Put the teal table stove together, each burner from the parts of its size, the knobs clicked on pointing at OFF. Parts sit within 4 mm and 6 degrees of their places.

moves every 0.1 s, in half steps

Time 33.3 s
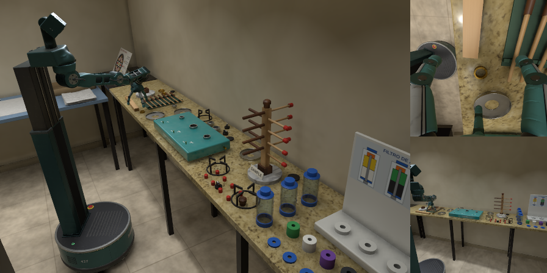C527 R362708824500600500600500500148t500416653i573542653m427542653e340645771

hold
R500496500
R500486500e500486500
R500470500e500470500
R500458500e500464500
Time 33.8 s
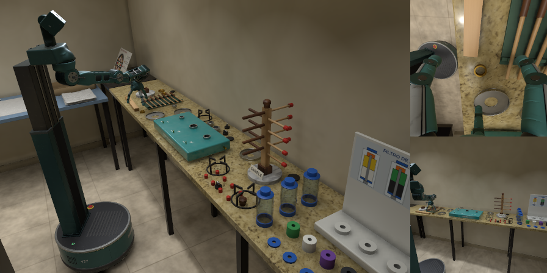C527 R362703824500600500600500500148t500416653i573542653m427542653e341641771

R499450497e498468499
R499452497e498464499
R500454500e500458500
R500460500e500458500
R500464500e500462500
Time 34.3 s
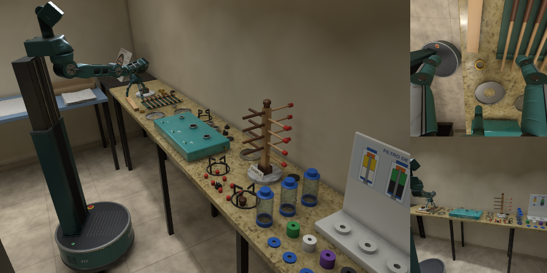C527 R362691824500600500600500500148t500416653i573542653m427542653e340631771

R500464500e500462500
R500464500e500464500
R500466500e500466500
R499468497e500468500
R501462498e500462500
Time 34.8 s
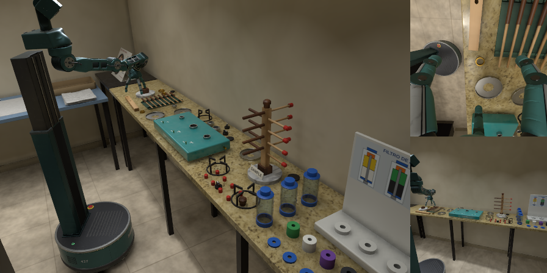C527 R362681824500600500600500500148t500416653i573542653m427542653e340621771

R500460500e500460500
R500468500e500460500
R498480499e500462500
Re501478503
R500498500
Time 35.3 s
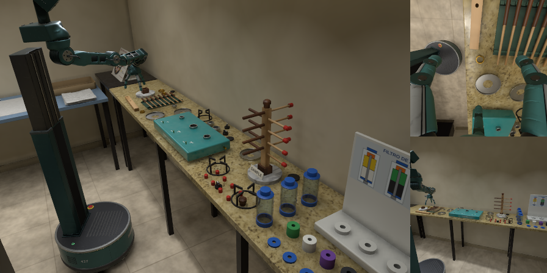C527 R362676824500600500600500500148t500416653i573542653m427542653e340612771

hold
hold
hold
R515502499506498496500t500504500i497498500m503498500
R532508501510494491500t500505500i496498500m504498500
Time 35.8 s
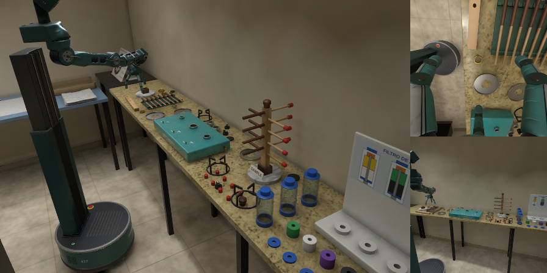C527 R364676824502600503600498501147t500418653i571541653m429541653e341613771

R552514498516488487500t500503500i499500500m501500500
R568514495520482482500t500510503i487492504m513492504
R574516491520480480500t500501500i499499500m501499500
R572514488519480477500t500507502i489494503m511494503
R570510483519478477500t500517502i477487502m523487502
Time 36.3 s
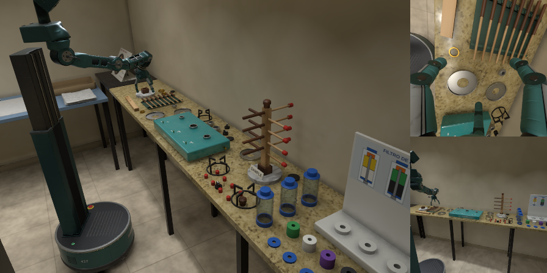C527 R381680823516597520597481515132t500425654i564537655m436537655e345618765

R569508481517476476500t500501500i498499500m502499500
R566508477513476475500t500491497i512507496m488507496
R563506474511476476500
R560506469511476476500t500493498
R560504465509474476500
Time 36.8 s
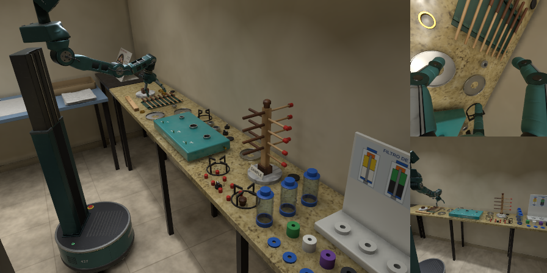C527 R400682816531587539583456534140t500422653i568539653m432539653e348627757

R555504461505472476500
R552502457502472477500
R547504453502472477500
R542504449500472477500
R539504446498472478500
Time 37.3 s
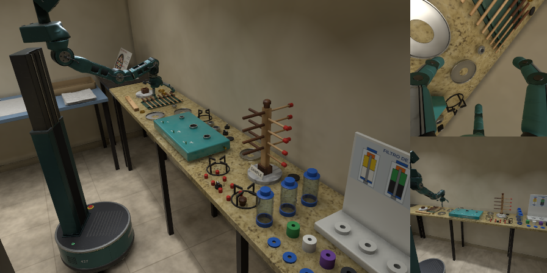C527 R413682806536579549563441550141t500421652i568539652m432539652e350635748

R537504441495472479500
R530504436492472480500
R525506432490472481500
R521506431487472483500
R518508428485470484500
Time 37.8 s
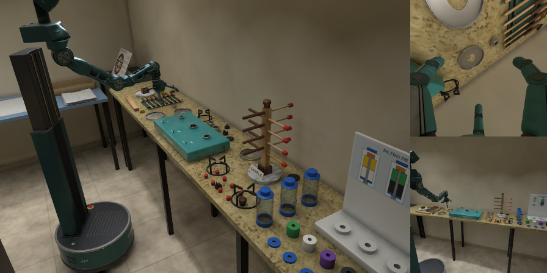C527 R421684786536577553532437570141t500421652i568539652m432539652e350642738

R514510422484470486500
R509510418481472487500
R502510413480474491500
R498510412477474492500
R493510408477474494500
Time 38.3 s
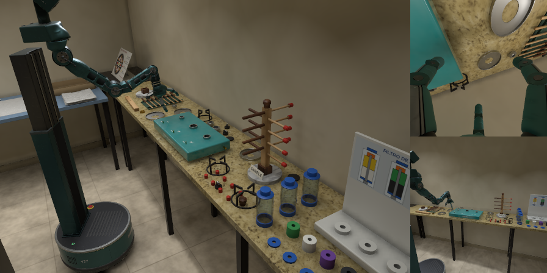C527 R423687763531583547505449586141t500421652i568539652m432539652e348649728

R488510406474474495500
R482510404473474499500
R479508401472476500500
R473508400473478503500
R468506401473480505500
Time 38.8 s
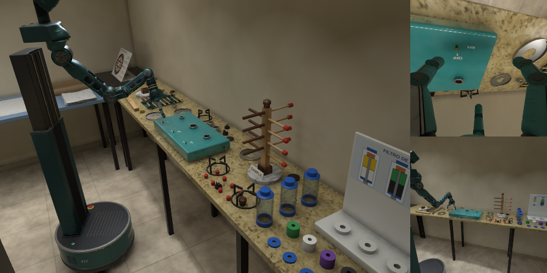C527 R417689735522592531484472595141t500421652i568539652m432539652e343656719

R463504403471482509500
R460504406472482511500
R455502407474484512500
R450500409476486514500
R448498415476488514500
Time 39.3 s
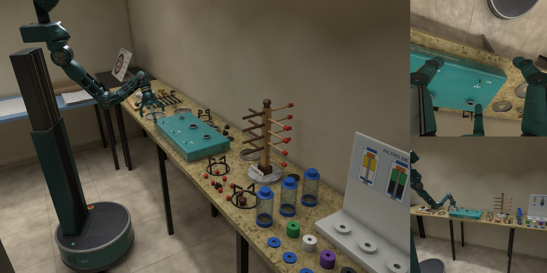C527 R405690709508599510472492596141t500421652i568539652m432539652e338661712

R449496424477488515500
R461496445484492513500
R474496467490496509500
R488498485
R497500497
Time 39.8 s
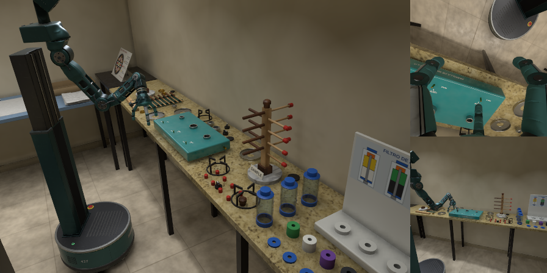C527 R397689698500600500467500594141t500421652i568539652m432539652e334664709

hold
hold
R499504521500492500500t500495500i504503500m496503500
R498510546500484500500i505503500m495503500
R498516576500474500500
R498520597500466500500
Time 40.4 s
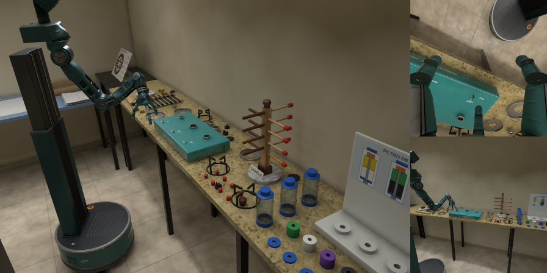C527 R396691707500600500456500590148t500416652i573542652m427542652e332665712

R497522607500464500500
R497524607500464500500
R497524606500462500500
R497522606502462501500
R497522606502462501500
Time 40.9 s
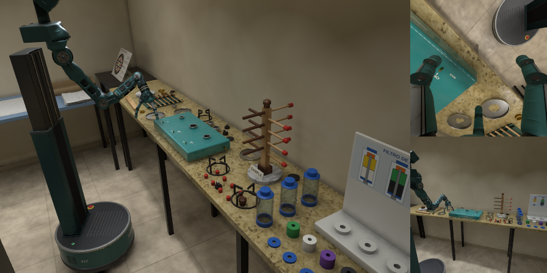C527 R395697734500600499430500572148t500416652i573542652m427542652e328665722

R497522606500464500500
R497522607503464499500
R497522607503462499500
R497522607503462499500
R497522606500462500500
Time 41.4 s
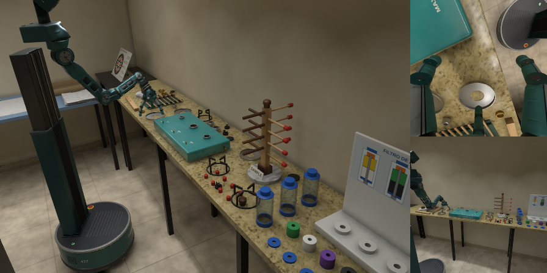C527 R394704766500600499408500540148t500416652i573542652m427542652e328662733

R497522606500462500500
R497522606503464499500
R498526597503466499500
R500528581502470501500
R500526553502480501500
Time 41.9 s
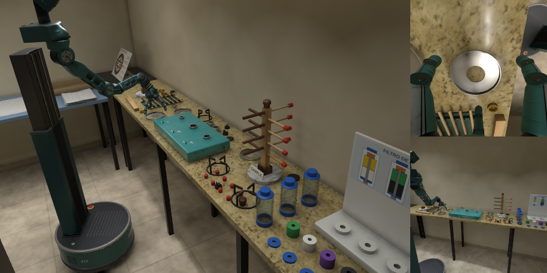C527 R393710791500600499401500510148t500416652i573542652m427542652e331653746

R499520525503492499500
R499512508
R502506501
hold
R501500498500500500500
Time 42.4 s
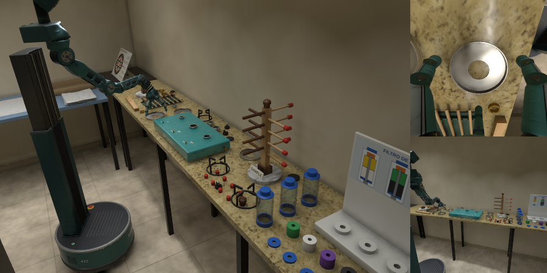C527 R393714796500600500400500504148t500416652i573542652m427542652e331652748

R500500500
hold
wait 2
R500516500
R500532500
R498538499
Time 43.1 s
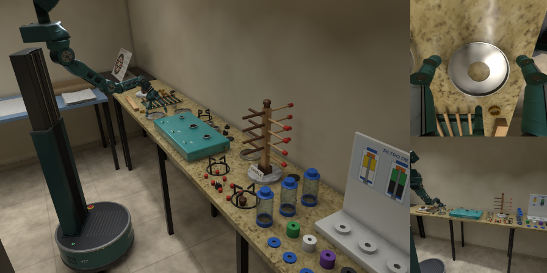C527 R393717796500600500400500504148t500416652i573542652m427542652e332651749

R497536501
R499528502
R500516500
R500508500
R501506498
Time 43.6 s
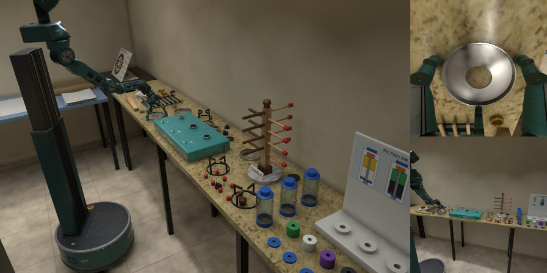C527 R393724796500600500400500504148t500416652i573542652m427542652e332650750

hold
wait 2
Rt500504500i497498500m503498500
Rt500509500i492496500m508496500
Rt500509501i495497502m505497502
Rt500513503i483490504m517490504
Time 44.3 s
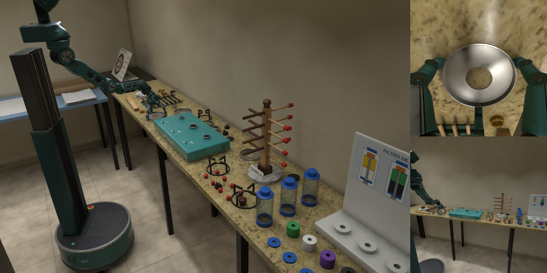C527 R393724796500600500400500504139t500423653i568539653m432539653e333650750

Rt500521503i471484504m528484504
Rt500523503i467481503m533481503
R498500499
R496486499
R492468497500498500500
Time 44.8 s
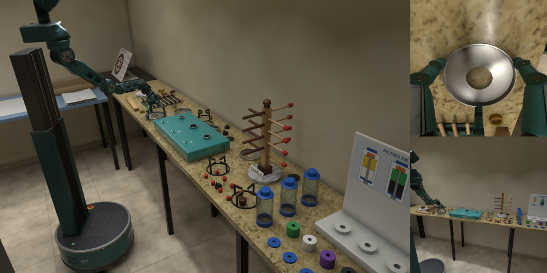C527 R393723796500600500400500504134t500425654i566538654m435538654e332651749

R474448495501494498500
R450440486500492500500
R430440481500492500500
R425442479500490500500
R422446480499490502500
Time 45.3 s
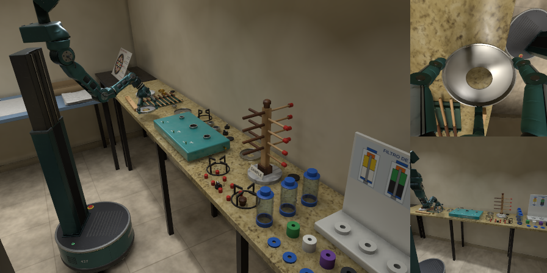C527 R377706792501600501400501496134t500425654i566538654m435538654e320662741

R422446480499490502500
R426450481499492502500
R434456482499492502500
R452466486
R469478491
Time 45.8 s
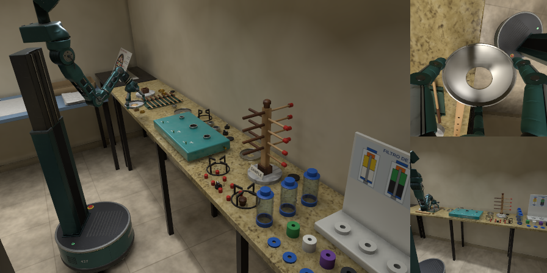C527 R360695787500600501401501490134t500425654i566538654m435538654e311667735

R486490497
hold
hold
Rm531483502
hold
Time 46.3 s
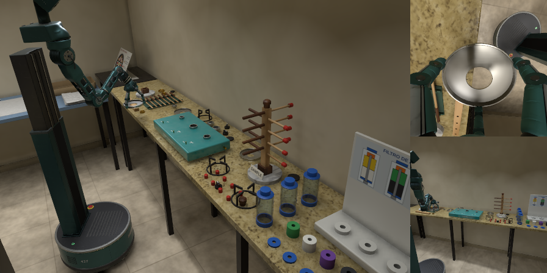C527 R359694787500600500401500490134t500425654i566538654m435538654e311667735

Rm531483502 B504500495
Rm531484502 B510500485
Rm531484502 B518500473
Rm531484502 B525499463
R510502497m531484502 B531499453
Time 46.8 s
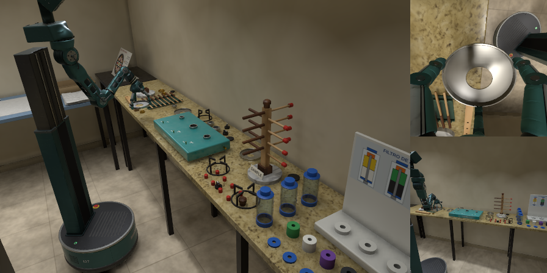C527 R375694778500600500400500499134t500425654i566538654m435538654e320667732

Rm531484502 B536498445
Rm531484502 B542498438
Rm531484502 B547497432
R501498496m531484502 B549497428
Rm531484502 B552496423
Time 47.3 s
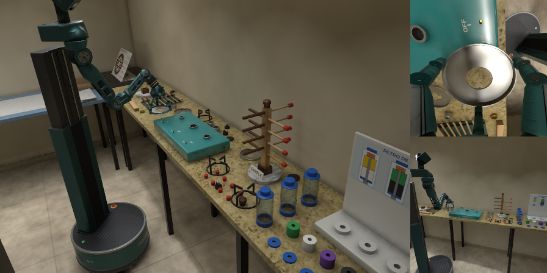C527 R414694747500600500403500524134t500425654i566538654m435538654e348667717

Rm531484502 B553496422
Rm531484502 B554496421
Rm531484502 B553496423
Rm531484502 B552496425
Rm531484502 B549496429
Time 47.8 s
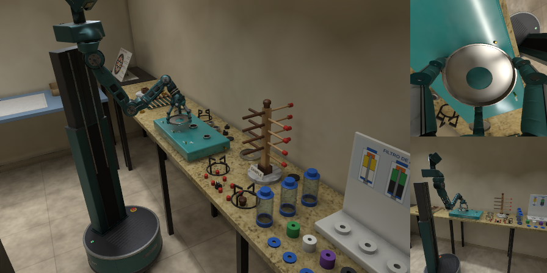C527 R449694699500600500414500551134t500425654i566538654m435538654e377667690

Rm531484502 B545497434
Rm531484502 B540497442
Rm531484502 B535498449
R497498503498500499500m531485502 B529498458
R496498505m531485502 B523498467
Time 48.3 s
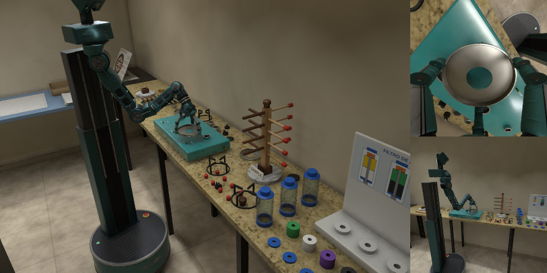C527 R464694661500600500426500568134t500425654i566538654m435538654e392667665

Rm531485502 B516499477
Rm531485502 B509499489
R498498506m531485502 B504499498
Rm531485502 B506499507
Rm532485502 B512499518
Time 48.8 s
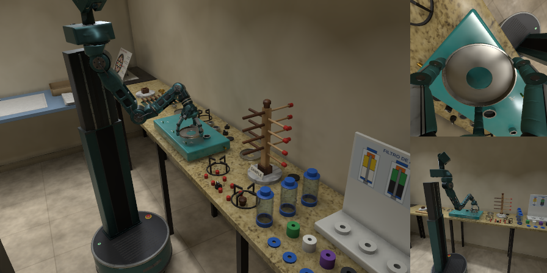C527 R466694657500600500427500569134t500425654i566538654m435538654e396667660

Rm532485502 B519500531
R505502493500498500500t501522502m532485502 B526500543
R506502496t501522502m532485502 B533501553
Rt501522502m532485502 B538502563
Rt501522502m532485502 B542502572
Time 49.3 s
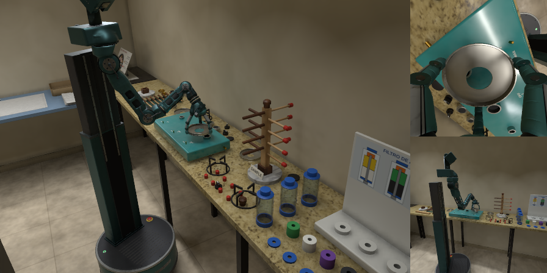C527 R479694665500600500416501555134t500425654i566538654m435538654e407667657

Rt501522502m532485502 B546503576
R501500503t501522502m532485502 B549504581
Rt501522502m532485502 B551504585
Rt501522502m532485502 B552505584
Rt501522502m532485502 B553505584
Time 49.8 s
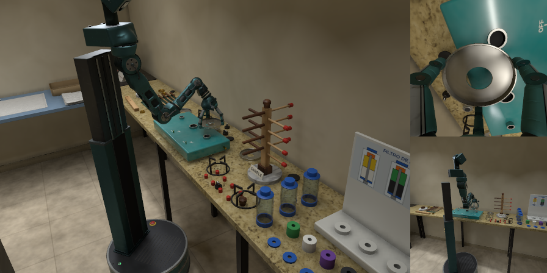C527 R495694686501600500404501528134t500425654i566538654m435538654e428667657

R499500502t501522502m532485502 B552505581
Rt501522502m532485502 B549505577
Rt501522502m532486502 B546504573
Rt501522502m532486502 B543504565
Rt501522502m532486502 B539503557
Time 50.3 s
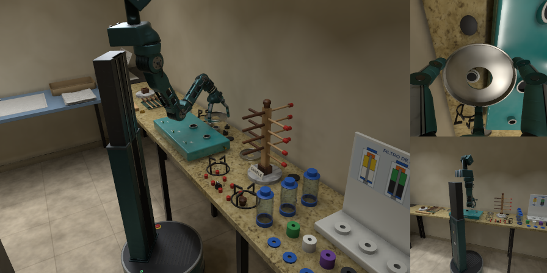C527 R503694707501600500400501503134t500425654i566538654m435538654e447667663

Rt501522502m532486502 B533503548
Rt501522502m532486502 B527502539
R498498499t501522502m532486502 B520502528
Rt501522502m532486502 B513502518
Rt501522502m532486502 B506502509
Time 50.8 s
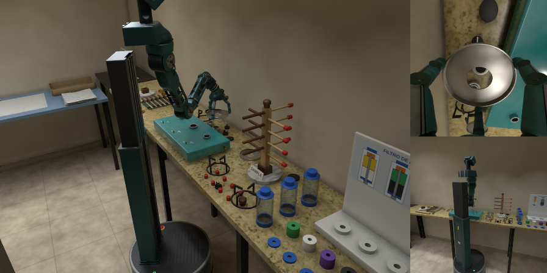C527 R506694720500600500401500488134t500425654i566538654m435538654e457667667

R497498497t501522502m532486502
Rt501522502m532486502
Rt501522502i468481502m532486502
Rt501522502m532486502
Rt501522502m532486502
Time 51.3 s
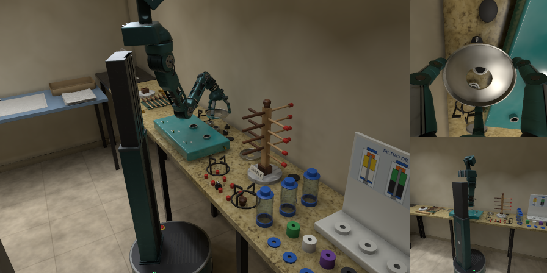C527 R506694719501600500401501489134t500425654i566538654m435538654e457667667

Rt501522502m532486502
R500498500t501522502m532486502
Rt501522502m532486502
Rt501522502m532486502
Rt501522502m532486502 B500500500
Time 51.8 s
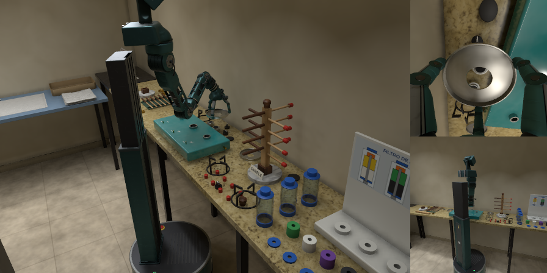C527 R505694719501600500401501488134t500425654i566538654m435538654e457667667

R488502493500498500500t501522502m532487502
R469504486500494500500t501522502m532487502
R443508475500490500500t501522502m532487502
R421510465500486500500t501522502m532487502
R407512457500484500500t501522502m532487502
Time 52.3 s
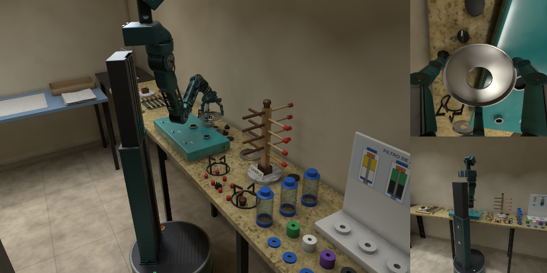C527 R492696713501600500402501480134t500425654i566538654m435538654e450671660

R406512455500484500500t501522502m532487502
R415512460499484502500t501522502m532487502
R425512466499486502500t501522502m532487502
R447510476499490502500t501522502m532487502
R469508486t501522502i467481502m532487502
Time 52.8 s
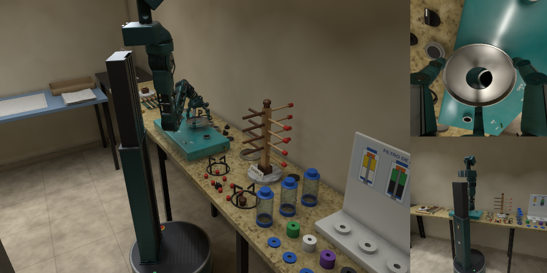C527 R472699704501600500405501468134t500425654i566538654m435538654e440675644

R485506494t501522502m532487502
Rt501522502m532487502
R500502500t501522502m532487502
Rt501522502m532487502
Rt501522502m532487502
Rt501522502m532487502
Rt501522502m532487502
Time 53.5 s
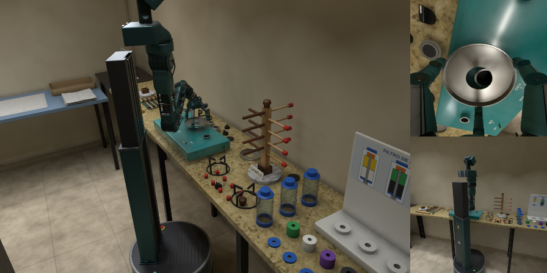C527 R471700704500600500405500468134t500425654i566538654m435538654e440675642

Rt501522502m532487502
Rt501522502m532487502
Rt501522502m532487502
Rt501522502m532487502
R493500495t501522502m532487502
R486500491t501522502m532487502
R484500490t501522502i467480502m532487502
R488498493t501522502m532487502
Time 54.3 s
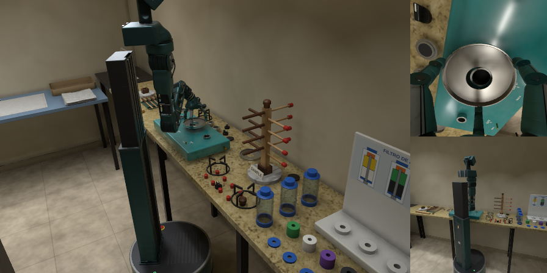C527 R469700702501600500405501468134t500425654i566538654m435538654e439675641

R491498497t501522502m532487502
Rt501522502m532487502
R498500499t501522502m532487502
Rt501522502m532488502
Rt501522502m532488502
Rt501522502m532488502
Rt501521502i467480502m532488502
Rt501521502m532488502
Rt501522502m532488502
Rt501522502m532488502
Rt501522502i466480502m532488502
R497504501t501521502m532488502
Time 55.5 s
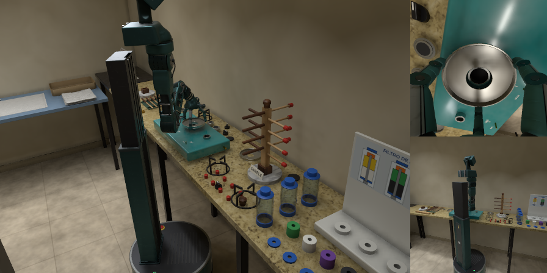C527 R468700702500600500405500468134t500425654i566538654m435538654e439675640

R494510504t501521502m532488502
R494512504499500502500t501521502m532488502
R497512501t501522502m532488502
R500510500t501522502m532488502
R498508499t501521502m532488502
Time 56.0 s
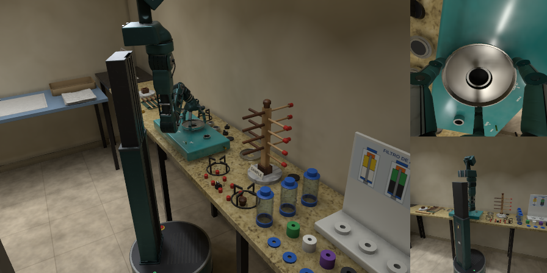C527 R467703702500600500405500468134t500425654i566538654m435538654e439675639

R498504499t501521502m532488502
R499502497t501522502m532488502
R501502498t501522503m532488503
R503502499t501522503m532488503
R502500501t501522502i466480502m532488502
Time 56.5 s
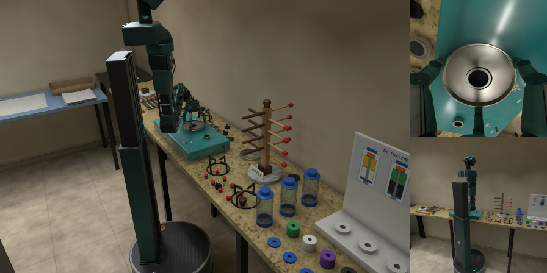C527 R467704702500600500405499468134t500425654i566538654m435538654e439675638

R500500504t501522502i466480502m532488502
R500504504t501522502i466480502m532488503
R500508500t501521502i466480502m532488503
R499512497t501521502i466480502m532488502
R499512497t501521502i466480502m532488502
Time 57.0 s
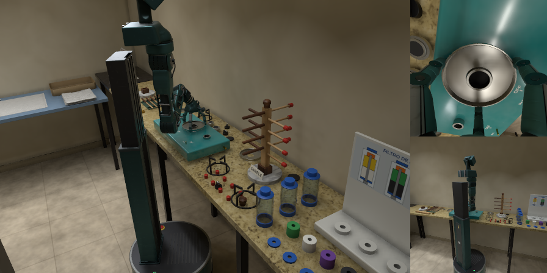C527 R467706702500600500405500468134t500425654i566538654m435538654e438675638

R498508499t501521502i466480502m532488503
R500504500t501522502i466480502m532488503
Rt501522502i466480502m532488502
Rt501521503i468481503m532488503
R500500500500500500500t501521503i467480503m532488503
Rt501521502i466479502m532488502
Rt501522502m532488503
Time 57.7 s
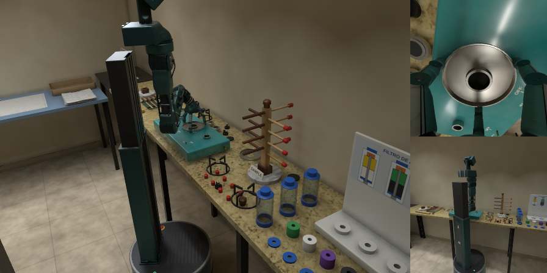C527 R467707702500600500405500468134t500425654i566538654m435538654e438675637

Rt501522502i466480502m532488503
Rt501521502i466480502m532488503
Rt501511502i483490503m516494503
Rt500500501i500500501m501500500
Rt500499500i501500500m499500500
Rt500499500i501501500m499501500
Rt500499500i501500501m499501501
Rt500498500i501501501m498501501
Rt500493499i502501500m497502500
Ri503502499m496502499
Ri504502498m496503498
Rm498501499
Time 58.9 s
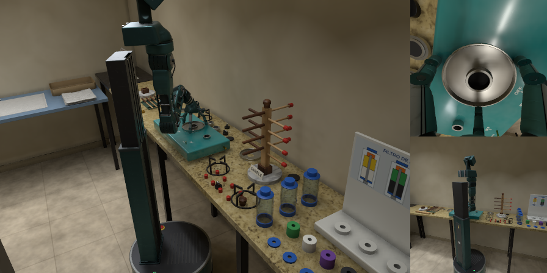C527 R467707702500600500405500468148t500416653i571541654m429541653e438675637

R500492500500504500500
R500476500500510500500
R508458495500518500500
R522448480500526500500
R541456464498532499500
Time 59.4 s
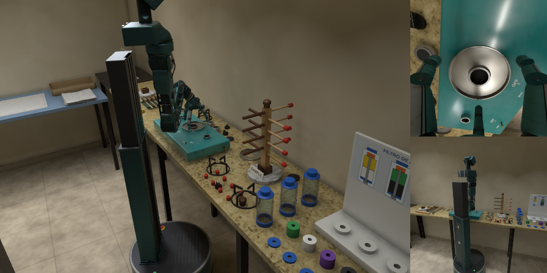C527 R469699700500600500402500481148t500415652i573542652m427542653e439675642

R558478451498534499500
R569496440500536500500
R572506437500536500500
R572510437498536499500
R572512439498536499500
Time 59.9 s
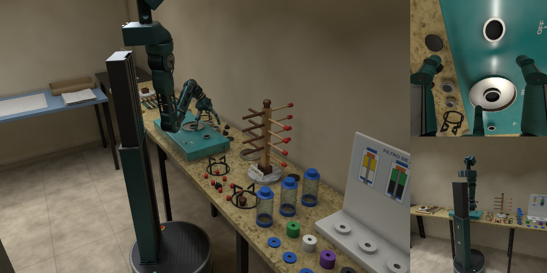C527 R487697685499600500401499514148t500415652i573542652m427542653e441675641

R573512440499538497500
R573512440499538497500
R572512439498536499500
R572512439498536499500
R573512440499536497500
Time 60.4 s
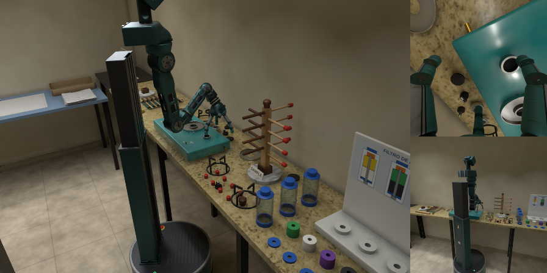C527 R506700669499600500412499547148t500415652i573542652m427542653e446675642

R573512440499536497500
R573510440498536499500
R572510439498538499500
R572510439499536497500
R573512440499536497500
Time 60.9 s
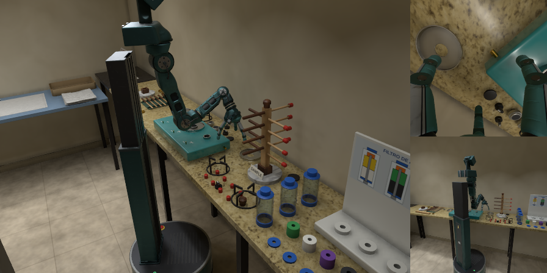C527 R524703654499600500431499572148t500415652i573542652m427542653e458672644

R571512441498536499500
R571516441500536500500
R565524445501536498500
R553534454499532497500
R534536470498522499500
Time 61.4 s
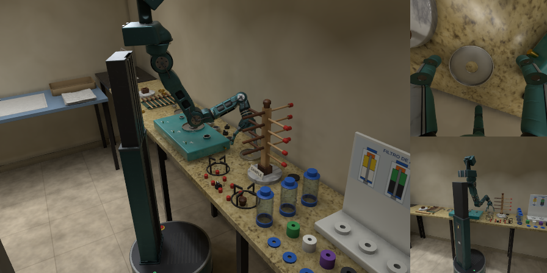C527 R543708638499600501459499591148t500415652i573542652m427542653e474667642

R516530487498512499500
R506520496
R500510500
R500504500
hold
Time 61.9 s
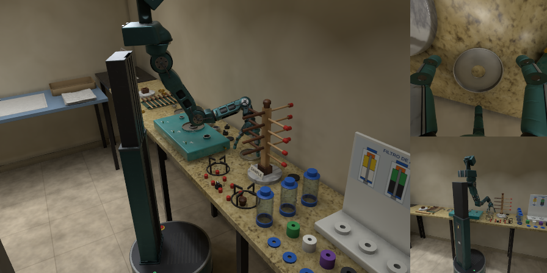C527 R546714635500600500466500594148t500415652i573542652m427542653e476666642

R500500500500502500500
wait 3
Rt500506500i495497500m504498500
hold
Rt500503500i498499500m502499500
Rt500505501i493496502m507496502
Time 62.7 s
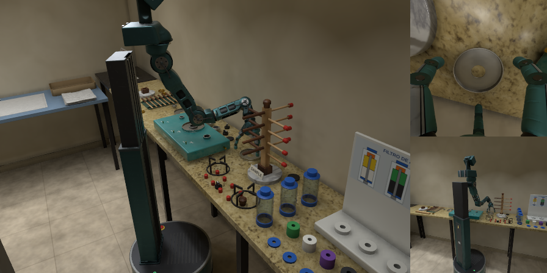C527 R546714635500600500467500594142t500421653i569540653m431540653e476666642

Rt500500499i499500500m501500500
Rt500505501i492495502m508496502
R502508501t500498500i503501499m498501499
R503522503500498500500t500498500
R504532506501498498500
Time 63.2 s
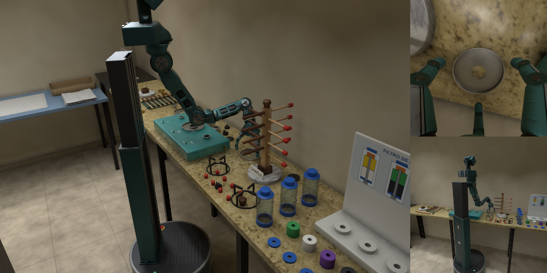C527 R547715635500600500467500594135t500423653i565538654m435538654e476666642

R501538503
R500532500
R500522500
R500512500
hold
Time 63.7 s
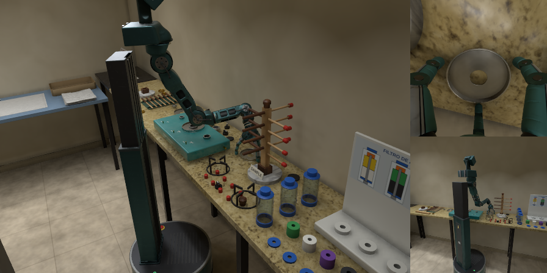C527 R547723636500600500466500594140t500421653i568539653m432539653e476666642

R500502500
hold
R500500500
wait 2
Rt500507500i495497500m504498500
Rt500512500i491495500m509495500
Rt500512500i490494500m509495500
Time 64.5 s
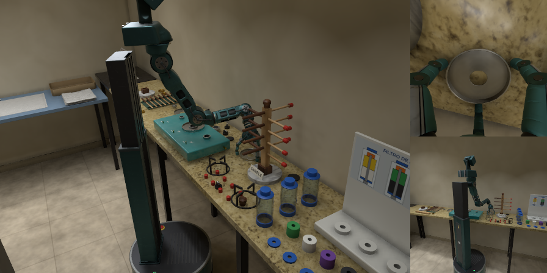C527 R547724636500600500466500594126t500430653i562536653m438536653e476666642

Ri492495500m508495500
Rt500493500i499500500m503498500
Rt500497501i494497501m504497501
Rt500508501i482490501m517490501
Rt500521501i470483499m528484499
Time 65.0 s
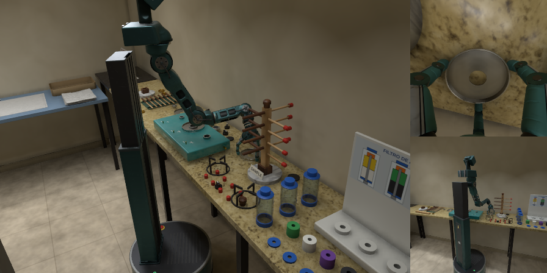C527 R547723636500600500466500594119t500430653i558533653m442533653e476666642

R500490500500498500500t500523501i469482498m531482498
R499470502500496500500i469482498
R494444511500492500500
R483422524500486500500m529483498
R467418543499480502500
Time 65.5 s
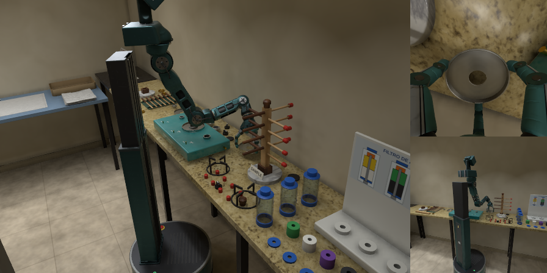C527 R544710639500600500459500591116t500431654i557533653m444533653e474667643

R454432562499478502500
R446452576500478500500
R442468583500478500500
R440480587499476502500
R438486588499476502500
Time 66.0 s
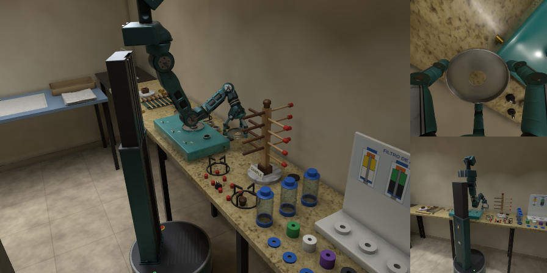C527 R531700658500600499442501581116t500431654i557533653m444533653e465670649

R439488584502472501500
R444488577502466501500
R446490572501464503500
R447490570501464503500
R445488574502464501500
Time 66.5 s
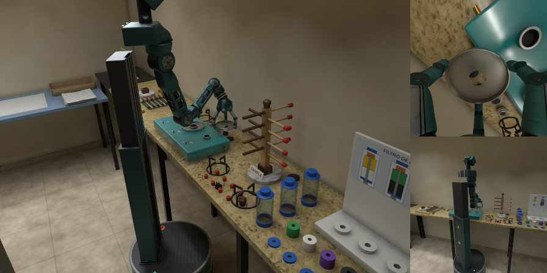C527 R513697681500600500418500557116t500431654i557533653m444533653e457672653

R439486578500464500500
R437488579500464500500
R438490575502464501500
R437492573501464503500
R432492575501464503500
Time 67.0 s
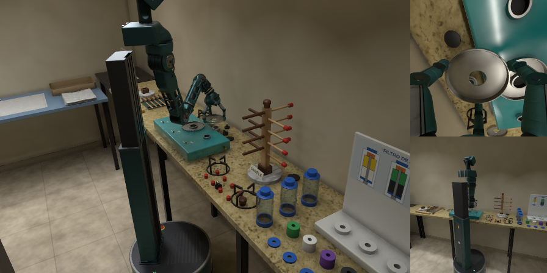C527 R496694702500600499403500526116t500431654i557533653m444533653e451671658

R429494578502466501500
R427496577502470501500
R423498576500472500500
R420498573500472500500
R417500570502472501500
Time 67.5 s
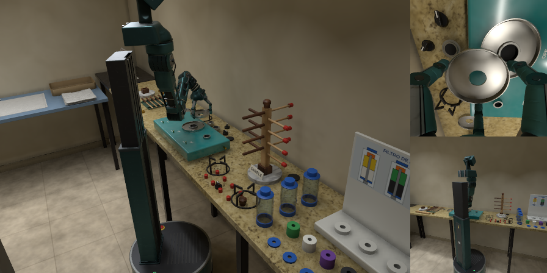C527 R475693723501600499400501498116t500431654i557533653m444533653e446670666

R416502567501474503500
R415500563501474503500
R412500559502472501500
R417508551502470501500
R430518538501470503500
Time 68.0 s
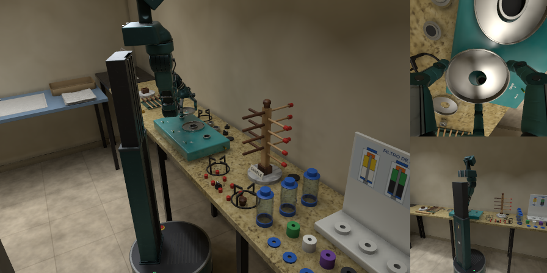C527 R452695738500600500404500472116t500431654i557533653m444533653e438667674

R453524523499476502500
R479524511500486500500
R494520504
R500512500
R500504500502500501500
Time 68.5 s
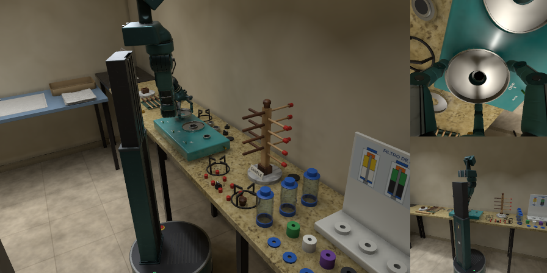C527 R447700741500600500407500463116t500431654i557533653m444533653e435667673

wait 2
Ri470482498m529482498
Ri470482498m529482498
Ri470482498m529482498
Ri470482498m529482498
Ri470482498m529482498
Ri470482498m529482498
R496502499i470482498m529482498
R492508499i470482498m529482498
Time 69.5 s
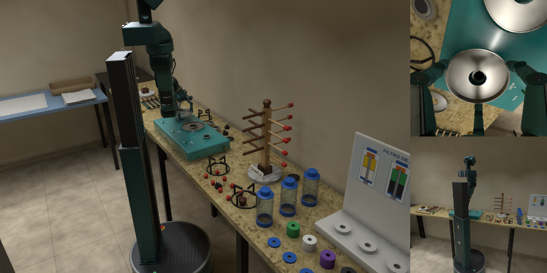C527 R447700741500600500407500463116t500431654i557533653m444533653e435667673

R491512501i470482498m529482498
R496512500i470482498m529482498
R498510499i470482498m529482498
R498508499i470482498m529482498
R498506499i471482498m529482498
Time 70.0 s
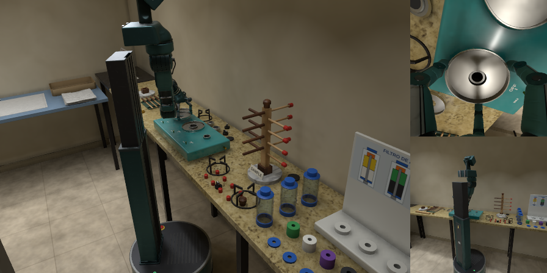C527 R446703741500600500407500463116t500431654i557533653m444533653e435668672

R501504498i471482498m529482498
Ri471482498m529481498
R504500500i471482498m529481498
R504502501i471482498m528481498
R499502502i471482498m528481498
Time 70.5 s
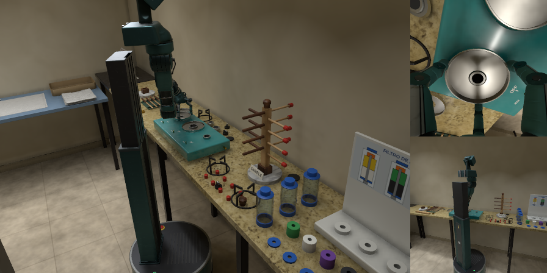C527 R446704741500600500407500463116t500431654i557533653m444533653e435668672

R497504501i471482498m528481498
R498508499i471482498m528481498
R501510498i471482498m528481498
R501512498i471482498m528481498
R500510500i471482498m528481498
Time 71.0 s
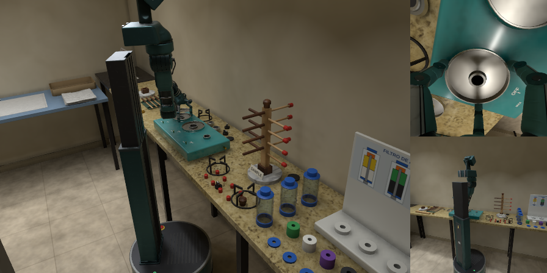C527 R446706741500600500407500463116t500431654i557533653m444533653e435668671

Ri471482498m528481498
Ri471482498m528481498
Ri471482498m528481498
Ri471482498m528481498
R500500500i471482498m528481498
Ri471482498m528481498
Ri471482498m528481498
Ri471482498m528481498
Rt500513501i482489500m517488500
Rt500502500i497498500m503498500
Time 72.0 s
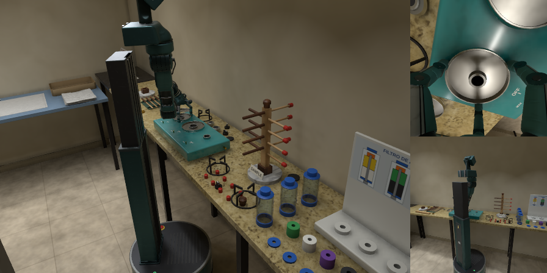C527 R446706741500600500407500463119t500430653i558533652m443533653e435668671

Rt500499500i501500500m499500500
Rt500499500i501501500m499501500
Rt500498500i501501500m499501500
Rt500498500i502501500m498501500
Rt500494499i507504500m493504500
Rt500496499
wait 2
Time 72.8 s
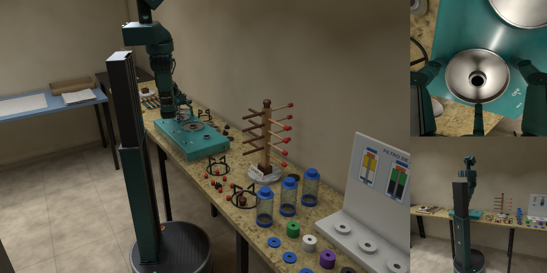C527 R446706741500600500407500463134t500424652i565538653m435538653e435668671

hold
Rt500501500
R500494500
R500480500
R500470500
R500470500
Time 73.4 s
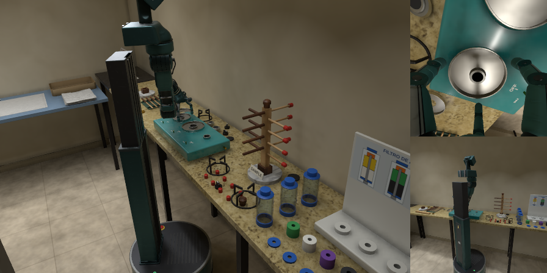C527 R446703741500600500407500463134t500424652i566538653m435538653e435667672

R500476500
hold
R500498500497500501500
hold
R500500500500500500500
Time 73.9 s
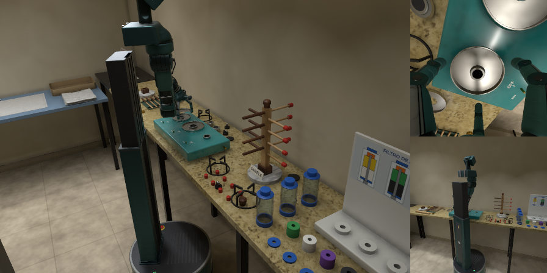C527 R446700741500600499407499463134t500424652i566538653m435538653e435667674

R506496496t500505500i496498500m503498500
R520484492500496500500t500510500i491495500m508495500
R542480485500492500500t500511500i490494500m509495500
R573486476503490499500t500508500i490494500m509495500
R595496467503488499500t500505500i490494500m509495500
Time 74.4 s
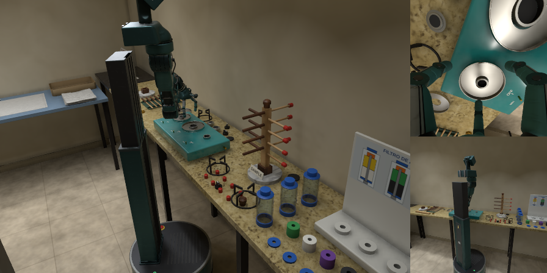C527 R458697737500600500409500458109t500437652i554531653m445532653e439668671

R606500462500486500500t500504500i490494500m510494500
R606502462500486500500t500505500i490494500m510494500
R606504462500486500500t500507500i490494500m510494500
R605506464501488498500t500508500i490494500m510494500
R603514463501488498500t500509500i496497500m509495500
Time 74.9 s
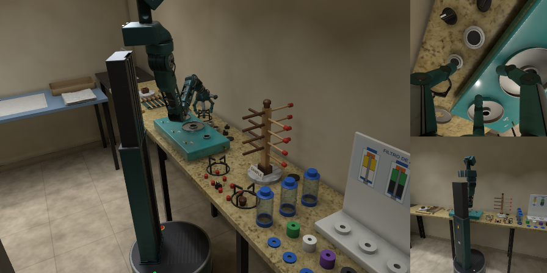C527 R486698727500600501416500446080t500446652i539522653m460523653e448670663

R595526467501486498500t500508500i496497500m505497500
R578546473500488500500t500511500m503498500
R554554481500490500500t500504500i493496499m507496499
R525544490i499499500m501500500
R508528496501498498500t500503500
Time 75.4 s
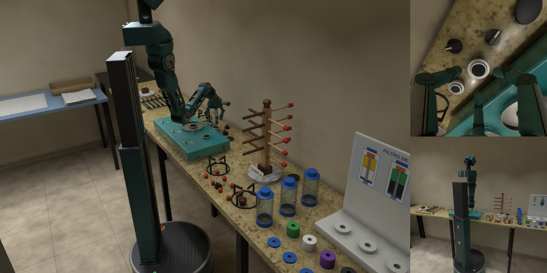C527 R502709722499600500421500439066t500455652i534520652m466519653e453671659

R500514500
R498506499
hold
hold
hold
R500516500
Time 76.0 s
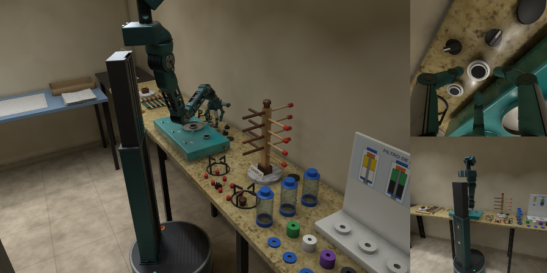C527 R502710722500600501421500439065t500459652i535520653m465520653e452671658

R500534500498500499500
R500544500
R499544502
R500534500
R498522499
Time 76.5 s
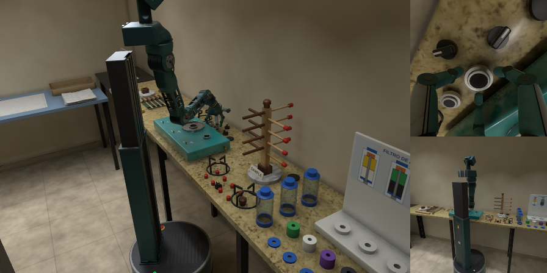C527 R502720722500600500421500439065t500459652i535520653m465520653e452672657

R500510500
R500504500
hold
hold
Rt500505500i496497500m505497500
Rt500510500
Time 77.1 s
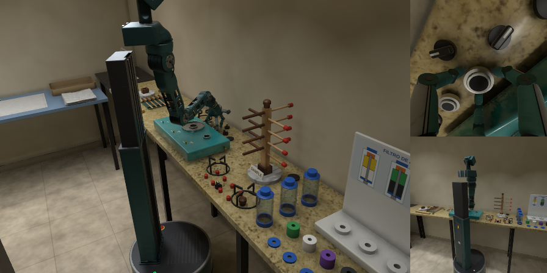C527 R502722722500600500421500439060t500462652i534519653m467519653e451672656

Rt500505500i496497500m505497500
Ri496497500m505497500
Rt500503499i495497499m505497499
Rt500511497i488493496m512493496
Rt500517495i481489493m519489492
Rt500517494i479488491m521488491
R500490500t500517494
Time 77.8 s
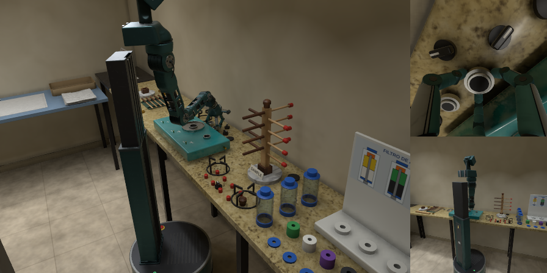C527 R502722722500600500421500439052t500466652i530517652m470517652e451672656

R498470499i480488492
R492444497
R483422494
R465414485
R445420476
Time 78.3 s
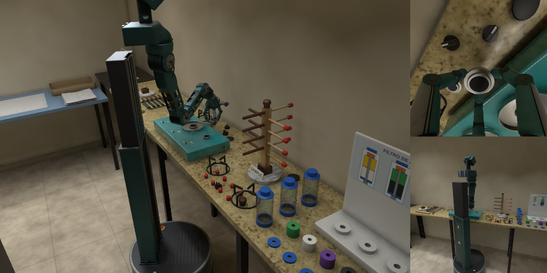C527 R498706720500600500421501439051t500467652i530517652m470517652e451672657

R429438467
R416456463
R409470458
R405476457
R412482461
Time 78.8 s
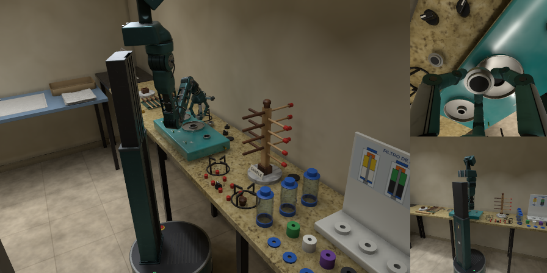C527 R476694710501600500421501439051t500467652i530517652m470517652e442674648

R423490467
R441500474
R467510486
R486512493499498502500
R494508498
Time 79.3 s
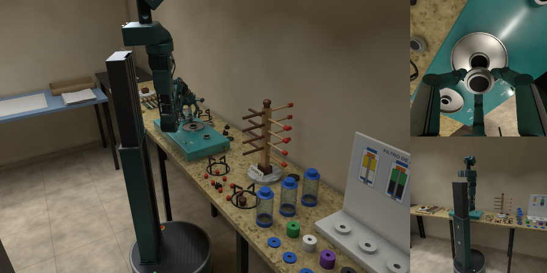C527 R462694704500600500421500439051t500467652i530517652m470517652e439675640

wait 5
Ri481488492m520487491
Ri481488492m520487491
R500500500i481488492m520487491
Ri481488492m520487491
R508506496i481487492m520487491
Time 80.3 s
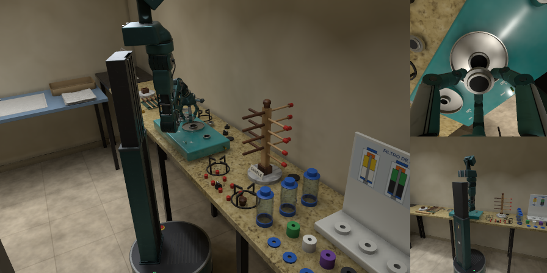C527 R462695704500600500421500438051t500467652i530517652m471517652e439675640

R523514489i481487492m520487491
R528522489i481487492m519487491
R520528492i481487492m519487491
R510528497i481487492m519487491
R503524499i481487492m519487491
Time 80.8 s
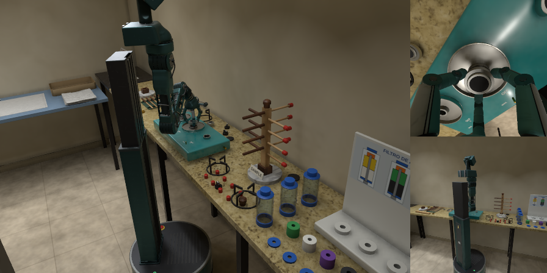C527 R467701702500600500421500438051t500467652i530517652m471517652e438675636

R500518500i481487492m519487492
R500518500i481487492m519487492
R501514498i481487492m519487492
Ri481487492m519487492
Ri481487492m519487492
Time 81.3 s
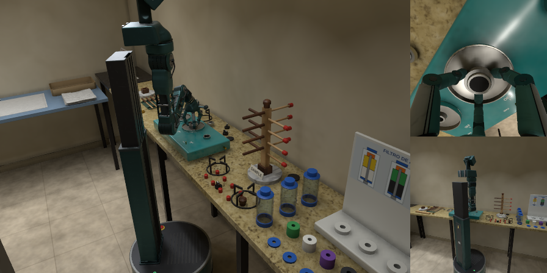C527 R467705702500600500421500438051t500467652i530517652m471517652e437675634

Ri481487492m519487492
Ri481487492m519486492
Rt500508498i490493497m510493497
Rt500499500i499500500m501500500
Ri501500500m499500500
Rt500499500i501501500m499501500
Rt500499500i501501500m499501500
Rt500498500i502501500m498501500
Rt500493500i505503500m494503500
Rm495503500
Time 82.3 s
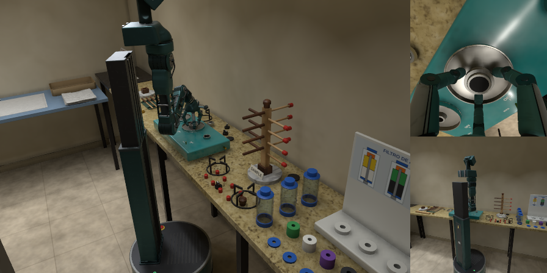C527 R467705702500600500421500438058t500463652i533519652m467519653e437675634

hold
hold
R500490500
R500472500
R500462500
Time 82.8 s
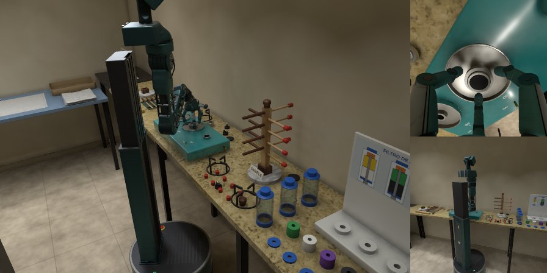C527 R467702702500600500421500438069t500457652i537521652m463521653e438675635

R500462500
R500474500
R500488500
hold
hold
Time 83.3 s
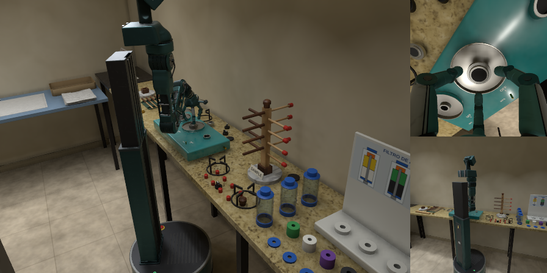C527 R467696702500600500421500438069t500457652i537521652m463521653e439675638

hold
R507492505500508500500t500505500i495497500m505497500
R518486509500516500500t500511500i490495500m510494500
R535492519500526500500t500509500i493496500m507496500
R550502527500534500500t500505499i494496498m506496498
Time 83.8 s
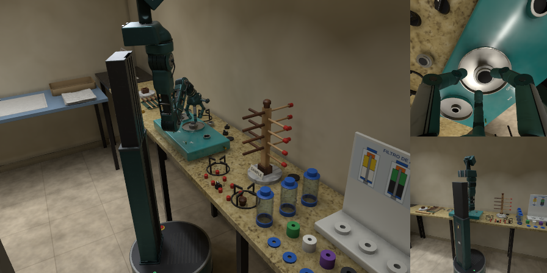C527 R471695704500600500415500448052t500466652i530517652m470517653e440675643

R557508531498536499500t500501500i499499500m502499500
R557512530498538499500t500502500i498499500m503498500
R557514530500538500500t500508498i491495497m510494497
R557514530501538498500t500502500i498499500m501499500
R557514531501538498500t500505499i494497499m506497498
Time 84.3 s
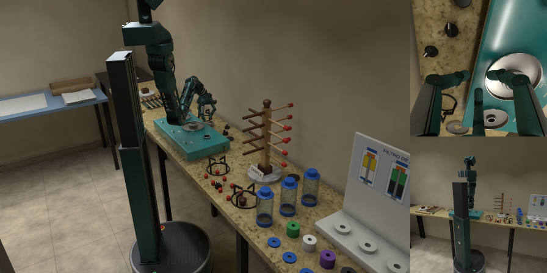C527 R487698713500600499402499481037t500472651i523513650m478513651e447672657

R555514531501536498500t500498501i503502502m496502502
R555514529501536498500t500498501
R557516530500538500500
R557516530500538500500
R555514529501536498500
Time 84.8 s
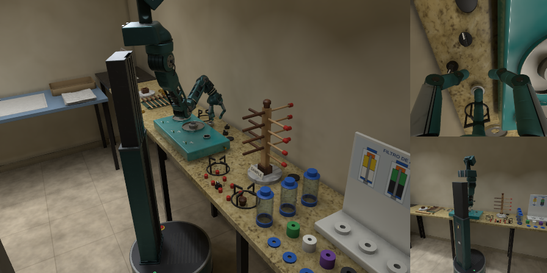C527 R504702722499600499402499519043t500470652i526515652m474515652e456667669

R555514531501536498500
R555516531501536498500
R550518527500536500500
R541522522500530500500
R529522515501520498500
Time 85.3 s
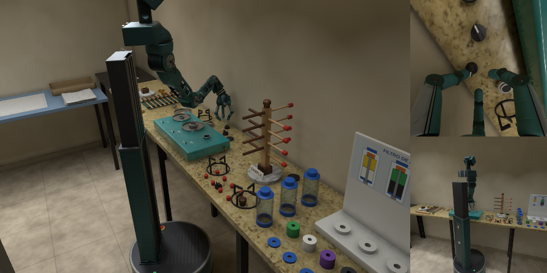C527 R517708729499600499413500548043t500470652i526515652m474515652e466657681

R516518508501510498500
R506512502
hold
R500502500
hold
hold
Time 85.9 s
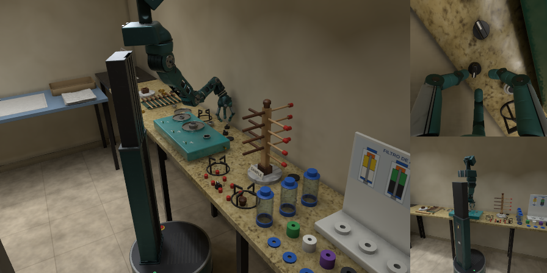C527 R518710730500600500414500551043t500470652i526515652m474515652e468655683

hold
hold
R509514499
R517530500
R515548501
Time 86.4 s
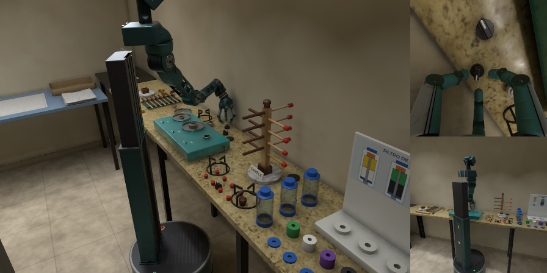C527 R520713730500600500414500551043t500470652i526515652m474515652e469654684

R506556500
R502546501
R500528500
R500514500
R500506500
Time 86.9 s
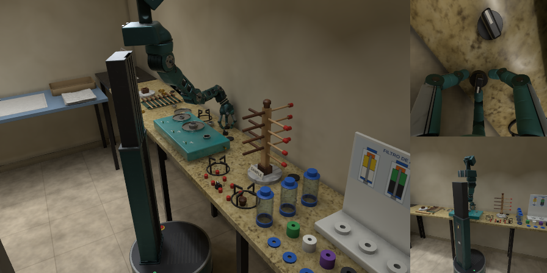C527 R521723730500600500414500551043t500470652i526515652m474515652e470653685

hold
hold
Rt500505500i496497500m504498500
Ri491495500
Rt500505500i496498500m504498500
Rt500505500i496498500m504498500
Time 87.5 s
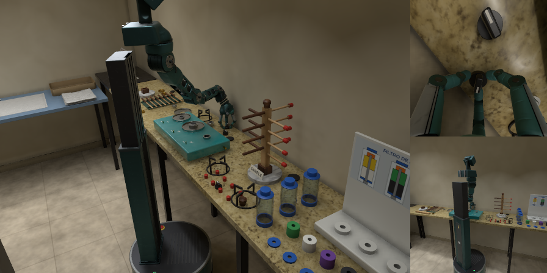C527 R521723730500600500414500551034t500475653i521512653m478513652e470653685

Rt500499500i501500500m504498500
Rt500501500i499499500m501500500
Rt500513494i483490491m515491492
Rt500527487i469482480m529483481
Rt500533480i461477469m537479470
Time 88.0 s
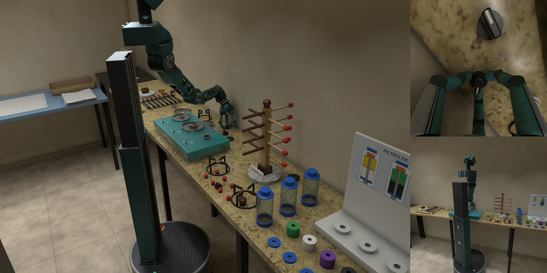C527 R521724730500600500414500551029t500477652i520511652m481511651e470653685

Rt500530483i464479473m534480475
R498488499t500524488i471483481m527484483
R498468499502498501500t500523489i472484482m526485484
R496444494
R490420488500498500500
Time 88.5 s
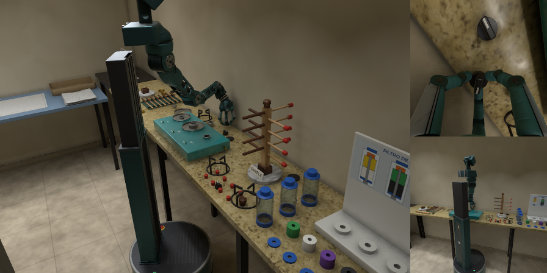C527 R520715729500600501413500550028t500477652i519511652m481511651e469655683

R487406484500496500500t500525487i470482480m528484482
R485406484499496502500t500528485i467481476m531482478
R487422484499496502500t500530482i464479472m534480474
R491446490t500532481i463478470m536479472
R496470494i463478470
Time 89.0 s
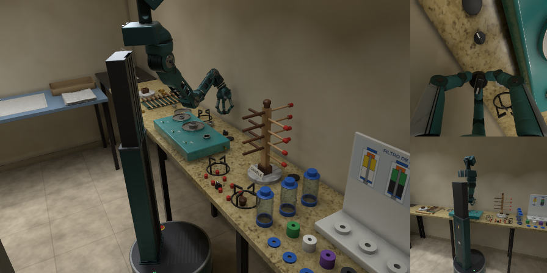C527 R517695725500600501412499547028t500477652i519511651m481511651e467657681

R499488497t500529483i465479473m533481475
Rt500524488i471483481m527484483
Rt500523489i472483482m526485484
R500500500i472483482
Ri472483482 B497500497
B489500487
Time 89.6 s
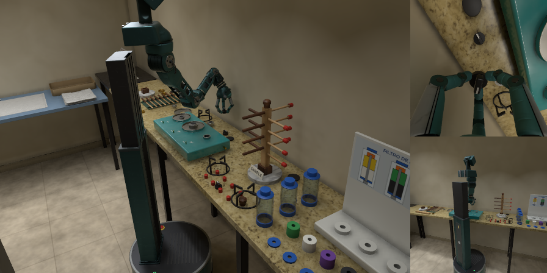C527 R517694725499600501412499547028t500477652i519511652m481511651e467657681

B477501473
B464501458
R491496497 B453502448
B446503439
R494498498 B440504431
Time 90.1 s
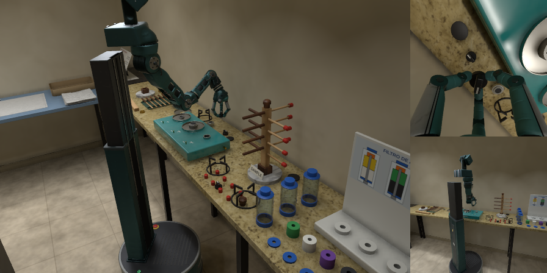C527 R509694709499600501421499561028t500477652i519511652m481511651e453657673

B437504428
B436504428
R503500503 B438504430
B442504434
B448503442
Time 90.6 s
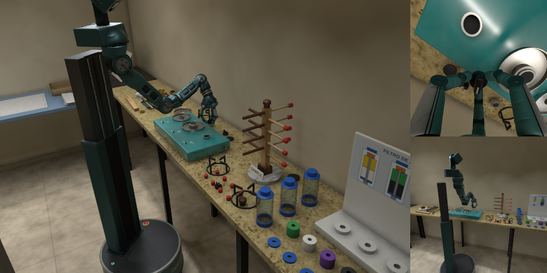C527 R494694688500600501438499578028t500477652i519511652m481511651e428657667

R502502501t500523488i472483482 B457502452
Ri472483482 B468502465
Ri472482482 B480501477
R507504498i472482482 B490501492
R506502500i473482482 B491501500
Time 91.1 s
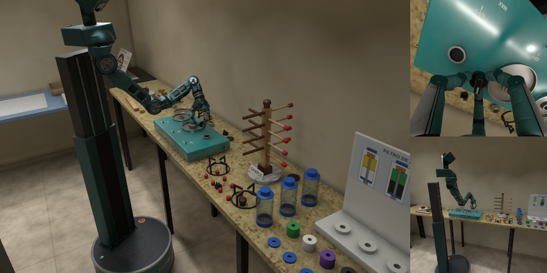C527 R481694679500600501450499587028t500477652i519511652m481511651e416657667

Ri472482481 B479501501
Ri472482481 B464501500
Ri473482481 B452501502
Ri473482481 B444500503
Ri473482481 B441500503
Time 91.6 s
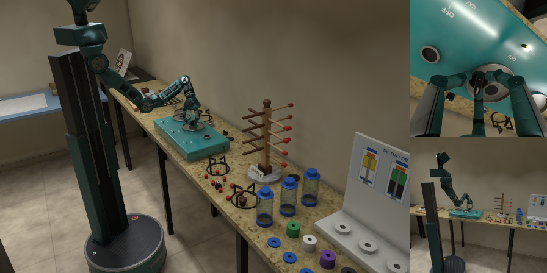C527 R465694689500600501450499587028t500477652i519511652m481511651e399657677

Ri473482482 B445500502
Ri473482482 B453500501
Ri473482481 B466500501
Ri473482481 B481500501
Ri473482482
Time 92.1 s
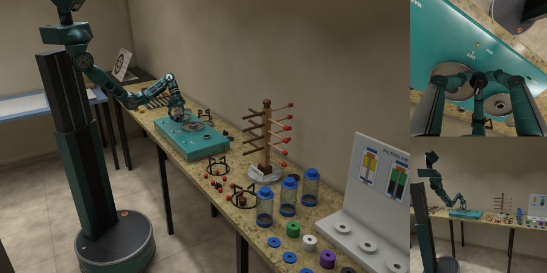C527 R445694701500600501450500587028t500477652i519511652m481511651e380657689

Ri473482482
Ri473482482
Ri473482482
Ri473482482
Ri473482482
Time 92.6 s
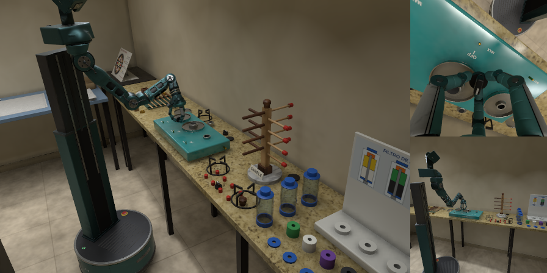C527 R446694701500600501450499586028t500477652i519511651m481511651e380657689

Ri473482482
Ri473482482
Ri473482482
Ri473482482
R501500492500502500500i473482482
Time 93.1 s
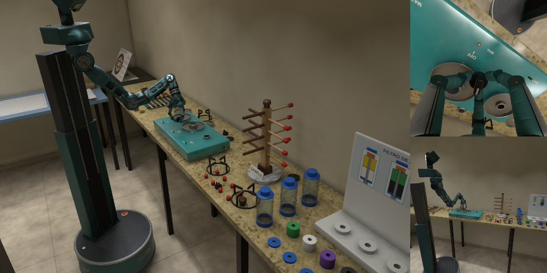C527 R446694700500600501450499587028t500477652i519511651m481511651e380657689

R505500474500506500500i473482482
R513502447500514500500i473482482
R521504420498520499500i473482482
R525506403498524499500i473482482
R527506397498526499500i473482482
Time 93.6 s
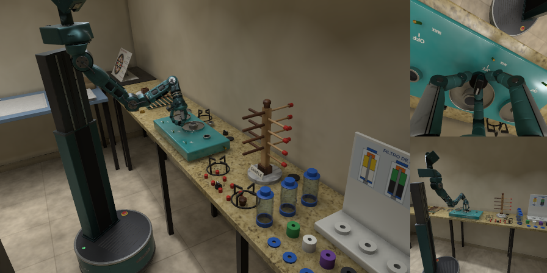C527 R450695684500600500463500593028t500477652i519511651m481511651e383657682

R525504396500526500500i473482482
R525504398500526500500i473482482
R524504405498524499500i473482482
R522504412498522499500i473482482
R517504430498518499500i473482482
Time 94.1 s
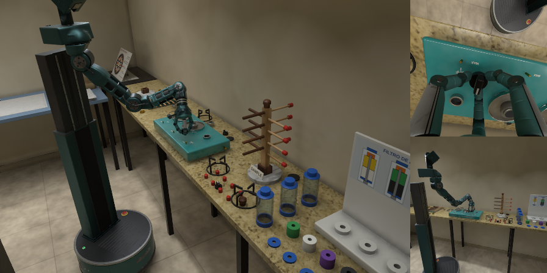C527 R457696658500600500485500599028t500477652i519511651m481511651e390653670

R512502455500510500500i473482482
R506500479i473482482
R502500490i473482482
Ri473482482
Ri473482482
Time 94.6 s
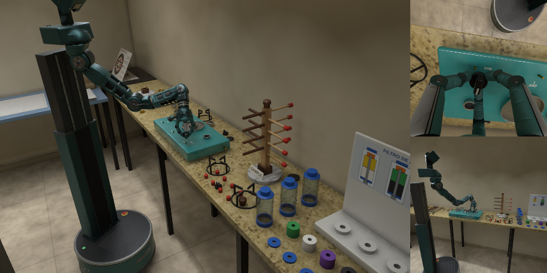C527 R459697651500600500489500599028t500477652i519511651m481511651e392651667

Ri473482482
R501500498i473482482
Ri473482482
R500500500i473482482
Ri473482482
Ri473482482
Ri473482482
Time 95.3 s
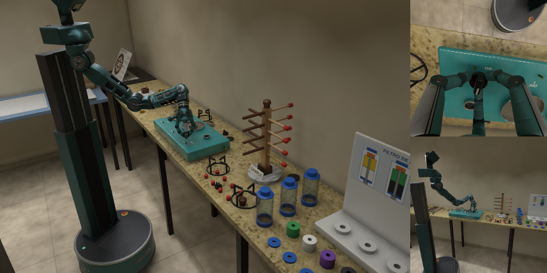C527 R459697651500600500489500599028t500477652i519511651m481511651e392651667

R499502497500498500500i473482482
R497504490500492500500i473482482
R495510485501488498500i473482482
R493516485499484497500i473482482
R495520490498484499500i473482482
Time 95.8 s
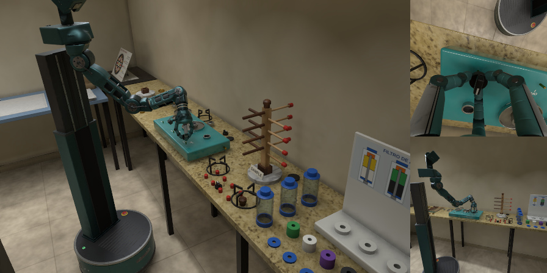C527 R458699649501600500481500598028t500477652i519511651m481511651e389654666

R498520495500492500500i473482482
R501520498i473482482
R500518500i473482482
R500516500i473482482
R500516500i473482482
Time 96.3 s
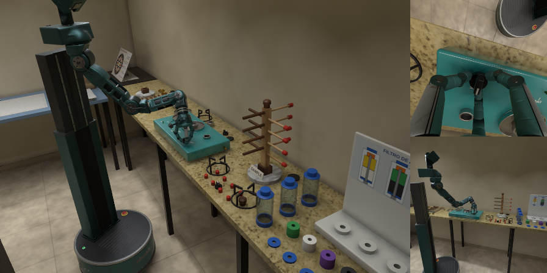C527 R458704648500600500478500597028t500477652i519511651m481511651e388655666

R498512499i473482482
Ri473482482
Ri473482482
Ri473482482
R500500500i473482482
Ri473482482
Ri473481482
R498502499i473481482
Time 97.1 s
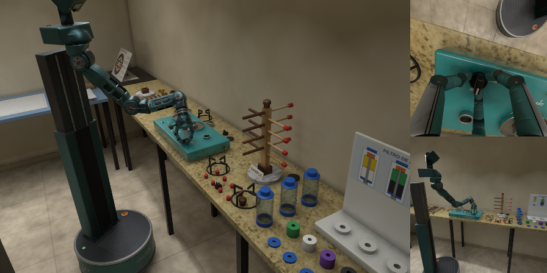C527 R458706648500600500478500597028t500477652i519511651m481511651e388655666

R497508501i473481482
R497514501i473481482
R496518500t501524487i472481480m528484482
R496524500t501527485i468479476m532482478
R496528500t501530483i465477473m535480475
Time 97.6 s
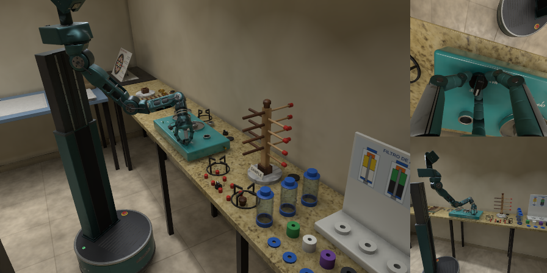C527 R458707648502600499478501597028t500478651i519511651m481511651e388655666

R493534502t500531481i463479471m537479471
R491538501t500531482
R491540501
R491540501
hold
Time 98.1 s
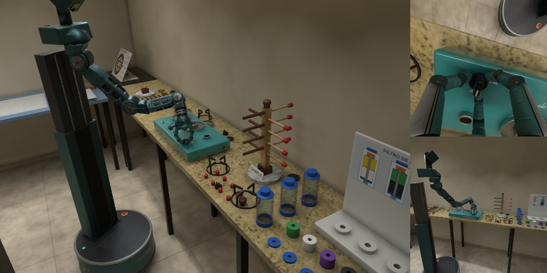C527 R458707648503600499478502597027t500478651i519511650m481511651e387655666

hold
R492534499
R492528499
R494522498
R494516498
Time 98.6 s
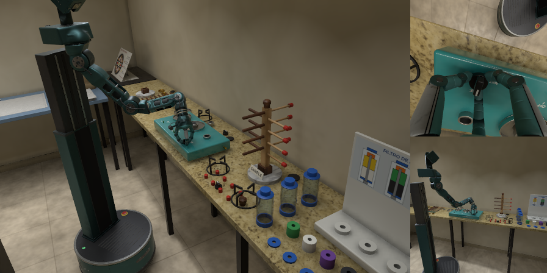C527 R458707648502600499478501597027t500478651i519511650m481511651e387655666

R494510498
R497506497
R497500497
R497496497
R497496497
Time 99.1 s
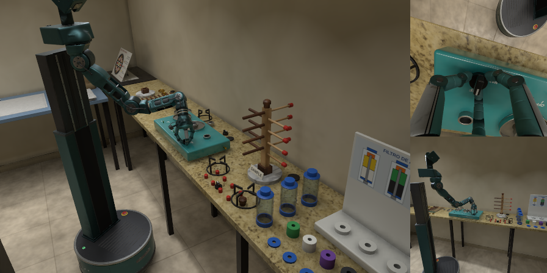C527 R458706648501600500478500597027t500478651i519511651m481511651e388655666

hold
R497496497
hold
R498498499
hold
hold
hold
R498500499
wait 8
Rt500518492i477487487m522487487
Rt500502499i497498499m503499499
Rt500499500i501500500m499500500
R500500500t500499500m499500500
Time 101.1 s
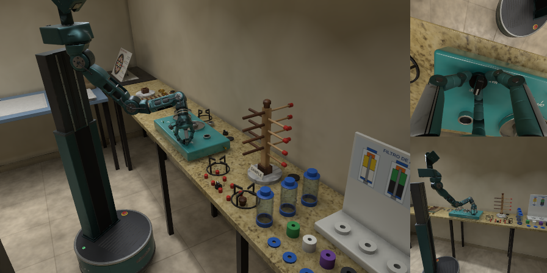C527 R458706648501600500478500597030t500476652i520511652m479512652e388655666

Rt500499500i501501500m499500500
Rt500498500i502501500m499501500
Rt500494500i505503500m495503500
Rt500494500i506503500m494503500
Ri504503501
Rm498501501
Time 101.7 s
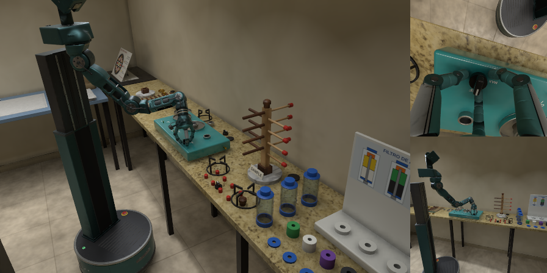C527 R458706648500600500478500597045t500469652i526515652m473516652e388655666

R500490500
R499468497500498500500
R494450498500496500500t500500501
R485442499500494500500
R466446500499494502500
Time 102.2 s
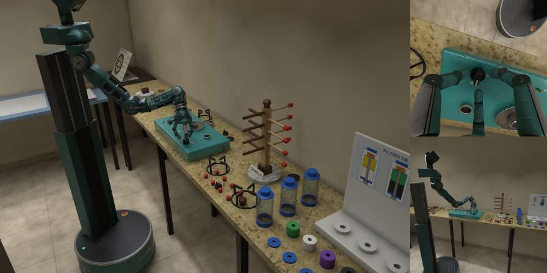C527 R457697648501600500475500597046t500468653i527516652m472516653e387655666

R435458504501494503500
R412468506502494501500
R404474507500494500500
R415480505499494502500
R441486504
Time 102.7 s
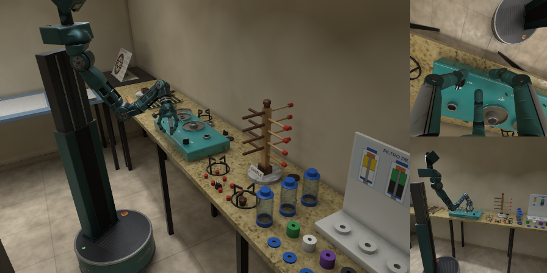C527 R437688649501600500470500595046t500468653i527516652m472516653e373665666

R467494503
hold
R498500499
hold
hold
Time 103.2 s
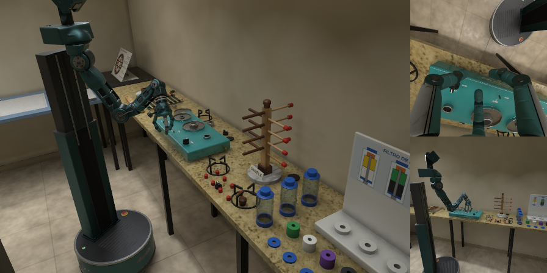C527 R431687649500600500469500595046t500468653i527516652m472516653e371666666

R500500500 B502500502
B508500507
B519500516
B530501525
R510504497 B539501533
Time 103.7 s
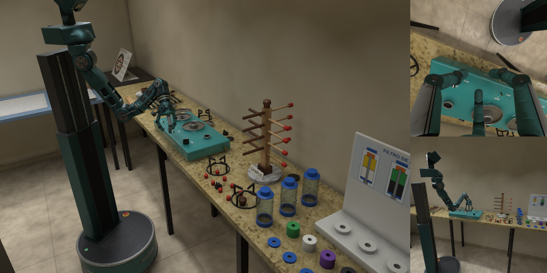C527 R437686651500600500465500594046t500468653i527516652m473516653e378666665

B547502539
B554502545
B560503549
R501500503 B565503553
B567503555
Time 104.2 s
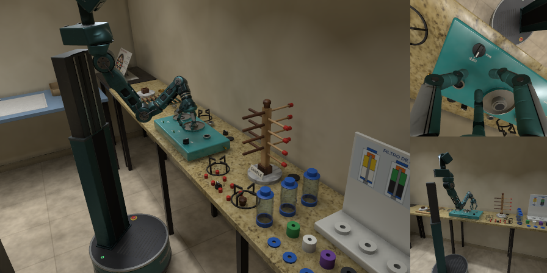C527 R464687658500600500451500587046t500468653i527516652m473516653e406666663

B568504557
R502502501500498500500 B566504556
B564503553
R497500503500500500500 B559503548
B554503545
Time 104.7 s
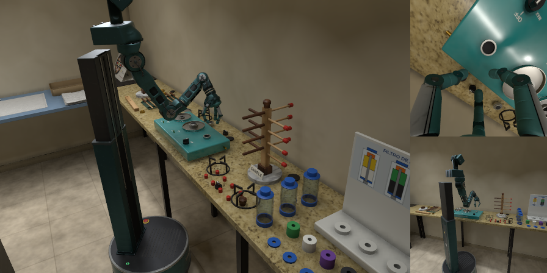C527 R498687674500600500434500575046t500468653i527516652m473516653e438666666

B547502539
B538501530
R496498499 B529501523
R494496498 B519501516
B509501507
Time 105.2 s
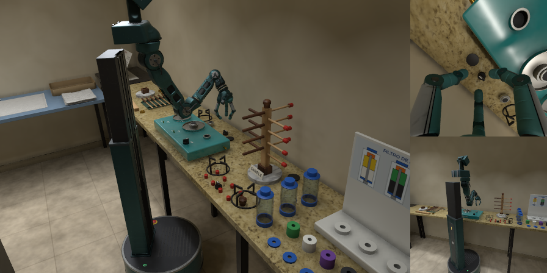C527 R517688688499600500425500566046t500468653i527516652m473516653e456666671

B502501505
B499501512
B499501523
B500501533
B500501541
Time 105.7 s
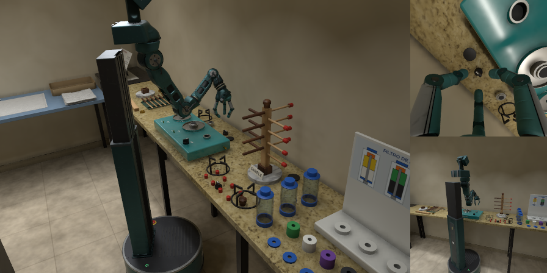C527 R514687692500600500422500562046t500468653i527516652m473516653e455666674

B500501548
R499500502 B500501556
B500501562
B500501568
B500501573
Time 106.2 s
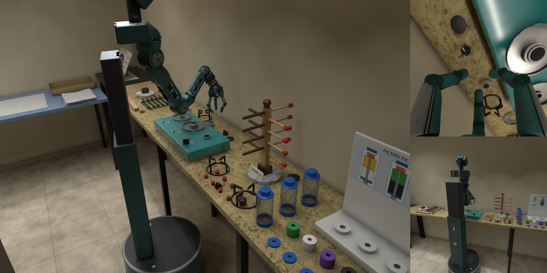C527 R504687714500600500411500545046t500468653i527516652m473516653e449666685

B500501576
R499500502 B500501579
B499501580
B499501581
B499501581
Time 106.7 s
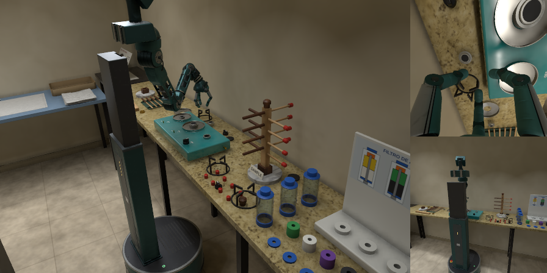C527 R479687744500600500401500514046t500468653i527516652m473516653e437666697

B499501580
B499501576
B499501573
B499501567
B499501560
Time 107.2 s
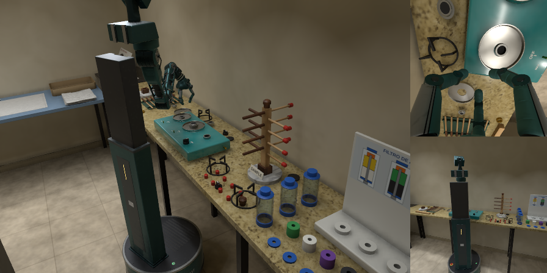C527 R450687761500600500401500486046t500468653i527516652m473516653e423666705

R501500498 B500501553
R503500499 B500501545
B499501537
B499501528
B499501520
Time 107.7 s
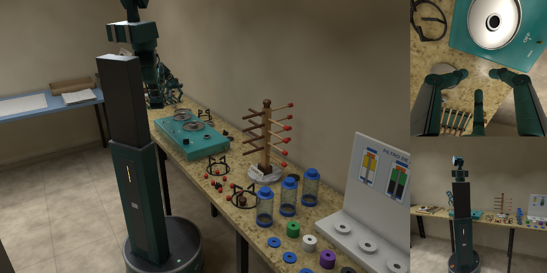C527 R432687767500600500405500470046t500468653i527516652m473516653e415666707

B499501510
R503500499
hold
hold
hold
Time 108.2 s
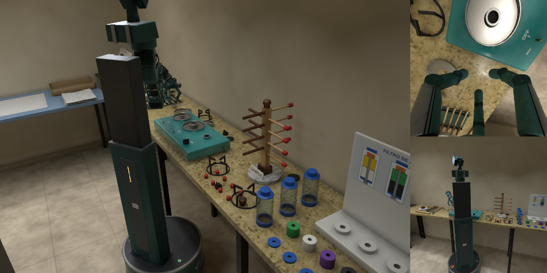C527 R430687767500600500405500468046t500468653i527516652m473516653e414666707

hold
R501502503 B500500500
R507510515500496500500t500494500i505503500m495503500
R518522532500490500500t500489500i510506500m490506500
R529536553500484500500t500484500i514508500m486508500
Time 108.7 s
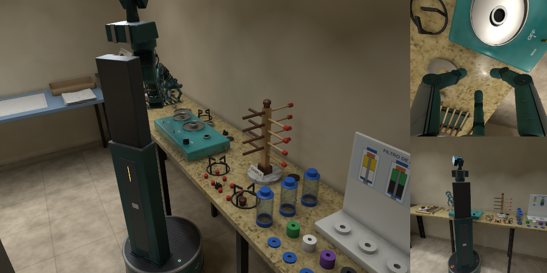C527 R431689770500600500406500466052t500465653i529517653m470517653e415666708

R538548570500480500500t500483500i515509500m485509500
R542554577502478501500t500483500i516509500m484509500
R543554580502476501500t500483500i516509500m484509500
R543554580502476501500t500483499i516509499m484509499
R542552577503476499500t500482499i516509499m484509499
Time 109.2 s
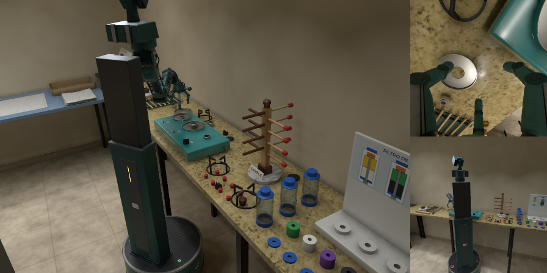C527 R443704791499600499415499447111t500436653i555532653m445532653e420659718

R538548570503478499500t500483500i516509500m484509500
R533542561503482499500t500487500i512507500m488507500
R525528543503490499500t500493500
R513516524
R507506511503498499500
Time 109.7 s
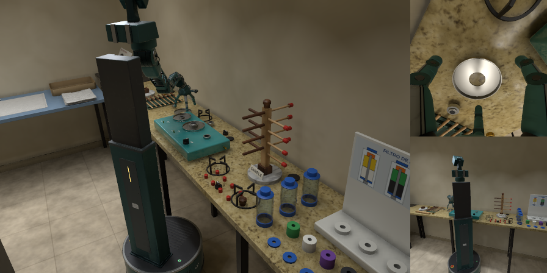C527 R450713804500600499423499436148t500417652i572541652m428542653e425649729

R503502503
R501500503
hold
hold
hold
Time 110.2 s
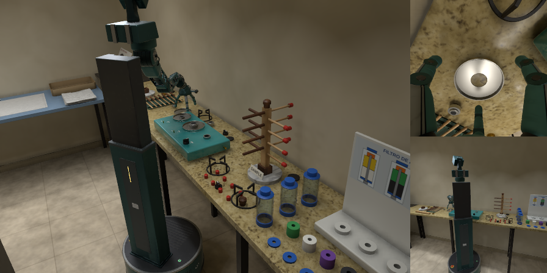C527 R451713806500600500423500436148t500417652i572542652m428542653e425649730

hold
R481506506502498501500
R464514512502496501500
R464530512500496500500
R473542509500496500500
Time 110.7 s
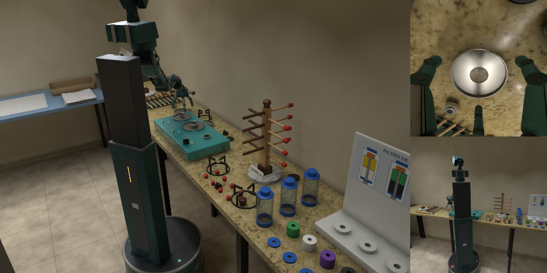C527 R445717807500600500425500434148t500416652i572542652m428542653e423647731

R485540505
R495526502
R500514500
R501508498
hold
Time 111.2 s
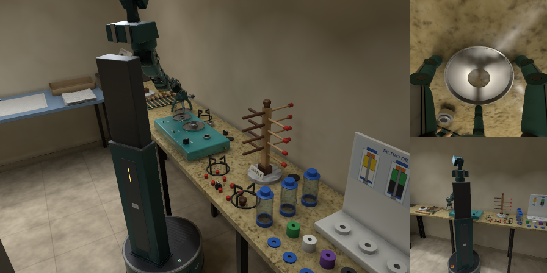C527 R443724808500600500425500433148t500417652i572542652m428542653e422644734

hold
hold
Rt500506500i495497500m504497500
Rt500512500i490494500m509495500
Rt500512500i490494500m510494500
Rt500506500i498499500m503498500
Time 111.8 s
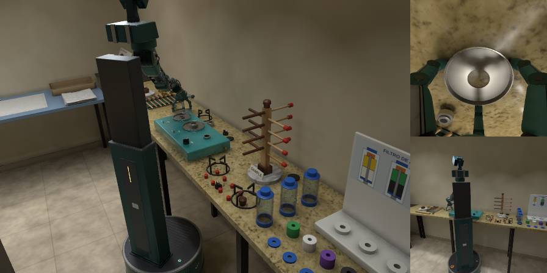C527 R443724808500600500425500433129t500427652i564537652m437537653e422645734

Rt500504502i490494503m509495503
Rt500514503i477487503m521488503
Rt500521503i467481502m531482502
Rt500521502i469482501
R500492500
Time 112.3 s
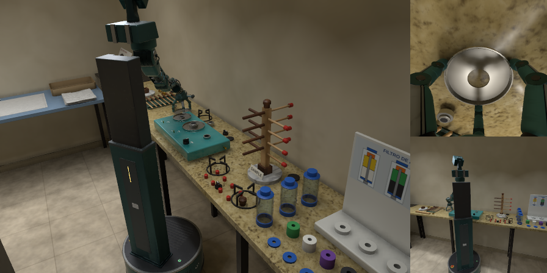C527 R443723808500600500425500433126t500429654i562536654m438536654e422645734

R502472501500502500500
R507444492500508500500
R516420474500516500500
R528418453500520500500
R539432434498522499500
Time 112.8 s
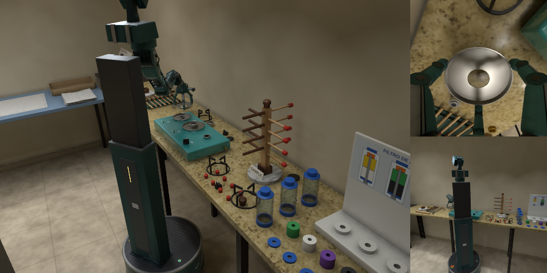C527 R448706801500600501418501443126t500429654i562536654m438536654e423652727

R547452419497522501500
R550470412497522501500
R550482405498524499500
R547488402498524499500
R544492399498522499500
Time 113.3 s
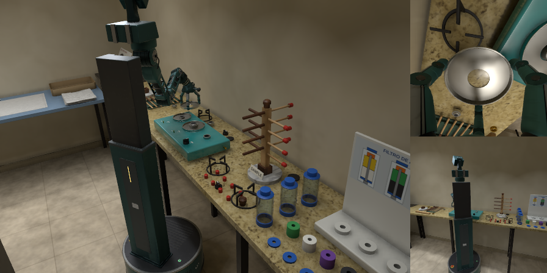C527 R460700777500600501408500462126t500429654i562536654m438536654e426663711

R540492397498522499500
R536490396498522499500
R533488399498522499500
R531488398497522501500
R530490396497522501500
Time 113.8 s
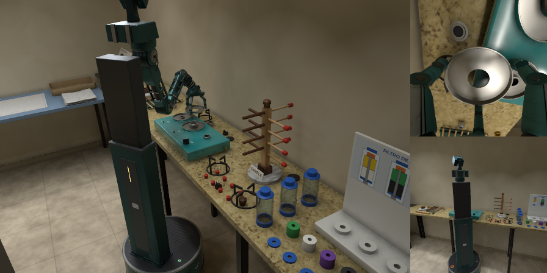C527 R470697749500600500402500481126t500429654i562536654m438536654e426670695

R528490395500524500500
R523490396500522500500
R522492395498522499500
R522494395498522499500
R521496397498522499500
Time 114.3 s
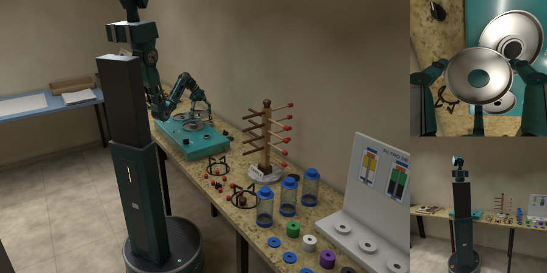C527 R476695720500600501400500502126t500429654i562536654m438536654e423674680

R521498397498522499500
R519498396498522499500
R520500394497522501500
R520502394498524499500
R520502394498524499500
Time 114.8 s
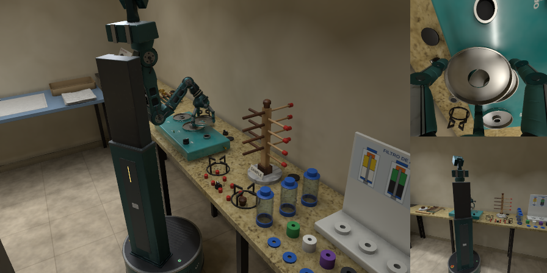C527 R482695691500600501403500524126t500429654i562536654m438536654e417675671

R521502397498522499500
R522502395498522499500i470481500m529482501
R521504401498520499500i470481500m529482501
R519510413498518499500i471481500m529482501
R515518437498514499500i471481500m529482501
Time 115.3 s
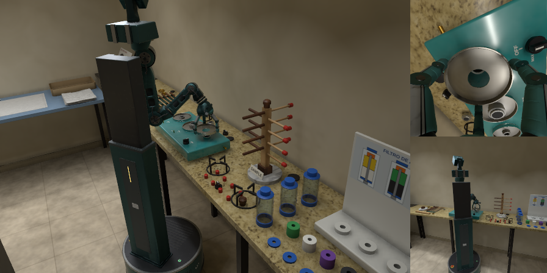C527 R487697665500600501409500542126t500429654i562536654m438536654e416675669

R507522469498508499500i471481500m529482501
R503518491i471481501m529482501
R501508498i471481501m529482501
R500502500i471481500m529482501
Ri471481500m529482501
Ri471481500m529482501
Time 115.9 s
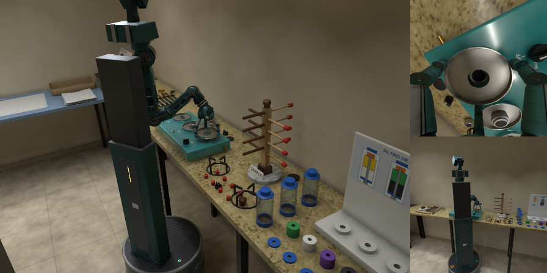C527 R488700663500600500410500544126t500429654i562536654m438536654e415675669

R500500500t500520501i471481501m529482501
Ri471481501m529482501
Ri471481500m529482501
Ri471481500m529482501
Ri471481500m529481501
Ri471481500m529481501
R500502500i471481500m529481501
R499508504i471481500m529481501
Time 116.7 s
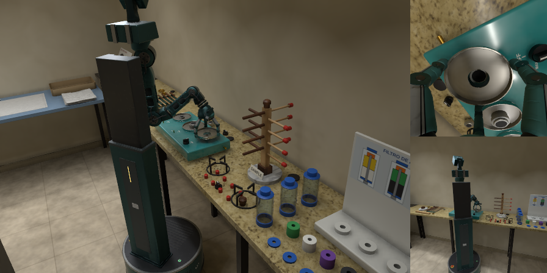C527 R488700663500600500410500544126t500429654i562536654m438536654e415675669

R496510505i471481500m529481501
R497510503i471481500m529481501
R499508502i471481500m529481501
R501508503i471481500m529481501
Ri471481500m529481501
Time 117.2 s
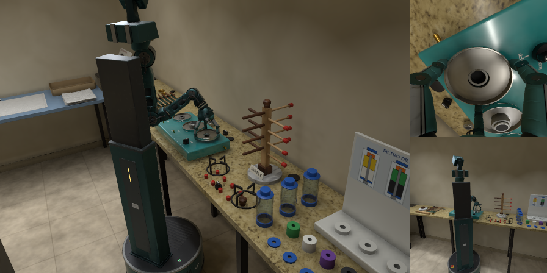C527 R487703664500600500410500544126t500429654i562536654m438536654e413675669

R498502499i471481500m529481501
R497502497i471481500m529481501
R500502496i471481500m529481501
R503502499i471481500m529481501
Ri471481500m529481501
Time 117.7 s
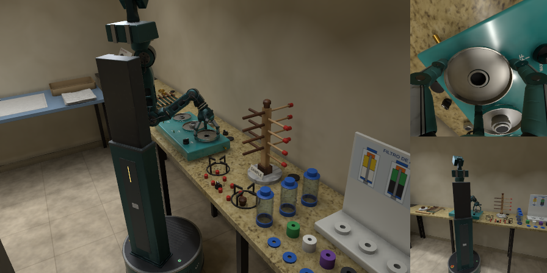C527 R487703663500600500410500544126t500429654i562536654m438536654e412675669

R502504501i471480500m529481501
R499508502i471480500m529481501
R497512501i471480500m529481501
R500512500i471480500m529481501
R500508500i471480500m529481501
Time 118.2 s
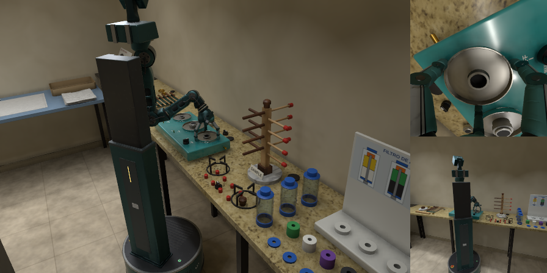C527 R488706664500600500410500544126t500429654i562536654m438536654e411675669

Ri471480500m529481501
Ri471480500m529481501
Ri471480500m528481501
Ri471480500m528481501
R500502500t500510501i485490502m514490502
Rt500499500i500500501m500500501
Ri501500500m499500500
Rt500499500i501501500m499501500
R500500500t500499500i501501500m499501500
Rt500498500i502501500m498501500
Rt500493500i505503500m495503500
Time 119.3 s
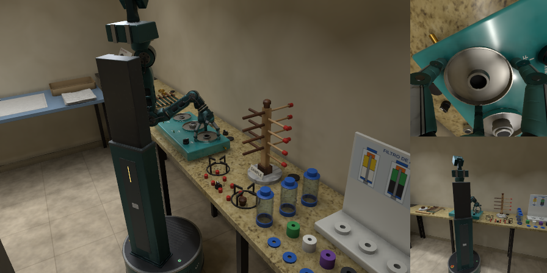C527 R487706663500600500410500544133t500426654i565537654m435538654e411675669

Rt500494499i504502499m494503499
hold
hold
R500492500m500500499
R500476500i501501500
R500468500
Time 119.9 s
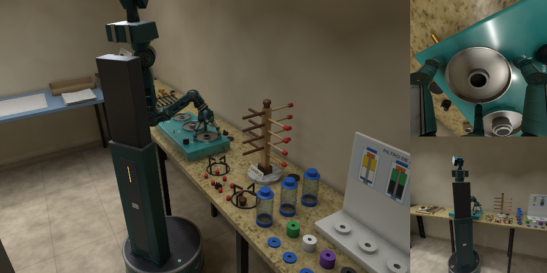C527 R487705663500600500410500544143t500420653i569540653m430540653e412675669

R500470500
R500478500
hold
hold
hold
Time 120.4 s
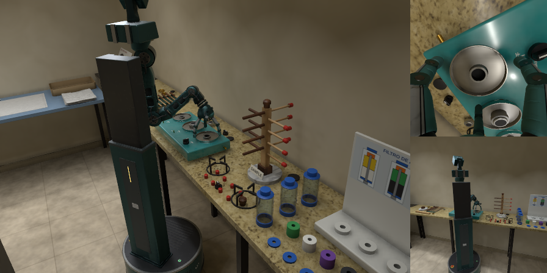C527 R487699663500600500410500544144t500420653i570540653m430540652e414675669

R503500520502496501500t500506500i496497500m505497500
R505498544502492501500t500511500i491495500m510494500
R507498573500486500500t500511500i490494500m510494500
R508498595500480500500t500508500i491495500m510494500
R510498606500478500500t500505500i491495500m510494500
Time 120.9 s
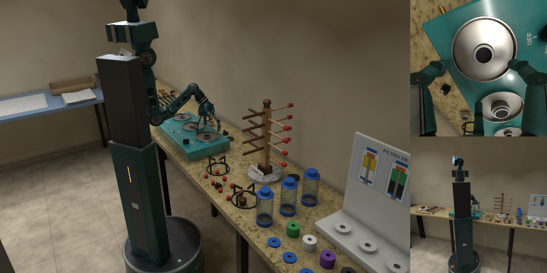C527 R489699678500600500406500534119t500432653i559534653m442534653e417675670

R509498608502478501500t500504500i490494500m510494500
R510498606502478501500t500505500i491495500m510494500
R510498606502476501500t500507500i490494500m510494500
R510498606502476501500t500508500i490494500m510494500
R509498608502478501500t500509500i490494500m510494500
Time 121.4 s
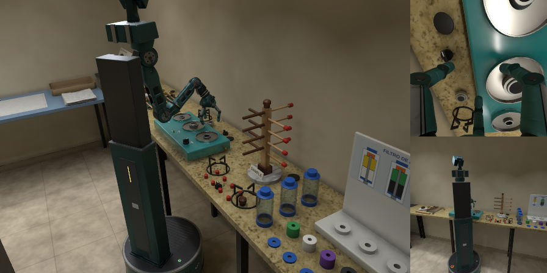C527 R491699707499600500401499513090t500441653i545526653m457525653e427674677

R509498608500478500500t500509500i491495500m504497500
R510498606501478498500t500508500i495497500m504498500
R511508604503478499500t500509500i497498500
R508520599502478501500t500502499i496498499m504498499
R507538579502480501500t500509498i487492497m513492497
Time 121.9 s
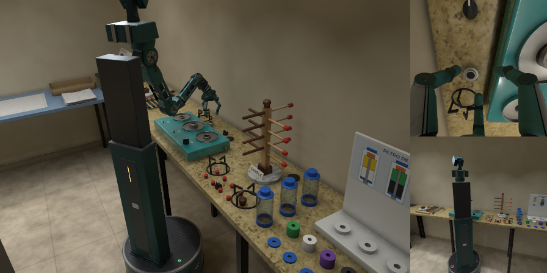C527 R493701736499600499400499492069t500454653i536521653m464521652e435670691

R505550557502482501500t500504500i500500499m501500500
R502544529503488499500t500507499i495497499m506497499
R501530509t500500501i506504501m494503501
R500516500
R501506498i505503501m495503501
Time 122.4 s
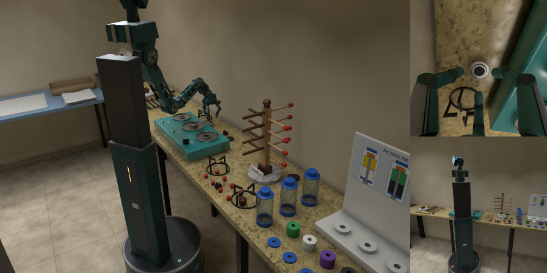C527 R494710744500600500401500483062t500459652i533519652m467519652e435669693

R501502498
hold
hold
R500500500
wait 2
R498518499
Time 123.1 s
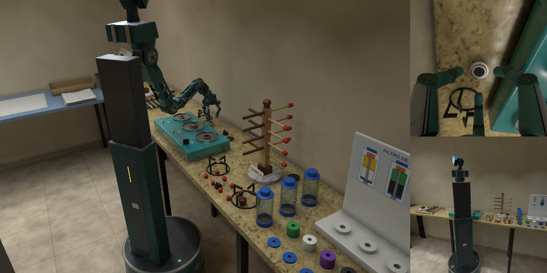C527 R494711744500600500401500484066t500458653i535520652m465520652e435669693

R498534499500498500500
R498544499
R500544500
R501534498
R500520500
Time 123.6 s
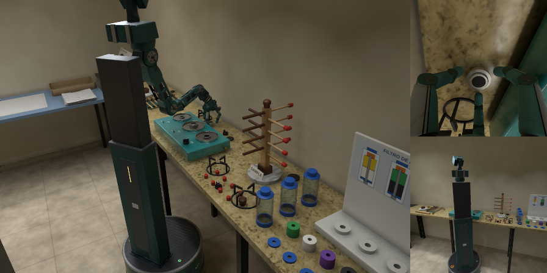C527 R494720744500600500402500483066t500458653i535520652m465520652e433670691

R500510500
R500506500
hold
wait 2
Rt500506500i495497500m505497500
Rt500512500i491495500m509495500
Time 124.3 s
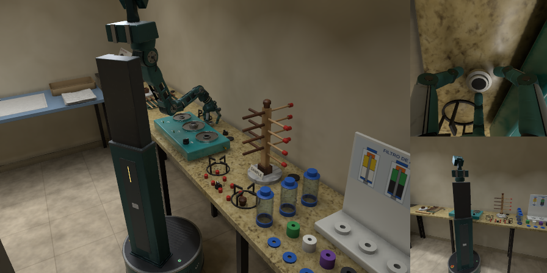C527 R494722744500600500401500483063t500460653i535520652m465520652e433670691

Rt500512500i490494500m510494500
Rt500502499i497499499m503499499
Rt500507497i491495497m509495497
Rt500513495i484491493m516491493
Rt500516494i480488491m520489491
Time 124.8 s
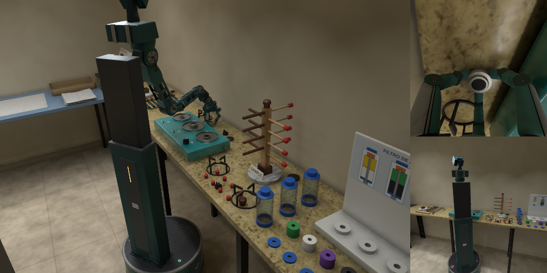C527 R494722744500600500401500483044t500470651i527515652m474515652e433670691

hold
R500488500500502500500t500514495m519489492
R501468498500504500500i481489492
R506446485498508499500
R513432460498516499500
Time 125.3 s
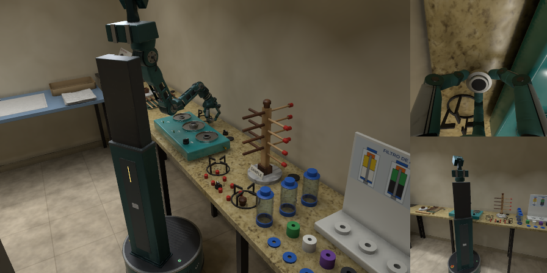C527 R495714741500600500401500487042t500471651i526515651m474515651e434670691

R517434436500522500500
R519448413500524500500
R516466399499524502500
R512476393499524502500
R505482393498522499500
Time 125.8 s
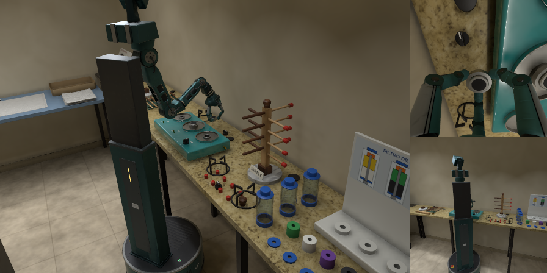C527 R499703719500600501400500508042t500471651i526515651m474515651e433672683

R498484395498522499500
R490484394498524499500
R483484396497524501500
R477484396497524501500
R470484397498524499500
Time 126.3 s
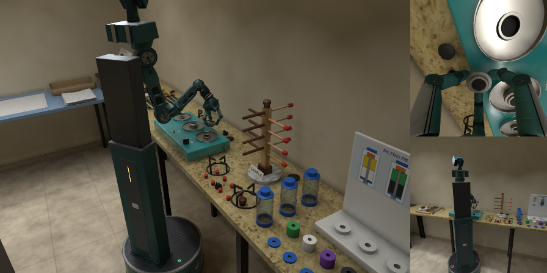C527 R495698687500600500405500532042t500471651i526515651m474515651e426674674

R465484404500522500500
R463486416499520502500
R470488436497514501500
R480492461498508499500
R489496479
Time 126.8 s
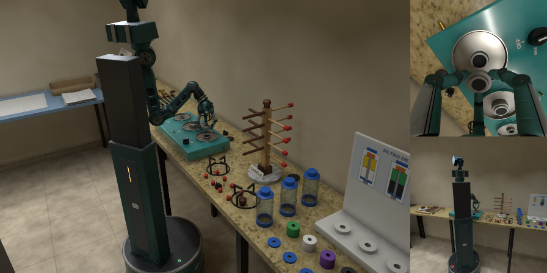C527 R487695670500600500410500544042t500471651i526515651m474515651e418675669

hold
R499500497497500501500
hold
hold
hold
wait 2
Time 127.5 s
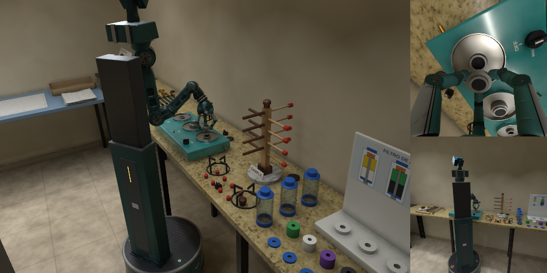C527 R487695669500600499410500544042t500471651i526515651m474515651e418675669

R502508482502500501500
R504520467
R501526473
R499528485501500498500i480490492m519490492
R500526494i480490492m519490492
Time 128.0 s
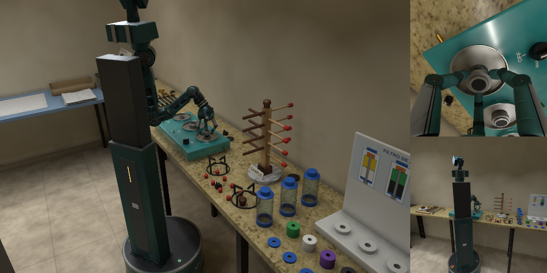C527 R488700664500600500410500544042t500471651i526515651m474515651e415675669

R500522500i480490492m519490492
R499518502i480490491m519490491
R500516500i480490491m520490491
R500510500i480490491m520490491
Ri480490491m519491491
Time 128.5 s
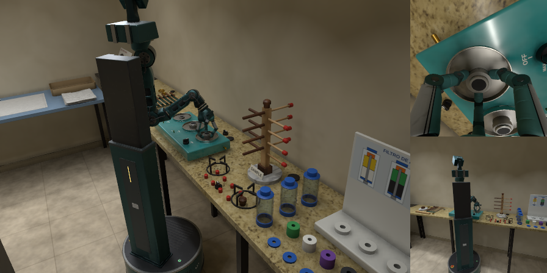C527 R488705664500600500410500544042t500471651i526515651m474515651e412675669

Ri480490492m520491492
Ri480490492m520491492
Rt500510496i485493494m515493494
Rt500503499i495497498m505497498
Rt500499500i501500500m499500500
Rt500499500
Rt500498500i501501500m499501500
Rt500498500i502501500m498501500
Rt500495500i504502500m496502500
Rt500495500i504502500m496503500
Rt500496501m496502501
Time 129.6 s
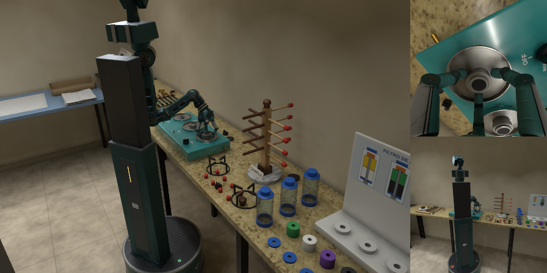C527 R488705664500600500410500544054t500464652i531518652m469518652e412675669

Rt500498501i502501501
R500498500
R500480500500504500500t500499500
R502462501500506500500
R507450509499508502500
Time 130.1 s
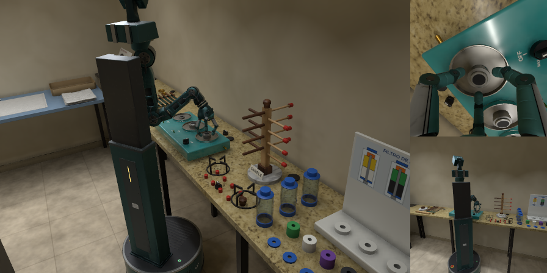C527 R488699664500600500412500547059t500462652i533519653m467519653e414675669

R514450520499510502500
R530470545500512500500
R544494565500514500500
R553514577499514502500
R553524581500516500500
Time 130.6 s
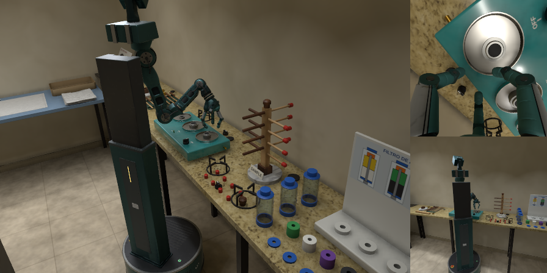C527 R498696679499600500418500558059t500462652i533519653m467519653e429674673

R555528582500516500500
R556530580500516500500
R556530580501516498500
R552530579501516498500
R545532568503514499500
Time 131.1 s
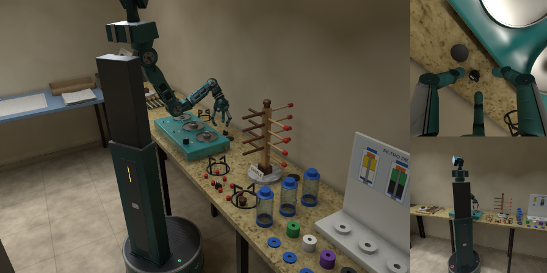C527 R511703699500600499427500568059t500462652i533519653m467519653e443669683

R536532554502510501500
R521526531500506500500
R508518514
R503512503
hold
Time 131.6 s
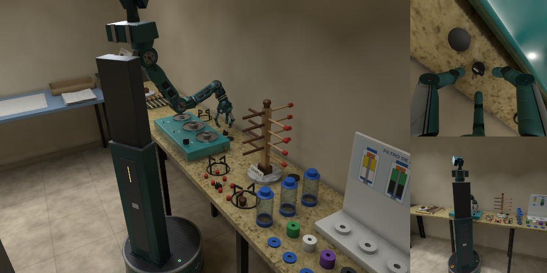C527 R517710707499600500431500572059t500462652i533519653m467519653e448666688

R500502500
hold
hold
hold
R498518499t500502500i497498500m503498500
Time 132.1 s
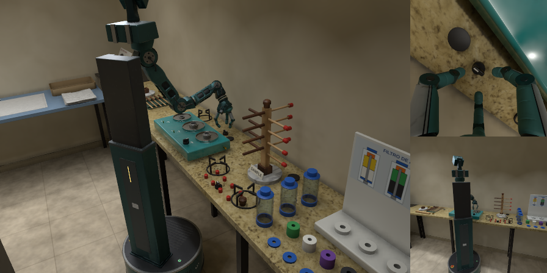C527 R517710707500600500431500572059t500462652i533519653m467519653e448666688

R498538499t500504499i494497498m505497498
R500552500501502498500t500515496i481489493m518489493
R500552500t500502500i497498500m502499500
R500540500i505503502m496502502
R500524500
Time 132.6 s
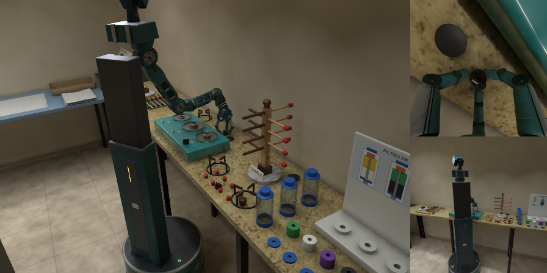C527 R517722707500600500431500573047t500467652i527516652m473516652e447666687

R500512500
R500506500
R500502500
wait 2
Rt500505500i496498500m504497500
Rt500510500i491495500m509495500
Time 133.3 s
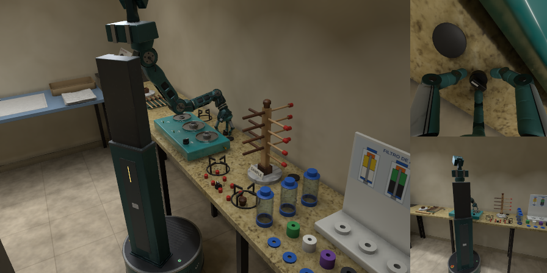C527 R517723707500600500431500573051t500466652i530517652m471517652e447666687

Rt500511500i490494500m510494500
Rt500507500i490494500m508495500
Rt500507497i490494496m510494496
Rt500519491i476486486m524486486
Rt500530483i464479473m536479473
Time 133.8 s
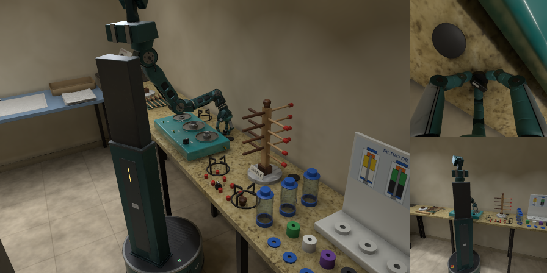C527 R516723707500600500431500573030t500477652i521512652m480512652e447666687

Rt500530482i463479471m537479470
R500490500500498500500i464479472m536479471
R497470501500496500500
R495444502500488500500
R493420508500478500500
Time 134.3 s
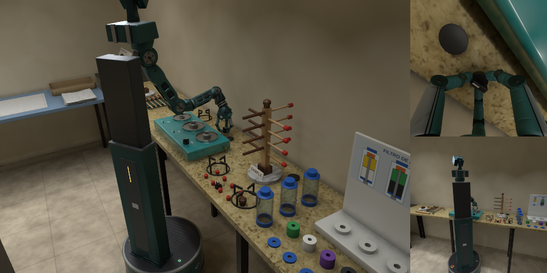C527 R516717707500600500428500570028t500479651i520512651m481511651e446667687

R489406513500474500500
R486400514499472502500
R485400512499470502500
R487400512499470502500
R487402512500470500500
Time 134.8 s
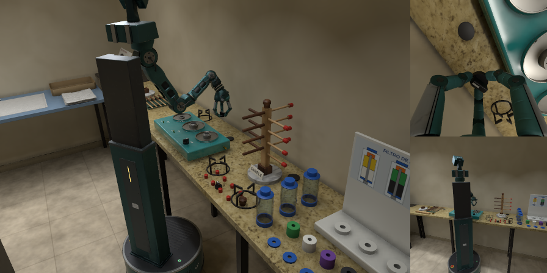C527 R513693710500600500414500551028t500479651i520512651m481511651e448665689

R487406512500472500500
R490424511499478502500
R493448508499488502500
R496470505
hold
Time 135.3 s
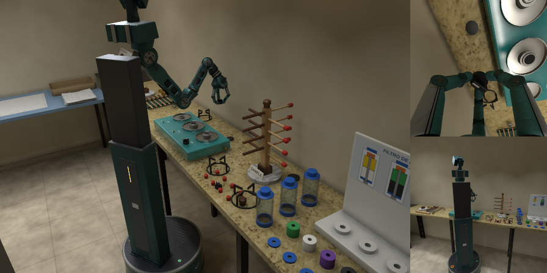C527 R510673713500600500406500533028t500479651i520512651m481511651e453661694

hold
hold
hold
B496500500
B483500500
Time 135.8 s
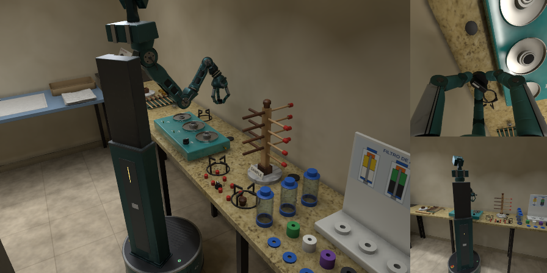C527 R510673713500600500406500533028t500479651i520512651m481511651e453661693

R499498497502498501500 B468500500
B456500500
B453500499
B457500499
B470500500
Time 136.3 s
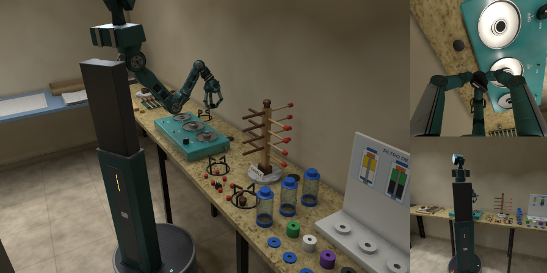C527 R497672691500600501406500533028t500479651i520512651m481511651e443661675

B486500501
B492500507
B484500520
B470499535
R488492487501500498500 B458498548
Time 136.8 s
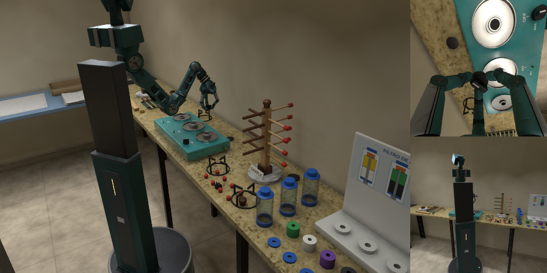C527 R490674693499600499403499526028t500479651i520512651m481511651e435661669

R484490481 B448497558
B441497565
B437496569
B437496571
B439496568
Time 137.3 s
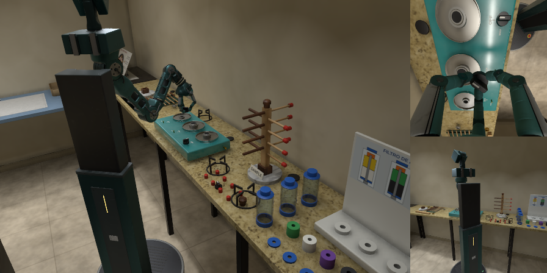C527 R459673685500600500400500503028t500479651i520512651m481511651e411661650

B444496562
B451497554
B460498543
B471499531
B484499517
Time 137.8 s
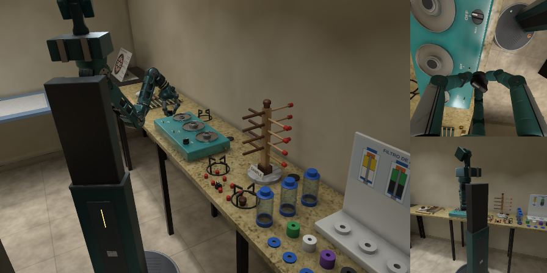C527 R436672673500600501401500483028t500479651i520512651m481511651e396661631

R505504508
R504504508
hold
hold
hold
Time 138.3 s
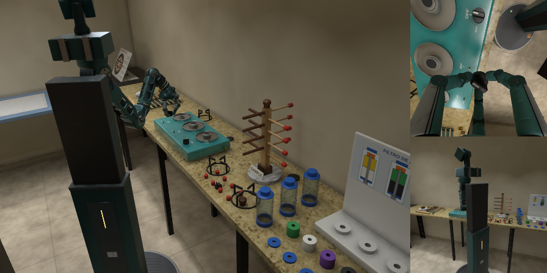C527 R436673675500600500401500483028t500479651i520512651m481511651e396661630

hold
hold
hold
hold
hold
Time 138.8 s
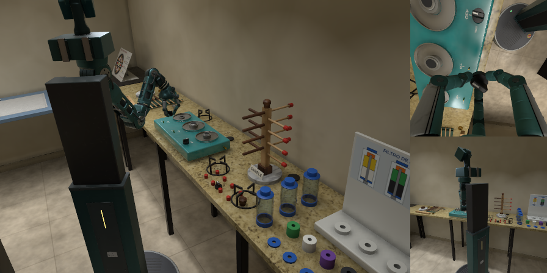C527 R436673674500600500401500483028t500479651i520512651m481511651e396661630

R499508502500494500500
R499518508500488500500
R501532515500480500500
R502544522502472501500
R504550525502468501500
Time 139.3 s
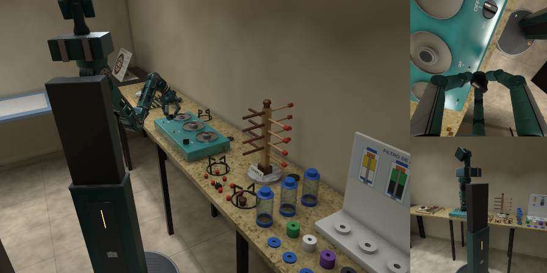C527 R436679677499600500405500469028t500479651i520512651m481511651e395663627

R501550526500466500500
R502550524501466498500
R500548523503468499500
R501542520502474501500
R501532515500480500500
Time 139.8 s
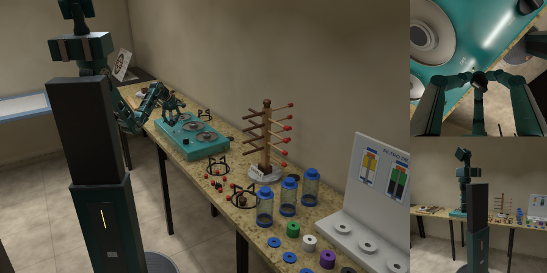C527 R437693684499600500419499441028t500479651i520512651m481511651e393665623

R502524511500488500500
R501518509
R500510504
hold
R500500500
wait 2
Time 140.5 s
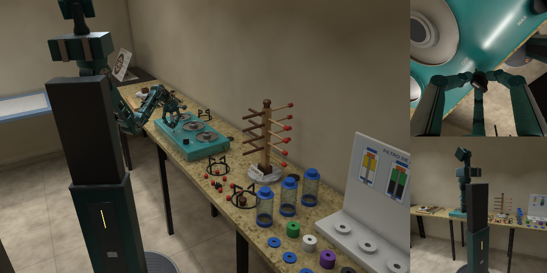C527 R437697686499600500421500438028t500479651i520512651m481511651e393666623

R500500500
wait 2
R502512505501496498500
R507524511
R505526508
R503522503500498500500
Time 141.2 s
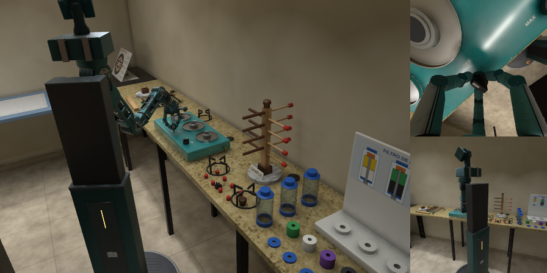C527 R438700687500600500422500437028t500479651i520512651m481511651e393666623

R500518500
R500516500
R498516499
R498514499
R500508500t500528484
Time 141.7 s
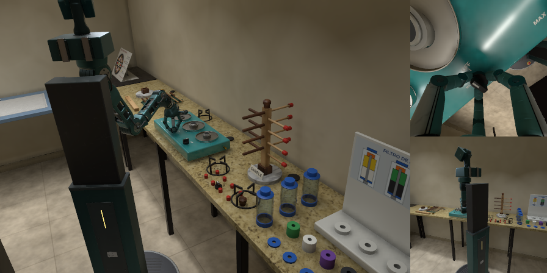C527 R438705687500600500423500436028t500479651i520512651m481511651e392667622

hold
hold
R500500500
R500502500
R498508499
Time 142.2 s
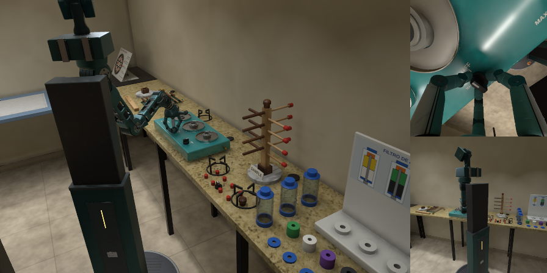C527 R438706687500600500423500436028t500479651i520512651m481511651e392667621

R499516497
R497522497
R497528497
R496536494
R496542494t500529483
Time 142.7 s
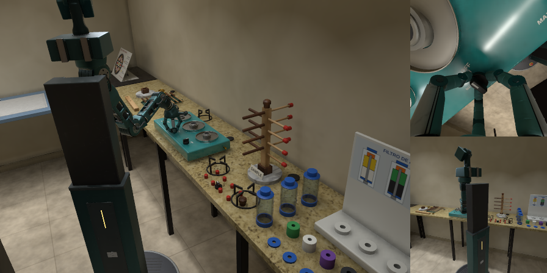C527 R438706687501600502423503436027t500478651i520511650m481511650e392667621

hold
R496540494
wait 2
R498532495
R498524495
R499518497
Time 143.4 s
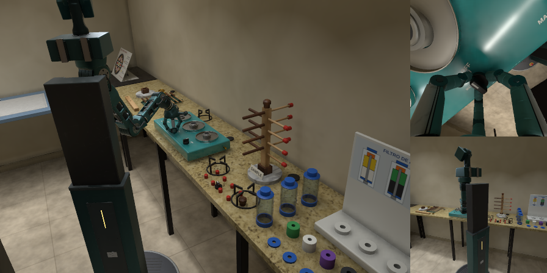C527 R438706687501600502423502436027t500478651i520511650m481511650e392667621

R499510497
R499504497
R501498498
hold
R501498498
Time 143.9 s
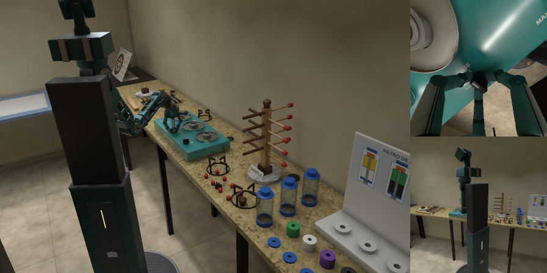C527 R438706687500600500423500436027t500478651i520511650m481511650e392667621

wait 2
Rt500516493i480488489m520488489
Rt500499500i499500500m501500500
Ri501500500m499500500
R500500500t500499500i501501500m499500500
Rt500499499i501501499m499500499
Rt500498499i501501499m499501499
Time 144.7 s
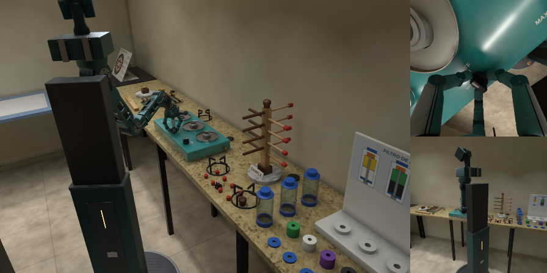C527 R438706687500600500423500436034t500475651i522513651m478513651e392667621

Rt500491500i507504500m492504500
Rt500491501i507504501m491505501
Rt500493502m493504502
Ri503502501m497502501
R500490500500504500500
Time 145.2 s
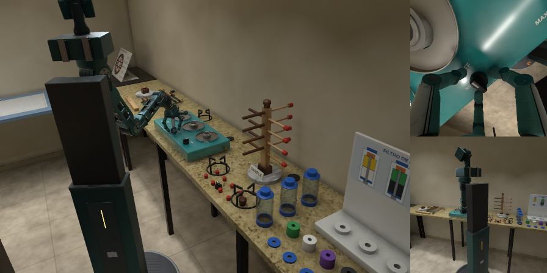C527 R438706687500600500423500437052t500466652i529517652m470517652e392667621

R500470500500508500500
R501446496500512500500
R504424489500518500500
R516426468500522500500
R528446440500522500500
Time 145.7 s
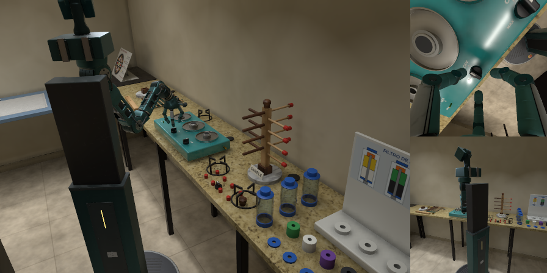C527 R439691684500600501415501447052t500465653i530517652m470517652e394665624

R539474418497524501500
R545496408497524501500
R546510404500524500500
R546516404500524500500
R545516406498524499500
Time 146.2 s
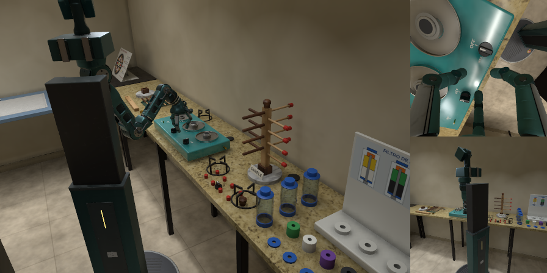C527 R452690657500600501405500470052t500465653i530517652m470517652e396668614

R545516406498524499500
R545518406498526499500
R545518406498526499500
R545516406498524499500
R545516406500524500500
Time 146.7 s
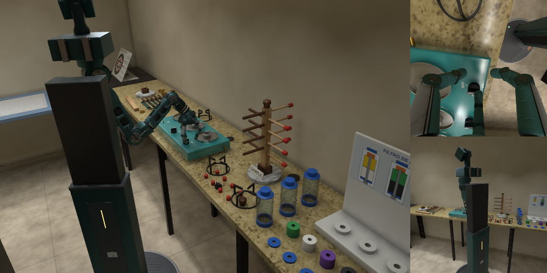C527 R464694634500600500400500491052t500465653i530517652m470517652e397670603

R545516406500524500500
R545516406498524499500
R545516408498524499500
R545516406498524499500
R545516406498524499500
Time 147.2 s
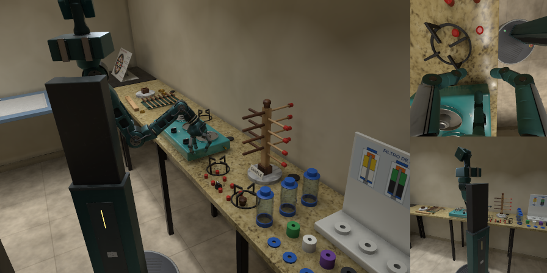C527 R478699606499600500401499516052t500465653i530517652m470517652e402670596

R545516406499524497500
R545516406499526497500
R545516406498526499500
R545516406500524500500
R545516406500524500500
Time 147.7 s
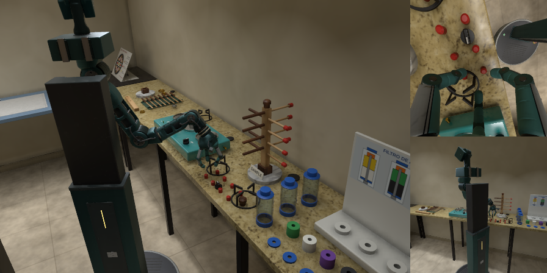C527 R490704580499600501408499539052t500465653i530517652m470517652e410667589

R543518411498524499500
R537520422498520499500
R527522444499514497500
R514520469499508497500
R504516489
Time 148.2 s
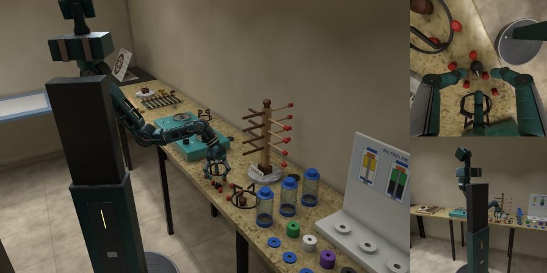C527 R498709564500600500414499551052t500465653i530517652m470517652e418662583

R503508499
R500504500
hold
hold
hold
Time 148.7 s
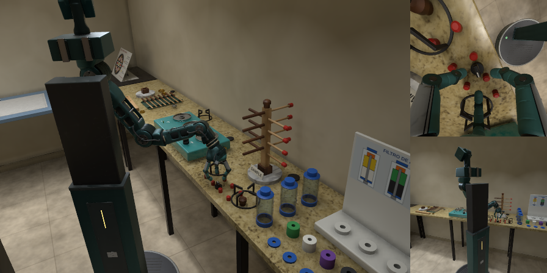C527 R498710564500600500414500551052t500465653i530517652m470517652e418662583

R503518499
R506538500
R504550500
R502552501
R499542502
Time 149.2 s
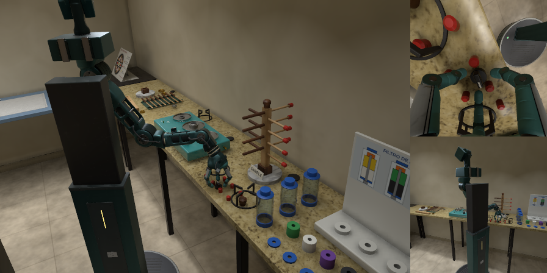C527 R499721564500600500414500551052t500465653i530517652m470517652e418662582

R499526502
R500514500
hold
hold
Rt500503500i499499500m502499500
Rt500509500i494496500m507496500
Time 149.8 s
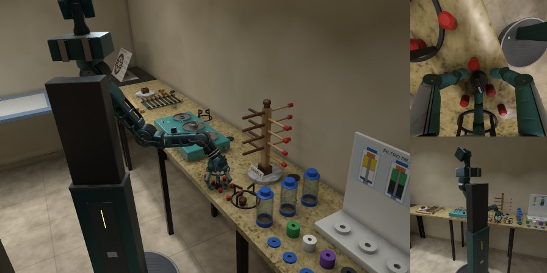C527 R499723564500600500414500551050t500467653i529517652m471517652e418662583

Rt500512500i491495500m510494500
Rt500511500i491495500m510494500
Rt500506500i496498500m504498500
Rt500501500i500500501
R497504501t500513494i485491493m515491492
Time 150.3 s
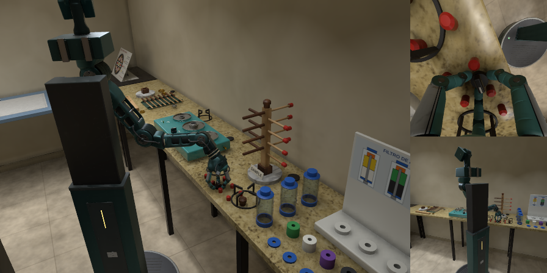C527 R499723564500600500414500551033t500477653i523513653m478513653e418662583

Rt500524487i471483482m529483481
R500500500t500531482i464479473m536479473
R500482500t500531481i463479471m536479472
R502458501500502500500m536479472
R500430506500510500500
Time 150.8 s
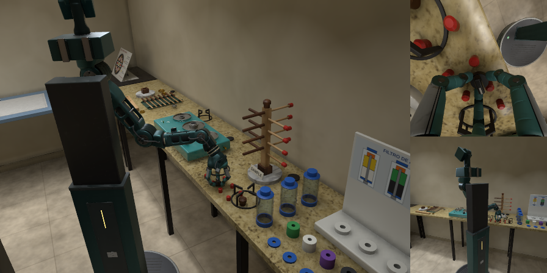C527 R499719564500600500414500552028t500479652i520512651m481511651e418662583

R497410514499520502500
R498402518499526502500
R499400521500528500500
R497400525500530500500
R495400524499530502500
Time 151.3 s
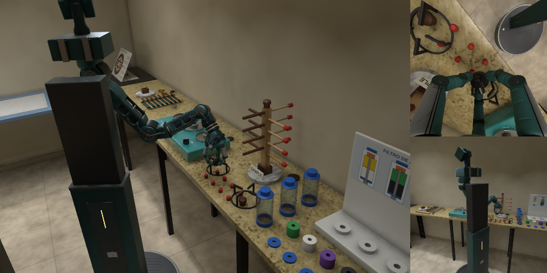C527 R498691570501600500430501572028t500479651i520512651m481511651e423659586

R495400524501530503500
R496400522501530503500
R498404523499530502500
R499412521499526502500
R498436516500516500500
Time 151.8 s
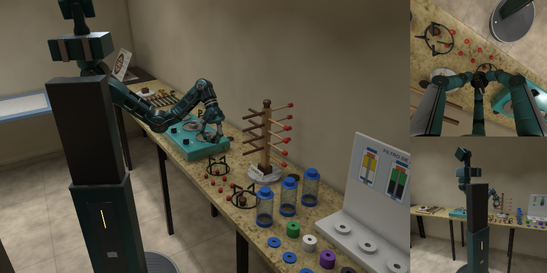C527 R497668575500600500450500586028t500479651i520512651m481511651e435649590

R498460510500508500500
R499480504
hold
hold
hold
B501500500
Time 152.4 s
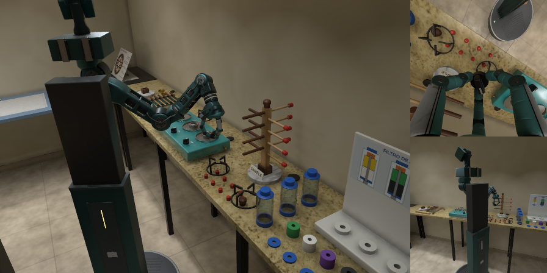C527 R497663576500600500453500588028t500479651i520512651m481511651e437646591

B505500505
B512500514
R499500504 B521501526
B529501540
R500500513 B537502551
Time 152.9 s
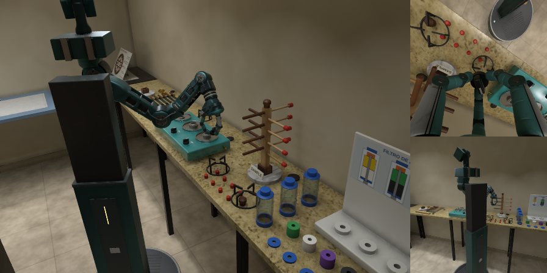C527 R497663589500600500449500586028t500479651i520512651m481511651e436646602

R498500512 B545503561
B551504568
B557505572
B562506576
B566507579
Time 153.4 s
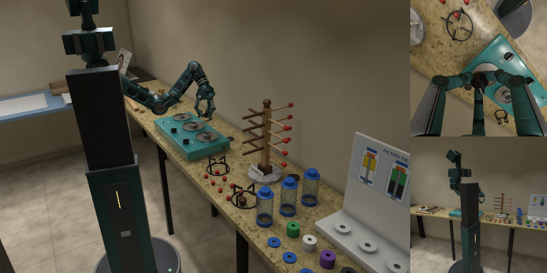C527 R487663646500600500430500572028t500479651i520512651m481511651e426646644

B568507580
B570508579
B571508578
R496498499 B571507575
B569507571
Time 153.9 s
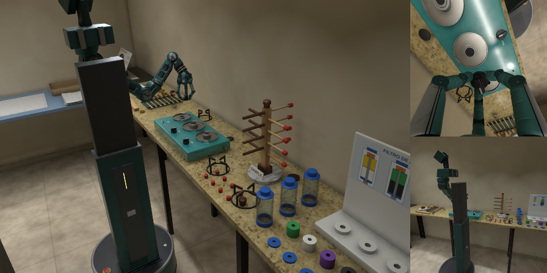C527 R455663715500600499412500548028t500479651i520512651m481511651e397646694

Ri463479471m537480473 B566507569
B562506565
B556505557
B551505552
Rm537480473 B545504545
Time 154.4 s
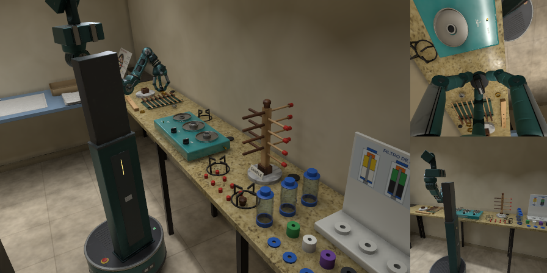C527 R412663765500600499403500524028t500479651i520512651m481511651e362646729

R504498495m537480473 B538503535
R504498495m537480473 B529503526
Rm537480473 B521502517
R507500494m537480473 B513502506
Rm537480473
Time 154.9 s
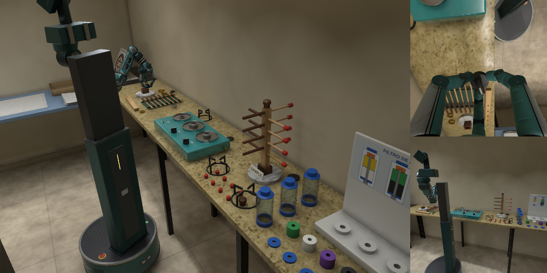C527 R390663782501600499401501513028t500479651i520512651m481511651e344646742

Rm537480473 B502502494
Ri462479471m537480473 B505502490
Rm537480473 B511502483
Rm537480473 B515501472
R494500504500502500500m537480473 B519501462
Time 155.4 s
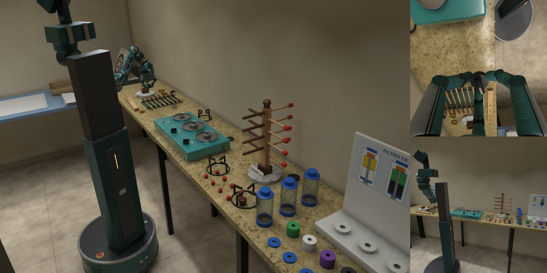C527 R392663781500600500401500517028t500479651i520512651m481511651e343646743

Rm537481473 B524500454
Rm537481473 B528500445
Rm537481473 B531499436
R500500500m537481473 B535498429
Rm537481473 B538498425
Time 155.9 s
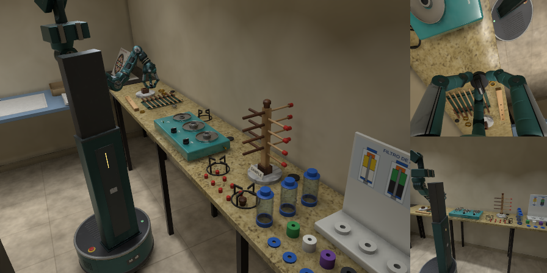C527 R398663778500600500406500534028t500479651i520512651m481511651e343646749

Rm537481473 B540497422
R499500502m537481473 B543496417
Rm537481473 B546496414
Rm537481473 B548495414
Rm537481473 B549495412
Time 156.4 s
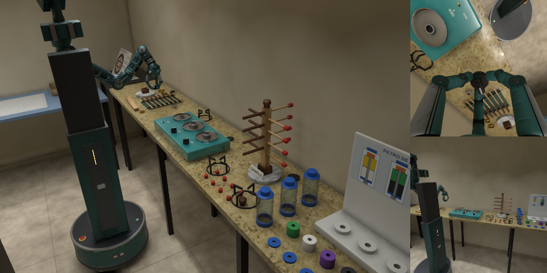C527 R406663770500600500419500559028t500479651i520512651m481511651e346646757

Rm537481473 B550494411
Rm537481473 B551494411
Ri462479470m537481473 B551494413
Ri462479470m537481473 B551494415
Ri462479470m537481473 B551494416
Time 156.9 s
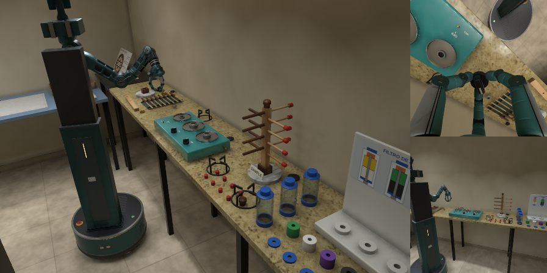C527 R412663759500600500440500580028t500479651i520512651m481511651e352646765

Ri462479470m537481473 B550494418
Ri462479470m537481473 B549494422
Ri462479470m537481473 B548495425
Ri462479470m537481473 B546495429
Ri462479470m537481473 B544495431
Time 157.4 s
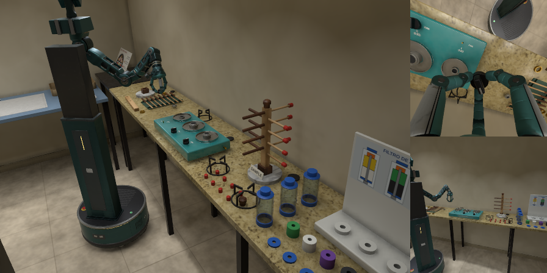C527 R416663746500600500470500595028t500479651i520512651m481511651e360646771

Ri462479470m537481473 B541495435
Ri462479470m537481473 B538496441
R500500500i462479470m537481473 B535496447
Ri462479470m537481473 B532497453
Ri462479470m537481473 B528497459
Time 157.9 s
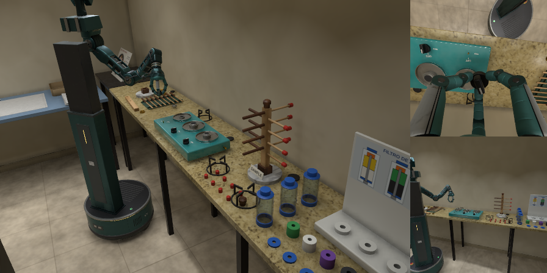C527 R415663737500600500493500600028t500479651i520512651m481511651e367646774

Ri462479470m537481473 B525498466
Ri462479470m537481473 B521498473
Ri462479470m537481473 B517498479
R500500500i462479470m537481473 B513498484
Ri462479470m537481473 B509498491
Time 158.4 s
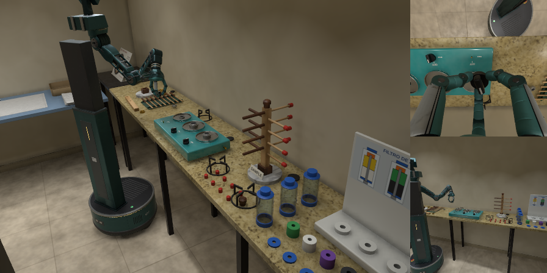C527 R415663733500600500506500600028t500479651i520512651m481511651e371646776

Ri462479470m537481473 B504499496
Ri462479470m537481473
Ri462479470m537481473
Ri462479470m537481473
Ri462479470m537481473
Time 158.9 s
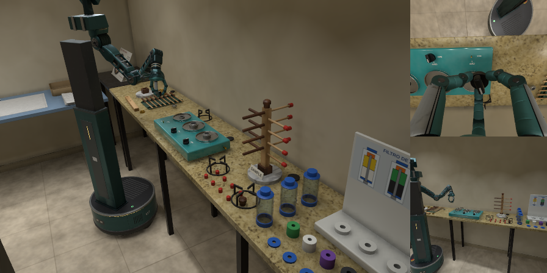C527 R415663733500600500507500600028t500479651i520512651m481511651e372646776

Ri462479470m537481473
Ri462479470m537482473
Ri462479470m537482473
Ri462479470m537482473
Ri462479470m537482474
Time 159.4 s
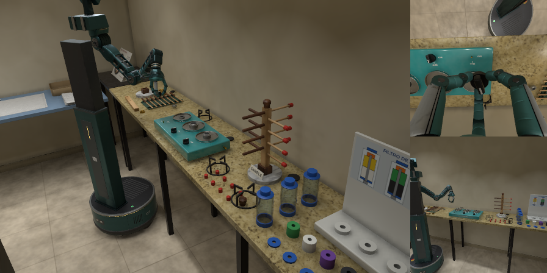C527 R415663733500600500507500600028t500479651i520512651m481511651e372646776

Ri462479470m537482474
R502510501500502500500i462479470m537482474 B500500500
R508526501500506500500i462479470m537482473
R515548499500512500500i462479470m537482474
R522572498500520500500i462479470m537482474
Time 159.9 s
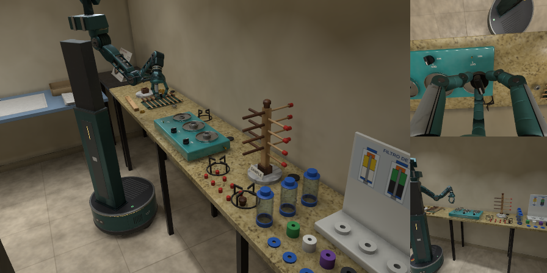C527 R417668732500600500512500599028t500479651i520512651m481511651e371647777

R527588497500524500500i462479470m537482474
R529594498500524500500i462479470m537482474
R526588499499522497500i462479470m537482474
R523574500499520497500i462479470m537482474
R517554500500514500500i462479470m537482474
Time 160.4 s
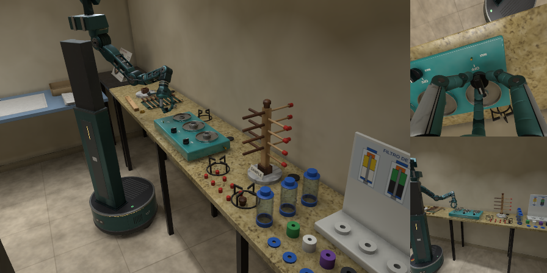C527 R423690732500600501531499595028t500479651i520512651m481511651e372647779

R510530497i462479470m537482474
R505514498498502499500i462479470m537482474
R503506499i462479470m537482474
Ri462479470m537482474
R499500502m537482474
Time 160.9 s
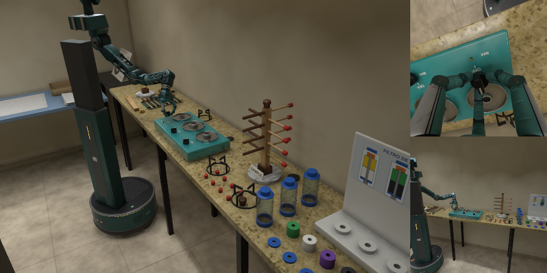C527 R425696732500600500535500594028t500479651i520512651m481511651e373646779

Rm537482474
Rm537482474
R500500500m537482474
Rm537482474
Rm537482474
Rm537482474
Rm537482474
R494500493m537482474
R480504484m537482474
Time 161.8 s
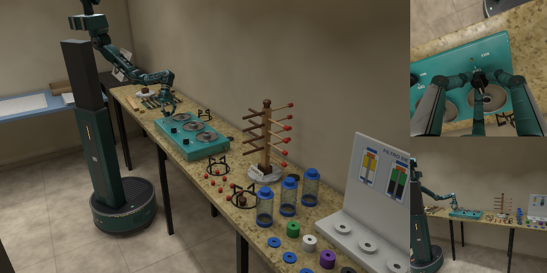C527 R424697731500600500535500594028t500479651i520512651m481511651e373646779

R468510476m537482474
R464516472m537482474
R470520476m537482474
R483520487m537482474
R494518498i462479469m537482474
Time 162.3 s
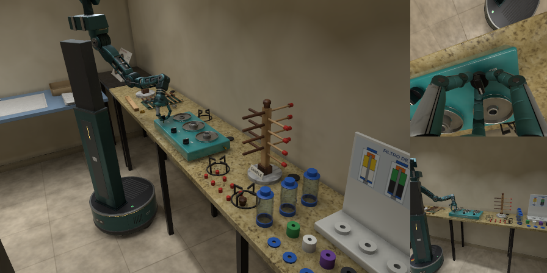C527 R417701725500600500535500594028t500479651i520512651m481511651e368650777

R499518502i462479469m537482474
R502516501m537482474
R500514500i462479470m538482474
R500512500i462479470m538482474
R500506500i462479470m538482473
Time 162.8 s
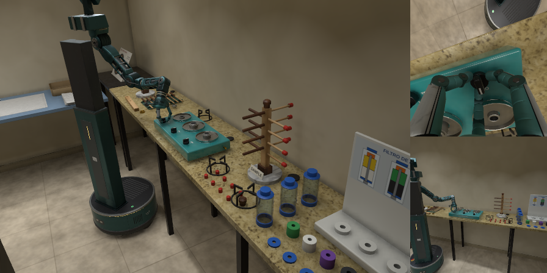C527 R418705726500600500535500594028t500479651i520512651m480511651e368650777

Ri462479470m538482473
Ri462479470m538482473
Ri462479470m538482473
R498502499i462479470m538482473
R497510501i462479470m538482473
R497514501i462479470m538482473
R497518503i462479470m538482473
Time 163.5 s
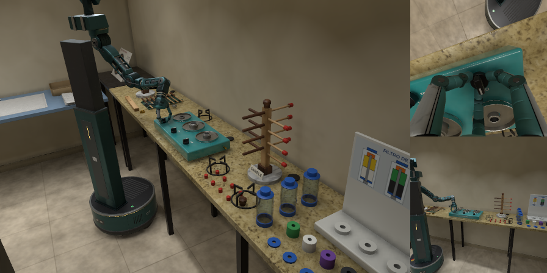C527 R418706725500600499535500594027t500480651i520512651m480511651e368650777

R495524502502498501500i462479470m538482473
R494530504i462480470m538482473
R494536504i464479473m537479471
R494540504
R492542505
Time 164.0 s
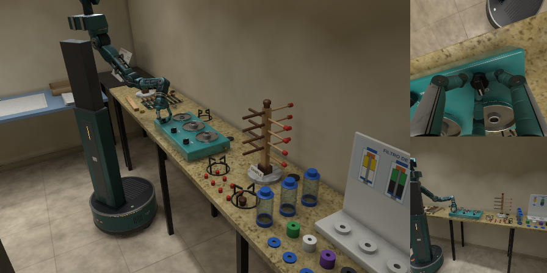C527 R418706726502600499535501594027t500480651i520512650m481511651e368650777

hold
hold
R494534504
R494528504
R495522502
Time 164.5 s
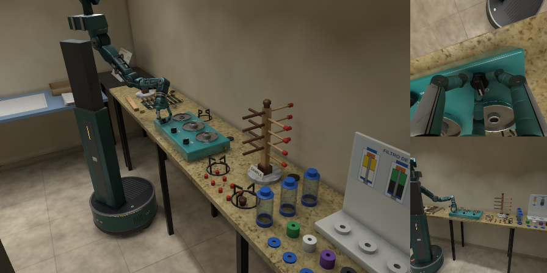C527 R418706726502600499535501594027t500480651i520512650m481511651e368651777

R495516502
R497510503
R497506501
R497500501
R497494501
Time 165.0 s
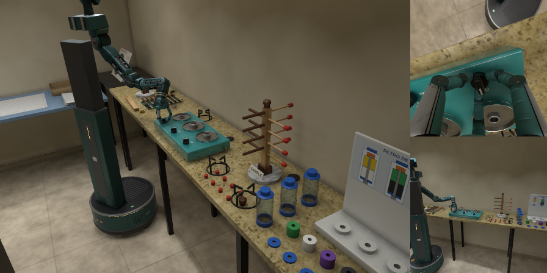C527 R418706726500600500535500594027t500480651i520512651m481511651e368651777

R498494499
hold
hold
Rt500516492i479488489m521488489
Rt500501500i499500500m501500500
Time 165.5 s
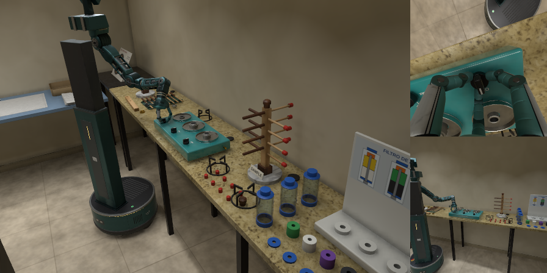C527 R418706725500600500535500594028t500479651i521512651m480511651e368650777

Rt500499500i501500500m499500500
Rt500499500i501500500
Rt500499499i501500499m500500499
Rt500498499i501501499m499500499
Rt500492500i506503500m495503499
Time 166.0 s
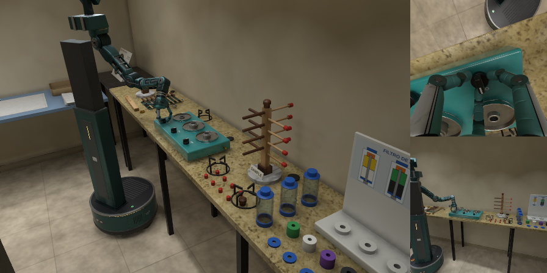C527 R418705725500600500535500594035t500476651i523513651m477513652e368650777

Rt500492501m494503500
R499500502i504502501
Rm498501501
R499488502500498500500
R500468500500494500500
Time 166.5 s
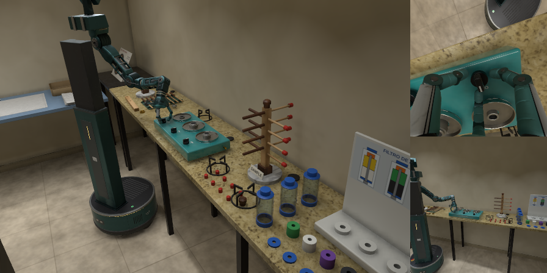C527 R418704726500600500534500594047t500469652i528516652m472516652e367651777

R500448506500490500500t500499500
R502434518500486500500
R503446544500484500500
R506472577500480500500
R508498601500478500500
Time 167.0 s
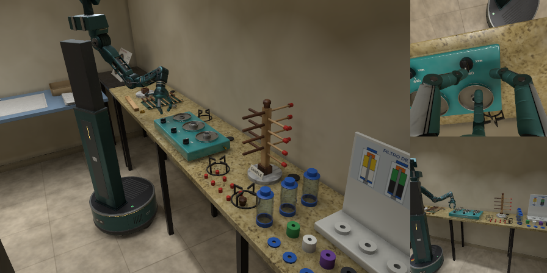C527 R418691735501600500521500598048t500468652i528516652m472516652e366654782

R510514610500478500500
R509520610500480500500
R509522610502480501500
R509520608502478501500
R509520608502478501500
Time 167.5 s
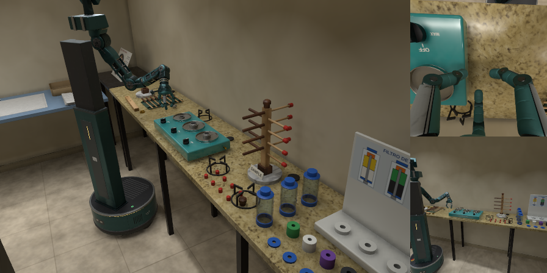C527 R421696768501600500498500600048t500468652i528516652m472516652e361662797

R509522608502478501500
R509522608500478500500
R511520609500478500500
R509520608502478501500
R509520608502480501500
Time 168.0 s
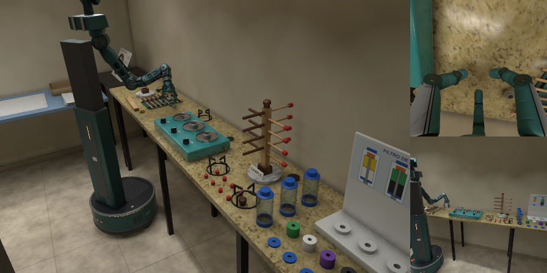C527 R423702797500600500478500598048t500468652i528516652m472516652e357665810

R509520608502480501500
R509520608501478498500
R511520609501478498500
R509520603502478501500
R508518595502480501500
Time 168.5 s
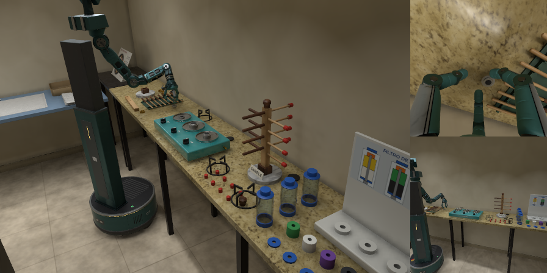C527 R426708826500600500459500591048t500468652i528516652m472516652e357664821

R506514577502486501500
R505508549501492498500
R502504524
R500502511
R501500503502500501500
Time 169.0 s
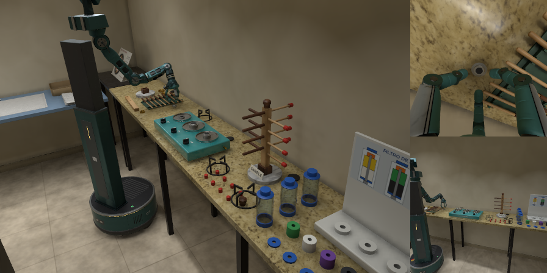C527 R427709836501600500454500589048t500468652i528516652m472516652e358662826

hold
R500500500
hold
hold
hold
R498516499
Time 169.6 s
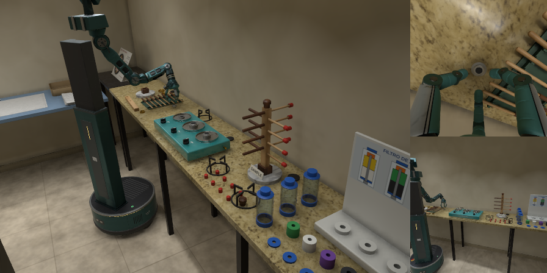C527 R427710836500600500454500589048t500468652i528516652m472516652e358662826

R496536499
R496546499
R498546499500498500500
R498536499
R500522500
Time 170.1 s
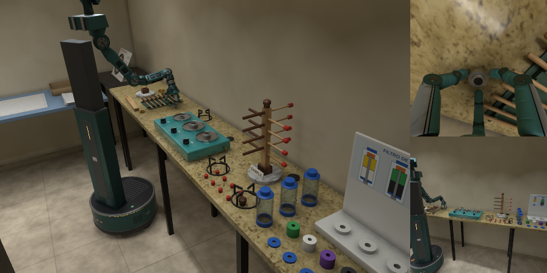C527 R426720836500600500453500588048t500468652i528516652m472516652e357663826

R500512500
hold
R500502500
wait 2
Rt500502500i498499500m502499500
Rt500507500i494496500m507496500
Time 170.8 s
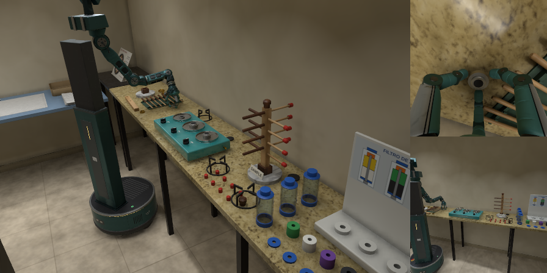C527 R426722836500600500453500588046t500469652i527516652m473516652e357663826

Rt500501500i499499500m502499500
Rt500506498i492495497m508495497
Rt500512496i485491494m515491493
Rt500516494i480488491m520488490
R500496500
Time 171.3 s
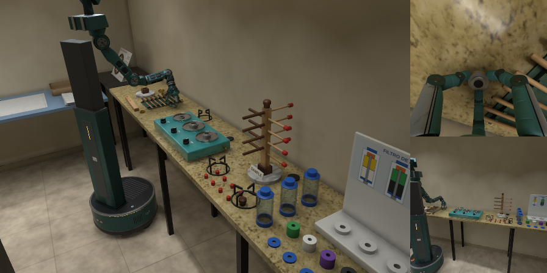C527 R426722836500600500453500588034t500474651i522513651m479512651e357663826

R500482500m517490492
R500462500500498500500
R498434499500494500500
R498414499498490499500
R500404500497490501500
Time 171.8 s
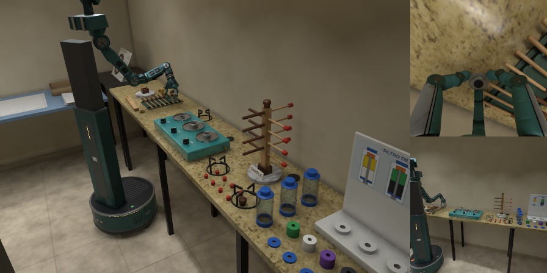C527 R426706836501600500449501586034t500474651i522513651m479512651e357663826

R500402500499490502500
R500406500500490500500
R500416500500490500500
R500438500
R502458501499496502500
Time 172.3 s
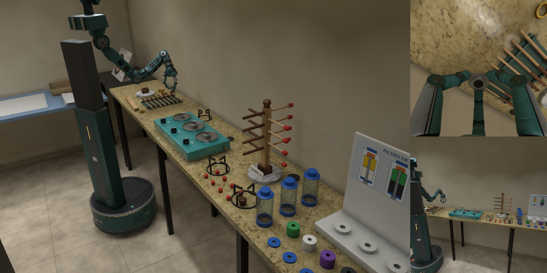C527 R426684836501600500442501582034t500474651i522513651m479512651e362660828

R500480500
hold
hold
hold
B501500495
B504500482
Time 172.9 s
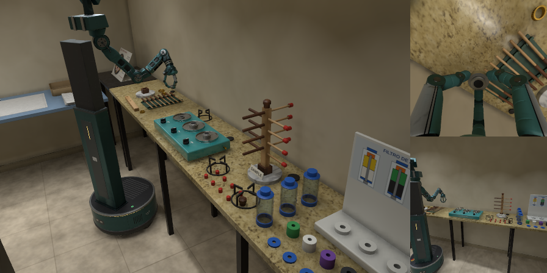C527 R426683835500600499442500582034t500474651i522513651m479512651e363659828

B508500464
R503502499 B511500448
B512499441
B512499442
R501500498 B510499451
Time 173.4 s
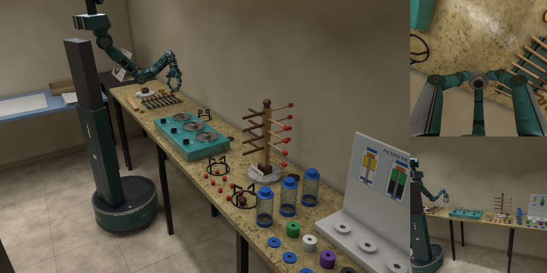C527 R436683817500600499458500591034t500474651i522513651m479512651e372659821

B507500466
B503500484
R497498503 B493500489
B479500476
R495496496 B466501457
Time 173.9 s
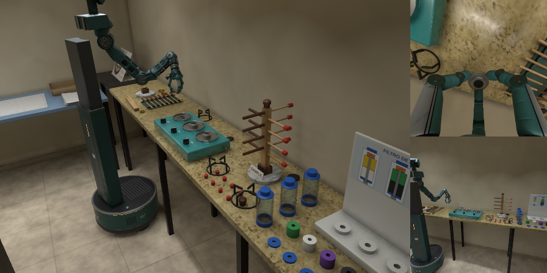C527 R437683808499600499465501594034t500474651i522513651m479512651e373659814

B456502443
R492494486503502499500 B453503440
B456502444
R499500504 B465502457
B478501473
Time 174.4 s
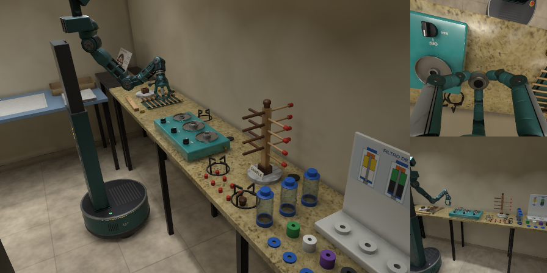C527 R417682766500600501485499599034t500474651i522513651m479512651e357658787

hold
R511504510
hold
hold
hold
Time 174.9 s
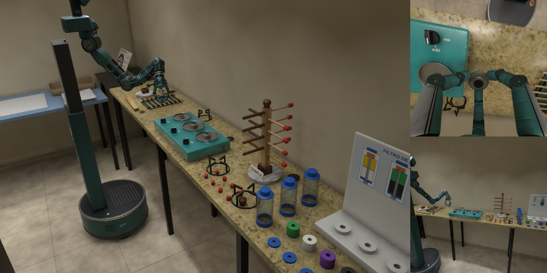C527 R415683763499600500488500599034t500474651i522513651m479512651e355658786

hold
hold
hold
hold
hold
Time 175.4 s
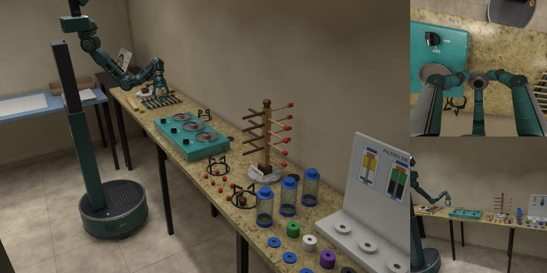C527 R414683763500600500488500599034t500474651i522513651m479512651e355658786

R498502499t500515494i483488491m516490492
R496512499i483488491e500514500
R498524499i483488491e500526500
R500528500i483488491e502530501
R504520501i483488491e502520501
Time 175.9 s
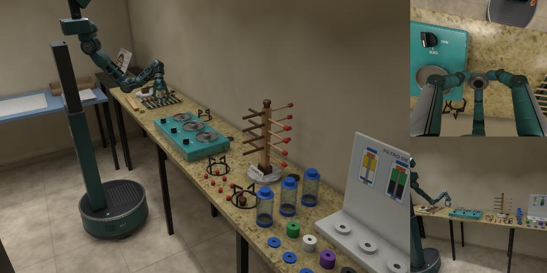C527 R414687762500600500488500599034t500474651i522513651m479512651e355663786

Ri483488491
Ri483488491
Ri483488491
Ri483488491
Ri483488491
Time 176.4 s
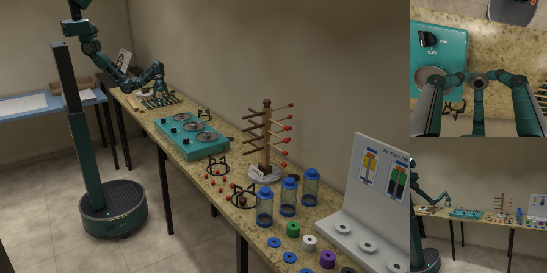C527 R414688763500600500488500599034t500474651i522513651m479512651e355664786

R510502497500496500500i483488491
R528504489500492500500i483488491
R553508479500484500500i483488491
R578512469501476498500i483488491
R591516461501472498500i483488491m515490493
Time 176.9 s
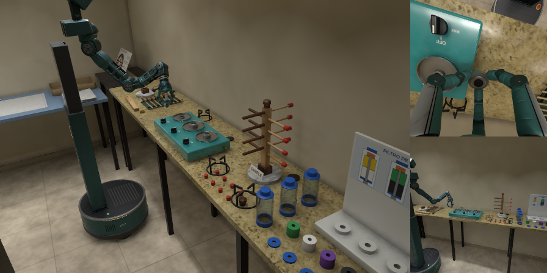C527 R422690759499600500479500598033t500474651i522513651m479512651e361659783

R598516459501470498500i482488491
R593516462501470498500i483488491
R585514467499472497500i483488491
R565510475499480497500i483488491
R542504484499490497500i483488491
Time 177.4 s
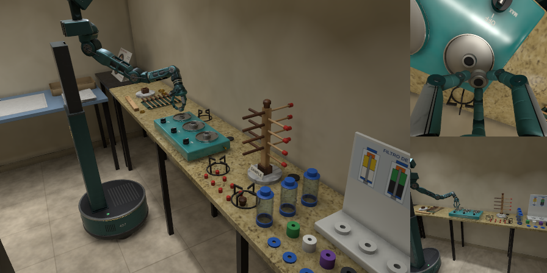C527 R447694749499600500454499589033t500474651i522513651m480512651e375642777

R522502491499496497500i483488491
R510500497i483488491
Ri483488491
Ri483488491
R500500500i483488491
Ri483487491
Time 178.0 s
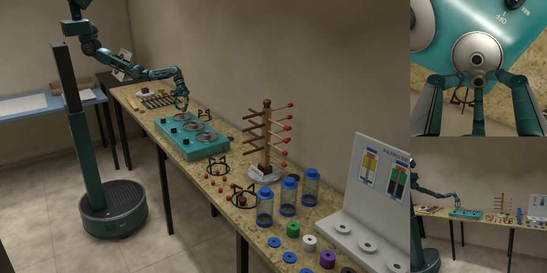C527 R450695748500600500452500588033t500474651i522513651m480512651e377638777

Ri483487491
Ri483487491
R500500500i483487491
Ri483487491
Ri483487491
R495502490i483487491
R487508472i483487491m515491493
R483516466i483487491m515491493
R488524474i483487491m515491493
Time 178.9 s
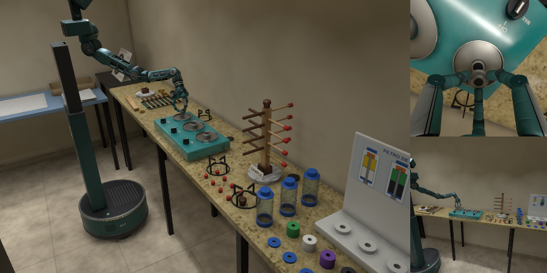C527 R448696744500600500452500588033t500474651i522513651m480512651e376640774

R492526486i483487491m515491493
R497524497i483487491m515491493
R500520500i483487491m515491493
R501518503i483487491m515491493
R500512500i483487491m515491493
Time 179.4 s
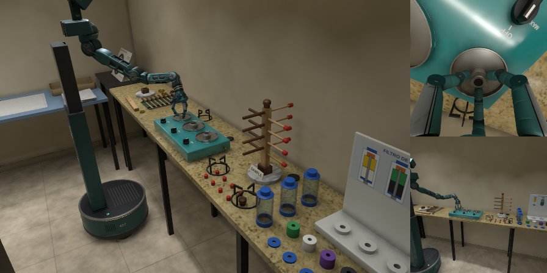C527 R447703742500600500452500588033t500474651i522513651m480512651e375640773

R500506500i483487491m515491493
Ri483487491m515491493
Ri483487491m515491493
Ri483487491m515491493
Ri483486491m515491493
Rt500512495i487490493m511493495
Rt500504499i496496499m504498499
Rt500499500i501500500m499500500
Rt500499500
Rt500498500i501501500m499501500
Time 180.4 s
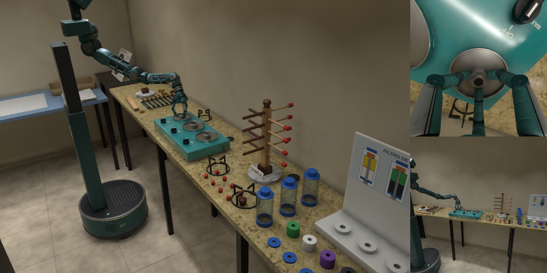C527 R447703742500600500452500588037t500472652i524514652m478513651e375640773

Rt500498500i502501500m498501500
Rt500494500i505503500m493504500
Rt500493500i507504500m492505500
Ri506503501m493504501
hold
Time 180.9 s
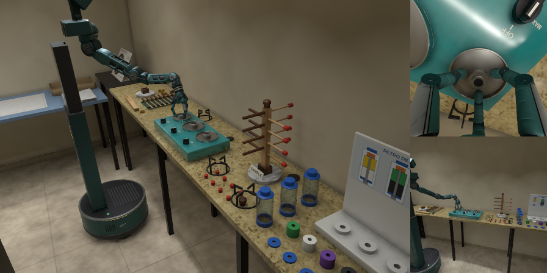C527 R447704742500600500452500588053t500465652i530517652m471517652e375640773

R500496500t500499501m498501501
R500476500500496500500
R497458503502492501500m499501500
R484456515502490501500
R465468532500486500500
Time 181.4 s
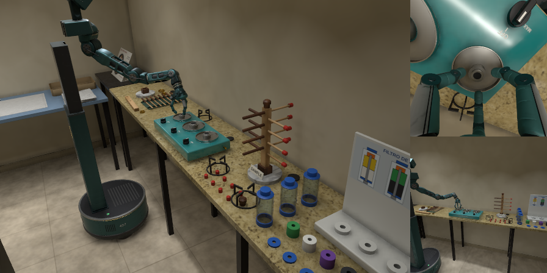C527 R447698742500600500449500586056t500463653i531518653m469518653e373644774

R443490556500484500500
R429508572499482502500
R422518578499480502500
R420522577502480501500
R420522577502480501500
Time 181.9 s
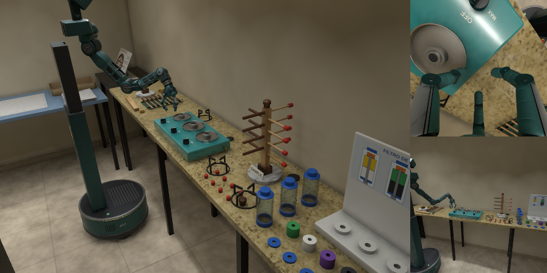C527 R428698761501600500434500575056t500464653i531518653m468518652e355664783

R420522577501480503500
R420522577501480503500
R422522578499480502500
R422522578500480500500
R423520576502480501500
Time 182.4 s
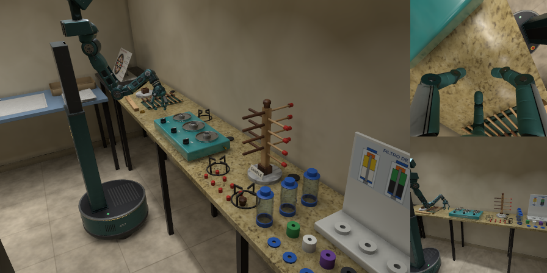C527 R408703780500600499422501563056t500464653i531518653m468518652e333676792

R421520575501480503500
R421520575501480503500
R423522576502480501500
R423522576502480501500
R423520576502480501500
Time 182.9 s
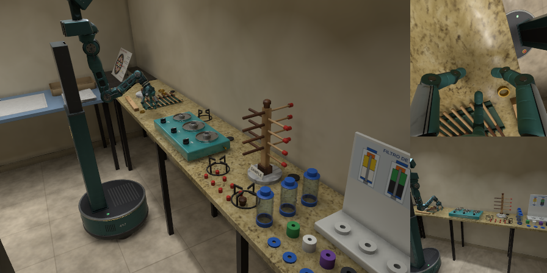C527 R387709800500600500412500547056t500464653i531518653m468518652e312680793

R423520576502480501500
R429520570501482503500
R439516561501484503500
R456512544502490501500
R473508526502496501500
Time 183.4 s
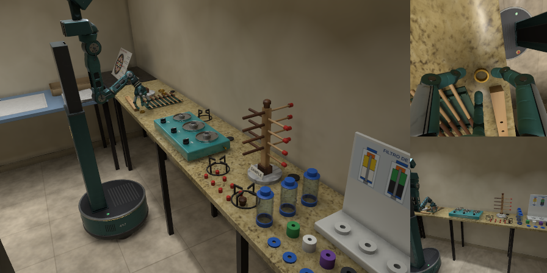C527 R367714819500600500405500531056t500464653i531518653m468518652e301680788

R487504512
R495502507
R499500502
R500500500500498500500
R500500500
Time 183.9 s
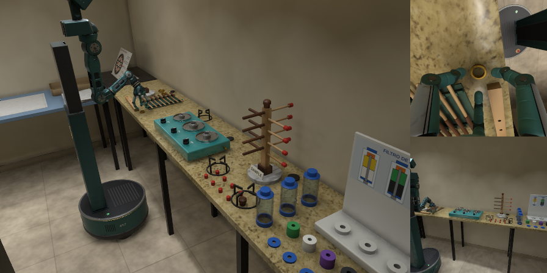C527 R365714821500600500405500531056t500464653i531518653m468518652e301680788

hold
hold
R499516502
R499530502500502500500
R499538502
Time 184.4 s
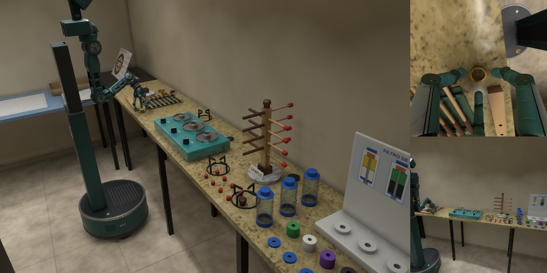C527 R365717822500600500405500531056t500464653i531518653m468518652e300680787

R499536502
R500526500
R500516500
R500508500
R500504500
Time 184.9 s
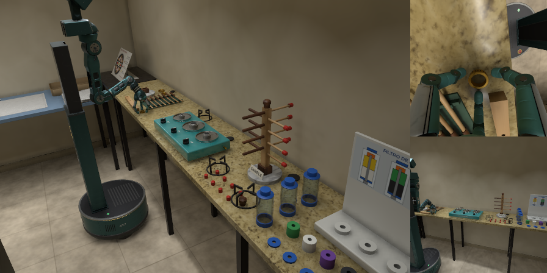C527 R365723822500600500405500531056t500464653i531518652m468518652e299680786

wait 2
Rt500506500i495497500m505497500
Rt500512500i490494500m510494500
Rt500513500i490494500m510494500
Rt500504499i496498499m503498499
Rt500509496i489494495m511494495
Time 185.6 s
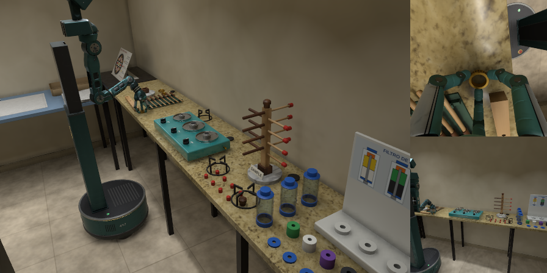C527 R365723822500600500405500531037t500473653i524514653m477514653e299680786

Rt500515493i482490491m517490491
R501492498t500517493i480489490m519489491
R507474494
R525464479500504500500
R548466458498506499500t500515494
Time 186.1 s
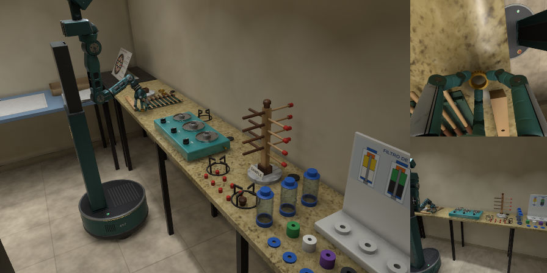C527 R367719820500600500405500532034t500475652i522513651m478513651e300680787

R566470441498508499500
R574474433500510500500
R577476430500510500500
R576476432498508499500
R574474431498508499500
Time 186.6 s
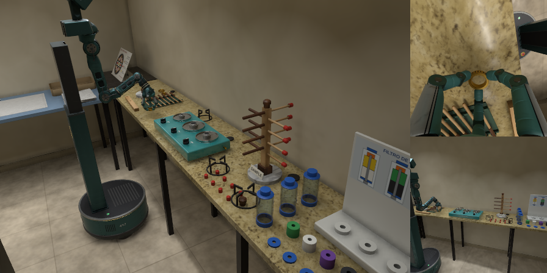C527 R387712802500600500408500540034t500475652i522513651m478513651e312680793

R574476431498510499500
R575476430498510499500
R576476432500510500500
R576476432501510498500
R574476431499508497500
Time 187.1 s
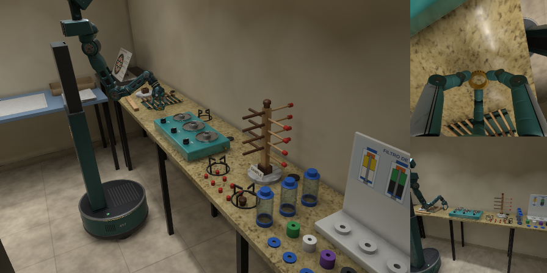C527 R405706786499600500412499547034t500475652i522513651m478513651e333676791

R574474431498508499500
R576474432498510499500
R574476431498510499500
R574476431501508498500
R577474430501508498500
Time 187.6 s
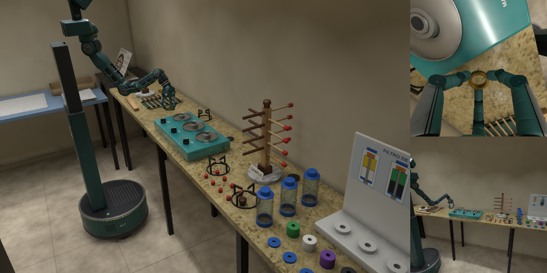C527 R428699765499600500416499555034t500475652i522513651m478513651e353665784

R574474431499510497500
R571476435498510499500
R561480444498508499500
R548484458
R529490474499502497500
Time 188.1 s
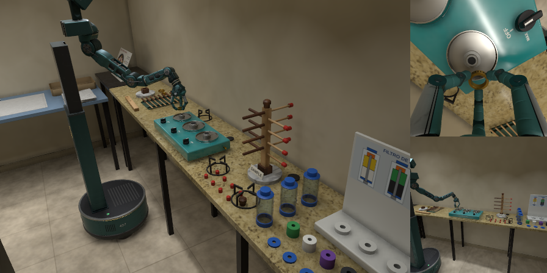C527 R446694749499600500421499561034t500475652i522513651m478513651e369649775

R516494487
R508496496
R503498499
hold
hold
hold
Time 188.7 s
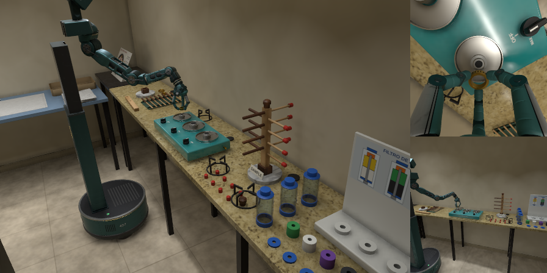C527 R448693747500600499421500561034t500475652i522513651m478513651e371646774

hold
hold
R498506489
R496512475
R496522471
R498528478503502499500
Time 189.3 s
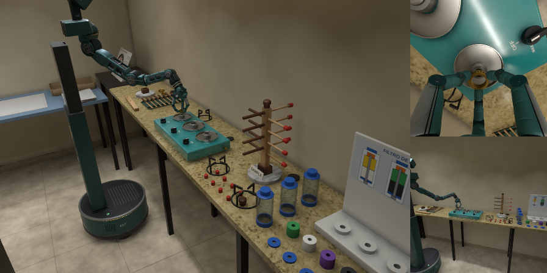C527 R447696742500600500421500561034t500475652i522513651m478513651e371646772

R498524489i482489492m517489492
R499516497500500500500m517489492
R499514502i483489491m517488491
R499512502i482489491m517488492
R500508500i482489491m517488492
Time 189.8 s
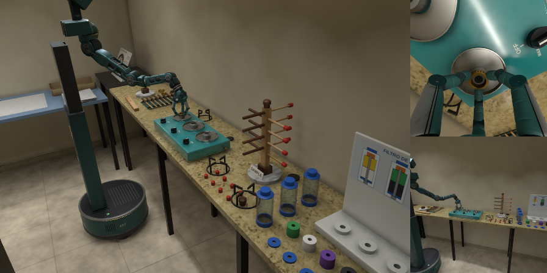C527 R447700742500600500421500561034t500475652i522513652m478513651e370646771

Ri482489491m517488492
Ri482489491m517488491
Ri482489491m517488491
Rt500512496i487491494m513491494
Rt500504498i495497498m505497498
Rt500499500i501500500m499500500
Rt500499500
Rt500498500i501501500m499501500
R500502500t500498500i502501500m498501500
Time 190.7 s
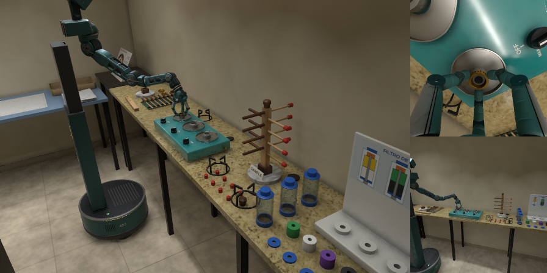C527 R447701741500600500421500561037t500473652i523514652m477514652e370646771

Rt500495500i505503500m495503500
Rt500495500
hold
hold
R500496500
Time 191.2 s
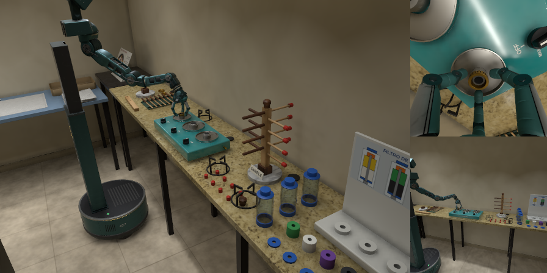C527 R447701741500600500421500561049t500467652i528516652m472516652e370646771

R500480500500506500500i501501500
R498464506500512500500m499500501
R486464527500516500500
R471476551500520500500
R457490576500526500500
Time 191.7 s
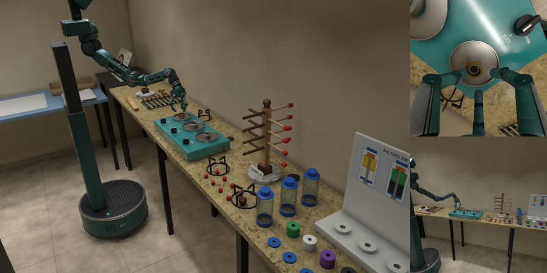C527 R444694747500600500429500570051t500467652i529517652m471517653e369650775

R450496590499530502500
R445500597499532502500
R444500599499532502500
R445502597501532503500
R446502595501532503500
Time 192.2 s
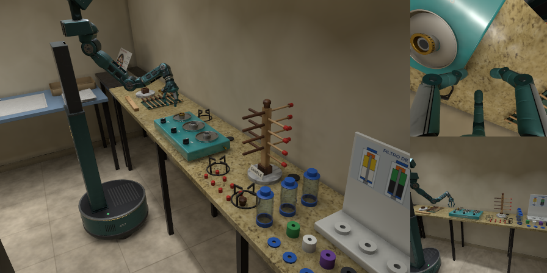C527 R431694769501600500449501586051t500467652i529517652m471517653e360661789

R449502592499532502500
R453500587499528502500
R463500565501518503500
R476500542502510501500
R489502519
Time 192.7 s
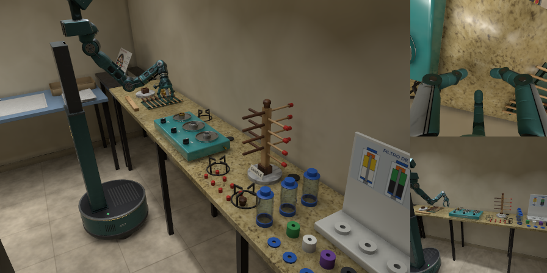C527 R419694791501600500472501596051t500467652i529517652m471517653e354664799

hold
hold
hold
B500500501
B500500511
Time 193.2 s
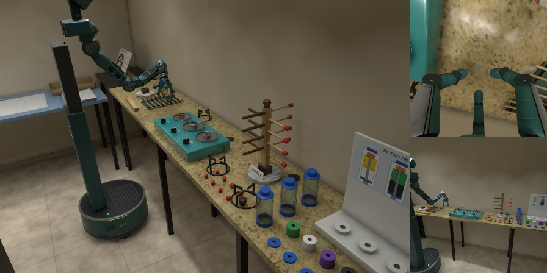C527 R418694792500600500472500596051t500467652i529517652m471517653e354664799

B500500529
R499498502 B500500545
R500498506 B500500551
B500500546
B500500532
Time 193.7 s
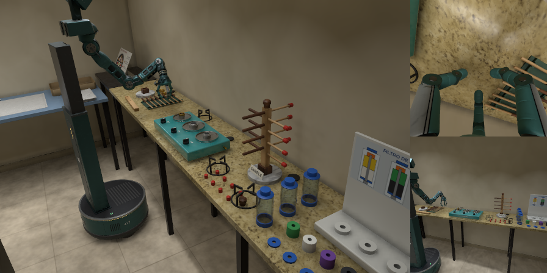C527 R415694812500600500458500591051t500467652i529517652m471517653e351664809

R500500496 B501500515
B508500510
R502502494 B521500519
R505504504 B535501532
B547501542
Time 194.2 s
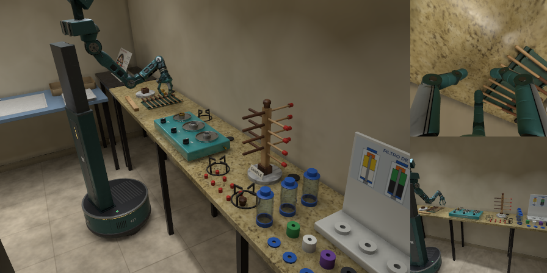C527 R416693824501600501451500587051t500467652i529517652m471517653e354664820

R507506515 B555502550
B559502556
B560502557
B555502554
B547502548
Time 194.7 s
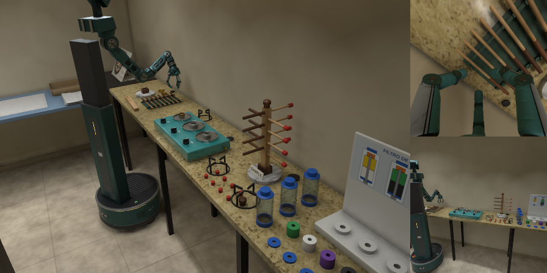C527 R428694873500600500434500575051t500467652i529517652m471517653e367664855

B535501537
B522500522
R497496490
hold
hold
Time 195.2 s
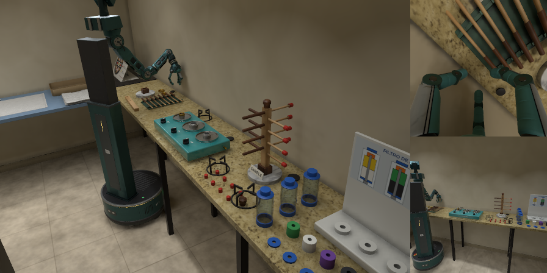C527 R429694895500600500428500569051t500467652i529517652m471517653e370664868

hold
hold
hold
hold
hold
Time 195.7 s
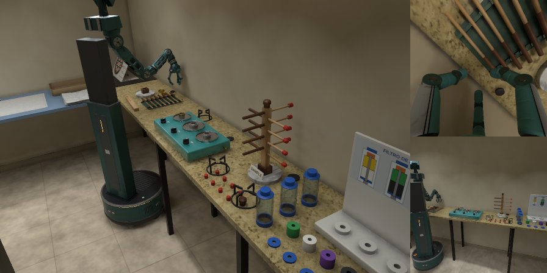C527 R429694894500600500427500569051t500467652i529517652m471517653e370664867

hold
R491506512500498500500t500499500m501499499
R485518535500494500500t500503499i495497499m506496498
R476530559500490500500t500501501i499499501m501500500
R468536576499488502500t500504499i494497498m506497498
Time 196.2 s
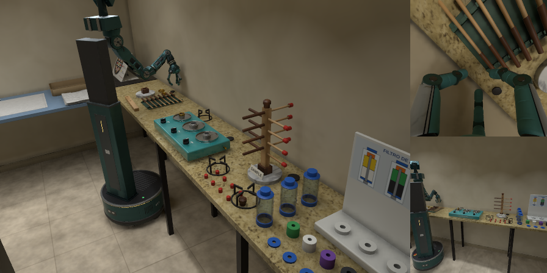C527 R425697901500600500424500565045t500468652i527516652m474515652e367664870

R464538581499488502500t500499501i501501501m498501501
R461540582500486500500
R461540582501486498500
R464540581502486501500
R467536571502488501500
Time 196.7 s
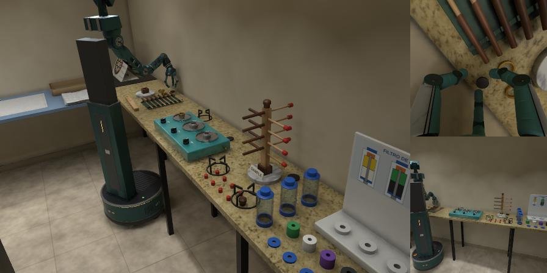C527 R415708923499600499417500555048t500467653i528516653m472516653e363661880

R474528559502490501500
R484518539
R490508522
R495504509
R499502504
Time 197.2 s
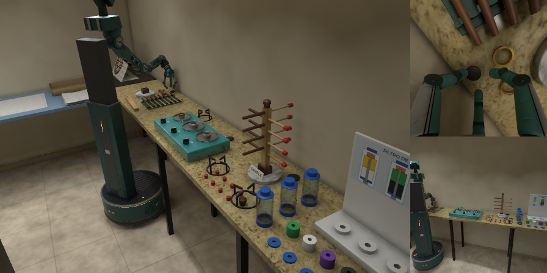C527 R411713932499600500414499552048t500467653i528516653m472516653e362658885

hold
hold
hold
R511510504
R520520509499498497500
R518534509
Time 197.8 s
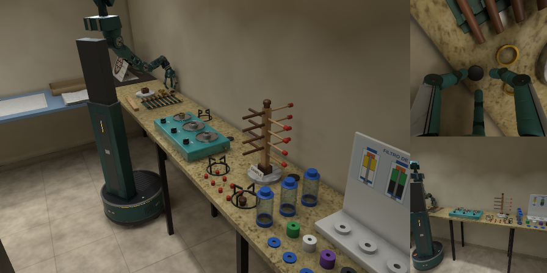C527 R412715933499600500414500552048t500467653i528516653m472516653e363656887

R509542505
R504534501
R502520501
R500510500
R498506499
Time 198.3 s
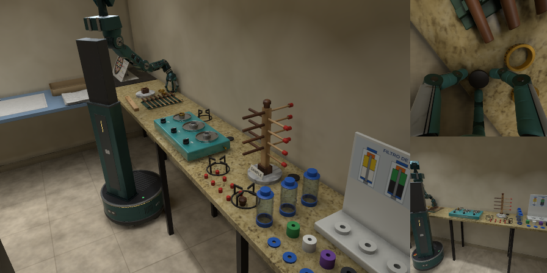C527 R414723934500600500414500551048t500467653i528516653m472516653e364653889

hold
hold
hold
Rt500506500i495497500m504497500
hold
Rt500506500i495497500m505497500
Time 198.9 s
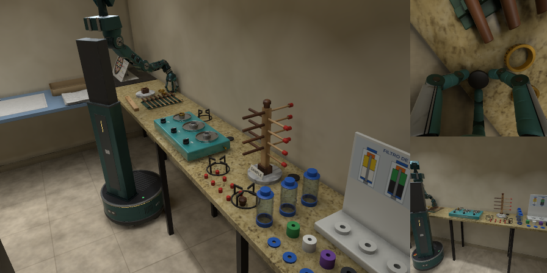C527 R414723934500600500414501551043t500470653i526515653m474515653e364653889

Rt500506500i495497500m505497500
Rt500503499i496498499m503498499
Rt500509496i488493494m511494495
Rt500515493i480489490m518489490
Rt500517492i479488488m520488489
R501488498t500516493i479488489
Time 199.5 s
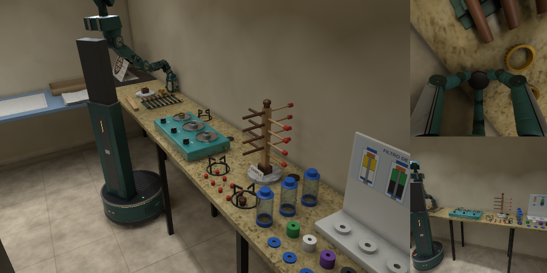C527 R414723934500600500414500551035t500475652i523513652m478513652e364653889

R502468494
R505452474500502500500
R510446444502506501500
R514454416501508503500
R518470398499508502500
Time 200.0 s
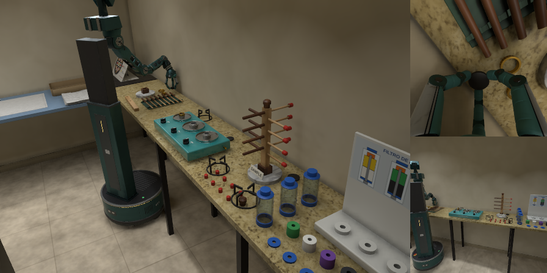C527 R416713926500600501415500553034t500475652i522513652m478513652e363661879

R519482392500508500500
R519488390500508500500
R520488392498508499500
R520488392498508499500
R519488392497508501500
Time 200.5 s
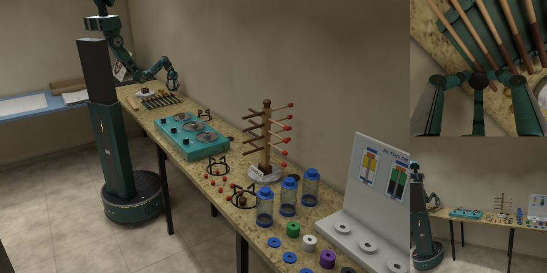C527 R421708897500600501420500559034t500475652i522513652m478513652e361671862

R519488392497508501500
R520486392500508500500
R520486392500508500500
R519488392498508499500
R519488392498508499500
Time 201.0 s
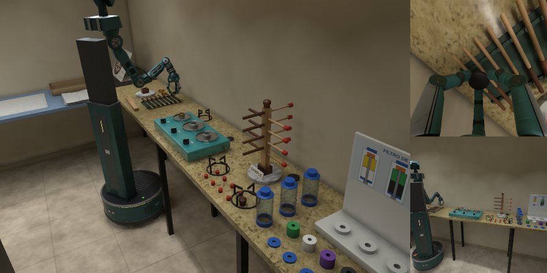C527 R427705865500600501425499566034t500475652i522513652m478513652e360674849

R519488392498508499500
R520486392500508500500
R520486392500508500500
R520486392498508499500
R520488394498508499500
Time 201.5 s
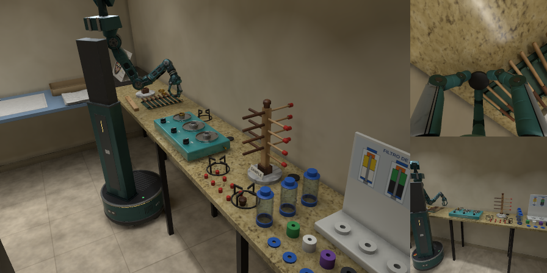C527 R433701835500600501430499571034t500475652i522513652m478513652e363674839

R518488394498508499500
R518486394498508499500
R519486392500508500500
R520488392500508500500
R520488392498508499500
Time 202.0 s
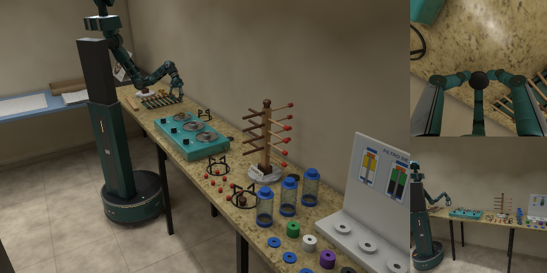C527 R438698806499600501435499576034t500475652i522513652m478513652e369671829

R519486392498508499500
R519486392498508499500
R519486392498508499500
R519486392498508499500
R520486392499508497500
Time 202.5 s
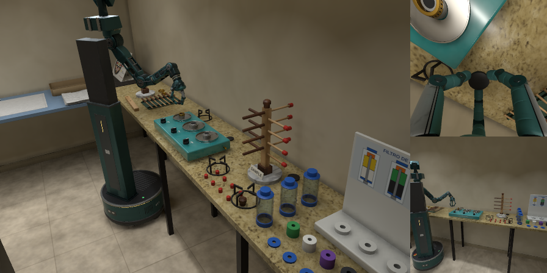C527 R443694776499600501441499581034t500475652i522513652m478513652e378663814

R520486392499508497500
R518486398500508500500
R516488406498508499500
R512490426498506499500
R508494454
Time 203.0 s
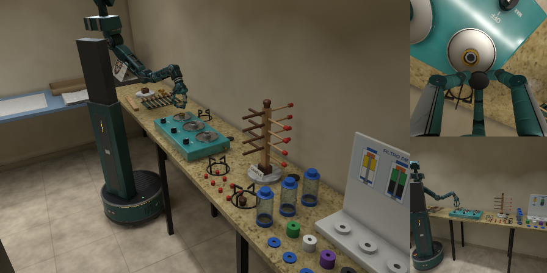C527 R448691750499600501447499585034t500475652i522513652m478513652e386651800

R505496476
R502498490
R501498498
hold
hold
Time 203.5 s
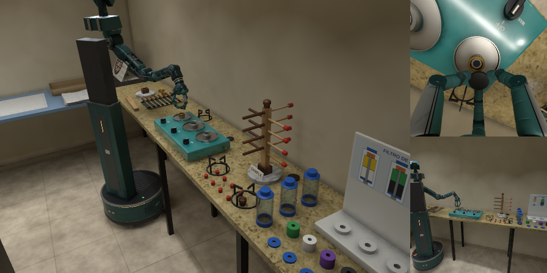C527 R449691746500600500447500585034t500475652i522513652m478513652e386648797

R500500500
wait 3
R496504488
R494512475
R493520474
R494526481
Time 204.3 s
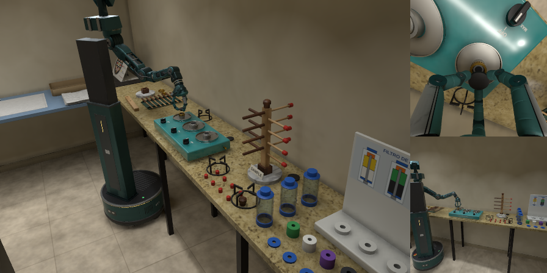C527 R448693742500600500447500585034t500475652i522513652m478513652e386647795

R496524492
R498518499
R499516502
R500514500
hold
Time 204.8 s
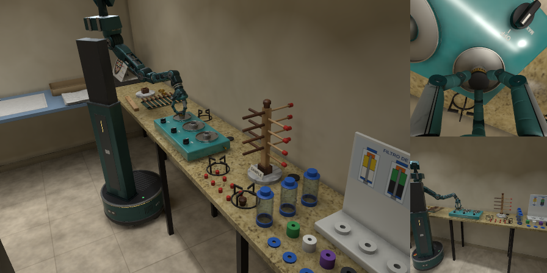C527 R448699741500600500447500585034t500475652i522513652m478513652e385648795

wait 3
R499500502t500512495i484492493m516492493
Rt500504499i494497498m506497498
Rt500499500i501500500m499500500
Rt500499500
Rt500498500i501501500m499501500
Rt500498500i501501500m498501500
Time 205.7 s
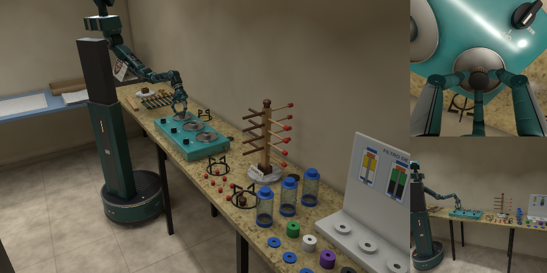C527 R448699741500600500447500585039t500472653i524514653m476514652e385648795

Rt500495500i505503500m495503500
Rt500489500i509505500m491505500
Rt500485500i513507500m487507500
Rt500488500i511506500m489506500
Rt500493500
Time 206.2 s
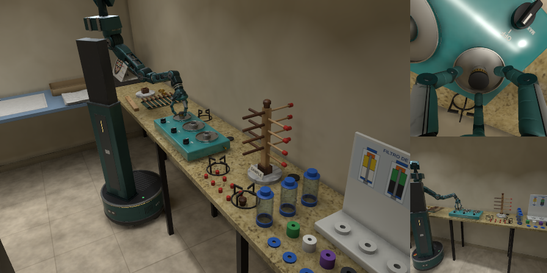C527 R448699741500600500447500585070t500456653i537522653m462522653e385648795

hold
hold
hold
R500496500
R499480502500496500500
R497462509500494500500
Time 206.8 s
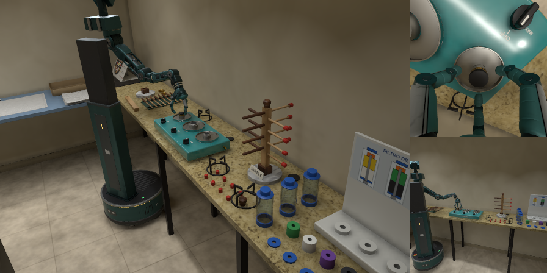C527 R448696742500600500446500584074t500455653i539523653m461523652e385648795

R489464536501490498500
R481476570500486500500
R474492593500484500500
R471504602500484500500
R469512608500482500500
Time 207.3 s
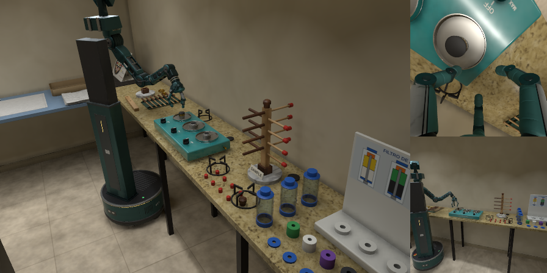C527 R441692763501600499435501576074t500455653i539523653m461523652e379660806

R469514608501482503500
R469514606501482503500
R469514606502482501500
R469514606502484501500
R470514604502484501500
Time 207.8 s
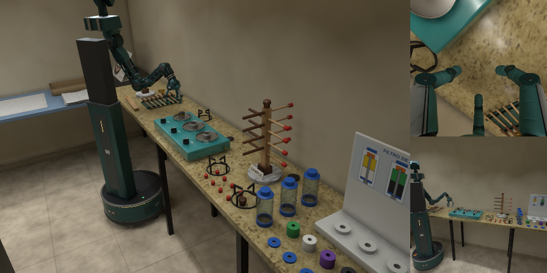C527 R434695788501600499425501566074t500455653i539523653m461523652e367671821

R469514606502482501500
R470512604502482501500
R470512604502484501500
R470512604500484500500
R470512604500482500500
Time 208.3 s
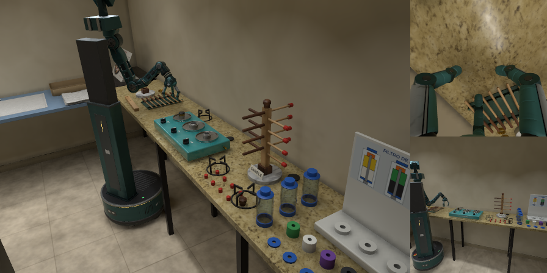C527 R425699820501600499414501551074t500455653i539523653m461523652e355677833

R469514606501482503500
R470514604501482503500
R470512604502482501500
R470512604502484501500
R470512604502484501500
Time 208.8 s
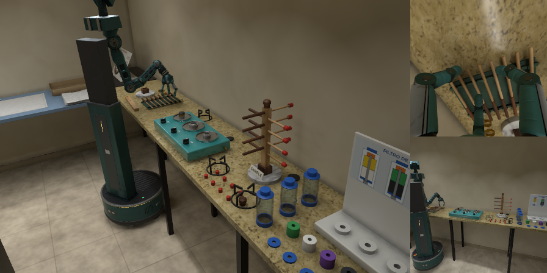C527 R416702848501600499407501537074t500455653i539523653m461523652e346679839

R472512605502482501500
R470512604502482501500
R470512604502484501500
R470512604502484501500
R470512604502482501500
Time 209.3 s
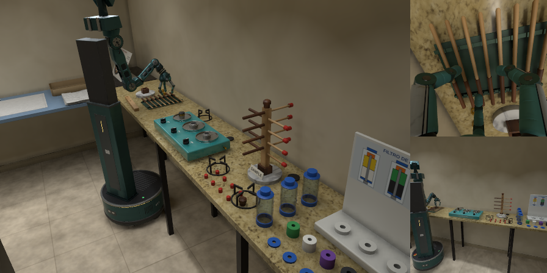C527 R409705874500600499403501523074t500455653i539523653m461523652e344679844

R471512607502482501500
R471512607500482500500
R470512604502484501500
R470512604502484501500
R470512604502482501500
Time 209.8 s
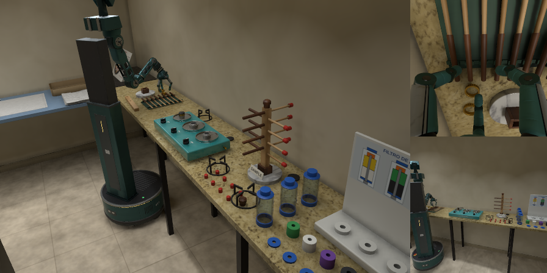C527 R399709906500600499400500505074t500455653i539523653m461523652e346677855

R470512604502482501500
R471512602502484501500
R470512604502484501500
R471512602502482501500
R473510597501484498500
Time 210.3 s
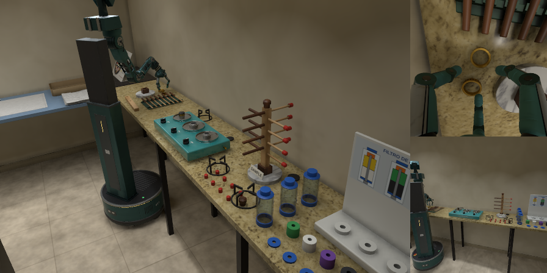C527 R392712931500600500400500490074t500455653i539523653m461523652e348671871

R475508585501488498500
R483506558502492501500
R490504533
R496502516502498501500
hold
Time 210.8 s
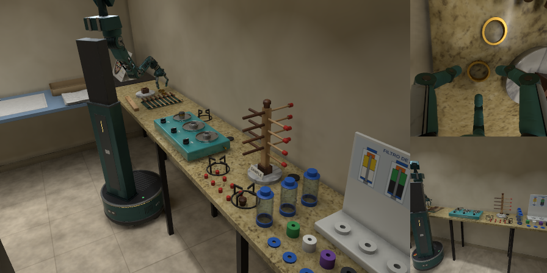C527 R388714945500600500401500483074t500455653i539523653m461523652e348666881

R499500502
hold
hold
hold
hold
R500514500
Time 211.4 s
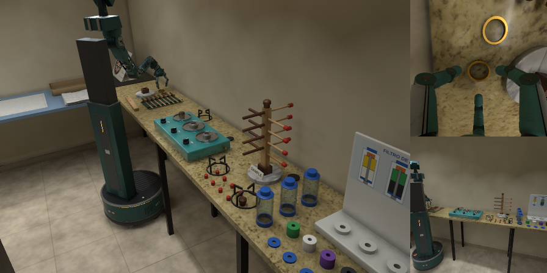C527 R388714946500600500401500483074t500455653i539523653m461523652e348665881

R498530499
R498538499500498500500
R500536500
R500526500
R500516500
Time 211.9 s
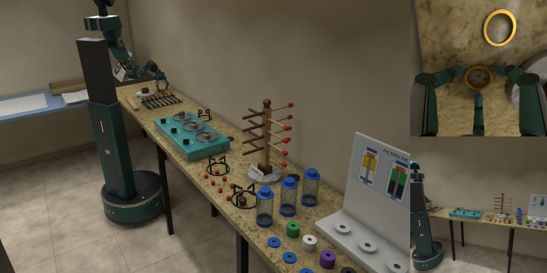C527 R388722946500600500402500482074t500455653i539523653m461523652e347666880

R500508500
R500504500
hold
hold
Rt500506500i495497500m505497500
Rt500511500i490494500m510494500
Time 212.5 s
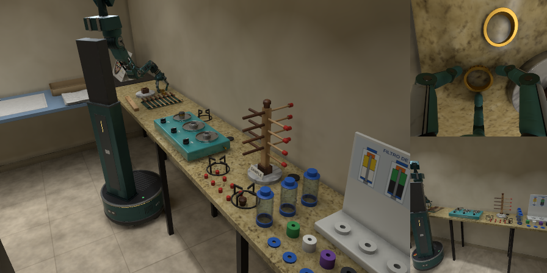C527 R387723945500600500402500483070t500458653i538522653m462522653e347666880

Rt500512500m510494500
Rt500506500i491495500m505497500
Rt500500499i495497500m505497500
Rt500505498i494497498m505497498
R501502503500500500500t500512496i487492495m513493495
Rt500518495i480488492m519489492
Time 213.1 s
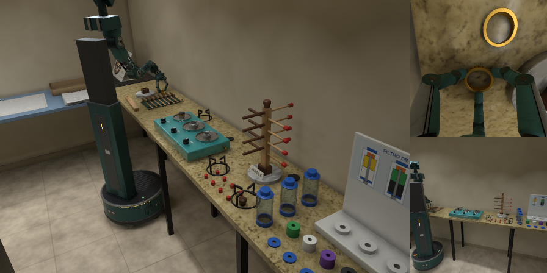C527 R387723945500600500402500483053t500466652i531518652m471517652e348666880

R503490499500502500500t500518494i479488491m520489492
R504468495500504500500i479488492
R518448481500508500500
R536432460500514500500
R550428444500518500500
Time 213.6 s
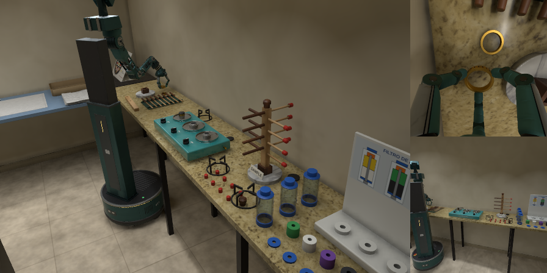C527 R393711940500600500400500491051t500467652i531518652m471517652e349666879

R559430439500520500500
R560436435500520500500
R557438438497520501500
R549448448497516501500
R535462464500510500500
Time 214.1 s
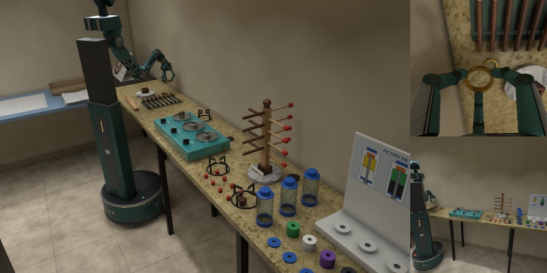C527 R408696924500600500400500507051t500467652i531518652m471517652e357666876

R518478479
hold
R500498500498500499500
hold
hold
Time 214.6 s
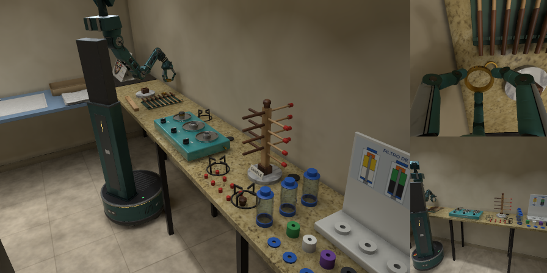C527 R409694922500600500400500508051t500467652i531518652m471517652e358666875

B499500496
B494500487
Ri480487492 B487500472
R500498496i480487492 B481501454
R501496492i480487492 B476502438
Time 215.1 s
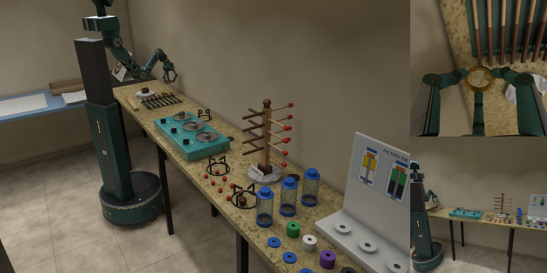C527 R413694913500600499401500514051t500467652i531518652m471517652e359666869

Ri480487492 B472502429
Ri480487492 B469503423
Ri480487492 B467503418
R498498499i480487492 B467503419
R498498499i480486492 B468503424
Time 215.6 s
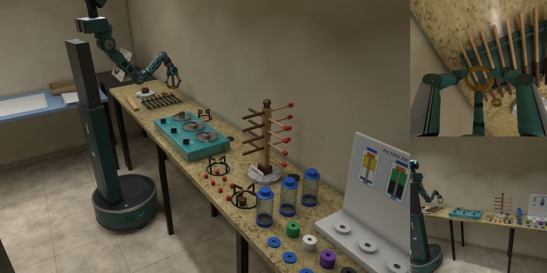C527 R425694868500600500409500542051t500467652i531518652m471517652e361666844

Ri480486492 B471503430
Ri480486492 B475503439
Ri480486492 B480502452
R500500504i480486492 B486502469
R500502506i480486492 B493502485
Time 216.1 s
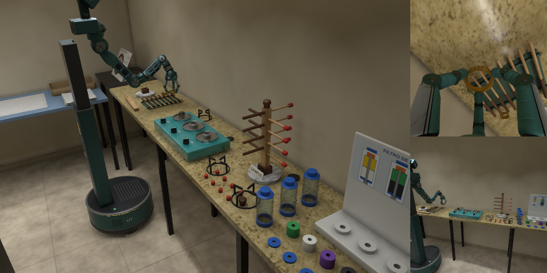C527 R425693839500600500418500558051t500467652i531518652m471517652e358666825

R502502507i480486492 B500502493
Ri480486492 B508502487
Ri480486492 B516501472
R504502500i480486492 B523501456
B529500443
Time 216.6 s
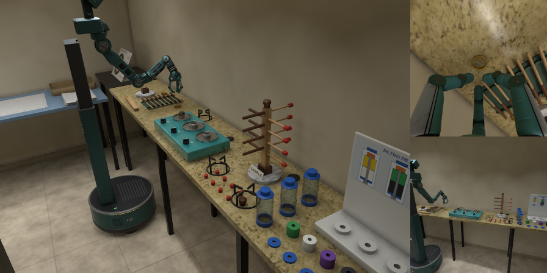C527 R433693833500600500423500563019t500481647i515509646m486508646e365666823

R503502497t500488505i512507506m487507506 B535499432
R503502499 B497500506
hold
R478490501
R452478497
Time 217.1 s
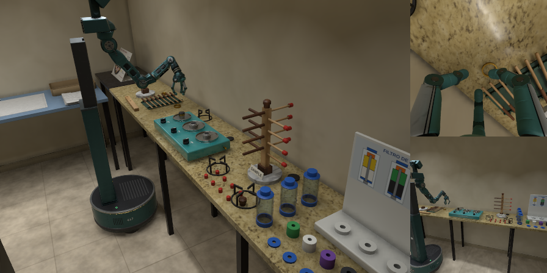C527 R437694831499600500425500566045t500469652i527515652m473515652e367666822

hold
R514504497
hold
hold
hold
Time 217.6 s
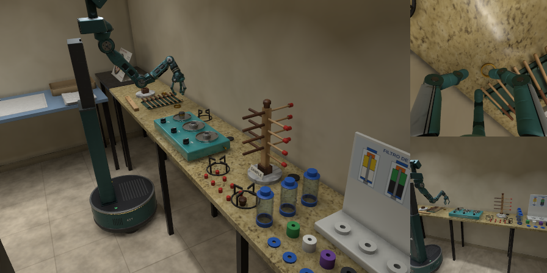C527 R439695830499600500425499566045t500469652i527516652m473515652e368666822

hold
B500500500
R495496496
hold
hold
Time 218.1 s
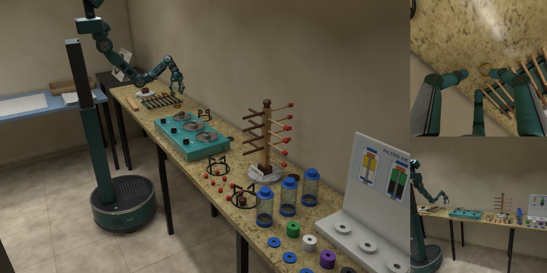C527 R437693830500600500425500566045t500469652i527516652m473515652e368665822

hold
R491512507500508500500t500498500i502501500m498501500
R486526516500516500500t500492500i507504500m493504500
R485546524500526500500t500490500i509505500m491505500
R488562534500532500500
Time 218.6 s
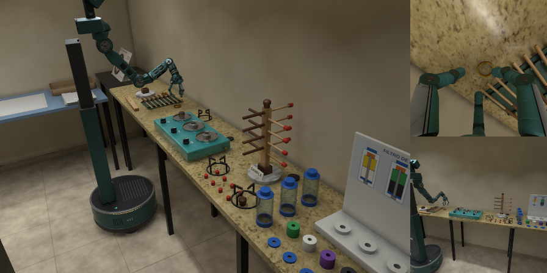C527 R435701834499600500435500576061t500461652i534519652m466519652e367666824

R489566536498534499500
R490558533498530499500
R491540524501520498500
R493522514501510498500
R495512507
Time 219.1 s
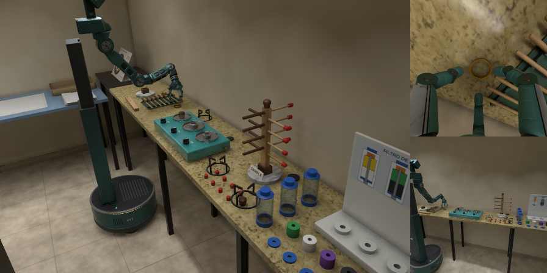C527 R432713841500600499451501587066t500459652i536521652m464521652e366666828

hold
hold
R500502500
hold
hold
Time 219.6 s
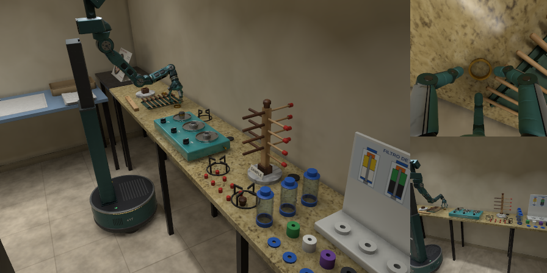C527 R432714841500600499451501587066t500459652i536521652m464521652e365666828

hold
R496514500502496501500
R492528499502492501500
R492538497502490501500
R496538499500492500500
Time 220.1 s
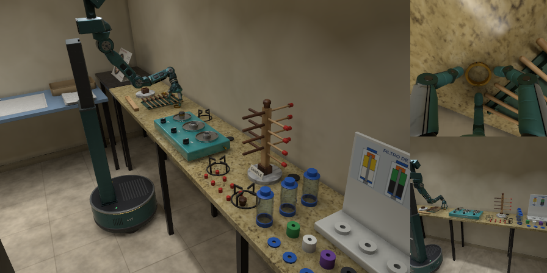C527 R431720841500600500446499584066t500459652i536521652m464521652e363668826

R498528499500496500500
R500518500
R500510500
R500504500
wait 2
Rt500505500i495497500m505497500
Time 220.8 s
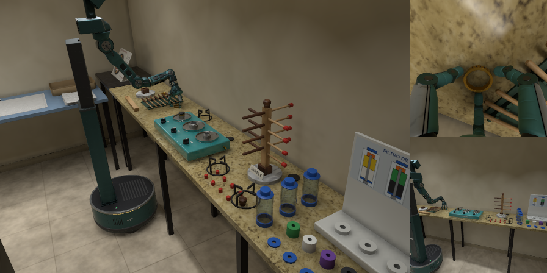C527 R431723841500600500445499584066t500459652i536521652m464521652e362668826

Rt500510500i491495500m509495500
Rt500504499i494497499m505497499
Rt500499500i499499500m501500500
Rt500505499i494497499m505497499
Rt500512497i486492496m514492496
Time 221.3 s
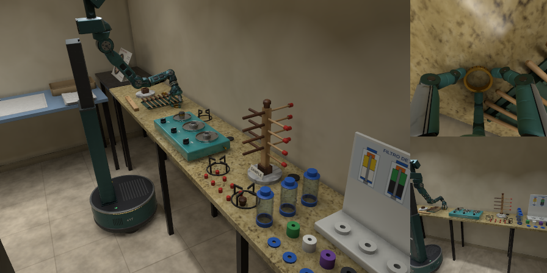C527 R431723841500600500445499584054t500465652i531518652m470517652e362668826

R500500500t500518495i479488492m521488492
Rt500517494i479488491m521488491
R500492500i479488491
R500476500m520489492
R500454500
R500434500t500516495
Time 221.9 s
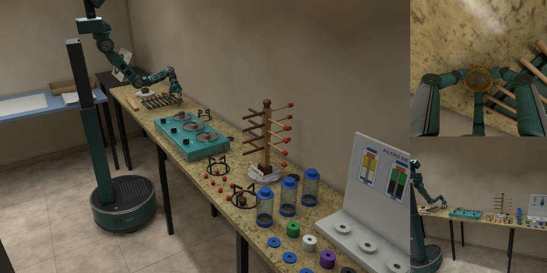C527 R431718841500600500445500584051t500466652i530517652m471517652e363668826

R500424500
R500424500
R500436500
R500456500
R500476500
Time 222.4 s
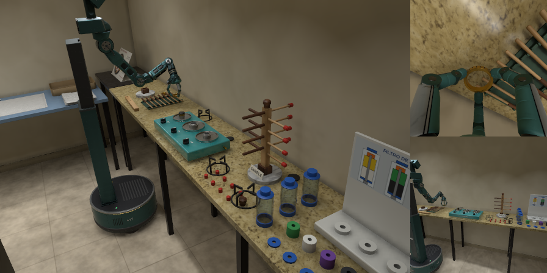C527 R431701841500600500445500584051t500466652i530517652m471517652e366666828

hold
hold
hold
B502500496
B508500484
B518499468
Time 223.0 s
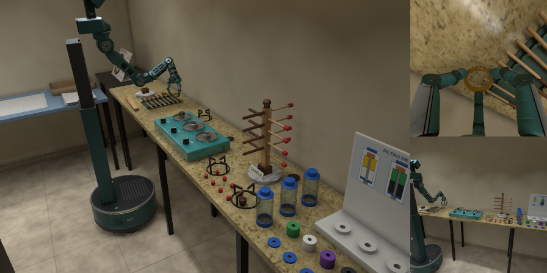C527 R432700840500600500446500584051t500466652i530517652m471517652e368665827

R504502500 B527499452
R509504499 B533498441
B536498433
R503500497 B538498431
B536498435
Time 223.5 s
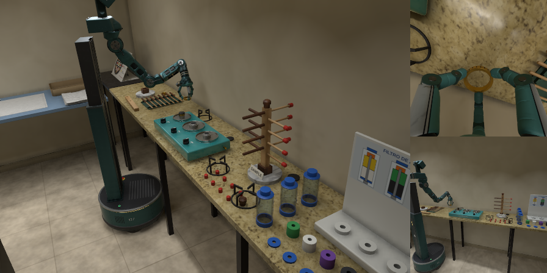C527 R456700815500600500466500594051t500466652i530517652m471517652e389665817

B532498441
B526499453
Rm521490492 B517499470
R497498503m521490492 B508499486
R494496504m521490492
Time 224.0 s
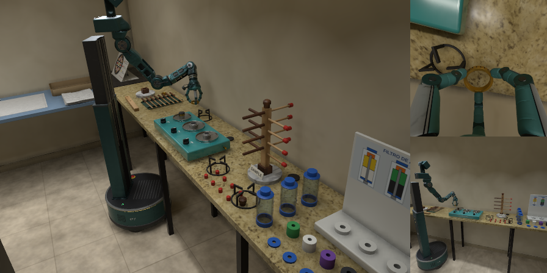C527 R468700794499600501481499598051t500466652i530517652m471517652e403665807

R492496504499500497500m521490492
Rm521490492
R500500500m521490492
Rm521490492
Rm521490492
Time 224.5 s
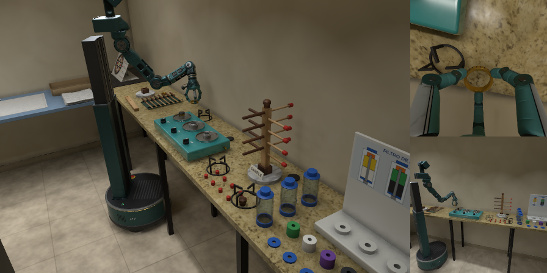C527 R467700795501600500481500598051t500466652i530517652m471517652e402666808

Rm521490492
Rm521490492
Rm521490492
Rm521490492 B500500500
R502498484m521490492
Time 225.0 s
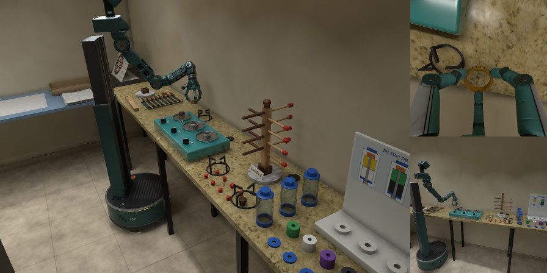C527 R467700795500600500481500598051t500466652i530517652m471517652e402666808

R503496463m521490492
R505494436m521490492
R507492413m521490492
R508490398498502499500m521490492
R509490395m521490492
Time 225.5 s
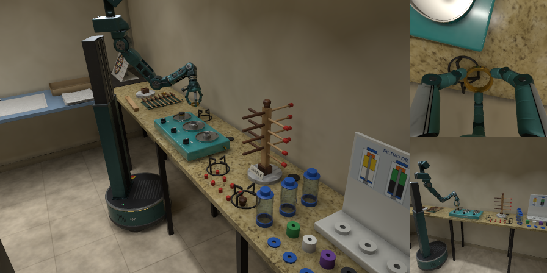C527 R469698777500600500482500598051t500466652i530517652m471517652e404664800

R508490396m521491492
R508490396m521491492
R508488396m521491492
R506490396m521491492
R508490398m521491492
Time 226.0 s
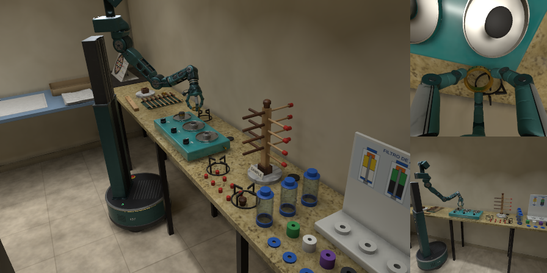C527 R471696751500600500482500598051t500466652i530517652m471517652e408659786

R508490396i478489492m521491492
R508490396i478489492m521491492
R508490398i478489492m521491492
R507488407498502499500i478489491m521491492
R506490421i478489491m521491492
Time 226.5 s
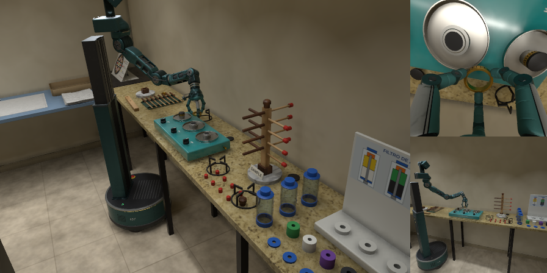C527 R474693721500600500482500598051t500466652i530517652m471517652e413646771

R504494444i478489491m521491492
R502496467i478489491m521491492
R501496485i478489491m521491492
R502498494i478489491m521491492
R501500498i478489491m521491492
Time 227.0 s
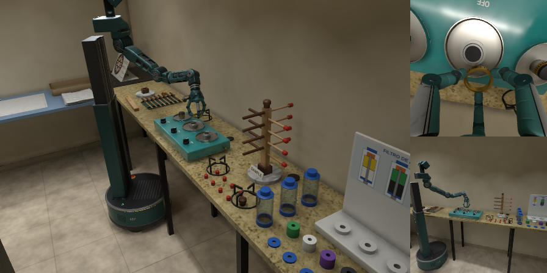C527 R474693712500600499483501598051t500466652i530517652m471517652e415640765

Ri478489491m521491492
Ri478489491m521491492
Ri478489491m521491492
Ri478489491m521491492
Ri478489491m521491492
Ri478489491m521491492
Ri478489491m522492492
Ri478489491m522492492
R492502488i478489491m522492492
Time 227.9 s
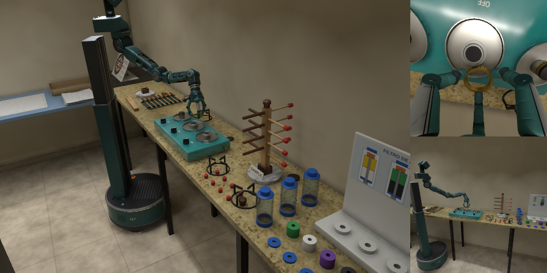C527 R474693712501600499483501598051t500466652i530517652m471517652e415640765

R480506473502500501500i478489491m522492492
R471514462i478489491m522492492
R469522457i478489491m522492492
R476526468i478489491m522492492
R490522488i478489491m522492492
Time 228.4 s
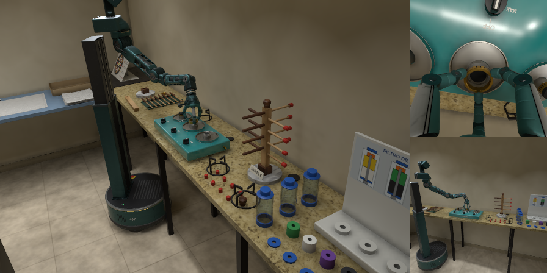C527 R468698703500600500483500598051t500466652i530517652m471517652e412640760

R500518500500500500500i478489491m522492492
R501516503i478489491m522492492
R500510500i478489491m522492492
Ri478490491m522492492
Ri478490491m522492492
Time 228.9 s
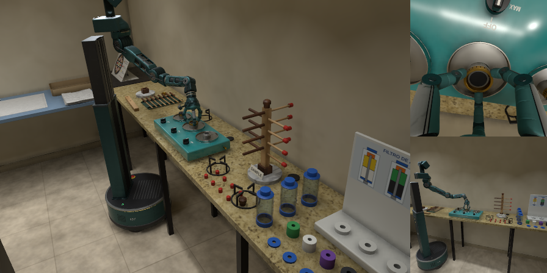C527 R468700703500600500483500598051t500466652i530517652m471517652e412639760

Ri478490492m522492492
Rt500514495i481491493m519493493
Rt500506499i492496498m508497498
Rt500499500i501500500m499500500
Rt500499500
Rt500499500i501501500m499501500
Rt500498500i501501500m499501500
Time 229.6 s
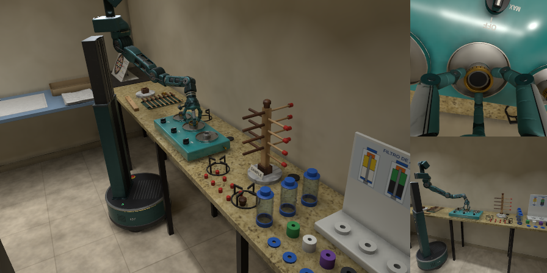C527 R468701703500600500483500598056t500464652i532518652m469518652e412639760

Rt500496500i504502500m496502500
Rt500494500i505503500m494503500
hold
hold
R500498500
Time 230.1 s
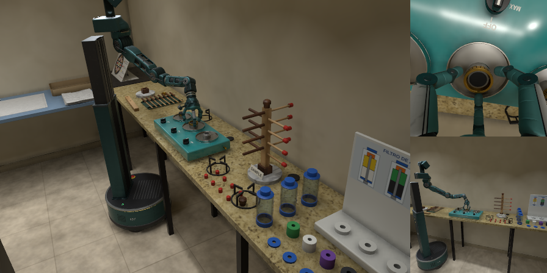C527 R468701703500600500483500598068t500457652i537521652m463521652e412639760

R500488500
R500474500
R500468500
R500472500
R500482500
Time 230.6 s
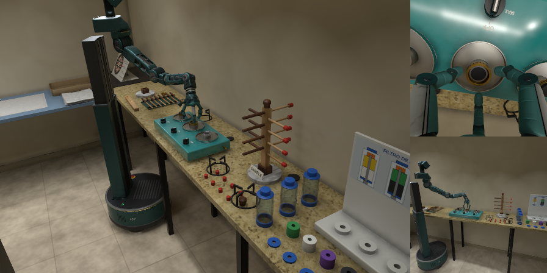C527 R468695703500600500483500598068t500457652i537521652m463521652e412640760

hold
hold
hold
R503490516500496500500t500495500i504502500m496502500
R508482535500490500500t500490500i509505500m491505500
R516492566500482500500t500486500i513507500m487507500
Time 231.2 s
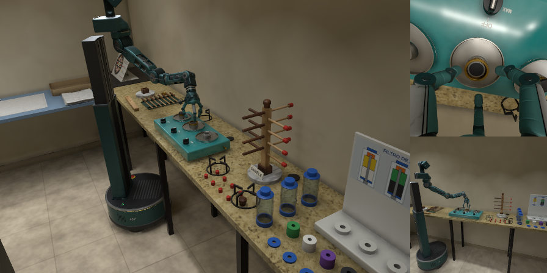C527 R468692706500600500479500598077t500453652i540523653m460523652e412642762

R523506589499476502500
R525514601499474502500t500494500
R528516604500474500500
R526518603500474500500
R524518603502474501500
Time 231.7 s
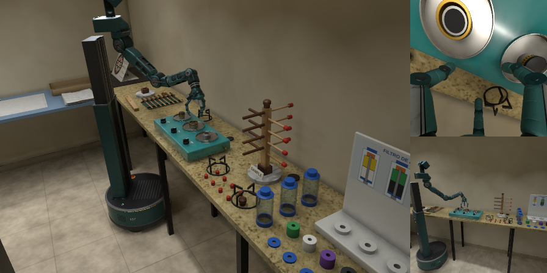C527 R475695732500600499457501590099t500442652i550529652m450529652e410654777

R526518603502474501500
R526518603500474500500
R526518603500474500500
R527518601502474501500
R526516593503476499500
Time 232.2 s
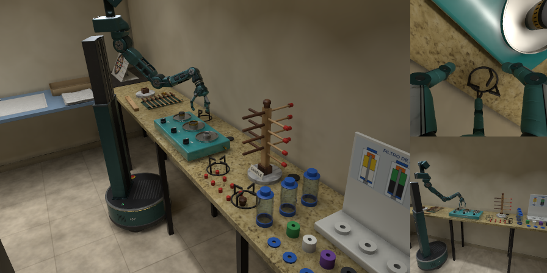C527 R482700761499600499436500577099t500442652i550529652m450529652e409659790

R520514580503480499500
R513510556500486500500
R507504532
R503502514
R502500505
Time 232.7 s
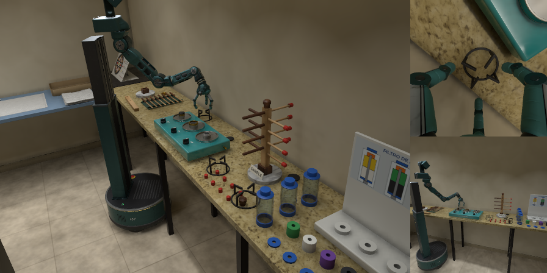C527 R485702774500600499428500570099t500442652i550529652m450529652e409660796

hold
hold
R500500500
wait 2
R504512495
R505526491501502498500
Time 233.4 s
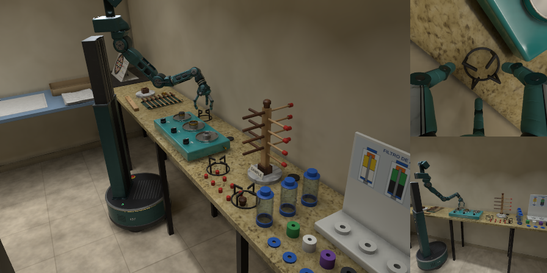C527 R486703774500600499428500570099t500442652i550529652m450529652e409660796

R503538492
R501544496
R500536500502500501500
R499522502
R500510500
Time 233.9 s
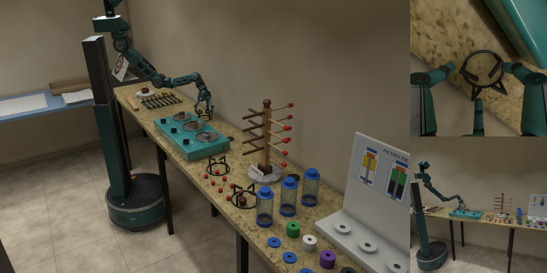C527 R486712773500600501429499570099t500442652i550529652m450529652e409660796

R500506500
hold
hold
hold
Rt500519500i492495500m508495500
hold
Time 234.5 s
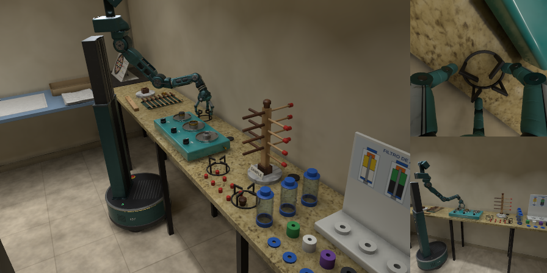C527 R486713773500600501429499570094t500446653i549528652m451528652e409660796

Rt500518500
Rt500518498i495497500m505497500
Rt500520497i491495500m509495501
Rt500523495i488493499m511493500
Rt500524494i486492498m513493499
Ri486492498m514492498
Ri486492498
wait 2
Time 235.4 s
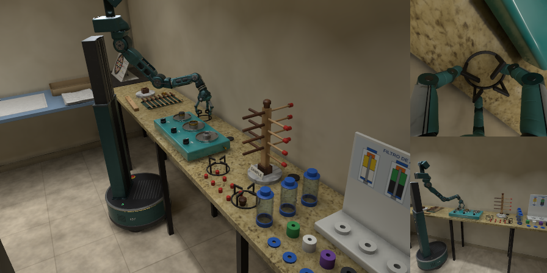C527 R486713773500600501429500570081t500456654i545526653m455526653e408660796

R498480499
R499454497500502500500
R493424489498504499500
R481408476497504501500
R465412455499506502500
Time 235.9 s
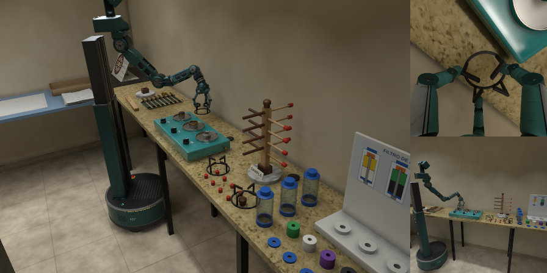C527 R483697770500600500431500572081t500456654i545526653m455526653e409660795

R452424440500508500500
R441438429500510500500
R435448427499512502500
R430458429499516502500
R425466432501518503500
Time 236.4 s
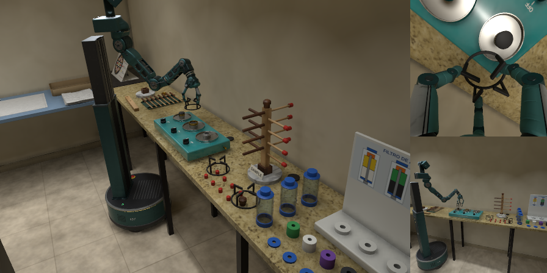C527 R466682751500600499440501580081t500456654i545526653m455526653e405661786

R419484436501518503500
R418502440500520500500
R434520454500518500500
R456528469499512502500
R480530486499506502500
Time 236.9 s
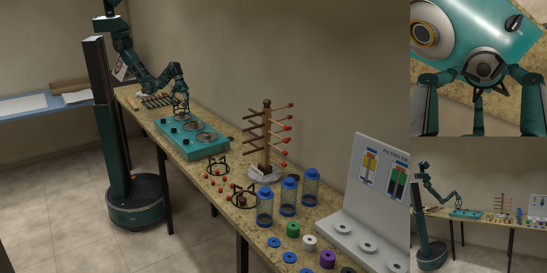C527 R449685738500600500452500588081t500456654i545526653m455526653e395666780

R494526498
R502516501
R502508501
R500502500
hold
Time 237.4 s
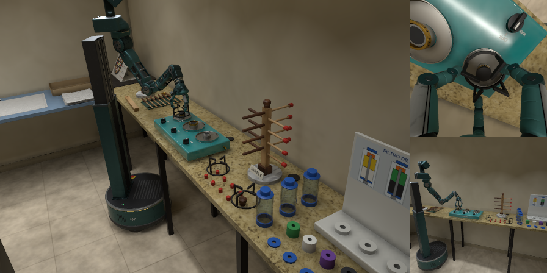C527 R449689738500600500452500588081t500456654i545526653m455526653e393667781

hold
hold
hold
R502510501
R503522499
R502524501
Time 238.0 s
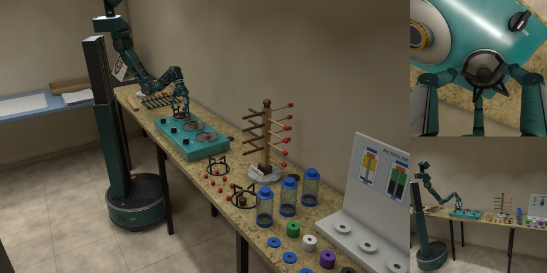C527 R450692738500600500452500588081t500456654i545526653m455526653e393668782

R499520502
R499518502
R499516502
R499508502
hold
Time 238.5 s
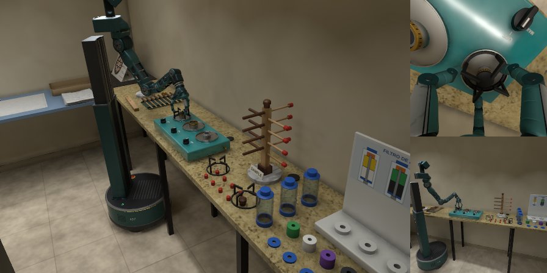C527 R450695738500600500452500588081t500456654i545526653m456526653e391669783

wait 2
R500502500t500505499i498499500m502499500
Rt500499500i500500501m500500501
Ri501500500m499500500
Rt500499500i501501500m499501500
Rt500499500i502501500m498501500
Rt500498500i503502500m497501500
Rt500489499i508505500m492505500
Ri507504499m493504499
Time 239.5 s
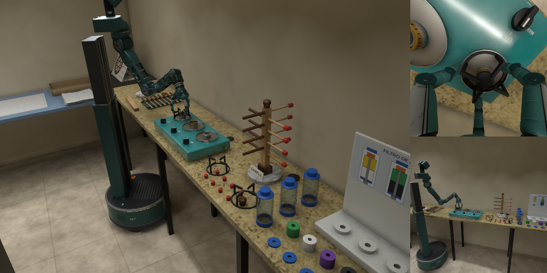C527 R450696738500600500452500588093t500449654i549529653m451528653e391669783

Rt500493498i503502499m497502499
Rt500499499i499499499m501499499
Ri497498500m503498500
Ri496498500m503498500
hold
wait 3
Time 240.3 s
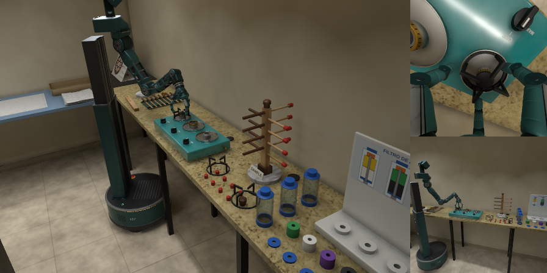C527 R450696738500600500452500588097t500443652i549528652m451528652e391669783

R500490500
R500470500
R500458500
R500460500
R500474500
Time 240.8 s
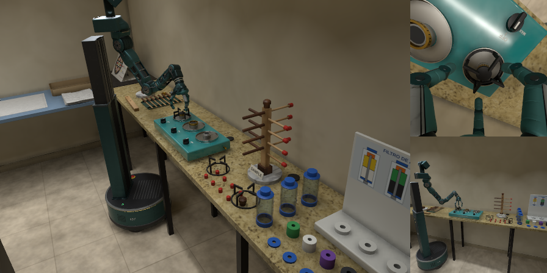C527 R450688738500600500452500588097t500443652i549528652m451528652e393667781

R500488500
hold
hold
R496490518500498500500t500503500i495497500m505497500
R488482538500494500500t500509500i490494500m510494500
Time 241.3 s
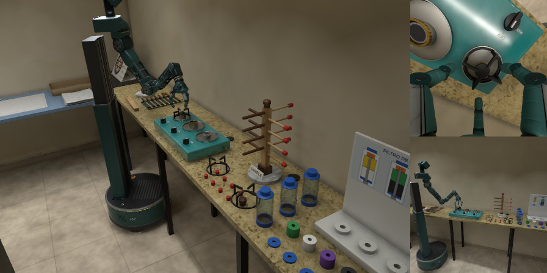C527 R449685741500600500451500587092t500445652i547527652m453527652e394667781

R480490567500488500500t500510500i489494500m511494500
R472504592502484501500t500511500i491495500m509495500
R470512604502484501500t500504500i496498500m504498500
R469514606502484501500t500505500i497498500m503498500
R468516603502484501500i495497499m505497499
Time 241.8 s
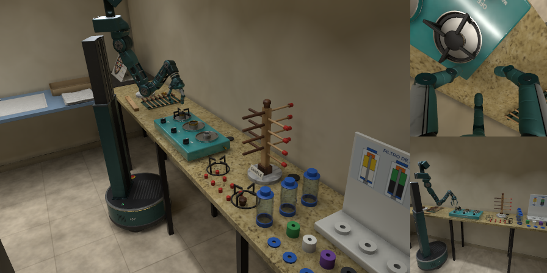C527 R442687763500600500441500581070t500456652i537521652m463521652e386674793

R468518603502482501500t500511498i486492497m515492497
R471516602500482500500t500502500i497498500m503498500
R470514604500484500500t500498500i504502501m496502501
R470514604502484501500t500496501
R470516604502482501500
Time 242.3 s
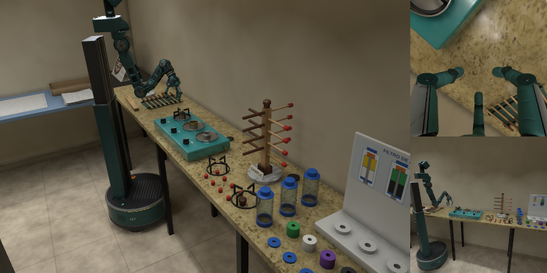C527 R434691791500600500429501570062t500459652i534519652m466520652e373678804

R469516602502482501500
R469516602502484501500
R470516604502484501500
R470516604502482501500
R470516604502482501500
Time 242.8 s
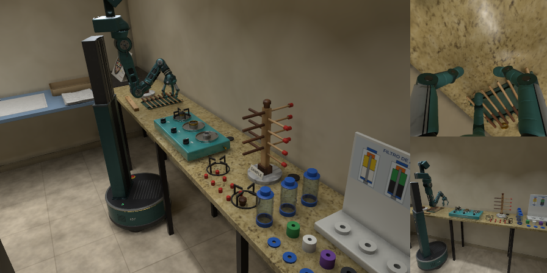C527 R424695822501600500417501556065t500459652i535520652m465520652e364680809

R470516604502480501500
R470516604502478501500
R470514604502476501500
R470514604501478503500
R470514604501482503500
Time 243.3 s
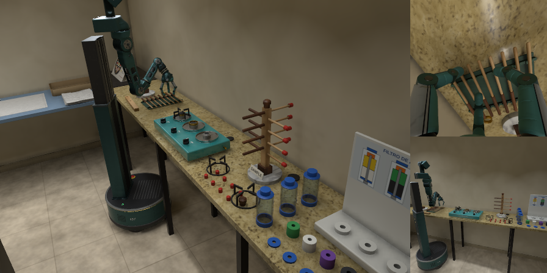C527 R416700850500600499408500538065t500459652i535520652m465520652e364679815

R472516605502484501500
R471516607502484501500
R470514604502488501500
R470514604502490501500
R470514604502488501500
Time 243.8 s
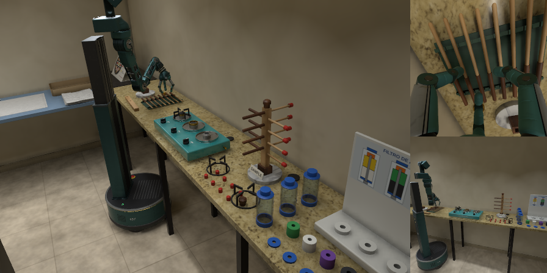C527 R408704876500600499404500528065t500459652i535520652m465520652e365676829

R470514604502486501500
R470514604502484501500
R470514604502484501500
R470514604502484501500
R471516602502482501500
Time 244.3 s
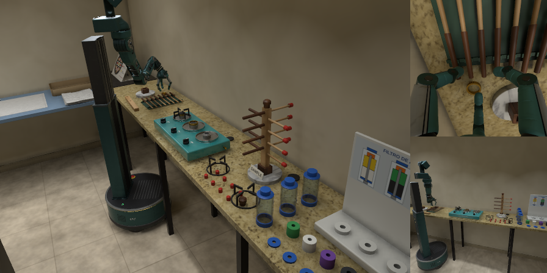C527 R399708907500600499401500512065t500459652i535520652m465520652e365669846

R472520592503484499500
R477522579503488499500
R486520550502492501500
R493518525
R498514510502498501500
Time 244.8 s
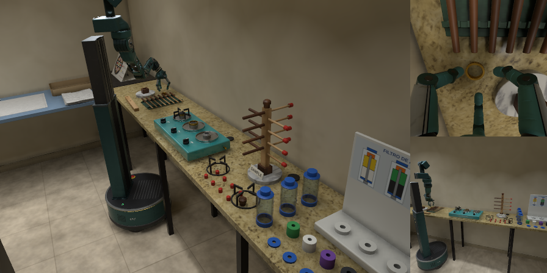C527 R394714922500600499400500504065t500459652i535520652m465520652e364661858

hold
R500502500
hold
hold
hold
R506512502
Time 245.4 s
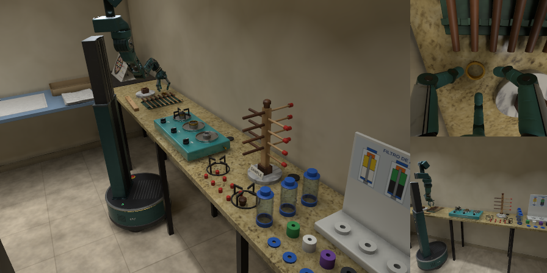C527 R394714923500600500400500503065t500459652i535520652m465520652e364661858

R511526504
R509536503
R506538502
R502528501501500498500
R500516500
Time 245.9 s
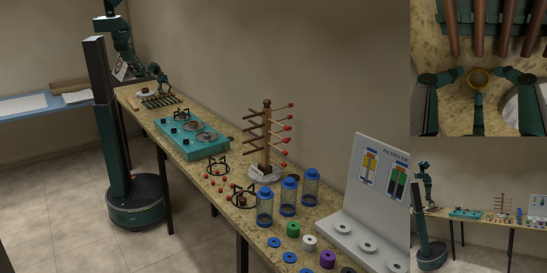C527 R396722923500600500400500503065t500459652i535520652m465520652e365660859

R497510501
hold
R500502500
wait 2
Rt500505500i496497500m504497500
Rt500511500i491495500m509495500
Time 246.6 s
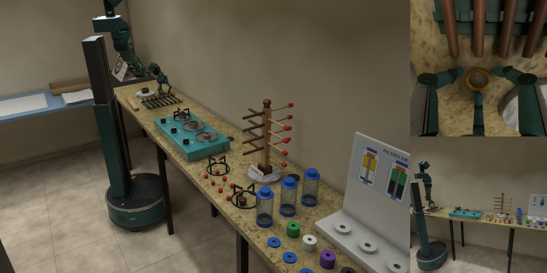C527 R396723924500600500400500503065t500459652i535520652m465520652e365659860

Rt500512500i490494500m510494500
Rt500504500i493496500m506496500
Rt500504499i494497499m506497499
Rt500510496i487492495m512493495
Rt500516494i480488491m519489491
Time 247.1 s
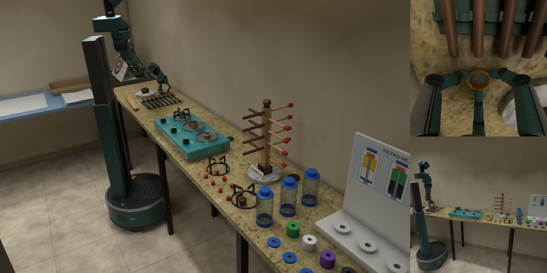C527 R396724923500600500400500503044t500470652i527516652m474515652e365659860

Rt500516494m519489491
R500490500
R500468500
R500438500
R500412500
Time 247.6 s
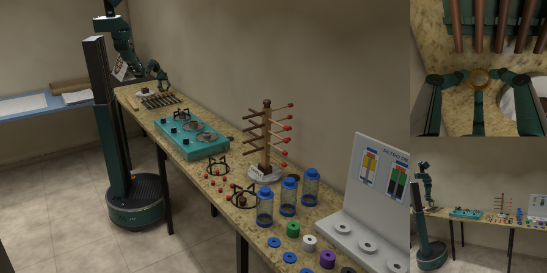C527 R396717924500600500400500503043t500471652i527515652m475515651e365660859

R500396500
R500392500
R500394500
R500398500
R500414500
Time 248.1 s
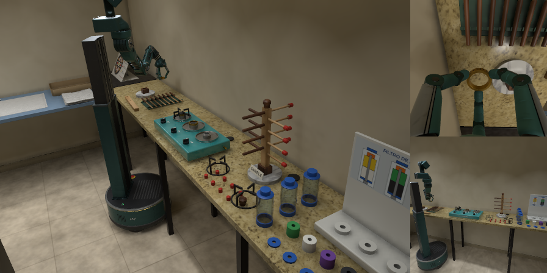C527 R396688924500600501400500503043t500471652i527515652m475515651e366656864

R500442500
R500468500
R500486500
hold
hold
hold
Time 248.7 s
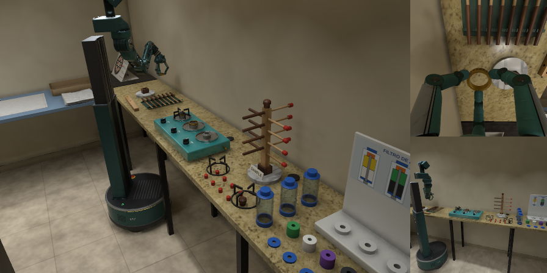C527 R396680924500600500400500503043t500471652i527515652m475515651e366653866

B494500493
Ri482488492m517489492 B483500482
Ri482488492m517489492 B471501468
R492496497500502500500i482488492m517489492 B460502456
R492496497i482488492m517489492 B451502446
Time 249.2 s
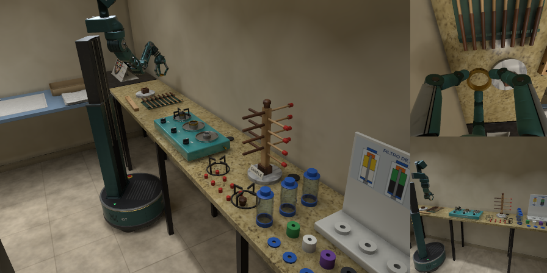C527 R395680917500600500401500515043t500471652i527515652m475515651e361653864

Ri482488492m517489492 B444503440
Ri482488492m517489492 B439504433
Ri482488492m517489492 B435504430
Ri482488492m517489492 B435504431
R499500502i482488492m517489492 B437504432
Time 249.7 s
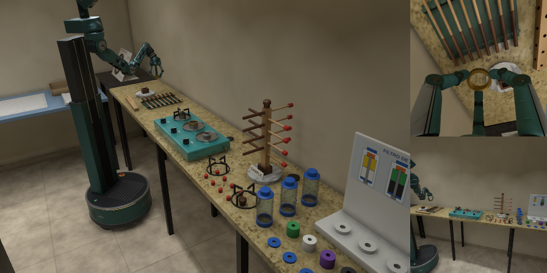C527 R387680902500600500408500539043t500471652i527515652m475515651e342652860

Ri482487492m517489492 B441504436
Ri482487492m517489492 B447503444
Ri482487492m517489492 B456502453
R504502500i482487492m517489492 B466502463
R504502500i482487492m517489492 B477501475
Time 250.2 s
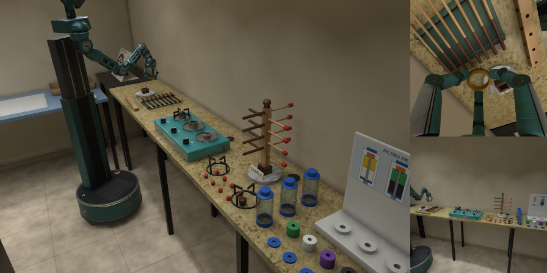C527 R380680894500600500416500555043t500471652i526515652m474515651e326653860

Ri482487492m517489492 B489501489
R503500499i482487492m517489492 B501501495
Ri482487492m517489492 B511501488
Ri482487492m517489492 B520500476
R507502494i482487492m517489492 B529500462
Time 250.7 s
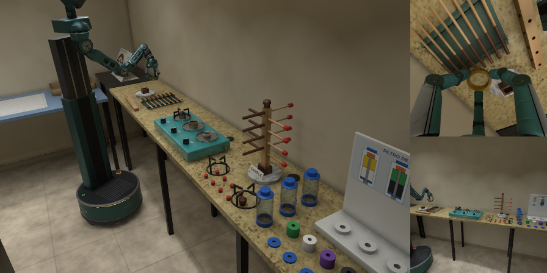C527 R384680888500600500419500559043t500471652i526515652m474515651e329653857

Ri482487492m517488492 B538499452
R505500493i483487491m517488492 B546498443
Ri483487491m517488492 B552497436
Ri483487492m517488492 B557496430
Ri483487492m517488492 B563496425
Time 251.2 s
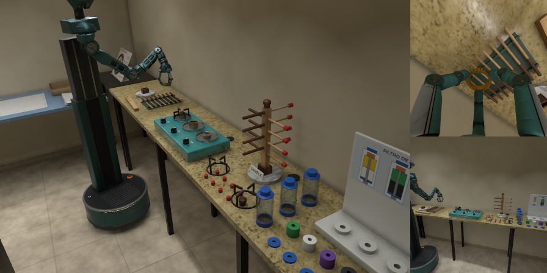C527 R419680840500600500435500576043t500471652i526515651m474515651e354652827

R500498496i483487492m517488492 B567495422
Ri483487492m517488492 B568495419
Ri483487492m517488492 B569494417
Ri483487492m517488492 B569494420
Ri483487492m517488492 B566494424
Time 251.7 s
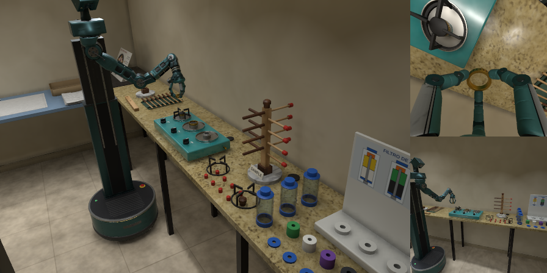C527 R444680768500600500461500592043t500471652i526515651m474515651e378652776

Ri483487492m517488492 B563495429
Ri483487492m517488492 B559495434
Ri483487492m517488492 B554496440
Ri483486492m517488492 B547496449
Ri483486492m517488492 B539497458
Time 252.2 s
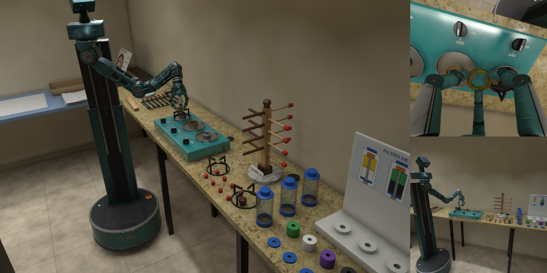C527 R448680708500600501484499599043t500471652i526515651m474515651e386652729

R498498506i483486492m517488492 B530498468
Ri483486492m517488492 B521498478
R498498510i483486492m517488492 B512498488
R500498511497498501500i483486492m517488492
Ri483486492m517488492 B501499501
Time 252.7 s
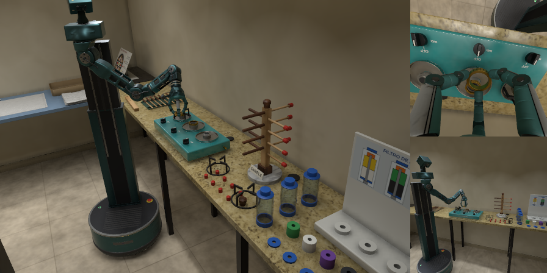C527 R447680693500600500488500599043t500471652i526515651m474515651e387652714

Ri483486492m517488492 B502499502
Ri483486492m516487492 B505499503
Ri483486492m516487492 B507499506
Ri483486492m516487492 B508499510
Ri484486492m516487492 B509499512
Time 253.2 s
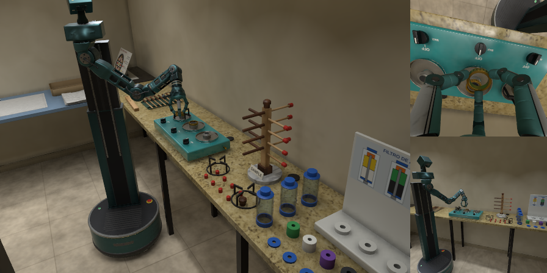C527 R449680693500600500486500599043t500471652i526515651m474515651e387652713

Ri484486492m516487492 B510499513
Ri484486492m516487492 B510499514
Ri484486492m516487492 B510499515
Ri484486492m516487492 B510499514
Ri484486492m516487492 B510499513
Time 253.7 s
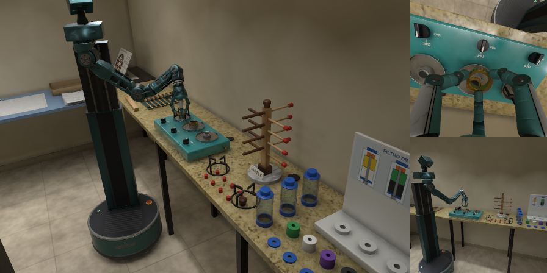C527 R451680694500600500482500598043t500471652i526515651m474515651e389652711

Ri484486492m516487492 B508499513
Ri484485492m516487492 B507499512
Ri484485492m516487492 B506499509
Ri484485492m516487492 B504499506
Ri484485492m516487492
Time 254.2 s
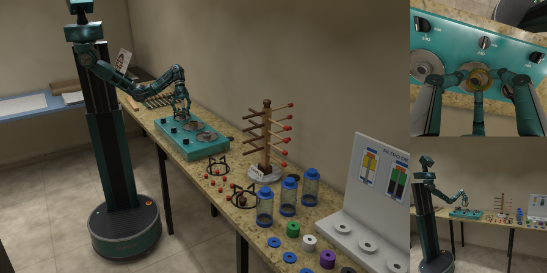C527 R453680695500600500479500598043t500471652i526515651m474515651e390652710

Ri484485492m516487492
Ri484485492m516487492
Ri484485492m516487492
Ri484485492m516487492
Ri484485492m516487492
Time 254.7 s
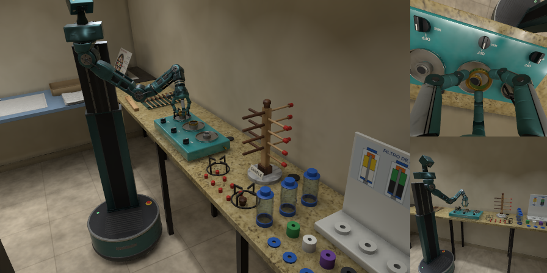C527 R453680695500600500479500598043t500471652i526515651m474515651e391652710

Ri484485492m516487492
Ri484485492m516487492
Ri484485492m516487492
Ri484485492m516487492
Ri484485492m516487492
Ri484485492m516487492 B500500500
Ri484485492m516487492
Ri484485492m516487492
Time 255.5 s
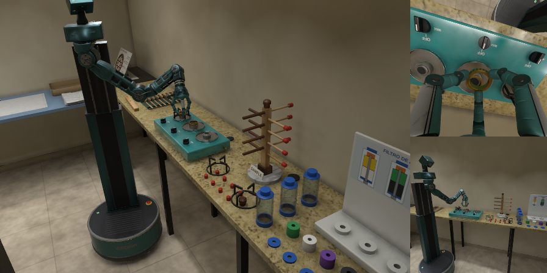C527 R453680695500600500479500598043t500471652i526515651m474515651e390652710

Ri484485492m516487492
Ri484485492m515487493
Ri484485492m515487493
Ri484485492m515487493
Ri484485492m515487492
Ri484485492m515487492
Ri484485492m515487493
Ri484485492m515487493
Rt500516494i484485492m515487493
Ri484485492m515486493
Ri484485492m515486493
Ri484485492m515486492
R497500509500496500500i484485492m515486492
R490500526500490500500i485485492m515486492
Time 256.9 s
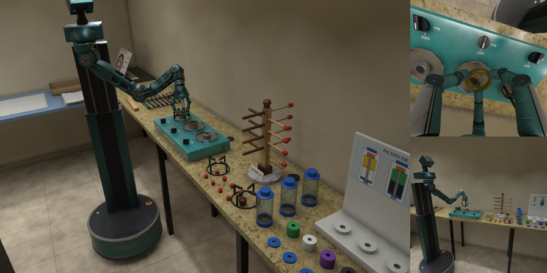C527 R453680696500600500478500598043t500471652i526515651m474515652e390653710

R484500549500480500500i485485492m515486492
R476500570500472500500i485485492m515486493
R473498586499466502500i485485492m515486493
R469498595499464502500i485485492m515486493
R469498597500464500500i485485492m515486492
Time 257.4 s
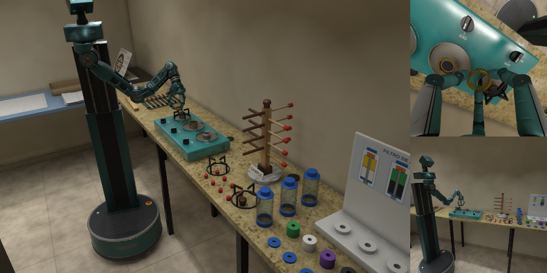C527 R446680715499600499453501588043t500471652i526515651m474515652e384658719

R470500593502464501500i485485492m515486492
R475500578502470501500i485485492m515486492
R481500557502482501500i485485492m515486492
R489500534500492500500i485485492m515486492
Ri485485492m515486492
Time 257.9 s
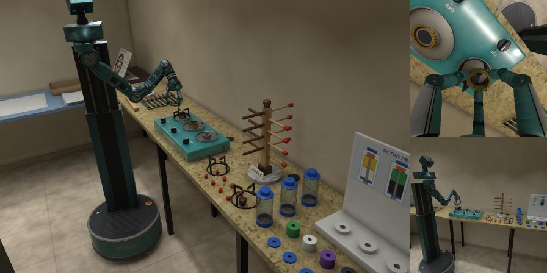C527 R440680734500600499435501576043t500471652i526515651m474515652e379660727

R499500502i485485492m515486492
R501500498502500501500i485485492m515486492
Ri485485492m515486492
Ri485485492m515486492
Ri485485492m515486492 B500500496
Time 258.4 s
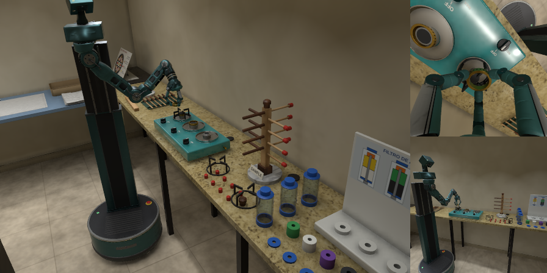C527 R440680734499600499434500576043t500471652i526515651m474515652e379660727

Ri485485492m515486492 B500500483
Ri485485492m515486492 B500500463
R498498499i485484492m515486492 B502500445
R498498499i485484492m515486492 B505500435
Ri485484492m515486492 B509501432
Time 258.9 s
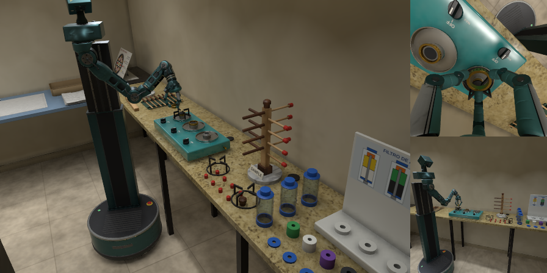C527 R439680725499600499442500581043t500471652i526515651m474515652e378660724

Ri485484492m515486492 B510502446
Ri485484492m515486492
R501500498i485484492m515486492 B499502504
Ri485484492m515486492 B502502518
Rt500516493i485484492m515486492 B507503528
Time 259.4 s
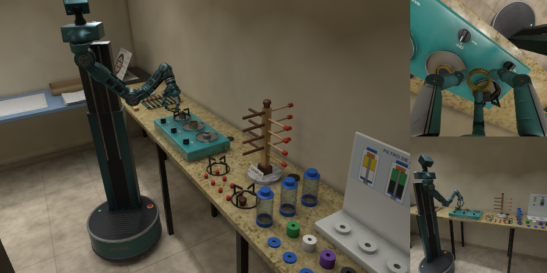C527 R439680712499600500447500585043t500471652i526515651m474515652e378660715

R500500506i485484492m515486492 B513503536
Ri485484492m515486492 B520503542
Rt500516494i485484492m515486493 B526503548
Ri485484492m515486493 B530504554
Ri485484492m515486493 B533504559
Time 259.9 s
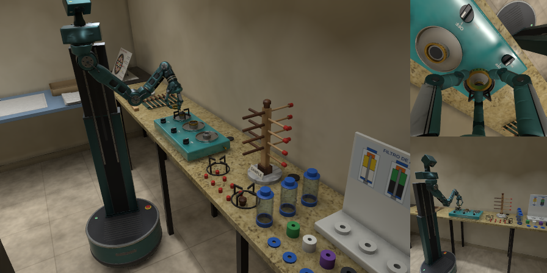C527 R441680723499600500431500573043t500471651i526515651m474515652e380660714

Ri485484493m515486493 B535504563
R500500504i485484492m515486492 B537504566
Ri485484492m515486492 B539504571
Ri485484492m515486493 B540504572
Ri485484492m515486493 B540504571
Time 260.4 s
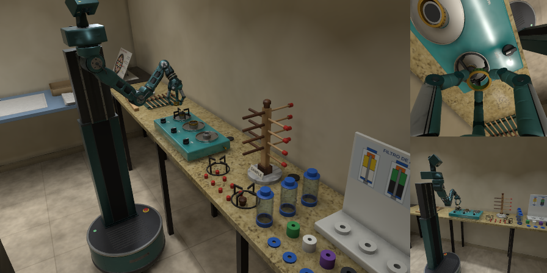C527 R441680737499600499413500549043t500471651i526515652m474515652e385660711

Ri485484492m515486493 B539504570
Ri485484492m515486493 B537503568
Ri485484492m515486493 B535503564
Ri485484492m515486493 B534503561
Ri485484492m515486492 B531502555
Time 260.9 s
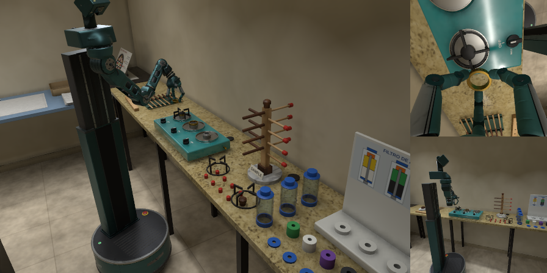C527 R437680750500600499403500524043t500471651i526515652m474515652e391660710

Ri485484492m515486492 B527502548
Ri485484492m515486493 B523502541
Ri485484492m515486493 B519501532
Ri485484492m514486493 B514501522
R500498500i485484492m515486493 B509501515
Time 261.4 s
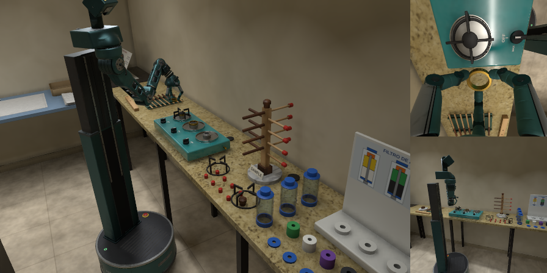C527 R435680756500600499400500510043t500471651i526515652m474515652e394660709

Ri485484492m515486493 B504501509
Ri485484492m515486493 B504501499
Ri485484492m515486492 B512501488
Ri485484492m515486492 B525500473
R507500494i485484492m515486492 B537499453
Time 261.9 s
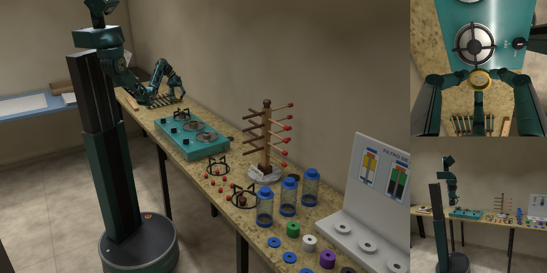C527 R442680751501600498401501512043t500471651i526515652m474515652e400660705

R515500488i485484492m514486493 B548497437
Ri485484492m514486493 B556496428
R505500491i485484492m514486493 B561495424
Ri485484492m514486493 B564494422
Ri485484492m514486493 B565494423
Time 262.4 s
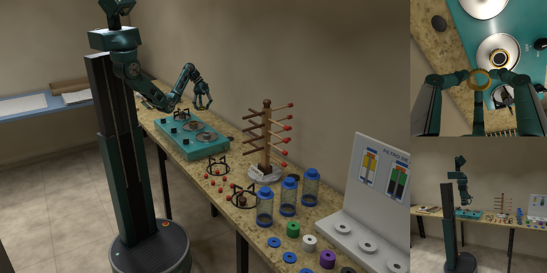C527 R486680705499600499407500536043t500471651i526515652m474515652e431660675

Ri485484492m514486493 B563494427
Ri485484492m514486493 B557494434
Ri485484492m514486493 B550495443
Ri485484492m514486493 B541496457
Ri485484492m514486493 B530496470
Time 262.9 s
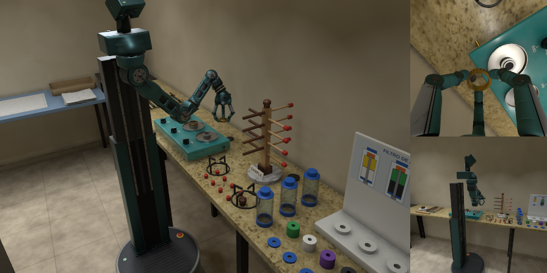C527 R513680658499600500417499556043t500471651i526515652m474515652e454660639

R492498510i485484492m514486493 B517497484
R494498511i485484492m514486493
Ri485484492m514486493
Ri485484492m514486493
Ri485484492m514486493
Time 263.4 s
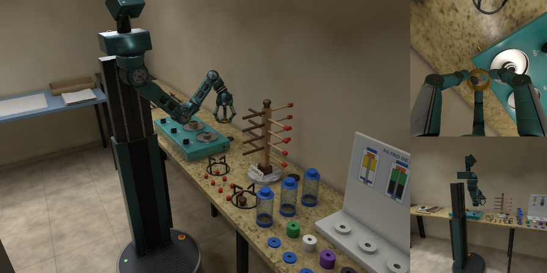C527 R514680657499600499418500557043t500471651i526515652m474515652e456660635

Ri485484492m514486493
Ri485484492m514486493
Ri485484492m514486493
Ri485484492m514486493
Ri485484492m514486493
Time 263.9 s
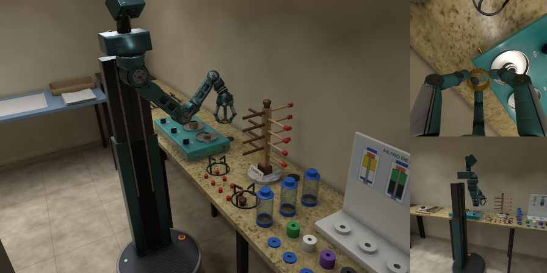C527 R514680656499600499418500557043t500471651i526515652m474515652e456660634

Ri485484492m514486493
R496502500500498500500i485484492m514486493 B500500500
R484506503500492500500i485484492m514486493
R467514509500484500500i485484492m514486493
R446524519502476501500i485484492m514486493
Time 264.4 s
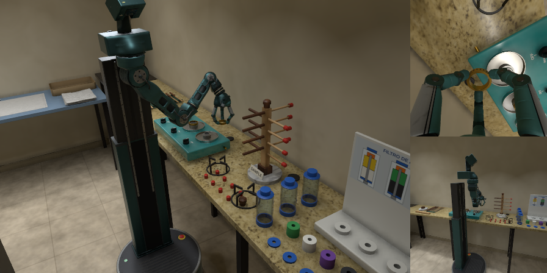C527 R509682657499600499413500550043t500471651i526515652m474515652e453662634

R431530526503470499500i485484492m514486493
R424534527501466498500i485484492m514486493
R429532525500466500500i485484492m514486493
R439528522501472503500i485484492m514486493
R451522516502478501500i485484492m514486493
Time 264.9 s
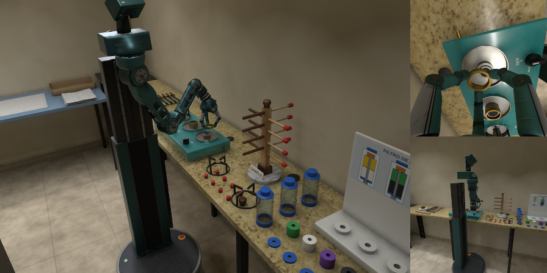C527 R492690664500600500403500525043t500471651i526515652m474515652e438671630

R468516512500488500500i485484492m514486493
R481510506i485484492m514486493
R490504503i485484492m514486493
Ri485484492m514486493
R499500502i485484492m514486493
Ri485484492m514486493
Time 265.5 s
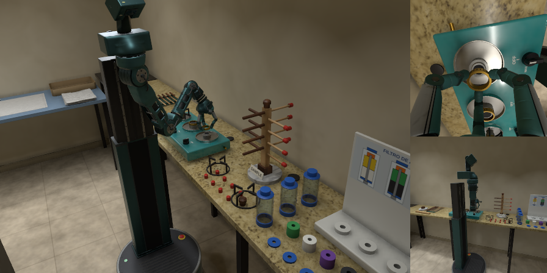C527 R487692665500600500402500520043t500471651i526515652m474515652e434673628

R500500500500498500500i485484492m514486492
Ri485484492m514486492
Ri485484492m514486493
Rt500515494i485484492m514486493
Ri485484492m514486493
Ri485484492m514486493
R501504498t500516494i485484492m514486493
R503518492i485484492m514486493
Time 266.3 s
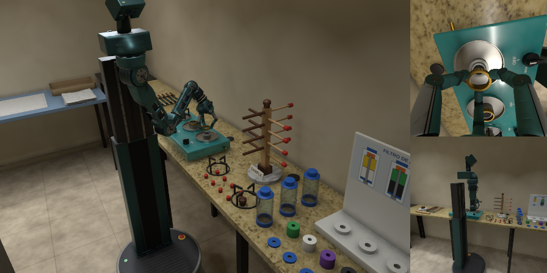C527 R487693665500600500402500519043t500471651i526515652m474515651e434673628

R504530489i485484492m514486493
R502530490t500515494i485484492m514486493
R501522496i485483492m514486493
R500518500i485483492m514486493
R499514502t500516494i485483492m514486493
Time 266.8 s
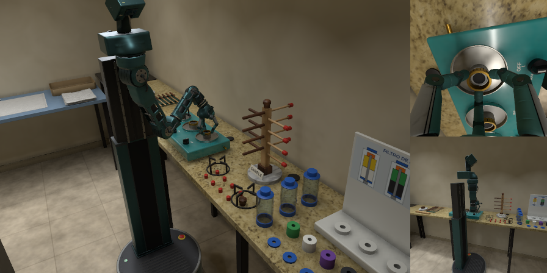C527 R488699664500600500402500519043t500471651i526515652m474515651e432675625

R499508502i485483492m514486493
R500502500i485483492m514486493
Rt500515494i485483492m514486493
Ri485483492m514486493
Rt500509497i490491496m509491496
Rt500502500i498498500m502498500
Rt500499500i501500500m499500500
Rt500499500i501501500m499501500
Rt500498500i501501500m498501500
Rt500498500i502501500m498501500
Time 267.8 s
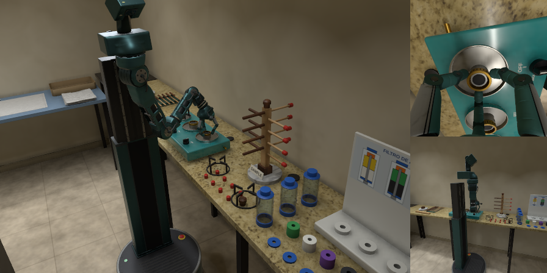C527 R488701664500600500402500519047t500469652i529516652m472516652e431675624

Rt500492500i507504500m494504500
Rt500491500i507504500m493504500
Rm494504500
hold
hold
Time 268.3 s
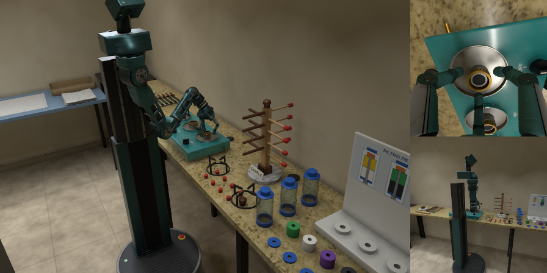C527 R488701664500600500402500519065t500459652i536521652m464521652e431675624

Rt500499500
R500492500500498500500
R500472500500494500500
R507458505500490500500
R520456514500486500500
R541468528499482502500
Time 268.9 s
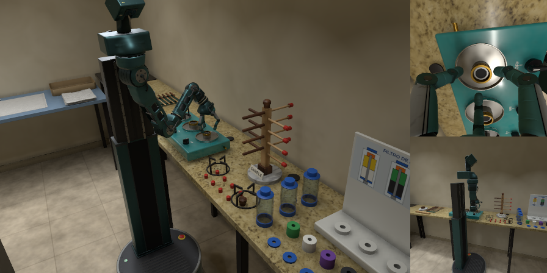C527 R489693665500600500401500512066t500458652i536521652m464521652e435673627

R563492542499478502500
R581514553500474500500
R586526557500472500500
R584536555503472499500
R579548552503474499500
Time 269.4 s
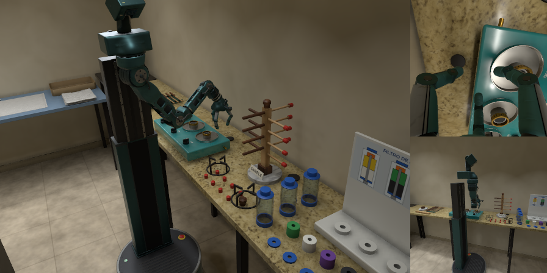C527 R508696677499600499400499491066t500458652i536521652m464521652e448664636

R568556546503476499500
R551564534503476499500
R533562521501482496500
R516546510501490496500
R503528503
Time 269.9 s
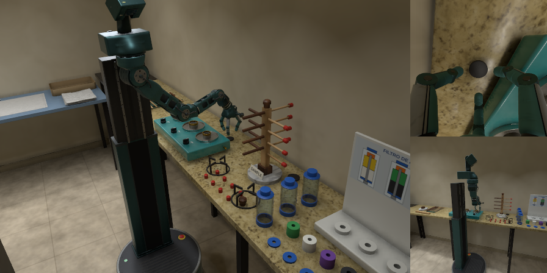C527 R522712687499600499404499471066t500458652i536521652m464521652e455658639

R500514500503498499500
R498506499
R500502500500500500500
hold
hold
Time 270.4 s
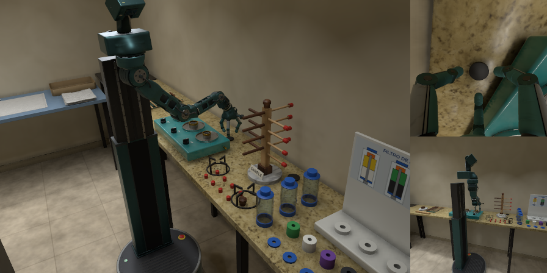C527 R522713687499600500405499470066t500458652i536521652m464521652e455658639

hold
R498514499
R498532499
R499540497501500498500
R500536500
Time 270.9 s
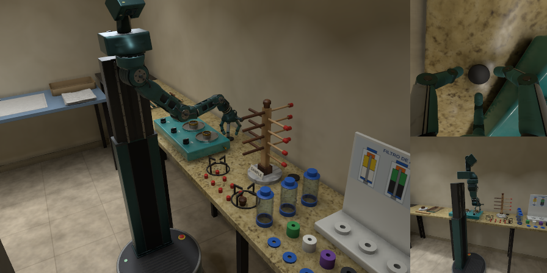C527 R522719687500600500405500470066t500458652i536521652m464521652e455659639

R498528499
R498518499
hold
R500504500
hold
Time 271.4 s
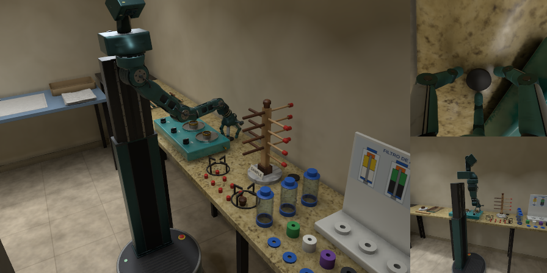C527 R522723687500600500405500470066t500458652i536521652m464521652e455659639

hold
Rt500502500i498499500m502499500
Rt500508500i493496500m507496500
Rt500511500i490494500m510494500
Rt500511500i490494500m510494500
Rt500502500i497498500m503498500
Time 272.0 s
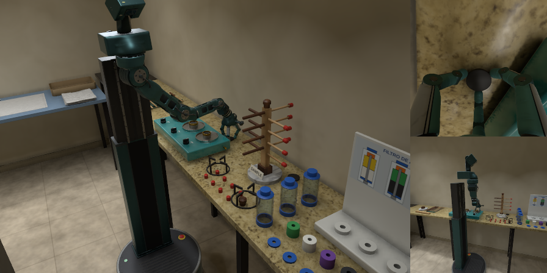C527 R522723687500600500405500470047t500468652i528516652m473516652e455659639

Rt500506498i491495497m508495497
Rt500513495i483490493m515491493
Rt500516494i480488491m519489491
R500496500m517490492
R498478499m517490493
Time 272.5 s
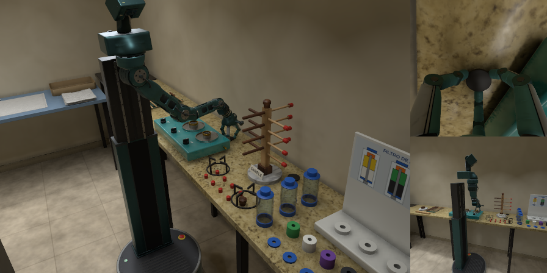C527 R522723687500600500405500470043t500470652i527515652m475515651e455659639

R496456499
R489430494
R477412487
R456410480
R438422471499498502500
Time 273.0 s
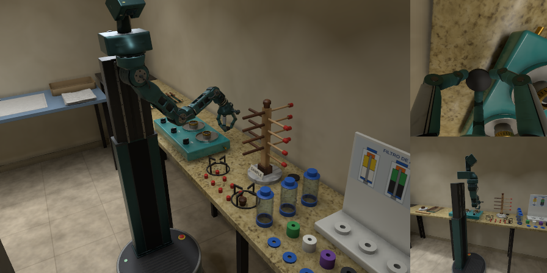C527 R515703683501600501405501470043t500470652i527515652m475515651e451663636

R427438462
R418450457
R410458454
R410464454
R419474460
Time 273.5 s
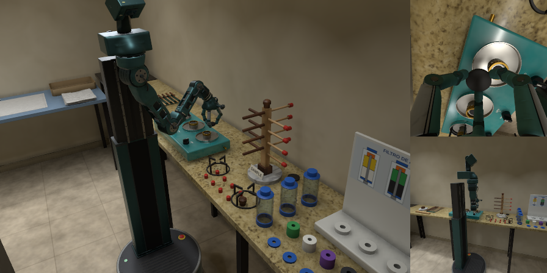C527 R492691672501600501405501469043t500470652i527515652m475515651e439671629

R430484466
R453496476
R474506488
R491508497i482488492m516490493
R498506499i482488492
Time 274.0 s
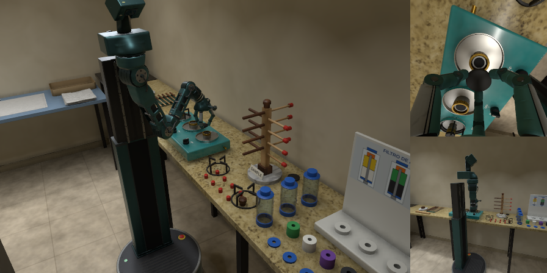C527 R483690668500600500405500469043t500470652i527515652m475515651e432675624

Ri482488492
R498502499i482488491
R498500499i482488491
Ri482488492
Ri482488492
Ri482488492
Ri482488492
Ri482488492m516490493
R501500498i482487492m516490493
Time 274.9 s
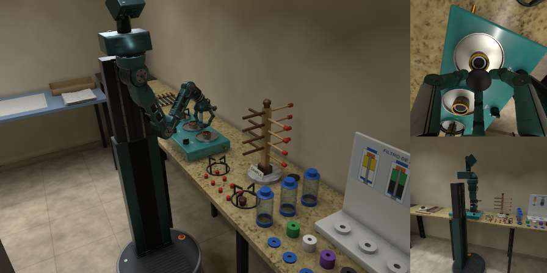C527 R483691668500600500405500469043t500470652i527515652m475515651e432675624

R510506489i482487492m516490493
R518512481i482487492m516490493
R518520481i482487491m516490493
R514528486i482487491m516490493
R507526492i482487491m516490493
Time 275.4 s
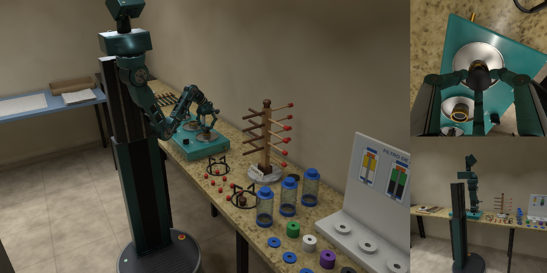C527 R487695664500600500405500469043t500470652i527515652m475515651e431676621

R501518498i483487491m516490493
R499514502i483487491m516490493
R499512502i483487492m516490493
R500508500i483487492m516490493
Ri483487492m516490493
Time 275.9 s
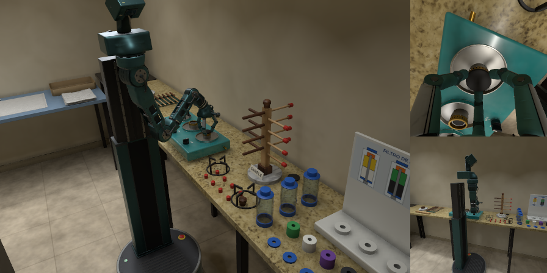C527 R487699664500600500405500469043t500470652i527515651m475515651e430677620

Ri483487492m516490493
Ri483487492m516490493
Rt500511496i487490494m512492495
Rt500504499i495496499m504497499
Rt500499500i501500500m499500500
Rt500499500
Rt500498500i501501500m499501500
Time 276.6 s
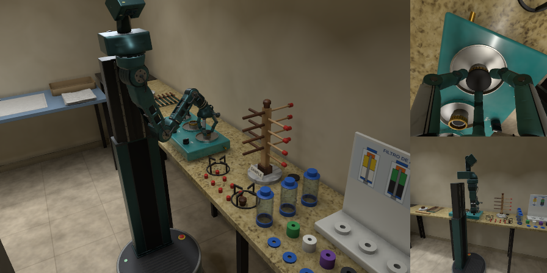C527 R487699664500600500405500469047t500468652i528516652m473515652e430677620

Rt500498500i501501500m498501500
Rt500494500i505503500m494503500
Rt500493500i507504500m493504500
Rm494504500
Rt500497500
R500498500500502500500
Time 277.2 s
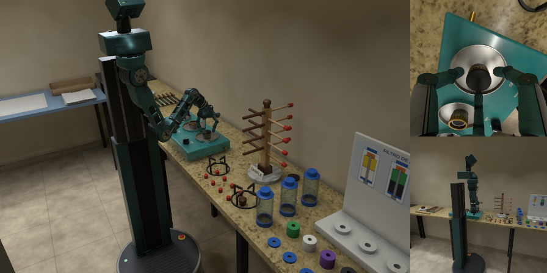C527 R487699664500600500405500469064t500460652i535520652m466520652e430677620

R500482500500508500500m499501501
R501466496500514500500
R509460480498520499500
R519464460498526499500
R527476438500532500500
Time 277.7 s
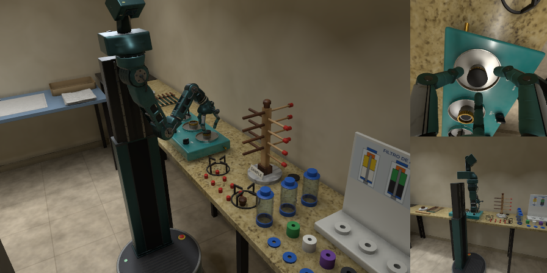C527 R489691660500600500401500484065t500459652i536521652m464521653e434675622

R532488420500536500500
R530496413499536502500
R528498412497536501500
R525498413498536499500
R523498415498536499500
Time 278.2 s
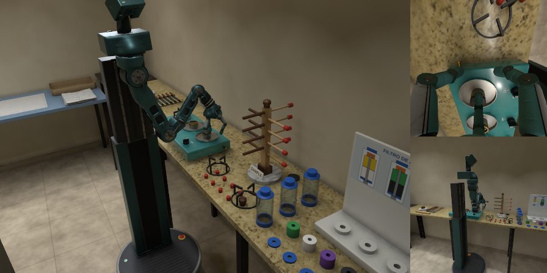C527 R497690637500600500402500518065t500459652i536521652m464521653e437675616

R520496411500536500500
R516496410500534500500
R512498411498534499500
R509498412498536499500
R505496410498536499500
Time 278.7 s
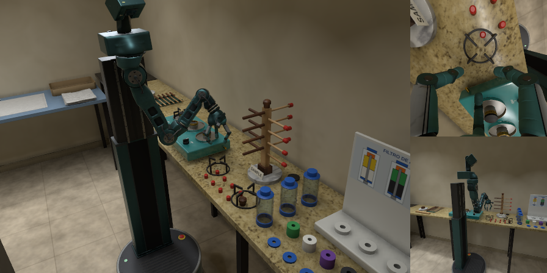C527 R502689613500600500413500549065t500459652i536521652m464521653e439676609

R503496410498536499500
R499498410500536500500
R496498411499536502500
R493496410497536501500
R490496411498534499500
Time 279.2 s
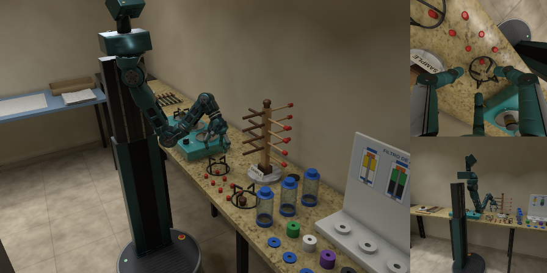C527 R501688588499600500435499576065t500459652i536521652m464521653e442675601

R488498417498534499500
R488498423498530499500
R490498441500520500500
R493498461499510502500
R496500482497504501500
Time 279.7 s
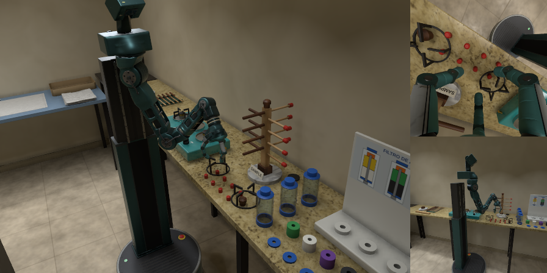C527 R499687570500600501453499588065t500459652i536521652m464521653e443674595

R498500495
hold
hold
hold
B504500498
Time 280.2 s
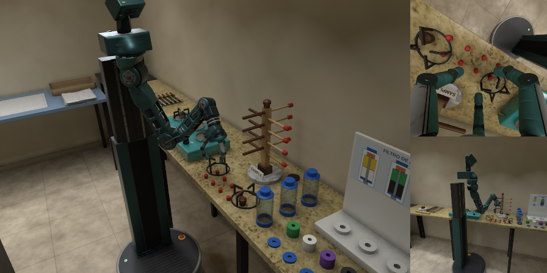C527 R498687569500600500454500589065t500459652i536521652m464521653e443674595

B511500495
B519500491
B527500487
B534499483
B541499479
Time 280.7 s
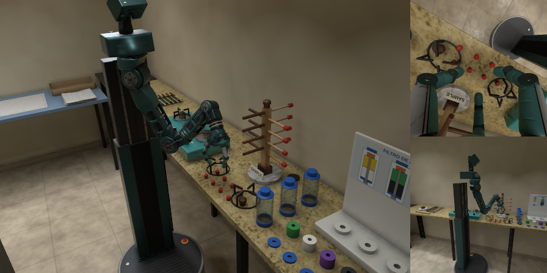C527 R501687556500600499457500590065t500459652i536521652m464521653e447674583

B546499478
B552499476
B558498472
B562498469
B565498468
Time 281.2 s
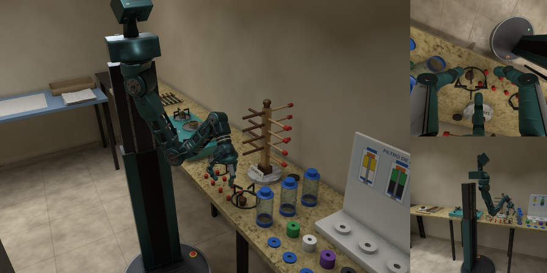C527 R506687524500600499465500594065t500459652i536521652m464521653e455674552

B568498468
B570498466
B571498466
B572498465
R498500499 B571497465
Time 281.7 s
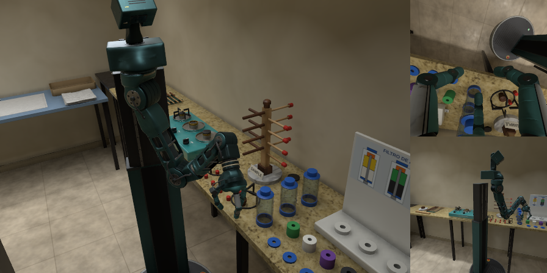C527 R509687477499600500477500597065t500459652i536521652m464521653e462674511

B569497465
B567498469
B564498472
B559498472
B554498473
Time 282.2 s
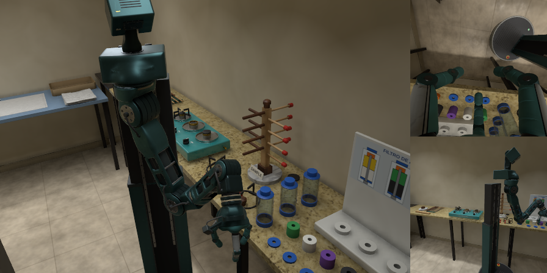C527 R504688427499600500491500600065t500459652i536521652m464521653e463674472

B548499477
B543499480
B537499483
R500498504 B530499485
B522499490
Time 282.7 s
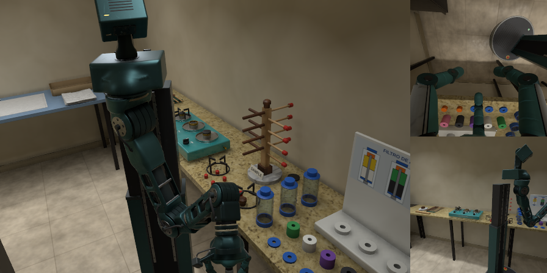C527 R499688399499600500499500600065t500459652i536521652m464521653e461674448

B514499494
hold
hold
hold
hold
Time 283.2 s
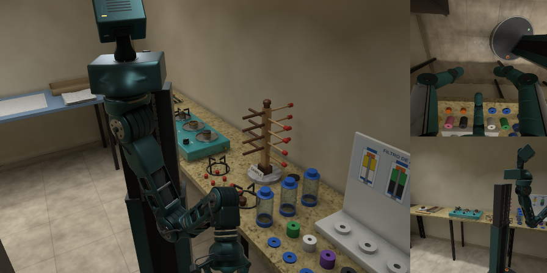C527 R498687396499600500499500600065t500459652i536521652m464521653e461674444

hold
hold
hold
hold
hold
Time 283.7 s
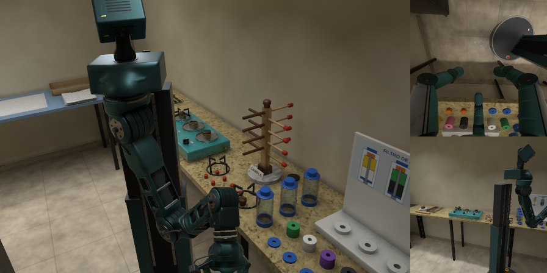C527 R498687395499600500500500600065t500459652i536521652m464521653e461674444

R510498502500504494500 B500500500
R523498502500508487500
R535498502501514479500
R545496506503518474500
R550494508504520472500
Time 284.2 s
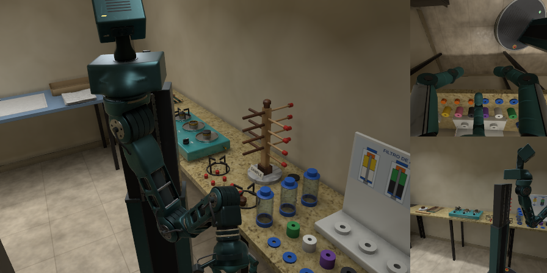C527 R506687396514599501509498600065t500459652i536521652m464521653e461674444

R550490508505522470500
R548488509505522470500
R548488507505522470500
R547488507507520470500
R545486506508520471500
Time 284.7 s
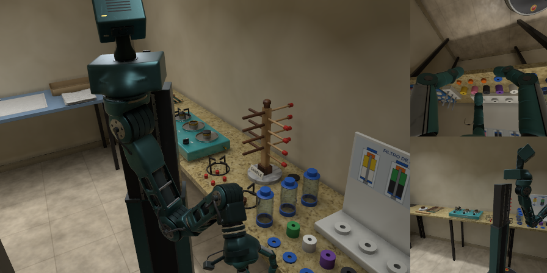C527 R520684399540591500527488595065t500459652i536521652m464521653e462674444

R542482507508522471500
R542482507510522472500
R540480506510522472500
R541480504510522472500
R537480503512522473500
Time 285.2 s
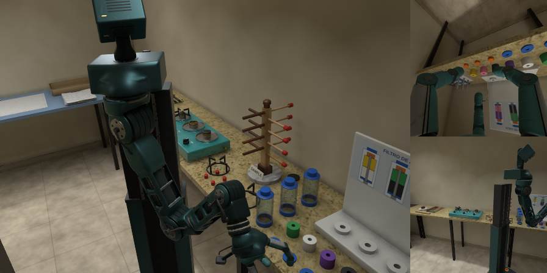C527 R532678400563578497541470586065t500459652i536521652m464521653e464674445

R535480504514522473500
R533478504513522475500
R533476504513522475500
R531476503513522475500
R530478500515522476500
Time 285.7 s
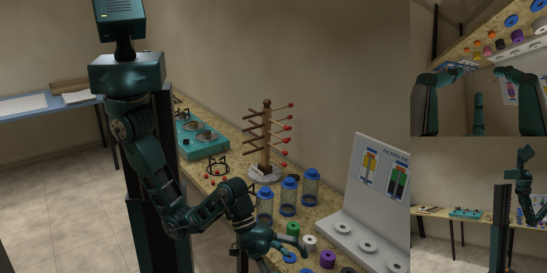C527 R541672401577563492548451573065t500459652i536521652m464521653e465673445

R526478499515522476500
R523478500516522474500
R522478499517522476500
R522478499517522476500
R520478499519524477500
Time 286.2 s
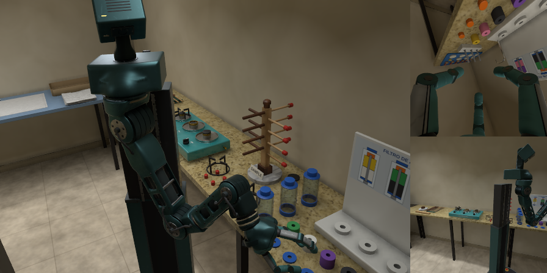C527 R548666401587547483548431554065t500459652i536521652m464521653e466673446

R518480498519522477500
R516480497518522479500
R514482497520522480500
R511484498520522480500
R511486498522522480500
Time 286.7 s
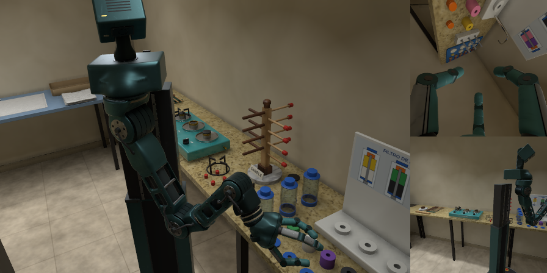C527 R553660400590531470540412527065t500459652i536521652m464521653e467672446

R510488497521524482500
R508488496521524482500
R505490498523522483500
R503492497523522483500
R503494499523522483500
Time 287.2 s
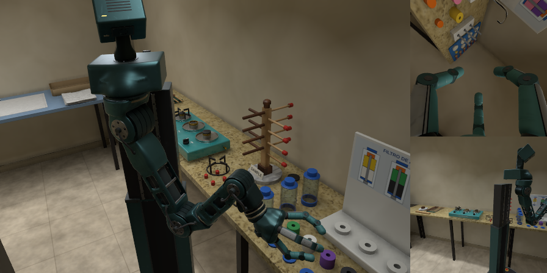C527 R555657399587525457529404502065t500459652i536521652m464521653e468672446

R503496499523522483500
R501498498524522486500
R500500500524522487500
R499500502526524488500
R499502502526524486500
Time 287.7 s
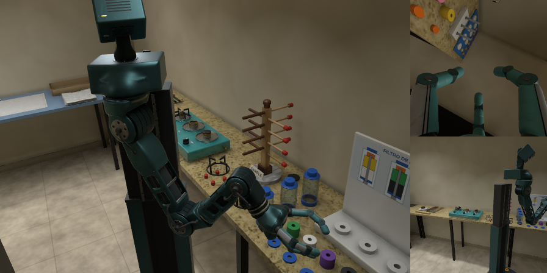C527 R555656398579525444511404473065t500459652i536521652m464521653e470672447

R497504501526522488500
R497506503526522488500
R496506505526522488500
R495510507527522491500
R495510509527522491500
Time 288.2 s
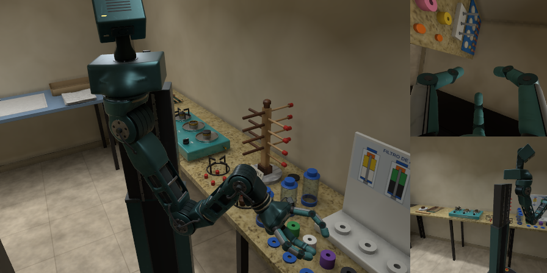C527 R553658399569533435493414450065t500459652i536521652m464521653e471671448

R494512511529524491500
R493514512528524493500
R493514514528522493500
R491516514528522493500
R490516516527522495500
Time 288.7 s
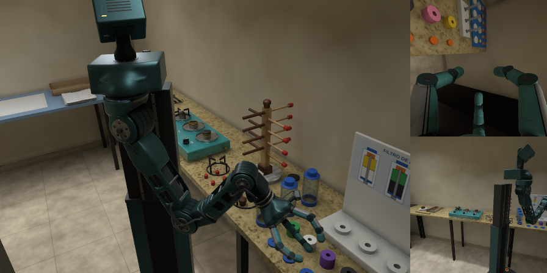C527 R552662402558545432476429434065t500459652i536521652m464521653e472671448

R491516518529522496500
R492516521529522496500
R491518524529522498500
R490518526528522500500
R490516526530522500500
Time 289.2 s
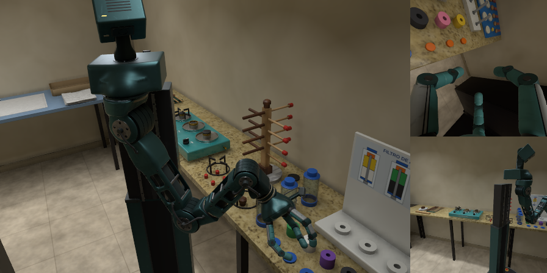C527 R548668408544563436458451424065t500459652i536521652m464521653e473670449

R490516528530522498500
R491518531530522500500
R490518533529522502500
R489514534529522502500
R487514536529522502500
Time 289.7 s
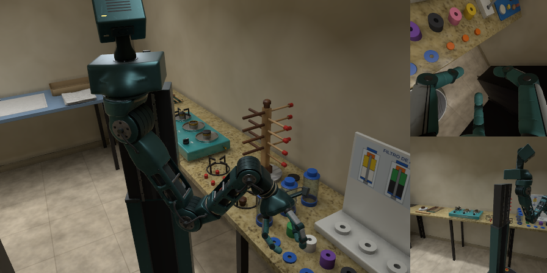C527 R545673417531580448442473424065t500459652i536521652m464521653e475670450

R486514538529522502500
R487514540530522505500
R489512543530520507500
R489510543530520507500
R487508542530522507500
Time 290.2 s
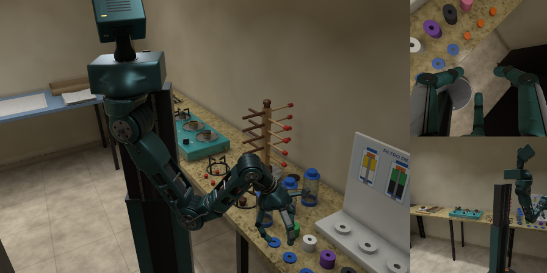C527 R542676428519592465429488430065t500459652i536521652m464521653e476669451

R486506544529522508500
R487506546529522508500
R487504546528520510500
R485502546526520510500
R487500542524518509500
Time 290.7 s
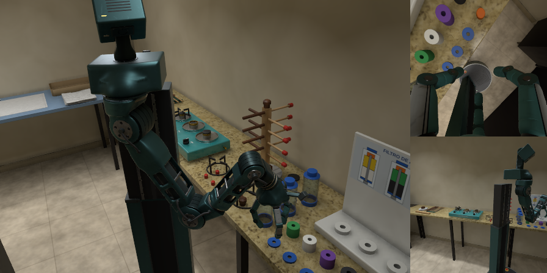C527 R537678442505599490416499446065t500459652i536521652m464521653e477669452

R488500532518514509500
R492500521512508507500
R497500509
R499500502502502501500
hold
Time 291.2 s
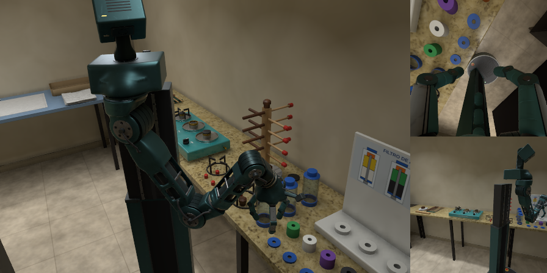C527 R535678447500600500412500452065t500459652i536521652m464521653e477669452

hold
B501500501
B502500505
B504500510
B507500516
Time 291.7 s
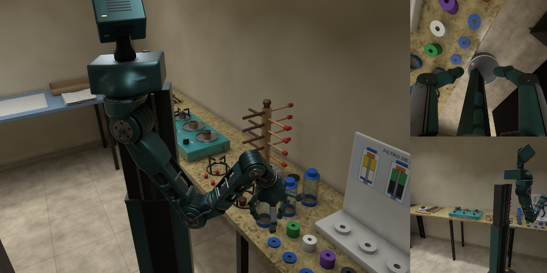C527 R536678448500600500413500451065t500459652i536521652m464521653e477669452

B510500522
B513500527
B515500532
B517501537
R500500500 B519501542
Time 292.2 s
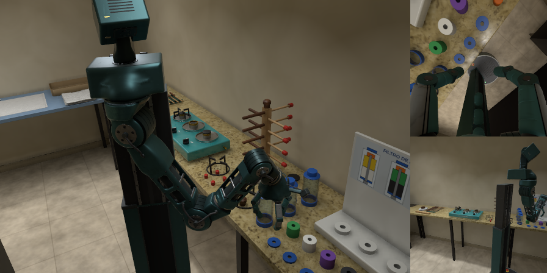C527 R540678451500600500418500442065t500459652i536521652m464521653e481669449

B521501545
B523501549
B526501554
B528502559
B529502563
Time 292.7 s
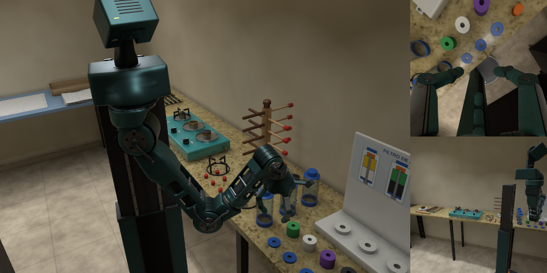C527 R545678459500600500431500428065t500459652i536521652m464521653e488669445

R502500501500498500500 B530502565
B532502568
B534502572
B535503574
B537503577
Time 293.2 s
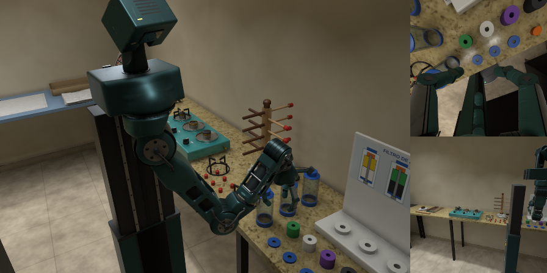C527 R550678472500600500453500412065t500459652i536521652m464521653e499669443

B538503579
B538503580
B539503582
B540504584
B540504585
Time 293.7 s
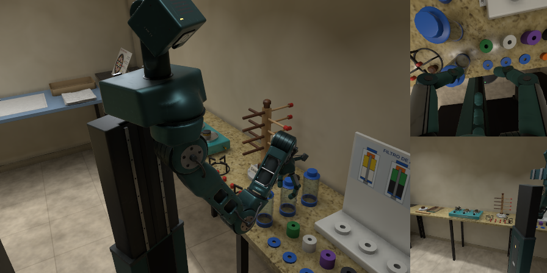C527 R552678487500600500483500402065t500459652i536521652m464521653e512669444

B540504584
B541504584
B541504584
B540504583
R499500502 B540504584
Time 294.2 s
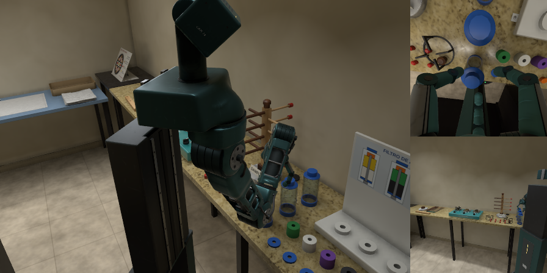C527 R549678502500600500515500401065t500459652i536521652m464521653e525669449

B539504583
B539504581
B538504578
B537504576
B536503575
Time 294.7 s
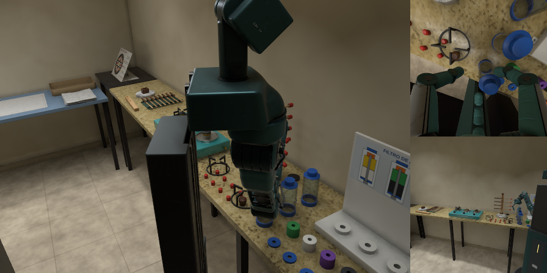C527 R541678516500600500545500411065t500459652i536521652m464521653e535669457

B535503572
B533503570
R500500500 B532503567
B530503562
B529503558
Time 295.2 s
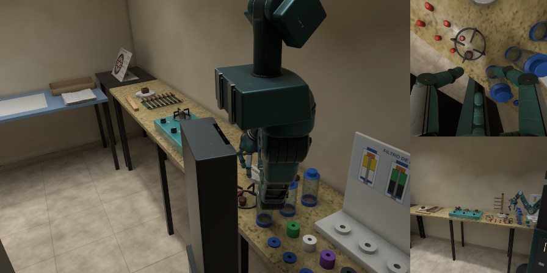C527 R532678524500600500566500425065t500459652i536521652m464521653e541669467

B527502553
B525502548
R500500500 B523502544
B521502540
B519502536
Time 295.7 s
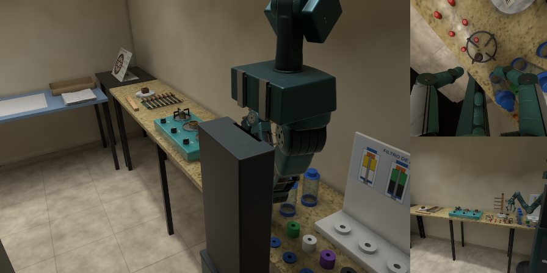C527 R523678530500600500581500442065t500459652i536521652m464521653e544669475

R500500500 B516501532
B514501526
B512501523
B509501519
B507501514
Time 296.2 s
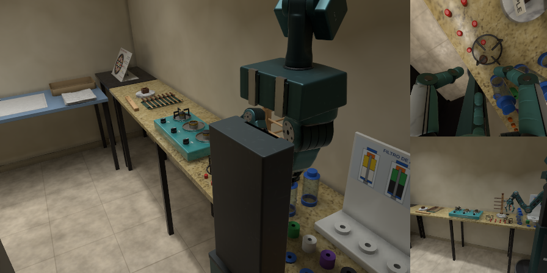C527 R518678532500600500587500450065t500459652i536521652m464521653e545669479

R500500500500502500500 B505501511
hold
hold
hold
R501500498 B500500500
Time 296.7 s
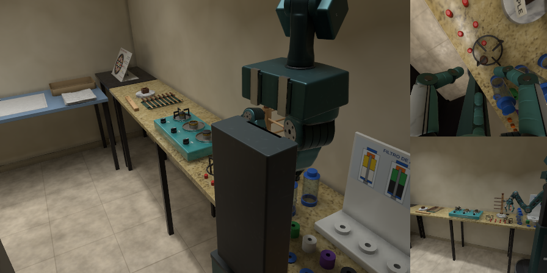C527 R518678532500600500587500451065t500459652i536521652m464521653e545669480

R511500498500508500500
R525500494500516500500
R542500490500524500500
R554500486500532500500
R559500483500536500500
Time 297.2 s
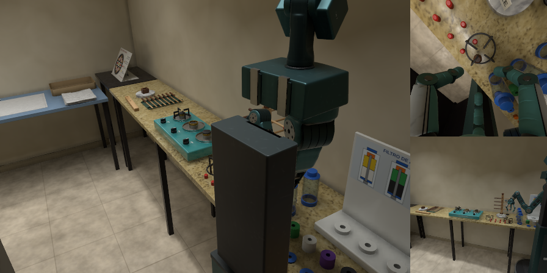C527 R526678531500600500577500436065t500459652i536521652m464521653e549671477

R561502484500536500500
R562504487500536500500
R565504486498536499500
R567502486499536497500
R571502488501536498500
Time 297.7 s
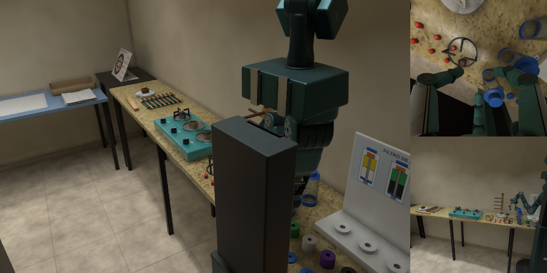C527 R544679527500600500551500414065t500459652i536521652m464521653e555674472

R579502489501536498500
R588502492498536499500
R598500500498534499500
R604496506501530498500
R607494516501522498500
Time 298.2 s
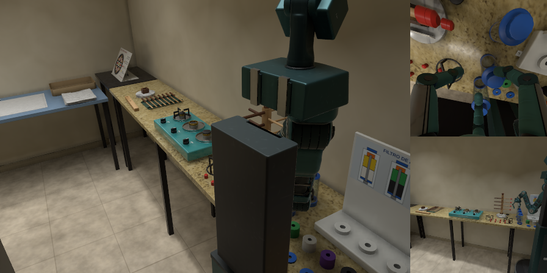C527 R568679526500600500521500402065t500459652i536521652m464521653e564674470

R604494525501516498500
R596494540501506498500
R586498555501494498500
R567504572500482500500
R545510580500472500500
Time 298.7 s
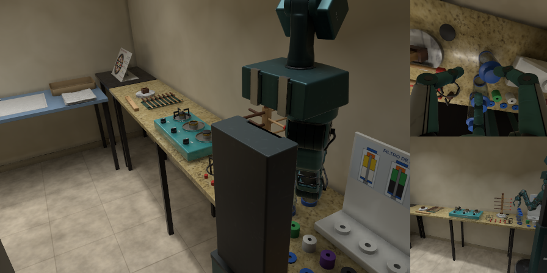C527 R593678538499600500520500402065t500459652i536521652m464521653e576668479

R520520578501464498500
R502534571503462499500
R488556562503464499500
R484576554503466499500
R482590549502472501500
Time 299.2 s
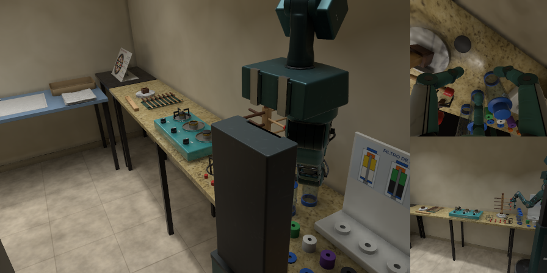C527 R595688555500600499548499412065t500459652i536521652m464521653e579662487

R483594547502482501500
R482588544
R481574540
R485552529
R489528517503502499500
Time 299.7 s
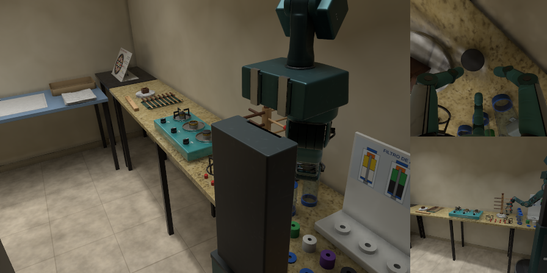C527 R591710567500600499557499418065t500459652i536521652m464521653e577659492

R495512509
R497506503
R499502502
hold
hold
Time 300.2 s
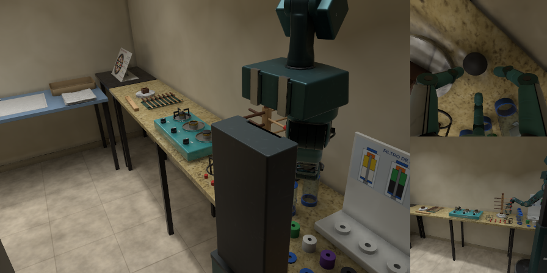C527 R590713569500600500556500417065t500459652i536521652m464521653e577659492

R499510515500502500500t500499501
R500520528500504500500
R500532528500506500500t500499500
R500542517500506500500
R500536506
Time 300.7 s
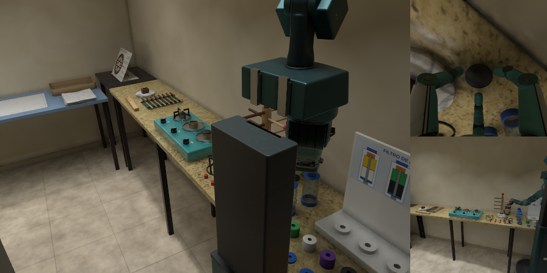C527 R590721574500600499553500415066t500458652i536521652m464521653e577654497

R502522501
R500512500
R500506500
hold
hold
Rt500503500i498499500m503498499
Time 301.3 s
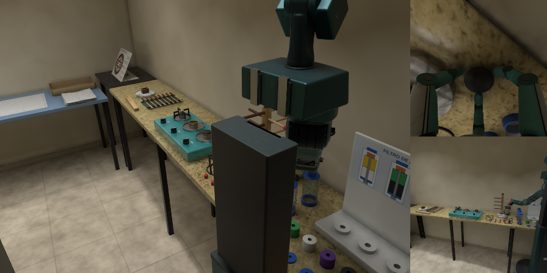C527 R590723574500600500553500415066t500458652i536521652m464521653e578653498

Rt500508500i493496500m505497499
Rt500510500i492495500m504497500
Rt500505500i496498500m504498500
Rt500501500i499500500m501499500
Rt500506498i492495498m509495498
Rt500513496i483491494m516491494
Rt500517494i479488491m521488492
R501496498
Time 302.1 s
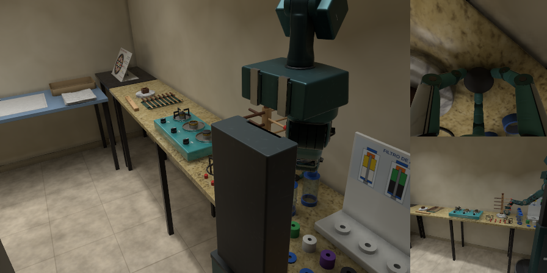C527 R590723574500600500553500415053t500466652i530517652m469518652e578653498

R502480494i480489492
R503460486
R509438465500498500500
R513424441
R516416433500504500500
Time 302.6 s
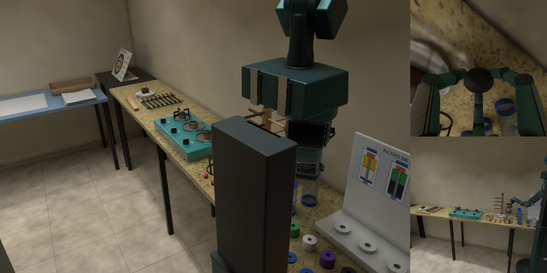C527 R591711567500600500554500416052t500466652i530517652m469518652e577660490

R515412435498512499500
R513406447497520501500
R510404457497528501500
R507414462498532499500
R505430463498536499500
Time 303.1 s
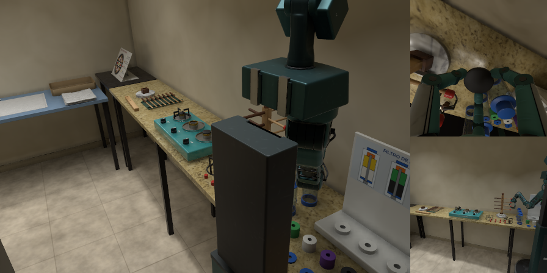C527 R595687553500600501536500407052t500466652i530517652m469518652e578664485

R504446461497538501500
R503462456499538502500
R499476451500536500500
R492484446498532499500
R469492440498518499500
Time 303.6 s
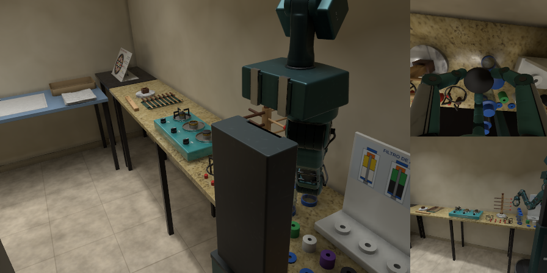C527 R595677540500600500503500400052t500466652i530517652m469518652e576667480

R444498439498502499500
R419504449498486499500
R403506462500474500500
R395508474499468502500
R394508482497468501500
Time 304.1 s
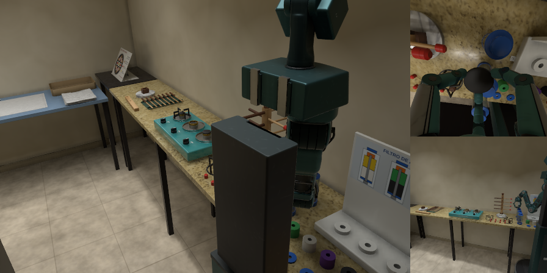C527 R573678528500600501516501401052t500466652i530517652m469518652e565673472

R393506490497468501500
R396504498499466502500
R405502510499464502500
R416500520500464500500
R429496529500466500500
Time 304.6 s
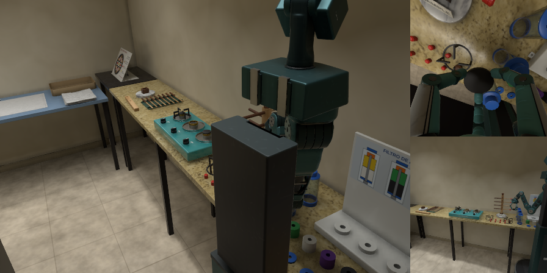C527 R546679528501600500547499412052t500466652i530517652m469518652e555674472

R441494534501468503500
R460494528501476503500
R479496518499484502500
R490498509499492502500
hold
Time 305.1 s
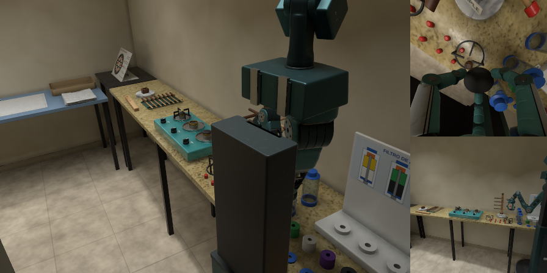C527 R536678534500600499563499422052t500466652i530517652m469518652e552671478

hold
hold
B499500499
B497500495
B495500489
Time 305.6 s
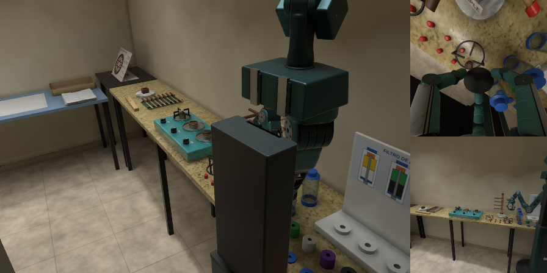C527 R536678534500600500563500422052t500466652i530517652m469518652e552671478

R499498497 B492500483
B488500477
R501498498 B485500471
B483501466
B480501461
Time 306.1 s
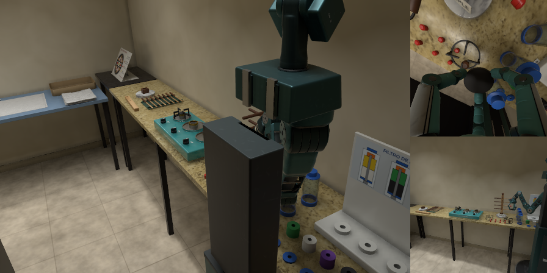C527 R541678531500600500555500416052t500466652i530517652m469518652e551671473

B477501457
B475501452
B473501447
B470502442
B468502437
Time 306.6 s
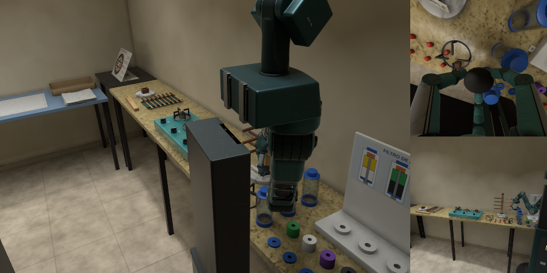C527 R548678522500600500538500408052t500466652i530517652m469518652e547671464

B466502434
B464502432
R500500500 B463502428
B461503424
B460503420
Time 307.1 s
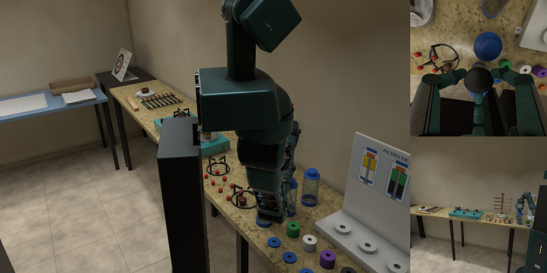C527 R554678510500600500515500401052t500466652i530517652m469518652e538671452

B459503419
B458503418
B457504417
B457504416
B457504417
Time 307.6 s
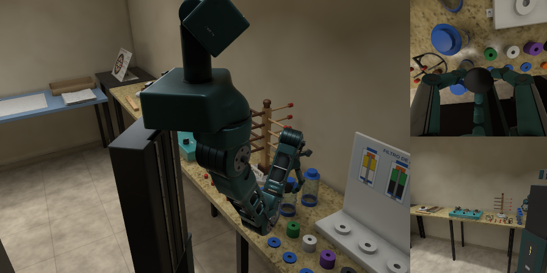C527 R558678492500600500483500401052t500466652i530517652m469518652e525671442

B457504417
B457504416
B457504416
B457504418
B458504420
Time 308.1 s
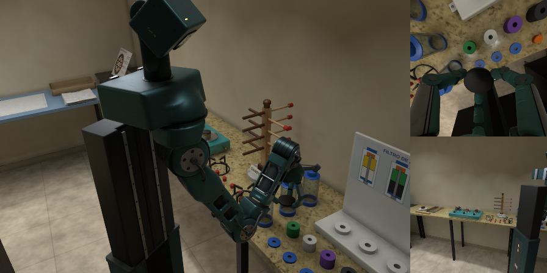C527 R555678471500600500450500413052t500466652i530517652m469518652e508671437

B459504422
Ri481490493m520488492 B460504423
B461504426
B463503429
B465503434
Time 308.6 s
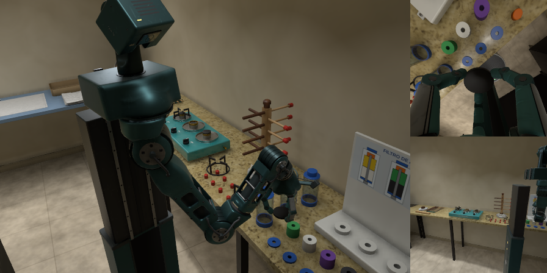C527 R548678457500600500429500430052t500466652i530517652m469518652e492671437

B467503437
B469503440
B471503446
B473502452
B475502458
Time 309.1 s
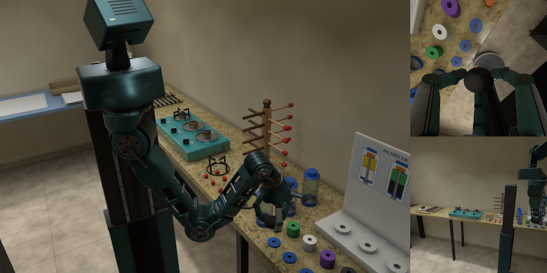C527 R538678446500600500413500451052t500466652i530517652m469518652e480671440

B478502461
B481502466
R500500500 B484501472
B486501476
B489501481
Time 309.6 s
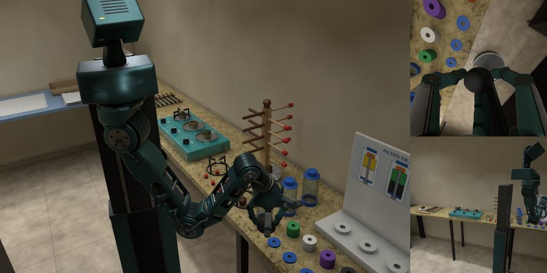C527 R532678442500600500407500463052t500466652i530517652m469518652e474671443

B492501485
R502500501 B495501490
B497501494
hold
hold
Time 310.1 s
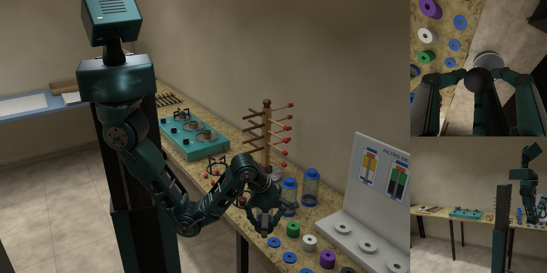C527 R531678442500600500406500466052t500466652i530517652m469518652e472671445

B500500500
B497500502
B492500507
B484500516
B476499527
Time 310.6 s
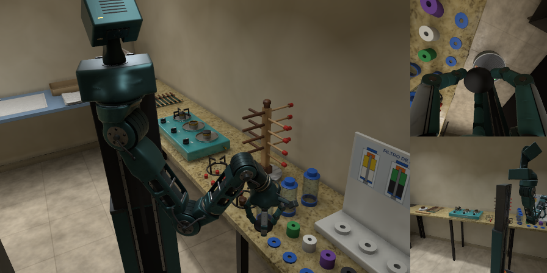C527 R530679445500600501406500465052t500466652i530517652m469518652e472671448

R499498508 B468499538
B462498545
B456497552
Ri481490493m520487491 B450496557
B444496559
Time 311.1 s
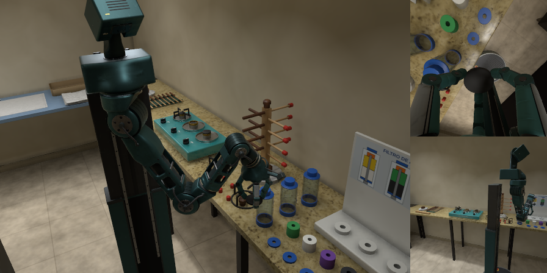C527 R527679481499600500412500452052t500466652i530517652m469518652e469671476

R497498503 B439495562
Ri481490493m520487492 B435494566
Ri481490493m519487492 B433494567
B430494567
B429494567
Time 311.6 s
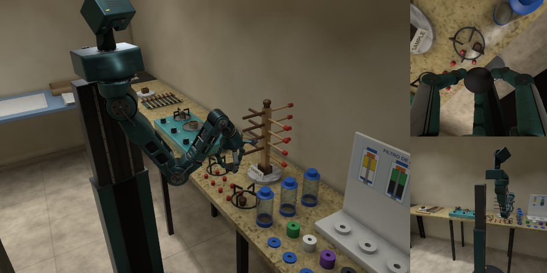C527 R511679539499600500427500432052t500466652i530517652m470518652e455671519

B427493567
B428494566
B429494563
B431494561
B433495559
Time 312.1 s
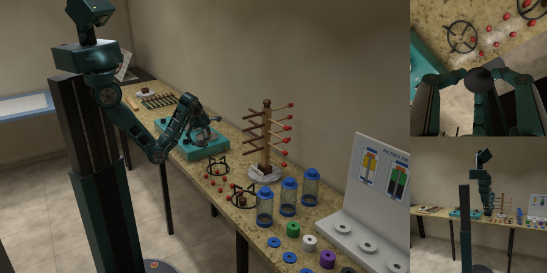C527 R477679594500600500447500415052t500466652i530517652m470518652e429671560

Ri481490493m519487492 B438495554
Ri481490493m519487492 B442496552
Ri481490493m519487492 B447496548
Ri481490493m519487492 B452497541
Ri481490493m519487492 B458497535
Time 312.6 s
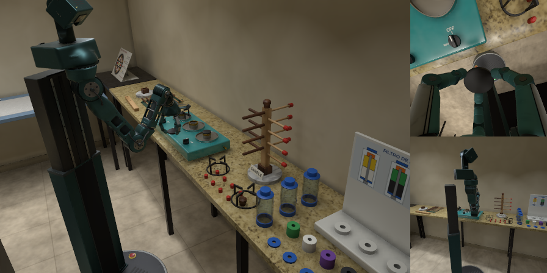C527 R441678630500600500465500406052t500466652i530517652m470518652e401671588

R504500495i481490493m519487492 B464498529
Ri481490493m519487492 B472498522
Ri481490493m519487492 B479498514
Ri481490493m519487492 B486499507
Ri481490493m519487492 B494499501
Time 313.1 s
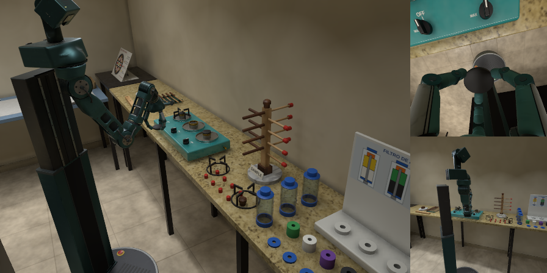C527 R422678644500600500474500403052t500466652i530517652m470518652e386671598

Ri481490493m519487492 B505499505
Ri481490493m519487492 B518499519
Ri481490493m519487492 B532500540
Ri481490493m519487492 B543502561
R508502501i481490493m519487492 B553503572
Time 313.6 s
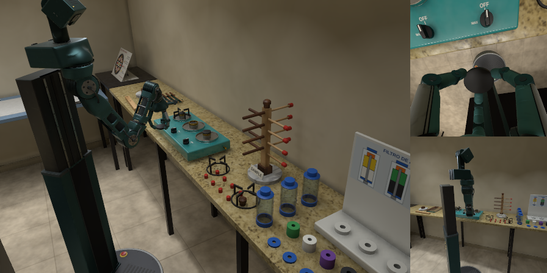C527 R428678645500600500481500402052t500466652i530517652m470518652e396671597

Ri481490493m519487492 B559504576
Ri481490493m519487492 B562505578
Ri481490493m519487492 B560505575
Ri481490493m519487492 B556505568
Ri481490493m519487492 B548505559
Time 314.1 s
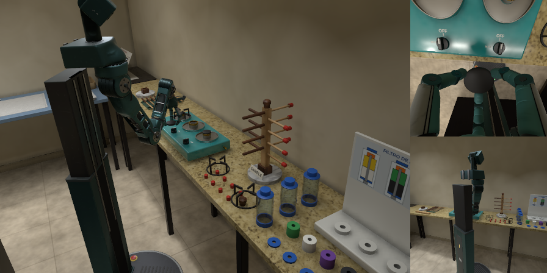C527 R440679657499600500506500400052t500466652i530517652m470518652e420671602

Ri481490493m519487492 B537504546
Ri481490493m519487492 B524503527
R492498497i481490493m519487492 B510503510
R493496495i481490493m519487492
Ri481490493m519487492
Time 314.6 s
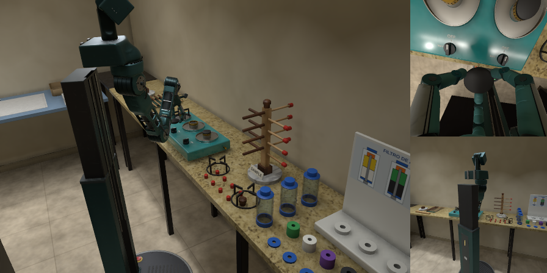C527 R443679662499600500515500401052t500466652i530517652m470518652e428671605

Ri481490493m519487492
Ri481490493m519487492
Ri481490493m519487492
Ri481490493m519487492
Ri481490493m519487492
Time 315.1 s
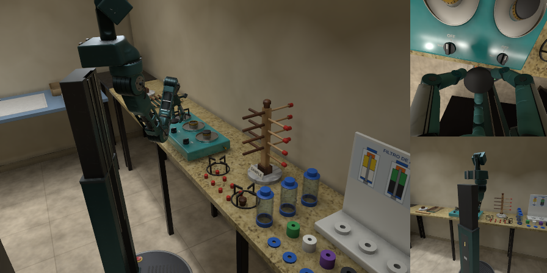C527 R443679662500600500515500401052t500466652i530517652m470518652e428671605

Ri481490493m519487492
Ri481490493m519487492
R503500503i481490493m519487492 B500500500
R512506519i481490493m519487492
R523512541i481490493m519487492
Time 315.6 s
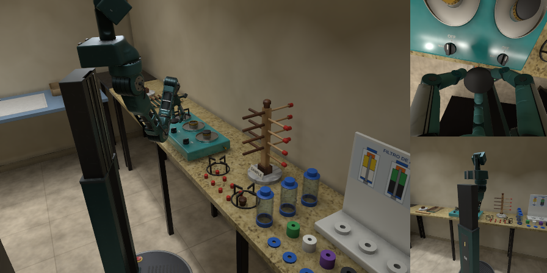C527 R443679663500600500515500401052t500466652i530517652m470518652e428670606

R535520566500502500500i481490493m519487492
R545528585503502499500i481490493m519487492
R551530593503502499500i481490493m519487492
R553530594i481490493m519487492
R549528588503502499500i481490493m519487492
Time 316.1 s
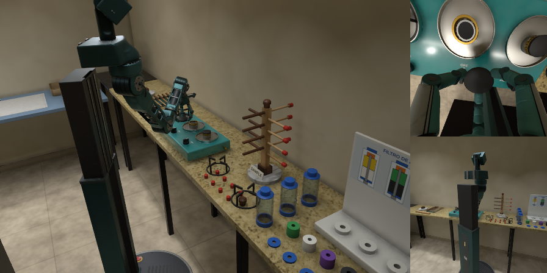C527 R455686685499600499514499401052t500466652i530517652m470518652e434662617

R544524578503502499500i481490493m519487492
R531516556i481490493m519487492
R518508532i481490493m519487492
R507504515i481490493m519487492
R502500507i481490493m519487492
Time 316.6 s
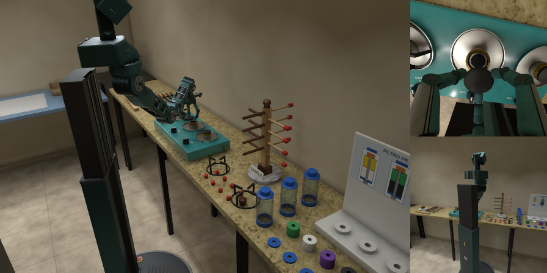C527 R462690698500600500513500401052t500466652i530517652m470518652e438654625

R501500503i481490493m519487492
Rm519487492
Rm519487492
R500498500m519487492
Rm519487492
Rm519487492
Rm519487492
Rm519487492
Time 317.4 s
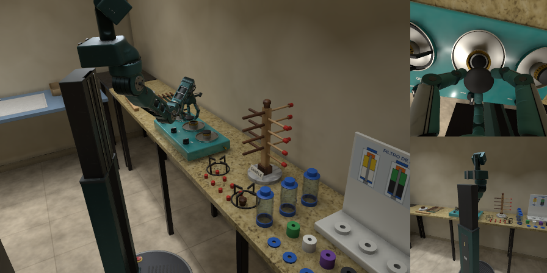C527 R463691699500600500513500401052t500466652i530517652m470518652e438654625

R502500501m519487492
R512504509m519487492
R522510516m519487492
R522520516m519487492
R519528513498500499500m519487492
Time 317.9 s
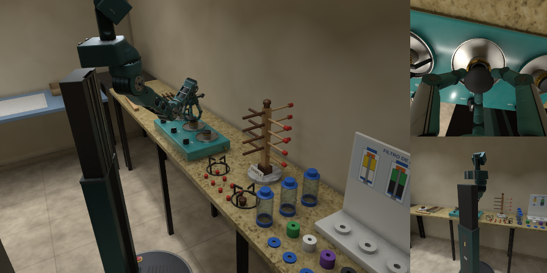C527 R466694702500600500513500401052t500466652i530517652m470518652e440652627

R510524508m519487492
R503518503m519487492
R498514499m519487492
R499512497m519487492
R500508500m519487492
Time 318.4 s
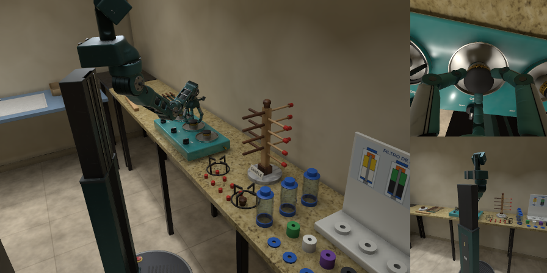C527 R467699703500600499513499401052t500466652i530517652m470518652e440651627

Rm519487492
R500500500m519487492
Rm519487492
Rt500512496i485492495m515490494
Rt500504499i495497499m505496499
Rt500499500i501500500m499500500
Rt500499500
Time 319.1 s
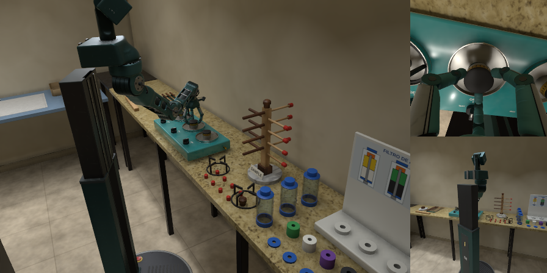C527 R467699703500600500513500401056t500464652i531518652m468518652e440651627

Rt500498500i501501500m499501500
Rt500498500i502501500m498501500
Rt500494500i505503500m495503500
Rt500494500i505503500m495503500
Rm497502500
hold
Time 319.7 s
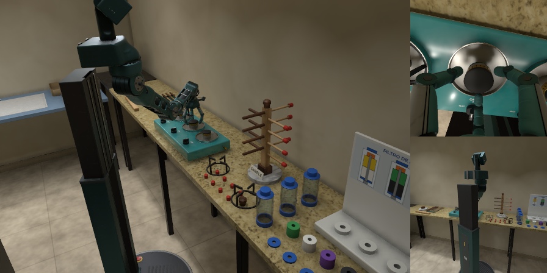C527 R467699703500600499513499401068t500457652i537521652m463521652e440651627

R500496500
R500484500
R500472500502500501500
R500468500
R501474498
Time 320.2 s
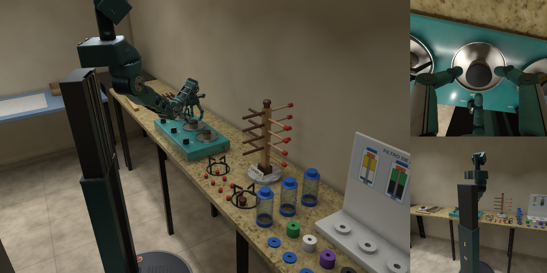C527 R467693703500600500513500401069t500457652i537521652m463521652e441650627

R500484500
R500494500
hold
hold
R507494481500504500500t500494500i505503500m495503500
R514490456500508500500t500488500i510506500m490506500
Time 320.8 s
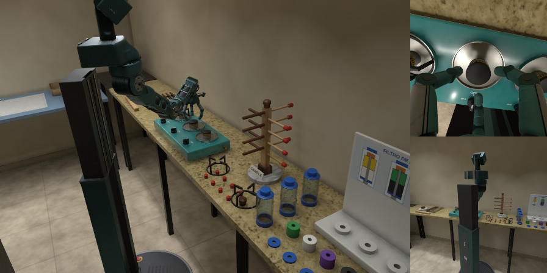C527 R467692703500600500513500401069t500457652i537521652m463521652e441651627

R523494427500510500500t500484500i514508500m486508500
R526500405500512500500t500485500i514508500m486508500
R526504395497514501500
R522504393497516501500
R520502394498516499500
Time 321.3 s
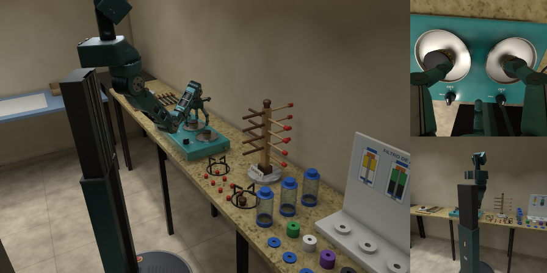C527 R474691680500600500501500400108t500437652i554531652m446531652e441664611

R516500393498514499500
R514500392499514502500
R514498392499516502500
R515498390497516501500
R514498392497514501500
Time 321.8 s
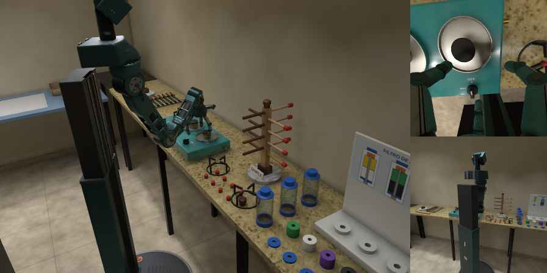C527 R479691648500600501485501401110t500437652i555532652m445532652e438673594

R514500392498514499500
R514500392498516499500
R514500392497516501500
R517500391497514501500
R519502392498516499500
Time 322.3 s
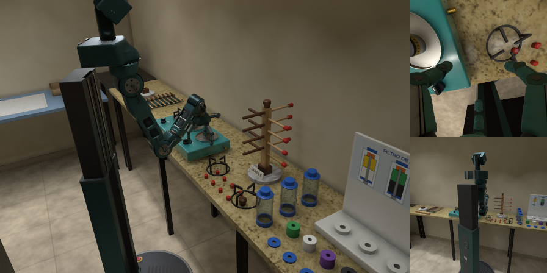C527 R483691619500600501472500404110t500437652i555532652m445532652e434677580

R519504392498518499500
R520506394497520501500
R523510396499522502500
R527512397500522500500
R530512396498520499500
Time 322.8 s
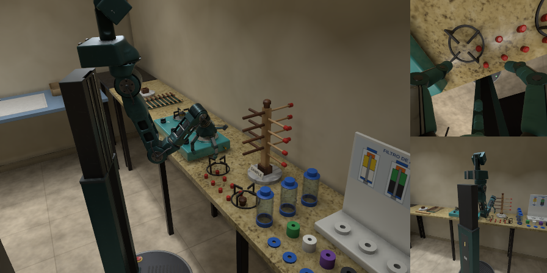C527 R489693590500600501454501411110t500437652i555532652m445532652e431678570

R535514398498518499500
R541516400498516499500
R546516404497512501500
R553516409497508501500
R562518412498508499500
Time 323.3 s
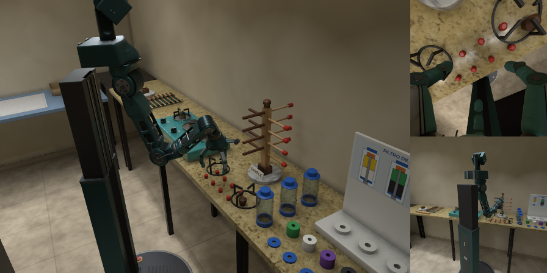C527 R500697563499600501443500418110t500437652i555532652m445532652e438676562

R568518419499508497500
R578514428498512499500
R585512437498514499500
R586512453499514497500
R578510467499512497500
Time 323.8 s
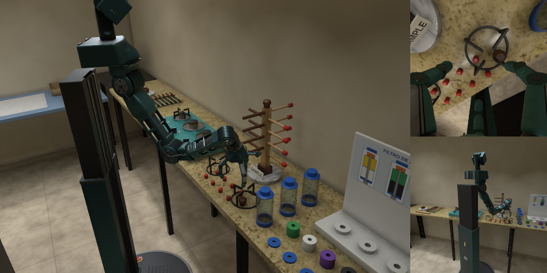C527 R521701545499600501434500425110t500437652i555532652m445532652e453668553

R557506483498508499500
R534504493
R518502498
R506500500
hold
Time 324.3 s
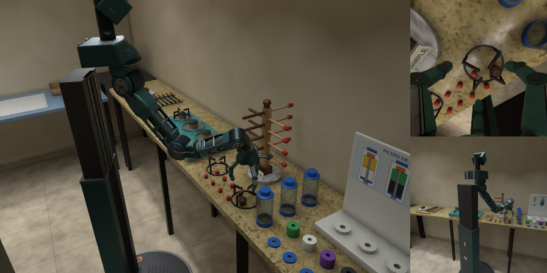C527 R530702542499600500432499427110t500437652i555532652m445532652e460664551

hold
hold
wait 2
R501516498
R501532496501500498500
R501542498
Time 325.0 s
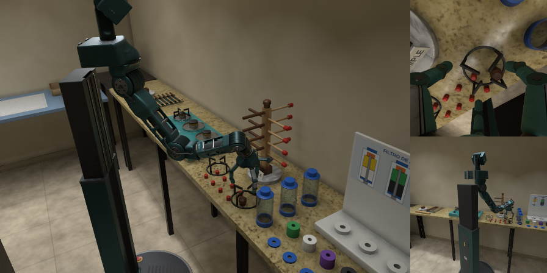C527 R531707541500600500432500427110t500437652i555532652m445532652e459664551

R500542500
R500530500
R500518500
R500510500
hold
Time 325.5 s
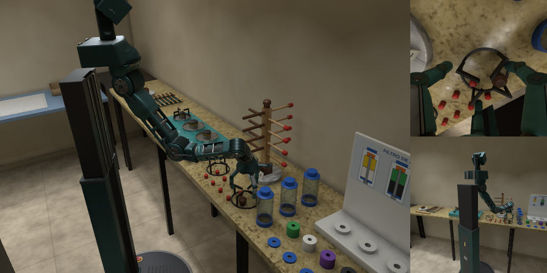C527 R531713541500600500432500427110t500437652i555532652m445532652e457665552

R500502500
hold
hold
hold
Rt500522500i492495500m508495500
hold
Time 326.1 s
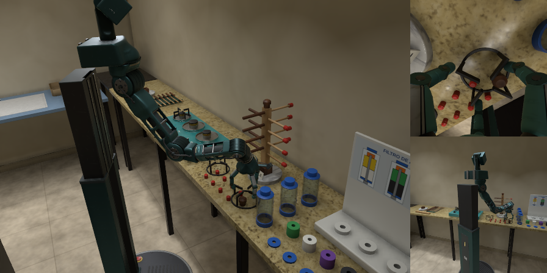C527 R531713541500600500432500427104t500442653i553531652m447531652e457665552

Rt500518500
Rt500520497i494496500m505497500
Rt500522497i490494500m508495501
Ri487492500m511493501
Ri486492500m513492500
Ri485492499m515492499
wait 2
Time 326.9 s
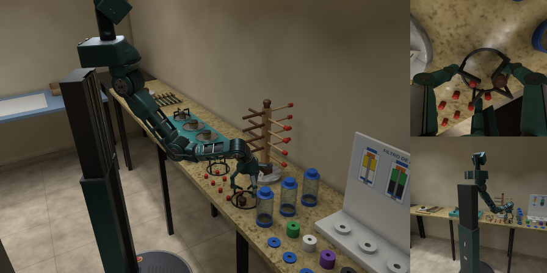C527 R531713541500600500432500427092t500449654i549528653m451528653e457665552

R500478500
R497454501
R490432503498498499500
R473426509498496499500
R444444524500492500500
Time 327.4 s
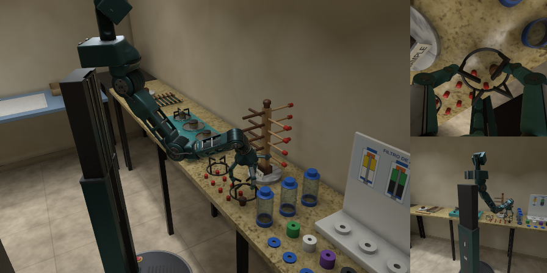C527 R528701542501600500433500426092t500449654i549528652m451528653e457665552

R417470540499488502500
R408486553499488502500
R408490564499488502500
R419492577501490503500
R428492586501492503500
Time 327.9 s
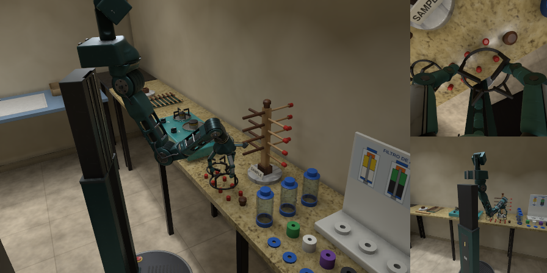C527 R505696557501600499440500420092t500449654i549528652m451528653e442675560

R438492592502492501500
R445490597502488501500
R454488602499486502500
R461486605499484502500
R469482608502482501500
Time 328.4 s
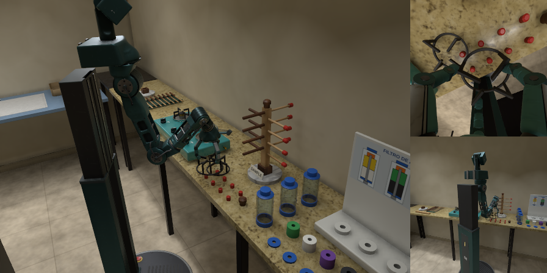C527 R491693583501600499450499414092t500449654i549528652m451528653e432678569

R476480606502482501500
R480478608502482501500
R481478608502482501500
R485476610502480501500
R488476608502478501500
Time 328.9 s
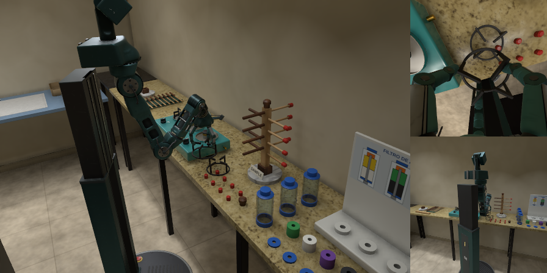C527 R485687613500600499466499406092t500449654i549528652m451528653e436676579

R488476608502474501500
R490476609500472500500
R490478609500472500500
R490482609502474501500
R490484609502476501500
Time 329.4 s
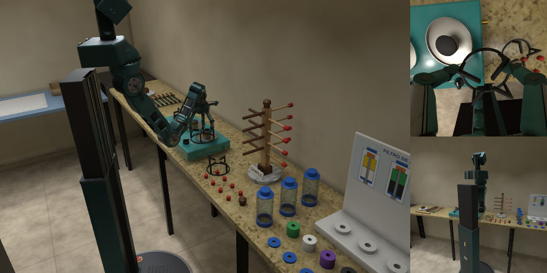C527 R482682642500600499490499401092t500449654i549528652m451528653e443670595

R490486609503476499500
R488488608503474499500
R487490610502474501500
R483492609502474501500
R481494608503474499500
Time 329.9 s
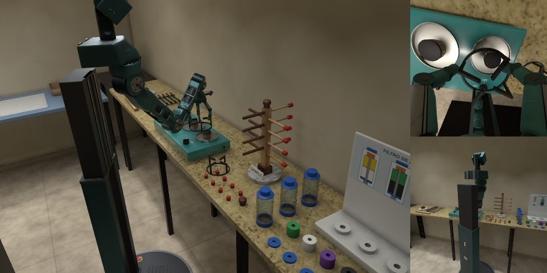C527 R478679672500600499514499401092t500449654i549528652m451528653e447659613

R478494607503474499500
R471494607503474499500
R464498604503472499500
R458504596502472501500
R465524572502476501500
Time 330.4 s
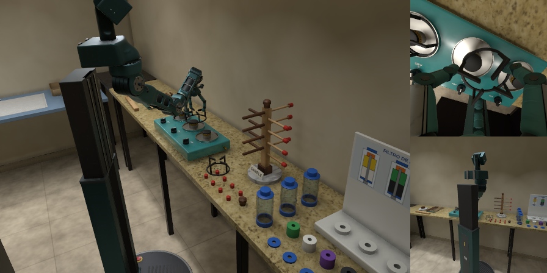C527 R468679701500600499538499408092t500449654i548528652m451528653e445644630

R475544546503482499500
R488546521503490499500
R498532506
R503518499
R503506497500500500500
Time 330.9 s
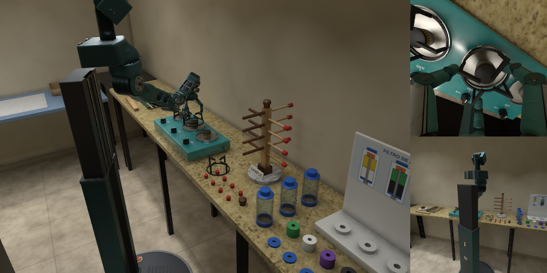C527 R465688707501600500546500411092t500449654i548528652m451528653e444642633

R503502499
hold
hold
hold
hold
hold
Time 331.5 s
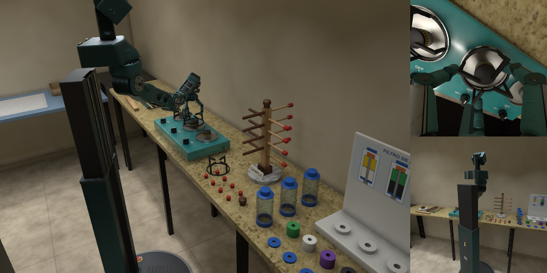C527 R465689707501600500547500411092t500449654i548528652m451528653e444642633

R497510497
R497522497500502500500
R497524497
R501520498
R501516498
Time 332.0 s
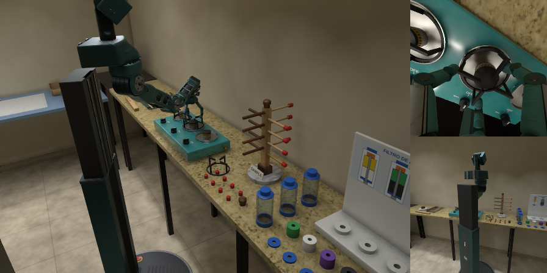C527 R465693707500600500546500411092t500449654i548528652m451528653e443643632

R501514498
R501508498
hold
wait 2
R498502499500500500500t500516498i499499500m502499500
Rt500505500i499500500m501500500
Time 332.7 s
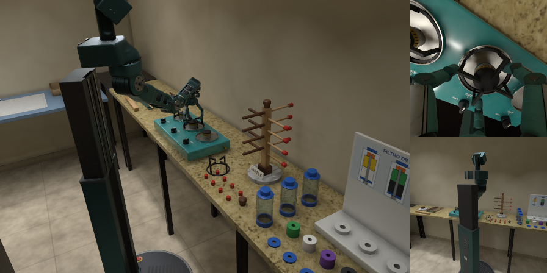C527 R465695707500600500546500411093t500449654i549528652m451528653e443644632

Rt500499500i501500500m500500501
R500502500t500499500m499500500
Rt500499500i501501500m499501500
Rt500499500i502501500m498501500
Rt500493500i505503500m495503500
Rt500490499i507504500m493504500
Rt500492499i505503500m496503500
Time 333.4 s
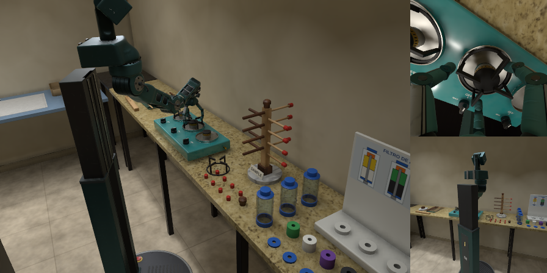C527 R465696707500600500546500411107t500440654i554531653m445532653e443644632

Rt500497499i501500500m500500499
R500496500i498499500
R500476500m502499500
R501456496500502500500
R507442486499508502500
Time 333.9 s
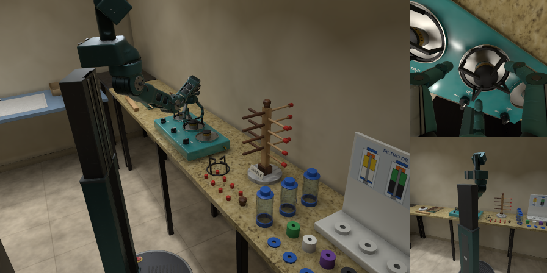C527 R465691706500600500545500411109t500437653i554531653m446531653e443644632

R512444468499518502500
R522464440500526500500
R532490414500530500500
R539506401499534502500
R539514399499534502500
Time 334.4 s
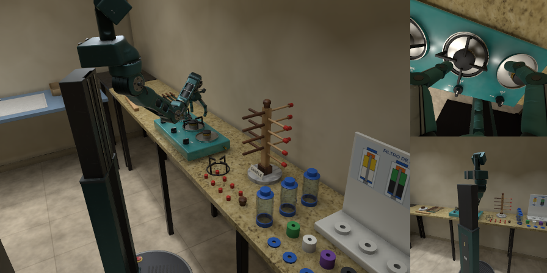C527 R471683689499600501523501403109t500437653i554531653m446531653e444655621

R537520399498534499500
R537520401498534499500
R536520402498534499500
R537520401497534501500
R539518401497534501500
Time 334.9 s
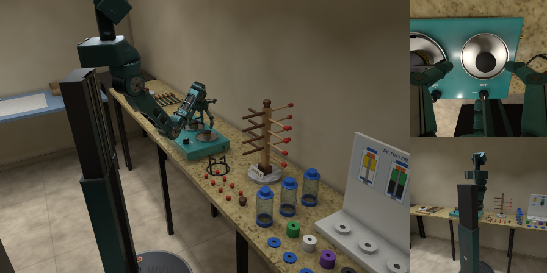C527 R481688665500600501494501400109t500437653i554531653m446531653e443667603

R539518401498534499500
R537520401498532499500
R537518401498532499500
R537518401500534500500
R538518403500534500500
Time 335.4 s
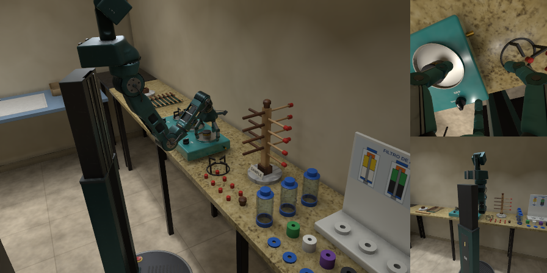C527 R492693635500600501460501408109t500437653i554531653m446531653e440673588

R539520401498534499500
R538520403498534499500
R532522412498530499500
R527524427498526499500
R517522455498516499500
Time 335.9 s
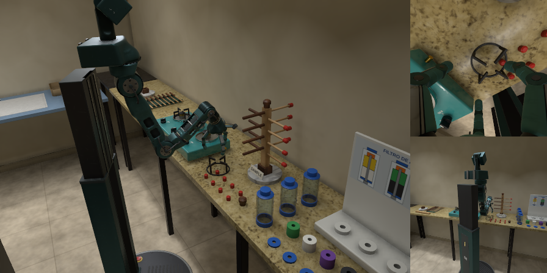C527 R501699612500600501437501422109t500437653i554531653m446531653e437676578

R508520477
R505514493498502499500
R501506498
R500502500500500500500
hold
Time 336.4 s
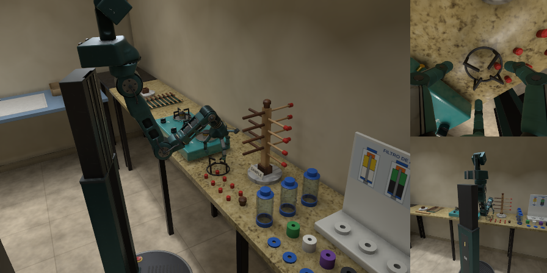C527 R503702608500600500433500426109t500437653i554531653m446531653e436677577

hold
hold
hold
R501516498t500501500i497498500m502499500
R499532497t500510500i487492500m513492500
R499542497t500502500i497498500m503498500
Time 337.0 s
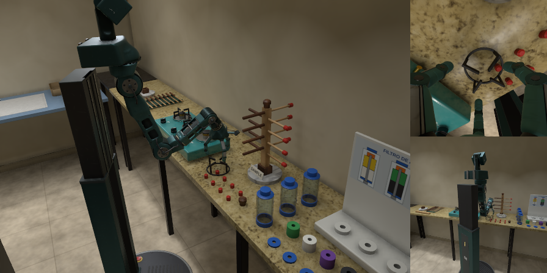C527 R503705607500600500433500426106t500438653i553530653m447531653e434677576

R501540498t500499500i503501500m498501500
R500530500
R500520500
R500510500
R500504500
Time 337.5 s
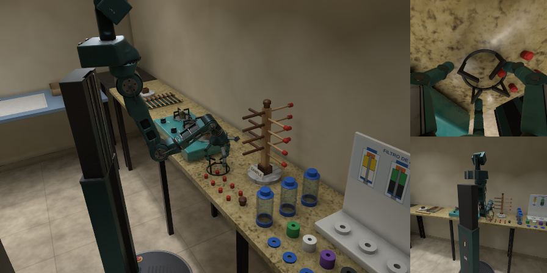C527 R503713607500600500433500426104t500439653i552530653m448530653e432678575

hold
hold
hold
Rt500521500i492496500m507496500
hold
Rt500517500
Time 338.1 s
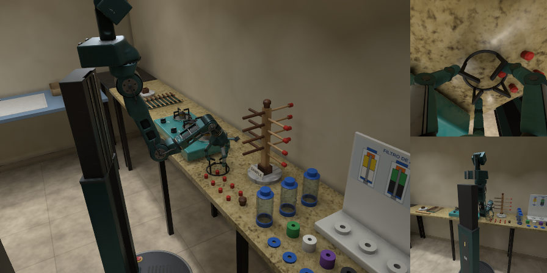C527 R503713607500600500433500426090t500452653i549528653m451528653e432678575

Rt500518497i494497499m506497499
Rt500523496i491495499m509495499
Rt500524495i489493499m510494499
Ri486492499m513493499
Rt500524495m514492499
R500500500i486492499
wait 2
R500478500
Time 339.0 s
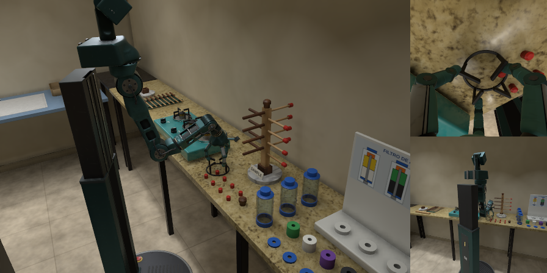C527 R503713607500600500433500426088t500453654i548528652m452528653e432678575

R499454502498498499500
R498434512498486499500
R493428525500474500500
R488432545500466500500
R485444558500462500500
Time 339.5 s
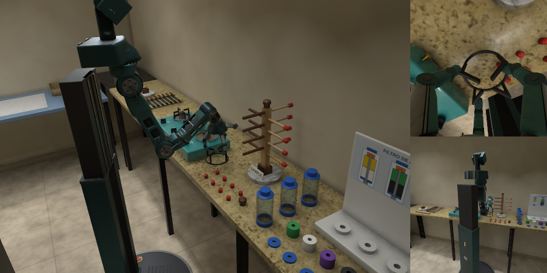C527 R502699611501600500443500418088t500453654i548528652m452528653e439676579

R481456568499462502500
R479464573499462502500
R479468573500462500500
R479466573500462500500
R479466573502464501500
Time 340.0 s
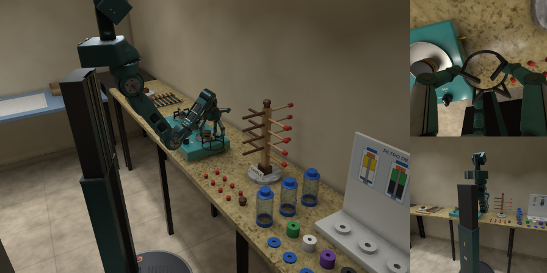C527 R496687632501600499479499402088t500453654i548528652m452528653e447670589

R479468573502464501500
R478468571499462502500
R479466573499462502500
R479470575502464501500
R479476575502464501500
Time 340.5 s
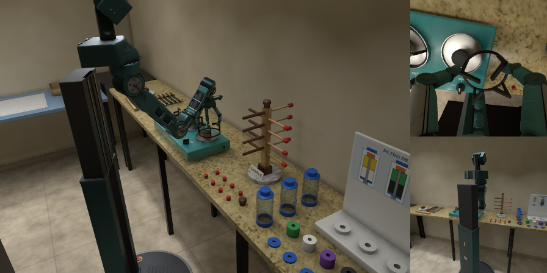C527 R490679652500600500514500401088t500453654i548528652m452528653e452663602

R479488575500462500500
R480506572500464500500
R486532550502468501500
R492550527502472501500
R497546509501484498500
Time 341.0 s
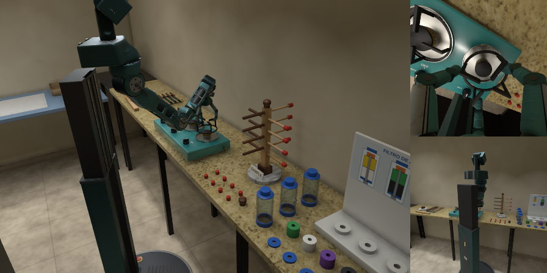C527 R486682667500600500543500410088t500453654i548528652m452528653e453658611

R499532502
R501516498
R499506497
hold
R500500500
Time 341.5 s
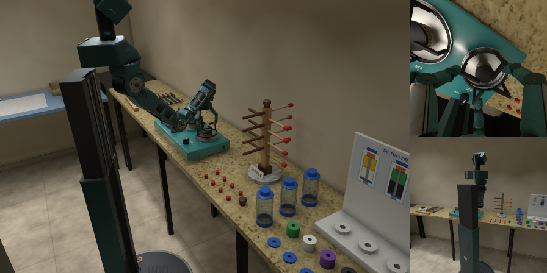C527 R485688668501600500547499412088t500453654i548528652m452528653e451659610

hold
hold
hold
R499510502501500503500
R499522504501502503500
R498524499
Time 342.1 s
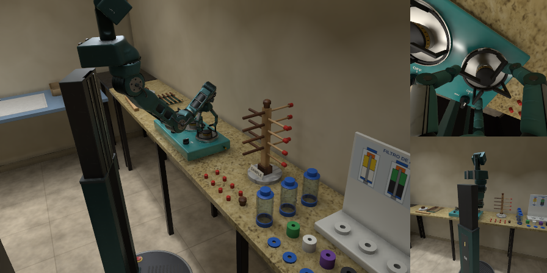C527 R485692668499600500546500411088t500453654i548528652m452528653e451660609

R499520497
R501518498
R501516498
R501508498
hold
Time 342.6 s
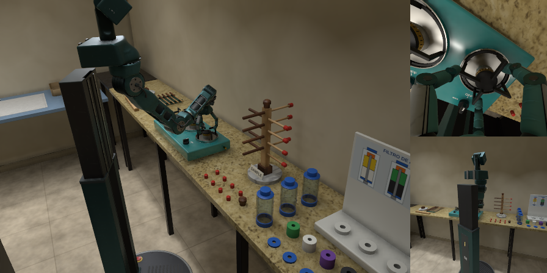C527 R485695668500600500546501411088t500453654i548528652m452528653e450661608

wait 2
R500502500t500504499i498499500m502499500
Rt500499500i500500501m500500501
Ri501500500m499500500
Rt500499500i501501500m499501500
Ri502501500m498501500
Rt500498500i503502500m497502500
Rt500489499i507504500m493504500
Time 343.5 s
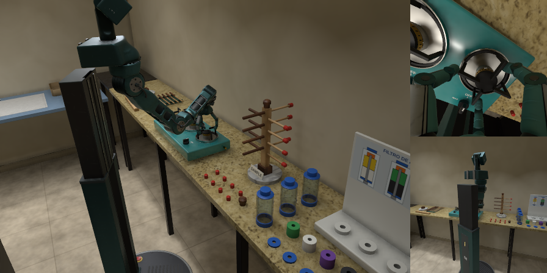C527 R485696668500600500546500411094t500450654i550529653m450529653e450661608

Rt500489499
Rt500493499i503501500m497502500
Ri499499500m501499500
Rt500501500i497498500m503498500
Ri496498500m504498500
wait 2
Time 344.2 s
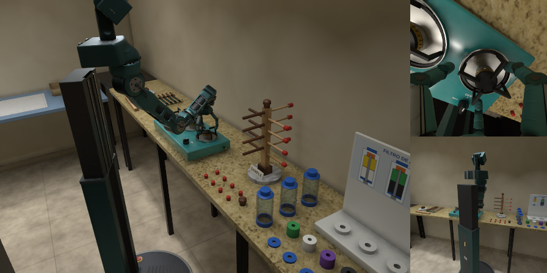C527 R485696668500600500546500411103t500441653i552530653m448530653e450661608

hold
hold
R500488500
R500470500
R500456500500504500500
R499456497500512500500
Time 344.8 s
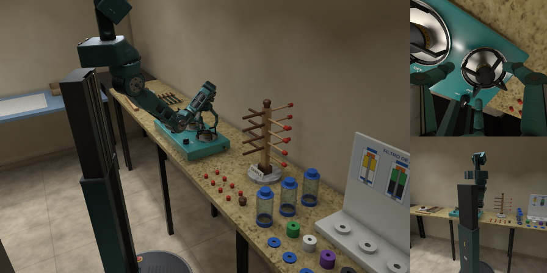C527 R485689668500600500544500410103t500441653i552530653m448530653e451660609

R495458496498522499500
R493460491498530499500
R488464485500536500500
R484470479500536500500
R482474474500536500500
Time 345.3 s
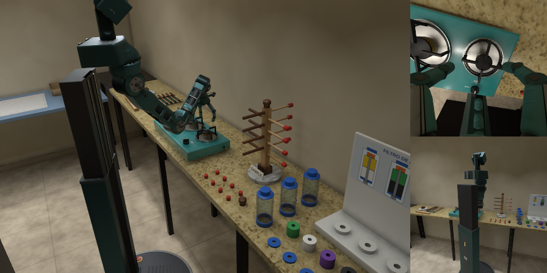C527 R482679664500600500515500401103t500441653i552530653m448530653e449661608

R479480471500536500500
R477484470500534500500
R477486470497534501500
R477486470497534501500
R479486471500534500500
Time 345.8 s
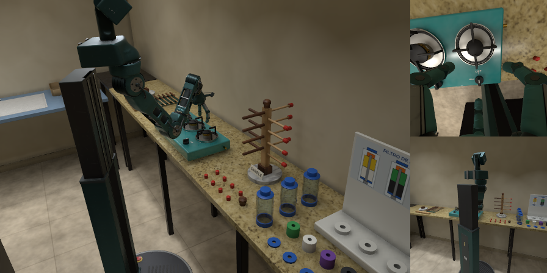C527 R476675656500600500482500402103t500441653i552530653m448530653e444665605

R482488474500526500500
R484490479500514500500
R488494485498506499500
hold
hold
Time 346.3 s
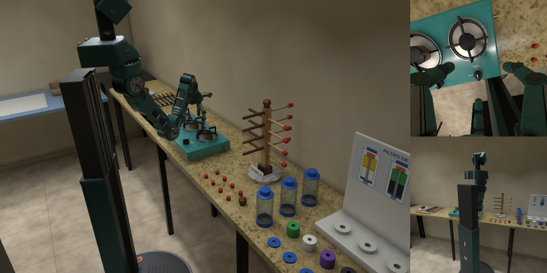C527 R473673652500600500472500404103t500441653i552530653m448530653e442667604

R500500500499500502500
hold
hold
hold
hold
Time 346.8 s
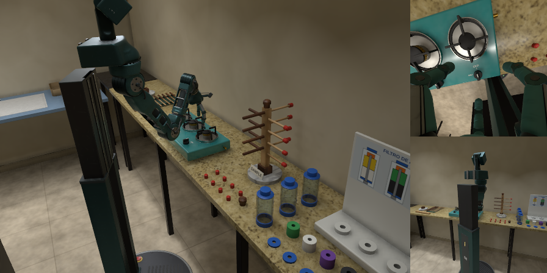C527 R473673652500600500472499404103t500441653i552530653m448530653e442667604

hold
hold
hold
hold
hold
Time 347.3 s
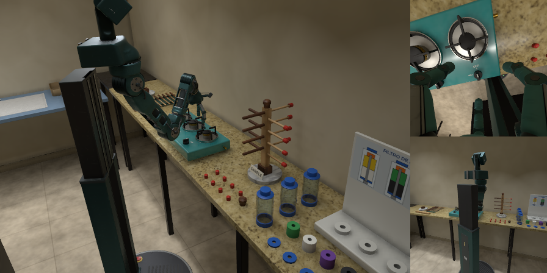C527 R473673652500600500472499404103t500441653i552530653m448530653e442667604

done
